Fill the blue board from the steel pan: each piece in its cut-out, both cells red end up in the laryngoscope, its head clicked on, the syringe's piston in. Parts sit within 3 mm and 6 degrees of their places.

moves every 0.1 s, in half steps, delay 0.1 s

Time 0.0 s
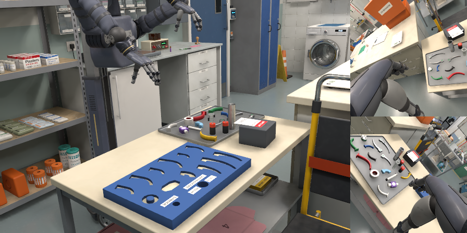C518 R464573608500600500594500467096t515488623i521606624m504606625r487607622l472604602e390468636 L514526684500600500405500533096t515512623i521394624m504394625r487393622l472396602e508493770

hold
R500494500 L500494500
R500480500e500482500 L500480500e500482500
R500468500e502466499 L498468501e501466502
R498466501e502464496 L499466503e501464502
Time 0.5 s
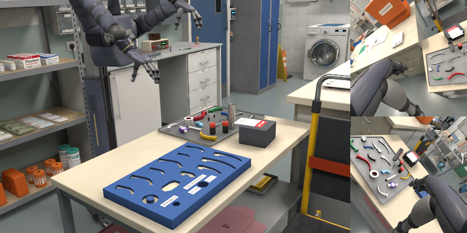C518 R465569608500600500594500467096t515488623i521606624m504606625r487607622l472604602e390466637 L514523684500600500405500533096t515512623i521394624m504394625r487393622l472396602e508492770

R498476501e501476497 L501476502e501476502
hold
hold
hold
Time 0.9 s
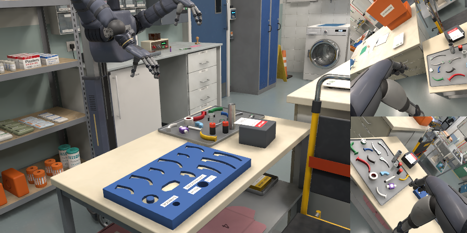C518 R464566608500600500594500467096t515488623i521606624m504606625r487607622l472604602e390460636 L514519684500600500405500533096t515512623i521394624m504394625r487393622l472396602e508486770

hold
L498498501
L499502510
L504510536500498500500
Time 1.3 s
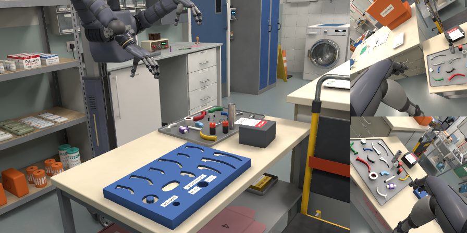C518 R464565608500600500594500467096t515488623i521606624m504606625r487607622l472604602e390461636 L514519685500600500406500533096t515512623i521394624m504394625r487393622l472396602e508486770

L508520568500496500500
L511528600500494500500
L513534620500492500500e523518606
L512536626500490500500e517520615
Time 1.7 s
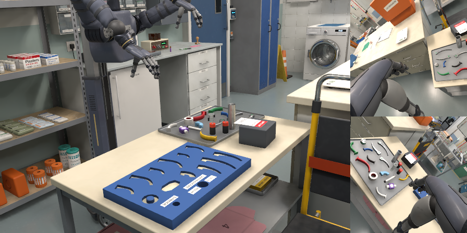C518 R464566608500600500594500467096t515488623i521606624m504606625r487607622l472604602e390461636 L516524701500600500404500529096t515512623i521394624m504394625r487393622l472396602e513489783

L512538626501490502500e509528618
L512538623501492502500e498532620
L513538625501492502500e488538622
L513538625503492501500e477540624
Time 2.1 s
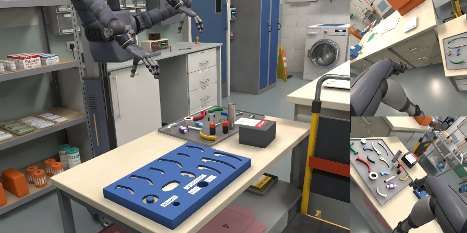C518 R464566608500600500594500467096t515488623i521606624m504606625r487607622l472604602e390461636 L519532729500600499403500523096t515512623i521394624m504394625r487393622l472396602e515495810

L512538626503492501500e464542625
L512536626500492500500e447544624
L513536625500492500500
L513538625501492502500
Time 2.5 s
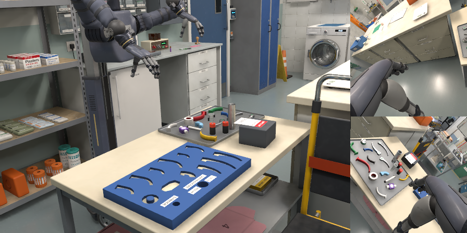C518 R464565608500600500594500467096t515488623i521606624m504606625r487607622l472604602e390461636 L522541757500600499401500516096t515512623i521394624m504394625r487393622l472396602e507505838

L512538623503490501500
L511536621502490499500
R500500500 L510532612500492500500
L509526589500494500500
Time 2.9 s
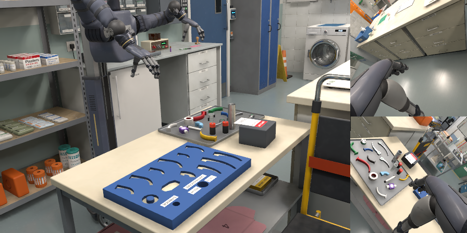C518 R464565608500600500594500467096t515488623i521606624m504606625r487607622l472604602e390461636 L525549784500600500400500510096t515512623i521394624m504394625r487393622l472396602e486517863

L507518559
L505508526
hold
L502500499
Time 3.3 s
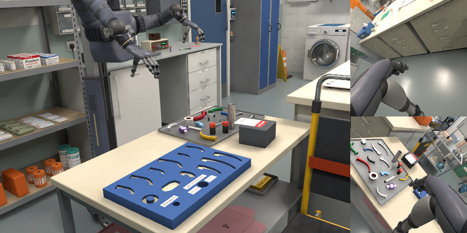C518 R464565608500600500594500467096t515488623i521606624m504606625r487607622l472604602e390460636 L526553795500600499400500508096t515512623i521394624m504394625r487393622l472396602e471521871

hold
hold
R504500502499498498500
R514502507500496496500
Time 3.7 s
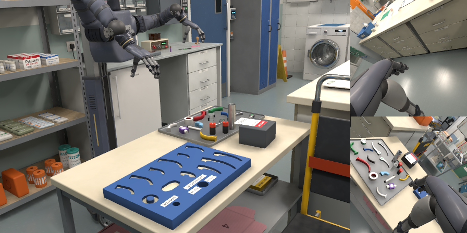C518 R464565608500600500595500467096t515488623i521606624m504606625r487607622l472604602e390460636 L526553795500600500400500508096t515512623i521394624m504394625r487393622l472396602e471521871

R525504513501494490500
R535504518500490486500
R546504523498488482500
R555504527499488479500
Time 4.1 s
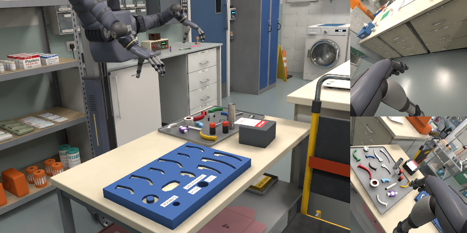C518 R471566611509600500596492473096t515488623i521606624m504606625r487607622l472604602e389464633 L526553795500600500400500508096t515512623i521394624m504394625r487393622l472396602e471521871

R562500529497488476500e495548458
R564496530494488473500e487558454 L500500500
R562492529493492471500e486566452
R559486526493496471500e486574452
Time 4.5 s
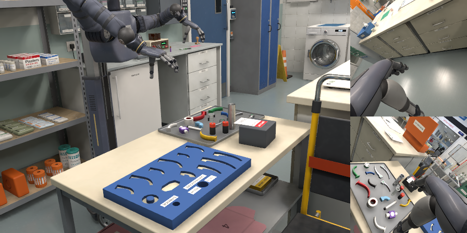C518 R486566618527596498595473482096t515488623i521606624m504606625r487607622l472604602e389473624 L526553795500600500400500508096t515512623i521394624m504394625r487393622l472396602e471521871

R556482517492500472500e485582455
R549480509490506473500e482594457
R537482502490512478500e481600462
R525484494492516484500e481604470
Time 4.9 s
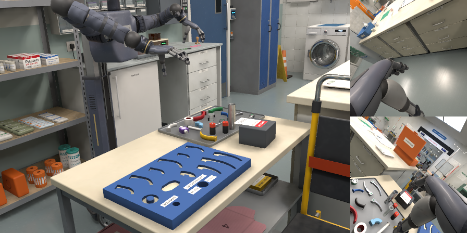C518 R498561621546588491587453483096t515488623i521606624m504606625r487607622l472604602e386491615 L526553795500600500400500508096t515512623i521394624m504394625r487393622l472396602e471521871

R512490485492518491500e478608476
R496496479493518500500e474612486
R482506476495518508500e474614493
R470516476499516513500e474616505
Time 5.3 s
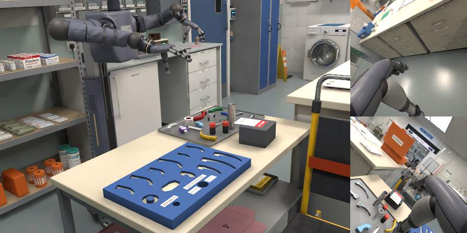C518 R500560616547586480582449473096t515488623i521606624m504606625r487607622l472604602e381514609 L526553795500600500400500508096t515512623i521394624m504394625r487393622l472396602e471522871

R458526479500514519500e475612513
R447532484502508525500e474604522
R440536491506502527500e473598529
R434538497508498528500e473592536
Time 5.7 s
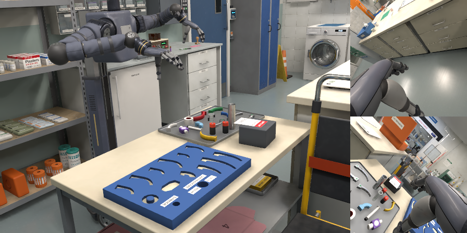C518 R489566612531592478586463465096t515488623i521606624m504606625r487607622l472604602e375539612 L526553795500600500400500508096t515512623i521394624m504394625r487393622l472396602e471521871

R431540504508492528500e475586542
R431540511509488525500e477578546
R433536514510484522500e480568546
R435532518511482521500e481560545
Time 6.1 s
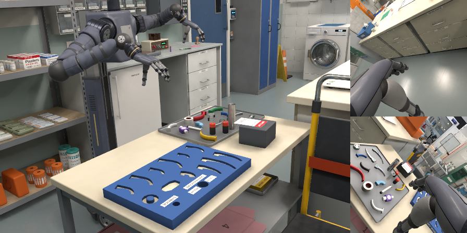C518 R473575614514598487594483469096t515488623i521606624m504606625r487607622l472604602e369559622 L526553795500600500400500508096t515512623i521394624m504394625r487393622l472396602e471521871

R442528521511480517500e486552545
R446526520509480513500e486544542
R452522519508482512500e488536536
R460516519507484507500e490528533
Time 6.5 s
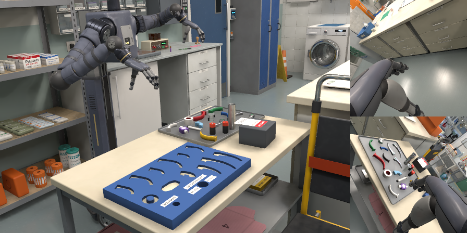C518 R459581619503600496598496483096t515488623i521606624m504606625r487607622l472604602e366572632 L526553795500600500400500508096t515512623i521394624m504394625r487393622l472396602e471521871

R469512515505486504500e491522527
R476510511505490504500e496516519
R485506507e498508511
R494502502501498502500e499502503
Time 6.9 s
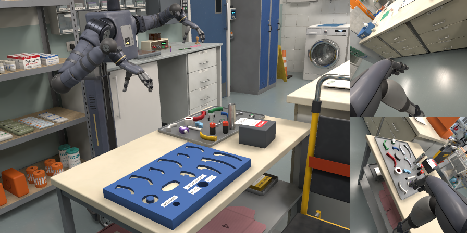C518 R453584622500600500600500492096t515488623i521606624m504606625r487607622l472604602e364577639 L526553795500600500400500508096t515512623i521394624m504394625r487393622l472396602e471521871

hold
hold
hold
B500500498
B500500492
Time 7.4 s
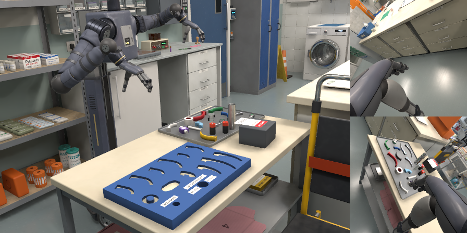C518 R452584622500600500600500493096t515488623i521606624m504606625r487607622l472604602e364577639 L526553795500600500400500508096t515512623i521394624m504394625r487393622l472396602e471521871

B501500483
B502500475
R499500498 L501500497 B502500467
B502500460
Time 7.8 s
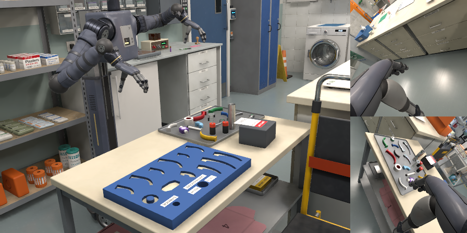C518 R447584620500600500599500488096t515488623i521606624m504606625r487607622l472604602e359577641 L528553789500600500401500512096t515512623i521394624m504394625r487393622l472396602e477521868

B502500453
B503500447
B504500441
L501500497 B504500436
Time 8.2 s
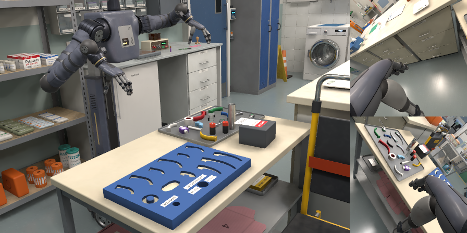C518 R429584615500600500597500474096t515488623i521606624m504606625r487607622l472604602e345577648 L534553771500600500404500526096t515512623i521394624m504394625r487393622l472396602e494521856

R499500498 B504500432
R497500499 B504500428
B504500424
B504500421
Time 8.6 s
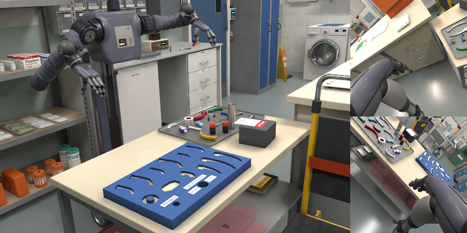C518 R402584611500600500589500455096t515488623i521606624m504606625r487607622l472604602e327577662 L537553742500600500411500546096t515512623i521394624m504394625r487393622l472396602e517521833

B504500420
B505500419
B505500419
B505500419
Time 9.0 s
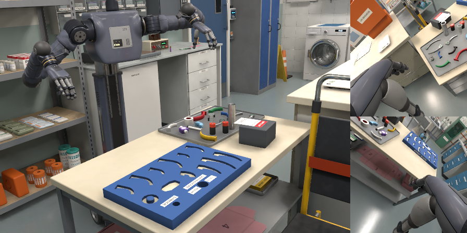C518 R371584615500600500575500434096t515488623i521606624m504606625r487607622l472604602e310577682 L534553709500600500425500566096t515512623i521394624m504394625r487393622l472396602e536521802

B504500421
B504500424
B504500427
B504500431
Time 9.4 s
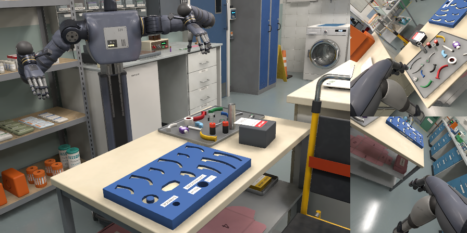C518 R341584626500600500557500418096t515488623i521606624m504606625r487607622l472604602e299577706 L522553677500600500443500582096t515512623i521394624m504394625r487393622l472396602e547521767

B504500435
B504500441
B503500447
B503500454
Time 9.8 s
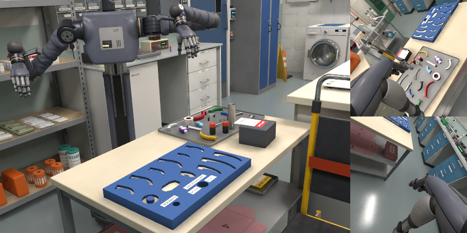C518 R319584640500600500539500408096t515488623i521606624m504606625r487607622l472604602e294577727 L507553654500600500461500592096t515512623i521394624m504394625r487393622l472396602e549521737

B503500460
R502500499 B502500468
L503500501 B501500475
B501500484
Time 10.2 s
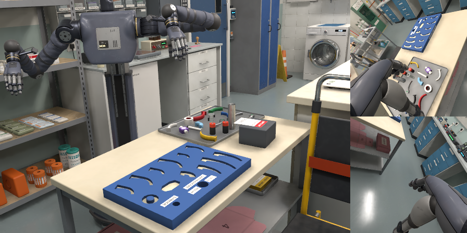C518 R307584651500600500527500404096t515488623i521606624m504606625r487607622l472604602e293577741 L495553641500600500473500596096t515512623i521394624m504394625r487393622l472396602e548521718

R503498501 B501500492
L501500502 B503500498
B509500500
B520500500
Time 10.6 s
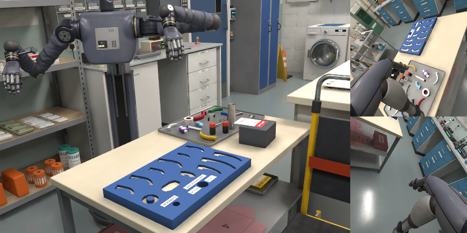C518 R305584654500600500524500403096t515488623i521606624m504606625r487607622l472604602e293577744 L492552638500600500476500597096t515512623i521394624m504394625r487393622l472396602e547521714

B531500500
B540500499
B548500499
B554500499
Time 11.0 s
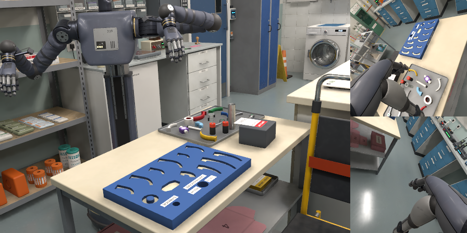C518 R305584641500600500524500403096t515488623i521606624m504606625r487607622l472604602e293577731 L492552626500600499476500597096t515512623i521394624m504394625r487393622l472396602e547521702

B560500499
B563500499
B565500500
B566500500
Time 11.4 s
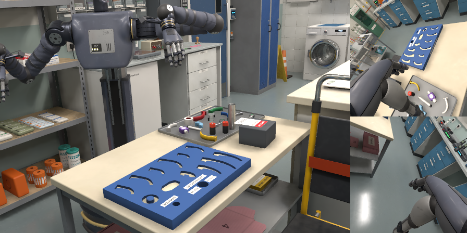C518 R305584615500600500524500403096t515488623i521606624m504606625r487607622l472604602e293577705 L491552600500600500476500597096t515512623i521394624m504394625r487393622l472396602e546521675

R500500500 B565500500
B561500500
B555500500
B549500500
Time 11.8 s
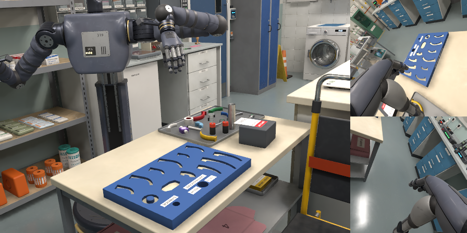C518 R304584586500600500524500403096t515488623i521606624m504606625r487607622l472604602e292577676 L491553571500600500476500597096t515512623i521394624m504394625r487393622l472396602e546521647

L500498504 B541500500
B533500500
B523500500
B512500500
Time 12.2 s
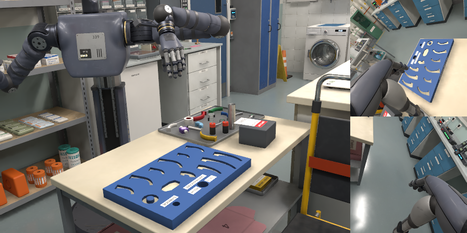C518 R304584567500600500524500403096t515488623i521606624m504606625r487607622l472604602e292577657 L491553551500600500476500597096t515512623i521394624m504394625r487393622l472396602e546521628

B503500502
B500500506
B500500511
B500500517
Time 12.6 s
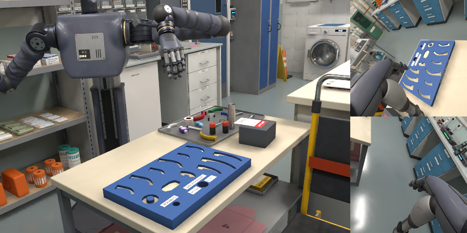C518 R304584564500600500525500403096t515488623i521606624m504606625r487607622l472604602e292577654 L491552549500600500476500597096t515512623i521394624m504394625r487393622l472396602e546521625

B500500523
L503500501500498500500 B500500528
B500500533
B500500538
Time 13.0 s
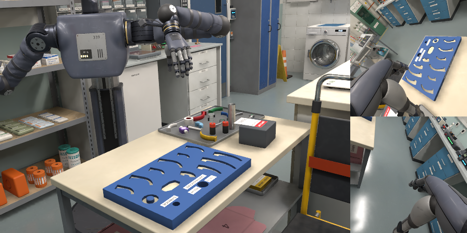C518 R310584557500600500531500405096t515488623i521606624m504606625r487607622l472604602e292577646 L498553555500600500469500595096t515512623i521394624m504394625r487393622l472396602e547521634

R502500499 B500500543
B500500547
B500500551
B500500556
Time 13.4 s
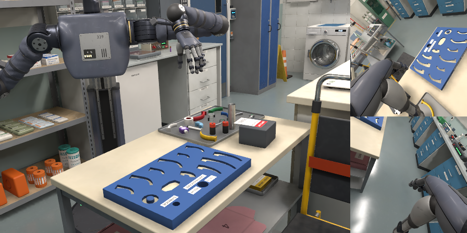C518 R323584545500600500543500410096t515488623i521606624m504606625r487607622l472604602e293577631 L509553567500600500457500590096t515512623i521394624m504394625r487393622l472396602e548521652

B500500560
L501500502 B500500564
R502500499 B500500567
B500500571
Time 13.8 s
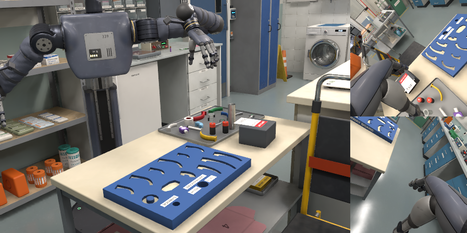C518 R344584532500600500559500419096t515488623i521606624m504606625r487607622l472604602e299577610 L523553588500600500441500581096t515512623i521394624m504394625r487393622l472396602e545522678

B500500573
B500500576
B499500578
B499500580
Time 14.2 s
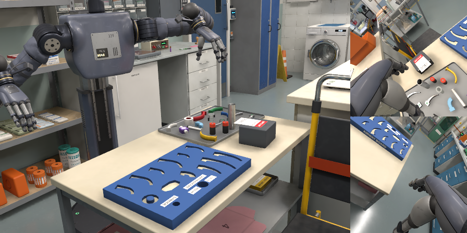C518 R372584520500600500576500435096t515488623i521606624m504606625r487607622l472604602e311577586 L534553615500600500424500565096t515512623i521394624m504394625r487393622l472396602e535522709

B500500582
B500500583
L500500500 B500500584
B500500584
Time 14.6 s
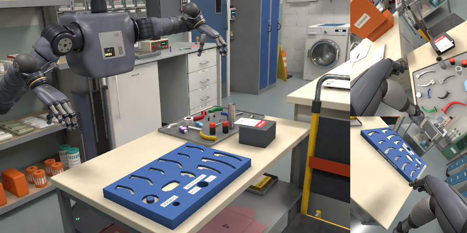C518 R406584516500600500590500456096t515488623i521606624m504606625r487607622l472604602e330577564 L539553648500600500410500544096t515512623i521394624m504394625r487393622l472396602e516522739

B500500584
B500500584
B500500583
B500500582
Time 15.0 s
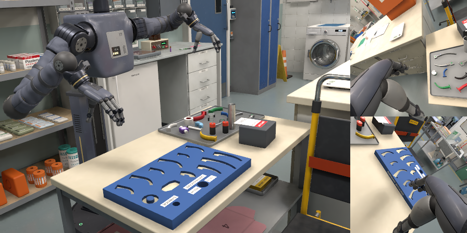C518 R441584520500600500598500480096t515488623i521606624m504606625r487607622l472604602e354577547 L534553683500600500402500519096t515512623i521394624m504394625r487393622l472396602e490522764

B500500580
B500500578
B500500576
B500500574
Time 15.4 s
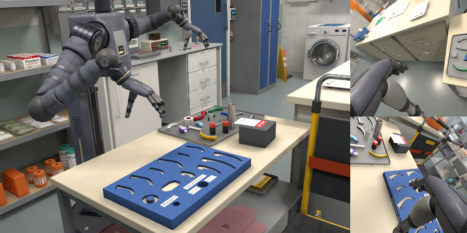C518 R472584532500600500600500505096t515488623i521606624m504606625r487607622l472604602e382577537 L523553713500600500400500495096t515512623i521394624m504394625r487393622l472396602e459522781

B500500571
B500500567
B500500563
B500500559
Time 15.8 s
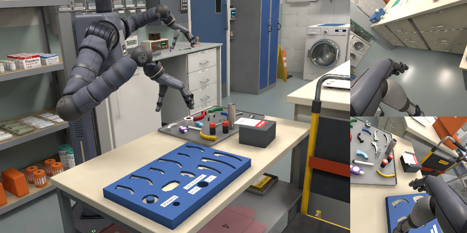C518 R497584549500600500596500527096t515488623i521606624m504606625r487607622l472604602e407577534 L506553737500600500404500473096t515512623i521394624m504394625r487393622l472396602e429522789

B500500556
R499500498 B500500552
L502500499 B500500547
B500500541
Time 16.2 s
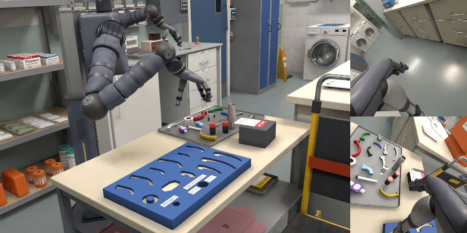C518 R513584567500600500590500544096t515488623i521606624m504606625r487607622l472604602e428577536 L489553753500600500410500456096t515512623i521394624m504394625r487393622l472396602e404522791

B500500536
B500500532
B500500527
B500500521
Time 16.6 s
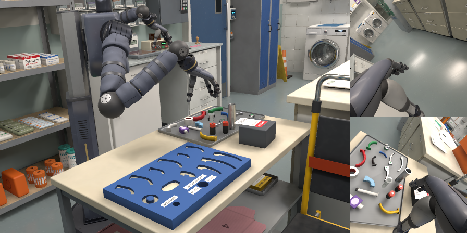C518 R522584579500600500584500554096t515488623i521606624m504606625r487607622l472604602e441577539 L477553762500600500416500446096t515512623i521394624m504394625r487393622l472396602e388521790

R499500498 B500500515
L503500498 B499500510
hold
L499500498
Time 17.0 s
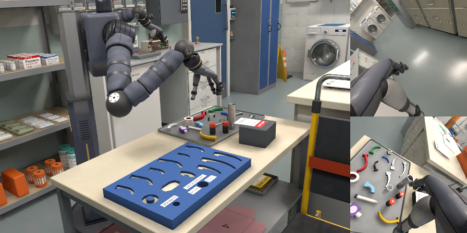C518 R525584585500600500581500558096t515488623i521606624m504606625r487607622l472604602e446577541 L471553765500600500419500442096t515512623i521394624m504394625r487393622l472396602e381521788

hold
hold
hold
hold
Ri501500500m501500500r500484501l500495502
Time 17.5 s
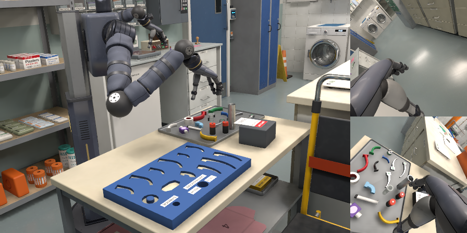C518 R525584585500600500581500558096t515488623i521606624m504606625r487607622l472604602e446577541 L471553765500600500419500442096t515512623i521394624m504394625r487393622l472396602e381521788

Ri502500500r500456492l502471507
Ri502500500m502500500r502438465l506442491
Rr503453448l507442463
Rr502480458l505469455
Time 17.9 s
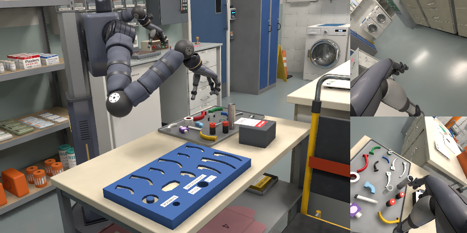C518 R525584585500600500581500558096t515488623i523605624m506606625r489549600l475556603e446577541 L471553765500600500419500442096t515512623i521394624m504394625r487393622l472396602e381521788

Rr501497481l501493468
Rl500500490
R503500501t500502501i500496501m500498500r500501496l500500495
R523498509500510500500t500511501i500486501m500489500
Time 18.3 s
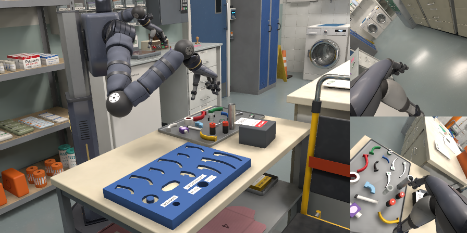C518 R525584585500600500581500558096t515488623i523605624m506606625r490539570l479538562e446577541 L471553765500600500419500442096t515512623i521394624m504394625r487393622l472396602e381521788

R548498519500524500500t500511501i501486501m500488500
R579512530502540499500t500513501i501489500m500488500r500500499
R601528540501550497500t500512500i500489500m500488500e585498517
R608540543501554497500t500512500i500489500m500488500e592510536
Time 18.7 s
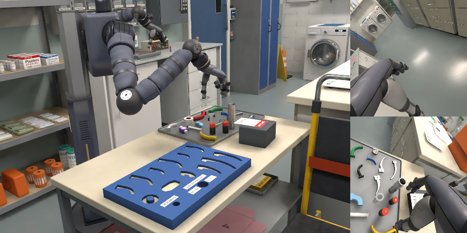C518 R538586590500600500592500538074t515502625i524589626m506592625r490540566l478539560e456576541 L471553765500600500419500442096t515512623i521394624m504394625r487393622l472396602e381521788

R605548542501552497500t500511500i500490500m500488500e585522555
R583548533501542497500t500509500i500497500m500496500
R555542522500528496500t500499500i500498500m500499500
R526528512501514497500t500499500i500498500m500499500
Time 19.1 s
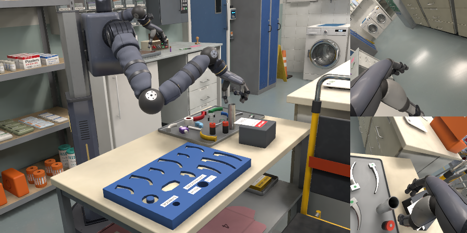C518 R559596598501600500600499505050t515515625i524579626m506581625r490540566l478539560e474579551 L471553765500600500419500442096t515512623i521394624m504394625r487393622l472396602e381521788

R509510506t501518497i499488498m500488498r500500498l501501499
Rt500501500i500499500m500498500r500500501l501500500
Rt500499500i500503500m500501500r500500501
Rm500504501r500500501
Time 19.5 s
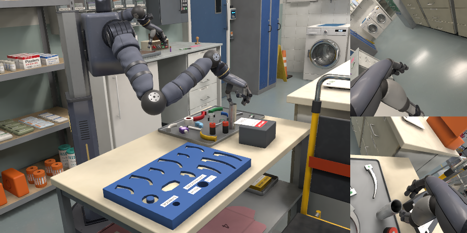C518 R561598599502600500600498501039t515520624i523574625m506576625r490540566l479539559e476581554 L471553765500600500419500442096t515512623i521394624m504394625r487393622l472396602e381521788

hold
Rt500499500
R493490497500502500500
R485476495
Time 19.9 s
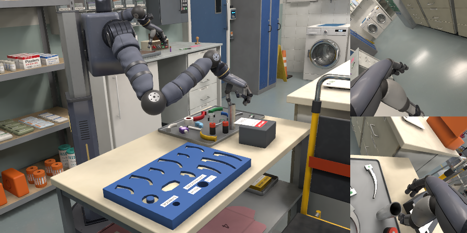C518 R561598599502600500600498501047t515516624i524578625m506578625r490540566l479539560e475581554 L471553765500600500419500442096t515512623i521394624m504394625r487393622l472396602e381521788

R480476494
R475484495500502500500
R482492497
R493498497
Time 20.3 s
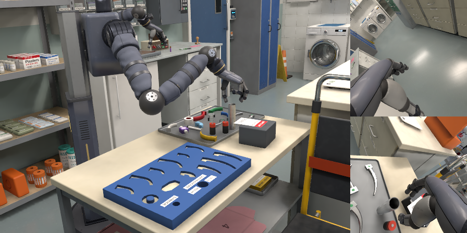C518 R556594598502600500600498499047t515516624i524578625m506578625r490540566l479539560e474580552 L471553765500600500419500442096t515512623i521394624m504394625r487393622l472396602e381521788

hold
hold
R501510516
R499520529
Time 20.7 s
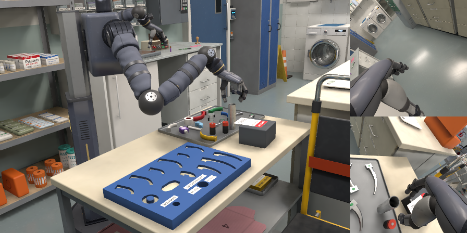C518 R556594598502600500600498499047t515516624i524578625m506578625r490540566l479539560e473580552 L471553765500600500419500442096t515512623i521394624m504394625r487393622l472396602e381521788

R501530528
R500536519
R498534508
R500528500
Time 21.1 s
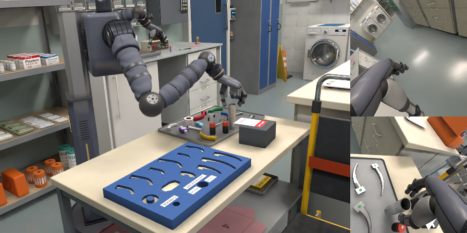C518 R556601603502600500600498499047t515516624i524578625m506578625r490540566l479539560e473583555 L471553765500600500419500442096t515512623i521394624m504394625r487393622l472396602e381521788

R500516500
hold
hold
R500500500
Rt500504500i500496500m500496500
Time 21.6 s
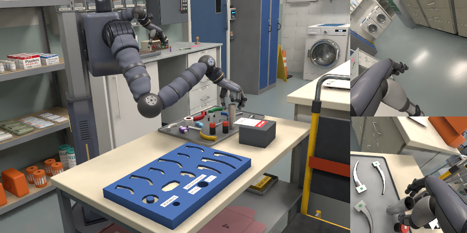C518 R556604603502600500600498499047t515516624i524578625m506578625r490540566l479539560e472584556 L471553765500600500419500442096t515512623i521394624m504394625r487393622l472396602e381521788

Rt500505500i500495500m500495500
Rt500505500i500495500m500495500
Rt500504500i500495500m500495500
Rt500504500i500495500m500495500
Rt500504500i500495500m500495500
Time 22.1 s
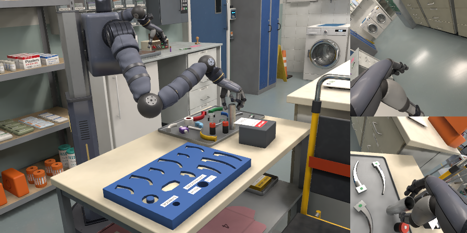C518 R556604603502600500600498499036t515521624i524572625m506572625r490540566l479539560e472584556 L471553765500600500419500442096t515512623i521394624m504394625r487393622l472396602e381521788

Rt500504500i500495500m500495500
Rt500504500i500495500m500495500
Rt500499500i500495500m500495500
Rt500505499i500498499m500498499
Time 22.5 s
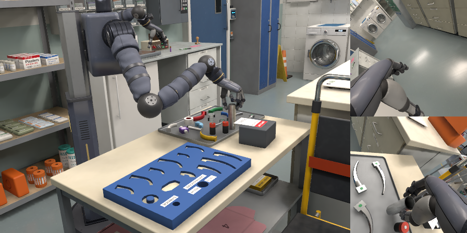C518 R556604603502600500600498499027t515524625i524566626m506566626r490540566l479539560e472584556 L471553765500600500419500442096t515512623i521394624m504394625r487393622l472396602e381521788

Rt501514497i499496499m500495498r500500497l500501498
Rt502523494i499493498m500493497l500500497
R500498500t502523493i499491497m500491496r500500497
R500488500t502522493i499488496m500489495r500500497l501500497
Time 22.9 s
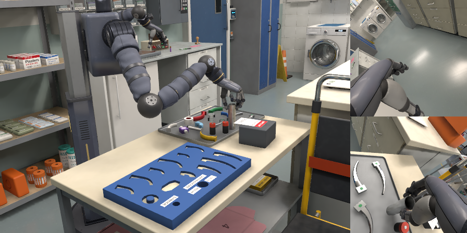C518 R556604603502600500600498499025t515526624i524565626m506565626r490540564l479539558e472584556 L471553765500600500419500442096t515512623i521394624m504394625r487393622l472396602e381521788

R499472498m500488495r500500497
R497448492t502521494r500500497l501501498
R494430480r500500497l500500498
R486424452
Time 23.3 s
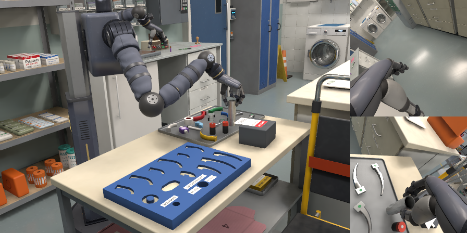C518 R556598602502600500600498499024t515526624i525565625m507565625r490540561l479539555e474583555 L471553765500600500419500442096t515512623i521394624m504394625r487393622l472396602e381521788

R476428422501500502500r500501497l500500498
R470444401502500503500
R466460391502500503500
R467476388502500503500t502522493i497489497m499489496r499501499l500501499
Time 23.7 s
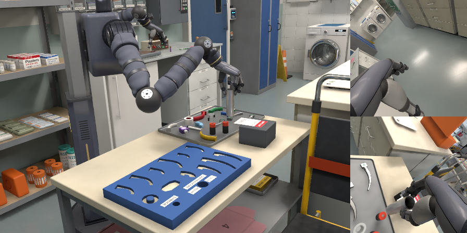C518 R551583587501600501600499499024t515526624i525565625m507565625r490541557l479540552e470576546 L471553765500600500419500442096t515512623i521394624m504394625r487393622l472396602e381521788

R467486386502500503500 L498500501
R466494384502502503500
R465500382502502503500r500501499l500501499
R465506382502502503500
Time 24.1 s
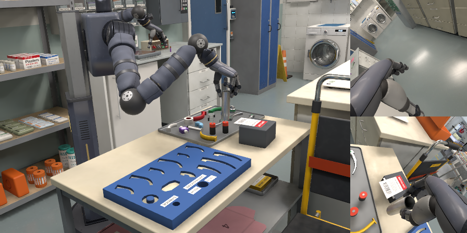C518 R543579562499600504600501499024t515526624i524565625m506565625r490542557l478541552e457576542 L471553765500600500419500442096t515512623i521394624m504394625r487393622l472396602e381521788

R465508382502502503500 L502500499
R465512382500500504500
R466514384500500504500
R466516384502502503500
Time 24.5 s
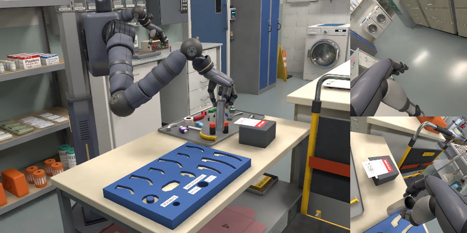C518 R535581536497600506600503498024t515526624i524565625m506565625r490542556l478541551e448577541 L471553765500600500419500442096t515512623i521394624m504394625r487393622l472396602e381521788

R464518385502502503500
R465520387502500503500
R468522387 L498500501
R468522387501500502500
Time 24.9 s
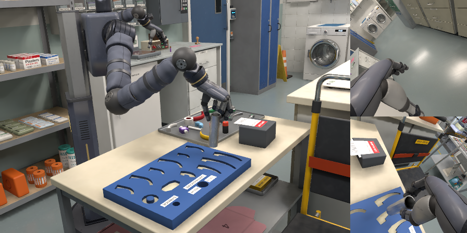C518 R527585510494599509600506498024t515526624i524565625m506565625r490542556l478541551e446574538 L471553765500600500419500442096t515512623i521394624m504394625r487393622l472396602e381521788

R465524387502502503500
R468526390
R470526398499500503500
R477520420499500503500
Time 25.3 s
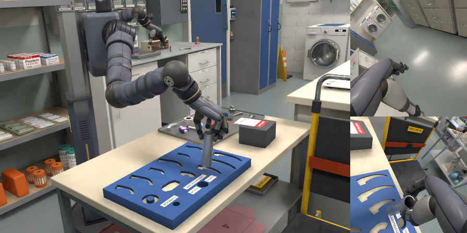C518 R519591485493599511600507498024t515526624i524565625m506565625r490542556l478541551e449565533 L471553765500600500419500442096t515512623i521394624m504394625r487393622l472396602e381521788

R484514446
R492506472
hold
hold
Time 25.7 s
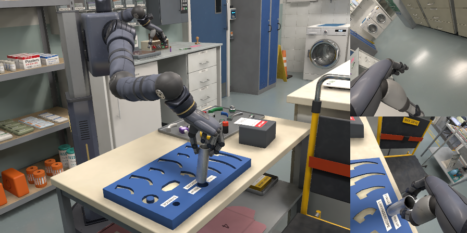C518 R515595472492599512600508498024t515526624i524565625m506565625r490542556l478541551e453557529 L471553765500600500419500442096t515512623i521394624m504394625r487393622l472396602e381521788

hold
hold
R500504500501500502500
R500510500503500501500
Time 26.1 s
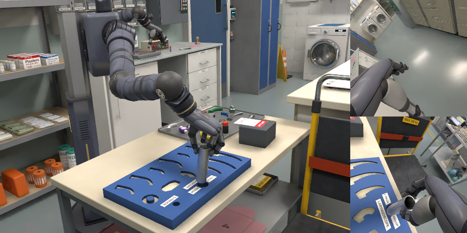C518 R515594472492599511600509498024t515526624i524565625m506565625r490542556l478541551e453557529 L471553765500600500419500442096t515512623i521394624m504394625r487393622l472396602e381521788

R502510499503502498500
R502508499
R502506499 L500500500
R503504498
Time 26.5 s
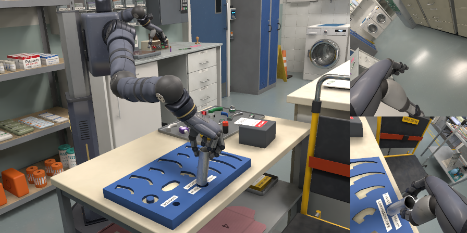C518 R516597472492599513600508497024t515526624i524565625m506565625r490542556l478541551e454557529 L471553765500600500419500442096t515512623i521394624m504394625r487393622l472396602e381521788

R505500497
R506500498
R503500498
R500500500499498498500
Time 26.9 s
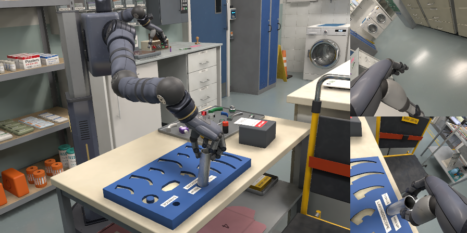C518 R517598471492599513600508497024t515526624i524565625m506565625r490542556l478541551e455557529 L471553765500600500419500442096t515512623i521394624m504394625r487393622l472396602e381521788

R496502505497498495500
R491502508493500493500
R489502509493502493500
R491504508493500493500
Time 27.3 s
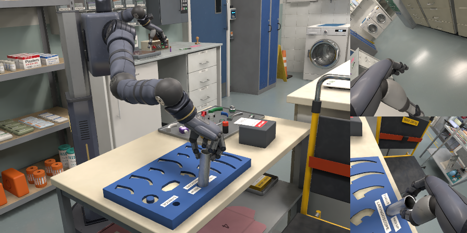C518 R516598472495599510600505497024t515526624i524565625m506565625r490542556l478541551e453560530 L471553765500600500419500442096t515512623i521394624m504394625r487393622l472396602e381521788

R491504508493500493500
R491504508494500494500
R493506507497500495500
R494506506497500495500
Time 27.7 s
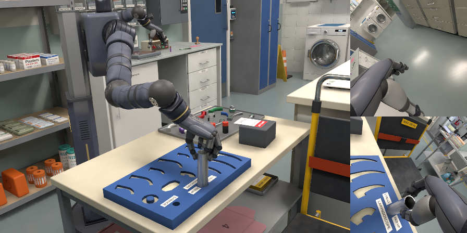C518 R514599474500600505600500497024t515526624i524565625m506565625r490542556l478541551e448566533 L471553765500600500419500442096t515512623i521394624m504394625r487393622l472396602e381521788

R496508505497500495500
R497510502
R498512501
R498512501
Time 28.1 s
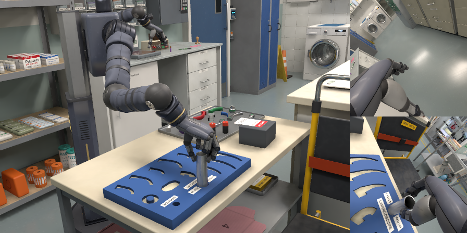C518 R513601474504600503600496497024t515526624i524565625m506565625r490542556l478541551e446569535 L471553765500600500419500442096t515512623i521394624m504394625r487393622l472396602e381521788

R500510500
R500504500
R500500500498500501500
hold
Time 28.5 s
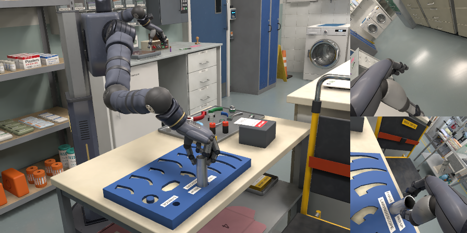C518 R513603474504600503600496497024t515526624i524565625m506565625r490542556l478541551e446570535 L471553765500600500419500442096t515512623i521394624m504394625r487393622l472396602e381521788

hold
Rt502515496i499492498m499492497r500501500
R498500501t500504499i500498499m500498499r500501500
Rt500499500i500501500m500501500r500499500
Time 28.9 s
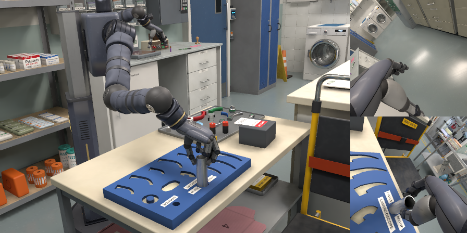C518 R513603474503600502600497497024t515526624i524565625m506565625r490542556l478541551e446570535 L471553765500600500419500442096t515512623i521394624m504394625r487393622l472396602e381521788

R500498500t500498500i500502500m501502500r500499500
Rt500497500i500503500m500503500
R501492502t500496500i500505500m500505500
R502472503t500494500i500508500m500508500r500498503l500499503
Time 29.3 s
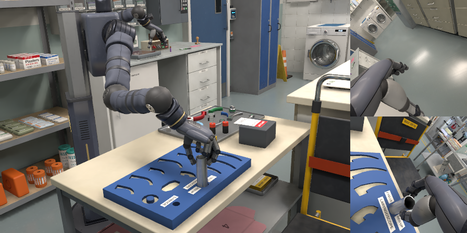C518 R513603474503600502600497497029t515523624i524568625m506568626r490542556l478541551e446570535 L471553765500600500419500442096t515512623i521394624m504394625r487393622l472396602e381521788

R503452512500498500500t500496500i500506500m500506500r500499506
R508460554500494500500r500499505l501498506
R515478595500492500500l500500504
R519490616500490500500r500500502l500500502
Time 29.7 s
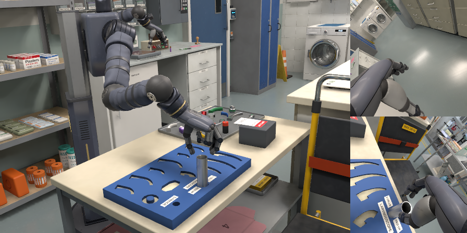C518 R514596480503600502600497499042t515518624i524575625m506575626r490540561l478540554e444571536 L471553764500600500419500442096t515512623i521394624m504394625r487393622l472396602e381521788

R520496620500490500500r500500502l500500502
R520502620501490502500r500500502
R520504620501490502500r500500502
R523504621502490499500r500500502l501500501
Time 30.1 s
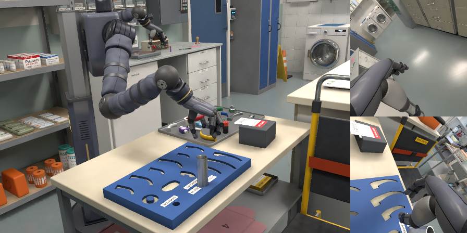C518 R519594505502600501600497506042t515518624i524575625m506576626r490540563l478540558e439581544 L471553765500600500419500442096t515512623i521394624m504394625r487393622l472396602e381521788

R523504621502488499500r500500502l501500501
R520504620501488502500
R520506620501490502500
R521508617500490500500
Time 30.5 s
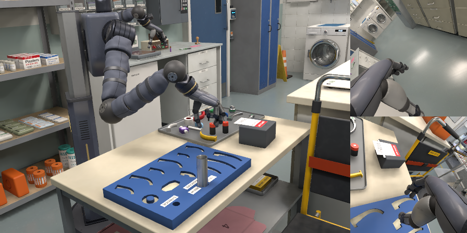C518 R524595532502600501599498514042t515518624i524575625m506576626r490540566l479539559e437587551 L471553765500600500419500442096t515512623i521394624m504394625r487393622l472396602e381521788

R521508617502490499500
R519508619502490499500
R521510617500490500500
R521510617500488500500
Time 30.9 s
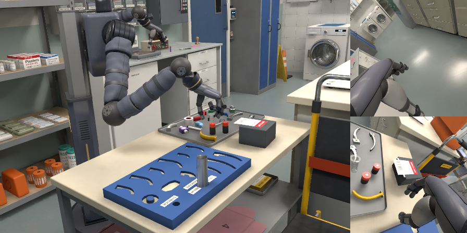C518 R528597559502600501598498522042t515518624i524575625m506576626r490540566l479539559e438591557 L471553765500600500419500442096t515512623i521394624m504394625r487393622l472396602e381521788

R521512617500488500500
R520516613500490500500
R517518605500492500500e534520535
R513516584502492499500
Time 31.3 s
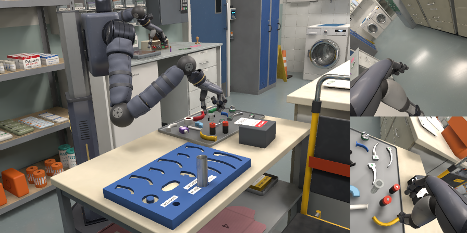C518 R533600584501600500595499530042t515518624i524575625m506576626r490540566l479539559e445594562 L471553765500600500419500442096t515512623i521394624m504394625r487393622l472396602e381521788

R509512558502494499500
R503508527
R502504506
hold
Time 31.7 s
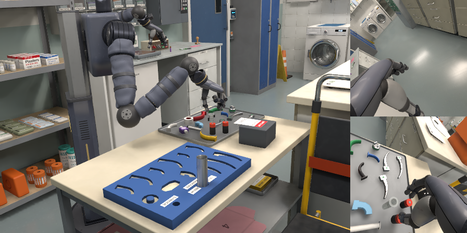C518 R535603598502600500594498534042t515518624i524575625m506576626r490540566l479539559e449597567 L471553765500600500419500442096t515512623i521394624m504394625r487393622l472396602e381521788

hold
R494508513
R490520525
R492530524
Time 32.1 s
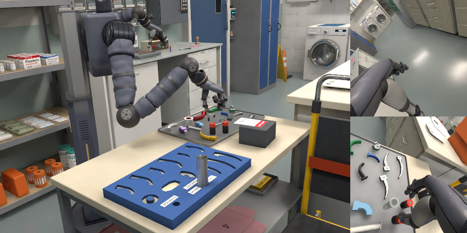C518 R535604599502600501594498534042t515518624i524575625m506576626r490540566l479539559e448598568 L471553765500600500419500442096t515512623i521394624m504394625r487393622l472396602e381521788

R494534516
R495534508
R499528503
R500516500
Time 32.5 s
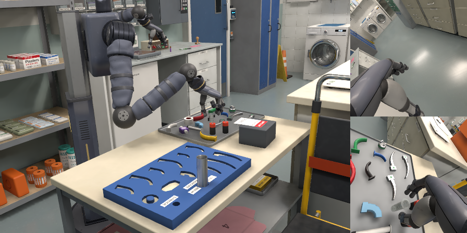C518 R534611603502600500594498534042t515518624i524575625m506576626r490540566l479539559e444599570 L471553765500600500419500442096t515512623i521394624m504394625r487393622l472396602e381521788

hold
hold
hold
Rt500505500i500495500m500494500
hold
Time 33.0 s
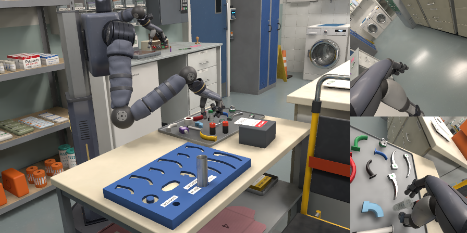C518 R534613603502600501594498534042t515518624i524575625m506575626r490540566l479539559e443599571 L471553765500600500419500442096t515512623i521394624m504394625r487393622l472396602e381521788

Rt500505500i500495500m500494500
Rt500504500i500495500m500494500
Rt500504500i500495500m500494500
Rt500504500i500495500m500494500
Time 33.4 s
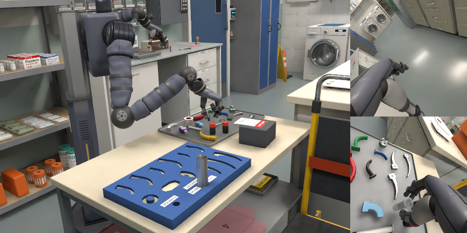C518 R534613603502600501594498534028t515524624i524568626m506567626r490540566l479539559e443599571 L471553765500600500419500442096t515512623i521394624m504394625r487393622l472396602e381521788

Rt500504500i500494500m500494500
Rt500504500i500494500m500494500
Rt500504500i500494500m500494500
Rt500504500i500494500m500494500
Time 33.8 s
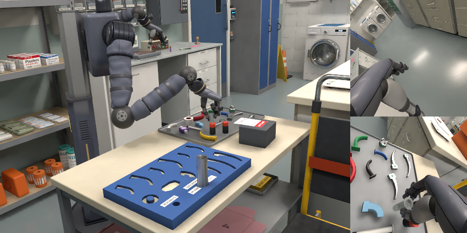C518 R534613603502600501594498534016t516529624i524561626m506559626r490540566l479539559e443599571 L471553765500600500419500442096t515512623i521394624m504394625r487393622l472396602e381521788

Rt499502500i500494500m500499499
Ri499498500m500498499
Rt500509498i499497499m500496498r500500499
Rt502515496i498495497m500493497r500500497l500500497
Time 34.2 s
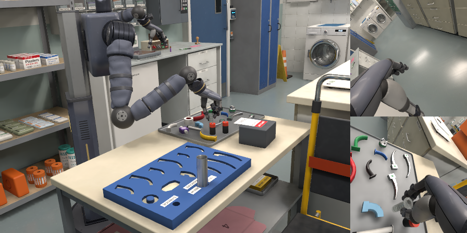C518 R534613603502600501594498534014t515529625i524558626m506557626r490540566l479539559e443599571 L471553765500600500419500442096t515512623i521394624m504394625r487393622l472396602e381521788

R500494500t502513496
R500482500r500500497
R493464493500502500500r500500497l501501498
R479444482501504502500l501501498
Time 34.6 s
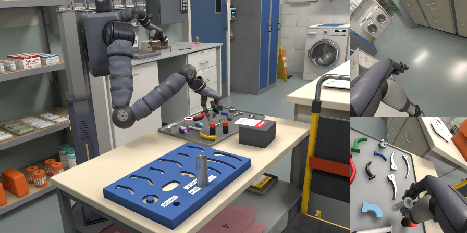C518 R533610603502600500594498533011t516531624i523558625m507557626r490540562l479540556e444599570 L471553765500600500419500442096t515512623i521394624m504394625r487393622l472396602e381521788

R466438458501510502500t500510497r500500497l500501498
R456442424502520503500t500511497i499494498l500500498e479490478
R450454399503524505500t500513496i499493498m499493497r500501497l500500498e464488480
R452468388503526505500t500515496i499492498m499492497l500501498e457488480
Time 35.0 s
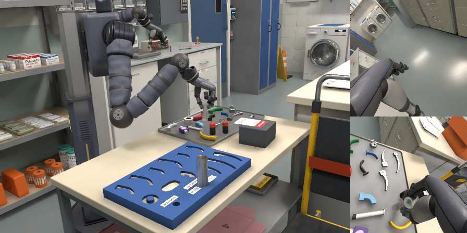C518 R525597591501600502597499523011t516531624i523558625m507557625r490540559l479541553e442597566 L471553765500600500419500442096t515512623i521394624m504394625r487393622l472396602e381522788

R456480383502528506500t501515495i499492497l500501498e456486483
R459488381502528506500r499501498e461486487
R462494377503528505500
R462498374503530505500
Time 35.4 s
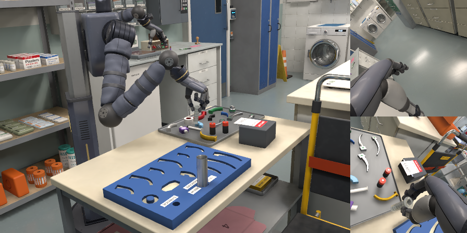C518 R515593565498600504600502502010t516531624i524558625m506556626r490541557l478542551e433594563 L471553765500600500419500442096t515512623i521394624m504394625r487393622l472396602e381521788

R462500374503530505500r500502499
R463502376505528504500
R465504375505528504500
R468506376502530503500
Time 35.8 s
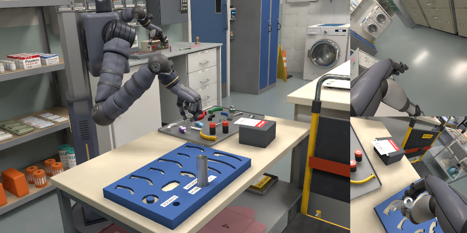C518 R507593537496599510598506480010t516532624i524558625m506556626r490543556l478542551e427591560 L471553765500600500419500442096t515512623i521394624m504394625r487393622l472396602e381521788

R471508376502530503500
R471512374502528503500
R471512374504528502500
R475514376504528502500
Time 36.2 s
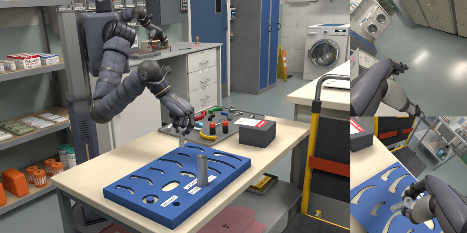C518 R500594510496599514591509459010t516532624i524558625m506556626r490543556l478542551e426587554 L471553765500600500419500442096t515512623i521394624m504394625r487393622l472396602e381521788

R477514375504528502500
R478516374504528502500
R480518373504528502500
R483518373503528501500
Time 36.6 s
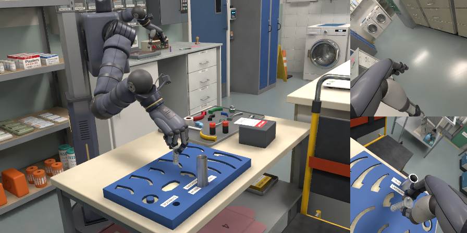C518 R494598482499598519580512442010t516532624i524558625m506556626r490543556l478542551e431580545 L471553765500600500419500442096t515512623i521394624m504394625r487393622l472396602e381521788

R489520379501528502500
R494520387501526502500
R500518400501522502500
R506514420501516502500
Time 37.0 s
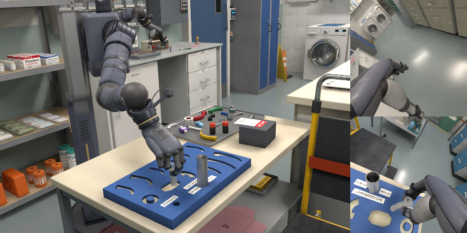C518 R492602457503597523567515427010t516532624i524558625m506556626r490543556l478542551e440568534 L471553765500600500419500442096t515512623i521394624m504394625r487393622l472396602e381521788

R508510445498510501500
R504506473497506502500
R502502492
hold
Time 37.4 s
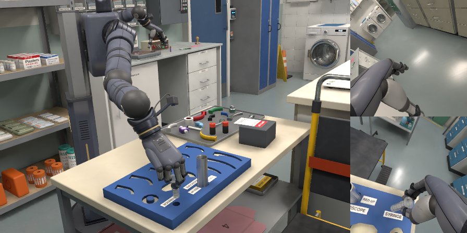C518 R493604447504597523562516423010t516532624i524558625m506556626r490543556l478542551e449555528 L471553765500600500419500442096t515512623i521394624m504394625r487393622l472396602e381521788

hold
R500502500497500499500
R500506500493500500500
R497510499488500503500
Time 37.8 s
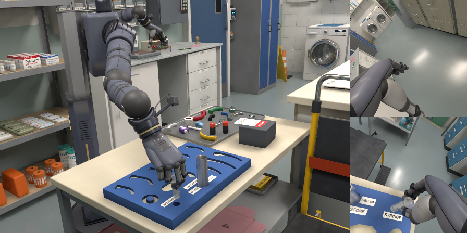C518 R493604447504598521562514423010t516532624i524558625m506556626r490543556l478542551e449556528 L471553765500600500419500442096t515512623i521394624m504394625r487393622l472396602e381521788

R497510499488500503500
R501510502489500502500
R502508499
R502506499497498499500
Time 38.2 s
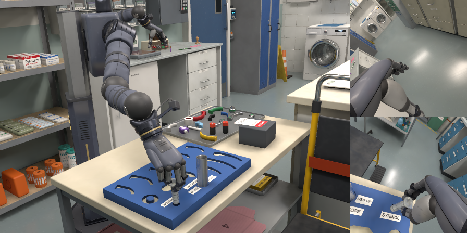C518 R493606446502599513562509422010t516532624i524558625m506556626r490543556l478542551e446562530 L471553765500600500419500442096t515512623i521394624m504394625r487393622l472396602e381521788

R500502496
R500502496500500500500
R500500496
R499502498498500501500
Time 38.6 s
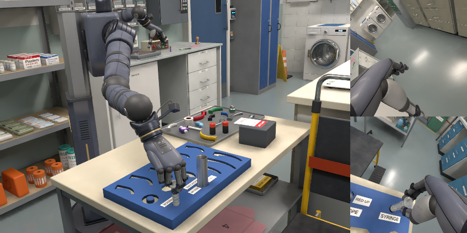C518 R493607445502599512562508422010t516532624i524558625m506556626r490543556l478542551e446561530 L471553765500600500419500442096t515512623i521394624m504394625r487393622l472396602e381521788

R500502504491500501500
R502502511485500502500
R501504513484500501500
R501504513484500501500
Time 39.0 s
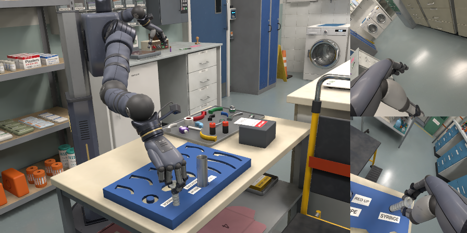C518 R493607446501600505562503422010t516532624i524558625m506556626r490543556l478542551e444566533 L471553765500600500419500442096t515512623i521394624m504394625r487393622l472396602e381521788

R501504513485500502500
R503504512487500501500
R502506511488500500500
R501510509488500500500
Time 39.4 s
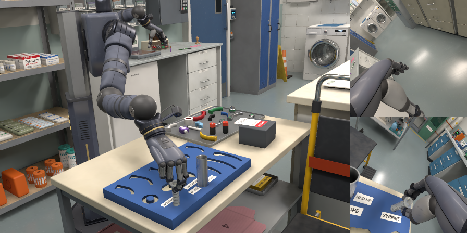C518 R494608449499600493562495422010t516532624i524558625m506556626r490543556l478542551e439573537 L471553765500600500419500442096t515512623i521394624m504394625r487393622l472396602e381521788

R500510507491500501500
R500510504
R501512502
R500512500
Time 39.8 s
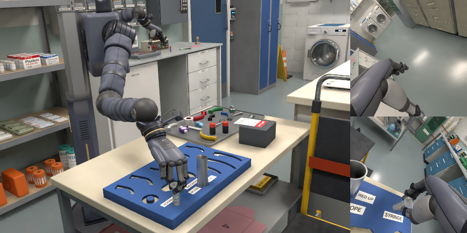C518 R494610450499599488562491422010t516532624i524558625m506556626r490543556l478542551e437576540 L471553765500600500419500442096t515512623i521394624m504394625r487393622l472396602e381521788

R500510500
hold
hold
Rt501514496m499492496
R500500500t501507498i499496499m500496498
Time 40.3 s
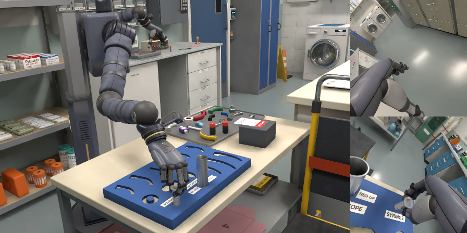C518 R494612450499599488562492422010t516532624i524558625m506556626r490543556l478542551e438577541 L471553765500600500419500442096t515512623i521394624m504394625r487393622l472396602e381521788

R500502500t500499500i500501500m501500500
Rt500498500i500502500m500502500
R500498500t500498500i500503500m500503500
Rt500497500i500504500m500504500
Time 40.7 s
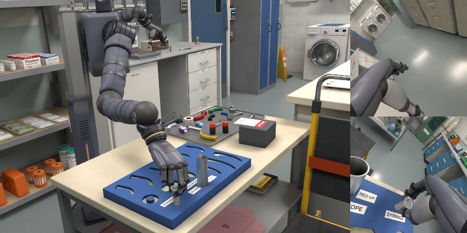C518 R494612450499599488562492422014t516529624i524559625m506558626r490543556l478542551e438577541 L471553765500600500419500442096t515512623i521394624m504394625r487393622l472396602e381521788

Rt500492500i500510500m500513500r500498502l500499502
R500498500t500490500i500513500m500515500r500499504l500499503
R498492501t499494500r500498507l500499503
R494472506i499505500l501499505
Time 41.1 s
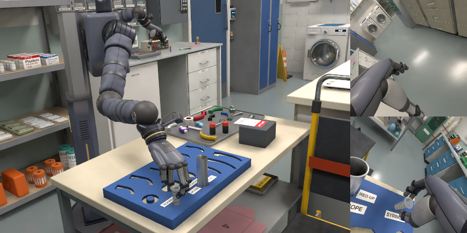C518 R494612450499599488562492422035t516521624i524571625m506571626r490542559l478541553e438577541 L471553765500600500419500442096t515512623i521394624m504394625r487393622l472396602e381521788

R489456519500496500500r500500504
R486464559500488500500r500500502l501499504
R486478601503480501500r500500502l500500502
R496488624504476500500
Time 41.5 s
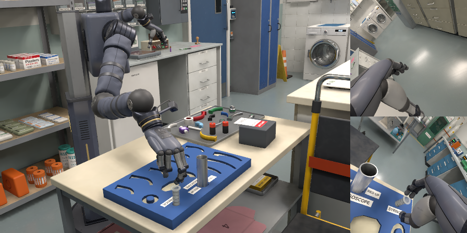C518 R492605459500599488567491426039t515520624i524574625m506574626r490541564l479539558e432578543 L471553764500600500419500442096t515512623i521394624m504394625r487393622l472396602e381521788

R505494630504474500500r500500502l500500501
R509498629503474501500r500499501
R511500628503474501500
R515500628506474501500
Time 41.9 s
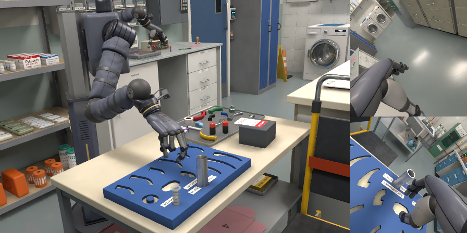C518 R493603487502599489580492440039t515520624i523574625m506574626r490540566l479539559e421587555 L471553765500600500419500442096t515512623i521394624m504394625r487393622l472396602e381521788

R518502628506474501500
R518502628504474500500
R520504627504474500500
R523504628506474501500e489518543
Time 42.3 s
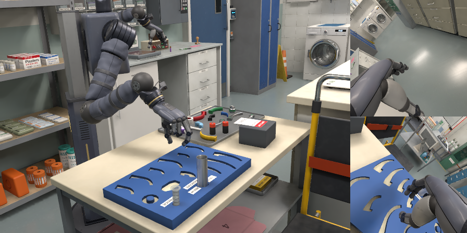C518 R497603516503600492590494456039t515520624i523574625m506574626r490540566l479539559e414591566 L471553765500600500419500442096t515512623i521394624m504394625r487393622l472396602e381521788

R523506628506474501500e494516542
R524506627504474500500e494514539
R526508626503474501500e498512534
R528508625504474502500e490498506
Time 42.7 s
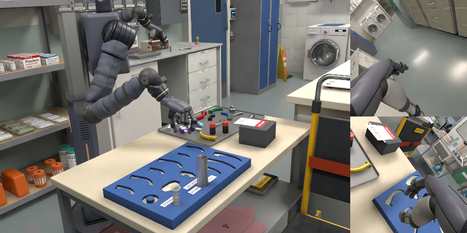C518 R502604544504600495597495475039t515520624i523574625m506574626r490540566l479539559e412595576 L471553765500600500419500442096t515512623i521394624m504394625r487393622l472396602e381521788

R531508623504474502500e481476462
R530510621503474501500e486464430
R531514623504474500500e512476438
R535518622506474501500e544506472
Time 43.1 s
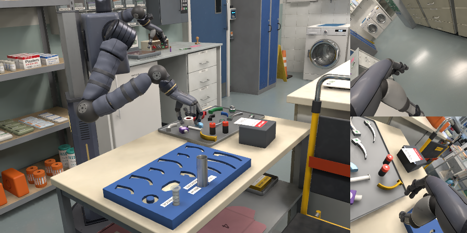C518 R508606571503600497600497494039t515520624i523574625m506574626r490540566l479539559e410591570 L471553765500600500419500442096t515512623i521394624m504394625r487393622l472396602e381521788

R540520622504474502500
R546522616503476501500
R547524603503478501500
R541524578501482502500
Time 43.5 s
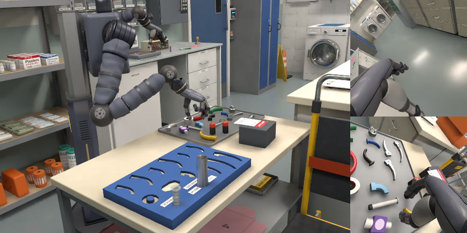C518 R518611598502600499599498513039t515520624i523574625m506574626r490540566l479539559e423595568 L471553765500600500419500442096t515512623i521394624m504394625r487393622l472396602e381522788

R533522552501488502500
R518514524502494499500
R506504506
hold
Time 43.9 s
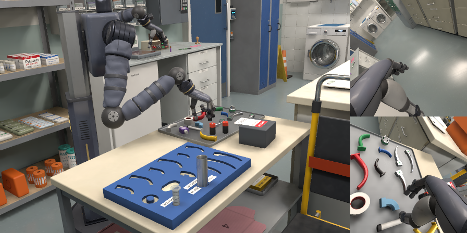C518 R524615607502600500598498521039t515520624i523574625m506574626r490540566l479539559e433599572 L471553765500600500419500442096t515512623i521394624m504394625r487393622l472396602e381522788

hold
R497510514t500503500i500497500m500496499
R494520528501498502500i500498500m500497499
R495530525i500497500m500497500
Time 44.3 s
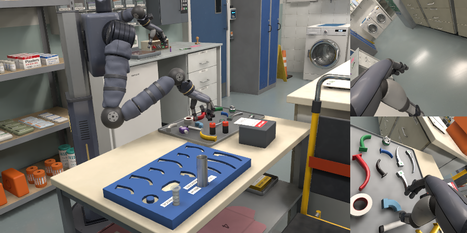C518 R523616610502600500598498521036t515521624i523572625m506572625r490540566l479539559e432599573 L471553765500600500419500442096t515512623i521394624m504394625r487393622l472396602e381522788

R496534517t500503500m500498500
R497534507t501509498i500495499m500495499r500501498l500500498
R499528503t500502500i500499500m500499500r500501500l501500500
R499516498t500498500i500501500m500501500r500500501l500500501
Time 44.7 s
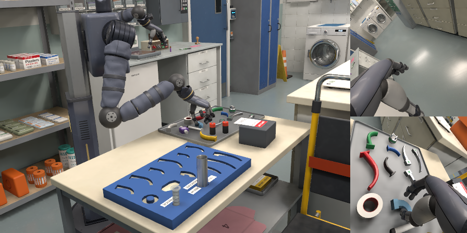C518 R523623613501600500598499522025t515528623i523568625m506568625r490540565l479539559e430600575 L471553765500600500419500442096t515512623i521394624m504394625r487393622l472396602e381522788

R499504498l500500501
R500500500
hold
Rt500503500i500497500m500496500
Ri500496500
Ri500496500m500496500
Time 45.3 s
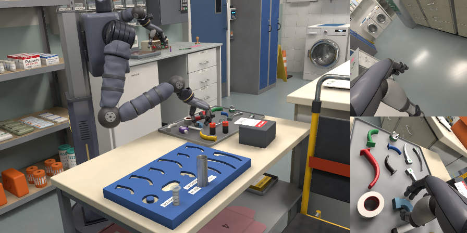C518 R523625613501600501598499522030t515524624i523570625m506569625r490540566l479539560e428600576 L471553765500600500419500442096t515512623i521394624m504394625r487393622l472396602e381522788

Rt500503500i500496500m500496500
Ri500496500m500496500
Ri500496500m500496500
Rt500502500i500496500m500496500
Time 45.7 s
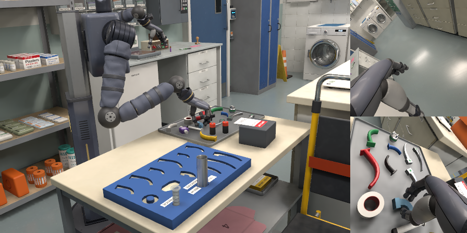C518 R523625613501600501598499521021t515528624i524564625m506564625r490540566l479539560e428600576 L471553765500600500419500442096t515512623i521394624m504394625r487393622l472396602e381522788

Rt500503500i500496500m500496500
Ri500496500m500496500
Rt500503500i500496500m500495500
Rt500499500i500499500m500499500
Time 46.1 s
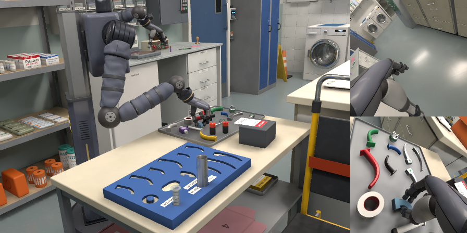C518 R523625613501600501598499521014t515530624i524559625m506559625r490540566l479539560e428600576 L471553765500600500419500442096t515512623i521394624m504394625r487393622l472396602e381522788

Rt500504499i500499499m500499499r500500499l500500499
Rt501509498i499497499m500498498r500500497l500500497
Rt501512497i499496499m500496498l501500497
R500498500r500500497
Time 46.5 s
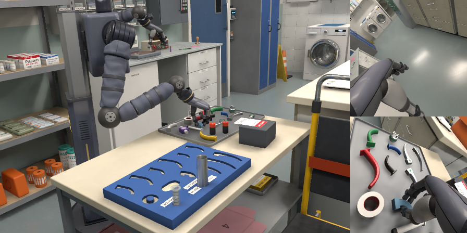C518 R523625613501600501598499521013t516531624i524559625m507559625r490540564l478539558e428600576 L471553765500600500419500442096t515512623i521394624m504394625r487393622l472396602e381522788

R500488500i499494498m499494498r500500497l501501498
R501474497500498500500r500500497l501500498
R497460476500496500500r500500497l500500498
R494454449500494500500r500500497l500500498
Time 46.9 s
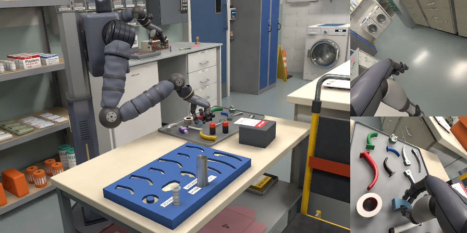C518 R523621612501600501597498522012t516531624i523559625m506558625r490540561l479540555e430600575 L471553765500600500419500442096t515512623i521394624m504394625r487393622l472396602e381522788

R488460415500488500500
R484470389500484500500r500501497l500501498e465448420
R482478379500484500500e455442426
R483484378500484500500e459442436
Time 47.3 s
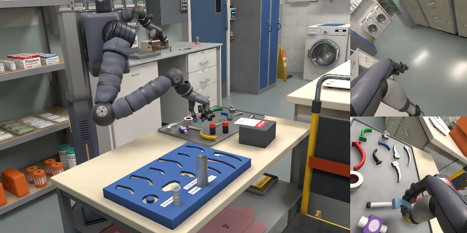C518 R520613592502600501595498532012t516531624i523559625m506558625r490541558l479540553e426592561 L471553765500600500419500442096t515512623i521394624m504394625r487393622l472396602e381521788

R484488379500482500500t500510497r499501499l500501499e464444447
R483492378500482500500e470448457
R482494376500484500500e477456465
R482496376500484500500m500495498r500502499e491464470
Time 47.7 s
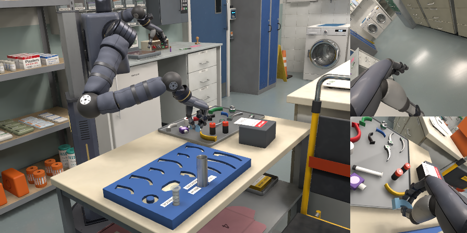C518 R516610564502600501590498544012t515531624i523559625m506558625r490541556l478541551e418580549 L471553765500600500419500442096t515512623i521394624m504394625r487393622l472396602e381521788

R482500376500482500500
R483502378500482500500
R483502378498482501500
R482504376498482501500
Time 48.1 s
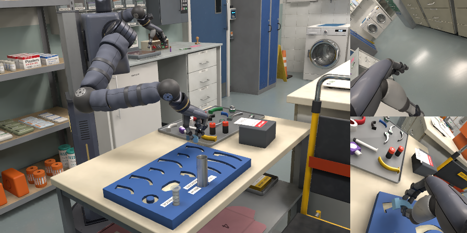C518 R512610536502600502583498555012t515531624i523559625m506558625r490543556l478542551e417572542 L471553765500600500419500442096t515512623i521394624m504394625r487393622l472396602e381521788

R482506376498482501500
R483508378498484501500
R484512382500484500500
R484514389498484501500
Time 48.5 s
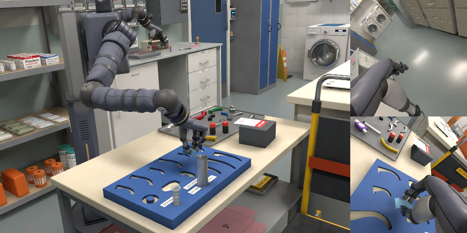C518 R508611509501600502575498566012t515531624i523559625m506558625r490543556l478542551e426566535 L471553765500600500419500442096t515512623i521394624m504394625r487393622l472396602e381521788

R489514412498488501500
R493514441498492501500
R495510470
R498502489497498499500
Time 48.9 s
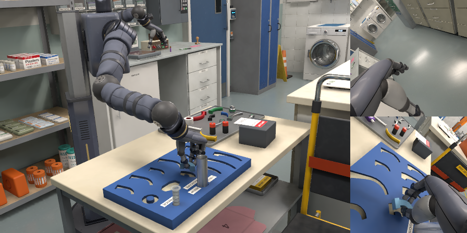C518 R505614492501600502570497572012t515531624i523559625m506558625r490543556l478542551e439560530 L471553765500600500419500442096t515512623i521394624m504394625r487393622l472396602e381521788

hold
R500500500498500501500
hold
R501508502498498501500
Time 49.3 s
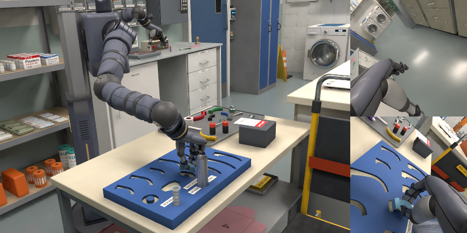C518 R505614492501600501569498572012t515531624i523559625m506558625r490543556l478542551e440559529 L471553765500600500419500442096t515512623i521394624m504394625r487393622l472396602e381521788

R500514504499496503500
R500516504501496502500
R501514502
R500510500
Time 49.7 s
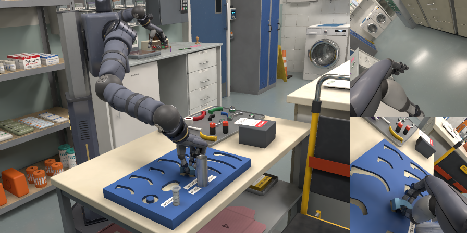C518 R505617492500600501568499574012t515531624i523559625m506558625r490543556l478542551e441560529 L471553765500600500419500442096t515512623i521394624m504394625r487393622l472396602e381521788

R500506500
hold
R501502502
R498502501
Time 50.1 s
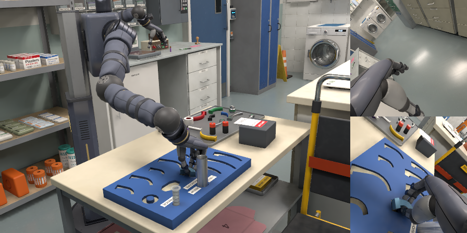C518 R505618492500600501567499574012t515531624i523559625m506558625r490543556l478542551e442560530 L471553765500600500419500442096t515512623i521394624m504394625r487393622l472396602e381521788

hold
R499502498
hold
R502500499
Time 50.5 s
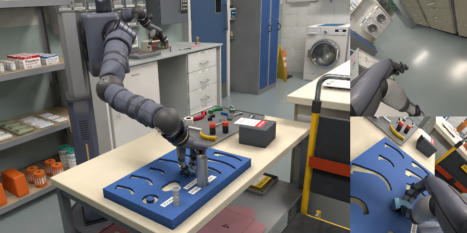C518 R505619492500600501567499574012t515531624i523558625m506558625r490543556l478542551e442561530 L471553765500600500419500442096t515512623i521394624m504394625r487393622l472396602e381521788

R502500499
hold
R499502503
hold
hold
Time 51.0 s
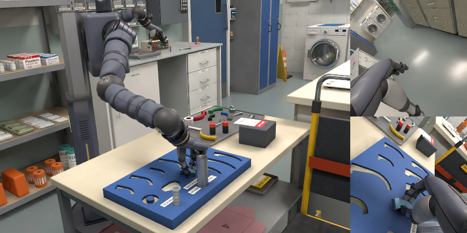C518 R505619492500600501567499574012t515531624i523558625m506558625r490543556l478542551e442561530 L471553765500600500419500442096t515512623i521394624m504394625r487393622l472396602e381521788

hold
Rt500505499i500497499m500497499
Rt501500500i500499500m500499500
Rt500499500i500502500m500502500
Rt500498500i500503500m500503500
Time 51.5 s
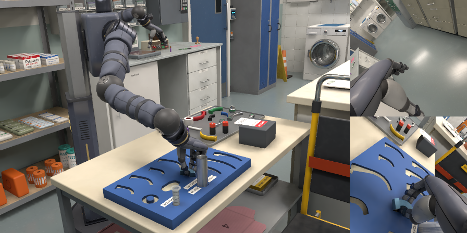C518 R505619492500600501567499574013t515530624i524559625m506558626r490543556l478542551e442561530 L471553765500600500419500442096t515512623i521394624m504394625r487393622l472396602e381521788

R500498500t500497500i500504500m500504500
R501494502t500492500i500510500m500510500r500499502l500499502
R501476513500496500500t500484500i500517500m500518500r500497503l500499504
R500462533500492500500t500482500i500520500m500520500r500499505l500499503
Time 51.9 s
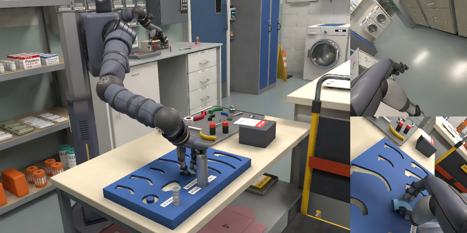C518 R505618493500600501567499574027t515524624i524567625m506566626r490542557l478541552e442561530 L471553765500600500419500442096t515512623i521394624m504394625r487393622l472396602e381521788

R503466572500486500500t500489500r500499503l501499505e452508507
R507478607500480500500t500495500l501499504e448518515
R506486624500478500500r500499505l501499504e455522519
R508490628502476499500l500500502e467522519
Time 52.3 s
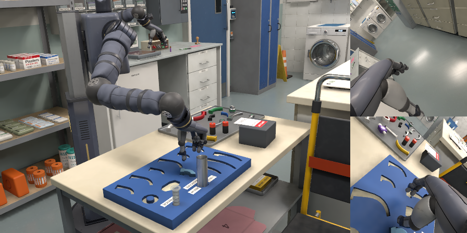C518 R507611511500600500557500582058t515510624i524584625m506583626r490541561l479539558e433562531 L471553765500600500419500442096t515512623i521394624m504394625r487393622l472396602e381522788

R508494628502474499500r500500504l500500501e477520517
R508496628503476501500e487518513
R506498629503476501500e495514510
R508498628502476499500
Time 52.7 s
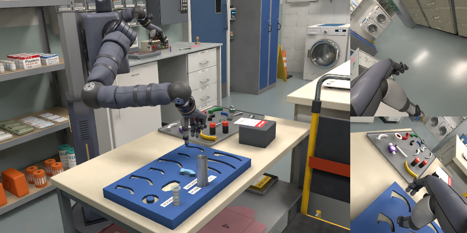C518 R508610539500600501541499591059t515510624i524584625m506584626r490540566l478539559e427567535 L471553765500600500419500442096t515512623i521394624m504394625r487393622l472396602e381521788

R508498628502476499500
R509500629503474501500
R511500628503474501500
R511500628502476499500
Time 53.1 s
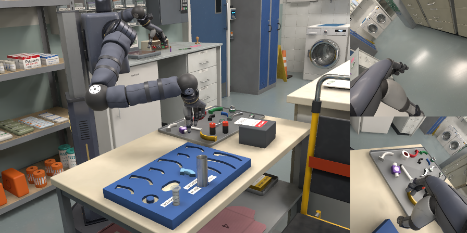C518 R510610568500600501523499597059t515510624i524584625m506584626r490540566l478539559e430569536 L471553765500600500419500442096t515512623i521394624m504394625r487393622l472396602e381521788

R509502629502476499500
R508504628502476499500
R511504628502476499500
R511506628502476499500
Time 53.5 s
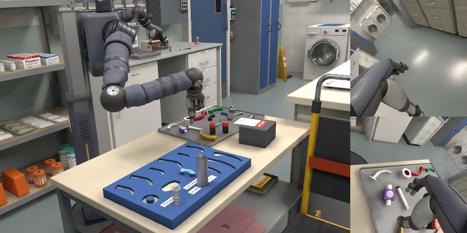C518 R512610596500600501504499600059t515510624i524584625m506584626r490540566l478539559e443571536 L471553765500600500419500442096t515512623i521394624m504394625r487393622l472396602e381521788

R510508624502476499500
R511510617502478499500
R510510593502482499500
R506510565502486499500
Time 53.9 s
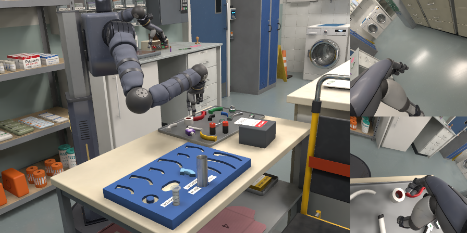C518 R514612623499600501487499599059t515510624i524584625m506584626r490540566l478539559e463575543 L471553765500600500419500442096t515512623i521394624m504394625r487393622l472396602e381521788

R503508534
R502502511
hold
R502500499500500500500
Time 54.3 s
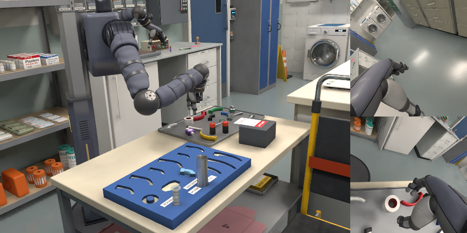C518 R514613629500600502482498598059t515510624i524584625m506584626r490540566l478539559e469579549 L471553765500600500419500442096t515512623i521394624m504394625r487393622l472396602e381521788

hold
R497502499
R486510497
R474520493
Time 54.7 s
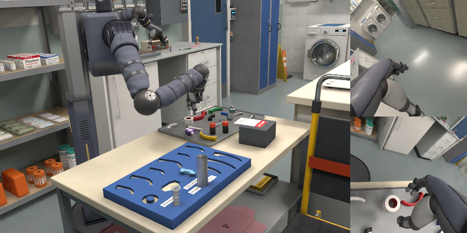C518 R514614629500600502482498598059t515510624i524584625m506584626r490540566l478539559e469579549 L471553765500600500419500442096t515512623i521394624m504394625r487393622l472396602e381521788

R474530493
R482536495e473510498
R492534498
R498528501
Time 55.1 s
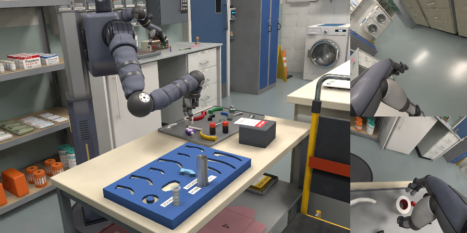C518 R509621628500600502482498598059t515510624i524584625m506584626r490540566l478539559e464580547 L471553765500600500419500442096t515512623i521394624m504394625r487393622l472396602e381521788

R500516500
hold
hold
hold
Rt500505500i500495500m500495500
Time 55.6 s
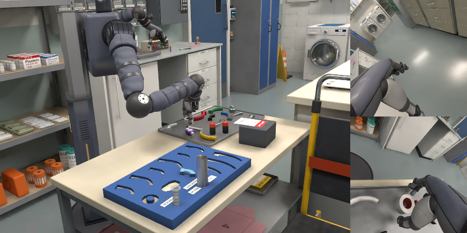C518 R509623628500600502482498598059t515510624i524584625m506584626r490540566l478539559e462581548 L471553765500600500419500442096t515512623i521394624m504394625r487393622l472396602e381521788

hold
Rt500505500i500495500m500495500
Rt500504500i500495500m500495500
Rt500504500i500495500m500494500
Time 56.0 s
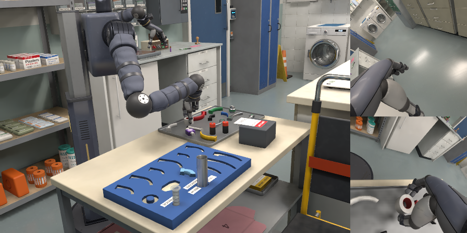C518 R509623628500600502482498598049t515515624i524579625m506578626r490540566l478539559e462581548 L471553765500600500419500442096t515512623i521394624m504394625r487393622l472396602e381521788

Rt500504500i500495500m500494500
Rt500504500i500495500m500494500
Rt500504500i500495500m500494500
Rt500499500i500498500m500499500
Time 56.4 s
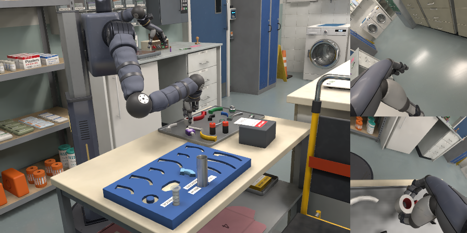C518 R509623628500600502482498598039t515518625i524573626m506572626r490540566l478539559e462581548 L471553765500600500419500442096t515512623i521394624m504394625r487393622l472396602e381521788

Rt500505499i500498499m500498498
Rt500511498i499497499m500496498r500500497l501500498
Rt501515498i499495499m500494498
R499494503r500500497l501500497
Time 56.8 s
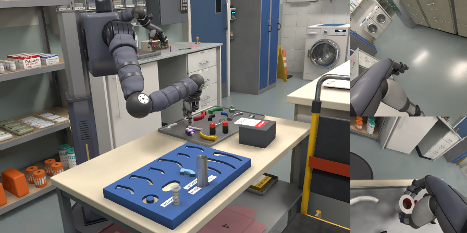C518 R509623628500600501482498598037t515519624i524572625m506571625r490540564l479539558e462581548 L471553765500600500419500442096t515512623i521394624m504394625r487393622l472396602e381521788

R499482503t501513498i499493499m500493498r500500497
R496470483500506500500r500500497l500500498
R490464452500520500500r500500497l500500498
R484468423500532500500e429454441
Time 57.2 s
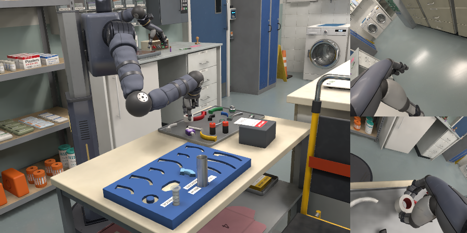C518 R509619625500600501486499599037t515520624i523572625m506571625r490540561l479539555e462580546 L471553765500600500419500442096t515512623i521394624m504394625r487393622l472396602e381521788

R480474401500538500500r500501497l500501498e400454448 L499498498
R479480393500544500500e379464466
R479482383500548500500l500501498e364474487 L498500501
R477484375500550500500r499501498l500501498
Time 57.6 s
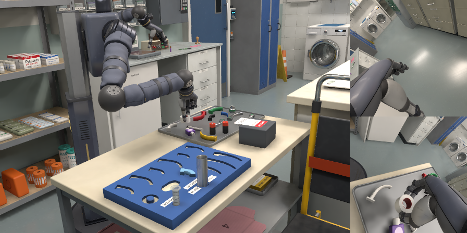C518 R504613603501600502517498598037t515520624i523572625m506571625r490541558l479540553e441570535 L471553765500600500419500442096t515512623i521394624m504394625r487393622l472396602e381521788

R474488370498552501500e371488528
R475490369498552501500e387514553
R475492369498552501500r500502499l500501499e410538572 L502500499
R474494370498554501500e434530564
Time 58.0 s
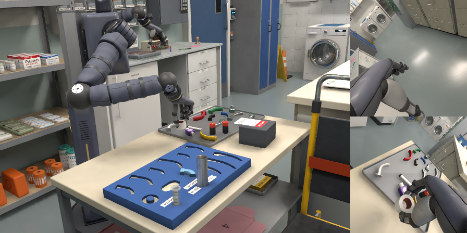C518 R499610575501600502554497584037t515520624i523572625m506571625r490542556l478541551e413569542 L471553765500600500419500442096t515512623i521394624m504394625r487393622l472396602e381521788

R475494371498554501500e457530556
R475496371498552501500e475522542
R475498371501552502500e482508524
R475498371501552502500
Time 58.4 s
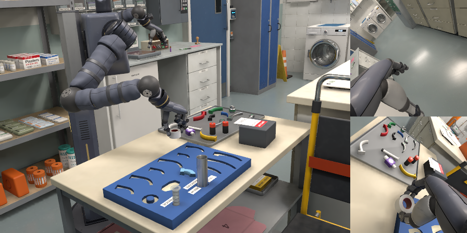C518 R493608546502600501583498556037t515520624i523572625m506571625r490543556l478542551e402575554 L471553765500600500419500442096t515512623i521394624m504394625r487393622l472396602e381521788

R475500371498554501500
R477500372498554501500
R477502372500552500500 L498500501
R477504372500552500500
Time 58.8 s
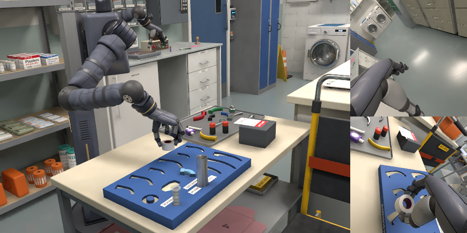C518 R487607517502600500598498519037t515520624i523572625m506571625r490543556l478542551e400574554 L471553765500600500419500442096t515512623i521394624m504394625r487393622l472396602e381521788

R476506370500554500500
R476508370500554500500
R476510373498552501500
R477512375498552501500
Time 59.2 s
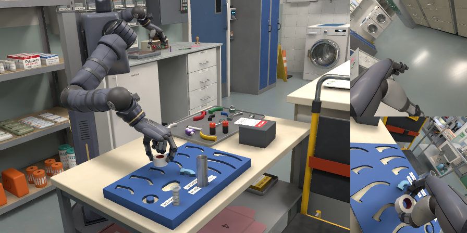C518 R482608488502600500598498479037t515520624i523572625m506571625r490543556l478542551e404572549 L471553765500600500419500442096t515512623i521394624m504394625r487393622l472396602e381522788

R478518376498552501500
R480522387500548500500
R483524414500536500500
R488522444498524501500
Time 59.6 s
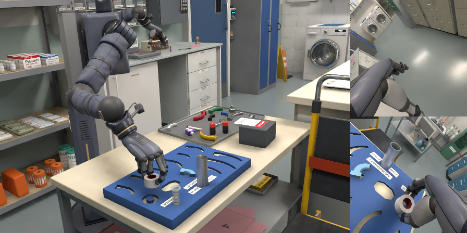C518 R477611463502600500584498446037t515520624i523572625m506571625r490543556l478542551e413569542 L471553765500600500419500442096t515512623i521394624m504394625r487393622l472396602e381522788

R495514474498512501500
hold
hold
hold
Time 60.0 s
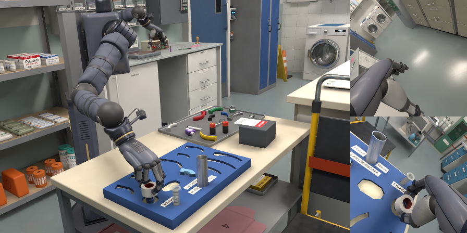C518 R476613457502600499580498439037t515520624i523572625m506571625r490543556l478542551e416568540 L471553765500600500419500442096t515512623i521394624m504394625r487393622l472396602e381522788

hold
R497510499502500499500
R497518499503500498500
R500518500503500498500
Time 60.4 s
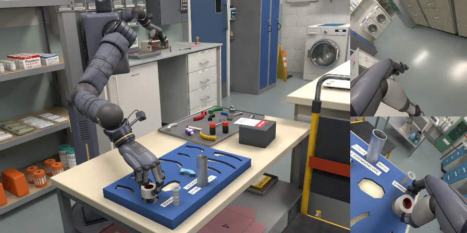C518 R475614457502600500579498439037t515520624i523572625m506571625r490543556l478542551e417569540 L471553765500600500419500442096t515512623i521394624m504394625r487393622l472396602e381522788

R502514499
R499512498
R500508500
R500506500
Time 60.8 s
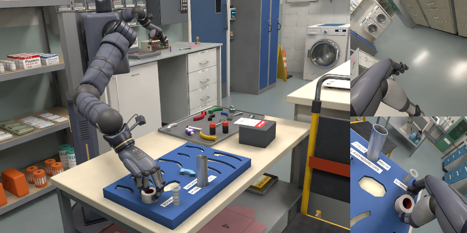C518 R476617457503600501580498439037t515520624i523572625m506571625r490543556l478542551e418569540 L471553765500600500419500442096t515512623i521394624m504394625r487393622l472396602e381522788

R498506501
R500508500
R500508500
hold
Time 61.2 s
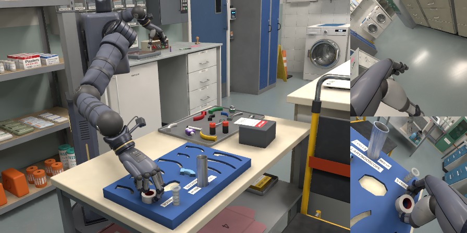C518 R476619457503600501580498439037t515520624i523572625m506571625r490543556l478542551e418570540 L471553765500600500419500442096t515512623i521394624m504394625r487393622l472396602e381522788

hold
R500502500t500510498i500495499m500495499
R500504500t500503500i500498500m500498500
R500502500t500499500i500501500m500501500
Rt500498500i500502500m500502500
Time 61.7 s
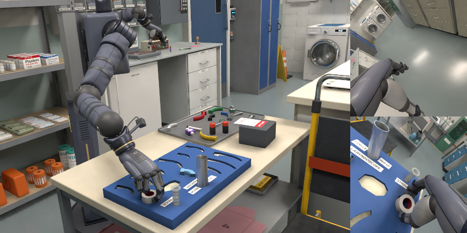C518 R476619457503600501580498439037t515519624i524572625m506571625r490543556l478542551e419570540 L471553765500600500419500442096t515512623i521394624m504394625r487393622l472396602e381521788

R500500500t500497500i500504500m500504500
R500494500t500496500i500504500m500504500
R500476500t500490500i500511500m500512500r500498504l501498503
R500456504t500492500l500499503
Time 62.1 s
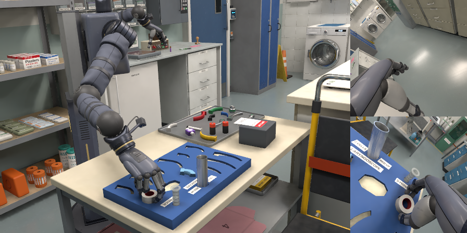C518 R476618457503600501579498439046t515515624i524577626m506576626r490543556l478542551e418570540 L471553765500600500419500442096t515512623i521394624m504394625r487393622l472396602e381522788

R508444521500496500500t500495500r500498507l501498506
R515442535500490500500r500500504l500499504
R519458540500488500500r500500502
R518480536502490499500r500500502l500500502
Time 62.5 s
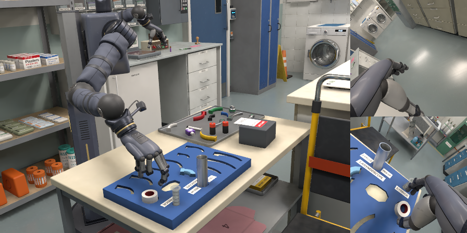C518 R478606463503600500582498443062t515508625i524585626m506585625r490541562l478540557e414568540 L471553765500600500419500442096t515512623i521394624m504394625r487393622l472396602e381522788

R510494520
Rr500500502
Rr500500502l501500501 L502500499
R498500501
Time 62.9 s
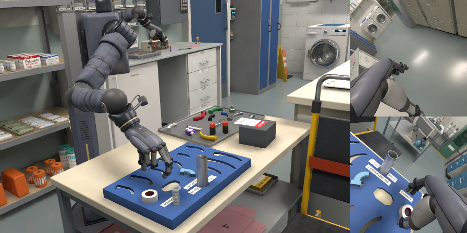C518 R480605466503600501584498446062t515508625i524585626m506585625r490541564l478540558e413568541 L471553765500600500419500442096t515512623i521394624m504394625r487393622l472396602e381522788

R501500502r500499501
Rl500499501 L498500501
Rt500498500i499503500m500495498
Rt500492501i496510501m499481490
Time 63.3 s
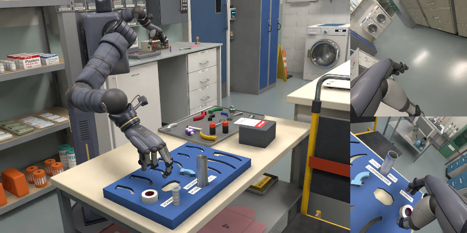C518 R480605467503600502584498446062t515508625i524585626m506585625r490540566l479539559e413568541 L471553765500600500419500442096t515512623i521394624m504394625r487393622l472396602e381521788

Rt500485500i494516500m499463470
Rt500483498i493516498m500466456
Rm501481462
Rm501495480
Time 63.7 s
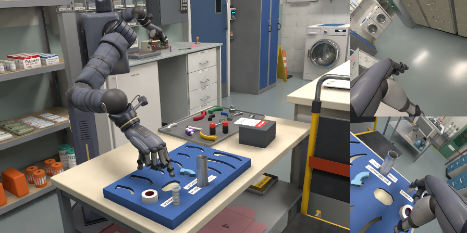C518 R480605466503600502584498446068t515492624i517603625m505545587r490540566l479539560e413568541 L471553765500600500419500442096t515512623i521394624m504394625r487393622l472396602e381522788

Rm501499493
Rm500500498
hold
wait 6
R510492522500494500500t500513502i499487502
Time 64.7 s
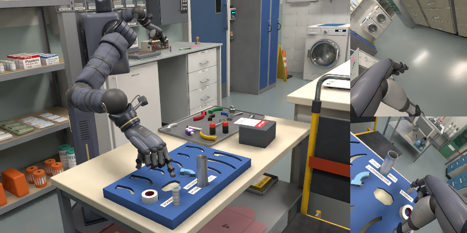C518 R480605466503600502584498446071t515488623i516605624m506544574r490540566l479539560e413568541 L471553765500600500419500442096t515512623i521394624m504394625r487393622l472396602e381522788

R522486550498486501500t500517502i499484502
R535486577498478501500t500515501i500486501
R545488597500474500500t500510500i500490500
R551492605500472500500t500510500i500490500
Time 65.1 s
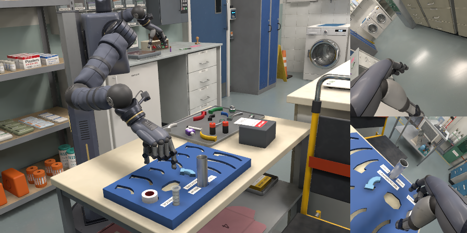C518 R485603476502600501589498454048t515503625i515590626m506544574r490540566l479539560e410569544 L471553765500600500419500442096t515512623i521394624m504394625r487393622l472396602e381521788

R550496608500472500500t500512500i500490500
R551500610502470499500t500510500i500490500
R550500608502470499500t500501499i500498499 L502500499
R550500608500470500500t501506499i501493499m500500498r500500498l500501498
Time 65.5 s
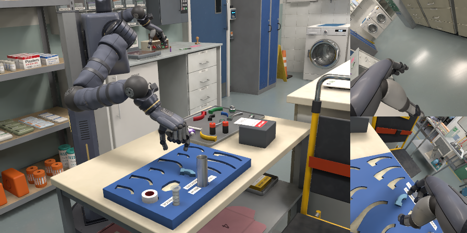C518 R496602500502600501597498475030t515516625i515578626m506544574r490540566l479539560e408573547 L471553765500600500419500442096t515512623i521394624m504394625r487393622l472396602e381521788

R550500608501470502500t500502500i500498500m501500500r500501500l500501500
R551502610501470502500i500495500m501500500 L498500501
R553502609502472499500i500501500m500500501r500500501
R552502607501472497500i500501500
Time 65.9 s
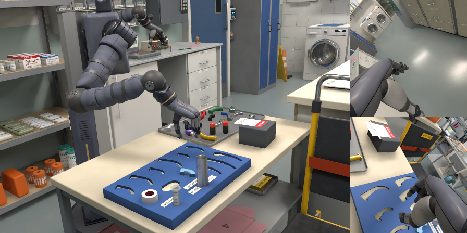C518 R507602525501600501600499498024t515519624i515573625m507544574r490541566l478540559e411575548 L471553765500600500419500442096t515512623i521394624m504394625r487393622l472396602e381521788

R549504606500470500500 L502500499
R550506608500470500500
R551506610502470499500 L500500500
R550506608502472499500
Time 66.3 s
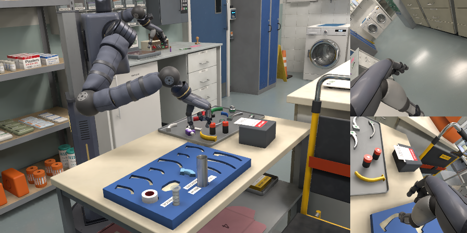C518 R519603549501600500598499520025t515519625i515574625m506544574r490540566l478540560e419577545 L471553765500600500419500442096t515512623i521394624m504394625r487393622l472396602e381521788

R549508606500472500500
R550512604499472498500
R545514597502474499500
R534512576502480499500
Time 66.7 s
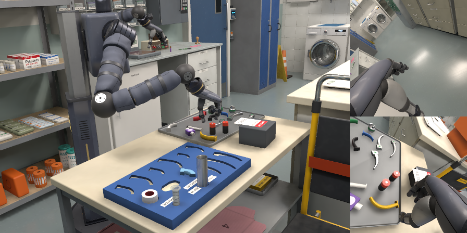C518 R530605573501600500591499541025t515519625i515574625m506544574r490540566l478540560e434578542 L471553765500600500419500442096t515512623i521394624m504394625r487393622l472396602e381521788

R523510551500486500500
R512506526500492500500
R504502507
R500500500502500499500
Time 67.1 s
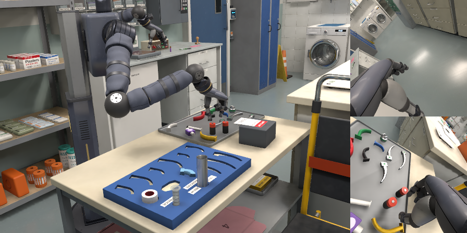C518 R536607585501600500586499552025t515519625i515574625m506544574r490540566l478540560e445578542 L471553765500600500419500442096t515512623i521394624m504394625r487393622l472396602e381521788

R500500500
R499502503
R494510513
R486518523
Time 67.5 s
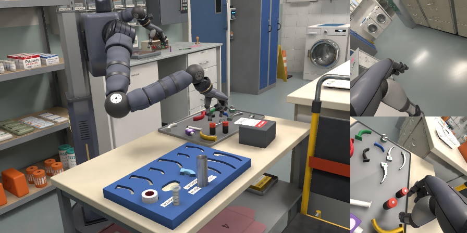C518 R536607585501600501586499552025t515519625i515574625m506544574r490540566l478540560e445578542 L471553765500600500419500442096t515512623i521394624m504394625r487393622l472396602e381521788

R485528521
R491536515
R495536508
R498528501
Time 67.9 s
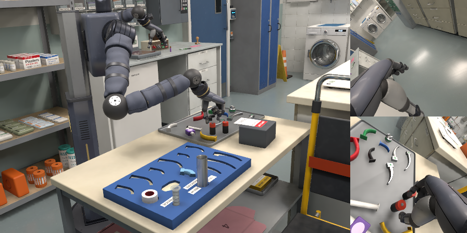C518 R533613590501600501586499552025t515519625i515574625m506544574r490540566l478540560e442581544 L471553765500600500419500442096t515512623i521394624m504394625r487393622l472396602e381521788

R500516500
R500504500502500499500
hold
hold
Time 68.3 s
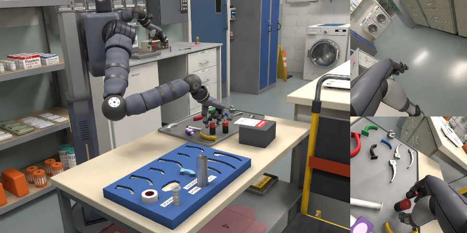C518 R533617590501600501586498552025t515519625i515574625m506544574r490540566l478540560e441582545 L471553765500600500419500442096t515512623i521394624m504394625r487393622l472396602e381521788

R500500500t500505500i500496500
Rt500506500i500495500
Rt500506500
Rt500505500i500495500
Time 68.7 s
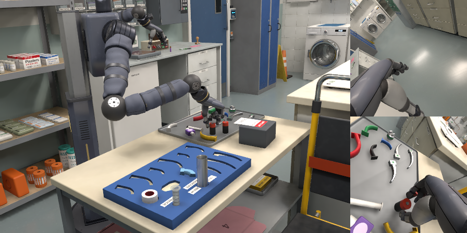C518 R533617590502600501586498552019t515523625i515571625m506544574r490540566l478540560e440582545 L471553765500600500419500442096t515512623i521394624m504394625r487393622l472396602e381521788

Rt500505500i500495500
Rt500505500i500495500
Rt500505500i500495500
Rt500501500i500499500
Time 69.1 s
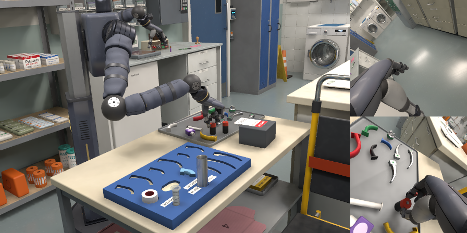C518 R533617590502600501586498552012t515528625i515566626m506544574r490540566l478540560e440582545 L471553765500600500419500442096t515512623i521394624m504394625r487393622l472396602e381521788

Rt501510497i501490497m500500499r500500499l501500499
Rt502520493i503481493m500500497r500500497l501500497
R500498500t503526490i504475490
R500486500t502525491i504476491m500500497r500500497l500500497
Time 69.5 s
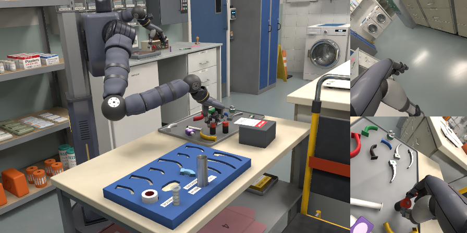C518 R533617590502600501586498552009t515530624i516564625m506544572r490540564l479540558e440582545 L471553765500600500419500442096t515512623i521394624m504394625r487393622l472396602e381521788

R499472498t502525491m500500497r500500497l500500498
R496452483500502500500i503475490m500500497l500500498
R494438461499506503500m500500497r500500497l501501498
R487434428500510504500e484476479
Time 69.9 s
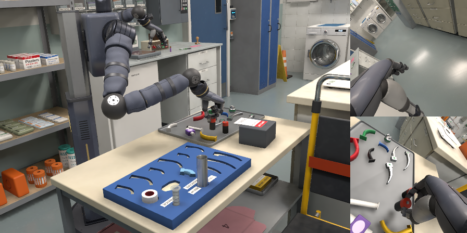C518 R533609587501600501586498551008t515530624i515564625m506544568r490540561l479540555e441580543 L471553765500600500419500442096t515512623i521394624m504394625r487393622l472396602e381521788

R481438400500514504500m500500497r500501497l500501498e470478483
R477446386500516504500
R478456381502516506500m500500497l500500498
R479464378502516506500i504476491r499501498l500501498
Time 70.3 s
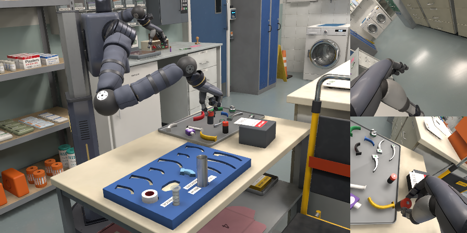C518 R528596565498600502591501541008t515530624i515564625m506544565r490541558l479541553e436575539 L471553765500600500419500442096t515512623i521394624m504394625r487393622l472396602e381521788

R480470375502518506500
R477474375502518506500m500501499r500501499
R477476375502516506500
R476480373502516506500m500501499r500502499
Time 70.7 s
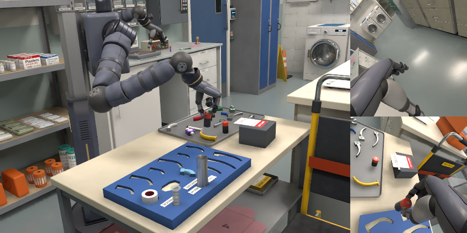C518 R523590538495600505596504529009t515530624i515564625m507544563r490542556l478542551e431571537 L471553765500600500419500442096t515512623i521394624m504394625r487393622l472396602e381521788

R477482372502518506500
R477484372503518505500
R477488372503518505500
R478490374502518506500
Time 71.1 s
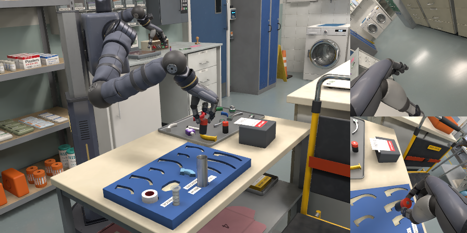C518 R518586510492599509599507516009t515530624i515564625m507545563r490543555l478542551e433566534 L471553765500600500419500442096t515512623i521394624m504394625r487393622l472396602e381521788

R478492374502516506500
R478496376502516506500
R479502383500516504500
R485506405500514504500
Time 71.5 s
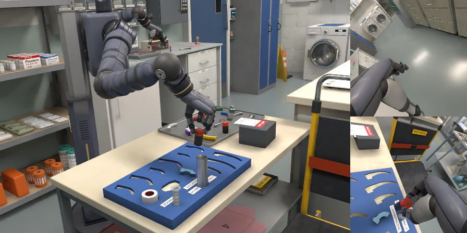C518 R512584482490599513599510504009t515530624i515564625m507545563r490543555l478542551e441557528 L471553765500600500419500442096t515512623i521394624m504394625r487393622l472396602e381521788

R488508434499510503500
R493506467
hold
R499500498
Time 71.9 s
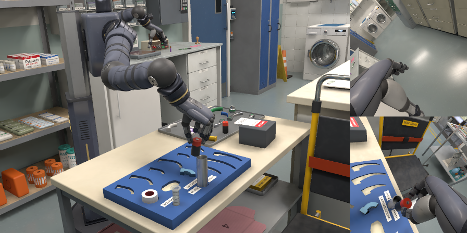C518 R510586471489598515599511498009t515530624i515564625m507545563r490543555l478542551e448549525 L471553765500600500419500442096t515512623i521394624m504394625r487393622l472396602e381521788

hold
R502500499
R506502501
R508504505
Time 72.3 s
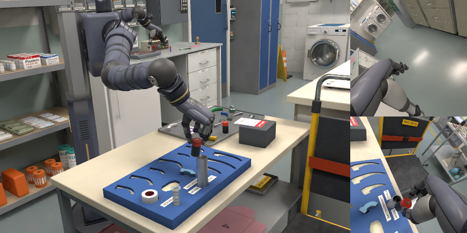C518 R510586470489598514599511498009t515530624i515564625m507545563r490543555l478542551e448548525 L471553765500600500419500442096t515512623i521394624m504394625r487393622l472396602e381521788

R509504506
R509504506
R509504506
R507504507
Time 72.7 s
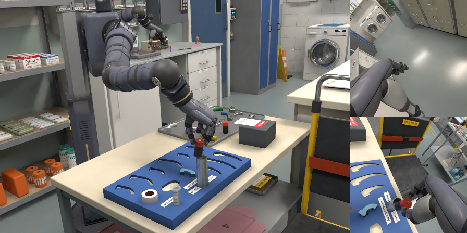C518 R512587472489598514599511498009t515530624i515564625m507545563r490543555l478542551e449549525 L471553765500600500419500442096t515512623i521394624m504394625r487393622l472396602e381521788

R506504506
R508504505
R509504506
R507504503
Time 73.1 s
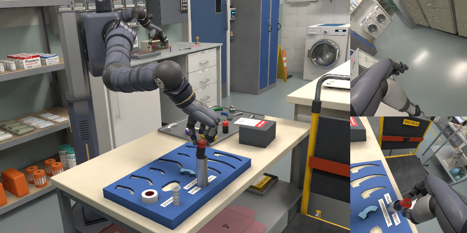C518 R514588473489598514599511498009t515530624i515564625m507545563r490543555l478542551e449550526 L471553765500600500419500442096t515512623i521394624m504394625r487393622l472396602e381521788

R503504498
R502502496
R502502496
R503500498
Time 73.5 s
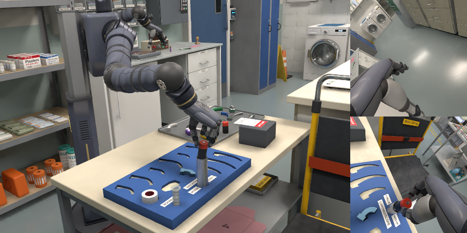C518 R515589473489598514599511498009t515530624i515564625m507545563r490543555l478542551e450550526 L471553765500600500419500442096t515512623i521394624m504394625r487393622l472396602e381521788

R502500499
R497502502497500495500e481510503
R493504507491500489500e459528507
R488506508487502487500
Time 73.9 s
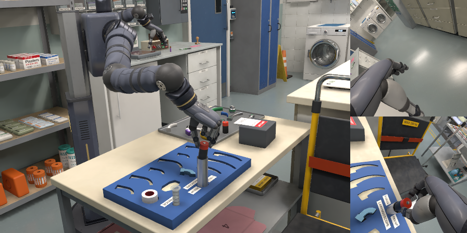C518 R515589473491599512600509498009t515530624i515564625m507545563r490543555l478542551e449550526 L471553765500600500419500442096t515512623i521394624m504394625r487393622l472396602e381521788

R490506506488502489500
R494506509491500489500
R496508509492498491500
R496510505494500494500
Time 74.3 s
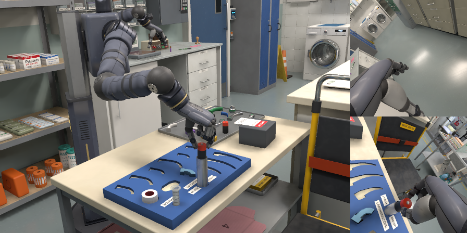C518 R514591474500600503600500497009t515530624i515564625m507545563r490543555l478542551e441558529 L471553765500600500419500442096t515512623i521394624m504394625r487393622l472396602e381522788

R498510501498500497500
R500512500
R500512500
R500510500
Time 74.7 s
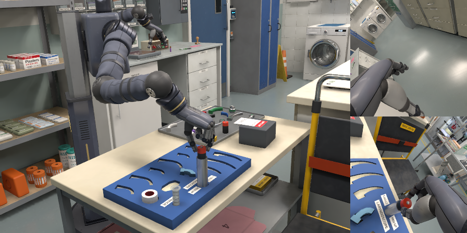C518 R513594474502600501600498497009t515530624i515564625m507545563r490543555l478542551e439561530 L471553765500600500419500442096t515512623i521394624m504394625r487393622l472396602e381522788

R500510500
R498510501
R498510501
R500508500
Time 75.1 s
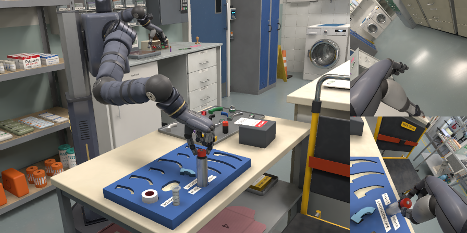C518 R513596474502600501600498497009t515530624i515564625m507545563r490543555l478542551e439562531 L471553765500600500419500442096t515512623i521394624m504394625r487393622l472396602e381522788

hold
R500502500
hold
hold
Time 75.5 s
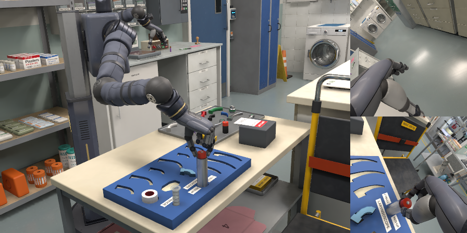C518 R513597474502600501600498497009t515530624i515564625m507545563r490543555l478542551e439562531 L471553765500600500419500442096t515512623i521394624m504394625r487393622l472396602e381522788

Rt502517495i503484495
R500500500t501504499i501496499
Rt500499500i500501500
R500498500t500498500i500502500
Rt500497500i500503500
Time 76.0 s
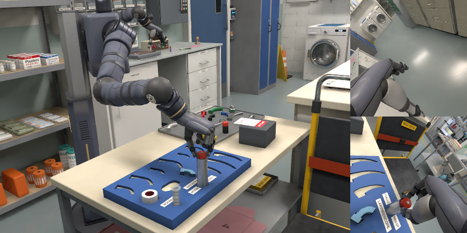C518 R513597474502600501600498497011t515529624i515566625m507545563r490543555l478542551e439562531 L471553765500600500419500442096t515512623i521394624m504394625r487393622l472396602e381522788

R499492503t500494500i500505500m500500501r500499501l500500501
R503476512t500491500i500507500m500499505r500498504l500498504
R508464528t500493500m500498507l500499503
R518474565498502501500m500498508r500498506l501498505
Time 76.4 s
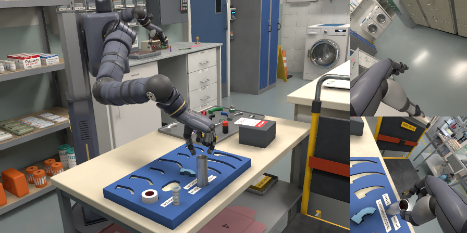C518 R514595475502600501600498497020t515523625i515571625m507545564r490542557l478541552e438562531 L471553765500600500419500442096t515512623i521394624m504394625r487393622l472396602e381522788

R528490599m500500506r500500504l500500503
R534500616500502500500m500501504r500500502l500500503
R536506619502504499500r500500502l500500502
R536510619r500500502e482526521
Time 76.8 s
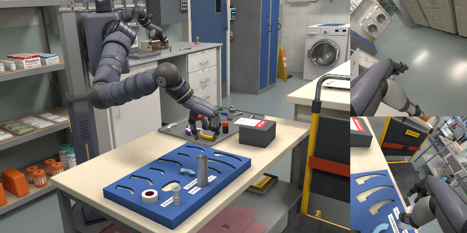C518 R519591495502600500600498496024t515519624i515574625m507544573r490541562l478540557e433568535 L471553765500600500419500442096t515512623i521394624m504394625r487393622l472396602e381522788

R533510619500502500500m500500501
R532512617500502500500r500500502l501500501
R535512618502502499500
R535514618
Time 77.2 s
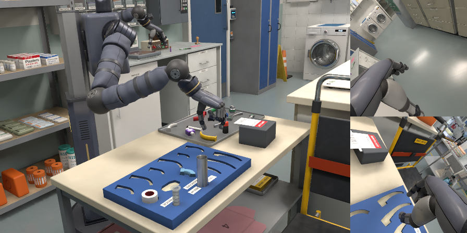C518 R527594521502600500600498493025t515519624i515574625m507544574r490541565l478540558e430573539 L471553765500600500419500442096t515512623i521394624m504394625r487393622l472396602e381522788

R535516618500502500500l500499501
R534518616500504500500
R535518618
R534520616
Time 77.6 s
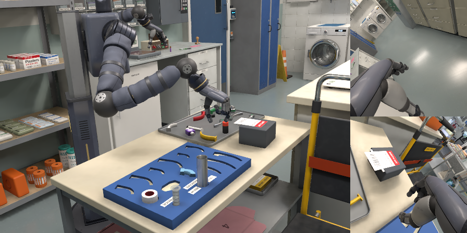C518 R535597547502600499600498491025t515519624i515574625m507544574r490541566l479539560e436577541 L471553765500600500419500442096t515512623i521394624m504394625r487393622l472396602e381522788

R534524616500502500500
R533526612500504500500
R530528607
R522528583
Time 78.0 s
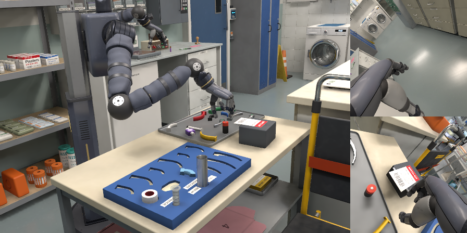C518 R543602573502600499599498489025t515519624i515574625m507544574r490541566l479539560e448582545 L471553765500600500419500442096t515512623i521394624m504394625r487393622l472396602e381522788

R515524557
R508514528
R503504508
hold
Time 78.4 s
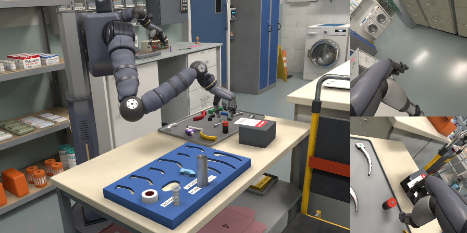C518 R547607586502600499599498489025t515519624i515574625m507544574r490541566l479539560e456585550 L471553765500600500419500442096t515512623i521394624m504394625r487393622l472396602e381522788

hold
R500510514
R501520528
R503530527500502500500
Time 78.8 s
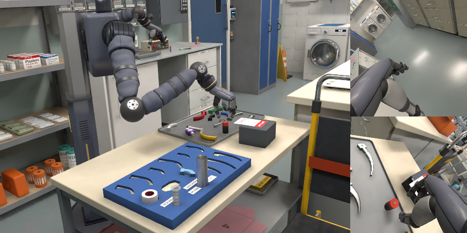C518 R547609589502600500599498489025t515519624i515574625m507544574r490541566l479539560e456586551 L471553765500600500419500442096t515512623i521394624m504394625r487393622l472396602e381522788

R502536518
R500534507
R498528501
R499516498
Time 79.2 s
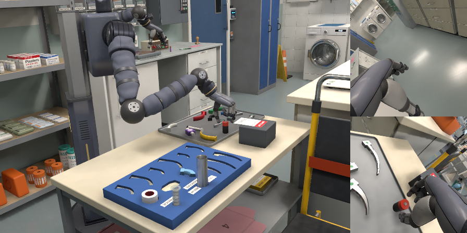C518 R547616592502600500599498488025t515519624i515574625m507544574r490541566l479539560e455589554 L471553765500600500419500442096t515512623i521394624m504394625r487393622l472396602e381522788

hold
hold
R501500502t501505500i500496500
Ri500495500
Rt500505500
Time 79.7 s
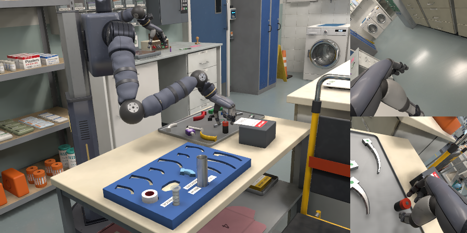C518 R547617592502600499599498488022t515521625i515572625m507544574r490541566l479539560e455589555 L471553765500600500419500442096t515512623i521394624m504394625r487393622l472396602e381522788

Rt500505500i500495500
Rt500504500i500495500
Rt500504500i500495500
Rt500505500i500495500
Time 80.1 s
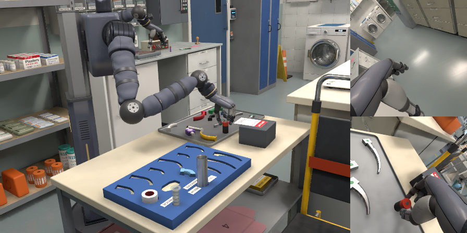C518 R547617592502600500599498488013t515527625i515566626m507544574r490541566l479539560e455589555 L471553765500600500419500442096t515512623i521394624m504394625r487393622l472396602e381522788

Rt499500500i500495500
Rt500506498i500494498
Rt501516495i502486495m500500497r500500498l500501498
Rt503526491i504478491r500500497l501500497
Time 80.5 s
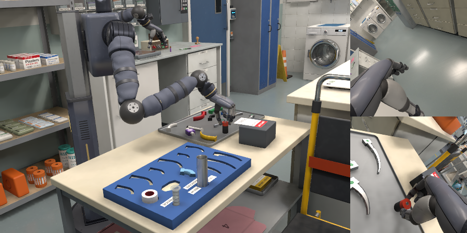C518 R547617592502600500599498488011t515527624i515563625m507544574r490541566l479539560e455589555 L471553765500600500419500442096t515512623i521394624m504394625r487393622l472396602e381522788

Rt503526491i504477491m500500497l501501497
R500496500i504476491m500500497r500500497l501501497
R500486500m500500497r500500497
R499472498m500500497l500500498
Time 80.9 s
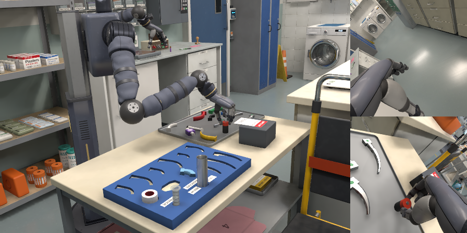C518 R547617592502600500599498488009t515529624i515563625m507544570r490541562l479540556e455589555 L471553765500600500419500442096t515512623i521394624m504394625r487393622l472396602e381522788

R495454484501500502500m500500497r500500497l500500498
R490440466
R480438435504498502500m500500497r500501497l500501498
R472442408
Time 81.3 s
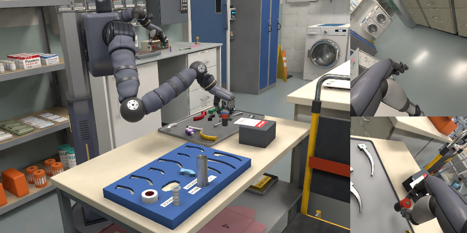C518 R546606587501600501599499489009t515529624i515563625m507544567r490541559l479540553e456586551 L471553765500600500419500442096t515512623i521394624m504394625r487393622l472396602e381522788

R469448396504498502500m500500497l500501498
R469456392503498505500m500501498r499501499
R469464389503498505500
R468470387502498503500
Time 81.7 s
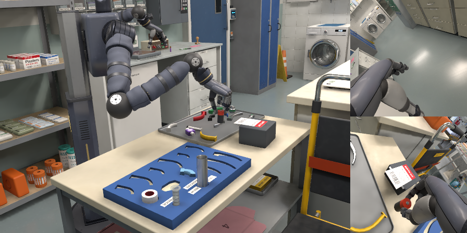C518 R539595563499600504600502490010t515529624i515563625m507545563r490542557l478542551e446579543 L471553765500600500419500442096t515512623i521394624m504394625r487393622l472396602e381522788

R467474386502498503500
R466476384502498503500
R465478382505498504500
R466480384503498505500
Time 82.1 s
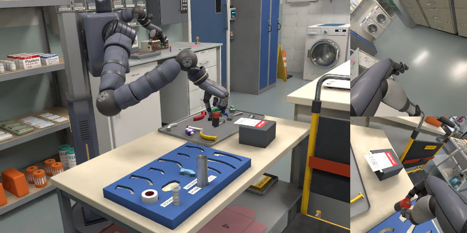C518 R531590538496600507600504492010t515529624i515563625m507545563r490542557l478542551e438576540 L471553765500600500419500442096t515512623i521394624m504394625r487393622l472396602e381522788

R467482386502498503500
R466484384502498503500
R466488384502498503500
R466490384503498505500
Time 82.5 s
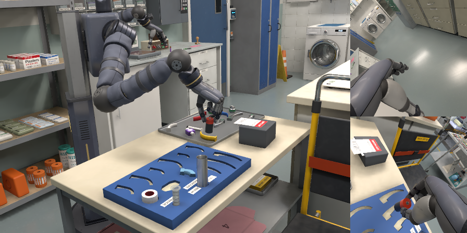C518 R523586512494599510600507494010t515529624i515563625m507545563r490542557l478542551e437571536 L471553765500600500419500442096t515512623i521394624m504394625r487393622l472396602e381522788

R467492386503498505500
R467494386502498503500
R468498387500498504500
R468500395500498504500
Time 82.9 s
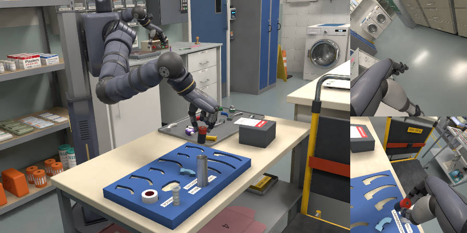C518 R515584487491599513599510496010t515529624i515563625m507545563r490542557l478542551e441562530 L471553765500600500419500442096t515512623i521394624m504394625r487393622l472396602e381522788

R475504416500498504500
R483508444
R492506472498500501500
hold
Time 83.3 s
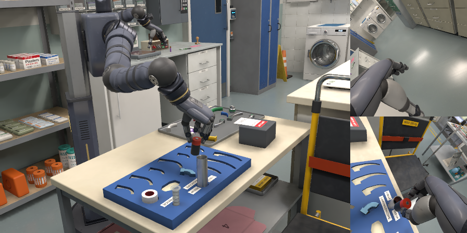C518 R510586471489598514599512498010t515529624i515563625m507545563r490542557l478542551e449551526 L471553764500600500419500442096t515512623i521394624m504394625r487393622l472396602e381522788

R502498499
hold
hold
hold
R501502502
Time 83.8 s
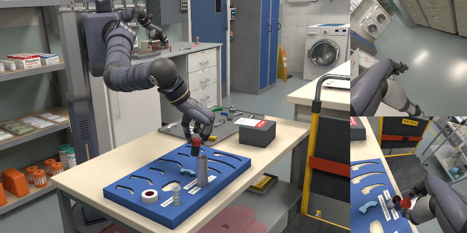C518 R510586470489598514599512498010t515529624i515563625m507545563r490542557l478542551e450550526 L471553765500600500419500442096t515512623i521394624m504394625r487393622l472396602e381522788

R505504504
R509504506
R509502506
R509502506
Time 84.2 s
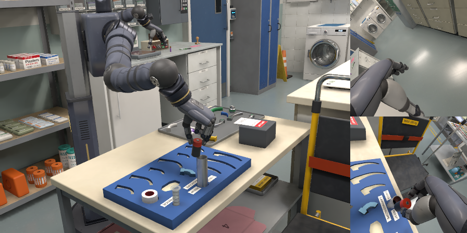C518 R511586471489598514599512498010t515529624i515563625m507545563r490542557l478542551e450551526 L471553765500600500419500442096t515512623i521394624m504394625r487393622l472396602e381522788

R509504506
R508504505502500499500
R509504506
R510504505
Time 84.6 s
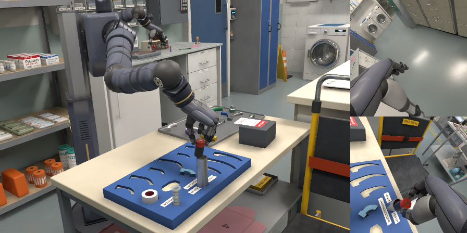C518 R513587472489598514599512498010t515529624i515563625m507545563r490542557l478542551e451551526 L471553765500600500419500442096t515512623i521394624m504394625r487393622l472396602e381522788

R508504505
R506504501
R502504499
R502502496
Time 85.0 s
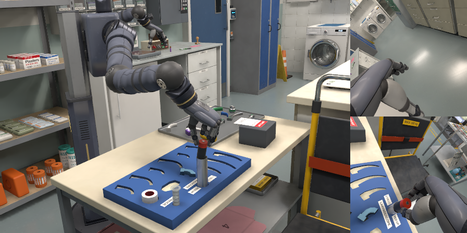C518 R515589473489598514599511498010t515529624i515563625m507545563r490542557l478542551e452552526 L471553765500600500419500442096t515512623i521394624m504394625r487393622l472396602e381522788

R504502495
hold
R500502500499500498500
R496502505493500493500
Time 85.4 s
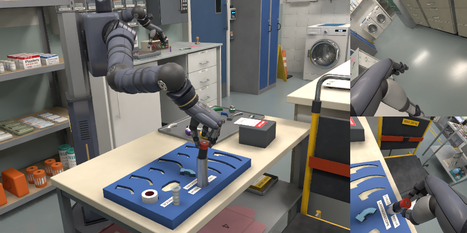C518 R516589472489598514599511498010t515529624i515563625m507545563r490542557l478542551e453551526 L471553765500600500419500442096t515512623i521394624m504394625r487393622l472396602e381522788

R491504508488500489500
R489506509487500487500
R491506508490500488500
R494506506491500489500e470524512
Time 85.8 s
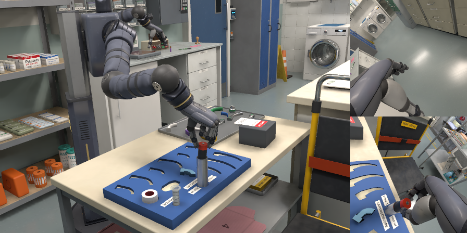C518 R514590473496600507600504497010t515529624i515563625m507545563r490542557l478542551e446558529 L471553765500600500419500442096t515512623i521394624m504394625r487393622l472396602e381522788

R496508505492500491500
R496510505
R498512501499500498500
R500510500
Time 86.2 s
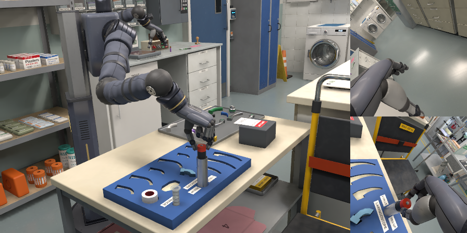C518 R514592474502600501600498497010t515529624i515563625m507545563r490542557l478542551e441563531 L471553765500600500419500442096t515512623i521394624m504394625r487393622l472396602e381521788

R500510500
R498510501
R500510500
R500510500
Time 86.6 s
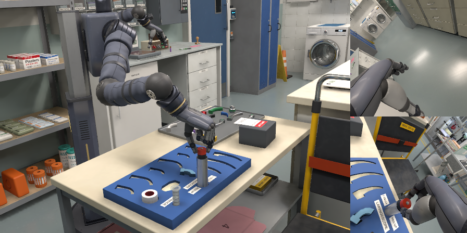C518 R514595474503600501600497497010t515529624i515563625m507545563r490542557l478542551e441564532 L471553765500600500419500442096t515512623i521394624m504394625r487393622l472396602e381521788

R500510500
R500508500
hold
hold
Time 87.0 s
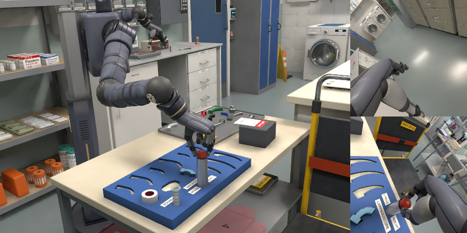C518 R514597474503600501600497497010t515529624i515563625m507545563r490542557l478542551e441564532 L471553765500600500419500442096t515512623i521394624m504394625r487393622l472396602e381521788

Rt503524492i504477491r500501499
Rt502512497i502489497
R500500500t500499500i499500500r500499500
Rt500498500i499501500r500499500
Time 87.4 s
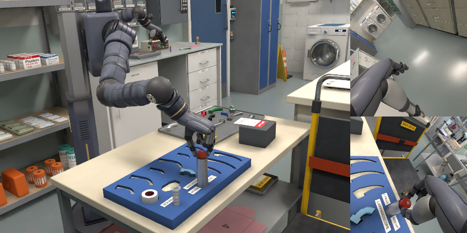C518 R514597474503600501600497497010t515529624i516563625m507545563r490543556l478542551e441564532 L471553765500600500419500442096t515512623i521394624m504394625r487393622l472396602e381521788

Rt500497500i500502500
R498496501t500497500i500503500
R499492503t500494500i500507500m500499503r500499502l500499502
R504480514500496500500t500496500m500499506r500499506l500499503
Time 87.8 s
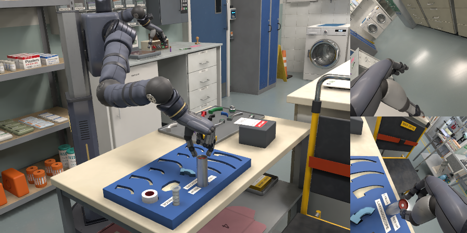C518 R514597474503600501600497497015t515526624i516566626m507545563r490542556l478542551e441564532 L471553765500600500419500442096t515512623i521394624m504394625r487393622l472396602e381521788

R511466531498490501500l501497504
R521472570500480500500m499500506l501499505
R530488607500470500500m499500505r500500502
R535500622500464500500r500500502l500500503
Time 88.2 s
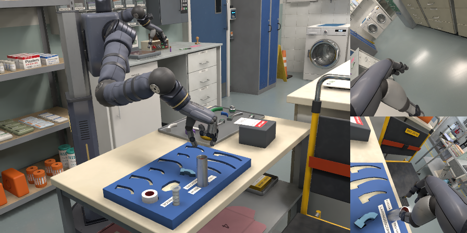C518 R516591482503600501600497506021t515522624i515572626m507544570r490541562l479539556e440565533 L471553765500600500419500442096t515512623i521394624m504394625r487393622l472396602e381521788

R538504626500462500500m500500502r500500502
R538506626503462501500r500500502l500500502
R537506624503464501500m500500501r500500502e505512508
R537508624502464499500
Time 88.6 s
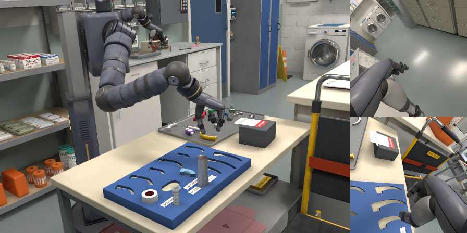C518 R524592510502600501594498533021t515521624i515572626m506544573r490541564l478539559e439571536 L471553765500600500419500442096t515512623i521394624m504394625r487393622l472396602e381521788

R538510626502464499500
R539510627502462499500
R540508626500462500500
R539510624501464502500
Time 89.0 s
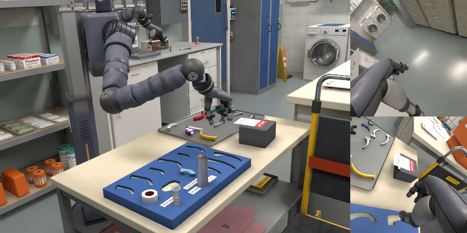C518 R533594537502600501582498558021t515521624i515572626m506544574r490541566l478539560e443573538 L471553765500600500419500442096t515512623i521394624m504394625r487393622l472396602e381521788

R538510626503464501500
R537510624502464499500
R538510623502464499500
R539512624502462499500
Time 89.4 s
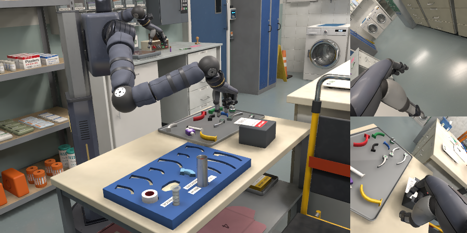C518 R541596565500600501563499578021t515521624i515572626m506544574r490541566l478539560e454572538 L471553765500600500419500442096t515512623i521394624m504394625r487393622l472396602e381521788

R539514624502462499500
R538512623502464499500
R538512623502464499500
R539514624501464497500
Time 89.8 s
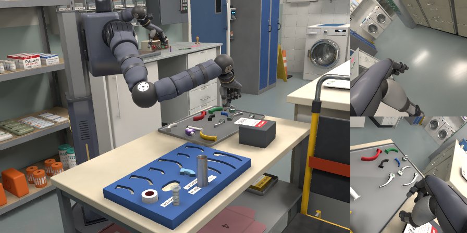C518 R549599592499600501538499593021t515522624i515572626m506544574r490541566l478539560e472570541 L471553765500600500419500442096t515512623i521394624m504394625r487393622l472396602e381521788

R540516626501464497500
R540516626502464499500
R538516626502464499500
R537518624502464499500
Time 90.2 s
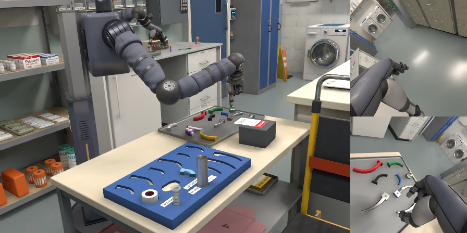C518 R558602620499600501511499599021t515521624i515572626m506544574r490541566l478539560e492573559 L471553765500600500419500442096t515512623i521394624m504394625r487393622l472396602e381521788

R535518622501464497500
R535520618501466497500
R533524612500468500500
R526522588500474500500
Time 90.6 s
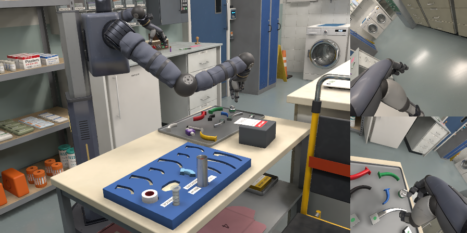C518 R566607647499600502483498599021t515521624i515572626m506544574r490541566l478539560e507572585 L471553765500600500419500442096t515512623i521394624m504394625r487393622l472396602e381521788

R517518560501482497500
R508512528
hold
R501500497500500500500
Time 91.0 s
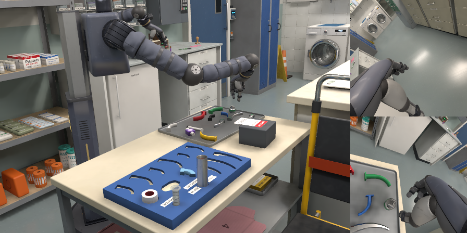C518 R571611662499600501469499595021t515522624i515572626m506544574r490541566l478539560e514566602 L471553765500600500419500442096t515512623i521394624m504394625r487393622l472396602e381521788

hold
L501500502
R497500499
R485508495
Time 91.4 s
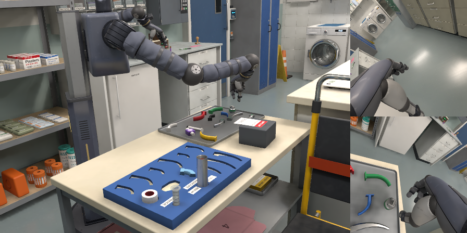C518 R571611661499600501468499595021t515522624i515572626m506544574r490541566l478539560e514566602 L471553765500600500419500442096t515512623i521394624m504394625r487393622l472396602e381521788

R476520492500502500500
R476530492
R482534495
R492534498
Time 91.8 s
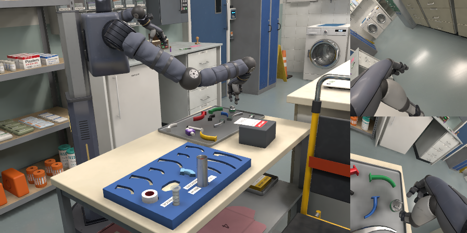C518 R567615660499600501469499595021t515522624i515572626m506544574r490541566l478539560e511571598 L471553765500600500419500442096t515512623i521394624m504394625r487393622l472396602e381521788

R497530499
R500516500
R500504500
hold
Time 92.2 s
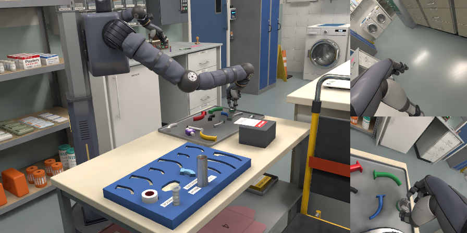C518 R566621660499600501469499595021t515522624i515572626m506544574r490541566l478539560e509573598 L471553765500600500419500442096t515512623i521394624m504394625r487393622l472396602e381521788

hold
Rt500505500i499494500
hold
Ri500493500
Rt500504500i501493500
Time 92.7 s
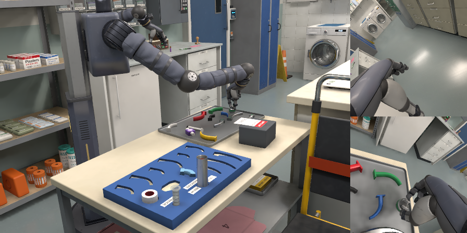C518 R566621660499600501469499595015t515526624i515568626m506544574r490541566l478539560e509573598 L471553765500600500419500442096t515512623i521394624m504394625r487393622l472396602e381521788

Rt500504500i501493500
Rt500504500i501493499
Rt500499500i501492499
Rt500505499i500493498
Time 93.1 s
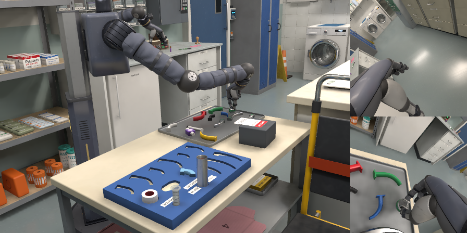C518 R565621660499600501469499595009t515528625i516561626m506544574r490541566l478539560e509573598 L471553765500600500419500442096t515512623i521394624m504394625r487393622l472396602e381521788

Rt501517495i502484494m500500498r500500498l501500498
R499500498500502500500t503528490i504476489m500500497r500500497
R499494498t503530489i505474488m500500497l501500497
R500482500t504530489i505473488m500500497r500500497
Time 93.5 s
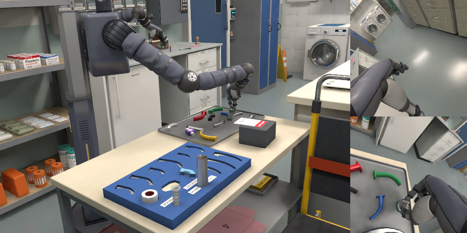C518 R565620660499600501470499595007t514529624i517559626m506544572r490541564l479539558e509573598 L471553765500600500419500442096t515512623i521394624m504394625r487393622l472396602e381521788

R498464489500506500500m500500497r500500497l501500497
R492448469500518500500t505529489i505473487m500500497
R483442440498538501500m500500497r500500497l500500498
R474444407499558503500m500500497l500500498
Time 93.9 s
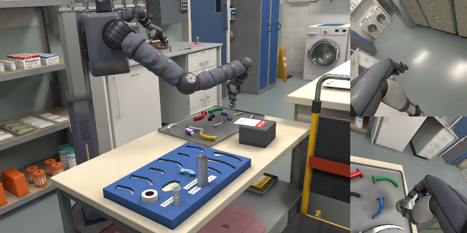C518 R564612655500600501480499598007t514530624i516559626m506544568r490540561l479539555e508573592 L471553765500600500419500442096t515512623i521394624m504394625r487393622l472396602e381521788

R469452389499570503500
R468460383498574504500m500500497r500501498l500501498e425512382
R468466383498576504500e420502394 L498500501
R468470383499576506500e418492401
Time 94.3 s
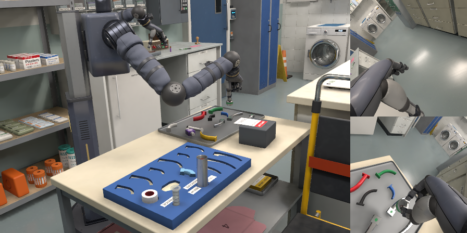C518 R557602630498600500533500594007t514529624i516559626m506544565r490541558l479540553e494577567 L471553765500600500419500442096t515512623i521394624m504394625r487393622l472396602e381522788

R467474381499576506500m500501498r500501499l500501499e414484410
R467478381499578506500e413482423
R468480380500578504500e413488442
R467482378500578504500t505528489r499501499l500501499e414500462
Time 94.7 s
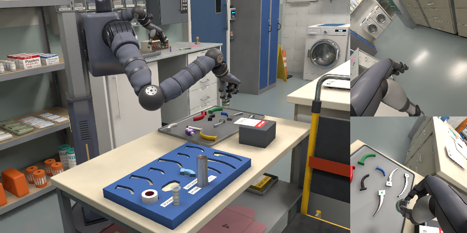C518 R550596604496600502580502559007t514529624i516559626m506545563r490542557l478541551e474574547 L471553765500600500419500442096t515512623i521394624m504394625r487393622l472396602e381521788

R466484377502578506500e419510481
R466486377502578506500e427516494 L500500500
R465488375502580506500
R464490373502580506500
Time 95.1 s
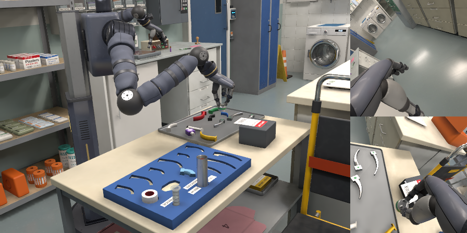C518 R542592577496600507600504504007t515530624i516559626m506545563r490542556l478542551e456576541 L471553765500600500419500442096t515512623i521394624m504394625r487393622l472396602e381521788

R465490375503580505500
R463492376502580503500
R463494376502580503500
R463494376504580502500
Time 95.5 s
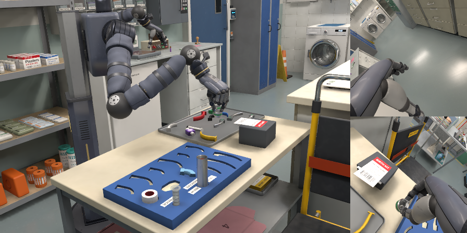C518 R534589550500599511584506446007t516530624i516559626m506545563r490542556l478542551e446580543 L471553765500600500419500442096t515512623i521394624m504394625r487393622l472396602e381521788

R463496376504580502500
R466498377504578502500
R465500378506578501500e515494493
R465500378506580501500e520490490
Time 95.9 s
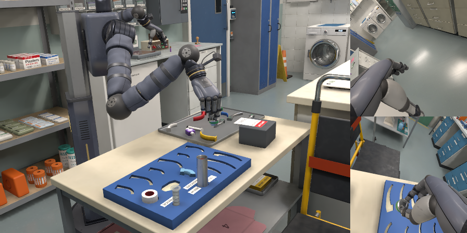C518 R527587522507599512539509408007t516530624i516559626m506545563r490542556l478542551e445581544 L471553765500600500419500442096t515512623i521394624m504394625r487393622l472396602e381521788

R465502378504580500500e527486490
R463504379504580500500e532482487
R464506381502580499500e537478483
R464508385502576499500e541472483
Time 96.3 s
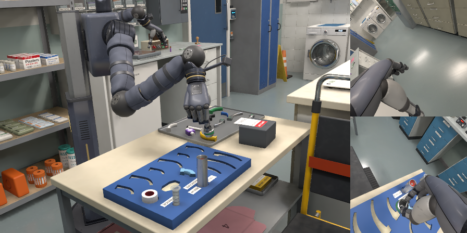C518 R519586495516598508479512403007t516530624i516559626m506545563r490542556l478542551e450577542 L471553765500600500419500442096t515512623i521394624m504394625r487393622l472396602e381521788

R470512401502566499500e540470484
R477514427502550499500
R485512458503532501500
R495510484501514502500
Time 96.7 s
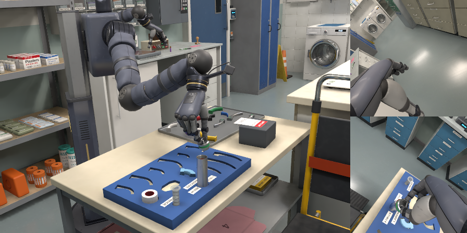C518 R513587475520598501440513421007t516530624i516559626m506545563r490542556l478542551e458571538 L471553765500600500419500442096t515512623i521394624m504394625r487393622l472396602e381522788

R499506498
hold
hold
hold
R496514500498498497500t502528489r500501500
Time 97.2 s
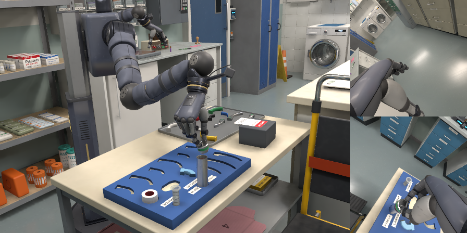C518 R513588474520598501437513423007t516530624i516559626m506545563r490542556l478542551e460570537 L471553765500600500419500442096t515512623i521394624m504394625r487393622l472396602e381522788

R490524499498496494500
R490520499
R496510500
R496504500
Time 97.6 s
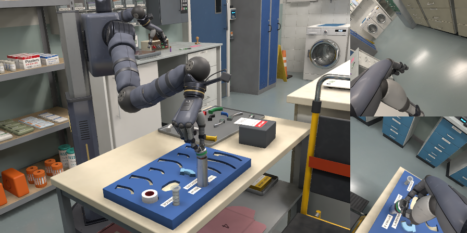C518 R511592474522597500439514422007t514530624i516559626m506545563r490543556l478542551e457573539 L471553765500600500419500442096t515512623i521394624m504394625r487393622l472396602e381522788

R494502499
R494500499
hold
R503502501498500508500
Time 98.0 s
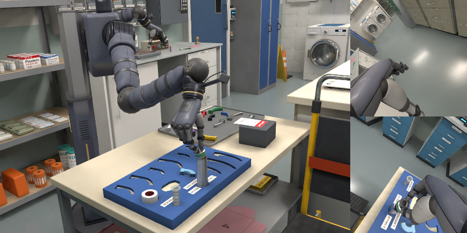C518 R510592473522597500439514422007t514530624i516559626m506545563r490543556l478542551e457574539 L471553765500600500419500442096t515512623i521394624m504394625r487393622l472396602e381522788

R508504502497500518500
R514504503496500524500
R513504501496500524500
R507504500498500515500
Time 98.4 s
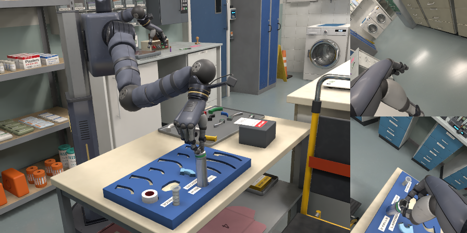C518 R512593474511599498438505422007t514530624i516559626m506545563r490543556l478542551e459571538 L471553765500600500419500442096t515512623i521394624m504394625r487393622l472396602e381522788

R503504501499500510500
hold
hold
R500506500t504528489
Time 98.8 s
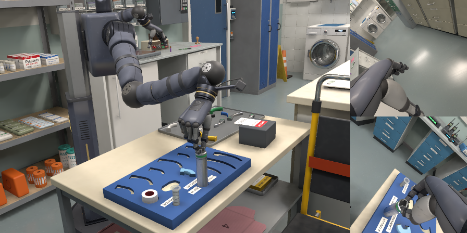C518 R512593474502600497438499422007t514530624i516559626m506545563r490543556l478542551e462568537 L471553765500600500419500442096t515512623i521394624m504394625r487393622l472396602e381522788

R500510500
R500516500
R499522498
R499528498
R499532498
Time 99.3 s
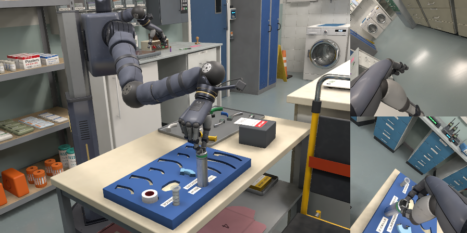C518 R513593474502600496438499422007t515529624i516559626m506545563r490543556l478542551e462569537 L471553765500600500419500442096t515512623i521394624m504394625r487393622l472396602e381522788

R496538498
R496542498
R497546499
R497550499
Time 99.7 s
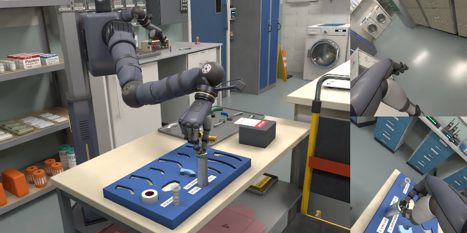C518 R513594474503600495438498422008t515529624i516559625m506545563r490543556l478542551e462569537 L470553766501600500419500442096t515512623i521394624m504394625r487393622l472396602e381521788

R496554498
hold
hold
hold
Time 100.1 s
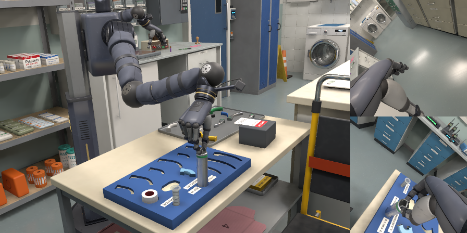C518 R513594474503600495438498422008t515529624i516559625m506545563r490543556l478542551e462569537 L470553766501600499419500442096t515512623i521394624m504394625r487393622l472396602e381522788

R496542498
R496528498
R498516497
R499506498
R497502499
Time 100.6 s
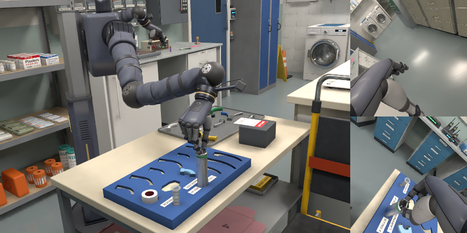C518 R513594474502600496438499422008t515529624i516559625m506545563r490543556l478542551e462569537 L471553765500600500419500442096t515512623i521394624m504394625r487393622l472396602e381522788

R500502500
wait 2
R500500500
R500498500
R500494500
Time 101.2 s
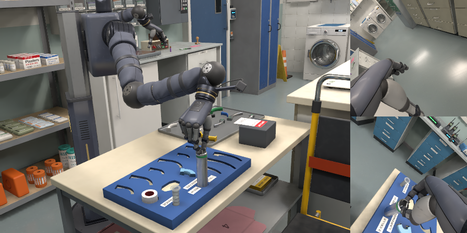C518 R513594474502600497438499422008t515529624i516559625m506545563r490543556l478542551e462569537 L471553765500600500419500442096t515512623i521394624m504394625r487393622l472396602e381522788

R500492500
R500492500
hold
hold
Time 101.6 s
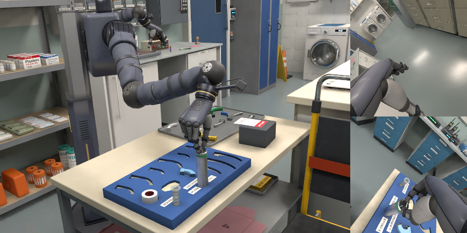C518 R513593474502600497438499422008t515529624i516559625m506545563r490543556l478542551e462569537 L471553765500600500419500442096t515512623i521394624m504394625r487393622l472396602e381522788

hold
R500502500500504500500
R498506501500508500500
R498504501500508500500
hold
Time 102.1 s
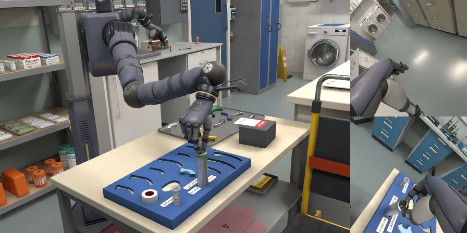C518 R512594474502600497435499424008t515529624i516559625m506545563r490543556l478542551e463568537 L471553765500600500419500442096t515512623i521394624m504394625r487393622l472396602e381522788

L500500500
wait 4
R500502500
hold
hold
Rt502515496i503485495
R501504502t499500500i500499500
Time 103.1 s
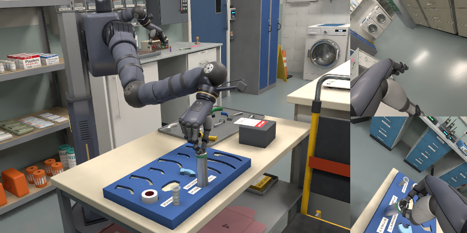C518 R512594474502600497434499425008t515529624i516559625m506545563r490543556l478542551e463568537 L471553765500600500419500442096t515512623i521394624m504394625r487393622l472396602e381522788

Rt500498500i500501500
R500502500t500498500i499503500
R500502500t500497500i499504500 L500500500
R500498500t500493500i499510500m500500502r500499502l500499501
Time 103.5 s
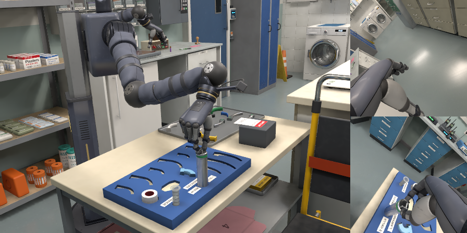C518 R513594474502600497434499425011t514527624i516560626m506545563r490543556l478542551e464568537 L471553765500600500419500442096t515512623i521394624m504394625r487393622l472396602e381522788

R501480502500498500500t500489500i499515499m500498506r500500504l501497503
R502462506500494500500t501494500i500510499m500499504r500499504l500499504
R503460524500476500500t501499500i500504500m500499508r500497505l500499503
R506468543500460500500r500497504l501499505e462516500
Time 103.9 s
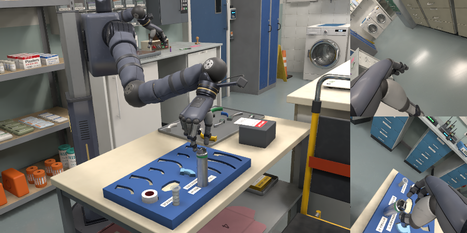C518 R513590475502600497436499423026t514518624i515574625m506544567r490543559l478540553e464567537 L471553765500600500419500442096t515512623i521394624m504394625r487393622l472396602e381522788

R505482544500460500500t500502500m500500505r500499504e462518503
R504494533500468500500i500499500m500500502r500500502l501500504e470516505
R504500517500482500500r500500502l500500502
R500500504m500500501
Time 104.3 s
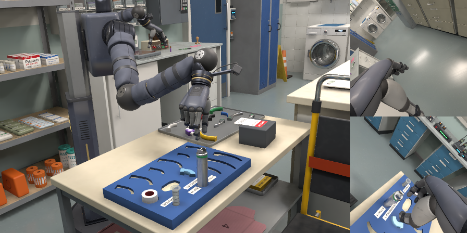C518 R514585483502600498459499409024t515520624i515574625m506544573r490540564l479539558e456571537 L471553765500600500419500442096t515512623i521394624m504394625r487393622l472396602e381521788

Rr500500501
hold
R500500500
hold
Rt500499500i500501500m500500501
Rt500493502i501509502m499501512
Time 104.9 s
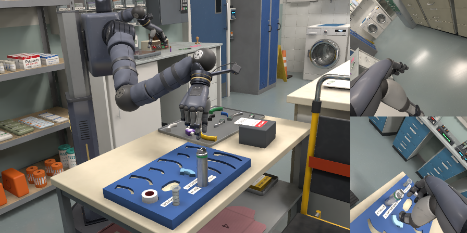C518 R514585484502600498461499408023t515520624i515574625m506543574r490540566l479539560e455571537 L471553765500600500419500442096t515512623i521394624m504394625r487393622l472396602e381522788

Rt500481501i502520501m498511532
Rt500473499i505524499m498539546
Rt500476497i504520497m500559536
Ri506513498m502546517
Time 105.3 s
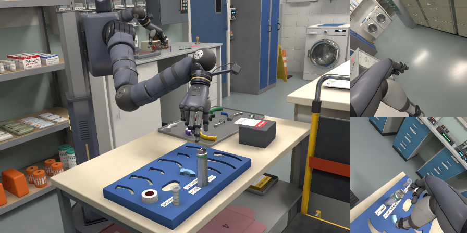C518 R514585484502600498461499408069t515498625i518596626m504566617r490540566l479539560e455571537 L471553765500600500419500442096t515512623i521394624m504394625r487393622l472396602e381522788

Rm502527502
Rm501510500
Ri501500500
hold
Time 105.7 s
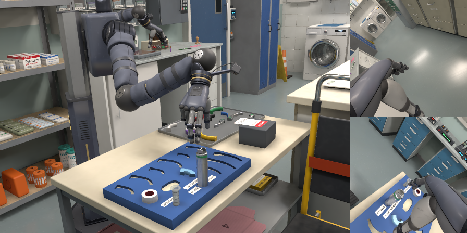C518 R514585484502600498461499408096t515488623i523606624m506606626r490540566l479539560e455571537 L471553765500600500419500442096t515512623i521394624m504394625r487393622l472396602e381522788

hold
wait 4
R502498522500478500500t500504501i500497501m500498500
R507496548501454502500t500516502i500487501m500490500
R510502572501434502500t500517502i500485501m500488500
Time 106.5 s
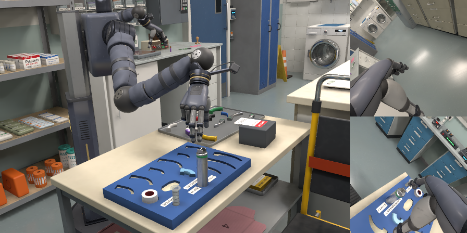C518 R515585487502600498473499404096t515490623i523604625m506605626r490540566l479539560e454572538 L471553765500600500419500442096t515512623i521394624m504394625r487393622l472396602e381522788

R515512590500416500500t500513501i500489500m500489500e435530520
R518520598500408500500t500510500i500490500m500489500e426526521
R516524599500404500500t500510500i500489500m500488500e429522522
R514528600500404500500t500511500i500489500m500488500e436516522
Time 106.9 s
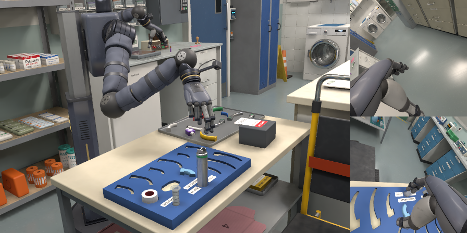C518 R518588507502600499536498407064t515508625i523586626m506589626r490540566l479539560e441578542 L471553765500600500419500442096t515512623i521394624m504394625r487393622l472396602e381521788

R517528601501404502500t500510500i500489500m500488500e443508518
R518530602502404499500t500509500i500488500m500488500e452498510
R518534602502404499500t500509500i500489500m500487500e463494502
R518536602500404500500t500505500i500494500m500494500
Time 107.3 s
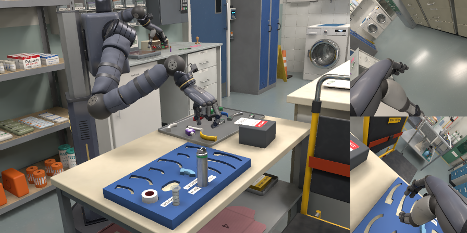C518 R522594530501600500589499455037t515520625i523571626m506574626r490540566l479539560e428580545 L471553765500600500419500442096t515512623i521394624m504394625r487393622l472396602e381521788

R520536601502402499500t500505500i500497500m500495500
R519540600502402499500t500504499i500497499m500497499
R517544601502404499500t501512497i500493499m500493498r500501498l500501498
R518550598500408500500t500501500i501500500m500499500r500500501l501500500
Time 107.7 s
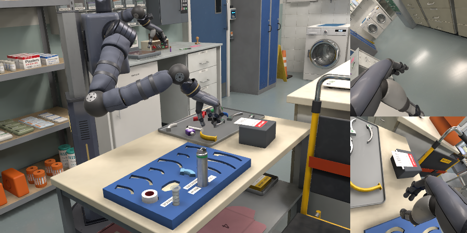C518 R526603552501600500596499527024t515527624i523565625m506566625r490540566l479539559e426577543 L471553765500600500419500442096t515512623i521394624m504394625r487393622l472396602e381522788

R517550589502414499500i500502500r500500501
R513546568502434499500l500500501
R507538545500456500500t500498500
R504520521500478500500
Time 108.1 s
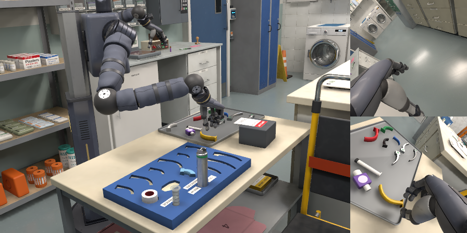C518 R529613570501600501566499575023t515528625i524566625m506566625r490540566l479539560e436574538 L471553765500600500419500442096t515512623i521394624m504394625r487393622l472396602e381522788

R500506504
hold
R500500500
R499502503
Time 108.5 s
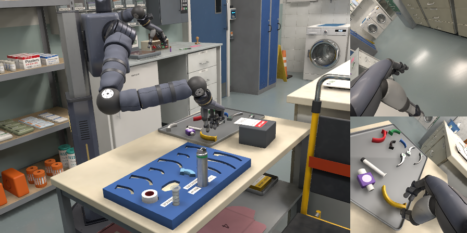C518 R529615571501600501562499579024t515527624i523566625m506566625r490540566l478539560e439574538 L471553765500600500419500442096t515512623i521394624m504394625r487393622l472396602e381522788

R489510509
R479518516502498499500
R481528515
R487534509
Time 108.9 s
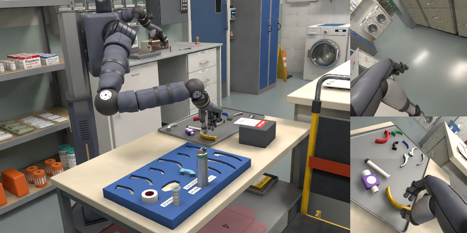C518 R526618574502600502561498579024t515527624i523566625m506566625r490540566l478539560e437575539 L471553765500600500419500442096t515512623i521394624m504394625r487393622l472396602e381522788

R493534504
R497528502
R498516501
hold
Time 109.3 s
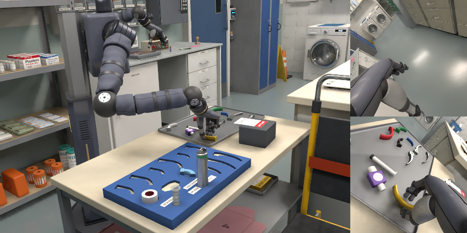C518 R525624575501600502561498579024t515527624i523566625m506566625r490540566l478539560e434577541 L471553765500600500419500442096t515512623i521394624m504394625r487393622l472396602e381522788

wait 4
R501498497
hold
hold
hold
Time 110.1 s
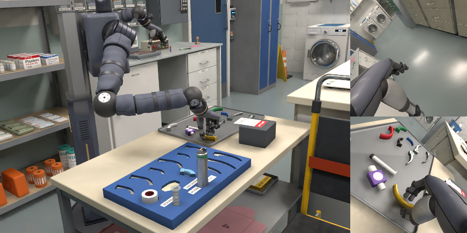C518 R525624574502600502561498579024t515527624i523566625m506566625r490540566l478539560e434577541 L471553765500600500419500442096t515512623i521394624m504394625r487393622l472396602e381522788

Rt500505500i500496500m500495500
hold
Rt500505500i500496500m500494500
Rt500504500i500496500m500494500
Rt500504500i500496500m500494500
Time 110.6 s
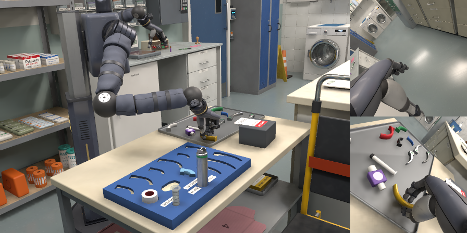C518 R525624574502600502561498579013t515532624i524562625m506560626r490540566l478539560e434577541 L471553765500600500419500442096t515512623i521394624m504394625r487393622l472396602e381522788

Rt500504500i500496500m500494499
Rt500501500i500496500m500499499
Rt500499499i500496500
Rt500505499i500499500m500497499
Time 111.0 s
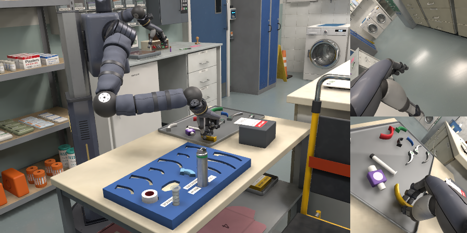C518 R525624574502600502561498579008t515534625i524558625m506556625r490540566l478539560e434577541 L471553765500600500419500442096t515512623i521394624m504394625r487393622l472396602e381522788

Rt501510497i499499499m500495498r500500498l501500498
Rt501514496i499498498m500493497r500500497
Ri499496498r500500497l501500497
R500492500r500500497
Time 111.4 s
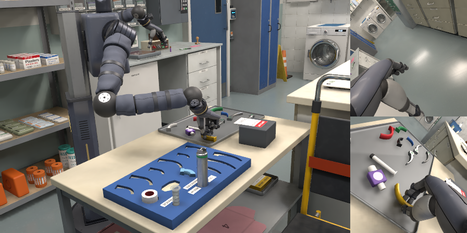C518 R525624574502600502561498579006t515536624i523558625m507556625r490540564l479539558e434577541 L471553765500600500419500442096t515512623i521394624m504394625r487393622l472396602e381522788

R500480500t501511497r500500497l501500498
R491470489501512502500r500500497l500500498
R477462467501532502500
R461462442500556500500r500501497l500500498e418504524
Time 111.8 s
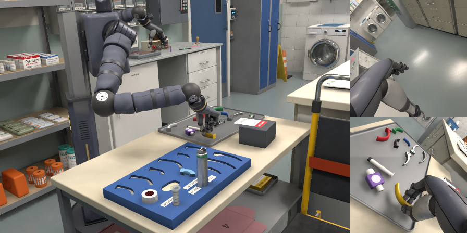C518 R524619573501600502567498574006t516536624i523558625m507556625r490540561l479539555e433576540 L471553765500600500419500442096t515512623i521394624m504394625r487393622l472396602e381522788

R445466419500580500500e394512546
R437472405500592500500r500501497l500501498e394514561
R436478403498596501500e411518569
R437484402498598501500e433524574
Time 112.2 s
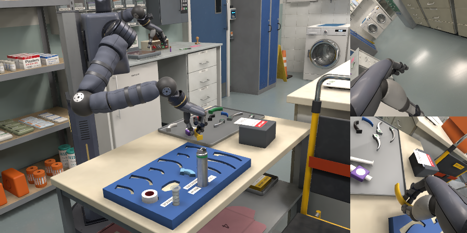C518 R511612554502600501597498522006t516536624i523558625m507556625r490541558l479540553e412578549 L471553765500600500419500442096t515512623i521394624m504394625r487393622l472396602e381521788

R436488401498598501500r500501499l500501499e455528574
R436490401500598500500e478532566
R436492401500598500500e501536557
R436494401499598503500t500510497r499501499l500501499
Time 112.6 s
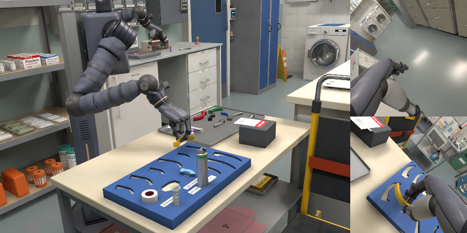C518 R497609532503600500586498449006t516536624i523558625m507556625r490542557l478541552e401583565 L471553765500600500419500442096t515512623i521394624m504394625r487393622l472396602e381521788

R436498401499598503500
R436502401498598501500 L502500499
R436504401498598501500
R437510402499596503500
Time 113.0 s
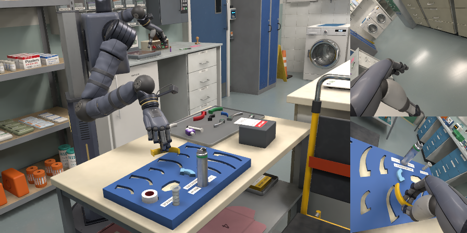C518 R482609510502600498529498404006t516536624i523558625m507556625r490542556l478542551e408591572 L471553765500600500419500442096t515512623i521394624m504394625r487393622l472396602e381521788

R441516405499594503500e569514470
R453520419498580501500e561506468
R468522442498558501500
R481518467501534502500 L498500501
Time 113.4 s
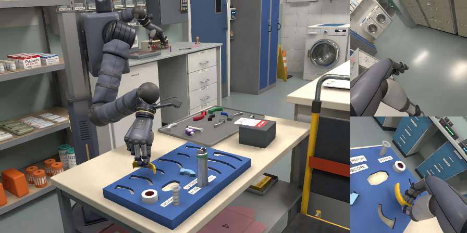C518 R470612491500600498465498406006t516536624i523558625m507556625r490542556l478542551e422594567 L471553765500600500419500442096t515512623i521394624m504394625r487393622l472396602e381522788

hold
R501502497
R501500502498500501500
hold
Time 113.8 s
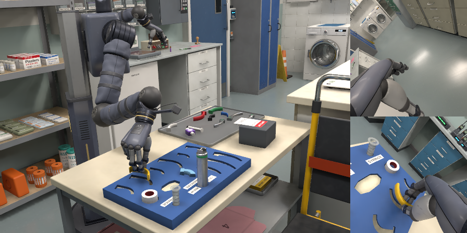C518 R468614488499600498456498410006t516536624i523558625m507556625r490542556l478542551e426595565 L471553765500600500419500442096t515512623i521394624m504394625r487393622l472396602e381522788

hold
R502500499
R502502499500498500500
R500508500501484502500
R497514499502472503500
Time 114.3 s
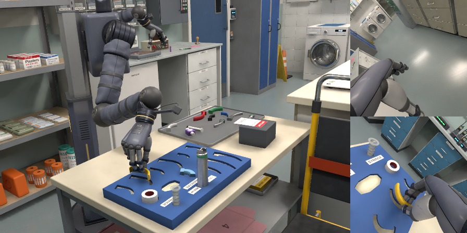C518 R468614488499600498456498410006t516536624i523558625m507556625r490542556l478542551e426595566 L471553765500600500419500442096t515512623i521394624m504394625r487393622l472396602e381522788

R496514498502476503500
R497514499501486502500
R503512501501492502500
R503508501
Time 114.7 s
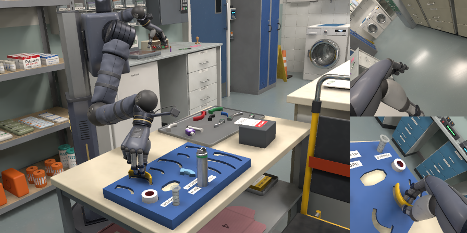C518 R468617488497600499472498404006t516536624i523558625m507556625r490542556l478542551e421594567 L471553765500600500419500442096t515512623i521394624m504394625r487393622l472396602e381522788

R499504498
R499502498
R502502499
R503502501
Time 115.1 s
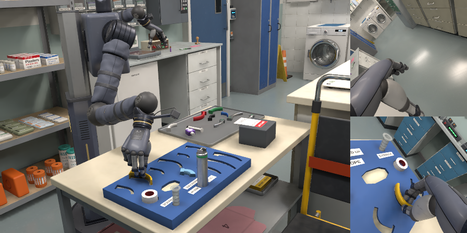C518 R468618488497600499473498404006t516536624i523558625m507556625r490542556l478542551e421594567 L471553765500600500419500442096t515512623i521394624m504394625r487393622l472396602e381522788

R501502502
R499502503
R498502501
R497502499
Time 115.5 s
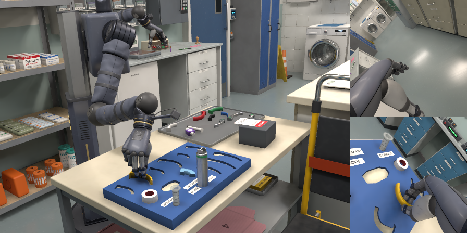C518 R468619489497600499473498404006t516536624i523558625m507555625r490542556l478542551e421594567 L471553765500600500419500442096t515512623i521394624m504394625r487393622l472396602e381522788

R499502498
Rt499511496m499495498r500501500
hold
hold
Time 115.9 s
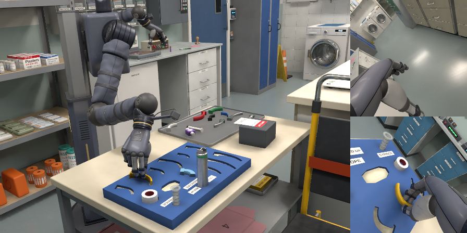C518 R468619488497600499473498404006t516536624i523558625m507556625r490543556l478542551e421594567 L471553765500600500419500442096t515512623i521394624m504394625r487393622l472396602e381522788

R500502500t500505498i500498499m500497499
Rt501500500i500499500m501500500r500499500
Rt500498500i500502500m500501500 L502500499
R500498500t500498500i500503500m500503500
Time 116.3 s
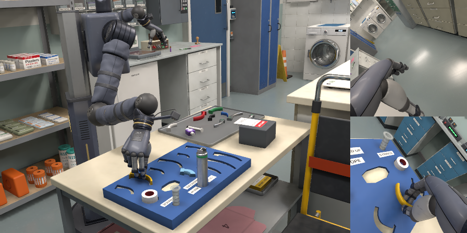C518 R468619488497600499473498404007t516535624i524558625m507556626r490543556l478542551e421594568 L471553765500600500419500442096t515512623i521394624m504394625r487393622l472396602e381522788

Rt500497500i500504500m500504500 L500500500
R501494502t500493500i500508500m500510500r500499502l500499501
R506476513t500485500i500515500m500517500r500499506l501497503
R511462531t499479500i500522500m500522500r500500505l501498506
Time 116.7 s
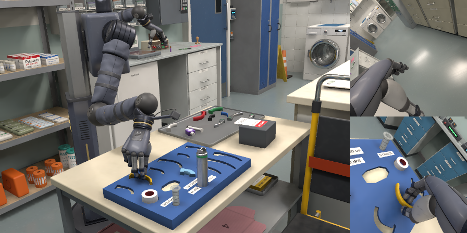C518 R468619489497600499473498404016t516531624i523563625m507561626r490542556l478542551e421594567 L471553765500600500419500442096t515512623i521394624m504394625r487393622l472396602e381522788

R524466568499498498500t499475500i500526500m500525500r500499503l500500504e497506518
R537480602499496498500t500480500i500518500m500519500r500500502l500500503e497516535
R539488617502494499500t500488500r500500502e500520545
R542492621502492499500r500501503l500500502e503518546
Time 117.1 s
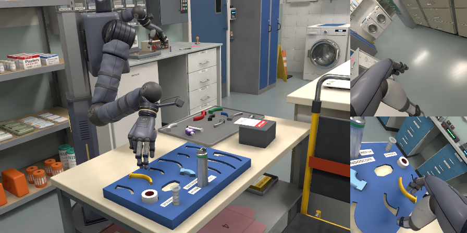C518 R473612503498600498474497403071t515504625i524592625m507590626r490541562l478540556e420596572 L471553765500600500419500442096t515512623i521394624m504394625r487393622l472396602e381521788

R542496621502488499500r500500502
R542500621502484499500r500500502l501500502
R542500621502482499500
R543500622502478499500r500499501e504510536
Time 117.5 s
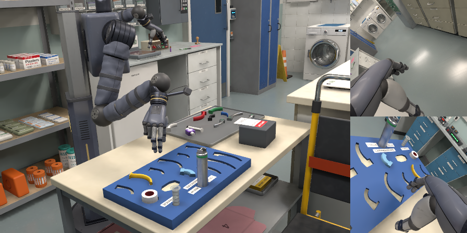C518 R482611529499600498483498401079t515499625i524594625m507594626r490541564l478540558e421600582 L471553765500600500419500442096t515512623i521394624m504394625r487393622l472396602e381521788

R544502621501474502500r500499501l500499501e502508529
R543504620503472501500e507508529
R544506621502470499500e508508531
R543508622502466499500e509508530
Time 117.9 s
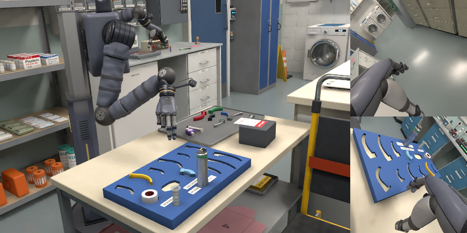C518 R492611556499600498502498400079t515499625i524594625m507594626r490540566l478539560e422602590 L471553765500600500419500442096t515512623i521394624m504394625r487393622l472396602e381521788

R541510619502464499500e509506525
R540512610502464499500e511504521
R533514588502470499500e509504518
R521514563502478499500e505502511
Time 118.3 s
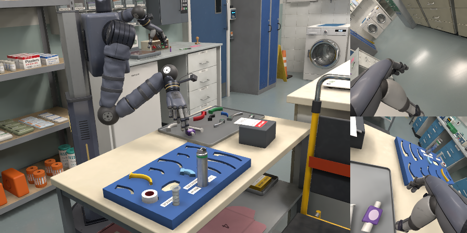C518 R501613582500600497527497404079t515499625i524594625m507594626r490540566l478539560e424603595 L471553765500600500419500442096t515512623i521394624m504394625r487393622l472396602e381521788

R511510531502488499500
hold
R500500500
R500500500
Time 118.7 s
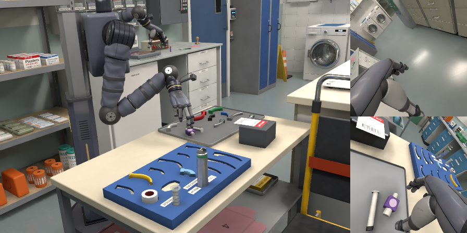C518 R504615590501600498537498407079t515499625i524594625m507594626r490540566l478539560e425604597 L471553765500600500419500442096t515512623i521394624m504394625r487393622l472396602e381521788

R503502501
R513510506501500502500
R525520510
R524530508 L500500500
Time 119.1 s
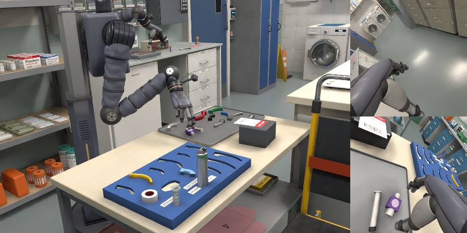C518 R506616591500600499537499407079t515499625i524594625m507594626r490540566l478539560e426604597 L471553765500600500419500442096t515512623i521394624m504394625r487393622l472396602e381521788

R516534506
R507532503
R501528502
R500516500
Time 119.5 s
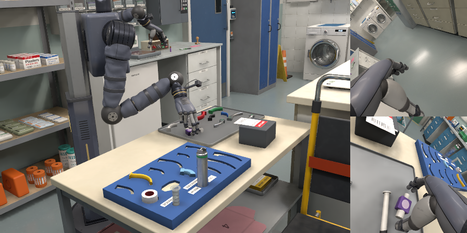C518 R509623592500600499537499407079t515499625i524594625m507594626r490540566l478539560e426604599 L471553765500600500419500442096t515512623i521394624m504394625r487393622l472396602e381522788

hold
hold
Rt500503500i500495500m500496500
Rt500504500
Rt500504500i500495500m500495500
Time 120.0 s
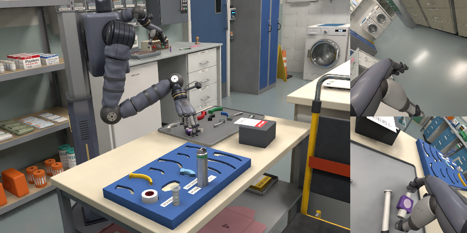C518 R509625592500600499537499407075t515501625i524591625m507592626r490540566l478539560e425604599 L471553765500600500419500442096t515512623i521394624m504394625r487393622l472396602e381522788

Rt500504500i500495500m500495500
Rt500504500i500495500m500495500
Rt500504500i500495500m500495500
Rt500504500i500495500m500495500
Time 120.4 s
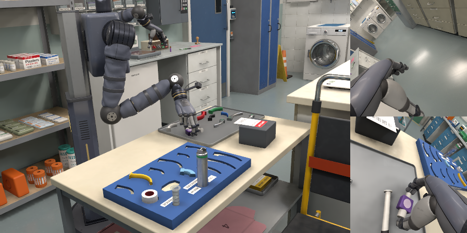C518 R509625592500600499537499407064t515506625i524585625m507586626r490540566l478539560e425604599 L471553765500600500419500442096t515512623i521394624m504394625r487393622l472396602e381522788

Rt500504500i500495500m500495500
Rt500499500i500499500m500499500
Rt500505500i500498500m500498499l501500499
Rt500511500i500496500m500496499r500500497l501500497
Rt501515500i499494500m500494499
R500498500r500500497l501500497
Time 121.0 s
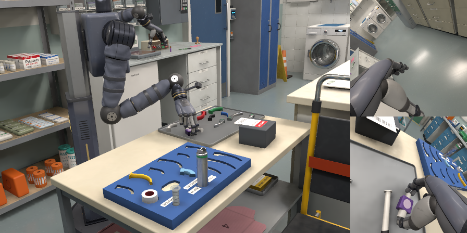C518 R509625592500600499537499407059t515508625i524582625m507582625r490540564l479539558e425604599 L471553765500600500419500442096t515512623i521394624m504394625r487393622l472396602e381522788

R500488500t501513499i499493499m500493499r500500497l501500497
R500476496
R494466473500506500500r500500497l500500498e513502487
R490462444500514500500r500500497l500500498e515500479
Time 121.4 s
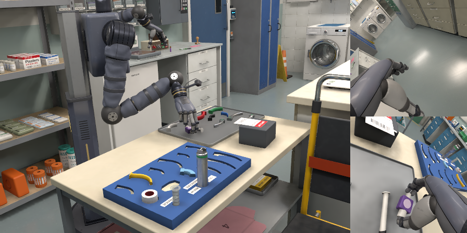C518 R509621591500600499537499407058t515508625i524581625m506582625r490540561l479539555e426604599 L471553765500600500419500442096t515512623i521394624m504394625r487393622l472396602e381522788

R487466413500522500500e514500474
R483472392500528500500r500501498l500501498e513500473
R481476381500532500500e516498469
R481480381498532501500e518496465
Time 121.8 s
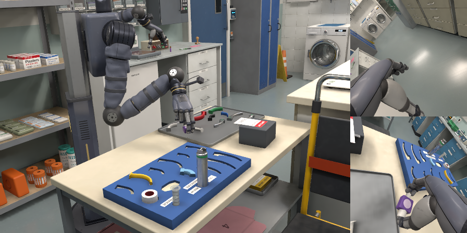C518 R506614571500600499519499402058t515508625i524581625m506582625r490540558l479540552e429604593 L471553765500600500419500442096t515512623i521394624m504394625r487393622l472396602e381522788

R481484381498530501500r499501499l500501499e520496464
R480486380498530501500e521496463
R480488380498532501500e525494461
R480490380497532499500r500501499l500501499e527492457
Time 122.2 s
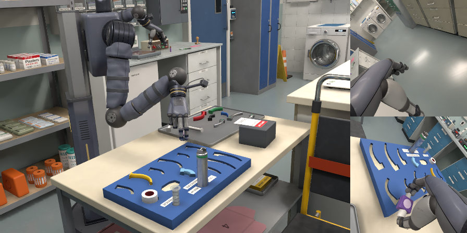C518 R501610544500600499495499400058t515508625i524581625m506582625r490541557l478541551e434603586 L471553765500600500419500442096t515512623i521394624m504394625r487393622l472396602e381521788

R480494380497532499500e527490454
R480496380498532501500e531486452
R480496380498532501500e534482450
R482500379498532501500e536478449
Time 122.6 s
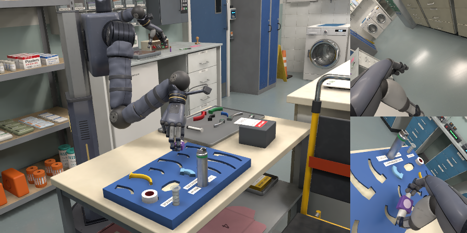C518 R496609517499600499471499404058t515508625i524581625m506582625r490542556l478542551e440601575 L471553765500600500419500442096t515512623i521394624m504394625r487393622l472396602e381522788

R482504379498532501500e535474447
R480506380497530499500e537470446
R482512383497530499500e537468446
R485516391498528501500
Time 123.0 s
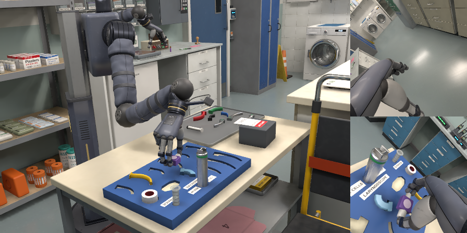C518 R492610491500600500449499414058t515508625i524581625m506582625r490542556l478542551e448595563 L471553765500600500419500442096t515512623i521394624m504394625r487393622l472396602e381521788

R487520416498522501500
R490520444496514500500
R497512473496506500500
R500502493498502501500
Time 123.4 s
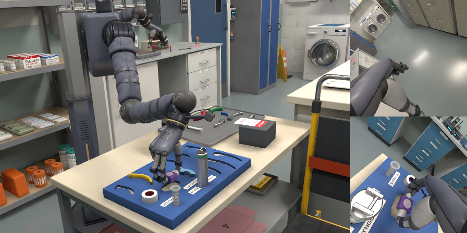C518 R489614475499600499437499422058t515508625i524581625m506582625r490542556l478542551e455589554 L471553765500600500419500442096t515512623i521394624m504394625r487393622l472396602e381522788

hold
hold
R500508500497500499500
R500516500
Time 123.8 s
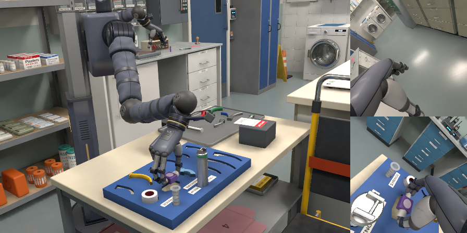C518 R489614474499600499437498423058t515508625i524581625m506582625r490542556l478542551e455588554 L471553765500600500419500442096t515512623i521394624m504394625r487393622l472396602e381522788

R500516500499498498500
R502512499
R500508500
R500506500
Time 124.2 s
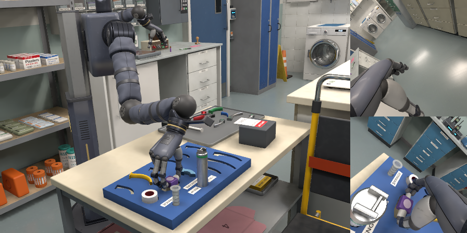C518 R490617474500600498437498422058t515508625i524581625m506582625r490542556l478542551e455589555 L471553765500600500419500442096t515512623i521394624m504394625r487393622l472396602e381522788

R500508500
R500508500
hold
hold
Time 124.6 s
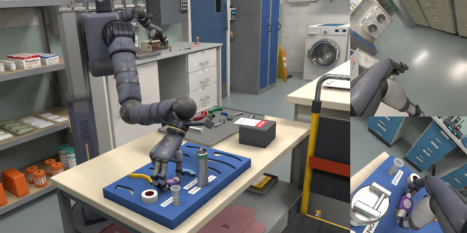C518 R490619474500600498437498422058t515508625i524581625m506582625r490542556l478542551e455590556 L471553765500600500419500442096t515512623i521394624m504394625r487393622l472396602e381522788

hold
R500500500t500507500i500497500m500497500
R500502500t501500500i500499500m500499500
R500500500t500498500i500502500m500501500
Rt500497500i500503500m500503500
R500496500t500497500i500504500m500504500
R500494500t500493500i500509500m500509500r500499502l500499501
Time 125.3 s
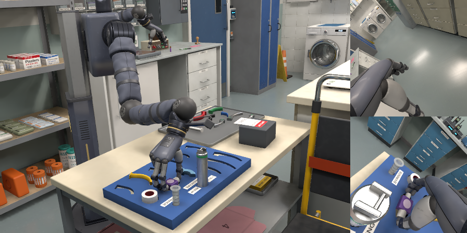C518 R490619474500600498437498422062t515506625i524583625m506584626r490542556l478542551e455590556 L471553765500600500419500442096t515512623i521394624m504394625r487393622l472396602e381522788

R500480500t500493500i500511500m500510500r500497503l501498505
R500464504500498500500r500499506l500499504
R507460522500490500500l501498504
R516464540500482500500r500499503l501499504
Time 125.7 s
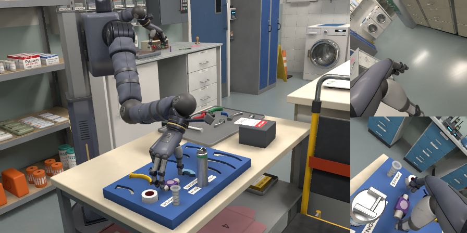C518 R490615474500600498438498422080t515499625i524594625m506594626r490540560l478540554e455589555 L471553765500600500419500442096t515512623i521394624m504394625r487393622l472396602e381522788

R517478541500480500500r500500502l501499504
R513494535501482502500r500500502e481510512
R507500519501490502500r500500502e486504504
Rr500500502
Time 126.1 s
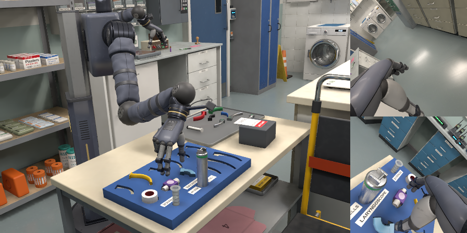C518 R493610483500600497449498414082t515498625i524595625m506595626r490540564l479539559e452592558 L471553765500600500419500442096t515512623i521394624m504394625r487393622l472396602e381521788

hold
hold
hold
Rt500499500i499502500m499494499
Rt500496500i496505500m498476492
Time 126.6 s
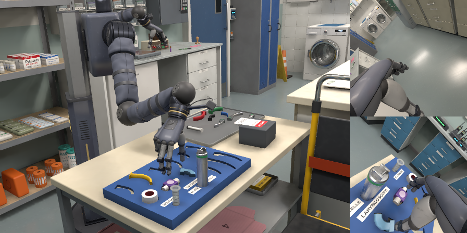C518 R493610483500600498450498413082t515498625i524595625m506595626r490540566l479539559e451592558 L471553765500600500419500442096t515512623i521394624m504394625r487393622l472396602e381521788

Rt500492499i493508499m499455471
Rt500492499i493508499m501458457
Rt500494499i495505499m502478462
Rm501493478
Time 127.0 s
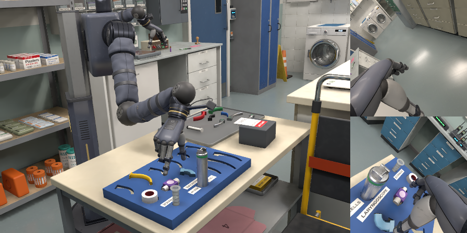C518 R493610483500600498450498413071t515489623i517605624m506546589r490540566l479539559e451592558 L471553765500600500419500442096t515512623i521394624m504394625r487393622l472396602e381521788

Rm500499492
Rm500499496
R502500503500498500500t500504501i500491502
R512494526500488500500t500512502i500483500
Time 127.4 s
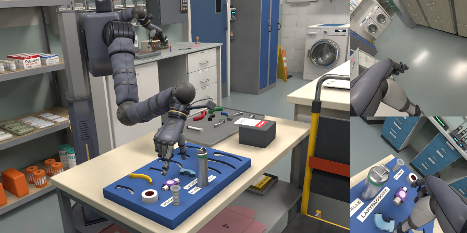C518 R493610483500600498450498413071t515488623i515605624m506544575r490540566l479539559e451592558 L471553765500600500419500442096t515512623i521394624m504394625r487393622l472396602e381521788

R522488553500474500500t500515500i500484497
R530486580498460501500t500512497i500488490
R539490601498450501500t500509492i501488483
R543494612500446500500t500511485i501489487e460520538
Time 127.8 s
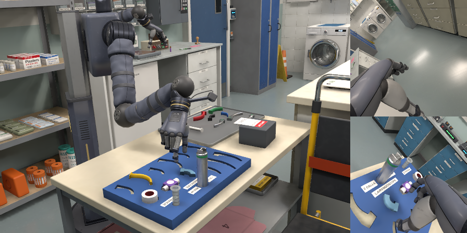C518 R499607497500600497472497404044t516505623i515584618m506544574r490540566l479539559e447595563 L471553765500600500419500442096t515512623i521394624m504394625r487393622l472396602e381521788

R546496613500444500500t500510486i501490493e461516532
R546498613502444499500t501512490i501491499e466512529
R544500614502444499500t501512496i500495500e472510523
R547500615500444500500t501510498i500495500e476506518
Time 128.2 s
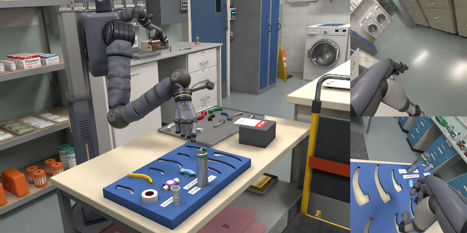C518 R509606522502600496514496401023t516519607i517570608m506544574r490540566l479539559e439599570 L471553765500600500419500442096t515512623i521394624m504394625r487393622l472396602e381521788

R547502615500442500500t500505500i500499500
R547502615502442499500t500497499i501497499m500500499r500500499
R546504613502444499500t500496500i501497500m500500501r500500501
R547504615500444500500t500502500i500497500m500500501
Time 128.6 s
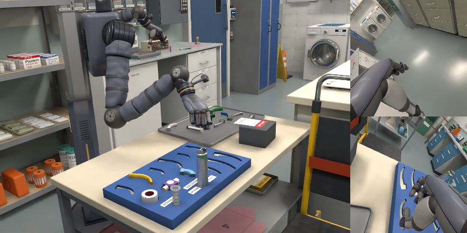C518 R520607548503600497555496416017t517524606i518567608m506544574r490540565l479539559e435600574 L471553765500600500419500442096t515512623i521394624m504394625r487393622l472396602e381521788

R547504615500442500500e512500492
R549504614502442499500t501504500e519498488
R549506614502444499500t500500499i500499500
R549508614500444500500t501502499i501496499m500500499r500501499
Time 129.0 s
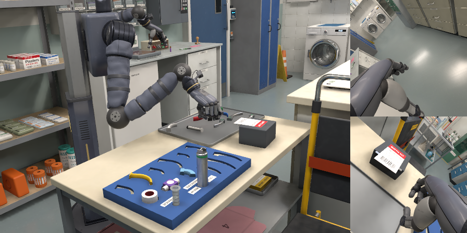C518 R530608573504600498585496447012t517527607i517565608m506543575r490540566l479539559e438600573 L471553765500600500419500442096t515512623i521394624m504394625r487393622l472396602e381521788

R546510613500442500500t500502500i500499500r500501500
R546508613501442497500t500502500i500498499r500500499
R549510614501444497500t500501500i499502500m500500501r500500501
R549512614502444499500t500501500
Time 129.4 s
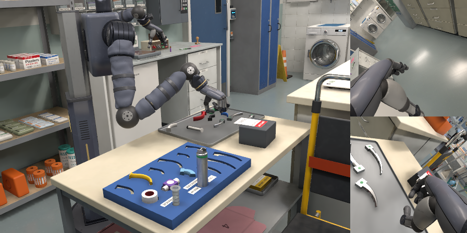C518 R540609599505600499599495488010t517529606i518563607m506543574r490540566l479539559e447600573 L471553765500600500419500442096t515512623i521394624m504394625r487393622l472396602e381521788

R548514612502444499500
R550516611502444499500
R550518611502444499500
R547522607502446499500r500500499
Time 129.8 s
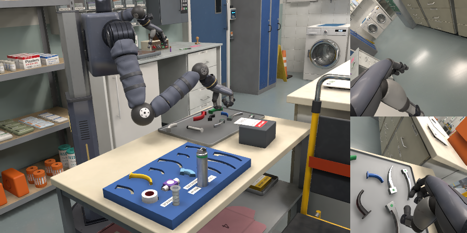C518 R551613624505600501595495531010t517529606i518565608m506543575r490540567l479539559e462599576 L471553765500600500419500442096t515512623i521394624m504394625r487393622l472396602e381521788

R543526601502450499500
R535526577502460499500
R525522550502474499500
R513512525502486499500
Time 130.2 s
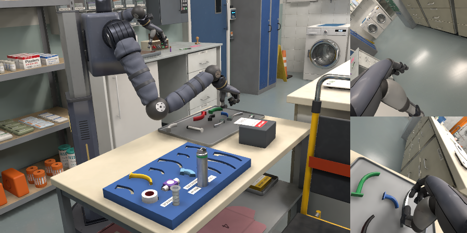C518 R559618644504600503579495561010t517529606i517565608m506543575r490540566l479539559e476596582 L471553765500600500419500442096t515512623i521394624m504394625r487393622l472396602e381521788

hold
R502500499
hold
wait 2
R490510511
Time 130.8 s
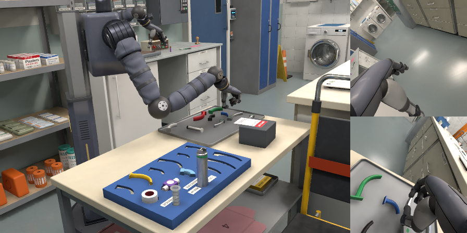C518 R560619646505600504577494564010t517529606i517565608m506543575r490540566l479539559e479595583 L471553765500600500419500442096t515512623i521394624m504394625r487393622l472396602e381521788

R481522522
R481530519
R489534512502502499500
R494536506
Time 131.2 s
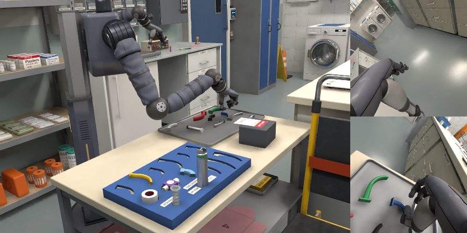C518 R557623649505600504577494564010t517529606i517565608m506543575r490540566l479539559e476597585 L471553765500600500419500442096t515512623i521394624m504394625r487393622l472396602e381521788

R497530502
R500516500
hold
hold
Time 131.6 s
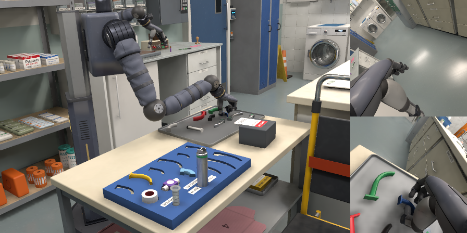C518 R557629650505600505577493563010t517529606i517565608m506543575r490540566l479539559e473598586 L471553765500600500419500442096t515512623i521394624m504394625r487393622l472396602e381521788

hold
Rt500505500i500495500
hold
hold
Ri500495500
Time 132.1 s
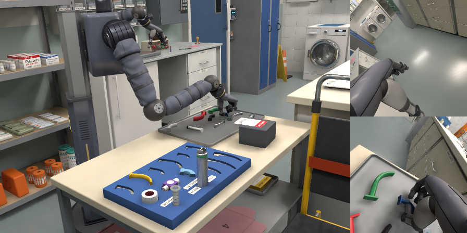C518 R557629650505600505577493563004t517533606i518561608m506543575r490540566l479539559e473598586 L471553765500600500419500442096t515512623i521394624m504394625r487393622l472396602e381521788

Rt500501500i500495500
Rt500501500i500495500
Rt500502500i501495500
Rt500503500i501495500
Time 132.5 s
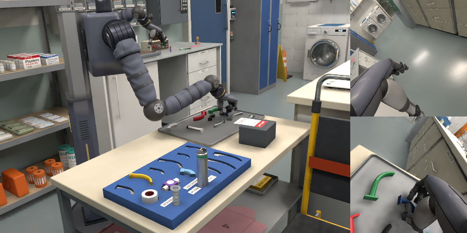C518 R557629650505600505577493563000t517535606i518556608m506543575r490540566l479539559e473598586 L471553765500600500419500442096t515512623i521394624m504394625r487393622l472396602e381521788

Rt500500499i500499499m500500499
Rt501502498i501497497m500500498r500500498l500501499
Rt501505497i501495496m500500497r500500497l501500497
Rt501505497m500500497r500500497l501500497
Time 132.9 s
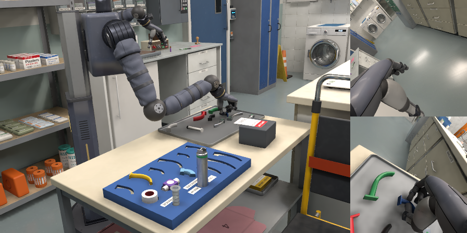C518 R557629650505600505577493563000t518535606i519554607m506543573r490540565l479539559e473598586 L471553765500600500419500442096t515512623i521394624m504394625r487393622l472396602e381521788

R500494500t501506498i501495498m500500497r500500497l501500497
R500482500m500500497r500500497
R493470485500498500500m500500497r500500497l500500498
R482466461500496500500i500494497m500500497r500500497l500500498
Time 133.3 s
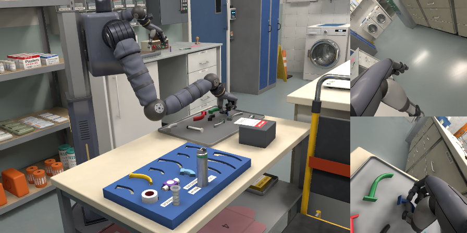C518 R557626650505600505577493563000t518536606i520554608m506544569r490540561l479539555e474598585 L471553765500600500419500442096t515512623i521394624m504394625r487393622l472396602e381521788

R470468431500494500500
R460474407500490500500t501506497m500500497r500501497l500501498
R453480393500488500500e450476406
R452484391500488500500m500500497e443470408
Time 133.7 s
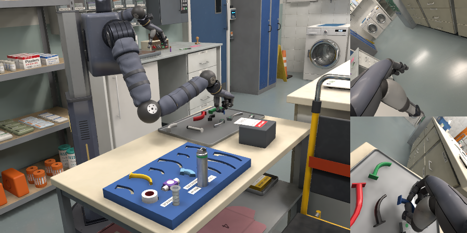C518 R549620633505600505573493568000t518536606i519554608m506544566r491541558l479540553e469595572 L471553765500600500419500442096t515512623i521394624m504394625r487393622l472396602e381521788

R452488391499488503500m500501498r499501499l500501499e440460410
R452490391499488503500e437454417
R453492390500488500500
R452494388500488500500m500501499r500502499l500501499
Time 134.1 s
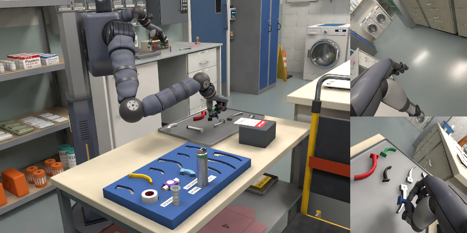C518 R538617609505600505567493574000t518536606i519554608m506544563r490542557l478541551e455587552 L471553765500600500419500442096t515512623i521394624m504394625r487393622l472396602e381521788

R452494388498490501500e429456453
R450496389498490501500e432464468
R450498389499488503500e436468477
R452500388499488503500
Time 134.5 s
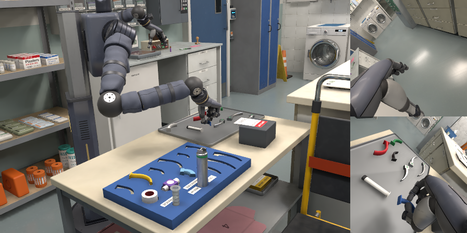C518 R527616584505600505560493580000t518536606i519554608m506545563r490543556l478542551e438577541 L471553765500600500419500442096t515512623i521394624m504394625r487393622l472396602e381522788

R452502388500488500500
R449504388500488500500
R449504388499490503500
R450504389499490503500
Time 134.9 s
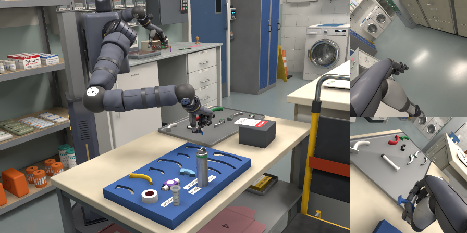C518 R516616559504600506553493585000t518536606i519554608m506545563r490543556l478542551e427571539 L471553765500600500419500442096t515512623i521394624m504394625r487393622l472396602e381521788

R452508391499488503500
R454512394499488503500
R461512409498490501500
R470512434498494501500
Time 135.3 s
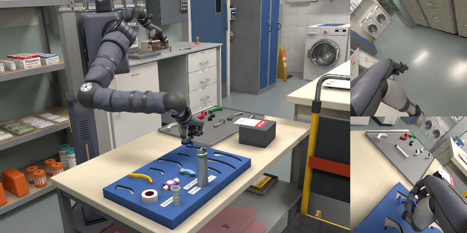C518 R505617535504600506545493589000t518536606i519554608m506545563r490543556l478542551e423567537 L471553765500600500419500442096t515512623i521394624m504394625r487393622l472396602e381521788

R482510461498496501500
hold
R499502498
hold
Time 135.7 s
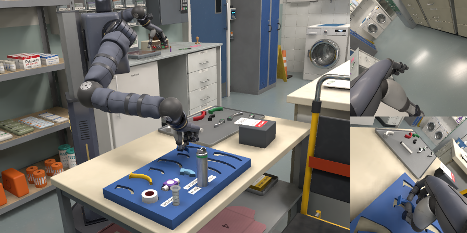C518 R502619528503600506543493590000t518536606i519554608m506545563r490543556l478542551e424566536 L471553765500600500419500442096t515512623i521394624m504394625r487393622l472396602e381521788

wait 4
R500502500
hold
hold
hold
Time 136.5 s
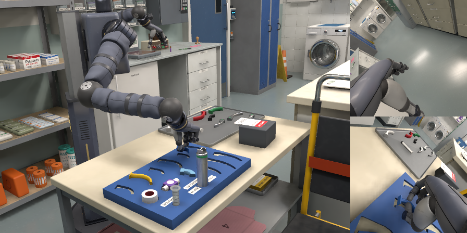C518 R502619528503600506543494590000t518536606i519554608m506545563r490543556l478542551e424566536 L471553765500600500419500442096t515512623i521394624m504394625r487393622l472396602e381521788

R501506502501502502500
R502514503
R503516501501502502500
R502514499
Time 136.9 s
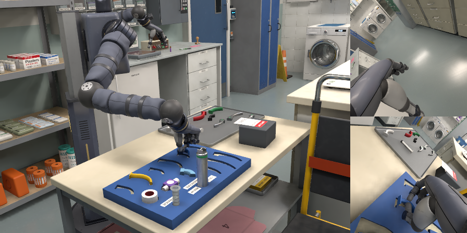C518 R502621528502600506544494590000t518536606i519554608m506545563r490543556l478542551e424567536 L471553765500600500419500442096t515512623i521394624m504394625r487393622l472396602e381521788

R500510500
R500506500
R501502502
R499502503
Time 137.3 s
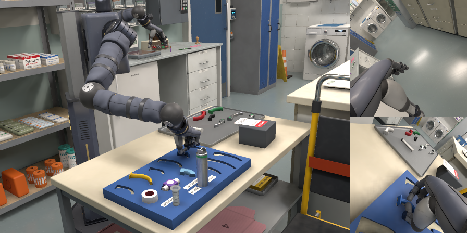C518 R502623528502600506544494589000t518536606i519554608m506545563r490543556l478542551e425567536 L471553765500600500419500442096t515512623i521394624m504394625r487393622l472396602e381521788

hold
hold
R499500498
R501502497
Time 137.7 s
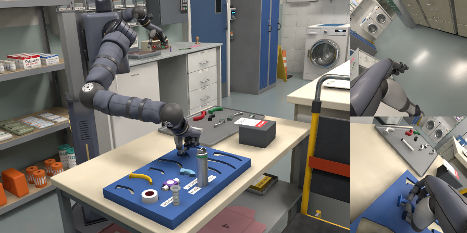C518 R502623529502600506544494589000t518536606i519554608m506545563r490543556l478542551e425567536 L471553765500600500419500442096t515512623i521394624m504394625r487393622l472396602e381521788

hold
R503502501
hold
R498500501
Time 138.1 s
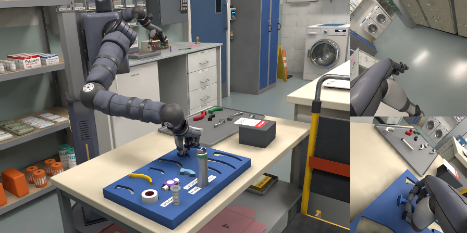C518 R502624528502600506544493589000t518536606i519554608m506545563r490543556l478542551e425568536 L471553765500600500419500442096t515512623i521394624m504394625r487393622l472396602e381521788

hold
hold
hold
R499502498t500503498i501497498
Rt501500500i500499500
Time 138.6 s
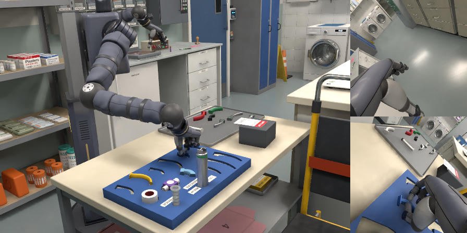C518 R502624528502600506544494589000t518536606i519554608m506545563r490543556l478542551e425568536 L471553765500600500419500442096t515512623i521394624m504394625r487393622l472396602e381521788

R500500500t500498500i500502500
Rt500497500i499503500
R500498500t500496501i500504500
R501494502500502500500t500493500i499509500m500499503r500499502l500499501
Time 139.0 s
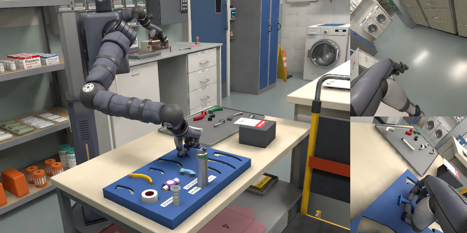C518 R502624528502600506544493589003t518533606i519556608m506545563r490543556l478542551e425568536 L471553765500600500419500442096t515512623i521394624m504394625r487393622l472396602e381521788

R506478513500506500500t500494501i499510500m500499506r500496504l501498505
R515464531500514500500t499497500r500499505l500499504
R533468562500528500500m500500506r500499503l501498504
R548482593500542500500m500500505r500501504l500499504
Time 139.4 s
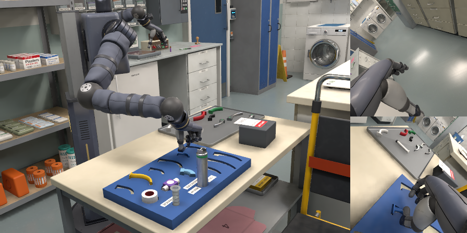C518 R505619533502600506552494585013t518527607i518567608m506544568r490541560l478540555e423568537 L471553765500600500419500442096t515512623i521394624m504394625r487393622l472396602e381521788

R556488606500548500500m500499505l501499504e481522522
R558492610499552498500r500501503e491524520
R557496611499552498500r500500502e503532524
R556496609502552499500l500500501e519544530
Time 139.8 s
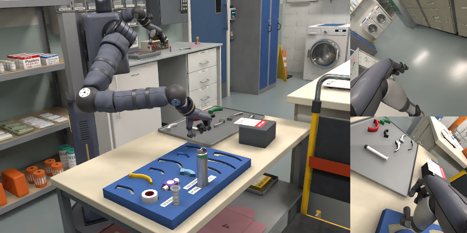C518 R517616557504600504579495561013t517527607i517567608m506543574r490542564l479539559e420572541 L471553765500600500419500442096t515512623i521394624m504394625r487393622l472396602e381522788

R557496608502552499500r500499501e537558543
R558498610499552498500r500499501e553572561
R560500612499552498500e568582580
R558500610499552498500e578582600
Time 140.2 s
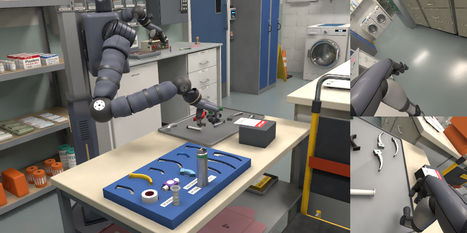C518 R530616581505600502596494526013t517527607i517567608m506543574r490540566l479539560e428585551 L471553765500600500419500442096t515512623i521394624m504394625r487393622l472396602e381521788

R559500607500552500500e582574616
R559502607500552500500e585560629
R557504608499550498500
R557504608499550498500e590520607
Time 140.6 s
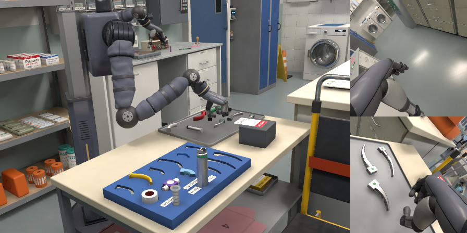C518 R543617605506600500599494487013t517527607i517567608m506543574r490540566l479539560e446601576 L471553765500600500419500442096t515512623i521394624m504394625r487393622l472396602e381521788

R556506606497550499500e601498576
R554510596497546499500e599484562
R542512577500536500500e579480549
R528510551502526499500e555484534
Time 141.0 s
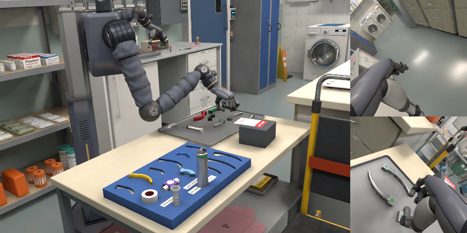C518 R556618628505600497588494453013t517527607i517567608m506543574r490540566l479539560e467602596 L471553765500600500419500442096t515512623i521394624m504394625r487393622l472396602e381521788

R513506525502514499500e525492517
hold
hold
hold
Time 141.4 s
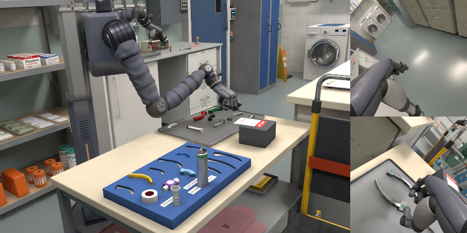C518 R558619633505600497583494445013t517527607i517567608m506543574r490540566l479539560e475600600 L471553765500600500419500442096t515512623i521394624m504394625r487393622l472396602e381521788

R509510513e513494499
R516520525e525490498
R514528522e517492501
R509534513e504498502
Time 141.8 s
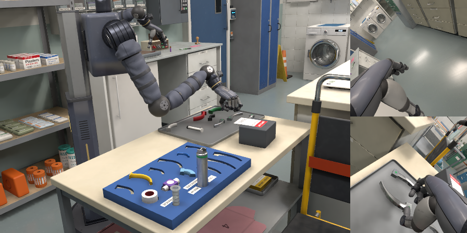C518 R560622636505600497583494445013t517527607i517567608m506543574r490540566l479539560e477599600 L471553765500600500419500442096t515512623i521394624m504394625r487393622l472396602e381521788

R504534507e504498495
R501528502
R501514497
R500506500
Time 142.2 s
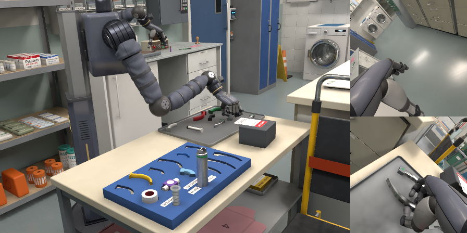C518 R561629637505600497583494445013t517527607i517567608m506543574r490540566l479539560e478598600 L471553765500600500419500442096t515512623i521394624m504394625r487393622l472396602e381521788

hold
hold
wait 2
Rt500505500i500495500
hold
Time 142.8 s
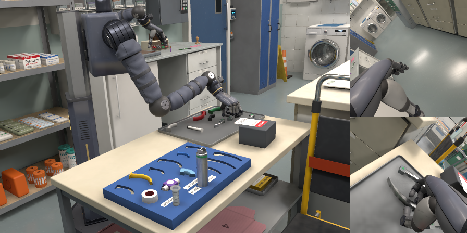C518 R561629637505600497583494445013t517527607i517567608m506543574r490540566l479539560e478598600 L471553765500600500419500442096t515512623i521394624m504394625r487393622l472396602e381521788

Ri500495500
Ri501495500
Ri501495500
Rt501502500i501494500
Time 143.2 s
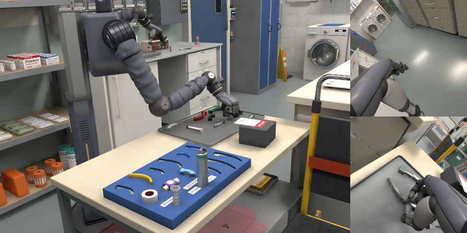C518 R561629637505600497583494445004t517532607i518560608m506543574r490540566l479539560e478598600 L471553765500600500419500442096t515512623i521394624m504394625r487393622l472396602e381521788

Rt500503499i500499499
Rt500501498i500498498
Rt500503497i500496497m500500498r500500498l500501498
Rt501505497i501493497m500500497r500500497l501500497
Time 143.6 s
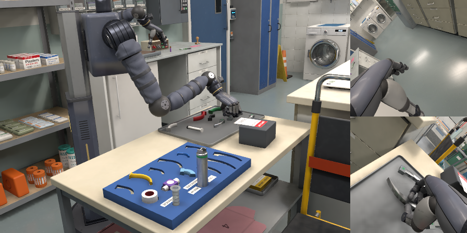C518 R561629637505600497583494445003t517533606i518559608m506543574r490540566l479539559e478598600 L471553765500600500419500442096t515512623i521394624m504394625r487393622l472396602e381521788

R500492500i501494497m500500497l501501497
R500480500i501493497m500500497r500500497l501501497
R497462492m500500497r500500497
R494444475t500506497m500500497l500500498
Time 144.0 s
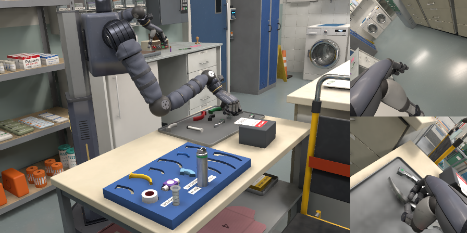C518 R561626637505600497583494445002t518533606i518558608m507543570r490540562l479540556e478598600 L471553765500600500419500442096t515512623i521394624m504394625r487393622l472396602e381521788

R489438445498502501500m500500497r500500497l500500498
R482442412498504501500
R476450392500510500500m500500497r500501497l500501498e484496427
R473462384500514500500e478494424
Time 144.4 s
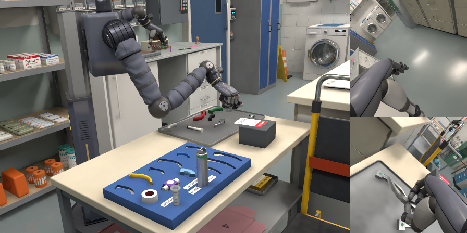C518 R558613623505600496582494443002t518533606i518558608m507543567r490540559l479540553e478598592 L471553765500600500419500442096t515512623i521394624m504394625r487393622l472396602e381521788

R475472383500520500500e474494433
R475480383500526500500m500501498r499501499l500501499e471494443
R476486380498530501500e469492448
R475490379498536501500
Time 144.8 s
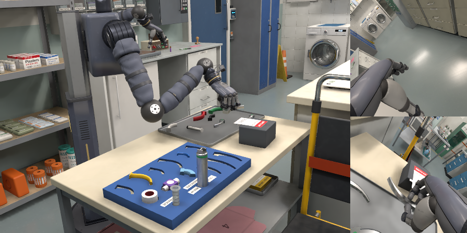C518 R552608596505600496571494430003t518533606i518558608m507544564r490542557l478542552e472596577 L471553765500600500419500442096t515512623i521394624m504394625r487393622l472396602e381522788

R475494379500542500500m500501499r500501499l500500499
R475498379500548500500
R473502377498554501500 L500500500
R473508377498560501500e494494483
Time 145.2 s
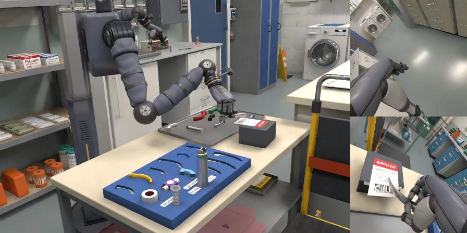C518 R546607569503600495544494410003t518533606i518558608m507545562r490542556l478542551e465595569 L471553765500600500419500442096t515512623i521394624m504394625r487393622l472396602e381521788

R475514379498564501500e503492486
R475518379498568501500
R475526383498572501500e526498512
R477536389498574501500e537496517
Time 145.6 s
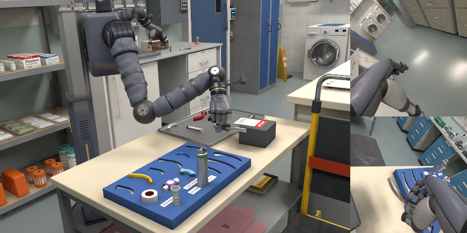C518 R540610542500600494495494400003t518533606i518558608m507545562r490543556l478542551e465594567 L471553765500600500419500442096t515512623i521394624m504394625r487393622l472396602e381521788

R481540410498564501500
R486538438498546501500
R495528466498528501500
R500512488
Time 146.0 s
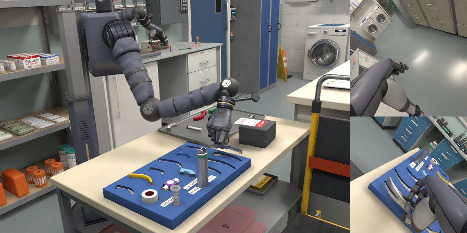C518 R536618524497600495455494411003t518533606i518558608m507545562r490543556l478542551e472592569 L471553765500600500419500442096t515512623i521394624m504394625r487393622l472396602e381521788

hold
hold
hold
R500508500499496498500
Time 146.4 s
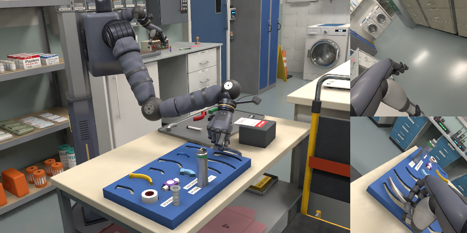C518 R536619524497600494453493412003t518533606i518558608m507545562r490543556l478542551e474592569 L471553765500600500419500442096t515512623i521394624m504394625r487393622l472396602e381521788

R500516500499494498500
R499516503499496498500
R499514503
R500510500500498500500
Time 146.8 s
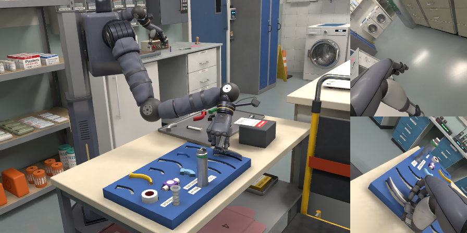C518 R536622524498600494455493411003t518533606i518558608m507545562r490543556l478542551e472593570 L471553765500600500419500442096t515512623i521394624m504394625r487393622l472396602e381521788

R500506500
R499504498t499505498i501492496r500501500
hold
hold
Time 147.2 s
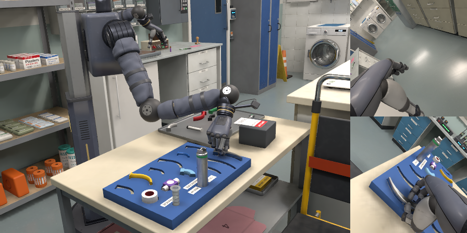C518 R536623523498600494456493410003t517533607i518558608m507545562r490543556l478542551e471593570 L471553765500600500419500442096t515512623i521394624m504394625r487393622l472396602e381521788

R503500501
R502500503
hold
R498500501
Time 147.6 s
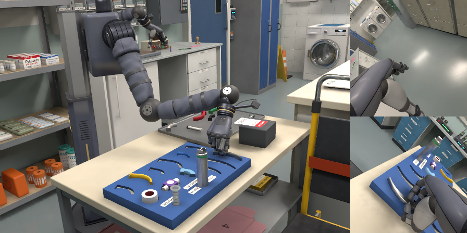C518 R536623524498600494456493411003t517533607i518558608m507545562r490543556l478542551e472593570 L471553765500600500419500442096t515512623i521394624m504394625r487393622l472396602e381521788

hold
hold
R500500500
hold
hold
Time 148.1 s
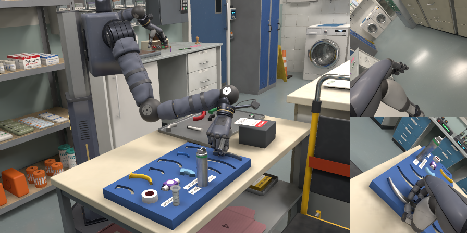C518 R536624524498600494456493410003t517533607i518558608m507545562r490543556l478542551e471594570 L471553765500600500419500442096t515512623i521394624m504394625r487393622l472396602e381521788

R500500500t500504498i501494497
R500502500t500501499i500498499
R500500500t500499500i500501500
Rt500497500i500502500
R499496498t500496500i500503500
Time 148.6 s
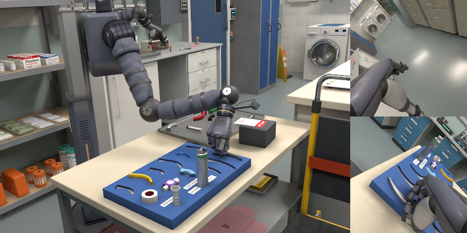C518 R536624524498600494456493410004t517533607i518558609m507545562r490543556l478542551e471594570 L471553765500600500419500442096t515512623i521394624m504394625r487393622l472396602e381521788

R499494498t500495500i500504500
R499486498t500493500i499510499m500499505r500498503l500498504
R498478501t500495500m500498507r500499503l500499503
R493476504m500499508r500498506l501498505
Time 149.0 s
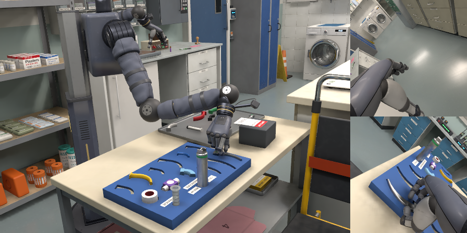C518 R536622523498600494456493410013t517526607i518564609m507545564r490543557l478541551e471593570 L471553765500600500419500442096t515512623i521394624m504394625r487393622l472396602e381521788

R487478506m500500506r500499504
R490488504m500500504l500500502
Rm500500503r500500502l500500502
R500500500r500500502l501499502
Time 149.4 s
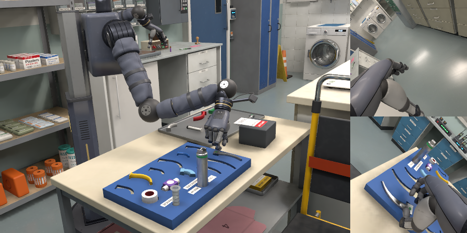C518 R534618524498600494456493410018t517524607i517570608m507544572r490541562l478539556e470593569 L471553765500600500419500442096t515512623i521394624m504394625r487393622l472396602e381521788

Rt500501500r500500502l501499503
Rr500500502
R501500502
R502488506502500499500r500499501e505502508
R501466516e521510541
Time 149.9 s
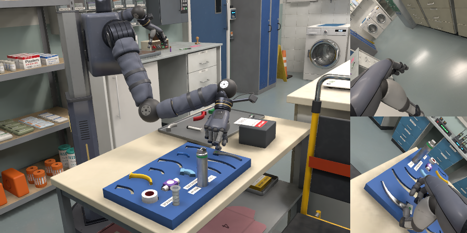C518 R534618524498600494456493410017t517525607i517570608m507544574r490541565l479539559e471593569 L471553765500600500419500442096t515512623i521394624m504394625r487393622l472396602e381521788

R500452538503500498500e541516586
R500452564506500498500e552514619
R500464574506500498500e545506611
R499482562504500500500e526500581
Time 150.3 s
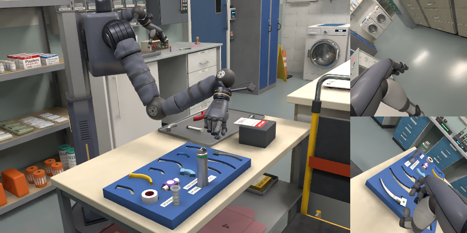C518 R534609533500600497456497410017t517525607i517570608m507544574r490540566l479539559e478596586 L471553765500600500419500442096t515512623i521394624m504394625r487393622l472396602e381521788

R499494536504500500500e510498546
R499500513e505500518
hold
hold
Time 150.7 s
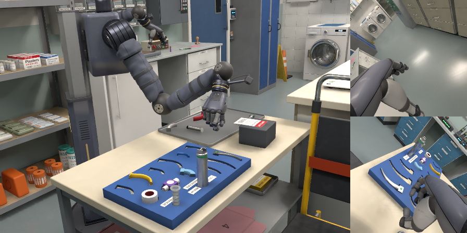C518 R534606542501600500456500410017t517525607i517570608m507544574r490540566l479539559e482596598 L471553765500600500419500442096t515512623i521394624m504394625r487393622l472396602e381521788

R504500502
hold
R500500500
R500496512500488500500i500499500
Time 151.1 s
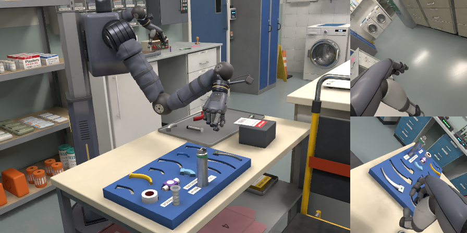C518 R534607542500600500456500410017t517525607i517570608m507544574r490540566l479539559e482596598 L471553765500600500419500442096t515512623i521394624m504394625r487393622l472396602e381522788

R502492537498464501500t500503499i500497499m500500499r500500499l500501499
R504490566498438501500t500503500i500497500m499500500r500500501l500501500
R507492588500414500500t500501500i500499500r500501500e426530514
R508498602500400500500t500503499i500497499m500500499r500501499l500500499e415530505
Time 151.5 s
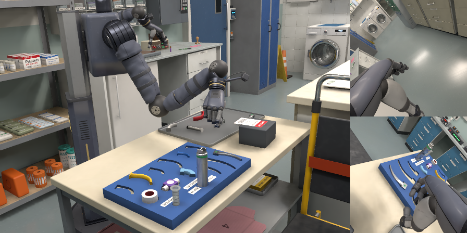C518 R535605550500600499481499402014t517527606i517568607m506544574r490540565l479539559e476599600 L471553765500600500419500442096t515512623i521394624m504394625r487393622l472396602e381522788

R509504606499396498500t500499500i500499500m500500501r499500500l500499500e416524499
R507504604499396498500t500501499i500497499m500500499r500500499e422518486
R509504603499396498500t500500501i500499501m500500501r500500501l500500501e431506430
R510506605502396499500t500501500i500498500e446494397
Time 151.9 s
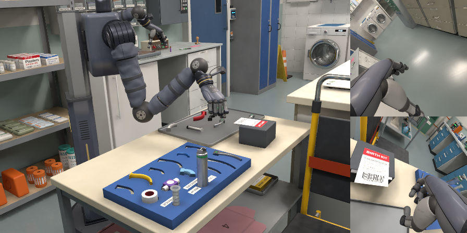C518 R537605573501600498556498417012t517528606i517566607m506543574r490540565l478539559e458605600 L471553765500600500419500442096t515512623i521394624m504394625r487393622l472396602e381521788

R509510606502394499500t500499500i500501500r500500501e465488416
R510508608502394499500t500501500i500500501
R510508608502394499500i500500501
R511510607503394498500
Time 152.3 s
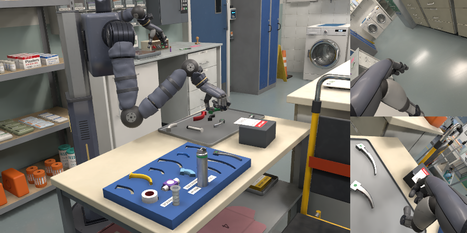C518 R539607597502600499599497483011t517528606i518566608m506543574r490540566l478539560e450603582 L471553764500600500419500442096t515512623i521394624m504394625r487393622l472396602e381522788

R510510605503396498500i500500499
R512510604503396498500
R512512604503394501500e582474483
R512512604503396501500e594474506
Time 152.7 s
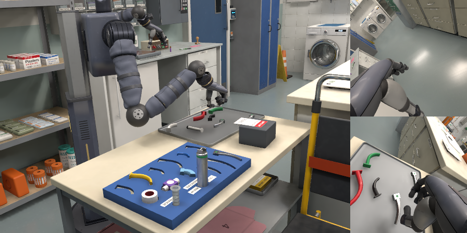C518 R541609621503600501580497560010t517529606i518566608m506543574r490540566l478539560e459598572 L471553765500600500419500442096t515512623i521394624m504394625r487393622l472396602e381522788

R514512603504396500500t500499500e603472527
R514514603504396500500e607468552
R514516603503396501500e609462577
R514518603503396501500e607456597
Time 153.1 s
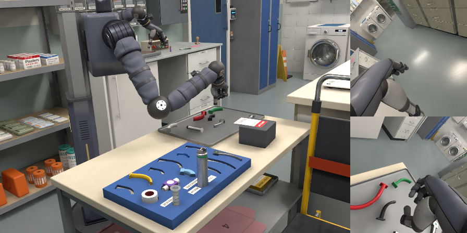C518 R543612644501600504513496599011t517529606i518566607m506543574r490540566l478539560e482592578 L471553765500600500419500442096t515512623i521394624m504394625r487393622l472396602e381521788

R514518603503398501500e599446614
R511518591503412501500
R506518569503432501500
R504514540502458499500
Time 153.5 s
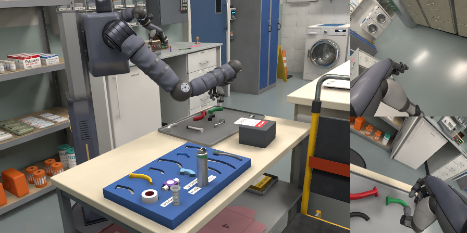C518 R546617667496600504441494581011t517528606i518566607m506543574r490540566l478539560e503581602 L471553765500600500419500442096t515512623i521394624m504394625r487393622l472396602e381522788

hold
R502502499500498500500
R501500497500500500500
R499500503
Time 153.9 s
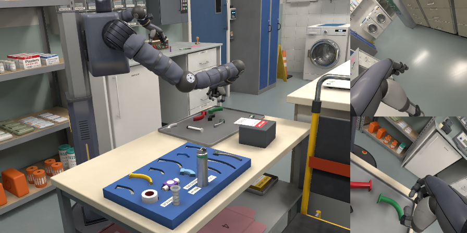C518 R547619672495600504427494568011t517528606i518566607m506543574r490540566l478539560e507576610 L471553765500600500419500442096t515512623i521394624m504394625r487393622l472396602e381522788

R493506497
R485514484
R482524479
R485532481
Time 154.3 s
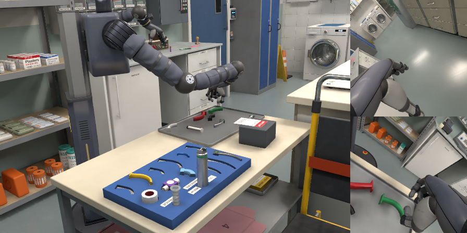C518 R545620671495600504427494568011t517528606i518566607m506543574r490540566l478539560e506577608 L471553765500600500419500442096t515512623i521394624m504394625r487393622l472396602e381522788

R491534489
R495532496
R498522501
R500510500
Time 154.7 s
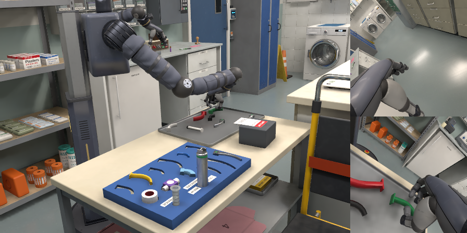C518 R543627668495600504427494568011t517528606i518566607m506543574r490540566l478539560e503580606 L471553765500600500419500442096t515512623i521394624m504394625r487393622l472396602e381522788

hold
hold
hold
Rt500505500i500495500
hold
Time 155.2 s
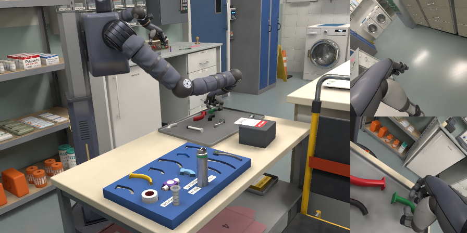C518 R543628668495600504427494568011t517528606i518566607m506543574r490540566l478539560e503581606 L471553765500600500419500442096t515512623i521394624m504394625r487393622l472396602e381522788

hold
Ri501495500
Rt500501500
Rt500502500i500495500
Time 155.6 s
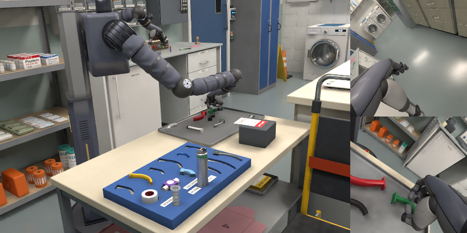C518 R543628668495600504427494568003t517533607i518560608m506543574r490540566l478539560e503581606 L471553765500600500419500442096t515512623i521394624m504394625r487393622l472396602e381522788

Rt500503500i500495500
Rt500503500i500495500
Rt500499499i500499499
Rt501501498i501498498m500500499r500500499l501500499
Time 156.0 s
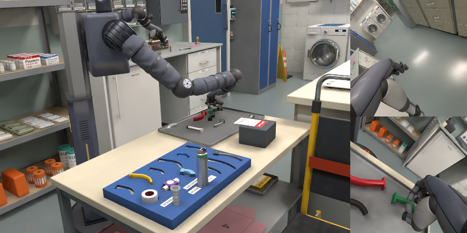C518 R543628668495600504427494568000t517535607i518556609m506543574r490540566l478539560e503581606 L471553765500600500419500442096t515512623i521394624m504394625r487393622l472396602e381522788

Rt501504497i501496497m500500497r500500497l501500497
Rt501506497i501495497
R500494500t501506498i501495498m500500497r500500497l501500497
R500482500m500500497r500500497l501501497
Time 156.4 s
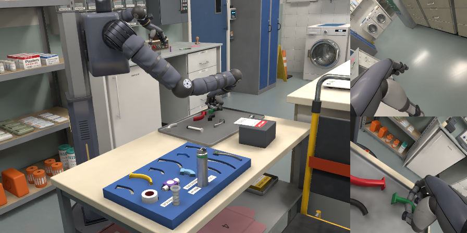C518 R543628668495600504427494568000t517535606i519555607m506543571r490540563l479539557e503581606 L471553765500600500419500442096t515512623i521394624m504394625r487393622l472396602e381522788

R497466488500504500500i501494498m500500497
R491456468500510500500t501506497m500500497r500500497l500500498
R486456438500518500500m500500497l500500498
R481460408500526500500m500500497r500501497l500500498
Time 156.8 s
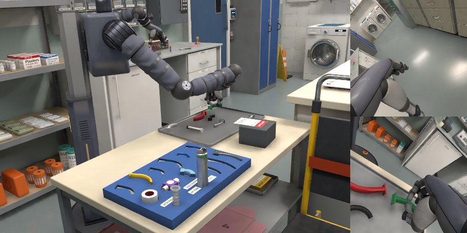C518 R541620663496600504431494572000t518535606i519555608m506543568r490540560l479540554e502582602 L471553765500600500419500442096t515512623i521394624m504394625r487393622l472396602e381522788

R475468390500530500500e459510377
R472476385500532500500m500500497r500501498l500501498e450498370
R473482387501532502500
R473488387501532502500m500501498r499501499
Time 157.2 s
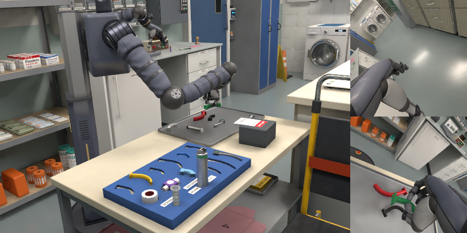C518 R536614639498600505450494586000t518535606i519555608m506544564r490541557l479541552e492584576 L471553765500600500419500442096t515512623i521394624m504394625r487393622l472396602e381521788

R473490384501534502500
R473492384500534500500
R473494384498532501500m500501500r500501499l500501500
R473496384498532501500e414478432
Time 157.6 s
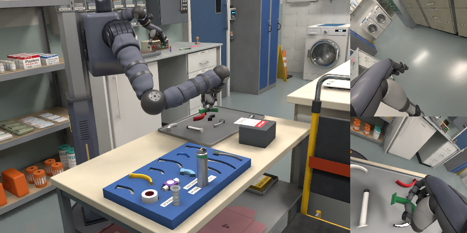C518 R530612613499600506473493596000t518535606i519555608m506544563r490542557l478541551e475581554 L471553765500600500419500442096t515512623i521394624m504394625r487393622l472396602e381521788

R473498384500534500500e410484448
R472502385498534501500e409486461
R473504384498532501500
R472506382501532502500
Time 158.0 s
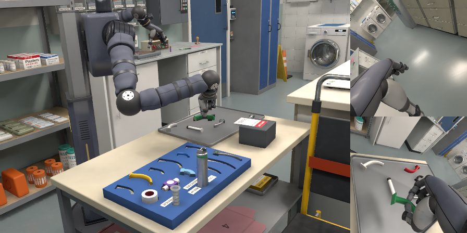C518 R524611588501600506499494600000t518535606i519555608m506545563r490543556l478542551e455576541 L471553765500600500419500442096t515512623i521394624m504394625r487393622l472396602e381522788

R472510382499534503500
R471514384498534501500
R473516387498532501500
R473522391498530501500
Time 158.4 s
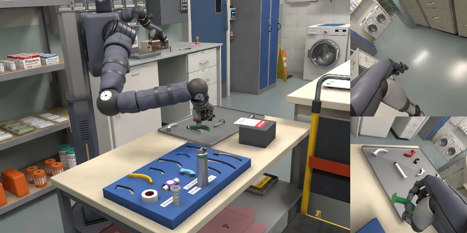C518 R517613562502600507524493597000t518535606i519555608m506545563r490543556l478542551e438575539 L471553765500600500419500442096t515512623i521394624m504394625r487393622l472396602e381522788

R477526408498526501500
R484526434499520503500
R490520462501512502500
R496510486500504500500
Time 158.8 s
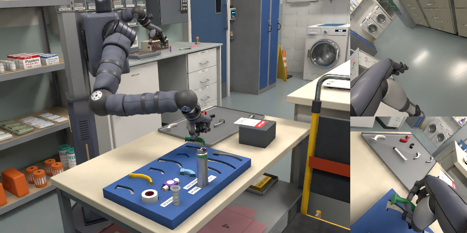C518 R513617544502600506541493591000t518535606i519555608m506545563r490543556l478542551e431575540 L471553765500600500419500442096t515512623i521394624m504394625r487393622l472396602e381522788

hold
hold
hold
R502508499498504501500
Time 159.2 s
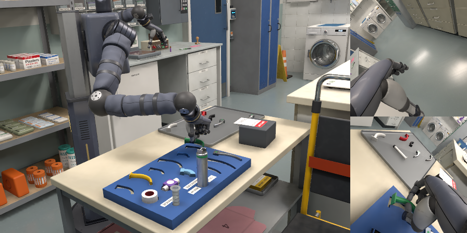C518 R513618543503600506542493591000t518535606i519555608m506545563r490543556l478542551e431575540 L471553765500600500419500442096t515512623i521394624m504394625r487393622l472396602e381522788

R503516501498508501500
R503518501500508500500
R503514501
R500510500
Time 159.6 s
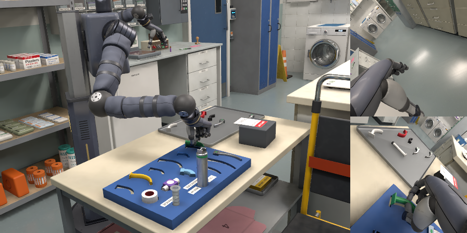C518 R513621543502600506546494589000t518535606i519555608m506545563r490543556l478542551e430576541 L471553765500600500419500442096t515512623i521394624m504394625r487393622l472396602e381522788

R500506500
R500504500
R501504502
hold
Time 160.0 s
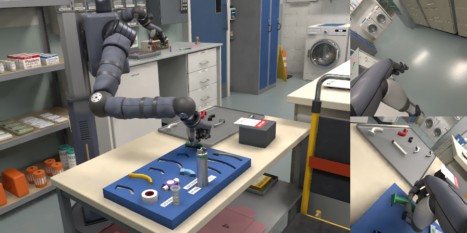C518 R513622543503600505546494589000t518535606i519555608m506545563r490543556l478542551e430577542 L471553765500600500419500442096t515512623i521394624m504394625r487393622l472396602e381522788

R498502501
R497502499
R501502497
R503502498
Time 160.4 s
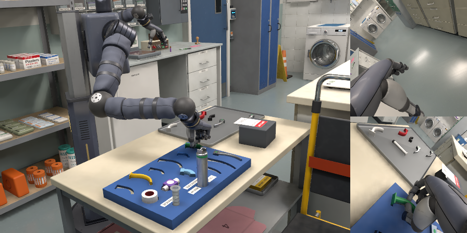C518 R513623543503600505546494589000t518535606i519554608m506545563r490543556l478542551e430577542 L471553765500600500419500442096t515512623i521394624m504394625r487393622l472396602e381522788

R503502501
R500504500
R498504501
hold
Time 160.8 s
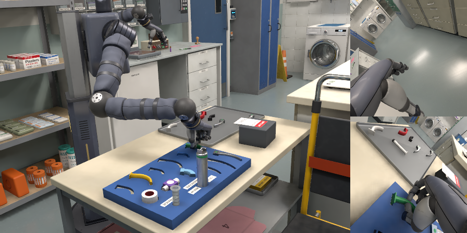C518 R514624543503600505546494589000t518535606i519554608m506545563r490543556l478542551e431577542 L471553765500600500419500442096t515512623i521394624m504394625r487393622l472396602e381522788

hold
R499500498
hold
R500500500500502500500t501505498i500495497
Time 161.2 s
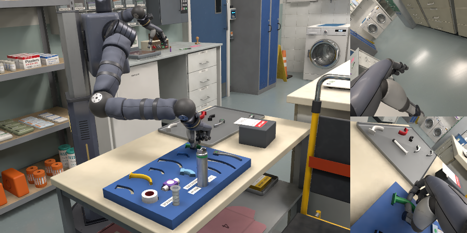C518 R513624543503600505546494589000t518535606i519554608m506545563r490543556l478542551e431577542 L471553765500600500419500442096t515512623i521394624m504394625r487393622l472396602e381522788

R500502500t500502499i500498499
Rt500499500i500501500
Rt500498500i500502500
R500500500t500496500i500504500
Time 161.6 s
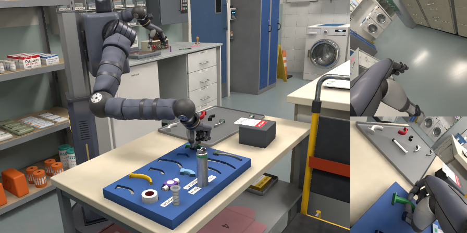C518 R513624543503600505547494588001t517534606i519555608m506545563r490543556l478542551e430577542 L471553765500600500419500442096t515512623i521394624m504394625r487393622l472396602e381522788

R500498500t500495501i500504500
R499494503t500492501i499511500m500499505r500500503l501498502
R506476513499506498500t500496500m500499506r500499504l501497503
R511462529498516497500i499506500m500500506r500498507l500498505
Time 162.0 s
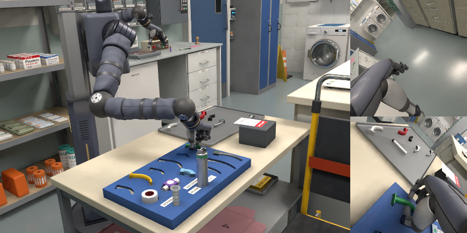C518 R513623543503600505547494588012t517527607i518564608m506544566r490542558l479541552e430577542 L471553765500600500419500442096t515512623i521394624m504394625r487393622l472396602e381522788

R527466564495536496500m500500506r500499504l500499504
R541478597494556494500m500499505r500501503
R546486613492566491500m500499504r500500502l501500502e478550562
R547492615491566489500r500500502e495560574
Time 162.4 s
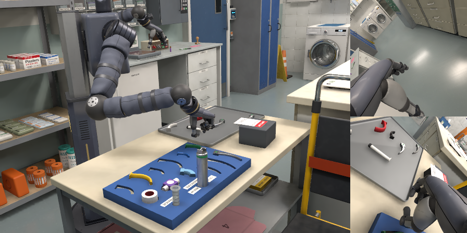C518 R521617559507600499573496569013t517527606i518567608m506544573r490542563l478539557e426581547 L471553765500600500419500442096t515512623i521394624m504394625r487393622l472396602e381522788

R548494612490564492500l500500502e518554565
R545496604491562494500r500499501e539552565 L500500500
R546500601490560495500r500499501l500500502e559550567
R546504601489562498500r500499501e583542566
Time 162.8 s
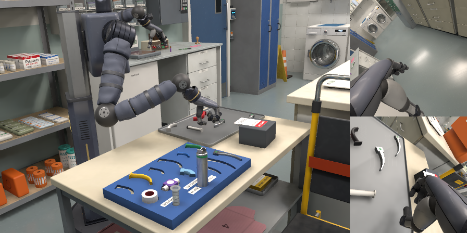C518 R531616583509599488596495527013t517527606i518567608m506543574r490541565l478539559e429594562 L471553765500600500419500442096t515512623i521394624m504394625r487393622l472396602e381522788

R549506602489564498500e594544594
R550510604487564499500e597542630
R543512596488554500500e592522610
R532512572491540501500e575502566
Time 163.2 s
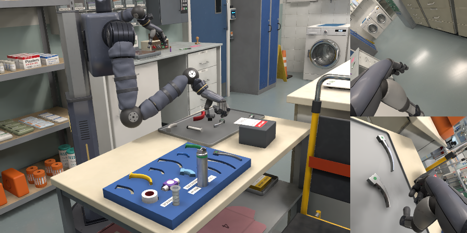C518 R541617606501597477598494481013t517527606i518567608m506543574r490540566l479539560e449603584 L471553765500600500419500442096t515512623i521394624m504394625r487393622l472396602e381522788

R519510540496526500500e549496533
hold
hold
R499502498
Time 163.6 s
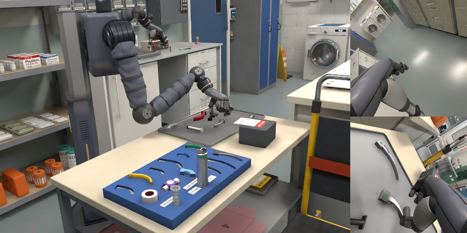C518 R545619613497596474594494466013t517527606i518567608m506543574r490540566l479539560e461604593 L471553765500600500419500442096t515512623i521394624m504394625r487393622l472396602e381521788

hold
R503506508e508498497
R508514521e517494494
R511524524e517494494
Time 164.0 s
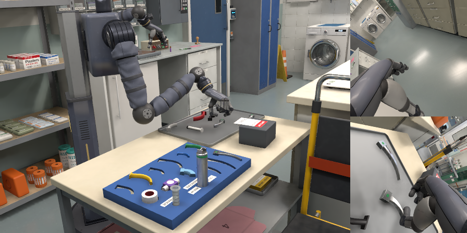C518 R545620615497597474594494466013t517527606i518567608m506543574r490540566l479539560e461603593 L471553765500600500419500442096t515512623i521394624m504394625r487393622l472396602e381522788

R507534519498498501500
R503536512
R500532504500500500500
R500522500
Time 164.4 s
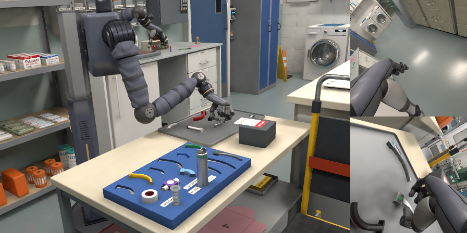C518 R547627618496596473594494467013t517527606i518567608m506543574r490540566l479539560e463603593 L471553765500600500419500442096t515512623i521394624m504394625r487393622l472396602e381521788

hold
hold
R498500501
hold
hold
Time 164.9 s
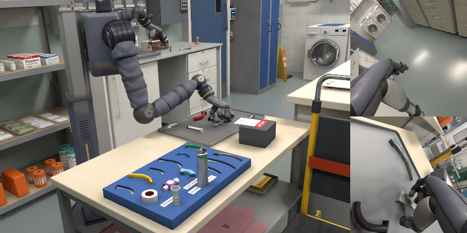C518 R547629618496596473594494467013t517527606i518567608m506543574r490540566l479539560e462603593 L471553765500600500419500442096t515512623i521394624m504394625r487393622l472396602e381521788

Rt500504500i500496500
Rt500505500i500495500
Ri500495500
Ri501495500
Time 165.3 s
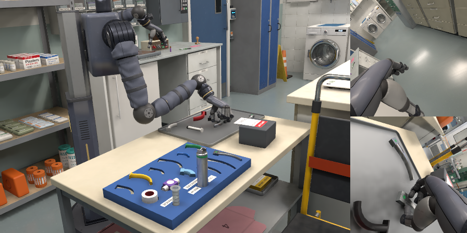C518 R546629618496596473594494467008t517530607i518563608m506543574r490540566l479539560e462603593 L471553765500600500419500442096t515512623i521394624m504394625r487393622l472396602e381521788

Rt500502500i501495500
Ri501495500
Rt500503500
Rt500500499i500498499l500500499
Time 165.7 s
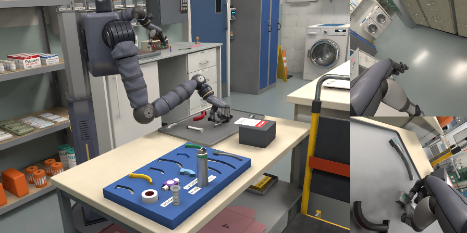C518 R546629618496596473594494467004t517532607i519558609m506543574r490540566l479539560e462603593 L471553765500600500419500442096t515512623i521394624m504394625r487393622l472396602e381521788

Rt500503498i500496497m500500498r500501498l501501498
Rt501505497i501494496m500500497r500500497l501500497
R500498500i501495497m500500497r500500497l501500497
R500488500t501506497i501493497m500500497r500500497l501500497
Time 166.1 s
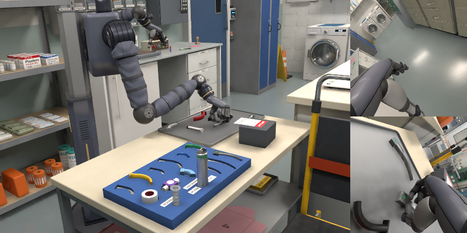C518 R546629618496596473594494467002t518533606i519558608m506543572r490540564l479539558e462603593 L471553765500600500419500442096t515512623i521394624m504394625r487393622l472396602e381521788

R501474497m500500497r500500497
R495458477500492500500m500500497r500500497l500500498
R490452452500482500500m500500497r500500497l500500498
R482456416500472500500
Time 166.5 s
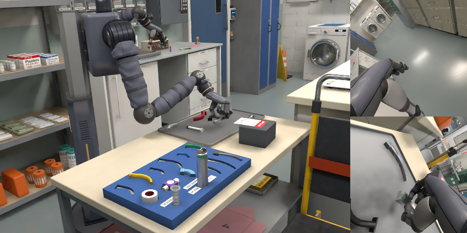C518 R546622615498596473595494471002t518533606i518558608m506543568r490540560l479539555e462603591 L471553765500600500419500442096t515512623i521394624m504394625r487393622l472396602e381521788

R475464390500464500500m500500497r500501498l500501498
R471472381500458500500e435452358
R471478381500456500500
R472482382501458502500m500501498r499501498l500501499
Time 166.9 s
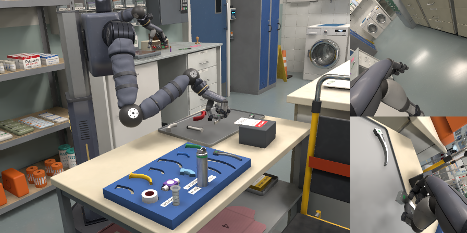C518 R540615591506596473600494499002t518533606i518558608m506544565r491541558l479540552e452596566 L471553765500600500419500442096t515512623i521394624m504394625r487393622l472396602e381521788

R472486382501458502500
R473492380500458500500
R472494378502458499500t500505497m500501499r500502499l500501499
R472496382503458501500e442396440
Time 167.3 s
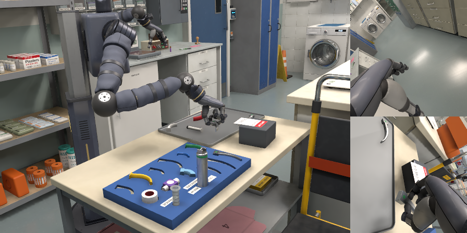C518 R534613565513596477595495532002t518534606i518558608m506545563r490542556l478541551e434576541 L471553765500600500419500442096t515512623i521394624m504394625r487393622l472396602e381522788

R474498386500460500500e459406455
R477500389500462500500e474432471
R477500389500464500500e485488498
R475504387500462500500e501544521
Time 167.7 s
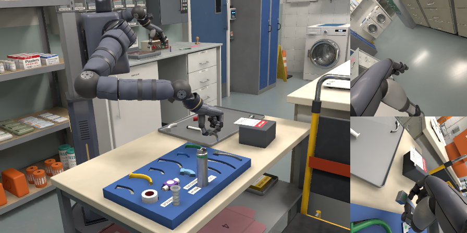C518 R529612539519596482581495558003t518534606i518558608m506545563r490543556l478542551e424556530 L471553765500600500419500442096t515512623i521394624m504394625r487393622l472396602e381521788

R472510385500458500500e526556522
R472514385500456500500e549524502
R475520387500456500500
R481522403498462501500
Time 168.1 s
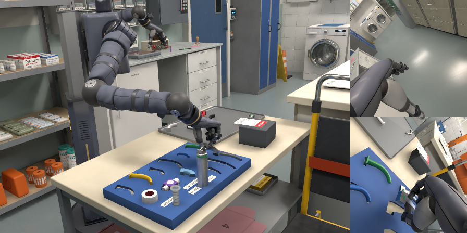C518 R523614514525596490559494580003t518534606i518558608m506545563r490543556l478542551e428564533 L471553765500600500419500442096t515512623i521394624m504394625r487393622l472396602e381521788

R485522431498474501500
R490518462498484501500
R495508484
R501500497
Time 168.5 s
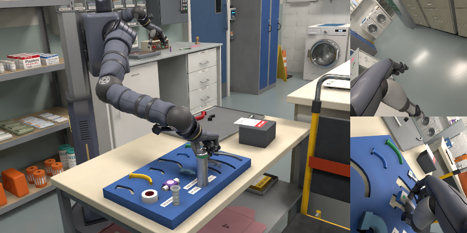C518 R520619501527596494544493589003t518534606i518558608m506545563r490543556l478542551e441561530 L471553765500600500419500442096t515512623i521394624m504394625r487393622l472396602e381521788

hold
hold
R500508500499496503500
R500516500499494503500
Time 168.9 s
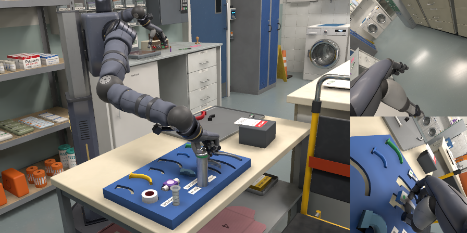C518 R520619501526596494544494590003t518534606i518558608m506545563r490543556l478542551e442561530 L471553765500600500419500442096t515512623i521394624m504394625r487393622l472396602e381521788

R500516500500496500500
R500512500500496500500
R500510500
R500506500
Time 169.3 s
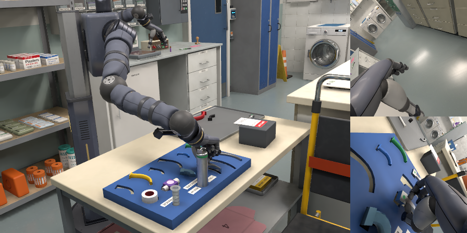C518 R520622501526597495540494591003t518534606i518558608m506545563r490543556l478542551e445561530 L471553765500600500419500442096t515512623i521394624m504394625r487393622l472396602e381521788

R499504503
hold
hold
R498502501
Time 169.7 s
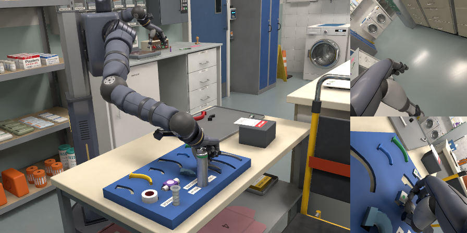C518 R520623501526597494540495591003t518533606i518558608m506545563r490543556l478542551e445561530 L471553765500600500419500442096t515512623i521394624m504394625r487393622l472396602e381521788

R499502498
R501502497
hold
R503500501
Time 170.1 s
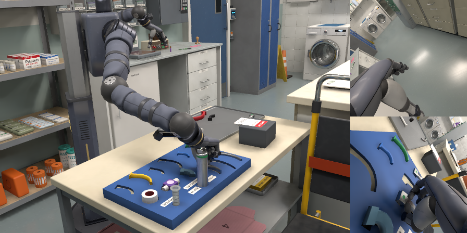C518 R520624500525597495541494591003t518534606i518558608m506545563r490543556l478542551e445562530 L471553765500600500419500442096t515512623i521394624m504394625r487393622l472396602e381521788

hold
R498500501
hold
Rt499505498
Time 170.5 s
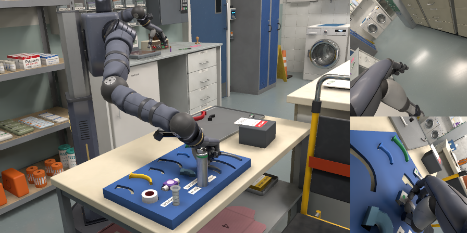C518 R520624501525597494541495591003t518533606i518558608m506545563r490543556l478542551e446562530 L471553765500600500419500442096t515512623i521394624m504394625r487393622l472396602e381521788

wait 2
R500500500t500503499i501496498
R500502500t501500500i500499500
R500500500t500498500i500502500
Rt500497501i499503500
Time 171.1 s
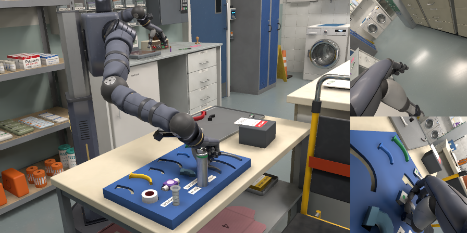C518 R520624501526597494541494591004t518533607i518558608m506545563r490543556l478542551e445562530 L471553765500600500419500442096t515512623i521394624m504394625r487393622l472396602e381521788

R500500500t500496500i500504500
R499494503500502500500t499494500i499507500m500499503r500499502l500499501
R501478516500506500500i499505499m500499506r500496504l501497503
R502464537501510502500t500499499r500499505l500499504 L500500500
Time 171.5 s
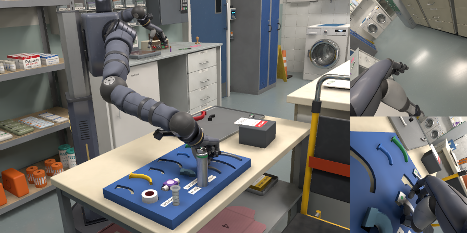C518 R520623501525597494542495591012t518527607i518564608m506545564r490542557l478541551e445562530 L471553765500600500419500442096t515512623i521394624m504394625r487393622l472396602e381521788

R502468570502518503500t500501500m500500506r500499503l500499503e435504506
R504478602503526505500t500502500m500500505r500501505l501499505e423512514
R506486620505532504500m500499505e428516520
R508490628505536504500l501500504
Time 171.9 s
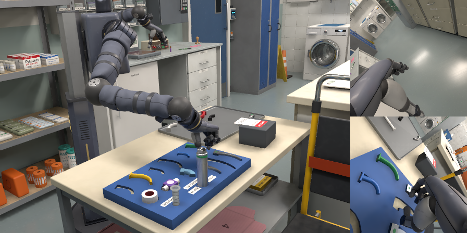C518 R521617519521597492556495583012t517528607i517566608m506544572r490541563l479539557e431563532 L471553765500600500419500442096t515512623i521394624m504394625r487393622l472396602e381521788

R508492631505536504500r500500502l500500502
R507492633507534503500
R507494633507536503500r500499501
R506496632508536505500r500499501
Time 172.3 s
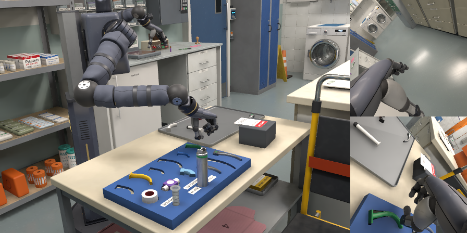C518 R523615548515598490576495564011t517528606i517566608m506543574r490541565l479539560e421565536 L471553765500600500419500442096t515512623i521394624m504394625r487393622l472396602e381521788

R508498631508536505500e511550531
R509500629507536503500e522574550
R509498629508536502500e532586565
R506498629508536502500e540590581
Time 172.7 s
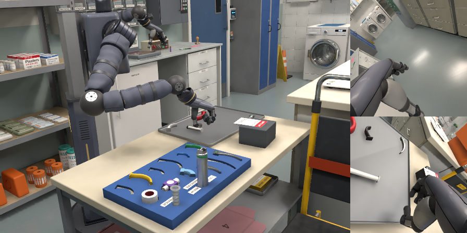C518 R524615577510599491591494541011t517528606i517566608m506543574r490540566l479539560e422576543 L471553765500600500419500442096t515512623i521394624m504394625r487393622l472396602e381521788

R508500628506536501500e545590597
R508502628506536501500e546584613
R507504626507536500500
R505506627507536500500
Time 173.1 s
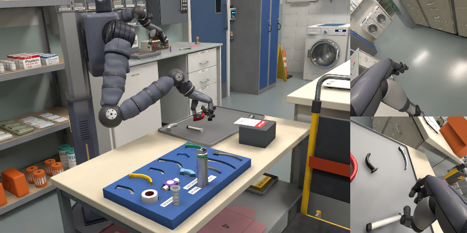C518 R526615606507600495599494514011t517528606i517566608m506543574r490540566l479539560e432595565 L471553765500600500419500442096t515512623i521394624m504394625r487393622l472396602e381521788

R505508627506534501500e551538605
R506508624506532501500e572518563
R506510598504528500500e570506536
R504512569504520500500e556502521
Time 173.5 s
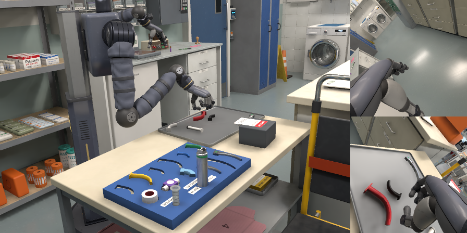C518 R527617634506600498599494488011t517528606i517566608m506543574r490540566l479539560e444604587 L471553765500600500419500442096t515512623i521394624m504394625r487393622l472396602e381521788

R500508538504510500500e531500508
hold
R498500501500500500500
hold
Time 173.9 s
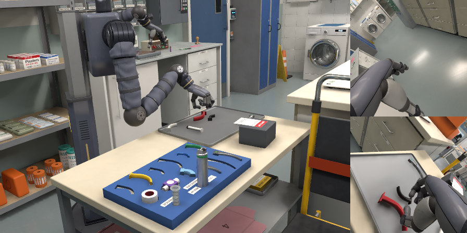C518 R528618641506600499598494481011t517528606i517566608m506543574r490540566l479539560e452605590 L471553765500600500419500442096t515512623i521394624m504394625r487393622l472396602e381521788

hold
R504510514t500502500i500498500
R506522527t500502499e515498505
R503530524t501504498i501496498m500500498r500500498l500501498e522496490
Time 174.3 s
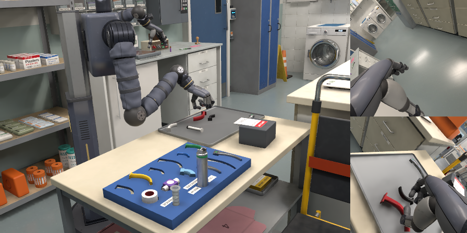C518 R528620643506600499598494481010t517529606i517565608m506543574r490540566l479539560e452605591 L471553765500600500419500442096t515512623i521394624m504394625r487393622l472396602e381521788

R502536515t500500499i500499500m500501500r499500500l501500500e510498489 L500500500
R503534508t500502500i500498500m500500499r500500499l500500499e497500495
R501528502t500499501i500500501m500500501r500500501l500500501
R499516498t500502500i500497499m500500499r500500499l500500499 L500500500
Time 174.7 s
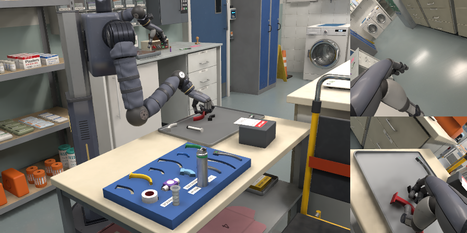C518 R529627646506600499598494481007t518531606i518563607m507543573r490540565l479539559e454604590 L471553765500600500419500442096t515512623i521394624m504394625r487393622l472396602e381522788

R497504499t500500501i500499500m500500501r500500501l500500501 L500500500
Ri500500501
Ri500501501
R500500500t500503500i500496500
Rt500505500i501495500
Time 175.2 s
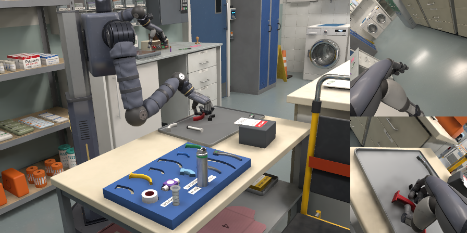C518 R528628646506600499598494481006t518532607i518562608m507543574r490540566l478539560e453604590 L471553765500600500419500442096t515512623i521394624m504394625r487393622l472396602e381521788

Ri501495500
Ri501495500
Rt500498499i500499499
Rt500500498i500497498m500500499r500500499l501500499
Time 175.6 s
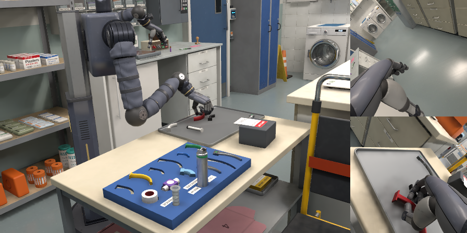C518 R528628646506600499598494481000t517535607i519557609m507543574r490540566l478539560e453604590 L471553765500600500419500442096t515512623i521394624m504394625r487393622l472396602e381521788

Rt501504497i501496497m500500497r500500497l501500497
Rt501505497
R500498500t501506498i501495498m500500497r500500497l501500497
R500488500m500500497r500500497l501501497
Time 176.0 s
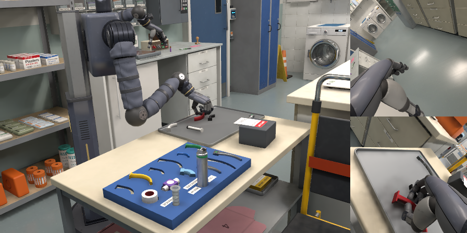C518 R528628646506600499598494481000t518535605i519556607m507543571r490540563l479539557e453604590 L471553765500600500419500442096t515512623i521394624m504394625r487393622l472396602e381521788

R500474496500496500500m500500497r500500497
R492466472500482500500i501494498m500500497r500500497l500500498
R484464441500466500500t501506497m500500497r500500497l500500498
R474470412501450502500
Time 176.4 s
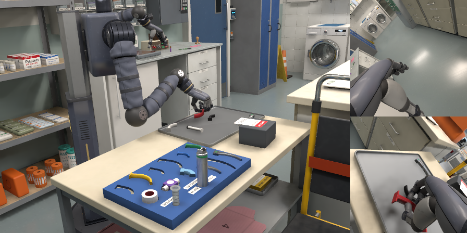C518 R527622642506600499599494491000t518535606i519556608m507543567r490540560l479540554e454603586 L471553765500600500419500442096t515512623i521394624m504394625r487393622l472396602e381521788

R469474392501438502500i500494497m500500497r500501498l500501498e477412313
R466478391500440500500e475376309
R469482399500446500500e474352334
R470486408501450502500m500501499r499501499l500501499e461354373
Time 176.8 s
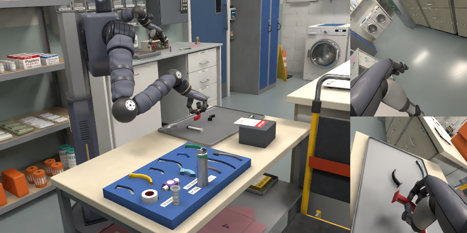C518 R520617619506600502594494534000t518535606i519556608m507543564r490541558l479541552e449585549 L471552764500600500419500442096t515512623i521394624m504394625r487393622l472396602e381521788

R471488410501454502500e443374415
R471490407501456502500e432398446
R472492404500460500500m500501499r500501499e432418468
R472492404500462500500e443424477
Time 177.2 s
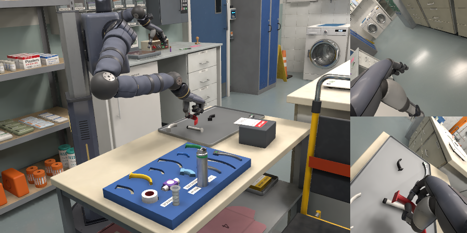C518 R513614599504600504576494564000t518535606i519556608m507544563r490541557l478542551e437557528 L471553765500600500419500442096t515512623i521394624m504394625r487393622l472396602e381521788

R472494404500464500500e442450492
R472494401500468500500e433500514
R470494398500468500500e431542533
R465494394500466500500e444566543
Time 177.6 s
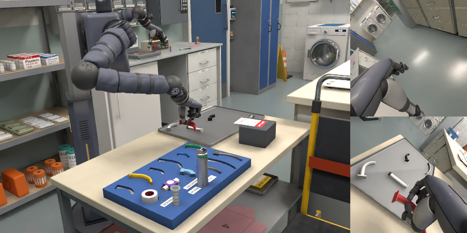C518 R507613577503600505558494581000t518535606i519556608m507545562r490542556l478542551e423548527 L471553765500600500419500442096t515512623i521394624m504394625r487393622l472396602e381522788

R464498388500468500500e467572545
R463502383498472501500e488570541
R463504383499476503500e508564535
R462506384499480503500e518534513
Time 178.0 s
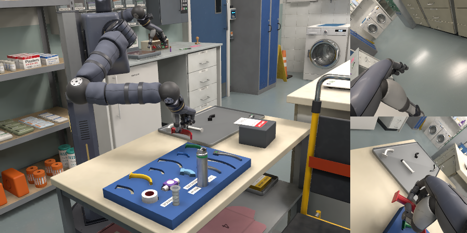C518 R499612551504600506538493592000t518535606i519556608m507545562r490542556l478542551e414563537 L471553765500600500419500442096t515512623i521394624m504394625r487393622l472396602e381521788

R463510386499484503500
R465514389498488504500
R469520399498492504500
R478522424
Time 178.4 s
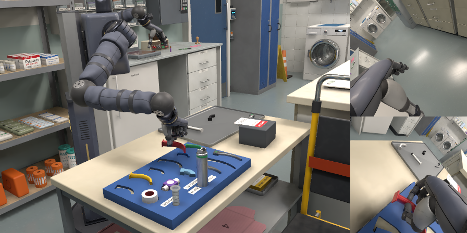C518 R491614527503600506529493595000t518535606i519556608m507545562r490542556l478542551e418565537 L471553765500600500419500442096t515512623i521394624m504394625r487393622l472396602e381522788

R486518452
R493510478498498501500
hold
hold
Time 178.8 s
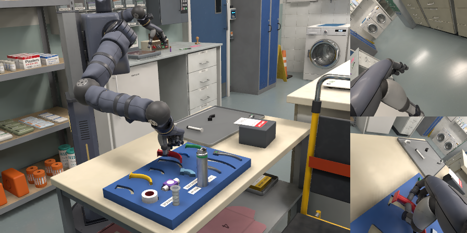C518 R488617517502600506528493596000t518535606i519556608m507545562r490542556l478542551e421563534 L471553765500600500419500442096t515512623i521394624m504394625r487393622l472396602e381522788

hold
R500510500497500499500
R500516500498502497500
R500516500
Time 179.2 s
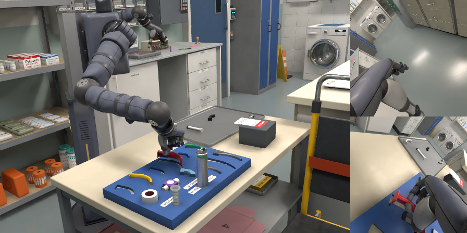C518 R488619517503600505528494596000t518535606i519556608m507545562r490542556l478542551e421563535 L471553765500600500419500442096t515512623i521394624m504394625r487393622l472396602e381522788

R500514500499502498500
R500510500
R501506502
R501504502
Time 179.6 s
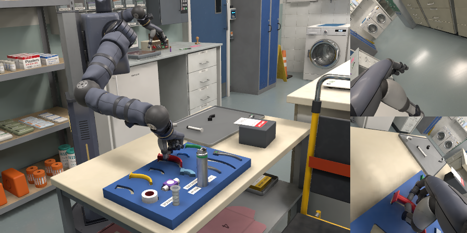C518 R488621517504600505529494596000t518535606i519556608m507545562r490542556l478542551e421565536 L471553765500600500419500442096t515512623i521394624m504394625r487393622l472396602e381522788

R501504502
R498504501
R497502499t500506498i501494496r500501500
R499502498
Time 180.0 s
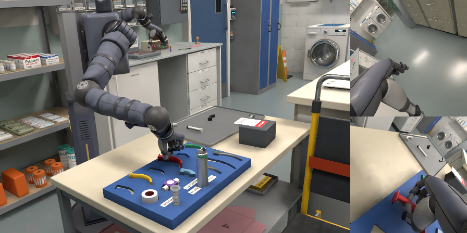C518 R488622518504600505529494596000t518535606i519556608m507545562r490542556l478542551e421565536 L471553765500600500419500442096t515512623i521394624m504394625r487393622l472396602e381522788

R501502497
R503502498
R503502501
R501504502
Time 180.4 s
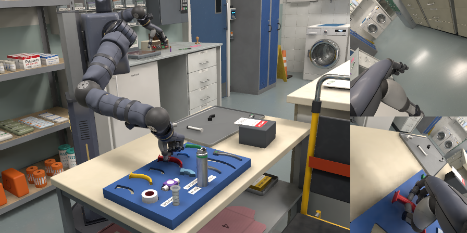C518 R488623517504600505529494596000t518535606i519556608m507545562r490543556l478542551e421565536 L471553765500600500419500442096t515512623i521394624m504394625r487393622l472396602e381522788

R498504501
hold
hold
hold
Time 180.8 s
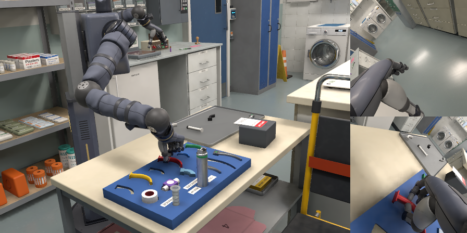C518 R488623517504600505529494596000t518535606i519556608m507545562r490543556l478542551e421566536 L471553765500600500419500442096t515512623i521394624m504394625r487393622l472396602e381522788

R500502500t500503499i500497498
Rt501500500i500499500
Rt500498500i500501500
R500498500t500497500i500503500
Rt500496500i500504499
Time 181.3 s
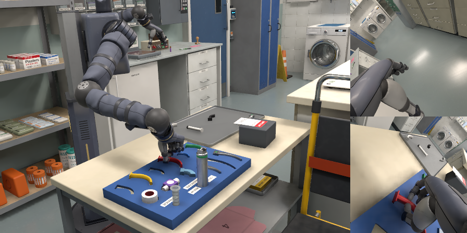C518 R488624517504600505529494596002t518533607i519557608m507545562r490543556l478542551e421566536 L471553765500600500419500442096t515512623i521394624m504394625r487393622l472396602e381522788

R501494502t500494501i499508500m500499503r500499502l500499501
R504478514500506500500t500497500m500499506r500498504l501497503
R512464533500512500500r500499503l500498505
R525468569500524500500m500500506r500499506l500499503
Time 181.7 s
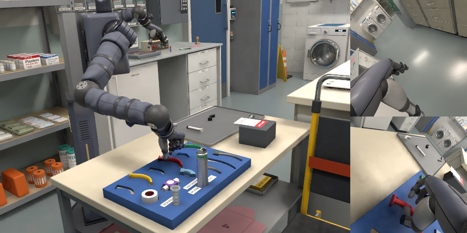C518 R489620520504600504532495595011t518528607i518564608m507544567r490541559l479539553e420566536 L471553765500600500419500442096t515512623i521394624m504394625r487393622l472396602e381522788

R540480600500534500500m500500506r500499505l500500502
R546488616503540501500r500499505l501500502e465530539
R548492619503542501500r500500502
R548494619502542499500m500500501r500500502l500500502
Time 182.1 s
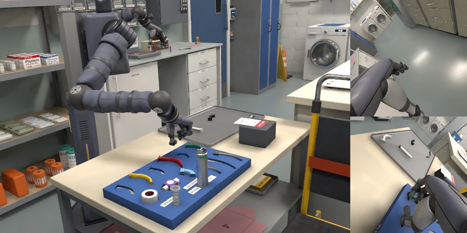C518 R498616542504600504555495583011t518529607i518565608m507544573r490540565l479539557e413570543 L471553765500600500419500442096t515512623i521394624m504394625r487393622l472396602e381521788

R548496619502542499500r500500501l500500502
R546498620502542499500
R547500622500542500500l500500502
R549500621500542500500e529562553
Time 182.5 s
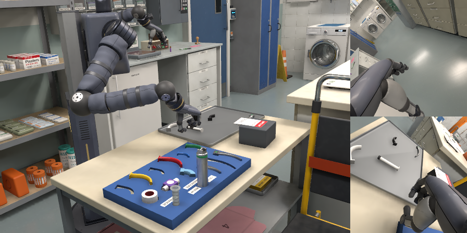C518 R508615568505600502579495561011t518529607i518565608m507544574r490540566l479539559e411578551 L471553765500600500419500442096t515512623i521394624m504394625r487393622l472396602e381521788

R548500619502542499500e543574570
R547502617502542499500e552576588
R548502616502542499500e558574605
R548504616502542499500e565558594
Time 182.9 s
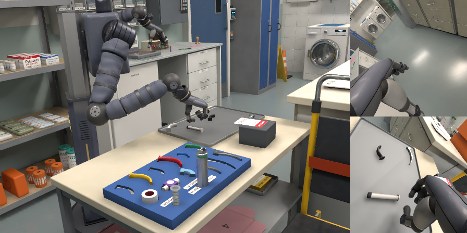C518 R519616595506600501594494534011t518529607i518565608m507544574r490540566l478539560e420593566 L471553765500600500419500442096t515512623i521394624m504394625r487393622l472396602e381522788

R547506617500542500500e577536560
R544508614500540500500e587524539
R544510605500538500500e587518547
R535512584500530500500e573512544
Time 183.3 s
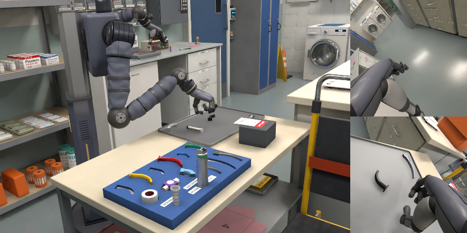C518 R530617620506600500600494503011t518529607i518565608m507544574r490540566l478539560e437603581 L471553765500600500419500442096t515512623i521394624m504394625r487393622l472396602e381521788

R523510561502522499500e554504525
R511506531502512499500e530500507
hold
hold
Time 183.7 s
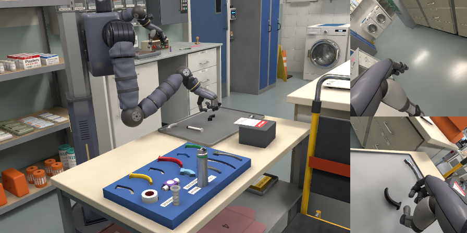C518 R535619632506600500599494489011t518529607i518565608m507544574r490540566l478539560e449604587 L471553765500600500419500442096t515512623i521394624m504394625r487393622l472396602e381521788

hold
hold
hold
R501510513
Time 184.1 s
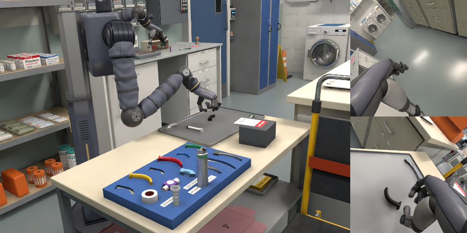C518 R534619631506600500599494489011t518529607i518565608m507544574r490540566l478539560e449604587 L471553765500600500419500442096t515512623i521394624m504394625r487393622l472396602e381521788

R503522527e509500506
R503530527e509500499
R502536518499500498500e508498490
R501534509e502498489
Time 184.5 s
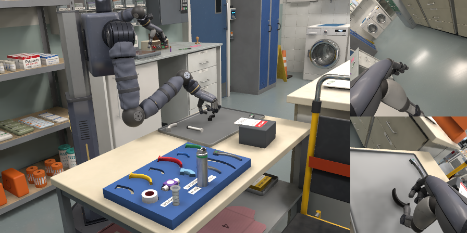C518 R535624636506600500599494489011t518529607i518565608m507544574r490540566l478539560e451604588 L471553765500600500419500442096t515512623i521394624m504394625r487393622l472396602e381521788

R501528502500500500500
R499516498
hold
R500500500
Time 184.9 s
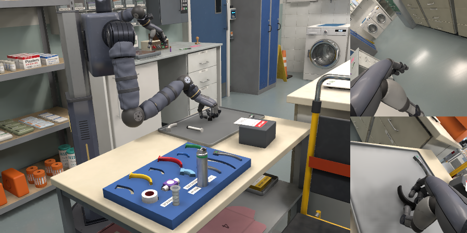C518 R535629637506600499599494489011t518529607i518565608m507544574r490540566l478539560e450604586 L471553765500600500419500442096t515512623i521394624m504394625r487393622l472396602e381522788

hold
Rt500504500i501496500
Rt500505500i501495500
Ri501495500
Ri500495500
Rt500501500i500495500
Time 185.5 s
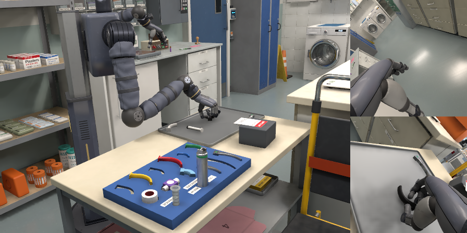C518 R535629637506600499599494489004t518533607i519561608m507544574r490540566l478539560e450604586 L471553765500600500419500442096t515512623i521394624m504394625r487393622l472396602e381522788

Rt499502500i500495500
Rt500503500i501495500
Rt500503500i501495500
Rt500500498i500498498l501500499
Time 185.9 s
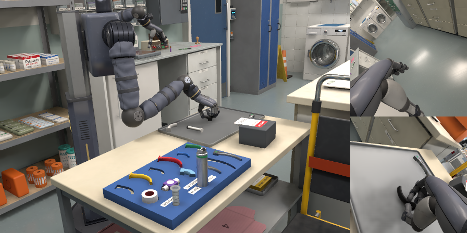C518 R535629637506600499599494489000t517535607i519555609m507544574r490540566l478539560e450604586 L471553765500600500419500442096t515512623i521394624m504394625r487393622l472396602e381522788

Rt501503497i501497497m500500498r500500498l501500498
R500498500t501506496i501495496m500500497r500500497l501500497
R500488500m500500497r500500497
R498474497500502500500i501494497m500500497r500500497l501500497
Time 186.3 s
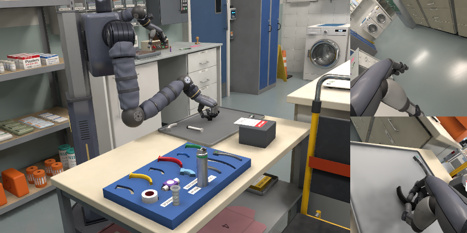C518 R535629637506600499599494489000t518535606i519554608m507544572r490540564l479539558e450604586 L471553765500600500419500442096t515512623i521394624m504394625r487393622l472396602e381522788

R488468474500518500500m500500497r500500497
R478466447500538500500m500500497r500500497l500500498
R466468417500556500500m500500497r500500497l500500498e475500497
R457472399500568500500e476496482
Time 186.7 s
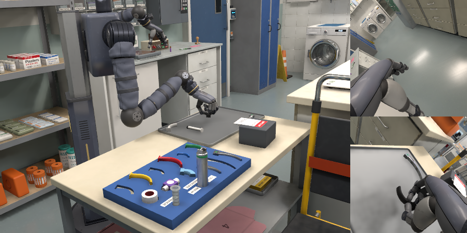C518 R533622631506600499597494475000t518535606i520554608m507544568r490540561l479539555e448604588 L471553765500600500419500442096t515512623i521394624m504394625r487393622l472396602e381522788

R453478390498572501500m500500497r500501497l500501498e471498488
R454484387498570501500e466500498
R452486388498566501500e464500499
R452488388498562501500m500501498r499501499l500501499e466498495
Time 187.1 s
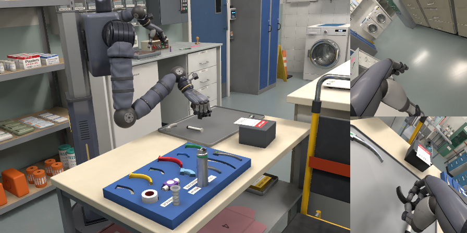C518 R522617608505600496571494430000t518535606i520554608m507544565r491540558l479540553e441604586 L471553765500600500419500442096t515512623i521394624m504394625r487393622l472396602e381521788

R452490388498558501500e468496494
R453490385498556501500e469494492
R453492385498552501500t501506498r500501499l500501499e470494493
R452494384498546501500e471496499
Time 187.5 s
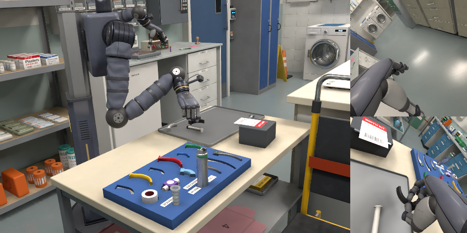C518 R512615583502600495534494406000t518535606i520554608m507545563r490541557l478541552e433603584 L471553765500600500419500442096t515512623i521394624m504394625r487393622l472396602e381521788

R452494384498542501500e473496496
R451494386498540501500e478492488
R453498385498536501500e481490481
R453500385498530501500e480490477
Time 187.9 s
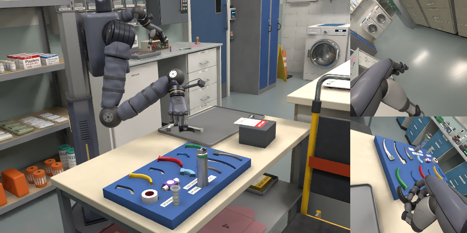C518 R501613558500600494501494400000t518535606i520554608m507545563r490542556l478542551e428602583 L471553765500600500419500442096t515512623i521394624m504394625r487393622l472396602e381521788

R451500386498526501500e479488475
R453500385497524499500e481488474
R453504385497520499500e483486473
R454508387500514500500e483486470
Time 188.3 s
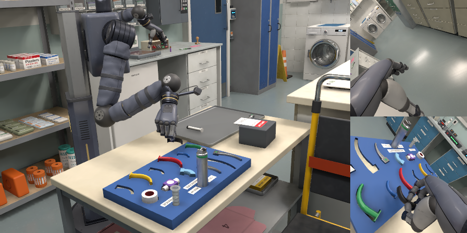C518 R490613533499600494480494402000t518535606i520554608m507545563r490542556l478542551e423599578 L471553765500600500419500442096t515512623i521394624m504394625r487393622l472396602e381521788

R454512392500510500500e482484471
R457516399498508501500e484484475
R467518422e485486481
R478518447
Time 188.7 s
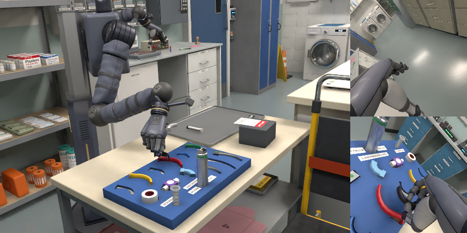C518 R479616509498600495471495404000t518535606i520554608m507545563r490542556l478542551e420596572 L471553765500600500419500442096t515512623i521394624m504394625r487393622l472396602e381521788

R490512473
R497504492
R500500500499500498500
hold
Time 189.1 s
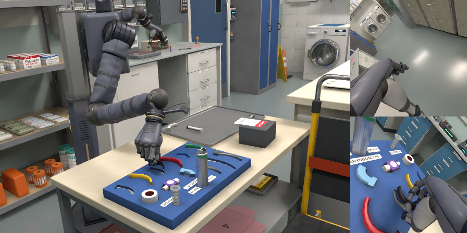C518 R476619502498600494471494404000t518535606i520554608m507545563r490542556l478542551e419595570 L471553765500600500419500442096t515512623i521394624m504394625r487393622l472396602e381521788

hold
R500508500500502500500
R502516499
R502516499500502500500
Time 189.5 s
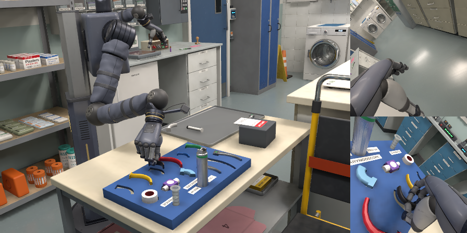C518 R476619502499600494471494405000t518535606i520554608m507545563r490542556l478542551e419595571 L471553765500600500419500442096t515512623i521394624m504394625r487393622l472396602e381521788

R500514500
R500510500
R499506498
R499504498
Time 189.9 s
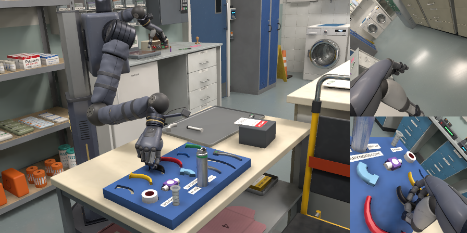C518 R477622502499600494470494405000t518535606i520554608m507545563r490542556l478542551e419596572 L471553765500600500419500442096t515512623i521394624m504394625r487393622l472396602e381521788

hold
R500502500
R503502501
R501502502
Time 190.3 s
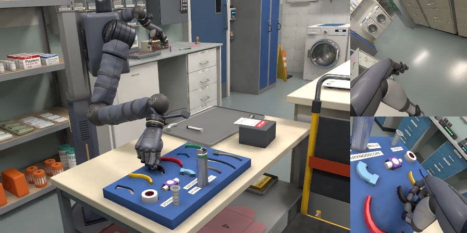C518 R476623501499600494470494405000t518535606i520554608m507545563r490542556l478542551e419596572 L471553765500600500419500442096t515512623i521394624m504394625r487393622l472396602e381521788

hold
R498502501
hold
hold
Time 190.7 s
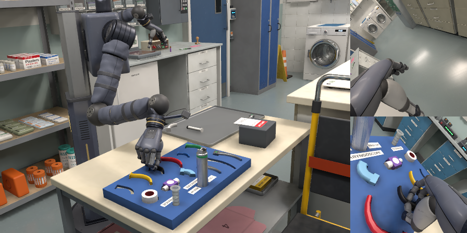C518 R476623502499600494470494405000t518535606i520554608m507545563r490542556l478542551e419596572 L471553765500600500419500442096t515512623i521394624m504394625r487393622l472396602e381521788

hold
R502502499
hold
hold
R500498500
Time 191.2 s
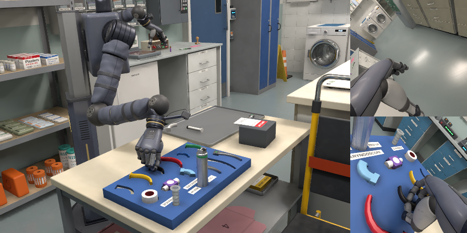C518 R477624501499600494470494405000t518535606i520554608m507545563r490542556l478542551e419596572 L471553765500600500419500442096t515512623i521394624m504394625r487393622l472396602e381521788

Rt501504498i500495497r500501500
R500500500t500501499i500498499
R500502500t500499500i500501500r500499500
Rt500498500i500502500r500499500
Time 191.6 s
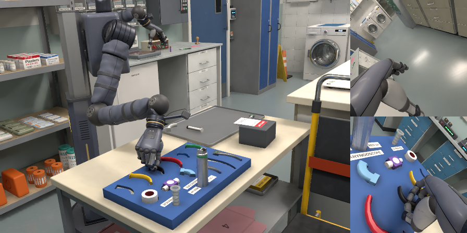C518 R477624501499600494470494405000t518535606i519554608m507545563r490543556l478542551e419596572 L471553765500600500419500442096t515512623i521394624m504394625r487393622l472396602e381521788

R500500500t500497500i500504500
R500498500t500495502i500504500
R498494501t499492501i499510500m500499505r500500503l500498504
R497480514500498500500t500496500m500499506r500499503l500499503
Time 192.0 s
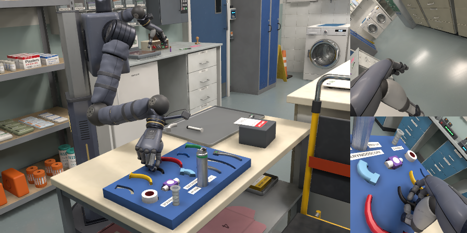C518 R477624502499600494470494405005t518531607i519558608m507545563r490542556l478542551e419596572 L471553765500600500419500442096t515512623i521394624m504394625r487393622l472396602e381521788

R501468535500494500500t500498499m500500506r500499507l501498506
R522470567500486500500t500500499m499500506e487502513
R543480593500478500500i499501500m499499505l500500503e491506520
R558488605500474500500r500500502l500500502e503510524
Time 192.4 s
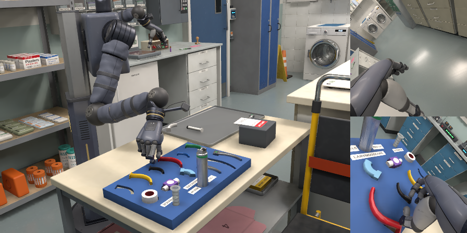C518 R478618510499600494475494403013t518527607i518567608m506544570r490540563l479539557e417596574 L471553765500600500419500442096t515512623i521394624m504394625r487393622l472396602e381521788

R565494606500472500500m500500502r500500502l500500502e513512520
R569496603501470502500r500500502e521512515
R569496601501470502500e531514511
R571496600502472499500e538514511
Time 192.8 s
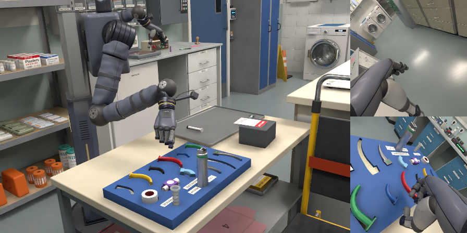C518 R492616533500600493496493400013t518527606i517567608m506543574r490540565l478539559e419598578 L471553765500600500419500442096t515512623i521394624m504394625r487393622l472396602e381521788

R574498600502472499500e545514511
R575498599502472499500e552514512
R575498599502472499500e560514512
R576500596500470500500
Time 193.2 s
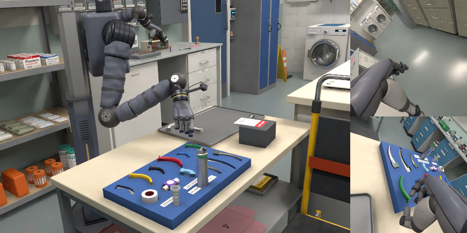C518 R509616555501600494518493402014t518527606i517567608m506544574r490540566l478539559e429601581 L471553765500600500419500442096t515512623i521394624m504394625r487393622l472396602e381521788

R578500595501470502500
R579500594503472501500
R579502594502472499500
R581502593502470499500e568500525
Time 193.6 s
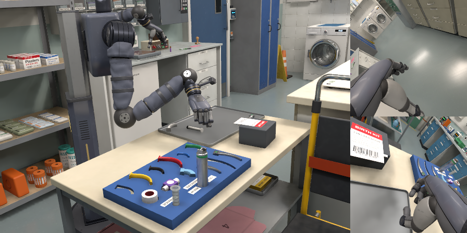C518 R526615577502600494539494408014t518527606i517567608m506544574r490540566l478539559e445604586 L471553765500600500419500442096t515512623i521394624m504394625r487393622l472396602e381521788

R581502593502470499500e569496527
R583502589502472499500e568494532
R585504588502472499500e569490537
R587506587502472499500e568486535
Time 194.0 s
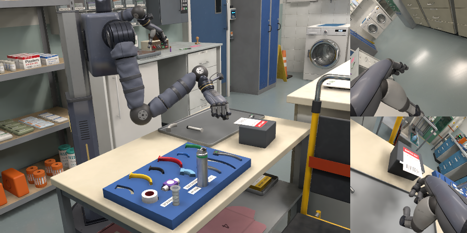C518 R545616597503600495559494419014t518527606i517567608m506544574r490540566l478539559e460603592 L471553765500600500419500442096t515512623i521394624m504394625r487393622l472396602e381521788

R588506586502472499500e576476515
R590508578502472499500e577470513
R589512564502474499500e567472523
R573512548502480499500
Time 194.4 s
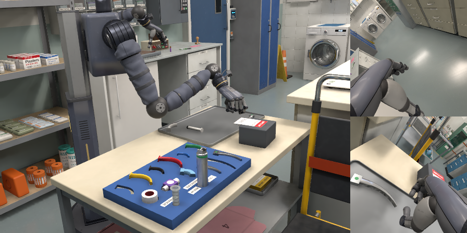C518 R565617616504600495575494434014t518527606i517567608m506544574r490540566l478539559e477598598 L471553765500600500419500442096t515512623i521394624m504394625r487393622l472396602e381521788

R554510529502486499500
R529506512
R508502502502498499500
hold
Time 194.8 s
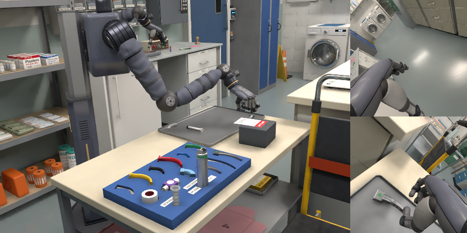C518 R577619623505600496581494442014t518527606i517567608m506544574r490540566l478539559e486594602 L471553765500600500419500442096t515512623i521394624m504394625r487393622l472396602e381522788

hold
R508510512
R515520524e515490505
R514530522e517488494
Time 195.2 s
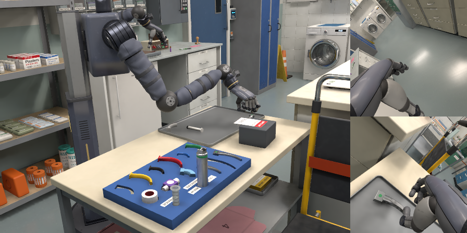C518 R578620624505600497582494442014t518527606i517567608m506544574r490540566l478539559e486594603 L471553765500600500419500442096t515512623i521394624m504394625r487393622l472396602e381522788

R510534512e510494496
R503534505
R500526500
R499516498
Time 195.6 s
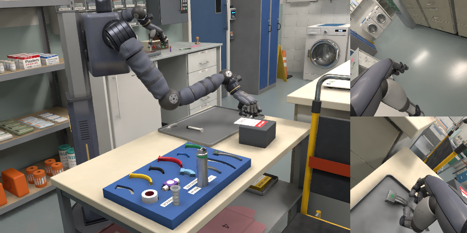C518 R580627628505600496582494442014t518527606i517567608m506544574r490540566l478539559e488593602 L471553765500600500419500442096t515512623i521394624m504394625r487393622l472396602e381522788

hold
R501500502
hold
Rt500504500i501495499
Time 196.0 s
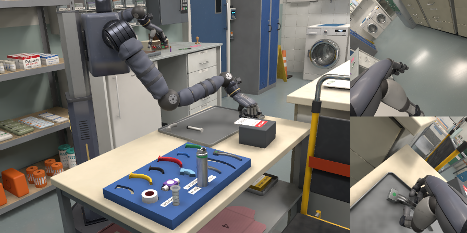C518 R580629628505600497581494442014t518527606i517567608m506544574r490540566l478539559e488593602 L471553765500600500419500442096t515512623i521394624m504394625r487393622l472396602e381522788

Rt500505500
Ri501495500
Ri500495500
Rt500501500i500495500
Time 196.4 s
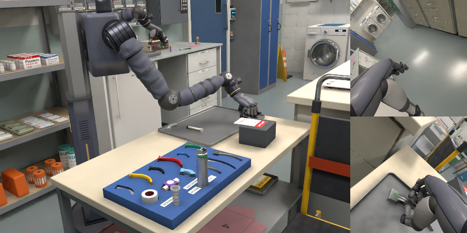C518 R580629628505600497581494442007t518531606i518563608m506544574r490540566l478539559e488593603 L471553765500600500419500442096t515512623i521394624m504394625r487393622l472396602e381522788

Rt500502500i500495500
Rt500503500i501495500
Rt500499500i500499500
Rt500501499i500498498m500500499r500500499l501500499
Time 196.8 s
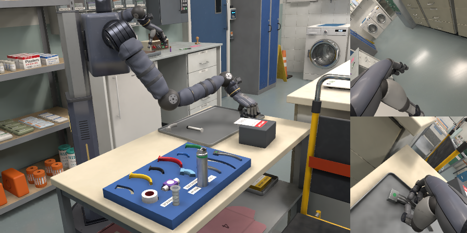C518 R580629628505600497581494442003t518532607i518558609m506544574r490540566l478539559e488593603 L471553765500600500419500442096t515512623i521394624m504394625r487393622l472396602e381522788

Rt501504497i501496496m500500497r500500497l501500497
Rt501506497i501495497
R500488500m500500497r500500497l501500497
R496472498t500505498i501494498m500500497r500500497l500500498
R483454492500494500500m500500497l500500498
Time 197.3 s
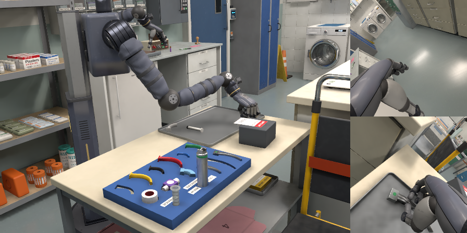C518 R580629628505600497582494442002t518533606i518558607m506544571r490540563l479539556e488593603 L471553765500600500419500442096t515512623i521394624m504394625r487393622l472396602e381522788

R464444480500486500500i501493497m500500497r500500497l500500498
R446442449500476500500
R437446419500466500500t500506497m500500497r500501497l500501498
R436456403501458502500e440498372
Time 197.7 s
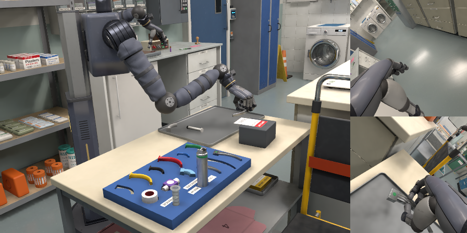C518 R573617622506600497587493451002t518533606i518558608m506544567r490540559l479539554e483595594 L471553765500600500419500442096t515512623i521394624m504394625r487393622l472396602e381522788

R437466398501454502500m500500497l500501498e433482362
R439474397500454500500m500501498r499501498
R441480393500454500500
R443486392501454502500 L498500501
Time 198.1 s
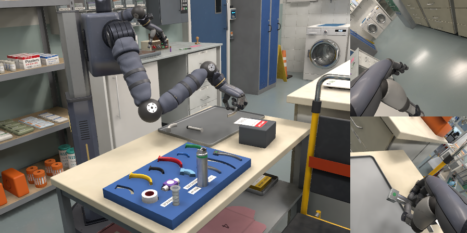C518 R559609600506600499598494483002t518533606i518558608m506544564r490541557l478541552e468592565 L471553765500600500419500442096t515512623i521394624m504394625r487393622l472396602e381521788

R444490391501452502500m500501499r500502499l500501499
R448492389500452500500e411434420
R449496388500454500500e420442442
R451500386500454500500e434448457
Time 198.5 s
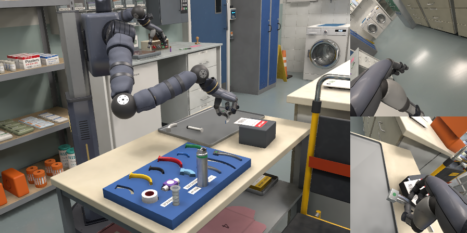C518 R546607576506600501598494519003t518533606i518558608m506545563r490543556l478542551e447578542 L471553765500600500419500442096t515512623i521394624m504394625r487393622l472396602e381521788

R456502386500454500500e450458470
R456506383500454500500e471468481
R459512384500452500500e491476487 L502500499
R463516386500452500500e513480487
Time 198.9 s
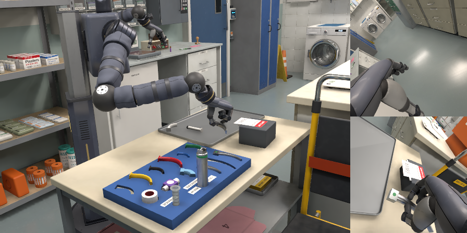C518 R536608551506600503586494551003t518533606i518558608m506545563r490543555l478542551e436569535 L471553765500600500419500442096t515512623i521394624m504394625r487393622l472396602e381522788

R467522386498454501500
R477530389498456501500
R487536399498460501500
R495536422498470501500
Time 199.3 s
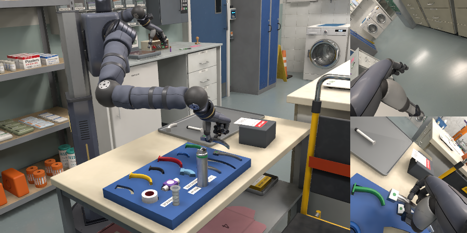C518 R528613525504600505563493577003t518533606i518558608m506545563r490543555l478542551e442564532 L471553765500600500419500442096t515512623i521394624m504394625r487393622l472396602e381521788

R503530448498482501500
R503516475498492501500
R500504493
hold
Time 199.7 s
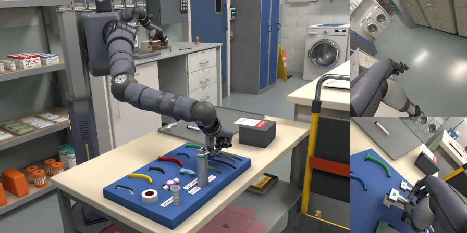C518 R528619513503600506550493586003t518533606i518558608m506545563r490543555l478542551e454561531 L471553764500600500419500442096t515512623i521394624m504394625r487393622l472396602e381521788

hold
R501508502501498502500
R504516502501494502500
R504516502
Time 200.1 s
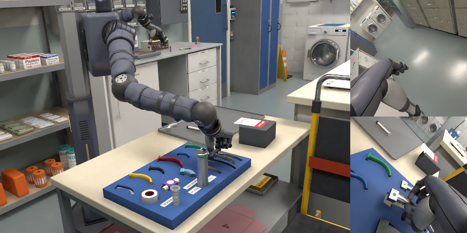C518 R528620513503600506550494587003t518533606i518558608m506545563r490543555l478542551e455561531 L471553765500600500419500442096t515512623i521394624m504394625r487393622l472396602e381521788

R501512502 L498500501
R498508501
R498506501
hold
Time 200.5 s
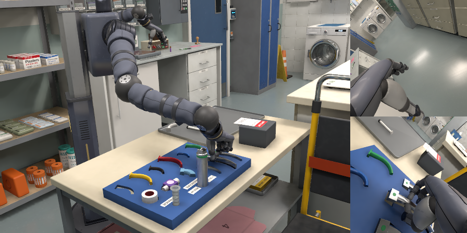C518 R529622513502600506548494588003t518533606i518558608m506545563r490543555l478542551e457561532 L471553765500600500419500442096t515512623i521394624m504394625r487393622l472396602e381521788

R501504502
hold
R498504501501498502500
R500504500
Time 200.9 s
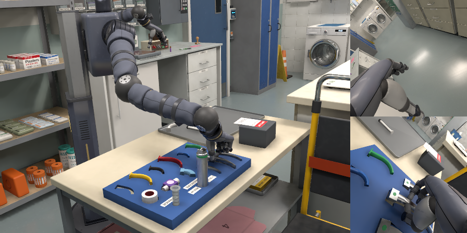C518 R528623513502600506548494588003t518533606i518557608m506545563r490543555l478542551e457561532 L471553765500600500419500442096t515512623i521394624m504394625r487393622l472396602e381521788

R502504499
hold
R502504499
hold
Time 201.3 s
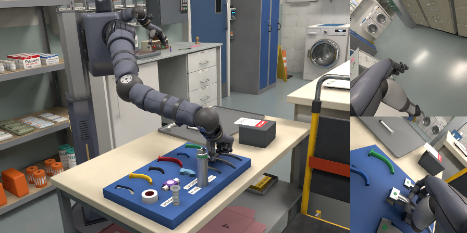C518 R528623513502600506547494588003t518533606i518558608m506545563r490543555l478542551e458561532 L471553765500600500419500442096t515512623i521394624m504394625r487393622l472396602e381521788

R500504500
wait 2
R500506500t500503499i501497499
Rt500499500i500499500
Rt500498500i500501500
R500504500t500497501i499503500
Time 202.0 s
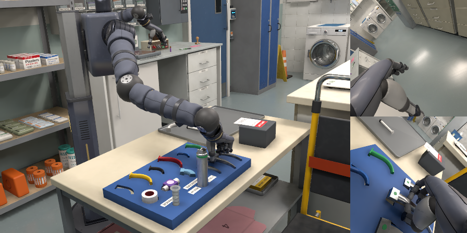C518 R528623513502600506547494588003t518533606i519558608m506545563r490543555l478542551e459561532 L471553765500600500419500442096t515512623i521394624m504394625r487393622l472396602e381521788

R497500499t500496501i499504500 L502500499
R497496499t500492501i499509500m500499503r500499502l500499501
R500486500t499491500i499509500m500499506r500496504l501498505
R503476501t499496499r500499505l500499504
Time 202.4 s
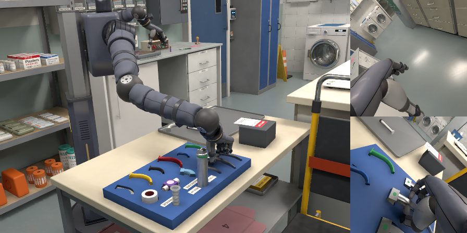C518 R528624513501600506547494588011t518528607i518563608m506545563r490543556l478541551e458561532 L471553765500600500419500442096t515512623i521394624m504394625r487393622l472396602e381521788

R508474497t499500499m500500506r500499503l501498504
R510478494m500500505r500501504l501499504
R508486495m500499505r500500504l501499504
hold
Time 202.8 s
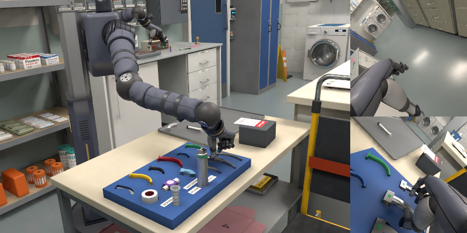C518 R530619512502600506547494588018t517524606i517569608m506544571r490541561l479539556e459559531 L471553765500600500419500442096t515512623i521394624m504394625r487393622l472396602e381521788

Rr500500502
Rl500500501
R501498502r500499501
R502478511497500499500r500499501
R503458527
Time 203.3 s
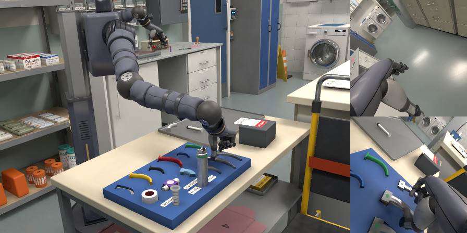C518 R530618512502600506547494588017t517524606i517569608m506543574r490541565l479539559e459559531 L471553765500600500419500442096t515512623i521394624m504394625r487393622l472396602e381521788

R503452553494500502500e460496490
R506454572492502503500e460498493
R504472569494500502500e470504498
R503490553497500502500
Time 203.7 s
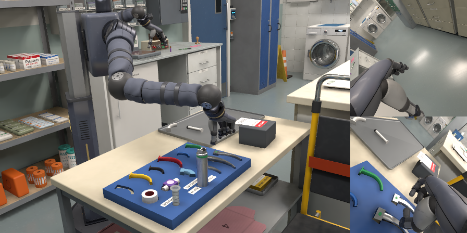C518 R531608523501600502547498588017t517524606i517569608m506543574r490540566l479539560e451558529 L471553765500600500419500442096t515512623i521394624m504394625r487393622l472396602e381521788

R504498528
hold
R499500498
hold
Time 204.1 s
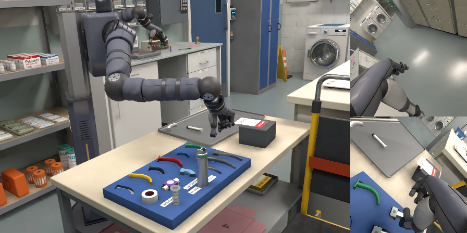C518 R532607530500600500548500588017t517524606i517569608m506543574r490540566l479539560e449559529 L471553765500600500419500442096t515512623i521394624m504394625r487393622l472396602e381521788

R499500506500498500500t500504500i500495499
R489494528499488498500t500502500i500497499
R476488556500476496500t500504499i501496498m500500498r500500498l500501498
R461492584500464496500t500501500i500499500m500501500r500500501l500501500
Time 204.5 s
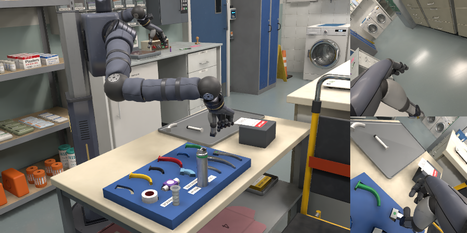C518 R531606532500600500544500590013t517526606i517566608m506543574r490540566l479539560e448560529 L471553765500600500419500442096t515512623i521394624m504394625r487393622l472396602e381521788

R450500608502454496500i500498500m500501500r499500500e472510504
R447504617502448496500t500501501i500499501m500500501r500500501l501500501e477508505
R446508620502448496500t500501500i500499500e484510505
R448512619504448495500t501504499i501496499m500500498r500500498l500500498e495508503 L500500500
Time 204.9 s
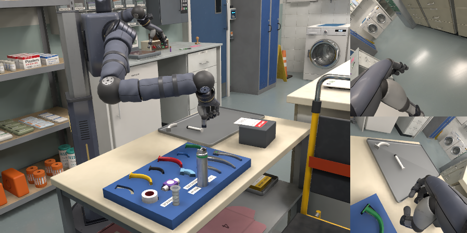C518 R521606554504600500512499599011t517528606i518565607m506544574r490540566l479540559e442562531 L471553765500600500419500442096t515512623i521394624m504394625r487393622l472396602e381521788

R445514618506448494500t500501500i500500501m500500501r500500501l500499500e505506504
R446514620507448496500i500501500m500500501r500500501
R448516619505448497500l500500501
R451520619505448497500
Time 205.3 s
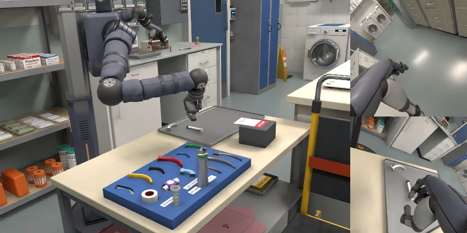C518 R509609581507600505473497596009t517530606i518564608m506543574r490540566l479539559e443564531 L471553765500600500419500442096t515512623i521394624m504394625r487393622l472396602e381521788

R450522618506448498500
R452526614508448497500
R454530606508452497500
R464528585506464498500
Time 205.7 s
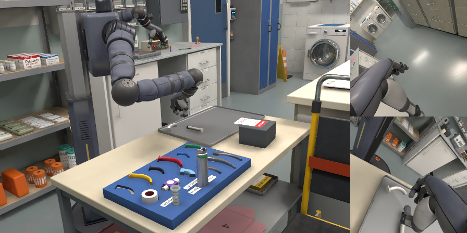C518 R498614607506599511437495578009t517530606i518565607m506544574r490540566l478539559e456566534 L471553765500600500419500442096t515512623i521394624m504394625r487393622l472396602e381521788

R476524558504474500500
R486514530502486499500
R496504509
hold
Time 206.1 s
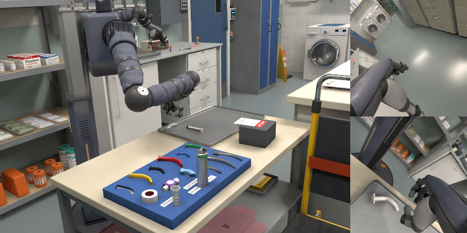C518 R492619621504599514422494563009t517530606i518565607m506544574r490540566l478539559e463573541 L471553765500600500419500442096t515512623i521394624m504394625r487393622l472396602e381521788

hold
R492510488501500502500
R485522476
R485530476
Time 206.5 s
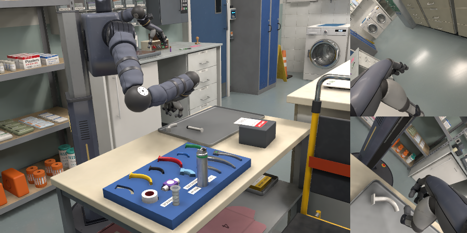C518 R492619620504599515422494563009t517530606i518565607m506544574r490540566l478539559e462573540 L471553765500600500419500442096t515512623i521394624m504394625r487393622l472396602e381521788

R489536483e476504496
R495534492
R498528497
R500516500
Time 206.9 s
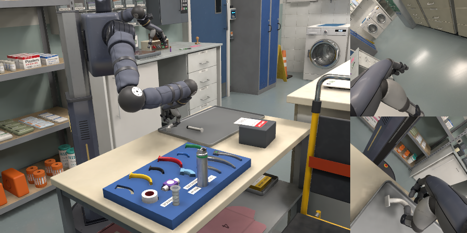C518 R489627617504599515423493563009t517530606i518565607m506544574r490540566l478539559e457573539 L471553765500600500419500442096t515512623i521394624m504394625r487393622l472396602e381522788

hold
hold
Rt500504500i500497501
Rt500505500i500496501
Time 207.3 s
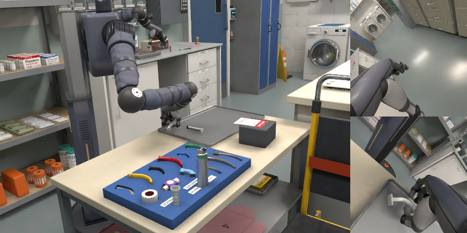C518 R489629617504599515422493563009t517530606i518565607m506544574r490540566l478539559e457573539 L471553765500600500419500442096t515512623i521394624m504394625r487393622l472396602e381521788

Ri500496501
Ri500495500
Rt500501500i500495500
Rt500501500i500495500
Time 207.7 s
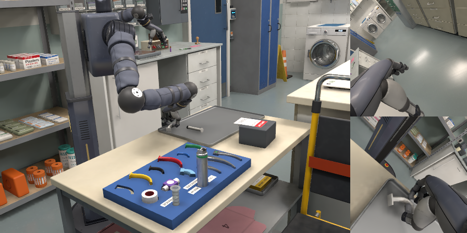C518 R489629617504599515422494563002t517535607i518559608m506544574r490540566l478539559e457574539 L471553765500600500419500442096t515512623i521394624m504394625r487393622l472396602e381522788

Rt500502500i500495500
Rt501503500i501495500
Rt500499499i500499499
Rt501501498i501498498m500500499r500500499l501500499
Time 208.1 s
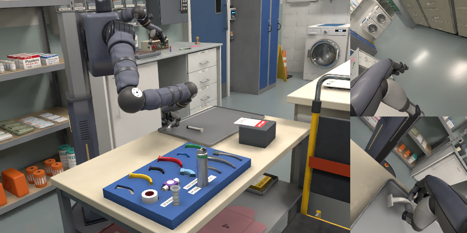C518 R489629617504599515422494563000t517536607i519555609m506543574r490540566l478539559e457574539 L471553765500600500419500442096t515512623i521394624m504394625r487393622l472396602e381521788

Rt501504497i501496497m500500497r500500497l501500497
Rt501506497i501495497
R500498500t500505498m500500497r500500497l501500497
R500488500t501506498i501494498m500500497r500500497
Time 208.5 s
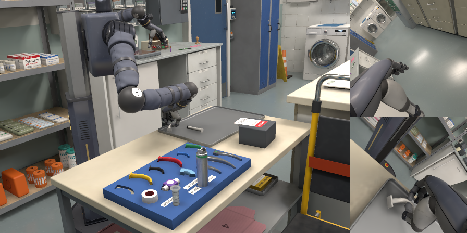C518 R489629617504599515422494563000t518536606i519554607m506544571r490540563l479539557e457574539 L471553765500600500419500442096t515512623i521394624m504394625r487393622l472396602e381521788

R498476494500502500500t501506498m500500497r500500497l500500498
R493468471500510500500i501494497m500500497r500500497l500500498
R490466447500518500500m500500497r500500497l500500498e454448458
R484470427500524500500e413464468
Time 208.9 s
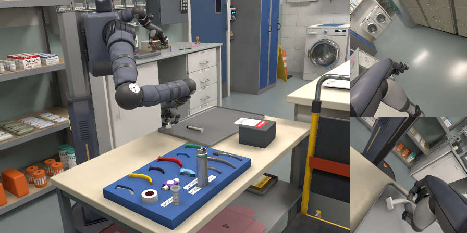C518 R488623612505599515426494567000t518536606i519554608m506544568r490540560l479539554e456569536 L471553765500600500419500442096t515512623i521394624m504394625r487393622l472396602e381521788

R481478415500528500500m500500497r500501498l500501498e388476481
R480482406500532500500e381476493
R481484393500536500500e370496516
R479486383498540501500t501506497m500501498r499501499l500501499e367524547
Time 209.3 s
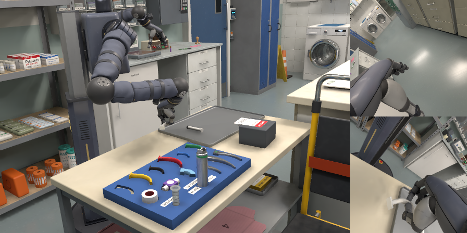C518 R484618593508599514443493582000t518536606i519554608m506544564r491541558l479540552e433562531 L471553765500600500419500442096t515512623i521394624m504394625r487393622l472396602e381521788

R475488379498540501500e386520552
R473490380498540501500e414518551
R474492381498540501500r500501499l500501499e436512541
R477494382498542501500
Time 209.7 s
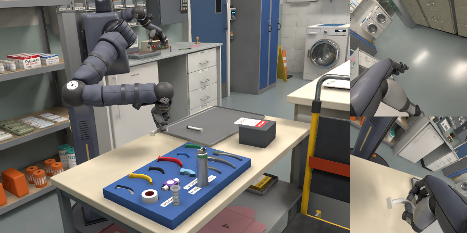C518 R479615566512599511471493595000t518536606i519554608m506545563r490541557l478541551e409566542 L471553765500600500419500442096t515512623i521394624m504394625r487393622l472396602e381522788

R477494382498542501500
R476496380500540500500
R476498380500540500500
R477500382498540501500
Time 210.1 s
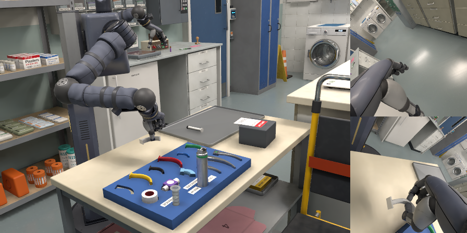C518 R474613539515599507502493600000t518536606i519554608m506545563r490542556l478542551e401564545 L471553765500600500419500442096t515512623i521394624m504394625r487393622l472396602e381522788

R479500383498540501500
R479502383500542500500
R478504381500542500500
R478506381498540501500
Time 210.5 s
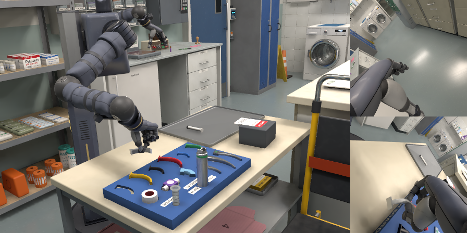C518 R468613512516599502533493594000t518536606i519554608m506545563r490542556l478542551e402562543 L471553765500600500419500442096t515512623i521394624m504394625r487393622l472396602e381522788

R478510381498540501500
R478514384498540501500
R479518390498540501500
R483522404498534501500
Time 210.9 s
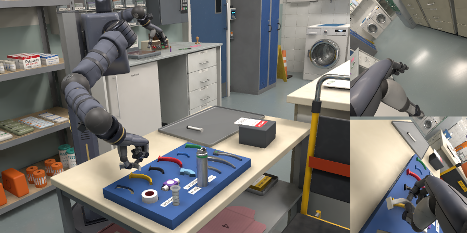C518 R463614486515599497560493580000t518536606i519554608m506545563r490542556l478542551e411559536 L471553765500600500419500442096t515512623i521394624m504394625r487393622l472396602e381522788

R487524428498526501500
R491518456498516501500
R495510482
hold
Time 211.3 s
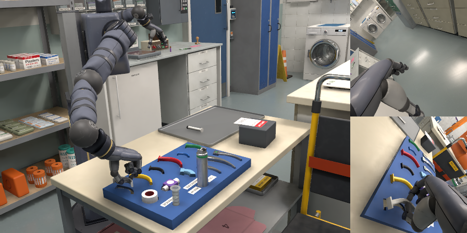C518 R461618472515599494572493569000t518536606i519554608m506545563r490542556l478542551e424555529 L471553765500600500419500442096t515512623i521394624m504394625r487393622l472396602e381522788

hold
hold
R502510499501510502500
R503516498504518502500
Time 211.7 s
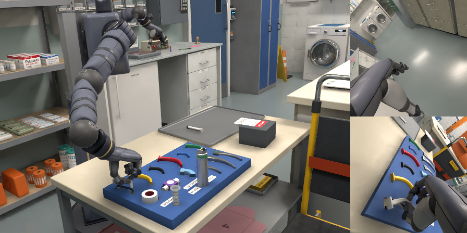C518 R461618472514599494573494568000t518536606i519554608m506545563r490542556l478542551e425554529 L471553765500600500419500442096t515512623i521394624m504394625r487393622l472396602e381522788

R504516500503514501500
R503512501501508502500
R500510500
R500508500500502500500
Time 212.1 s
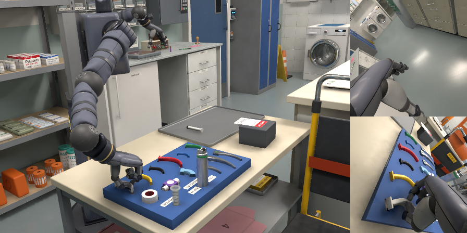C518 R461622472512599494579494561000t518536606i519554608m506545563r490542556l478542551e424557530 L471553765500600500419500442096t515512623i521394624m504394625r487393622l472396602e381522788

hold
R501502502
hold
R498502501
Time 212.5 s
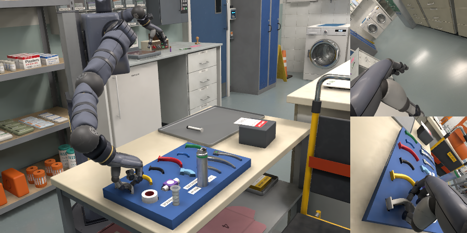C518 R461622472512599494579494560000t517536606i519554608m506545563r490542556l478542551e425557530 L471553765500600500419500442096t515512623i521394624m504394625r487393622l472396602e381522788

R497504499
R498504497
hold
R504500500
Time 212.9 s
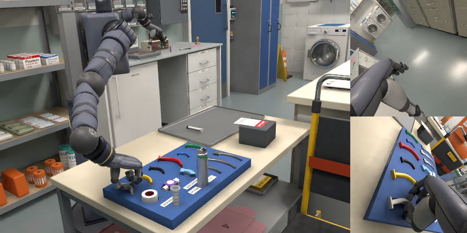C518 R461623472512599494579493560000t518536606i519554608m506545563r490542556l478542551e426557530 L471553765500600500419500442096t515512623i521394624m504394625r487393622l472396602e381522788

R503502501
R498504501
R498502501
hold
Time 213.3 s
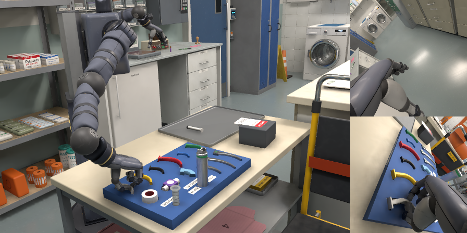C518 R461624472512599494579494561000t518536606i519554608m506545563r490542556l478542551e426557530 L471553765500600500419500442096t515512623i521394624m504394625r487393622l472396602e381522788

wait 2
R500502500t501503499i500497499
Rt500499500i500499500
R500500500t500498500i500502500
R500498500t500497500i500503500
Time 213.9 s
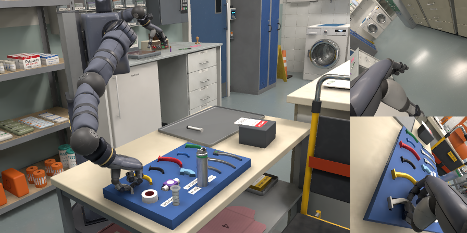C518 R461624472512599494579494560000t518535606i519554608m506545563r490542556l478542551e426557530 L471553765500600500419500442096t515512623i521394624m504394625r487393622l472396602e381522788

R500498500t500496500i500504500
R500494500t500493500i499510500m500499503r500499502l500499501
R501478502t500494501i499510500m500499506r500497503l501497503
R502464506t500497500i499508499r500499506l500499504
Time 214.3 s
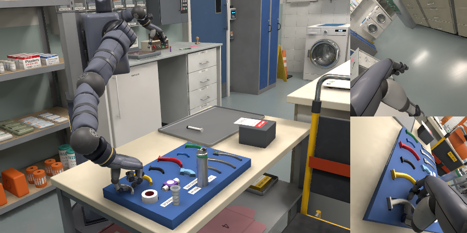C518 R461623472512599494579494561007t517530606i519560608m506544563r490542557l478542551e426557530 L471553765500600500419500442096t515512623i521394624m504394625r487393622l472396602e381522788

R508456521501498502500m500500506r500500504l500499503
R517458537505498504500i499501500m500500506r500499503l501499506
R517472541505500504500r500500502
R514488534504500502500r500500502
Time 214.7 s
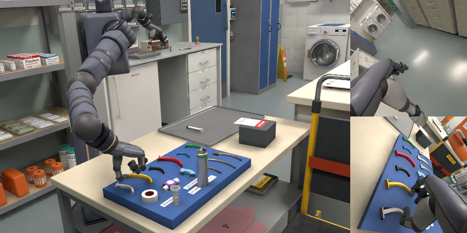C518 R463614476511599496579494561013t517527606i518567607m506543571r490540562l478539556e417557533 L471553765500600500419500442096t515512623i521394624m504394625r487393622l472396602e381522788

R509496518r500500502e495512508
R503500505503500501500r500500502
hold
R497500499r500501501
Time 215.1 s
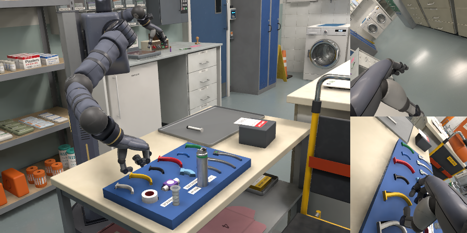C518 R465613481509600498579494561013t517527606i517567608m506544574r490540565l479539559e414559535 L471553765500600500419500442096t515512623i521394624m504394625r487393622l472396602e381521788

R498500501 L500500500
hold
Rt500499501i500501502
Rt500494509i498509511
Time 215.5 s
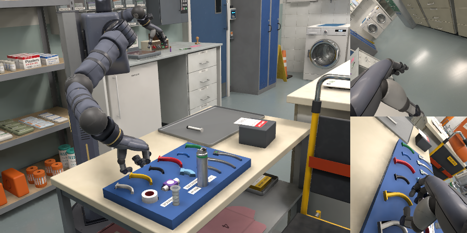C518 R465613481509600498579494561013t517527606i517567608m506544574r490540566l479539559e414559535 L471553765500600500419500442096t515512623i521394624m504394625r487393622l472396602e381521788

Rt501480517i497523517
Rt501470516i499530513
Rt498469507i500523504
Rt497482500i501514498
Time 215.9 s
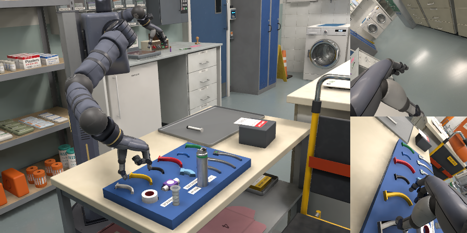C518 R465613481509600498579494561053t518502625i515596626m506544574r490540566l479539559e414559535 L471553765500600500419500442096t515512623i521394624m504394625r487393622l472396602e381521788

Rt497491498
hold
hold
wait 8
R512492523502498503500t500507501i500486502
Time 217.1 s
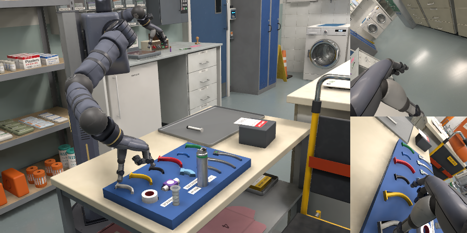C518 R465613481509600498579494561072t515488623i515605623m506544574r490540566l479539559e414559535 L471553765500600500419500442096t515512623i521394624m504394625r487393622l472396602e381521788

R522486550506496506500t500512501i500481502
R532486577509496506500t500514501i500484501e482536528
R543490596511498510500t500513500i500488500e486544533
R548494605512496511500t500513500i500488500
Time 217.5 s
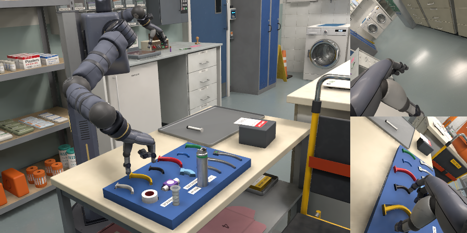C518 R469611491505600502578495563051t515499624i515588625m506544574r490540566l479539559e411563539 L471553765500600500419500442096t515512623i521394624m504394625r487393622l472396602e381521788

R548498609515496512500t500513500i500488500
R548500609515496512500t500512500i500488500
R547500607514496510500t500510500i500495500
R547502607514496510500t500509500i500495500
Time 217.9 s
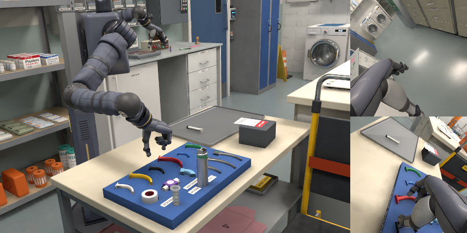C518 R480610515496599511576496565029t515515624i515573625m506544574r490540566l479539559e409569544 L471553765500600500419500442096t515512623i521394624m504394625r487393622l472396602e381521788

R548502609513496513500t500499500
R550502611513494513500t501503499i501491498m500500499r500500499l500500499
R551504610514494510500t500504500i500499500m500500501r500500501l500500501
R550506608512496511500t500505500i500498500m499500500r499500500l500501500
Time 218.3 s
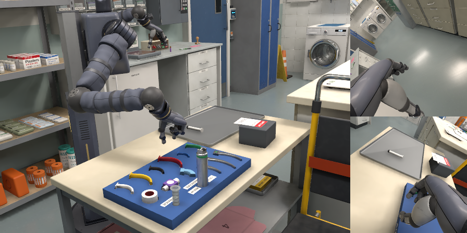C518 R490610540486597520574497567020t515520624i516567625m506544573r490540565l479539559e412574546 L471553765500600500419500442096t515512623i521394624m504394625r487393622l472396602e381521788

R547506607513496513500t500501501i499503501m500500501r500500501l500500501
R547506607513496513500t500502500i500498500e544512491
R550508608512496511500t500501500i500501500e549508488
R548510609512496511500i500501500
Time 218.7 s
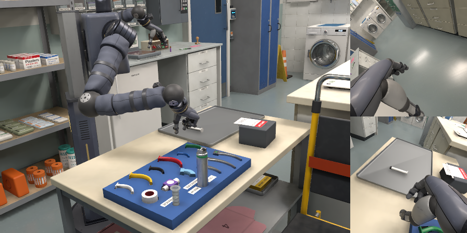C518 R501611565476593528572498569016t515524625i515567625m506543574r490540566l479539560e421578545 L471553765500600500419500442096t515512623i521394624m504394625r487393622l472396602e381522788

R547510607512496511500
R548514605512496511500
R545516597511496510500
R535516577508498509500
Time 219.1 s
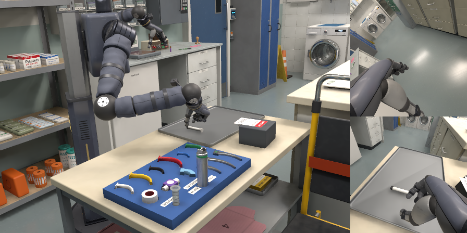C518 R511614589466587535569499572015t515525624i515568625m507544574r490540566l479539560e435582546 L471553765500600500419500442096t515512623i521394624m504394625r487393622l472396602e381522788

R523514551506498506500
R512508526
hold
hold
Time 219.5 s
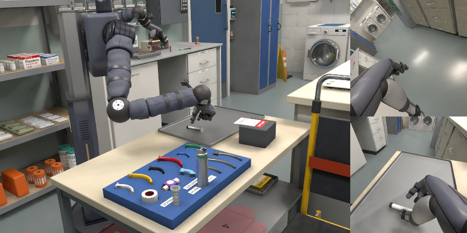C518 R517616602461584538568499574015t515525624i515568625m507544574r490540566l479539560e444585549 L471553765500600500419500442096t515512623i521394624m504394625r487393622l472396602e381522788

hold
R491510508
R481522519
R480530517 L498500501
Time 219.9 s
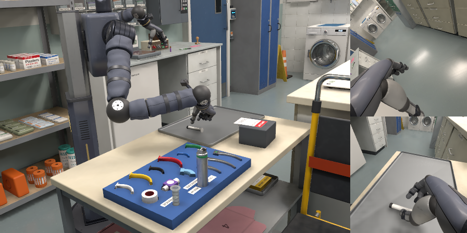C518 R516617602461584538568498573015t515525624i515568625m507544574r490540566l479539560e443586549 L471553765500600500419500442096t515512623i521394624m504394625r487393622l472396602e381522788

R486534511
R493534504
R498528501
R500516500
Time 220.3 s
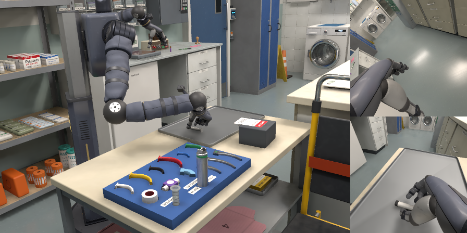C518 R513624605461584538568499573015t515525624i515568625m507544574r490540566l479539560e440588551 L471553765500600500419500442096t515512623i521394624m504394625r487393622l472396602e381522788

hold
hold
hold
Rt499504500i500496500
Rt499505500
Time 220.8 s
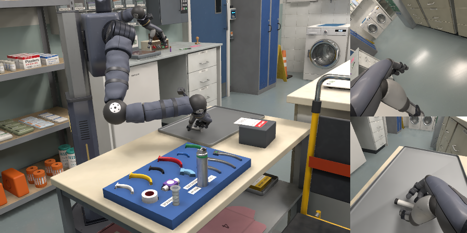C518 R513626605461584538568498573015t516525624i515568625m507544574r490540566l479539560e440588552 L471553765500600500419500442096t515512623i521394624m504394625r487393622l472396602e381522788

Ri500495500
Rt499505500i500495500
Rt498505500i500495500
Rt498505500i500495500
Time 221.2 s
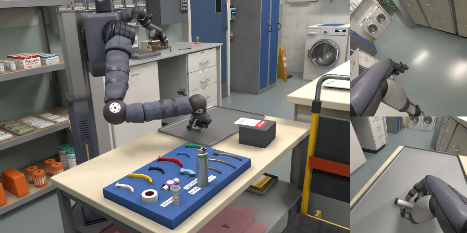C518 R513626605461584538568499573009t517529625i516563626m507544574r490540566l479539560e440588552 L471553765500600500419500442096t515512623i521394624m504394625r487393622l472396602e381522788

Rt498506500i500495500
Rt498506499i501495500
Rt498507499i501494500
Rt498505498i501495498l500500499
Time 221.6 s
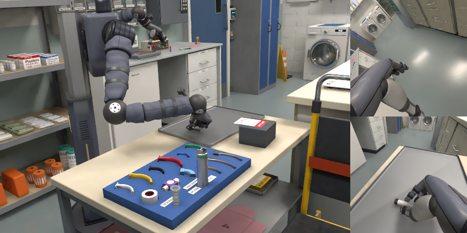C518 R513626605461584538568499573002t517533625i516558626m507544574r490540566l479539560e440588552 L471553765500600500419500442096t515512623i521394624m504394625r487393622l472396602e381522788

Rt499511496i502490495m500500497r500500497l500500498
Rt500516494i503484493l501500497
R500500500t500517494m500500497r500500497 L502500499
R500490500m500500497r500500497l501501497
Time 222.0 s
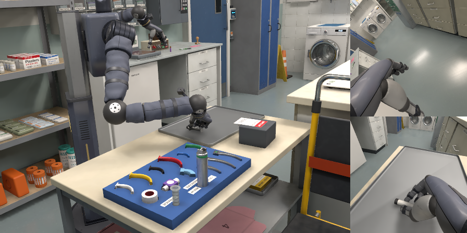C518 R513626605461584538568498573000t517535624i517556625m507544572r490540564l479539558e440588552 L471553765500600500419500442096t515512623i521394624m504394625r487393622l472396602e381522788

R500474496t500514496i501487495m500500497r500500497
R497456481496502498500t500508498i500492497m500500497r500500497l500500498
R496444460494504494500t501507498i500493498m500500497r500500497l500500498
R491444430489506490500m500500497l500500498
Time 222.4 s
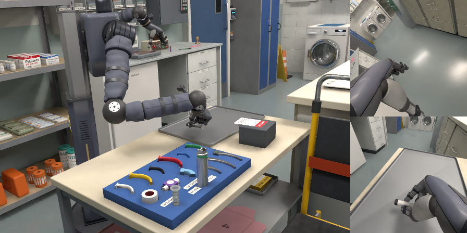C518 R513621603462585537569499573000t516535625i516556625m507544568r490540561l479540555e439586550 L471553765500600500419500442096t515512623i521394624m504394625r487393622l472396602e381522788

R486448404481510486500t501509497i501492497m500500497r500501498l500501498
R483456392479510485500t502511497i502490496m500500497
R483464388479510485500t502513496i502488496m500501498r499501498l500501499
R484470387479510485500t502514495i502487495m500501498l500501499
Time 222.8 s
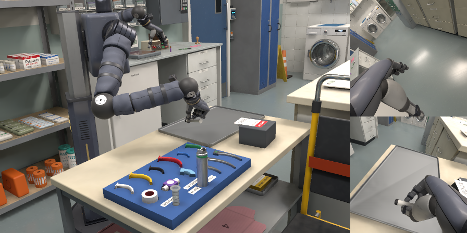C518 R510610583473592528573501568001t516534625i516556625m507544565r491541558l479540553e430578543 L471553765500600500419500442096t515512623i521394624m504394625r487393622l472396602e381522788

R485474384477510486500t502516495i503486495r499501499l500501499
R485478384477512486500i503485494r500501499l500501499
R485482384475512487500r500502499
R482484383475512487500
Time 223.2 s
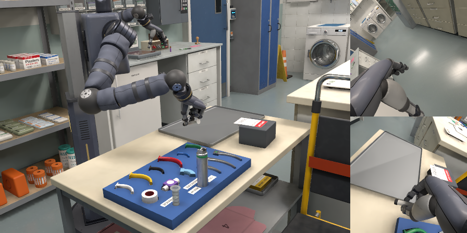C518 R507603557486598514579502561000t517535624i518556626m507545563r490542557l478542551e421573542 L471553765500600500419500442096t515512623i521394624m504394625r487393622l472396602e381522788

R482484383475512487500
R485486384474512488500
R485488384472512489500
R485488384474512488500
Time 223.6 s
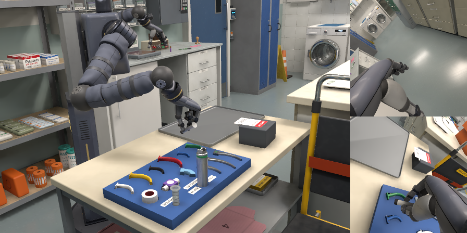C518 R504600531496600496585506553000t517535625i517556626m507545563r490543556l478542551e415570541 L471553765500600500419500442096t515512623i521394624m504394625r487393622l472396602e381522788

R485490384475514490500
R485492384473514491500
R489492386471514492500
R489494386471514492500t503516495
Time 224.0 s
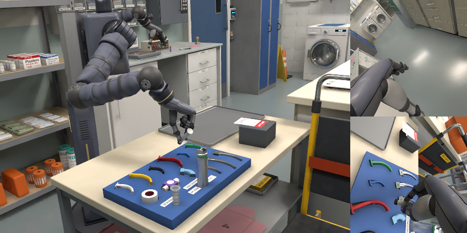C518 R500597504502597476590508542000t517535625i517556626m507545563r490543556l478542551e414568540 L471553765500600500419500442096t515512623i521394624m504394625r487393622l472396602e381522788

R488496384471514492500
R488498384471514492500
R488500384471514492500
R490504388472514494500
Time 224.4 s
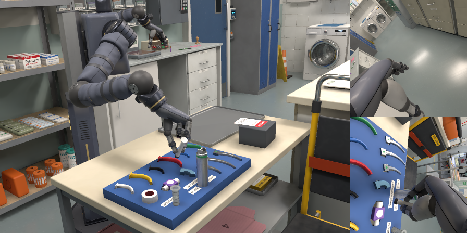C518 R497596477504590456595510530000t518535625i517556626m507545563r490543556l478542551e416566538 L471553765500600500419500442096t515512623i521394624m504394625r487393622l472396602e381522788

R490508395475512495500
R492508417478510495500
R495508444485508498500
R500504474492504498500
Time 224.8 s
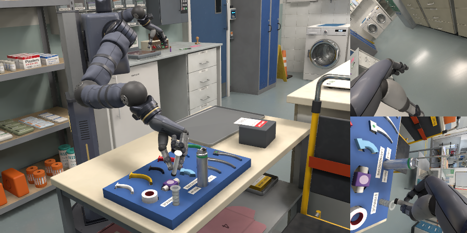C518 R494597454502580441598511519000t518535625i517556626m507545563r490543556l478542551e421565536 L471553765500600500419500442096t515512623i521394624m504394625r487393622l472396602e381522788

R503502493t502513495i501487495
Rt502508497i500492497
R500500500t501507498i500494498
R500500500498500501500t500507498m500500501r500500501
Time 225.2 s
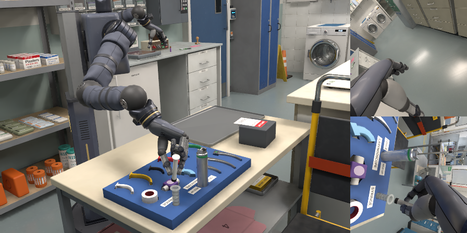C518 R494598450502578438598511517001t519535625i516556625m507545563r490543556l478542551e423565535 L471553765500600500419500442096t515512623i521394624m504394625r487393622l472396602e381522788

R501508502499504503500l501500501
R504514502500506504500
R503516501499508506500
R503516501499508506500
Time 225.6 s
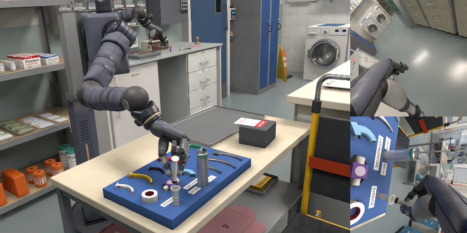C518 R494599451499578438598513515001t519534625i516556626m507545564r490543557l479542552e423565535 L471553765500600500419500442096t515512623i521394624m504394625r487393622l472396602e381522788

R502512499
R502506496
R504506495
R504504495
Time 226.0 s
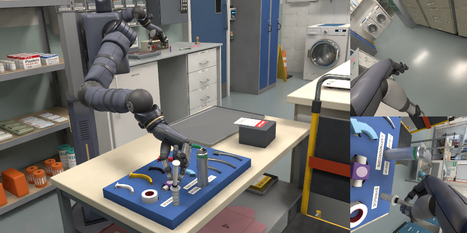C518 R495602450495578437598516511001t519534625i516556626m507545564r490543557l479542552e424566535 L471553765500600500419500442096t515512623i521394624m504394625r487393622l472396602e381522788

R503502493
R502504496497500499500
R498504504486500493500
R492504510475500487500
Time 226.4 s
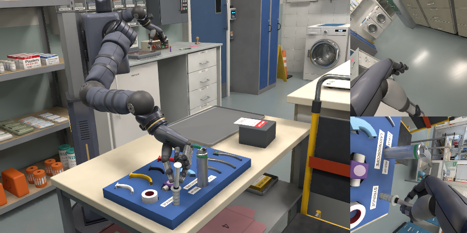C518 R496603449495577437598515511001t519534625i516556626m507545564r490543557l479542552e425566535 L471553765500600500419500442096t515512623i521394624m504394625r487393622l472396602e381522788

R490506511471500485500t499508497i501492497l500499500
R496506512474500486500t499507498i501493498
R498508511479500490500
R498510508485500491500
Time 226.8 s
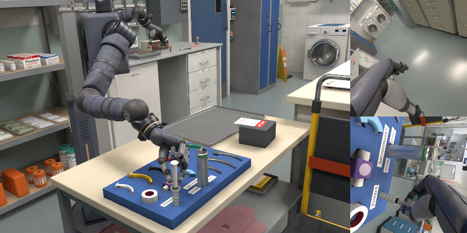C518 R494603451502564423599507509001t518534624i516556625m507545564r490543557l478541552e419574543 L471553765500600500419500442096t515512623i521394624m504394625r487393622l472396602e381522788

R498508504492500495500t500508498i501492497
Rt501510497i502490496
Rt502511497i502489496m500500499r500500499l500501499
Rt502513496i502488496
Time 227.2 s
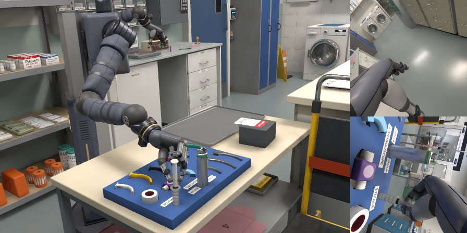C518 R494604452505557418600504508001t516534624i516556625m507545564r490543557l478541552e417578547 L471553765500600500419500442096t515512623i521394624m504394625r487393622l472396602e381522788

Rt502515495i502486495
R497504499t502511497i502489496
R497502499500500500500t501504499i501496499
R500498500t500499500i500501500
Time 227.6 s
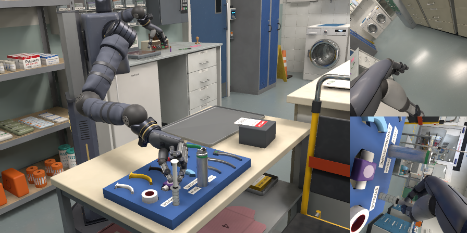C518 R494604452505557418600504508001t517535624i516556625m507545563r490543556l478542551e417578547 L471553765500600500419500442096t515512623i521394624m504394625r487393622l472396602e381522788

Rt500498500i500502500
R499498506t500497500i500503500
R497486525t500496500i499504500
R497468540506502501500t499489500i499513500m500499505r500498504l500500503
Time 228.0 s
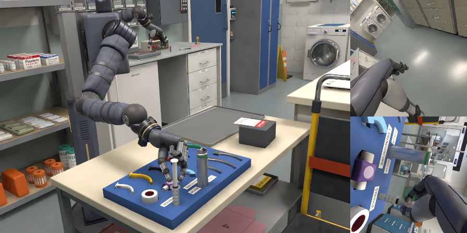C518 R494603453504557418600504508005t517532625i516559626m507545563r490543556l478542551e417578547 L471553765500600500419500442096t515512623i521394624m504394625r487393622l472396602e381522788

R500446533522506500500m500499504r500499504l501498505
R501432516536510501500m499499508r500497504l501497504
R503426501548512500500m499500506r500499505l501498504
R501428487554514499500i500501500m500500506r500499505l500499504
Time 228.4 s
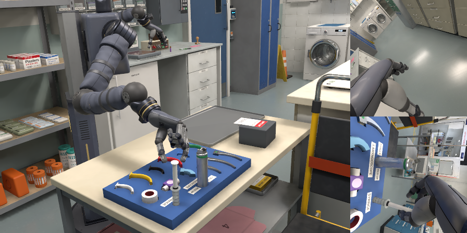C518 R494591459500572431600503503020t516522625i515571626m506543570r490540561l479539556e415575545 L471553765500600500419500442096t515512623i521394624m504394625r487393622l472396602e381522788

R501446468560516497500m500500502r500501503l500500503
R501466454562518493500m500500502r500500502
R501482454554516492500
R501492464538512492500
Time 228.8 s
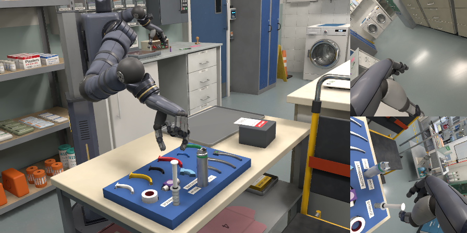C518 R494582453498595469600499492021t515521625i515572626m506543574r490540565l478539559e427559531 L471553765500600500419500442096t515512623i521394624m504394625r487393622l472396602e381522788

R500498481519506497500
hold
hold
hold
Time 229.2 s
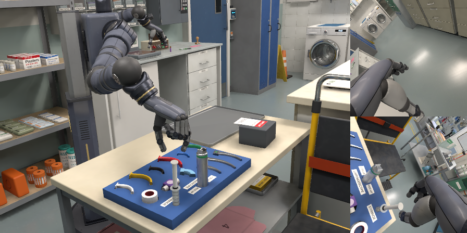C518 R494581450499598483599498488021t515521625i515572626m506543574r490540566l478539559e436552526 L471553765500600500419500442096t515512623i521394624m504394625r487393622l472396602e381522788

R501514490
R502528485
R500532488
R500528496
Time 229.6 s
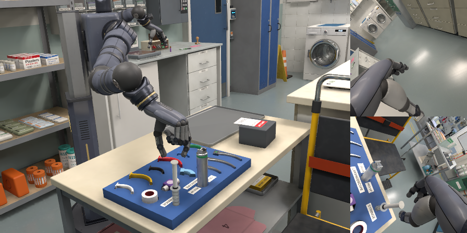C518 R494585448499598482599499488021t515521625i515572626m506543574r490540566l478539559e437552526 L471553765500600500419500442096t515512623i521394624m504394625r487393622l472396602e381522788

R500524500
R498522501
R498514501
hold
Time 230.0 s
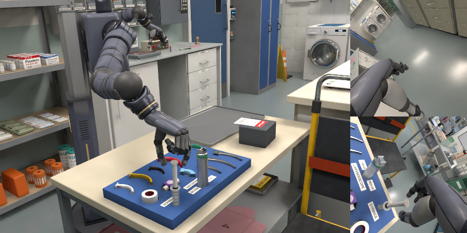C518 R494590448499598482599499488021t515521625i515572626m506543574r490540566l478539559e438554527 L471553765500600500419500442096t515512623i521394624m504394625r487393622l472396602e381522788

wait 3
R503500501t500505500i500495500
Rt500506500i500494500
Ri500494500
Rt500505500i500494500
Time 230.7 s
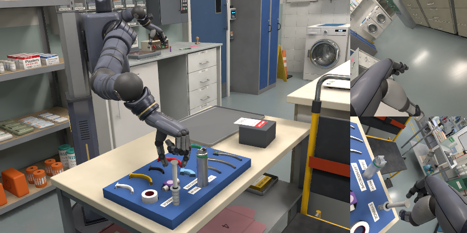C518 R494591448499598482599499488016t516525625i515568626m506543574r490540566l478539559e438554527 L471553765500600500419500442096t515512623i521394624m504394625r487393622l472396602e381522788

Rt499505500i500494500
Rt499505500i500494500
Rt500505500i501493500
Rt500503500i501493500
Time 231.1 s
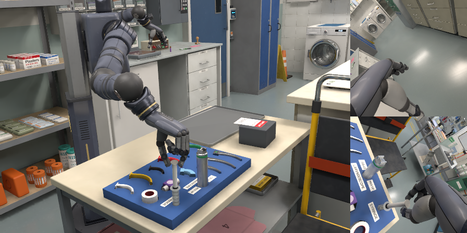C518 R494591448499598482599499488007t515530625i515562626m506543574r490540566l478539559e438554527 L471553765500600500419500442096t515512623i521394624m504394625r487393622l472396602e381522788

Rt501510497i502489496m500500499r500500499
Rt502521492i503480491m500500497r500500497l501500498
R498500501t504529487i505475486
R496502509i505477488m500500497r500500497l501501497
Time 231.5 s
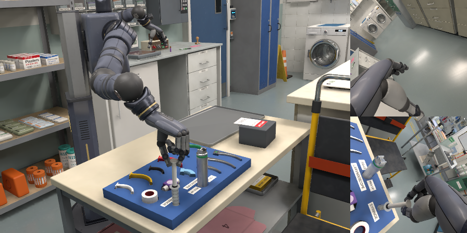C518 R494591448499598482599499488001t515534624i516556625m506544573r490540564l479539559e438554527 L471553765500600500419500442096t515512623i521394624m504394625r487393622l472396602e381522788

R495508515t503526489i505476488m500500497r500500497
R495520510t503525490i505475488m500500497l500500498
R498532504m500500497r500500497l500500498
R496542500
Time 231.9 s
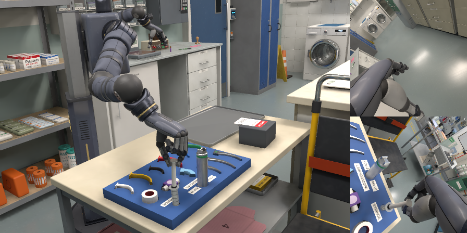C518 R494592450500598482599498488000t515536623i516556625m506544569r490540561l479540555e436557528 L471553765500600500419500442096t515512623i521394624m504394625r487393622l472396602e381522788

R496546498m500500497r500501497l500501498
R498544497
R497542499m500500497l500501498
R497530499t504524490m500500497r499501498l500501498
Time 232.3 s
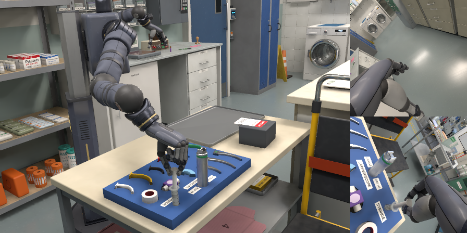C518 R494599450500598482599498488000t515536623i516557625m506544566r490541558l479541553e437559529 L471553765500600500419500442096t515512623i521394624m504394625r487393622l472396602e381522788

hold
hold
Rm500501499r500502499
Rt503518493i504480492r500501500
R497506499t501506498i501493498
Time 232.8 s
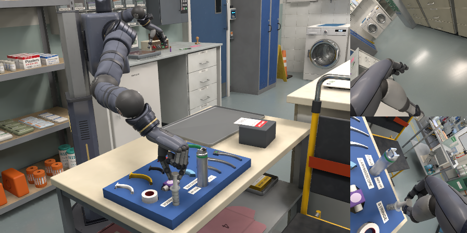C518 R494602450500598482599498488000t515536623i516557625m506544563r490542556l478542551e437560530 L471553765500600500419500442096t515512623i521394624m504394625r487393622l472396602e381522788

R498502501500500500500t500499500i500501500m500499501r500499500
R499500498t500498500i500502500r500499500
R499498498t500497500i500503500
R503496501t500496500i499503500
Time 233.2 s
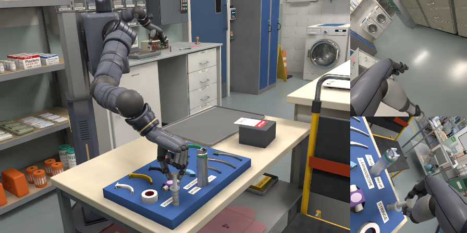C518 R494602450500598481599498488002t514534623i516559625m507544564r490542556l478542551e437560530 L471553765500600500419500442096t515512623i521394624m504394625r487393622l472396602e381522788

R503492501t500492501i499508500m500499503r500499504l500499504
R501476502m500499507l500499503
R497460502t501496501r500499507l501498506
R481466500i500502500m500500503 L498500501
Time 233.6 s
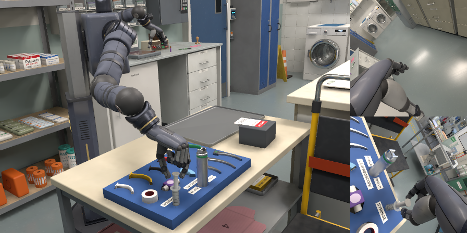C518 R494599451500598482599498488012t514527624i515566625m507543567r490541559l478541554e437560530 L471553765500600500419500442096t515512623i521394624m504394625r487393622l472396602e381522788

R468484502m500500502r500499503l500500503
R472506501m500500502r500500502l500500502
R487520501m500500502r500500502
R496528500m500500502
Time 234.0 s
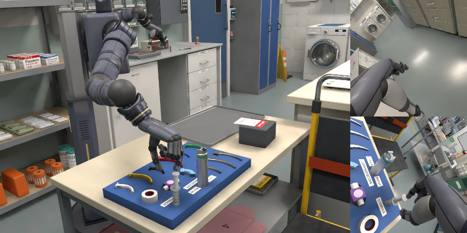C518 R489595451500598481599498488014t515526625i515568625m507543571r490540564l478540558e433559530 L471553765500600500419500442096t515512623i521394624m504394625r487393622l472396602e381522788

R497528499
R494536499m500501502
R496538498i500501501
R496540498
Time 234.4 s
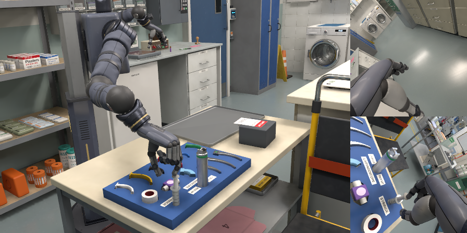C518 R489600451501598481599497488014t515526625i515567625m507543573r490540565l478539559e433561531 L471553765500600500419500442096t515512623i521394624m504394625r487393622l472396602e381522788

R496536498i500502501 L502498496
R496526498
hold
R497518499
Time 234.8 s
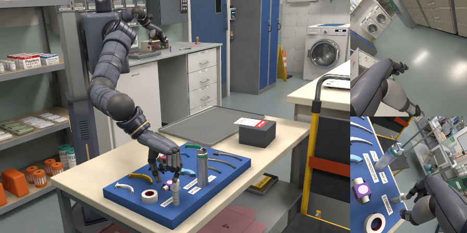C518 R489604451502598481599496488014t515526625i515567625m507543574r490540565l478539559e434563531 L471553765500600500419500442096t515512623i521394624m504394625r487393622l472396602e381522788

hold
hold
R496490498t500496500i501506501
R494460499t500488500i501516500
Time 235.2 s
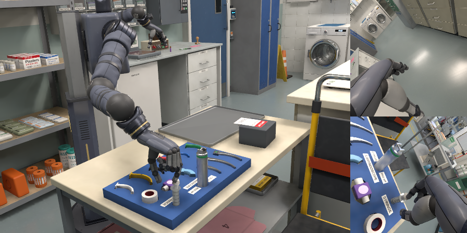C518 R489604451502598481599496488014t515526625i515567625m507543574r490540565l478539559e433563532 L471553765500600500419500442096t515512623i521394624m504394625r487393622l472396602e381522788

R490422506503496501500t500487500i500515500
R474398522506492501500i500508499
R453396537510486501500
R440410548515480502500i500499500e477480498
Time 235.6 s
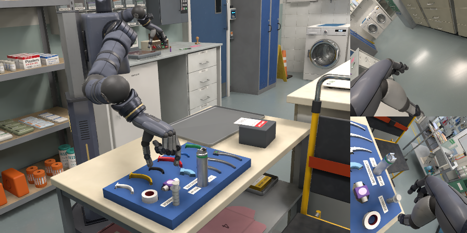C518 R485589453501599483600498491034t515514625i515583626m507543574r490540566l478539559e429558530 L471553764500600500419500442096t515512623i521394624m504394625r487393622l472396602e381522788

R429432553517478504500e475488502
R429450555517478504500
R438472547517480504500
R453488535511484502500
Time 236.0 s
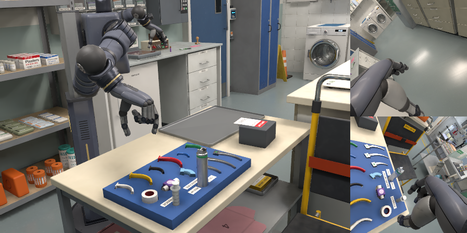C518 R471573465501600494600499507036t515512625i515582626m507543574r490540566l478539559e422555530 L471553765500600500419500442096t515512623i521394624m504394625r487393622l472396602e381521788

R477498520506492501500
hold
R502502499503500501500
hold
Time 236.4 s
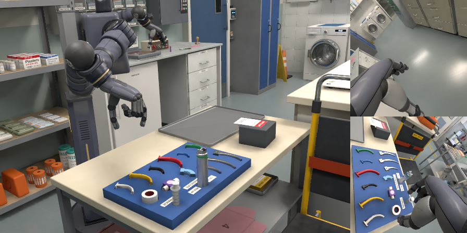C518 R465571470500600499599500514036t515512625i515582626m507543574r490540566l478539559e419554531 L471553765500600500419500442096t515512623i521394624m504394625r487393622l472396602e381521788

hold
R497500499
hold
hold
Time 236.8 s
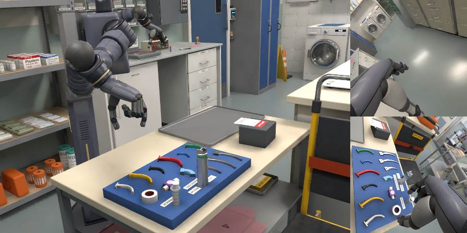C518 R465571470500600500599500514036t515512625i515582626m507543574r490540566l478539559e419554531 L471553765500600500419500442096t515512623i521394624m504394625r487393622l472396602e381521788

hold
R501500502
hold
hold
hold
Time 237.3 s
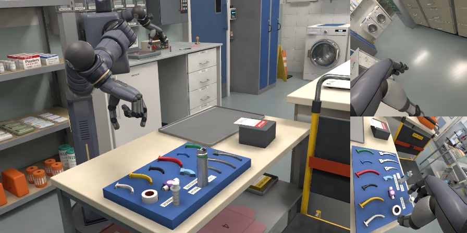C518 R465571470500600500599500514036t515512625i515582626m507543574r490540566l478539559e419554531 L471553765500600500419500442096t515512623i521394624m504394625r487393622l472396602e381521788

hold
hold
hold
hold
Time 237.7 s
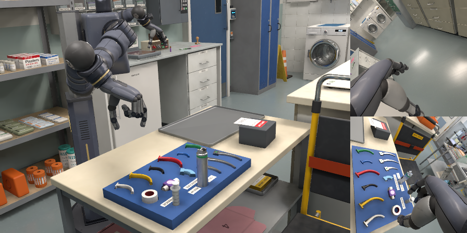C518 R465571470500600500599500514036t515512625i515582626m507543574r490540566l478539559e419554531 L471553765500600500419500442096t515512623i521394624m504394625r487393622l472396602e381521788

hold
hold
hold
hold
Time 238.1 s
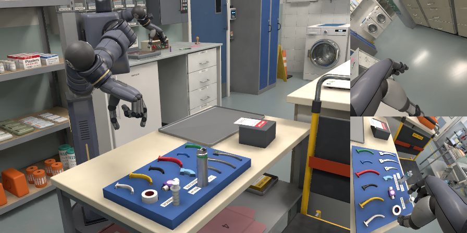C518 R465571470500600500599500514036t515512625i515582626m507543574r490540566l478539559e419554531 L471553765500600500419500442096t515512623i521394624m504394625r487393622l472396602e381521788

done
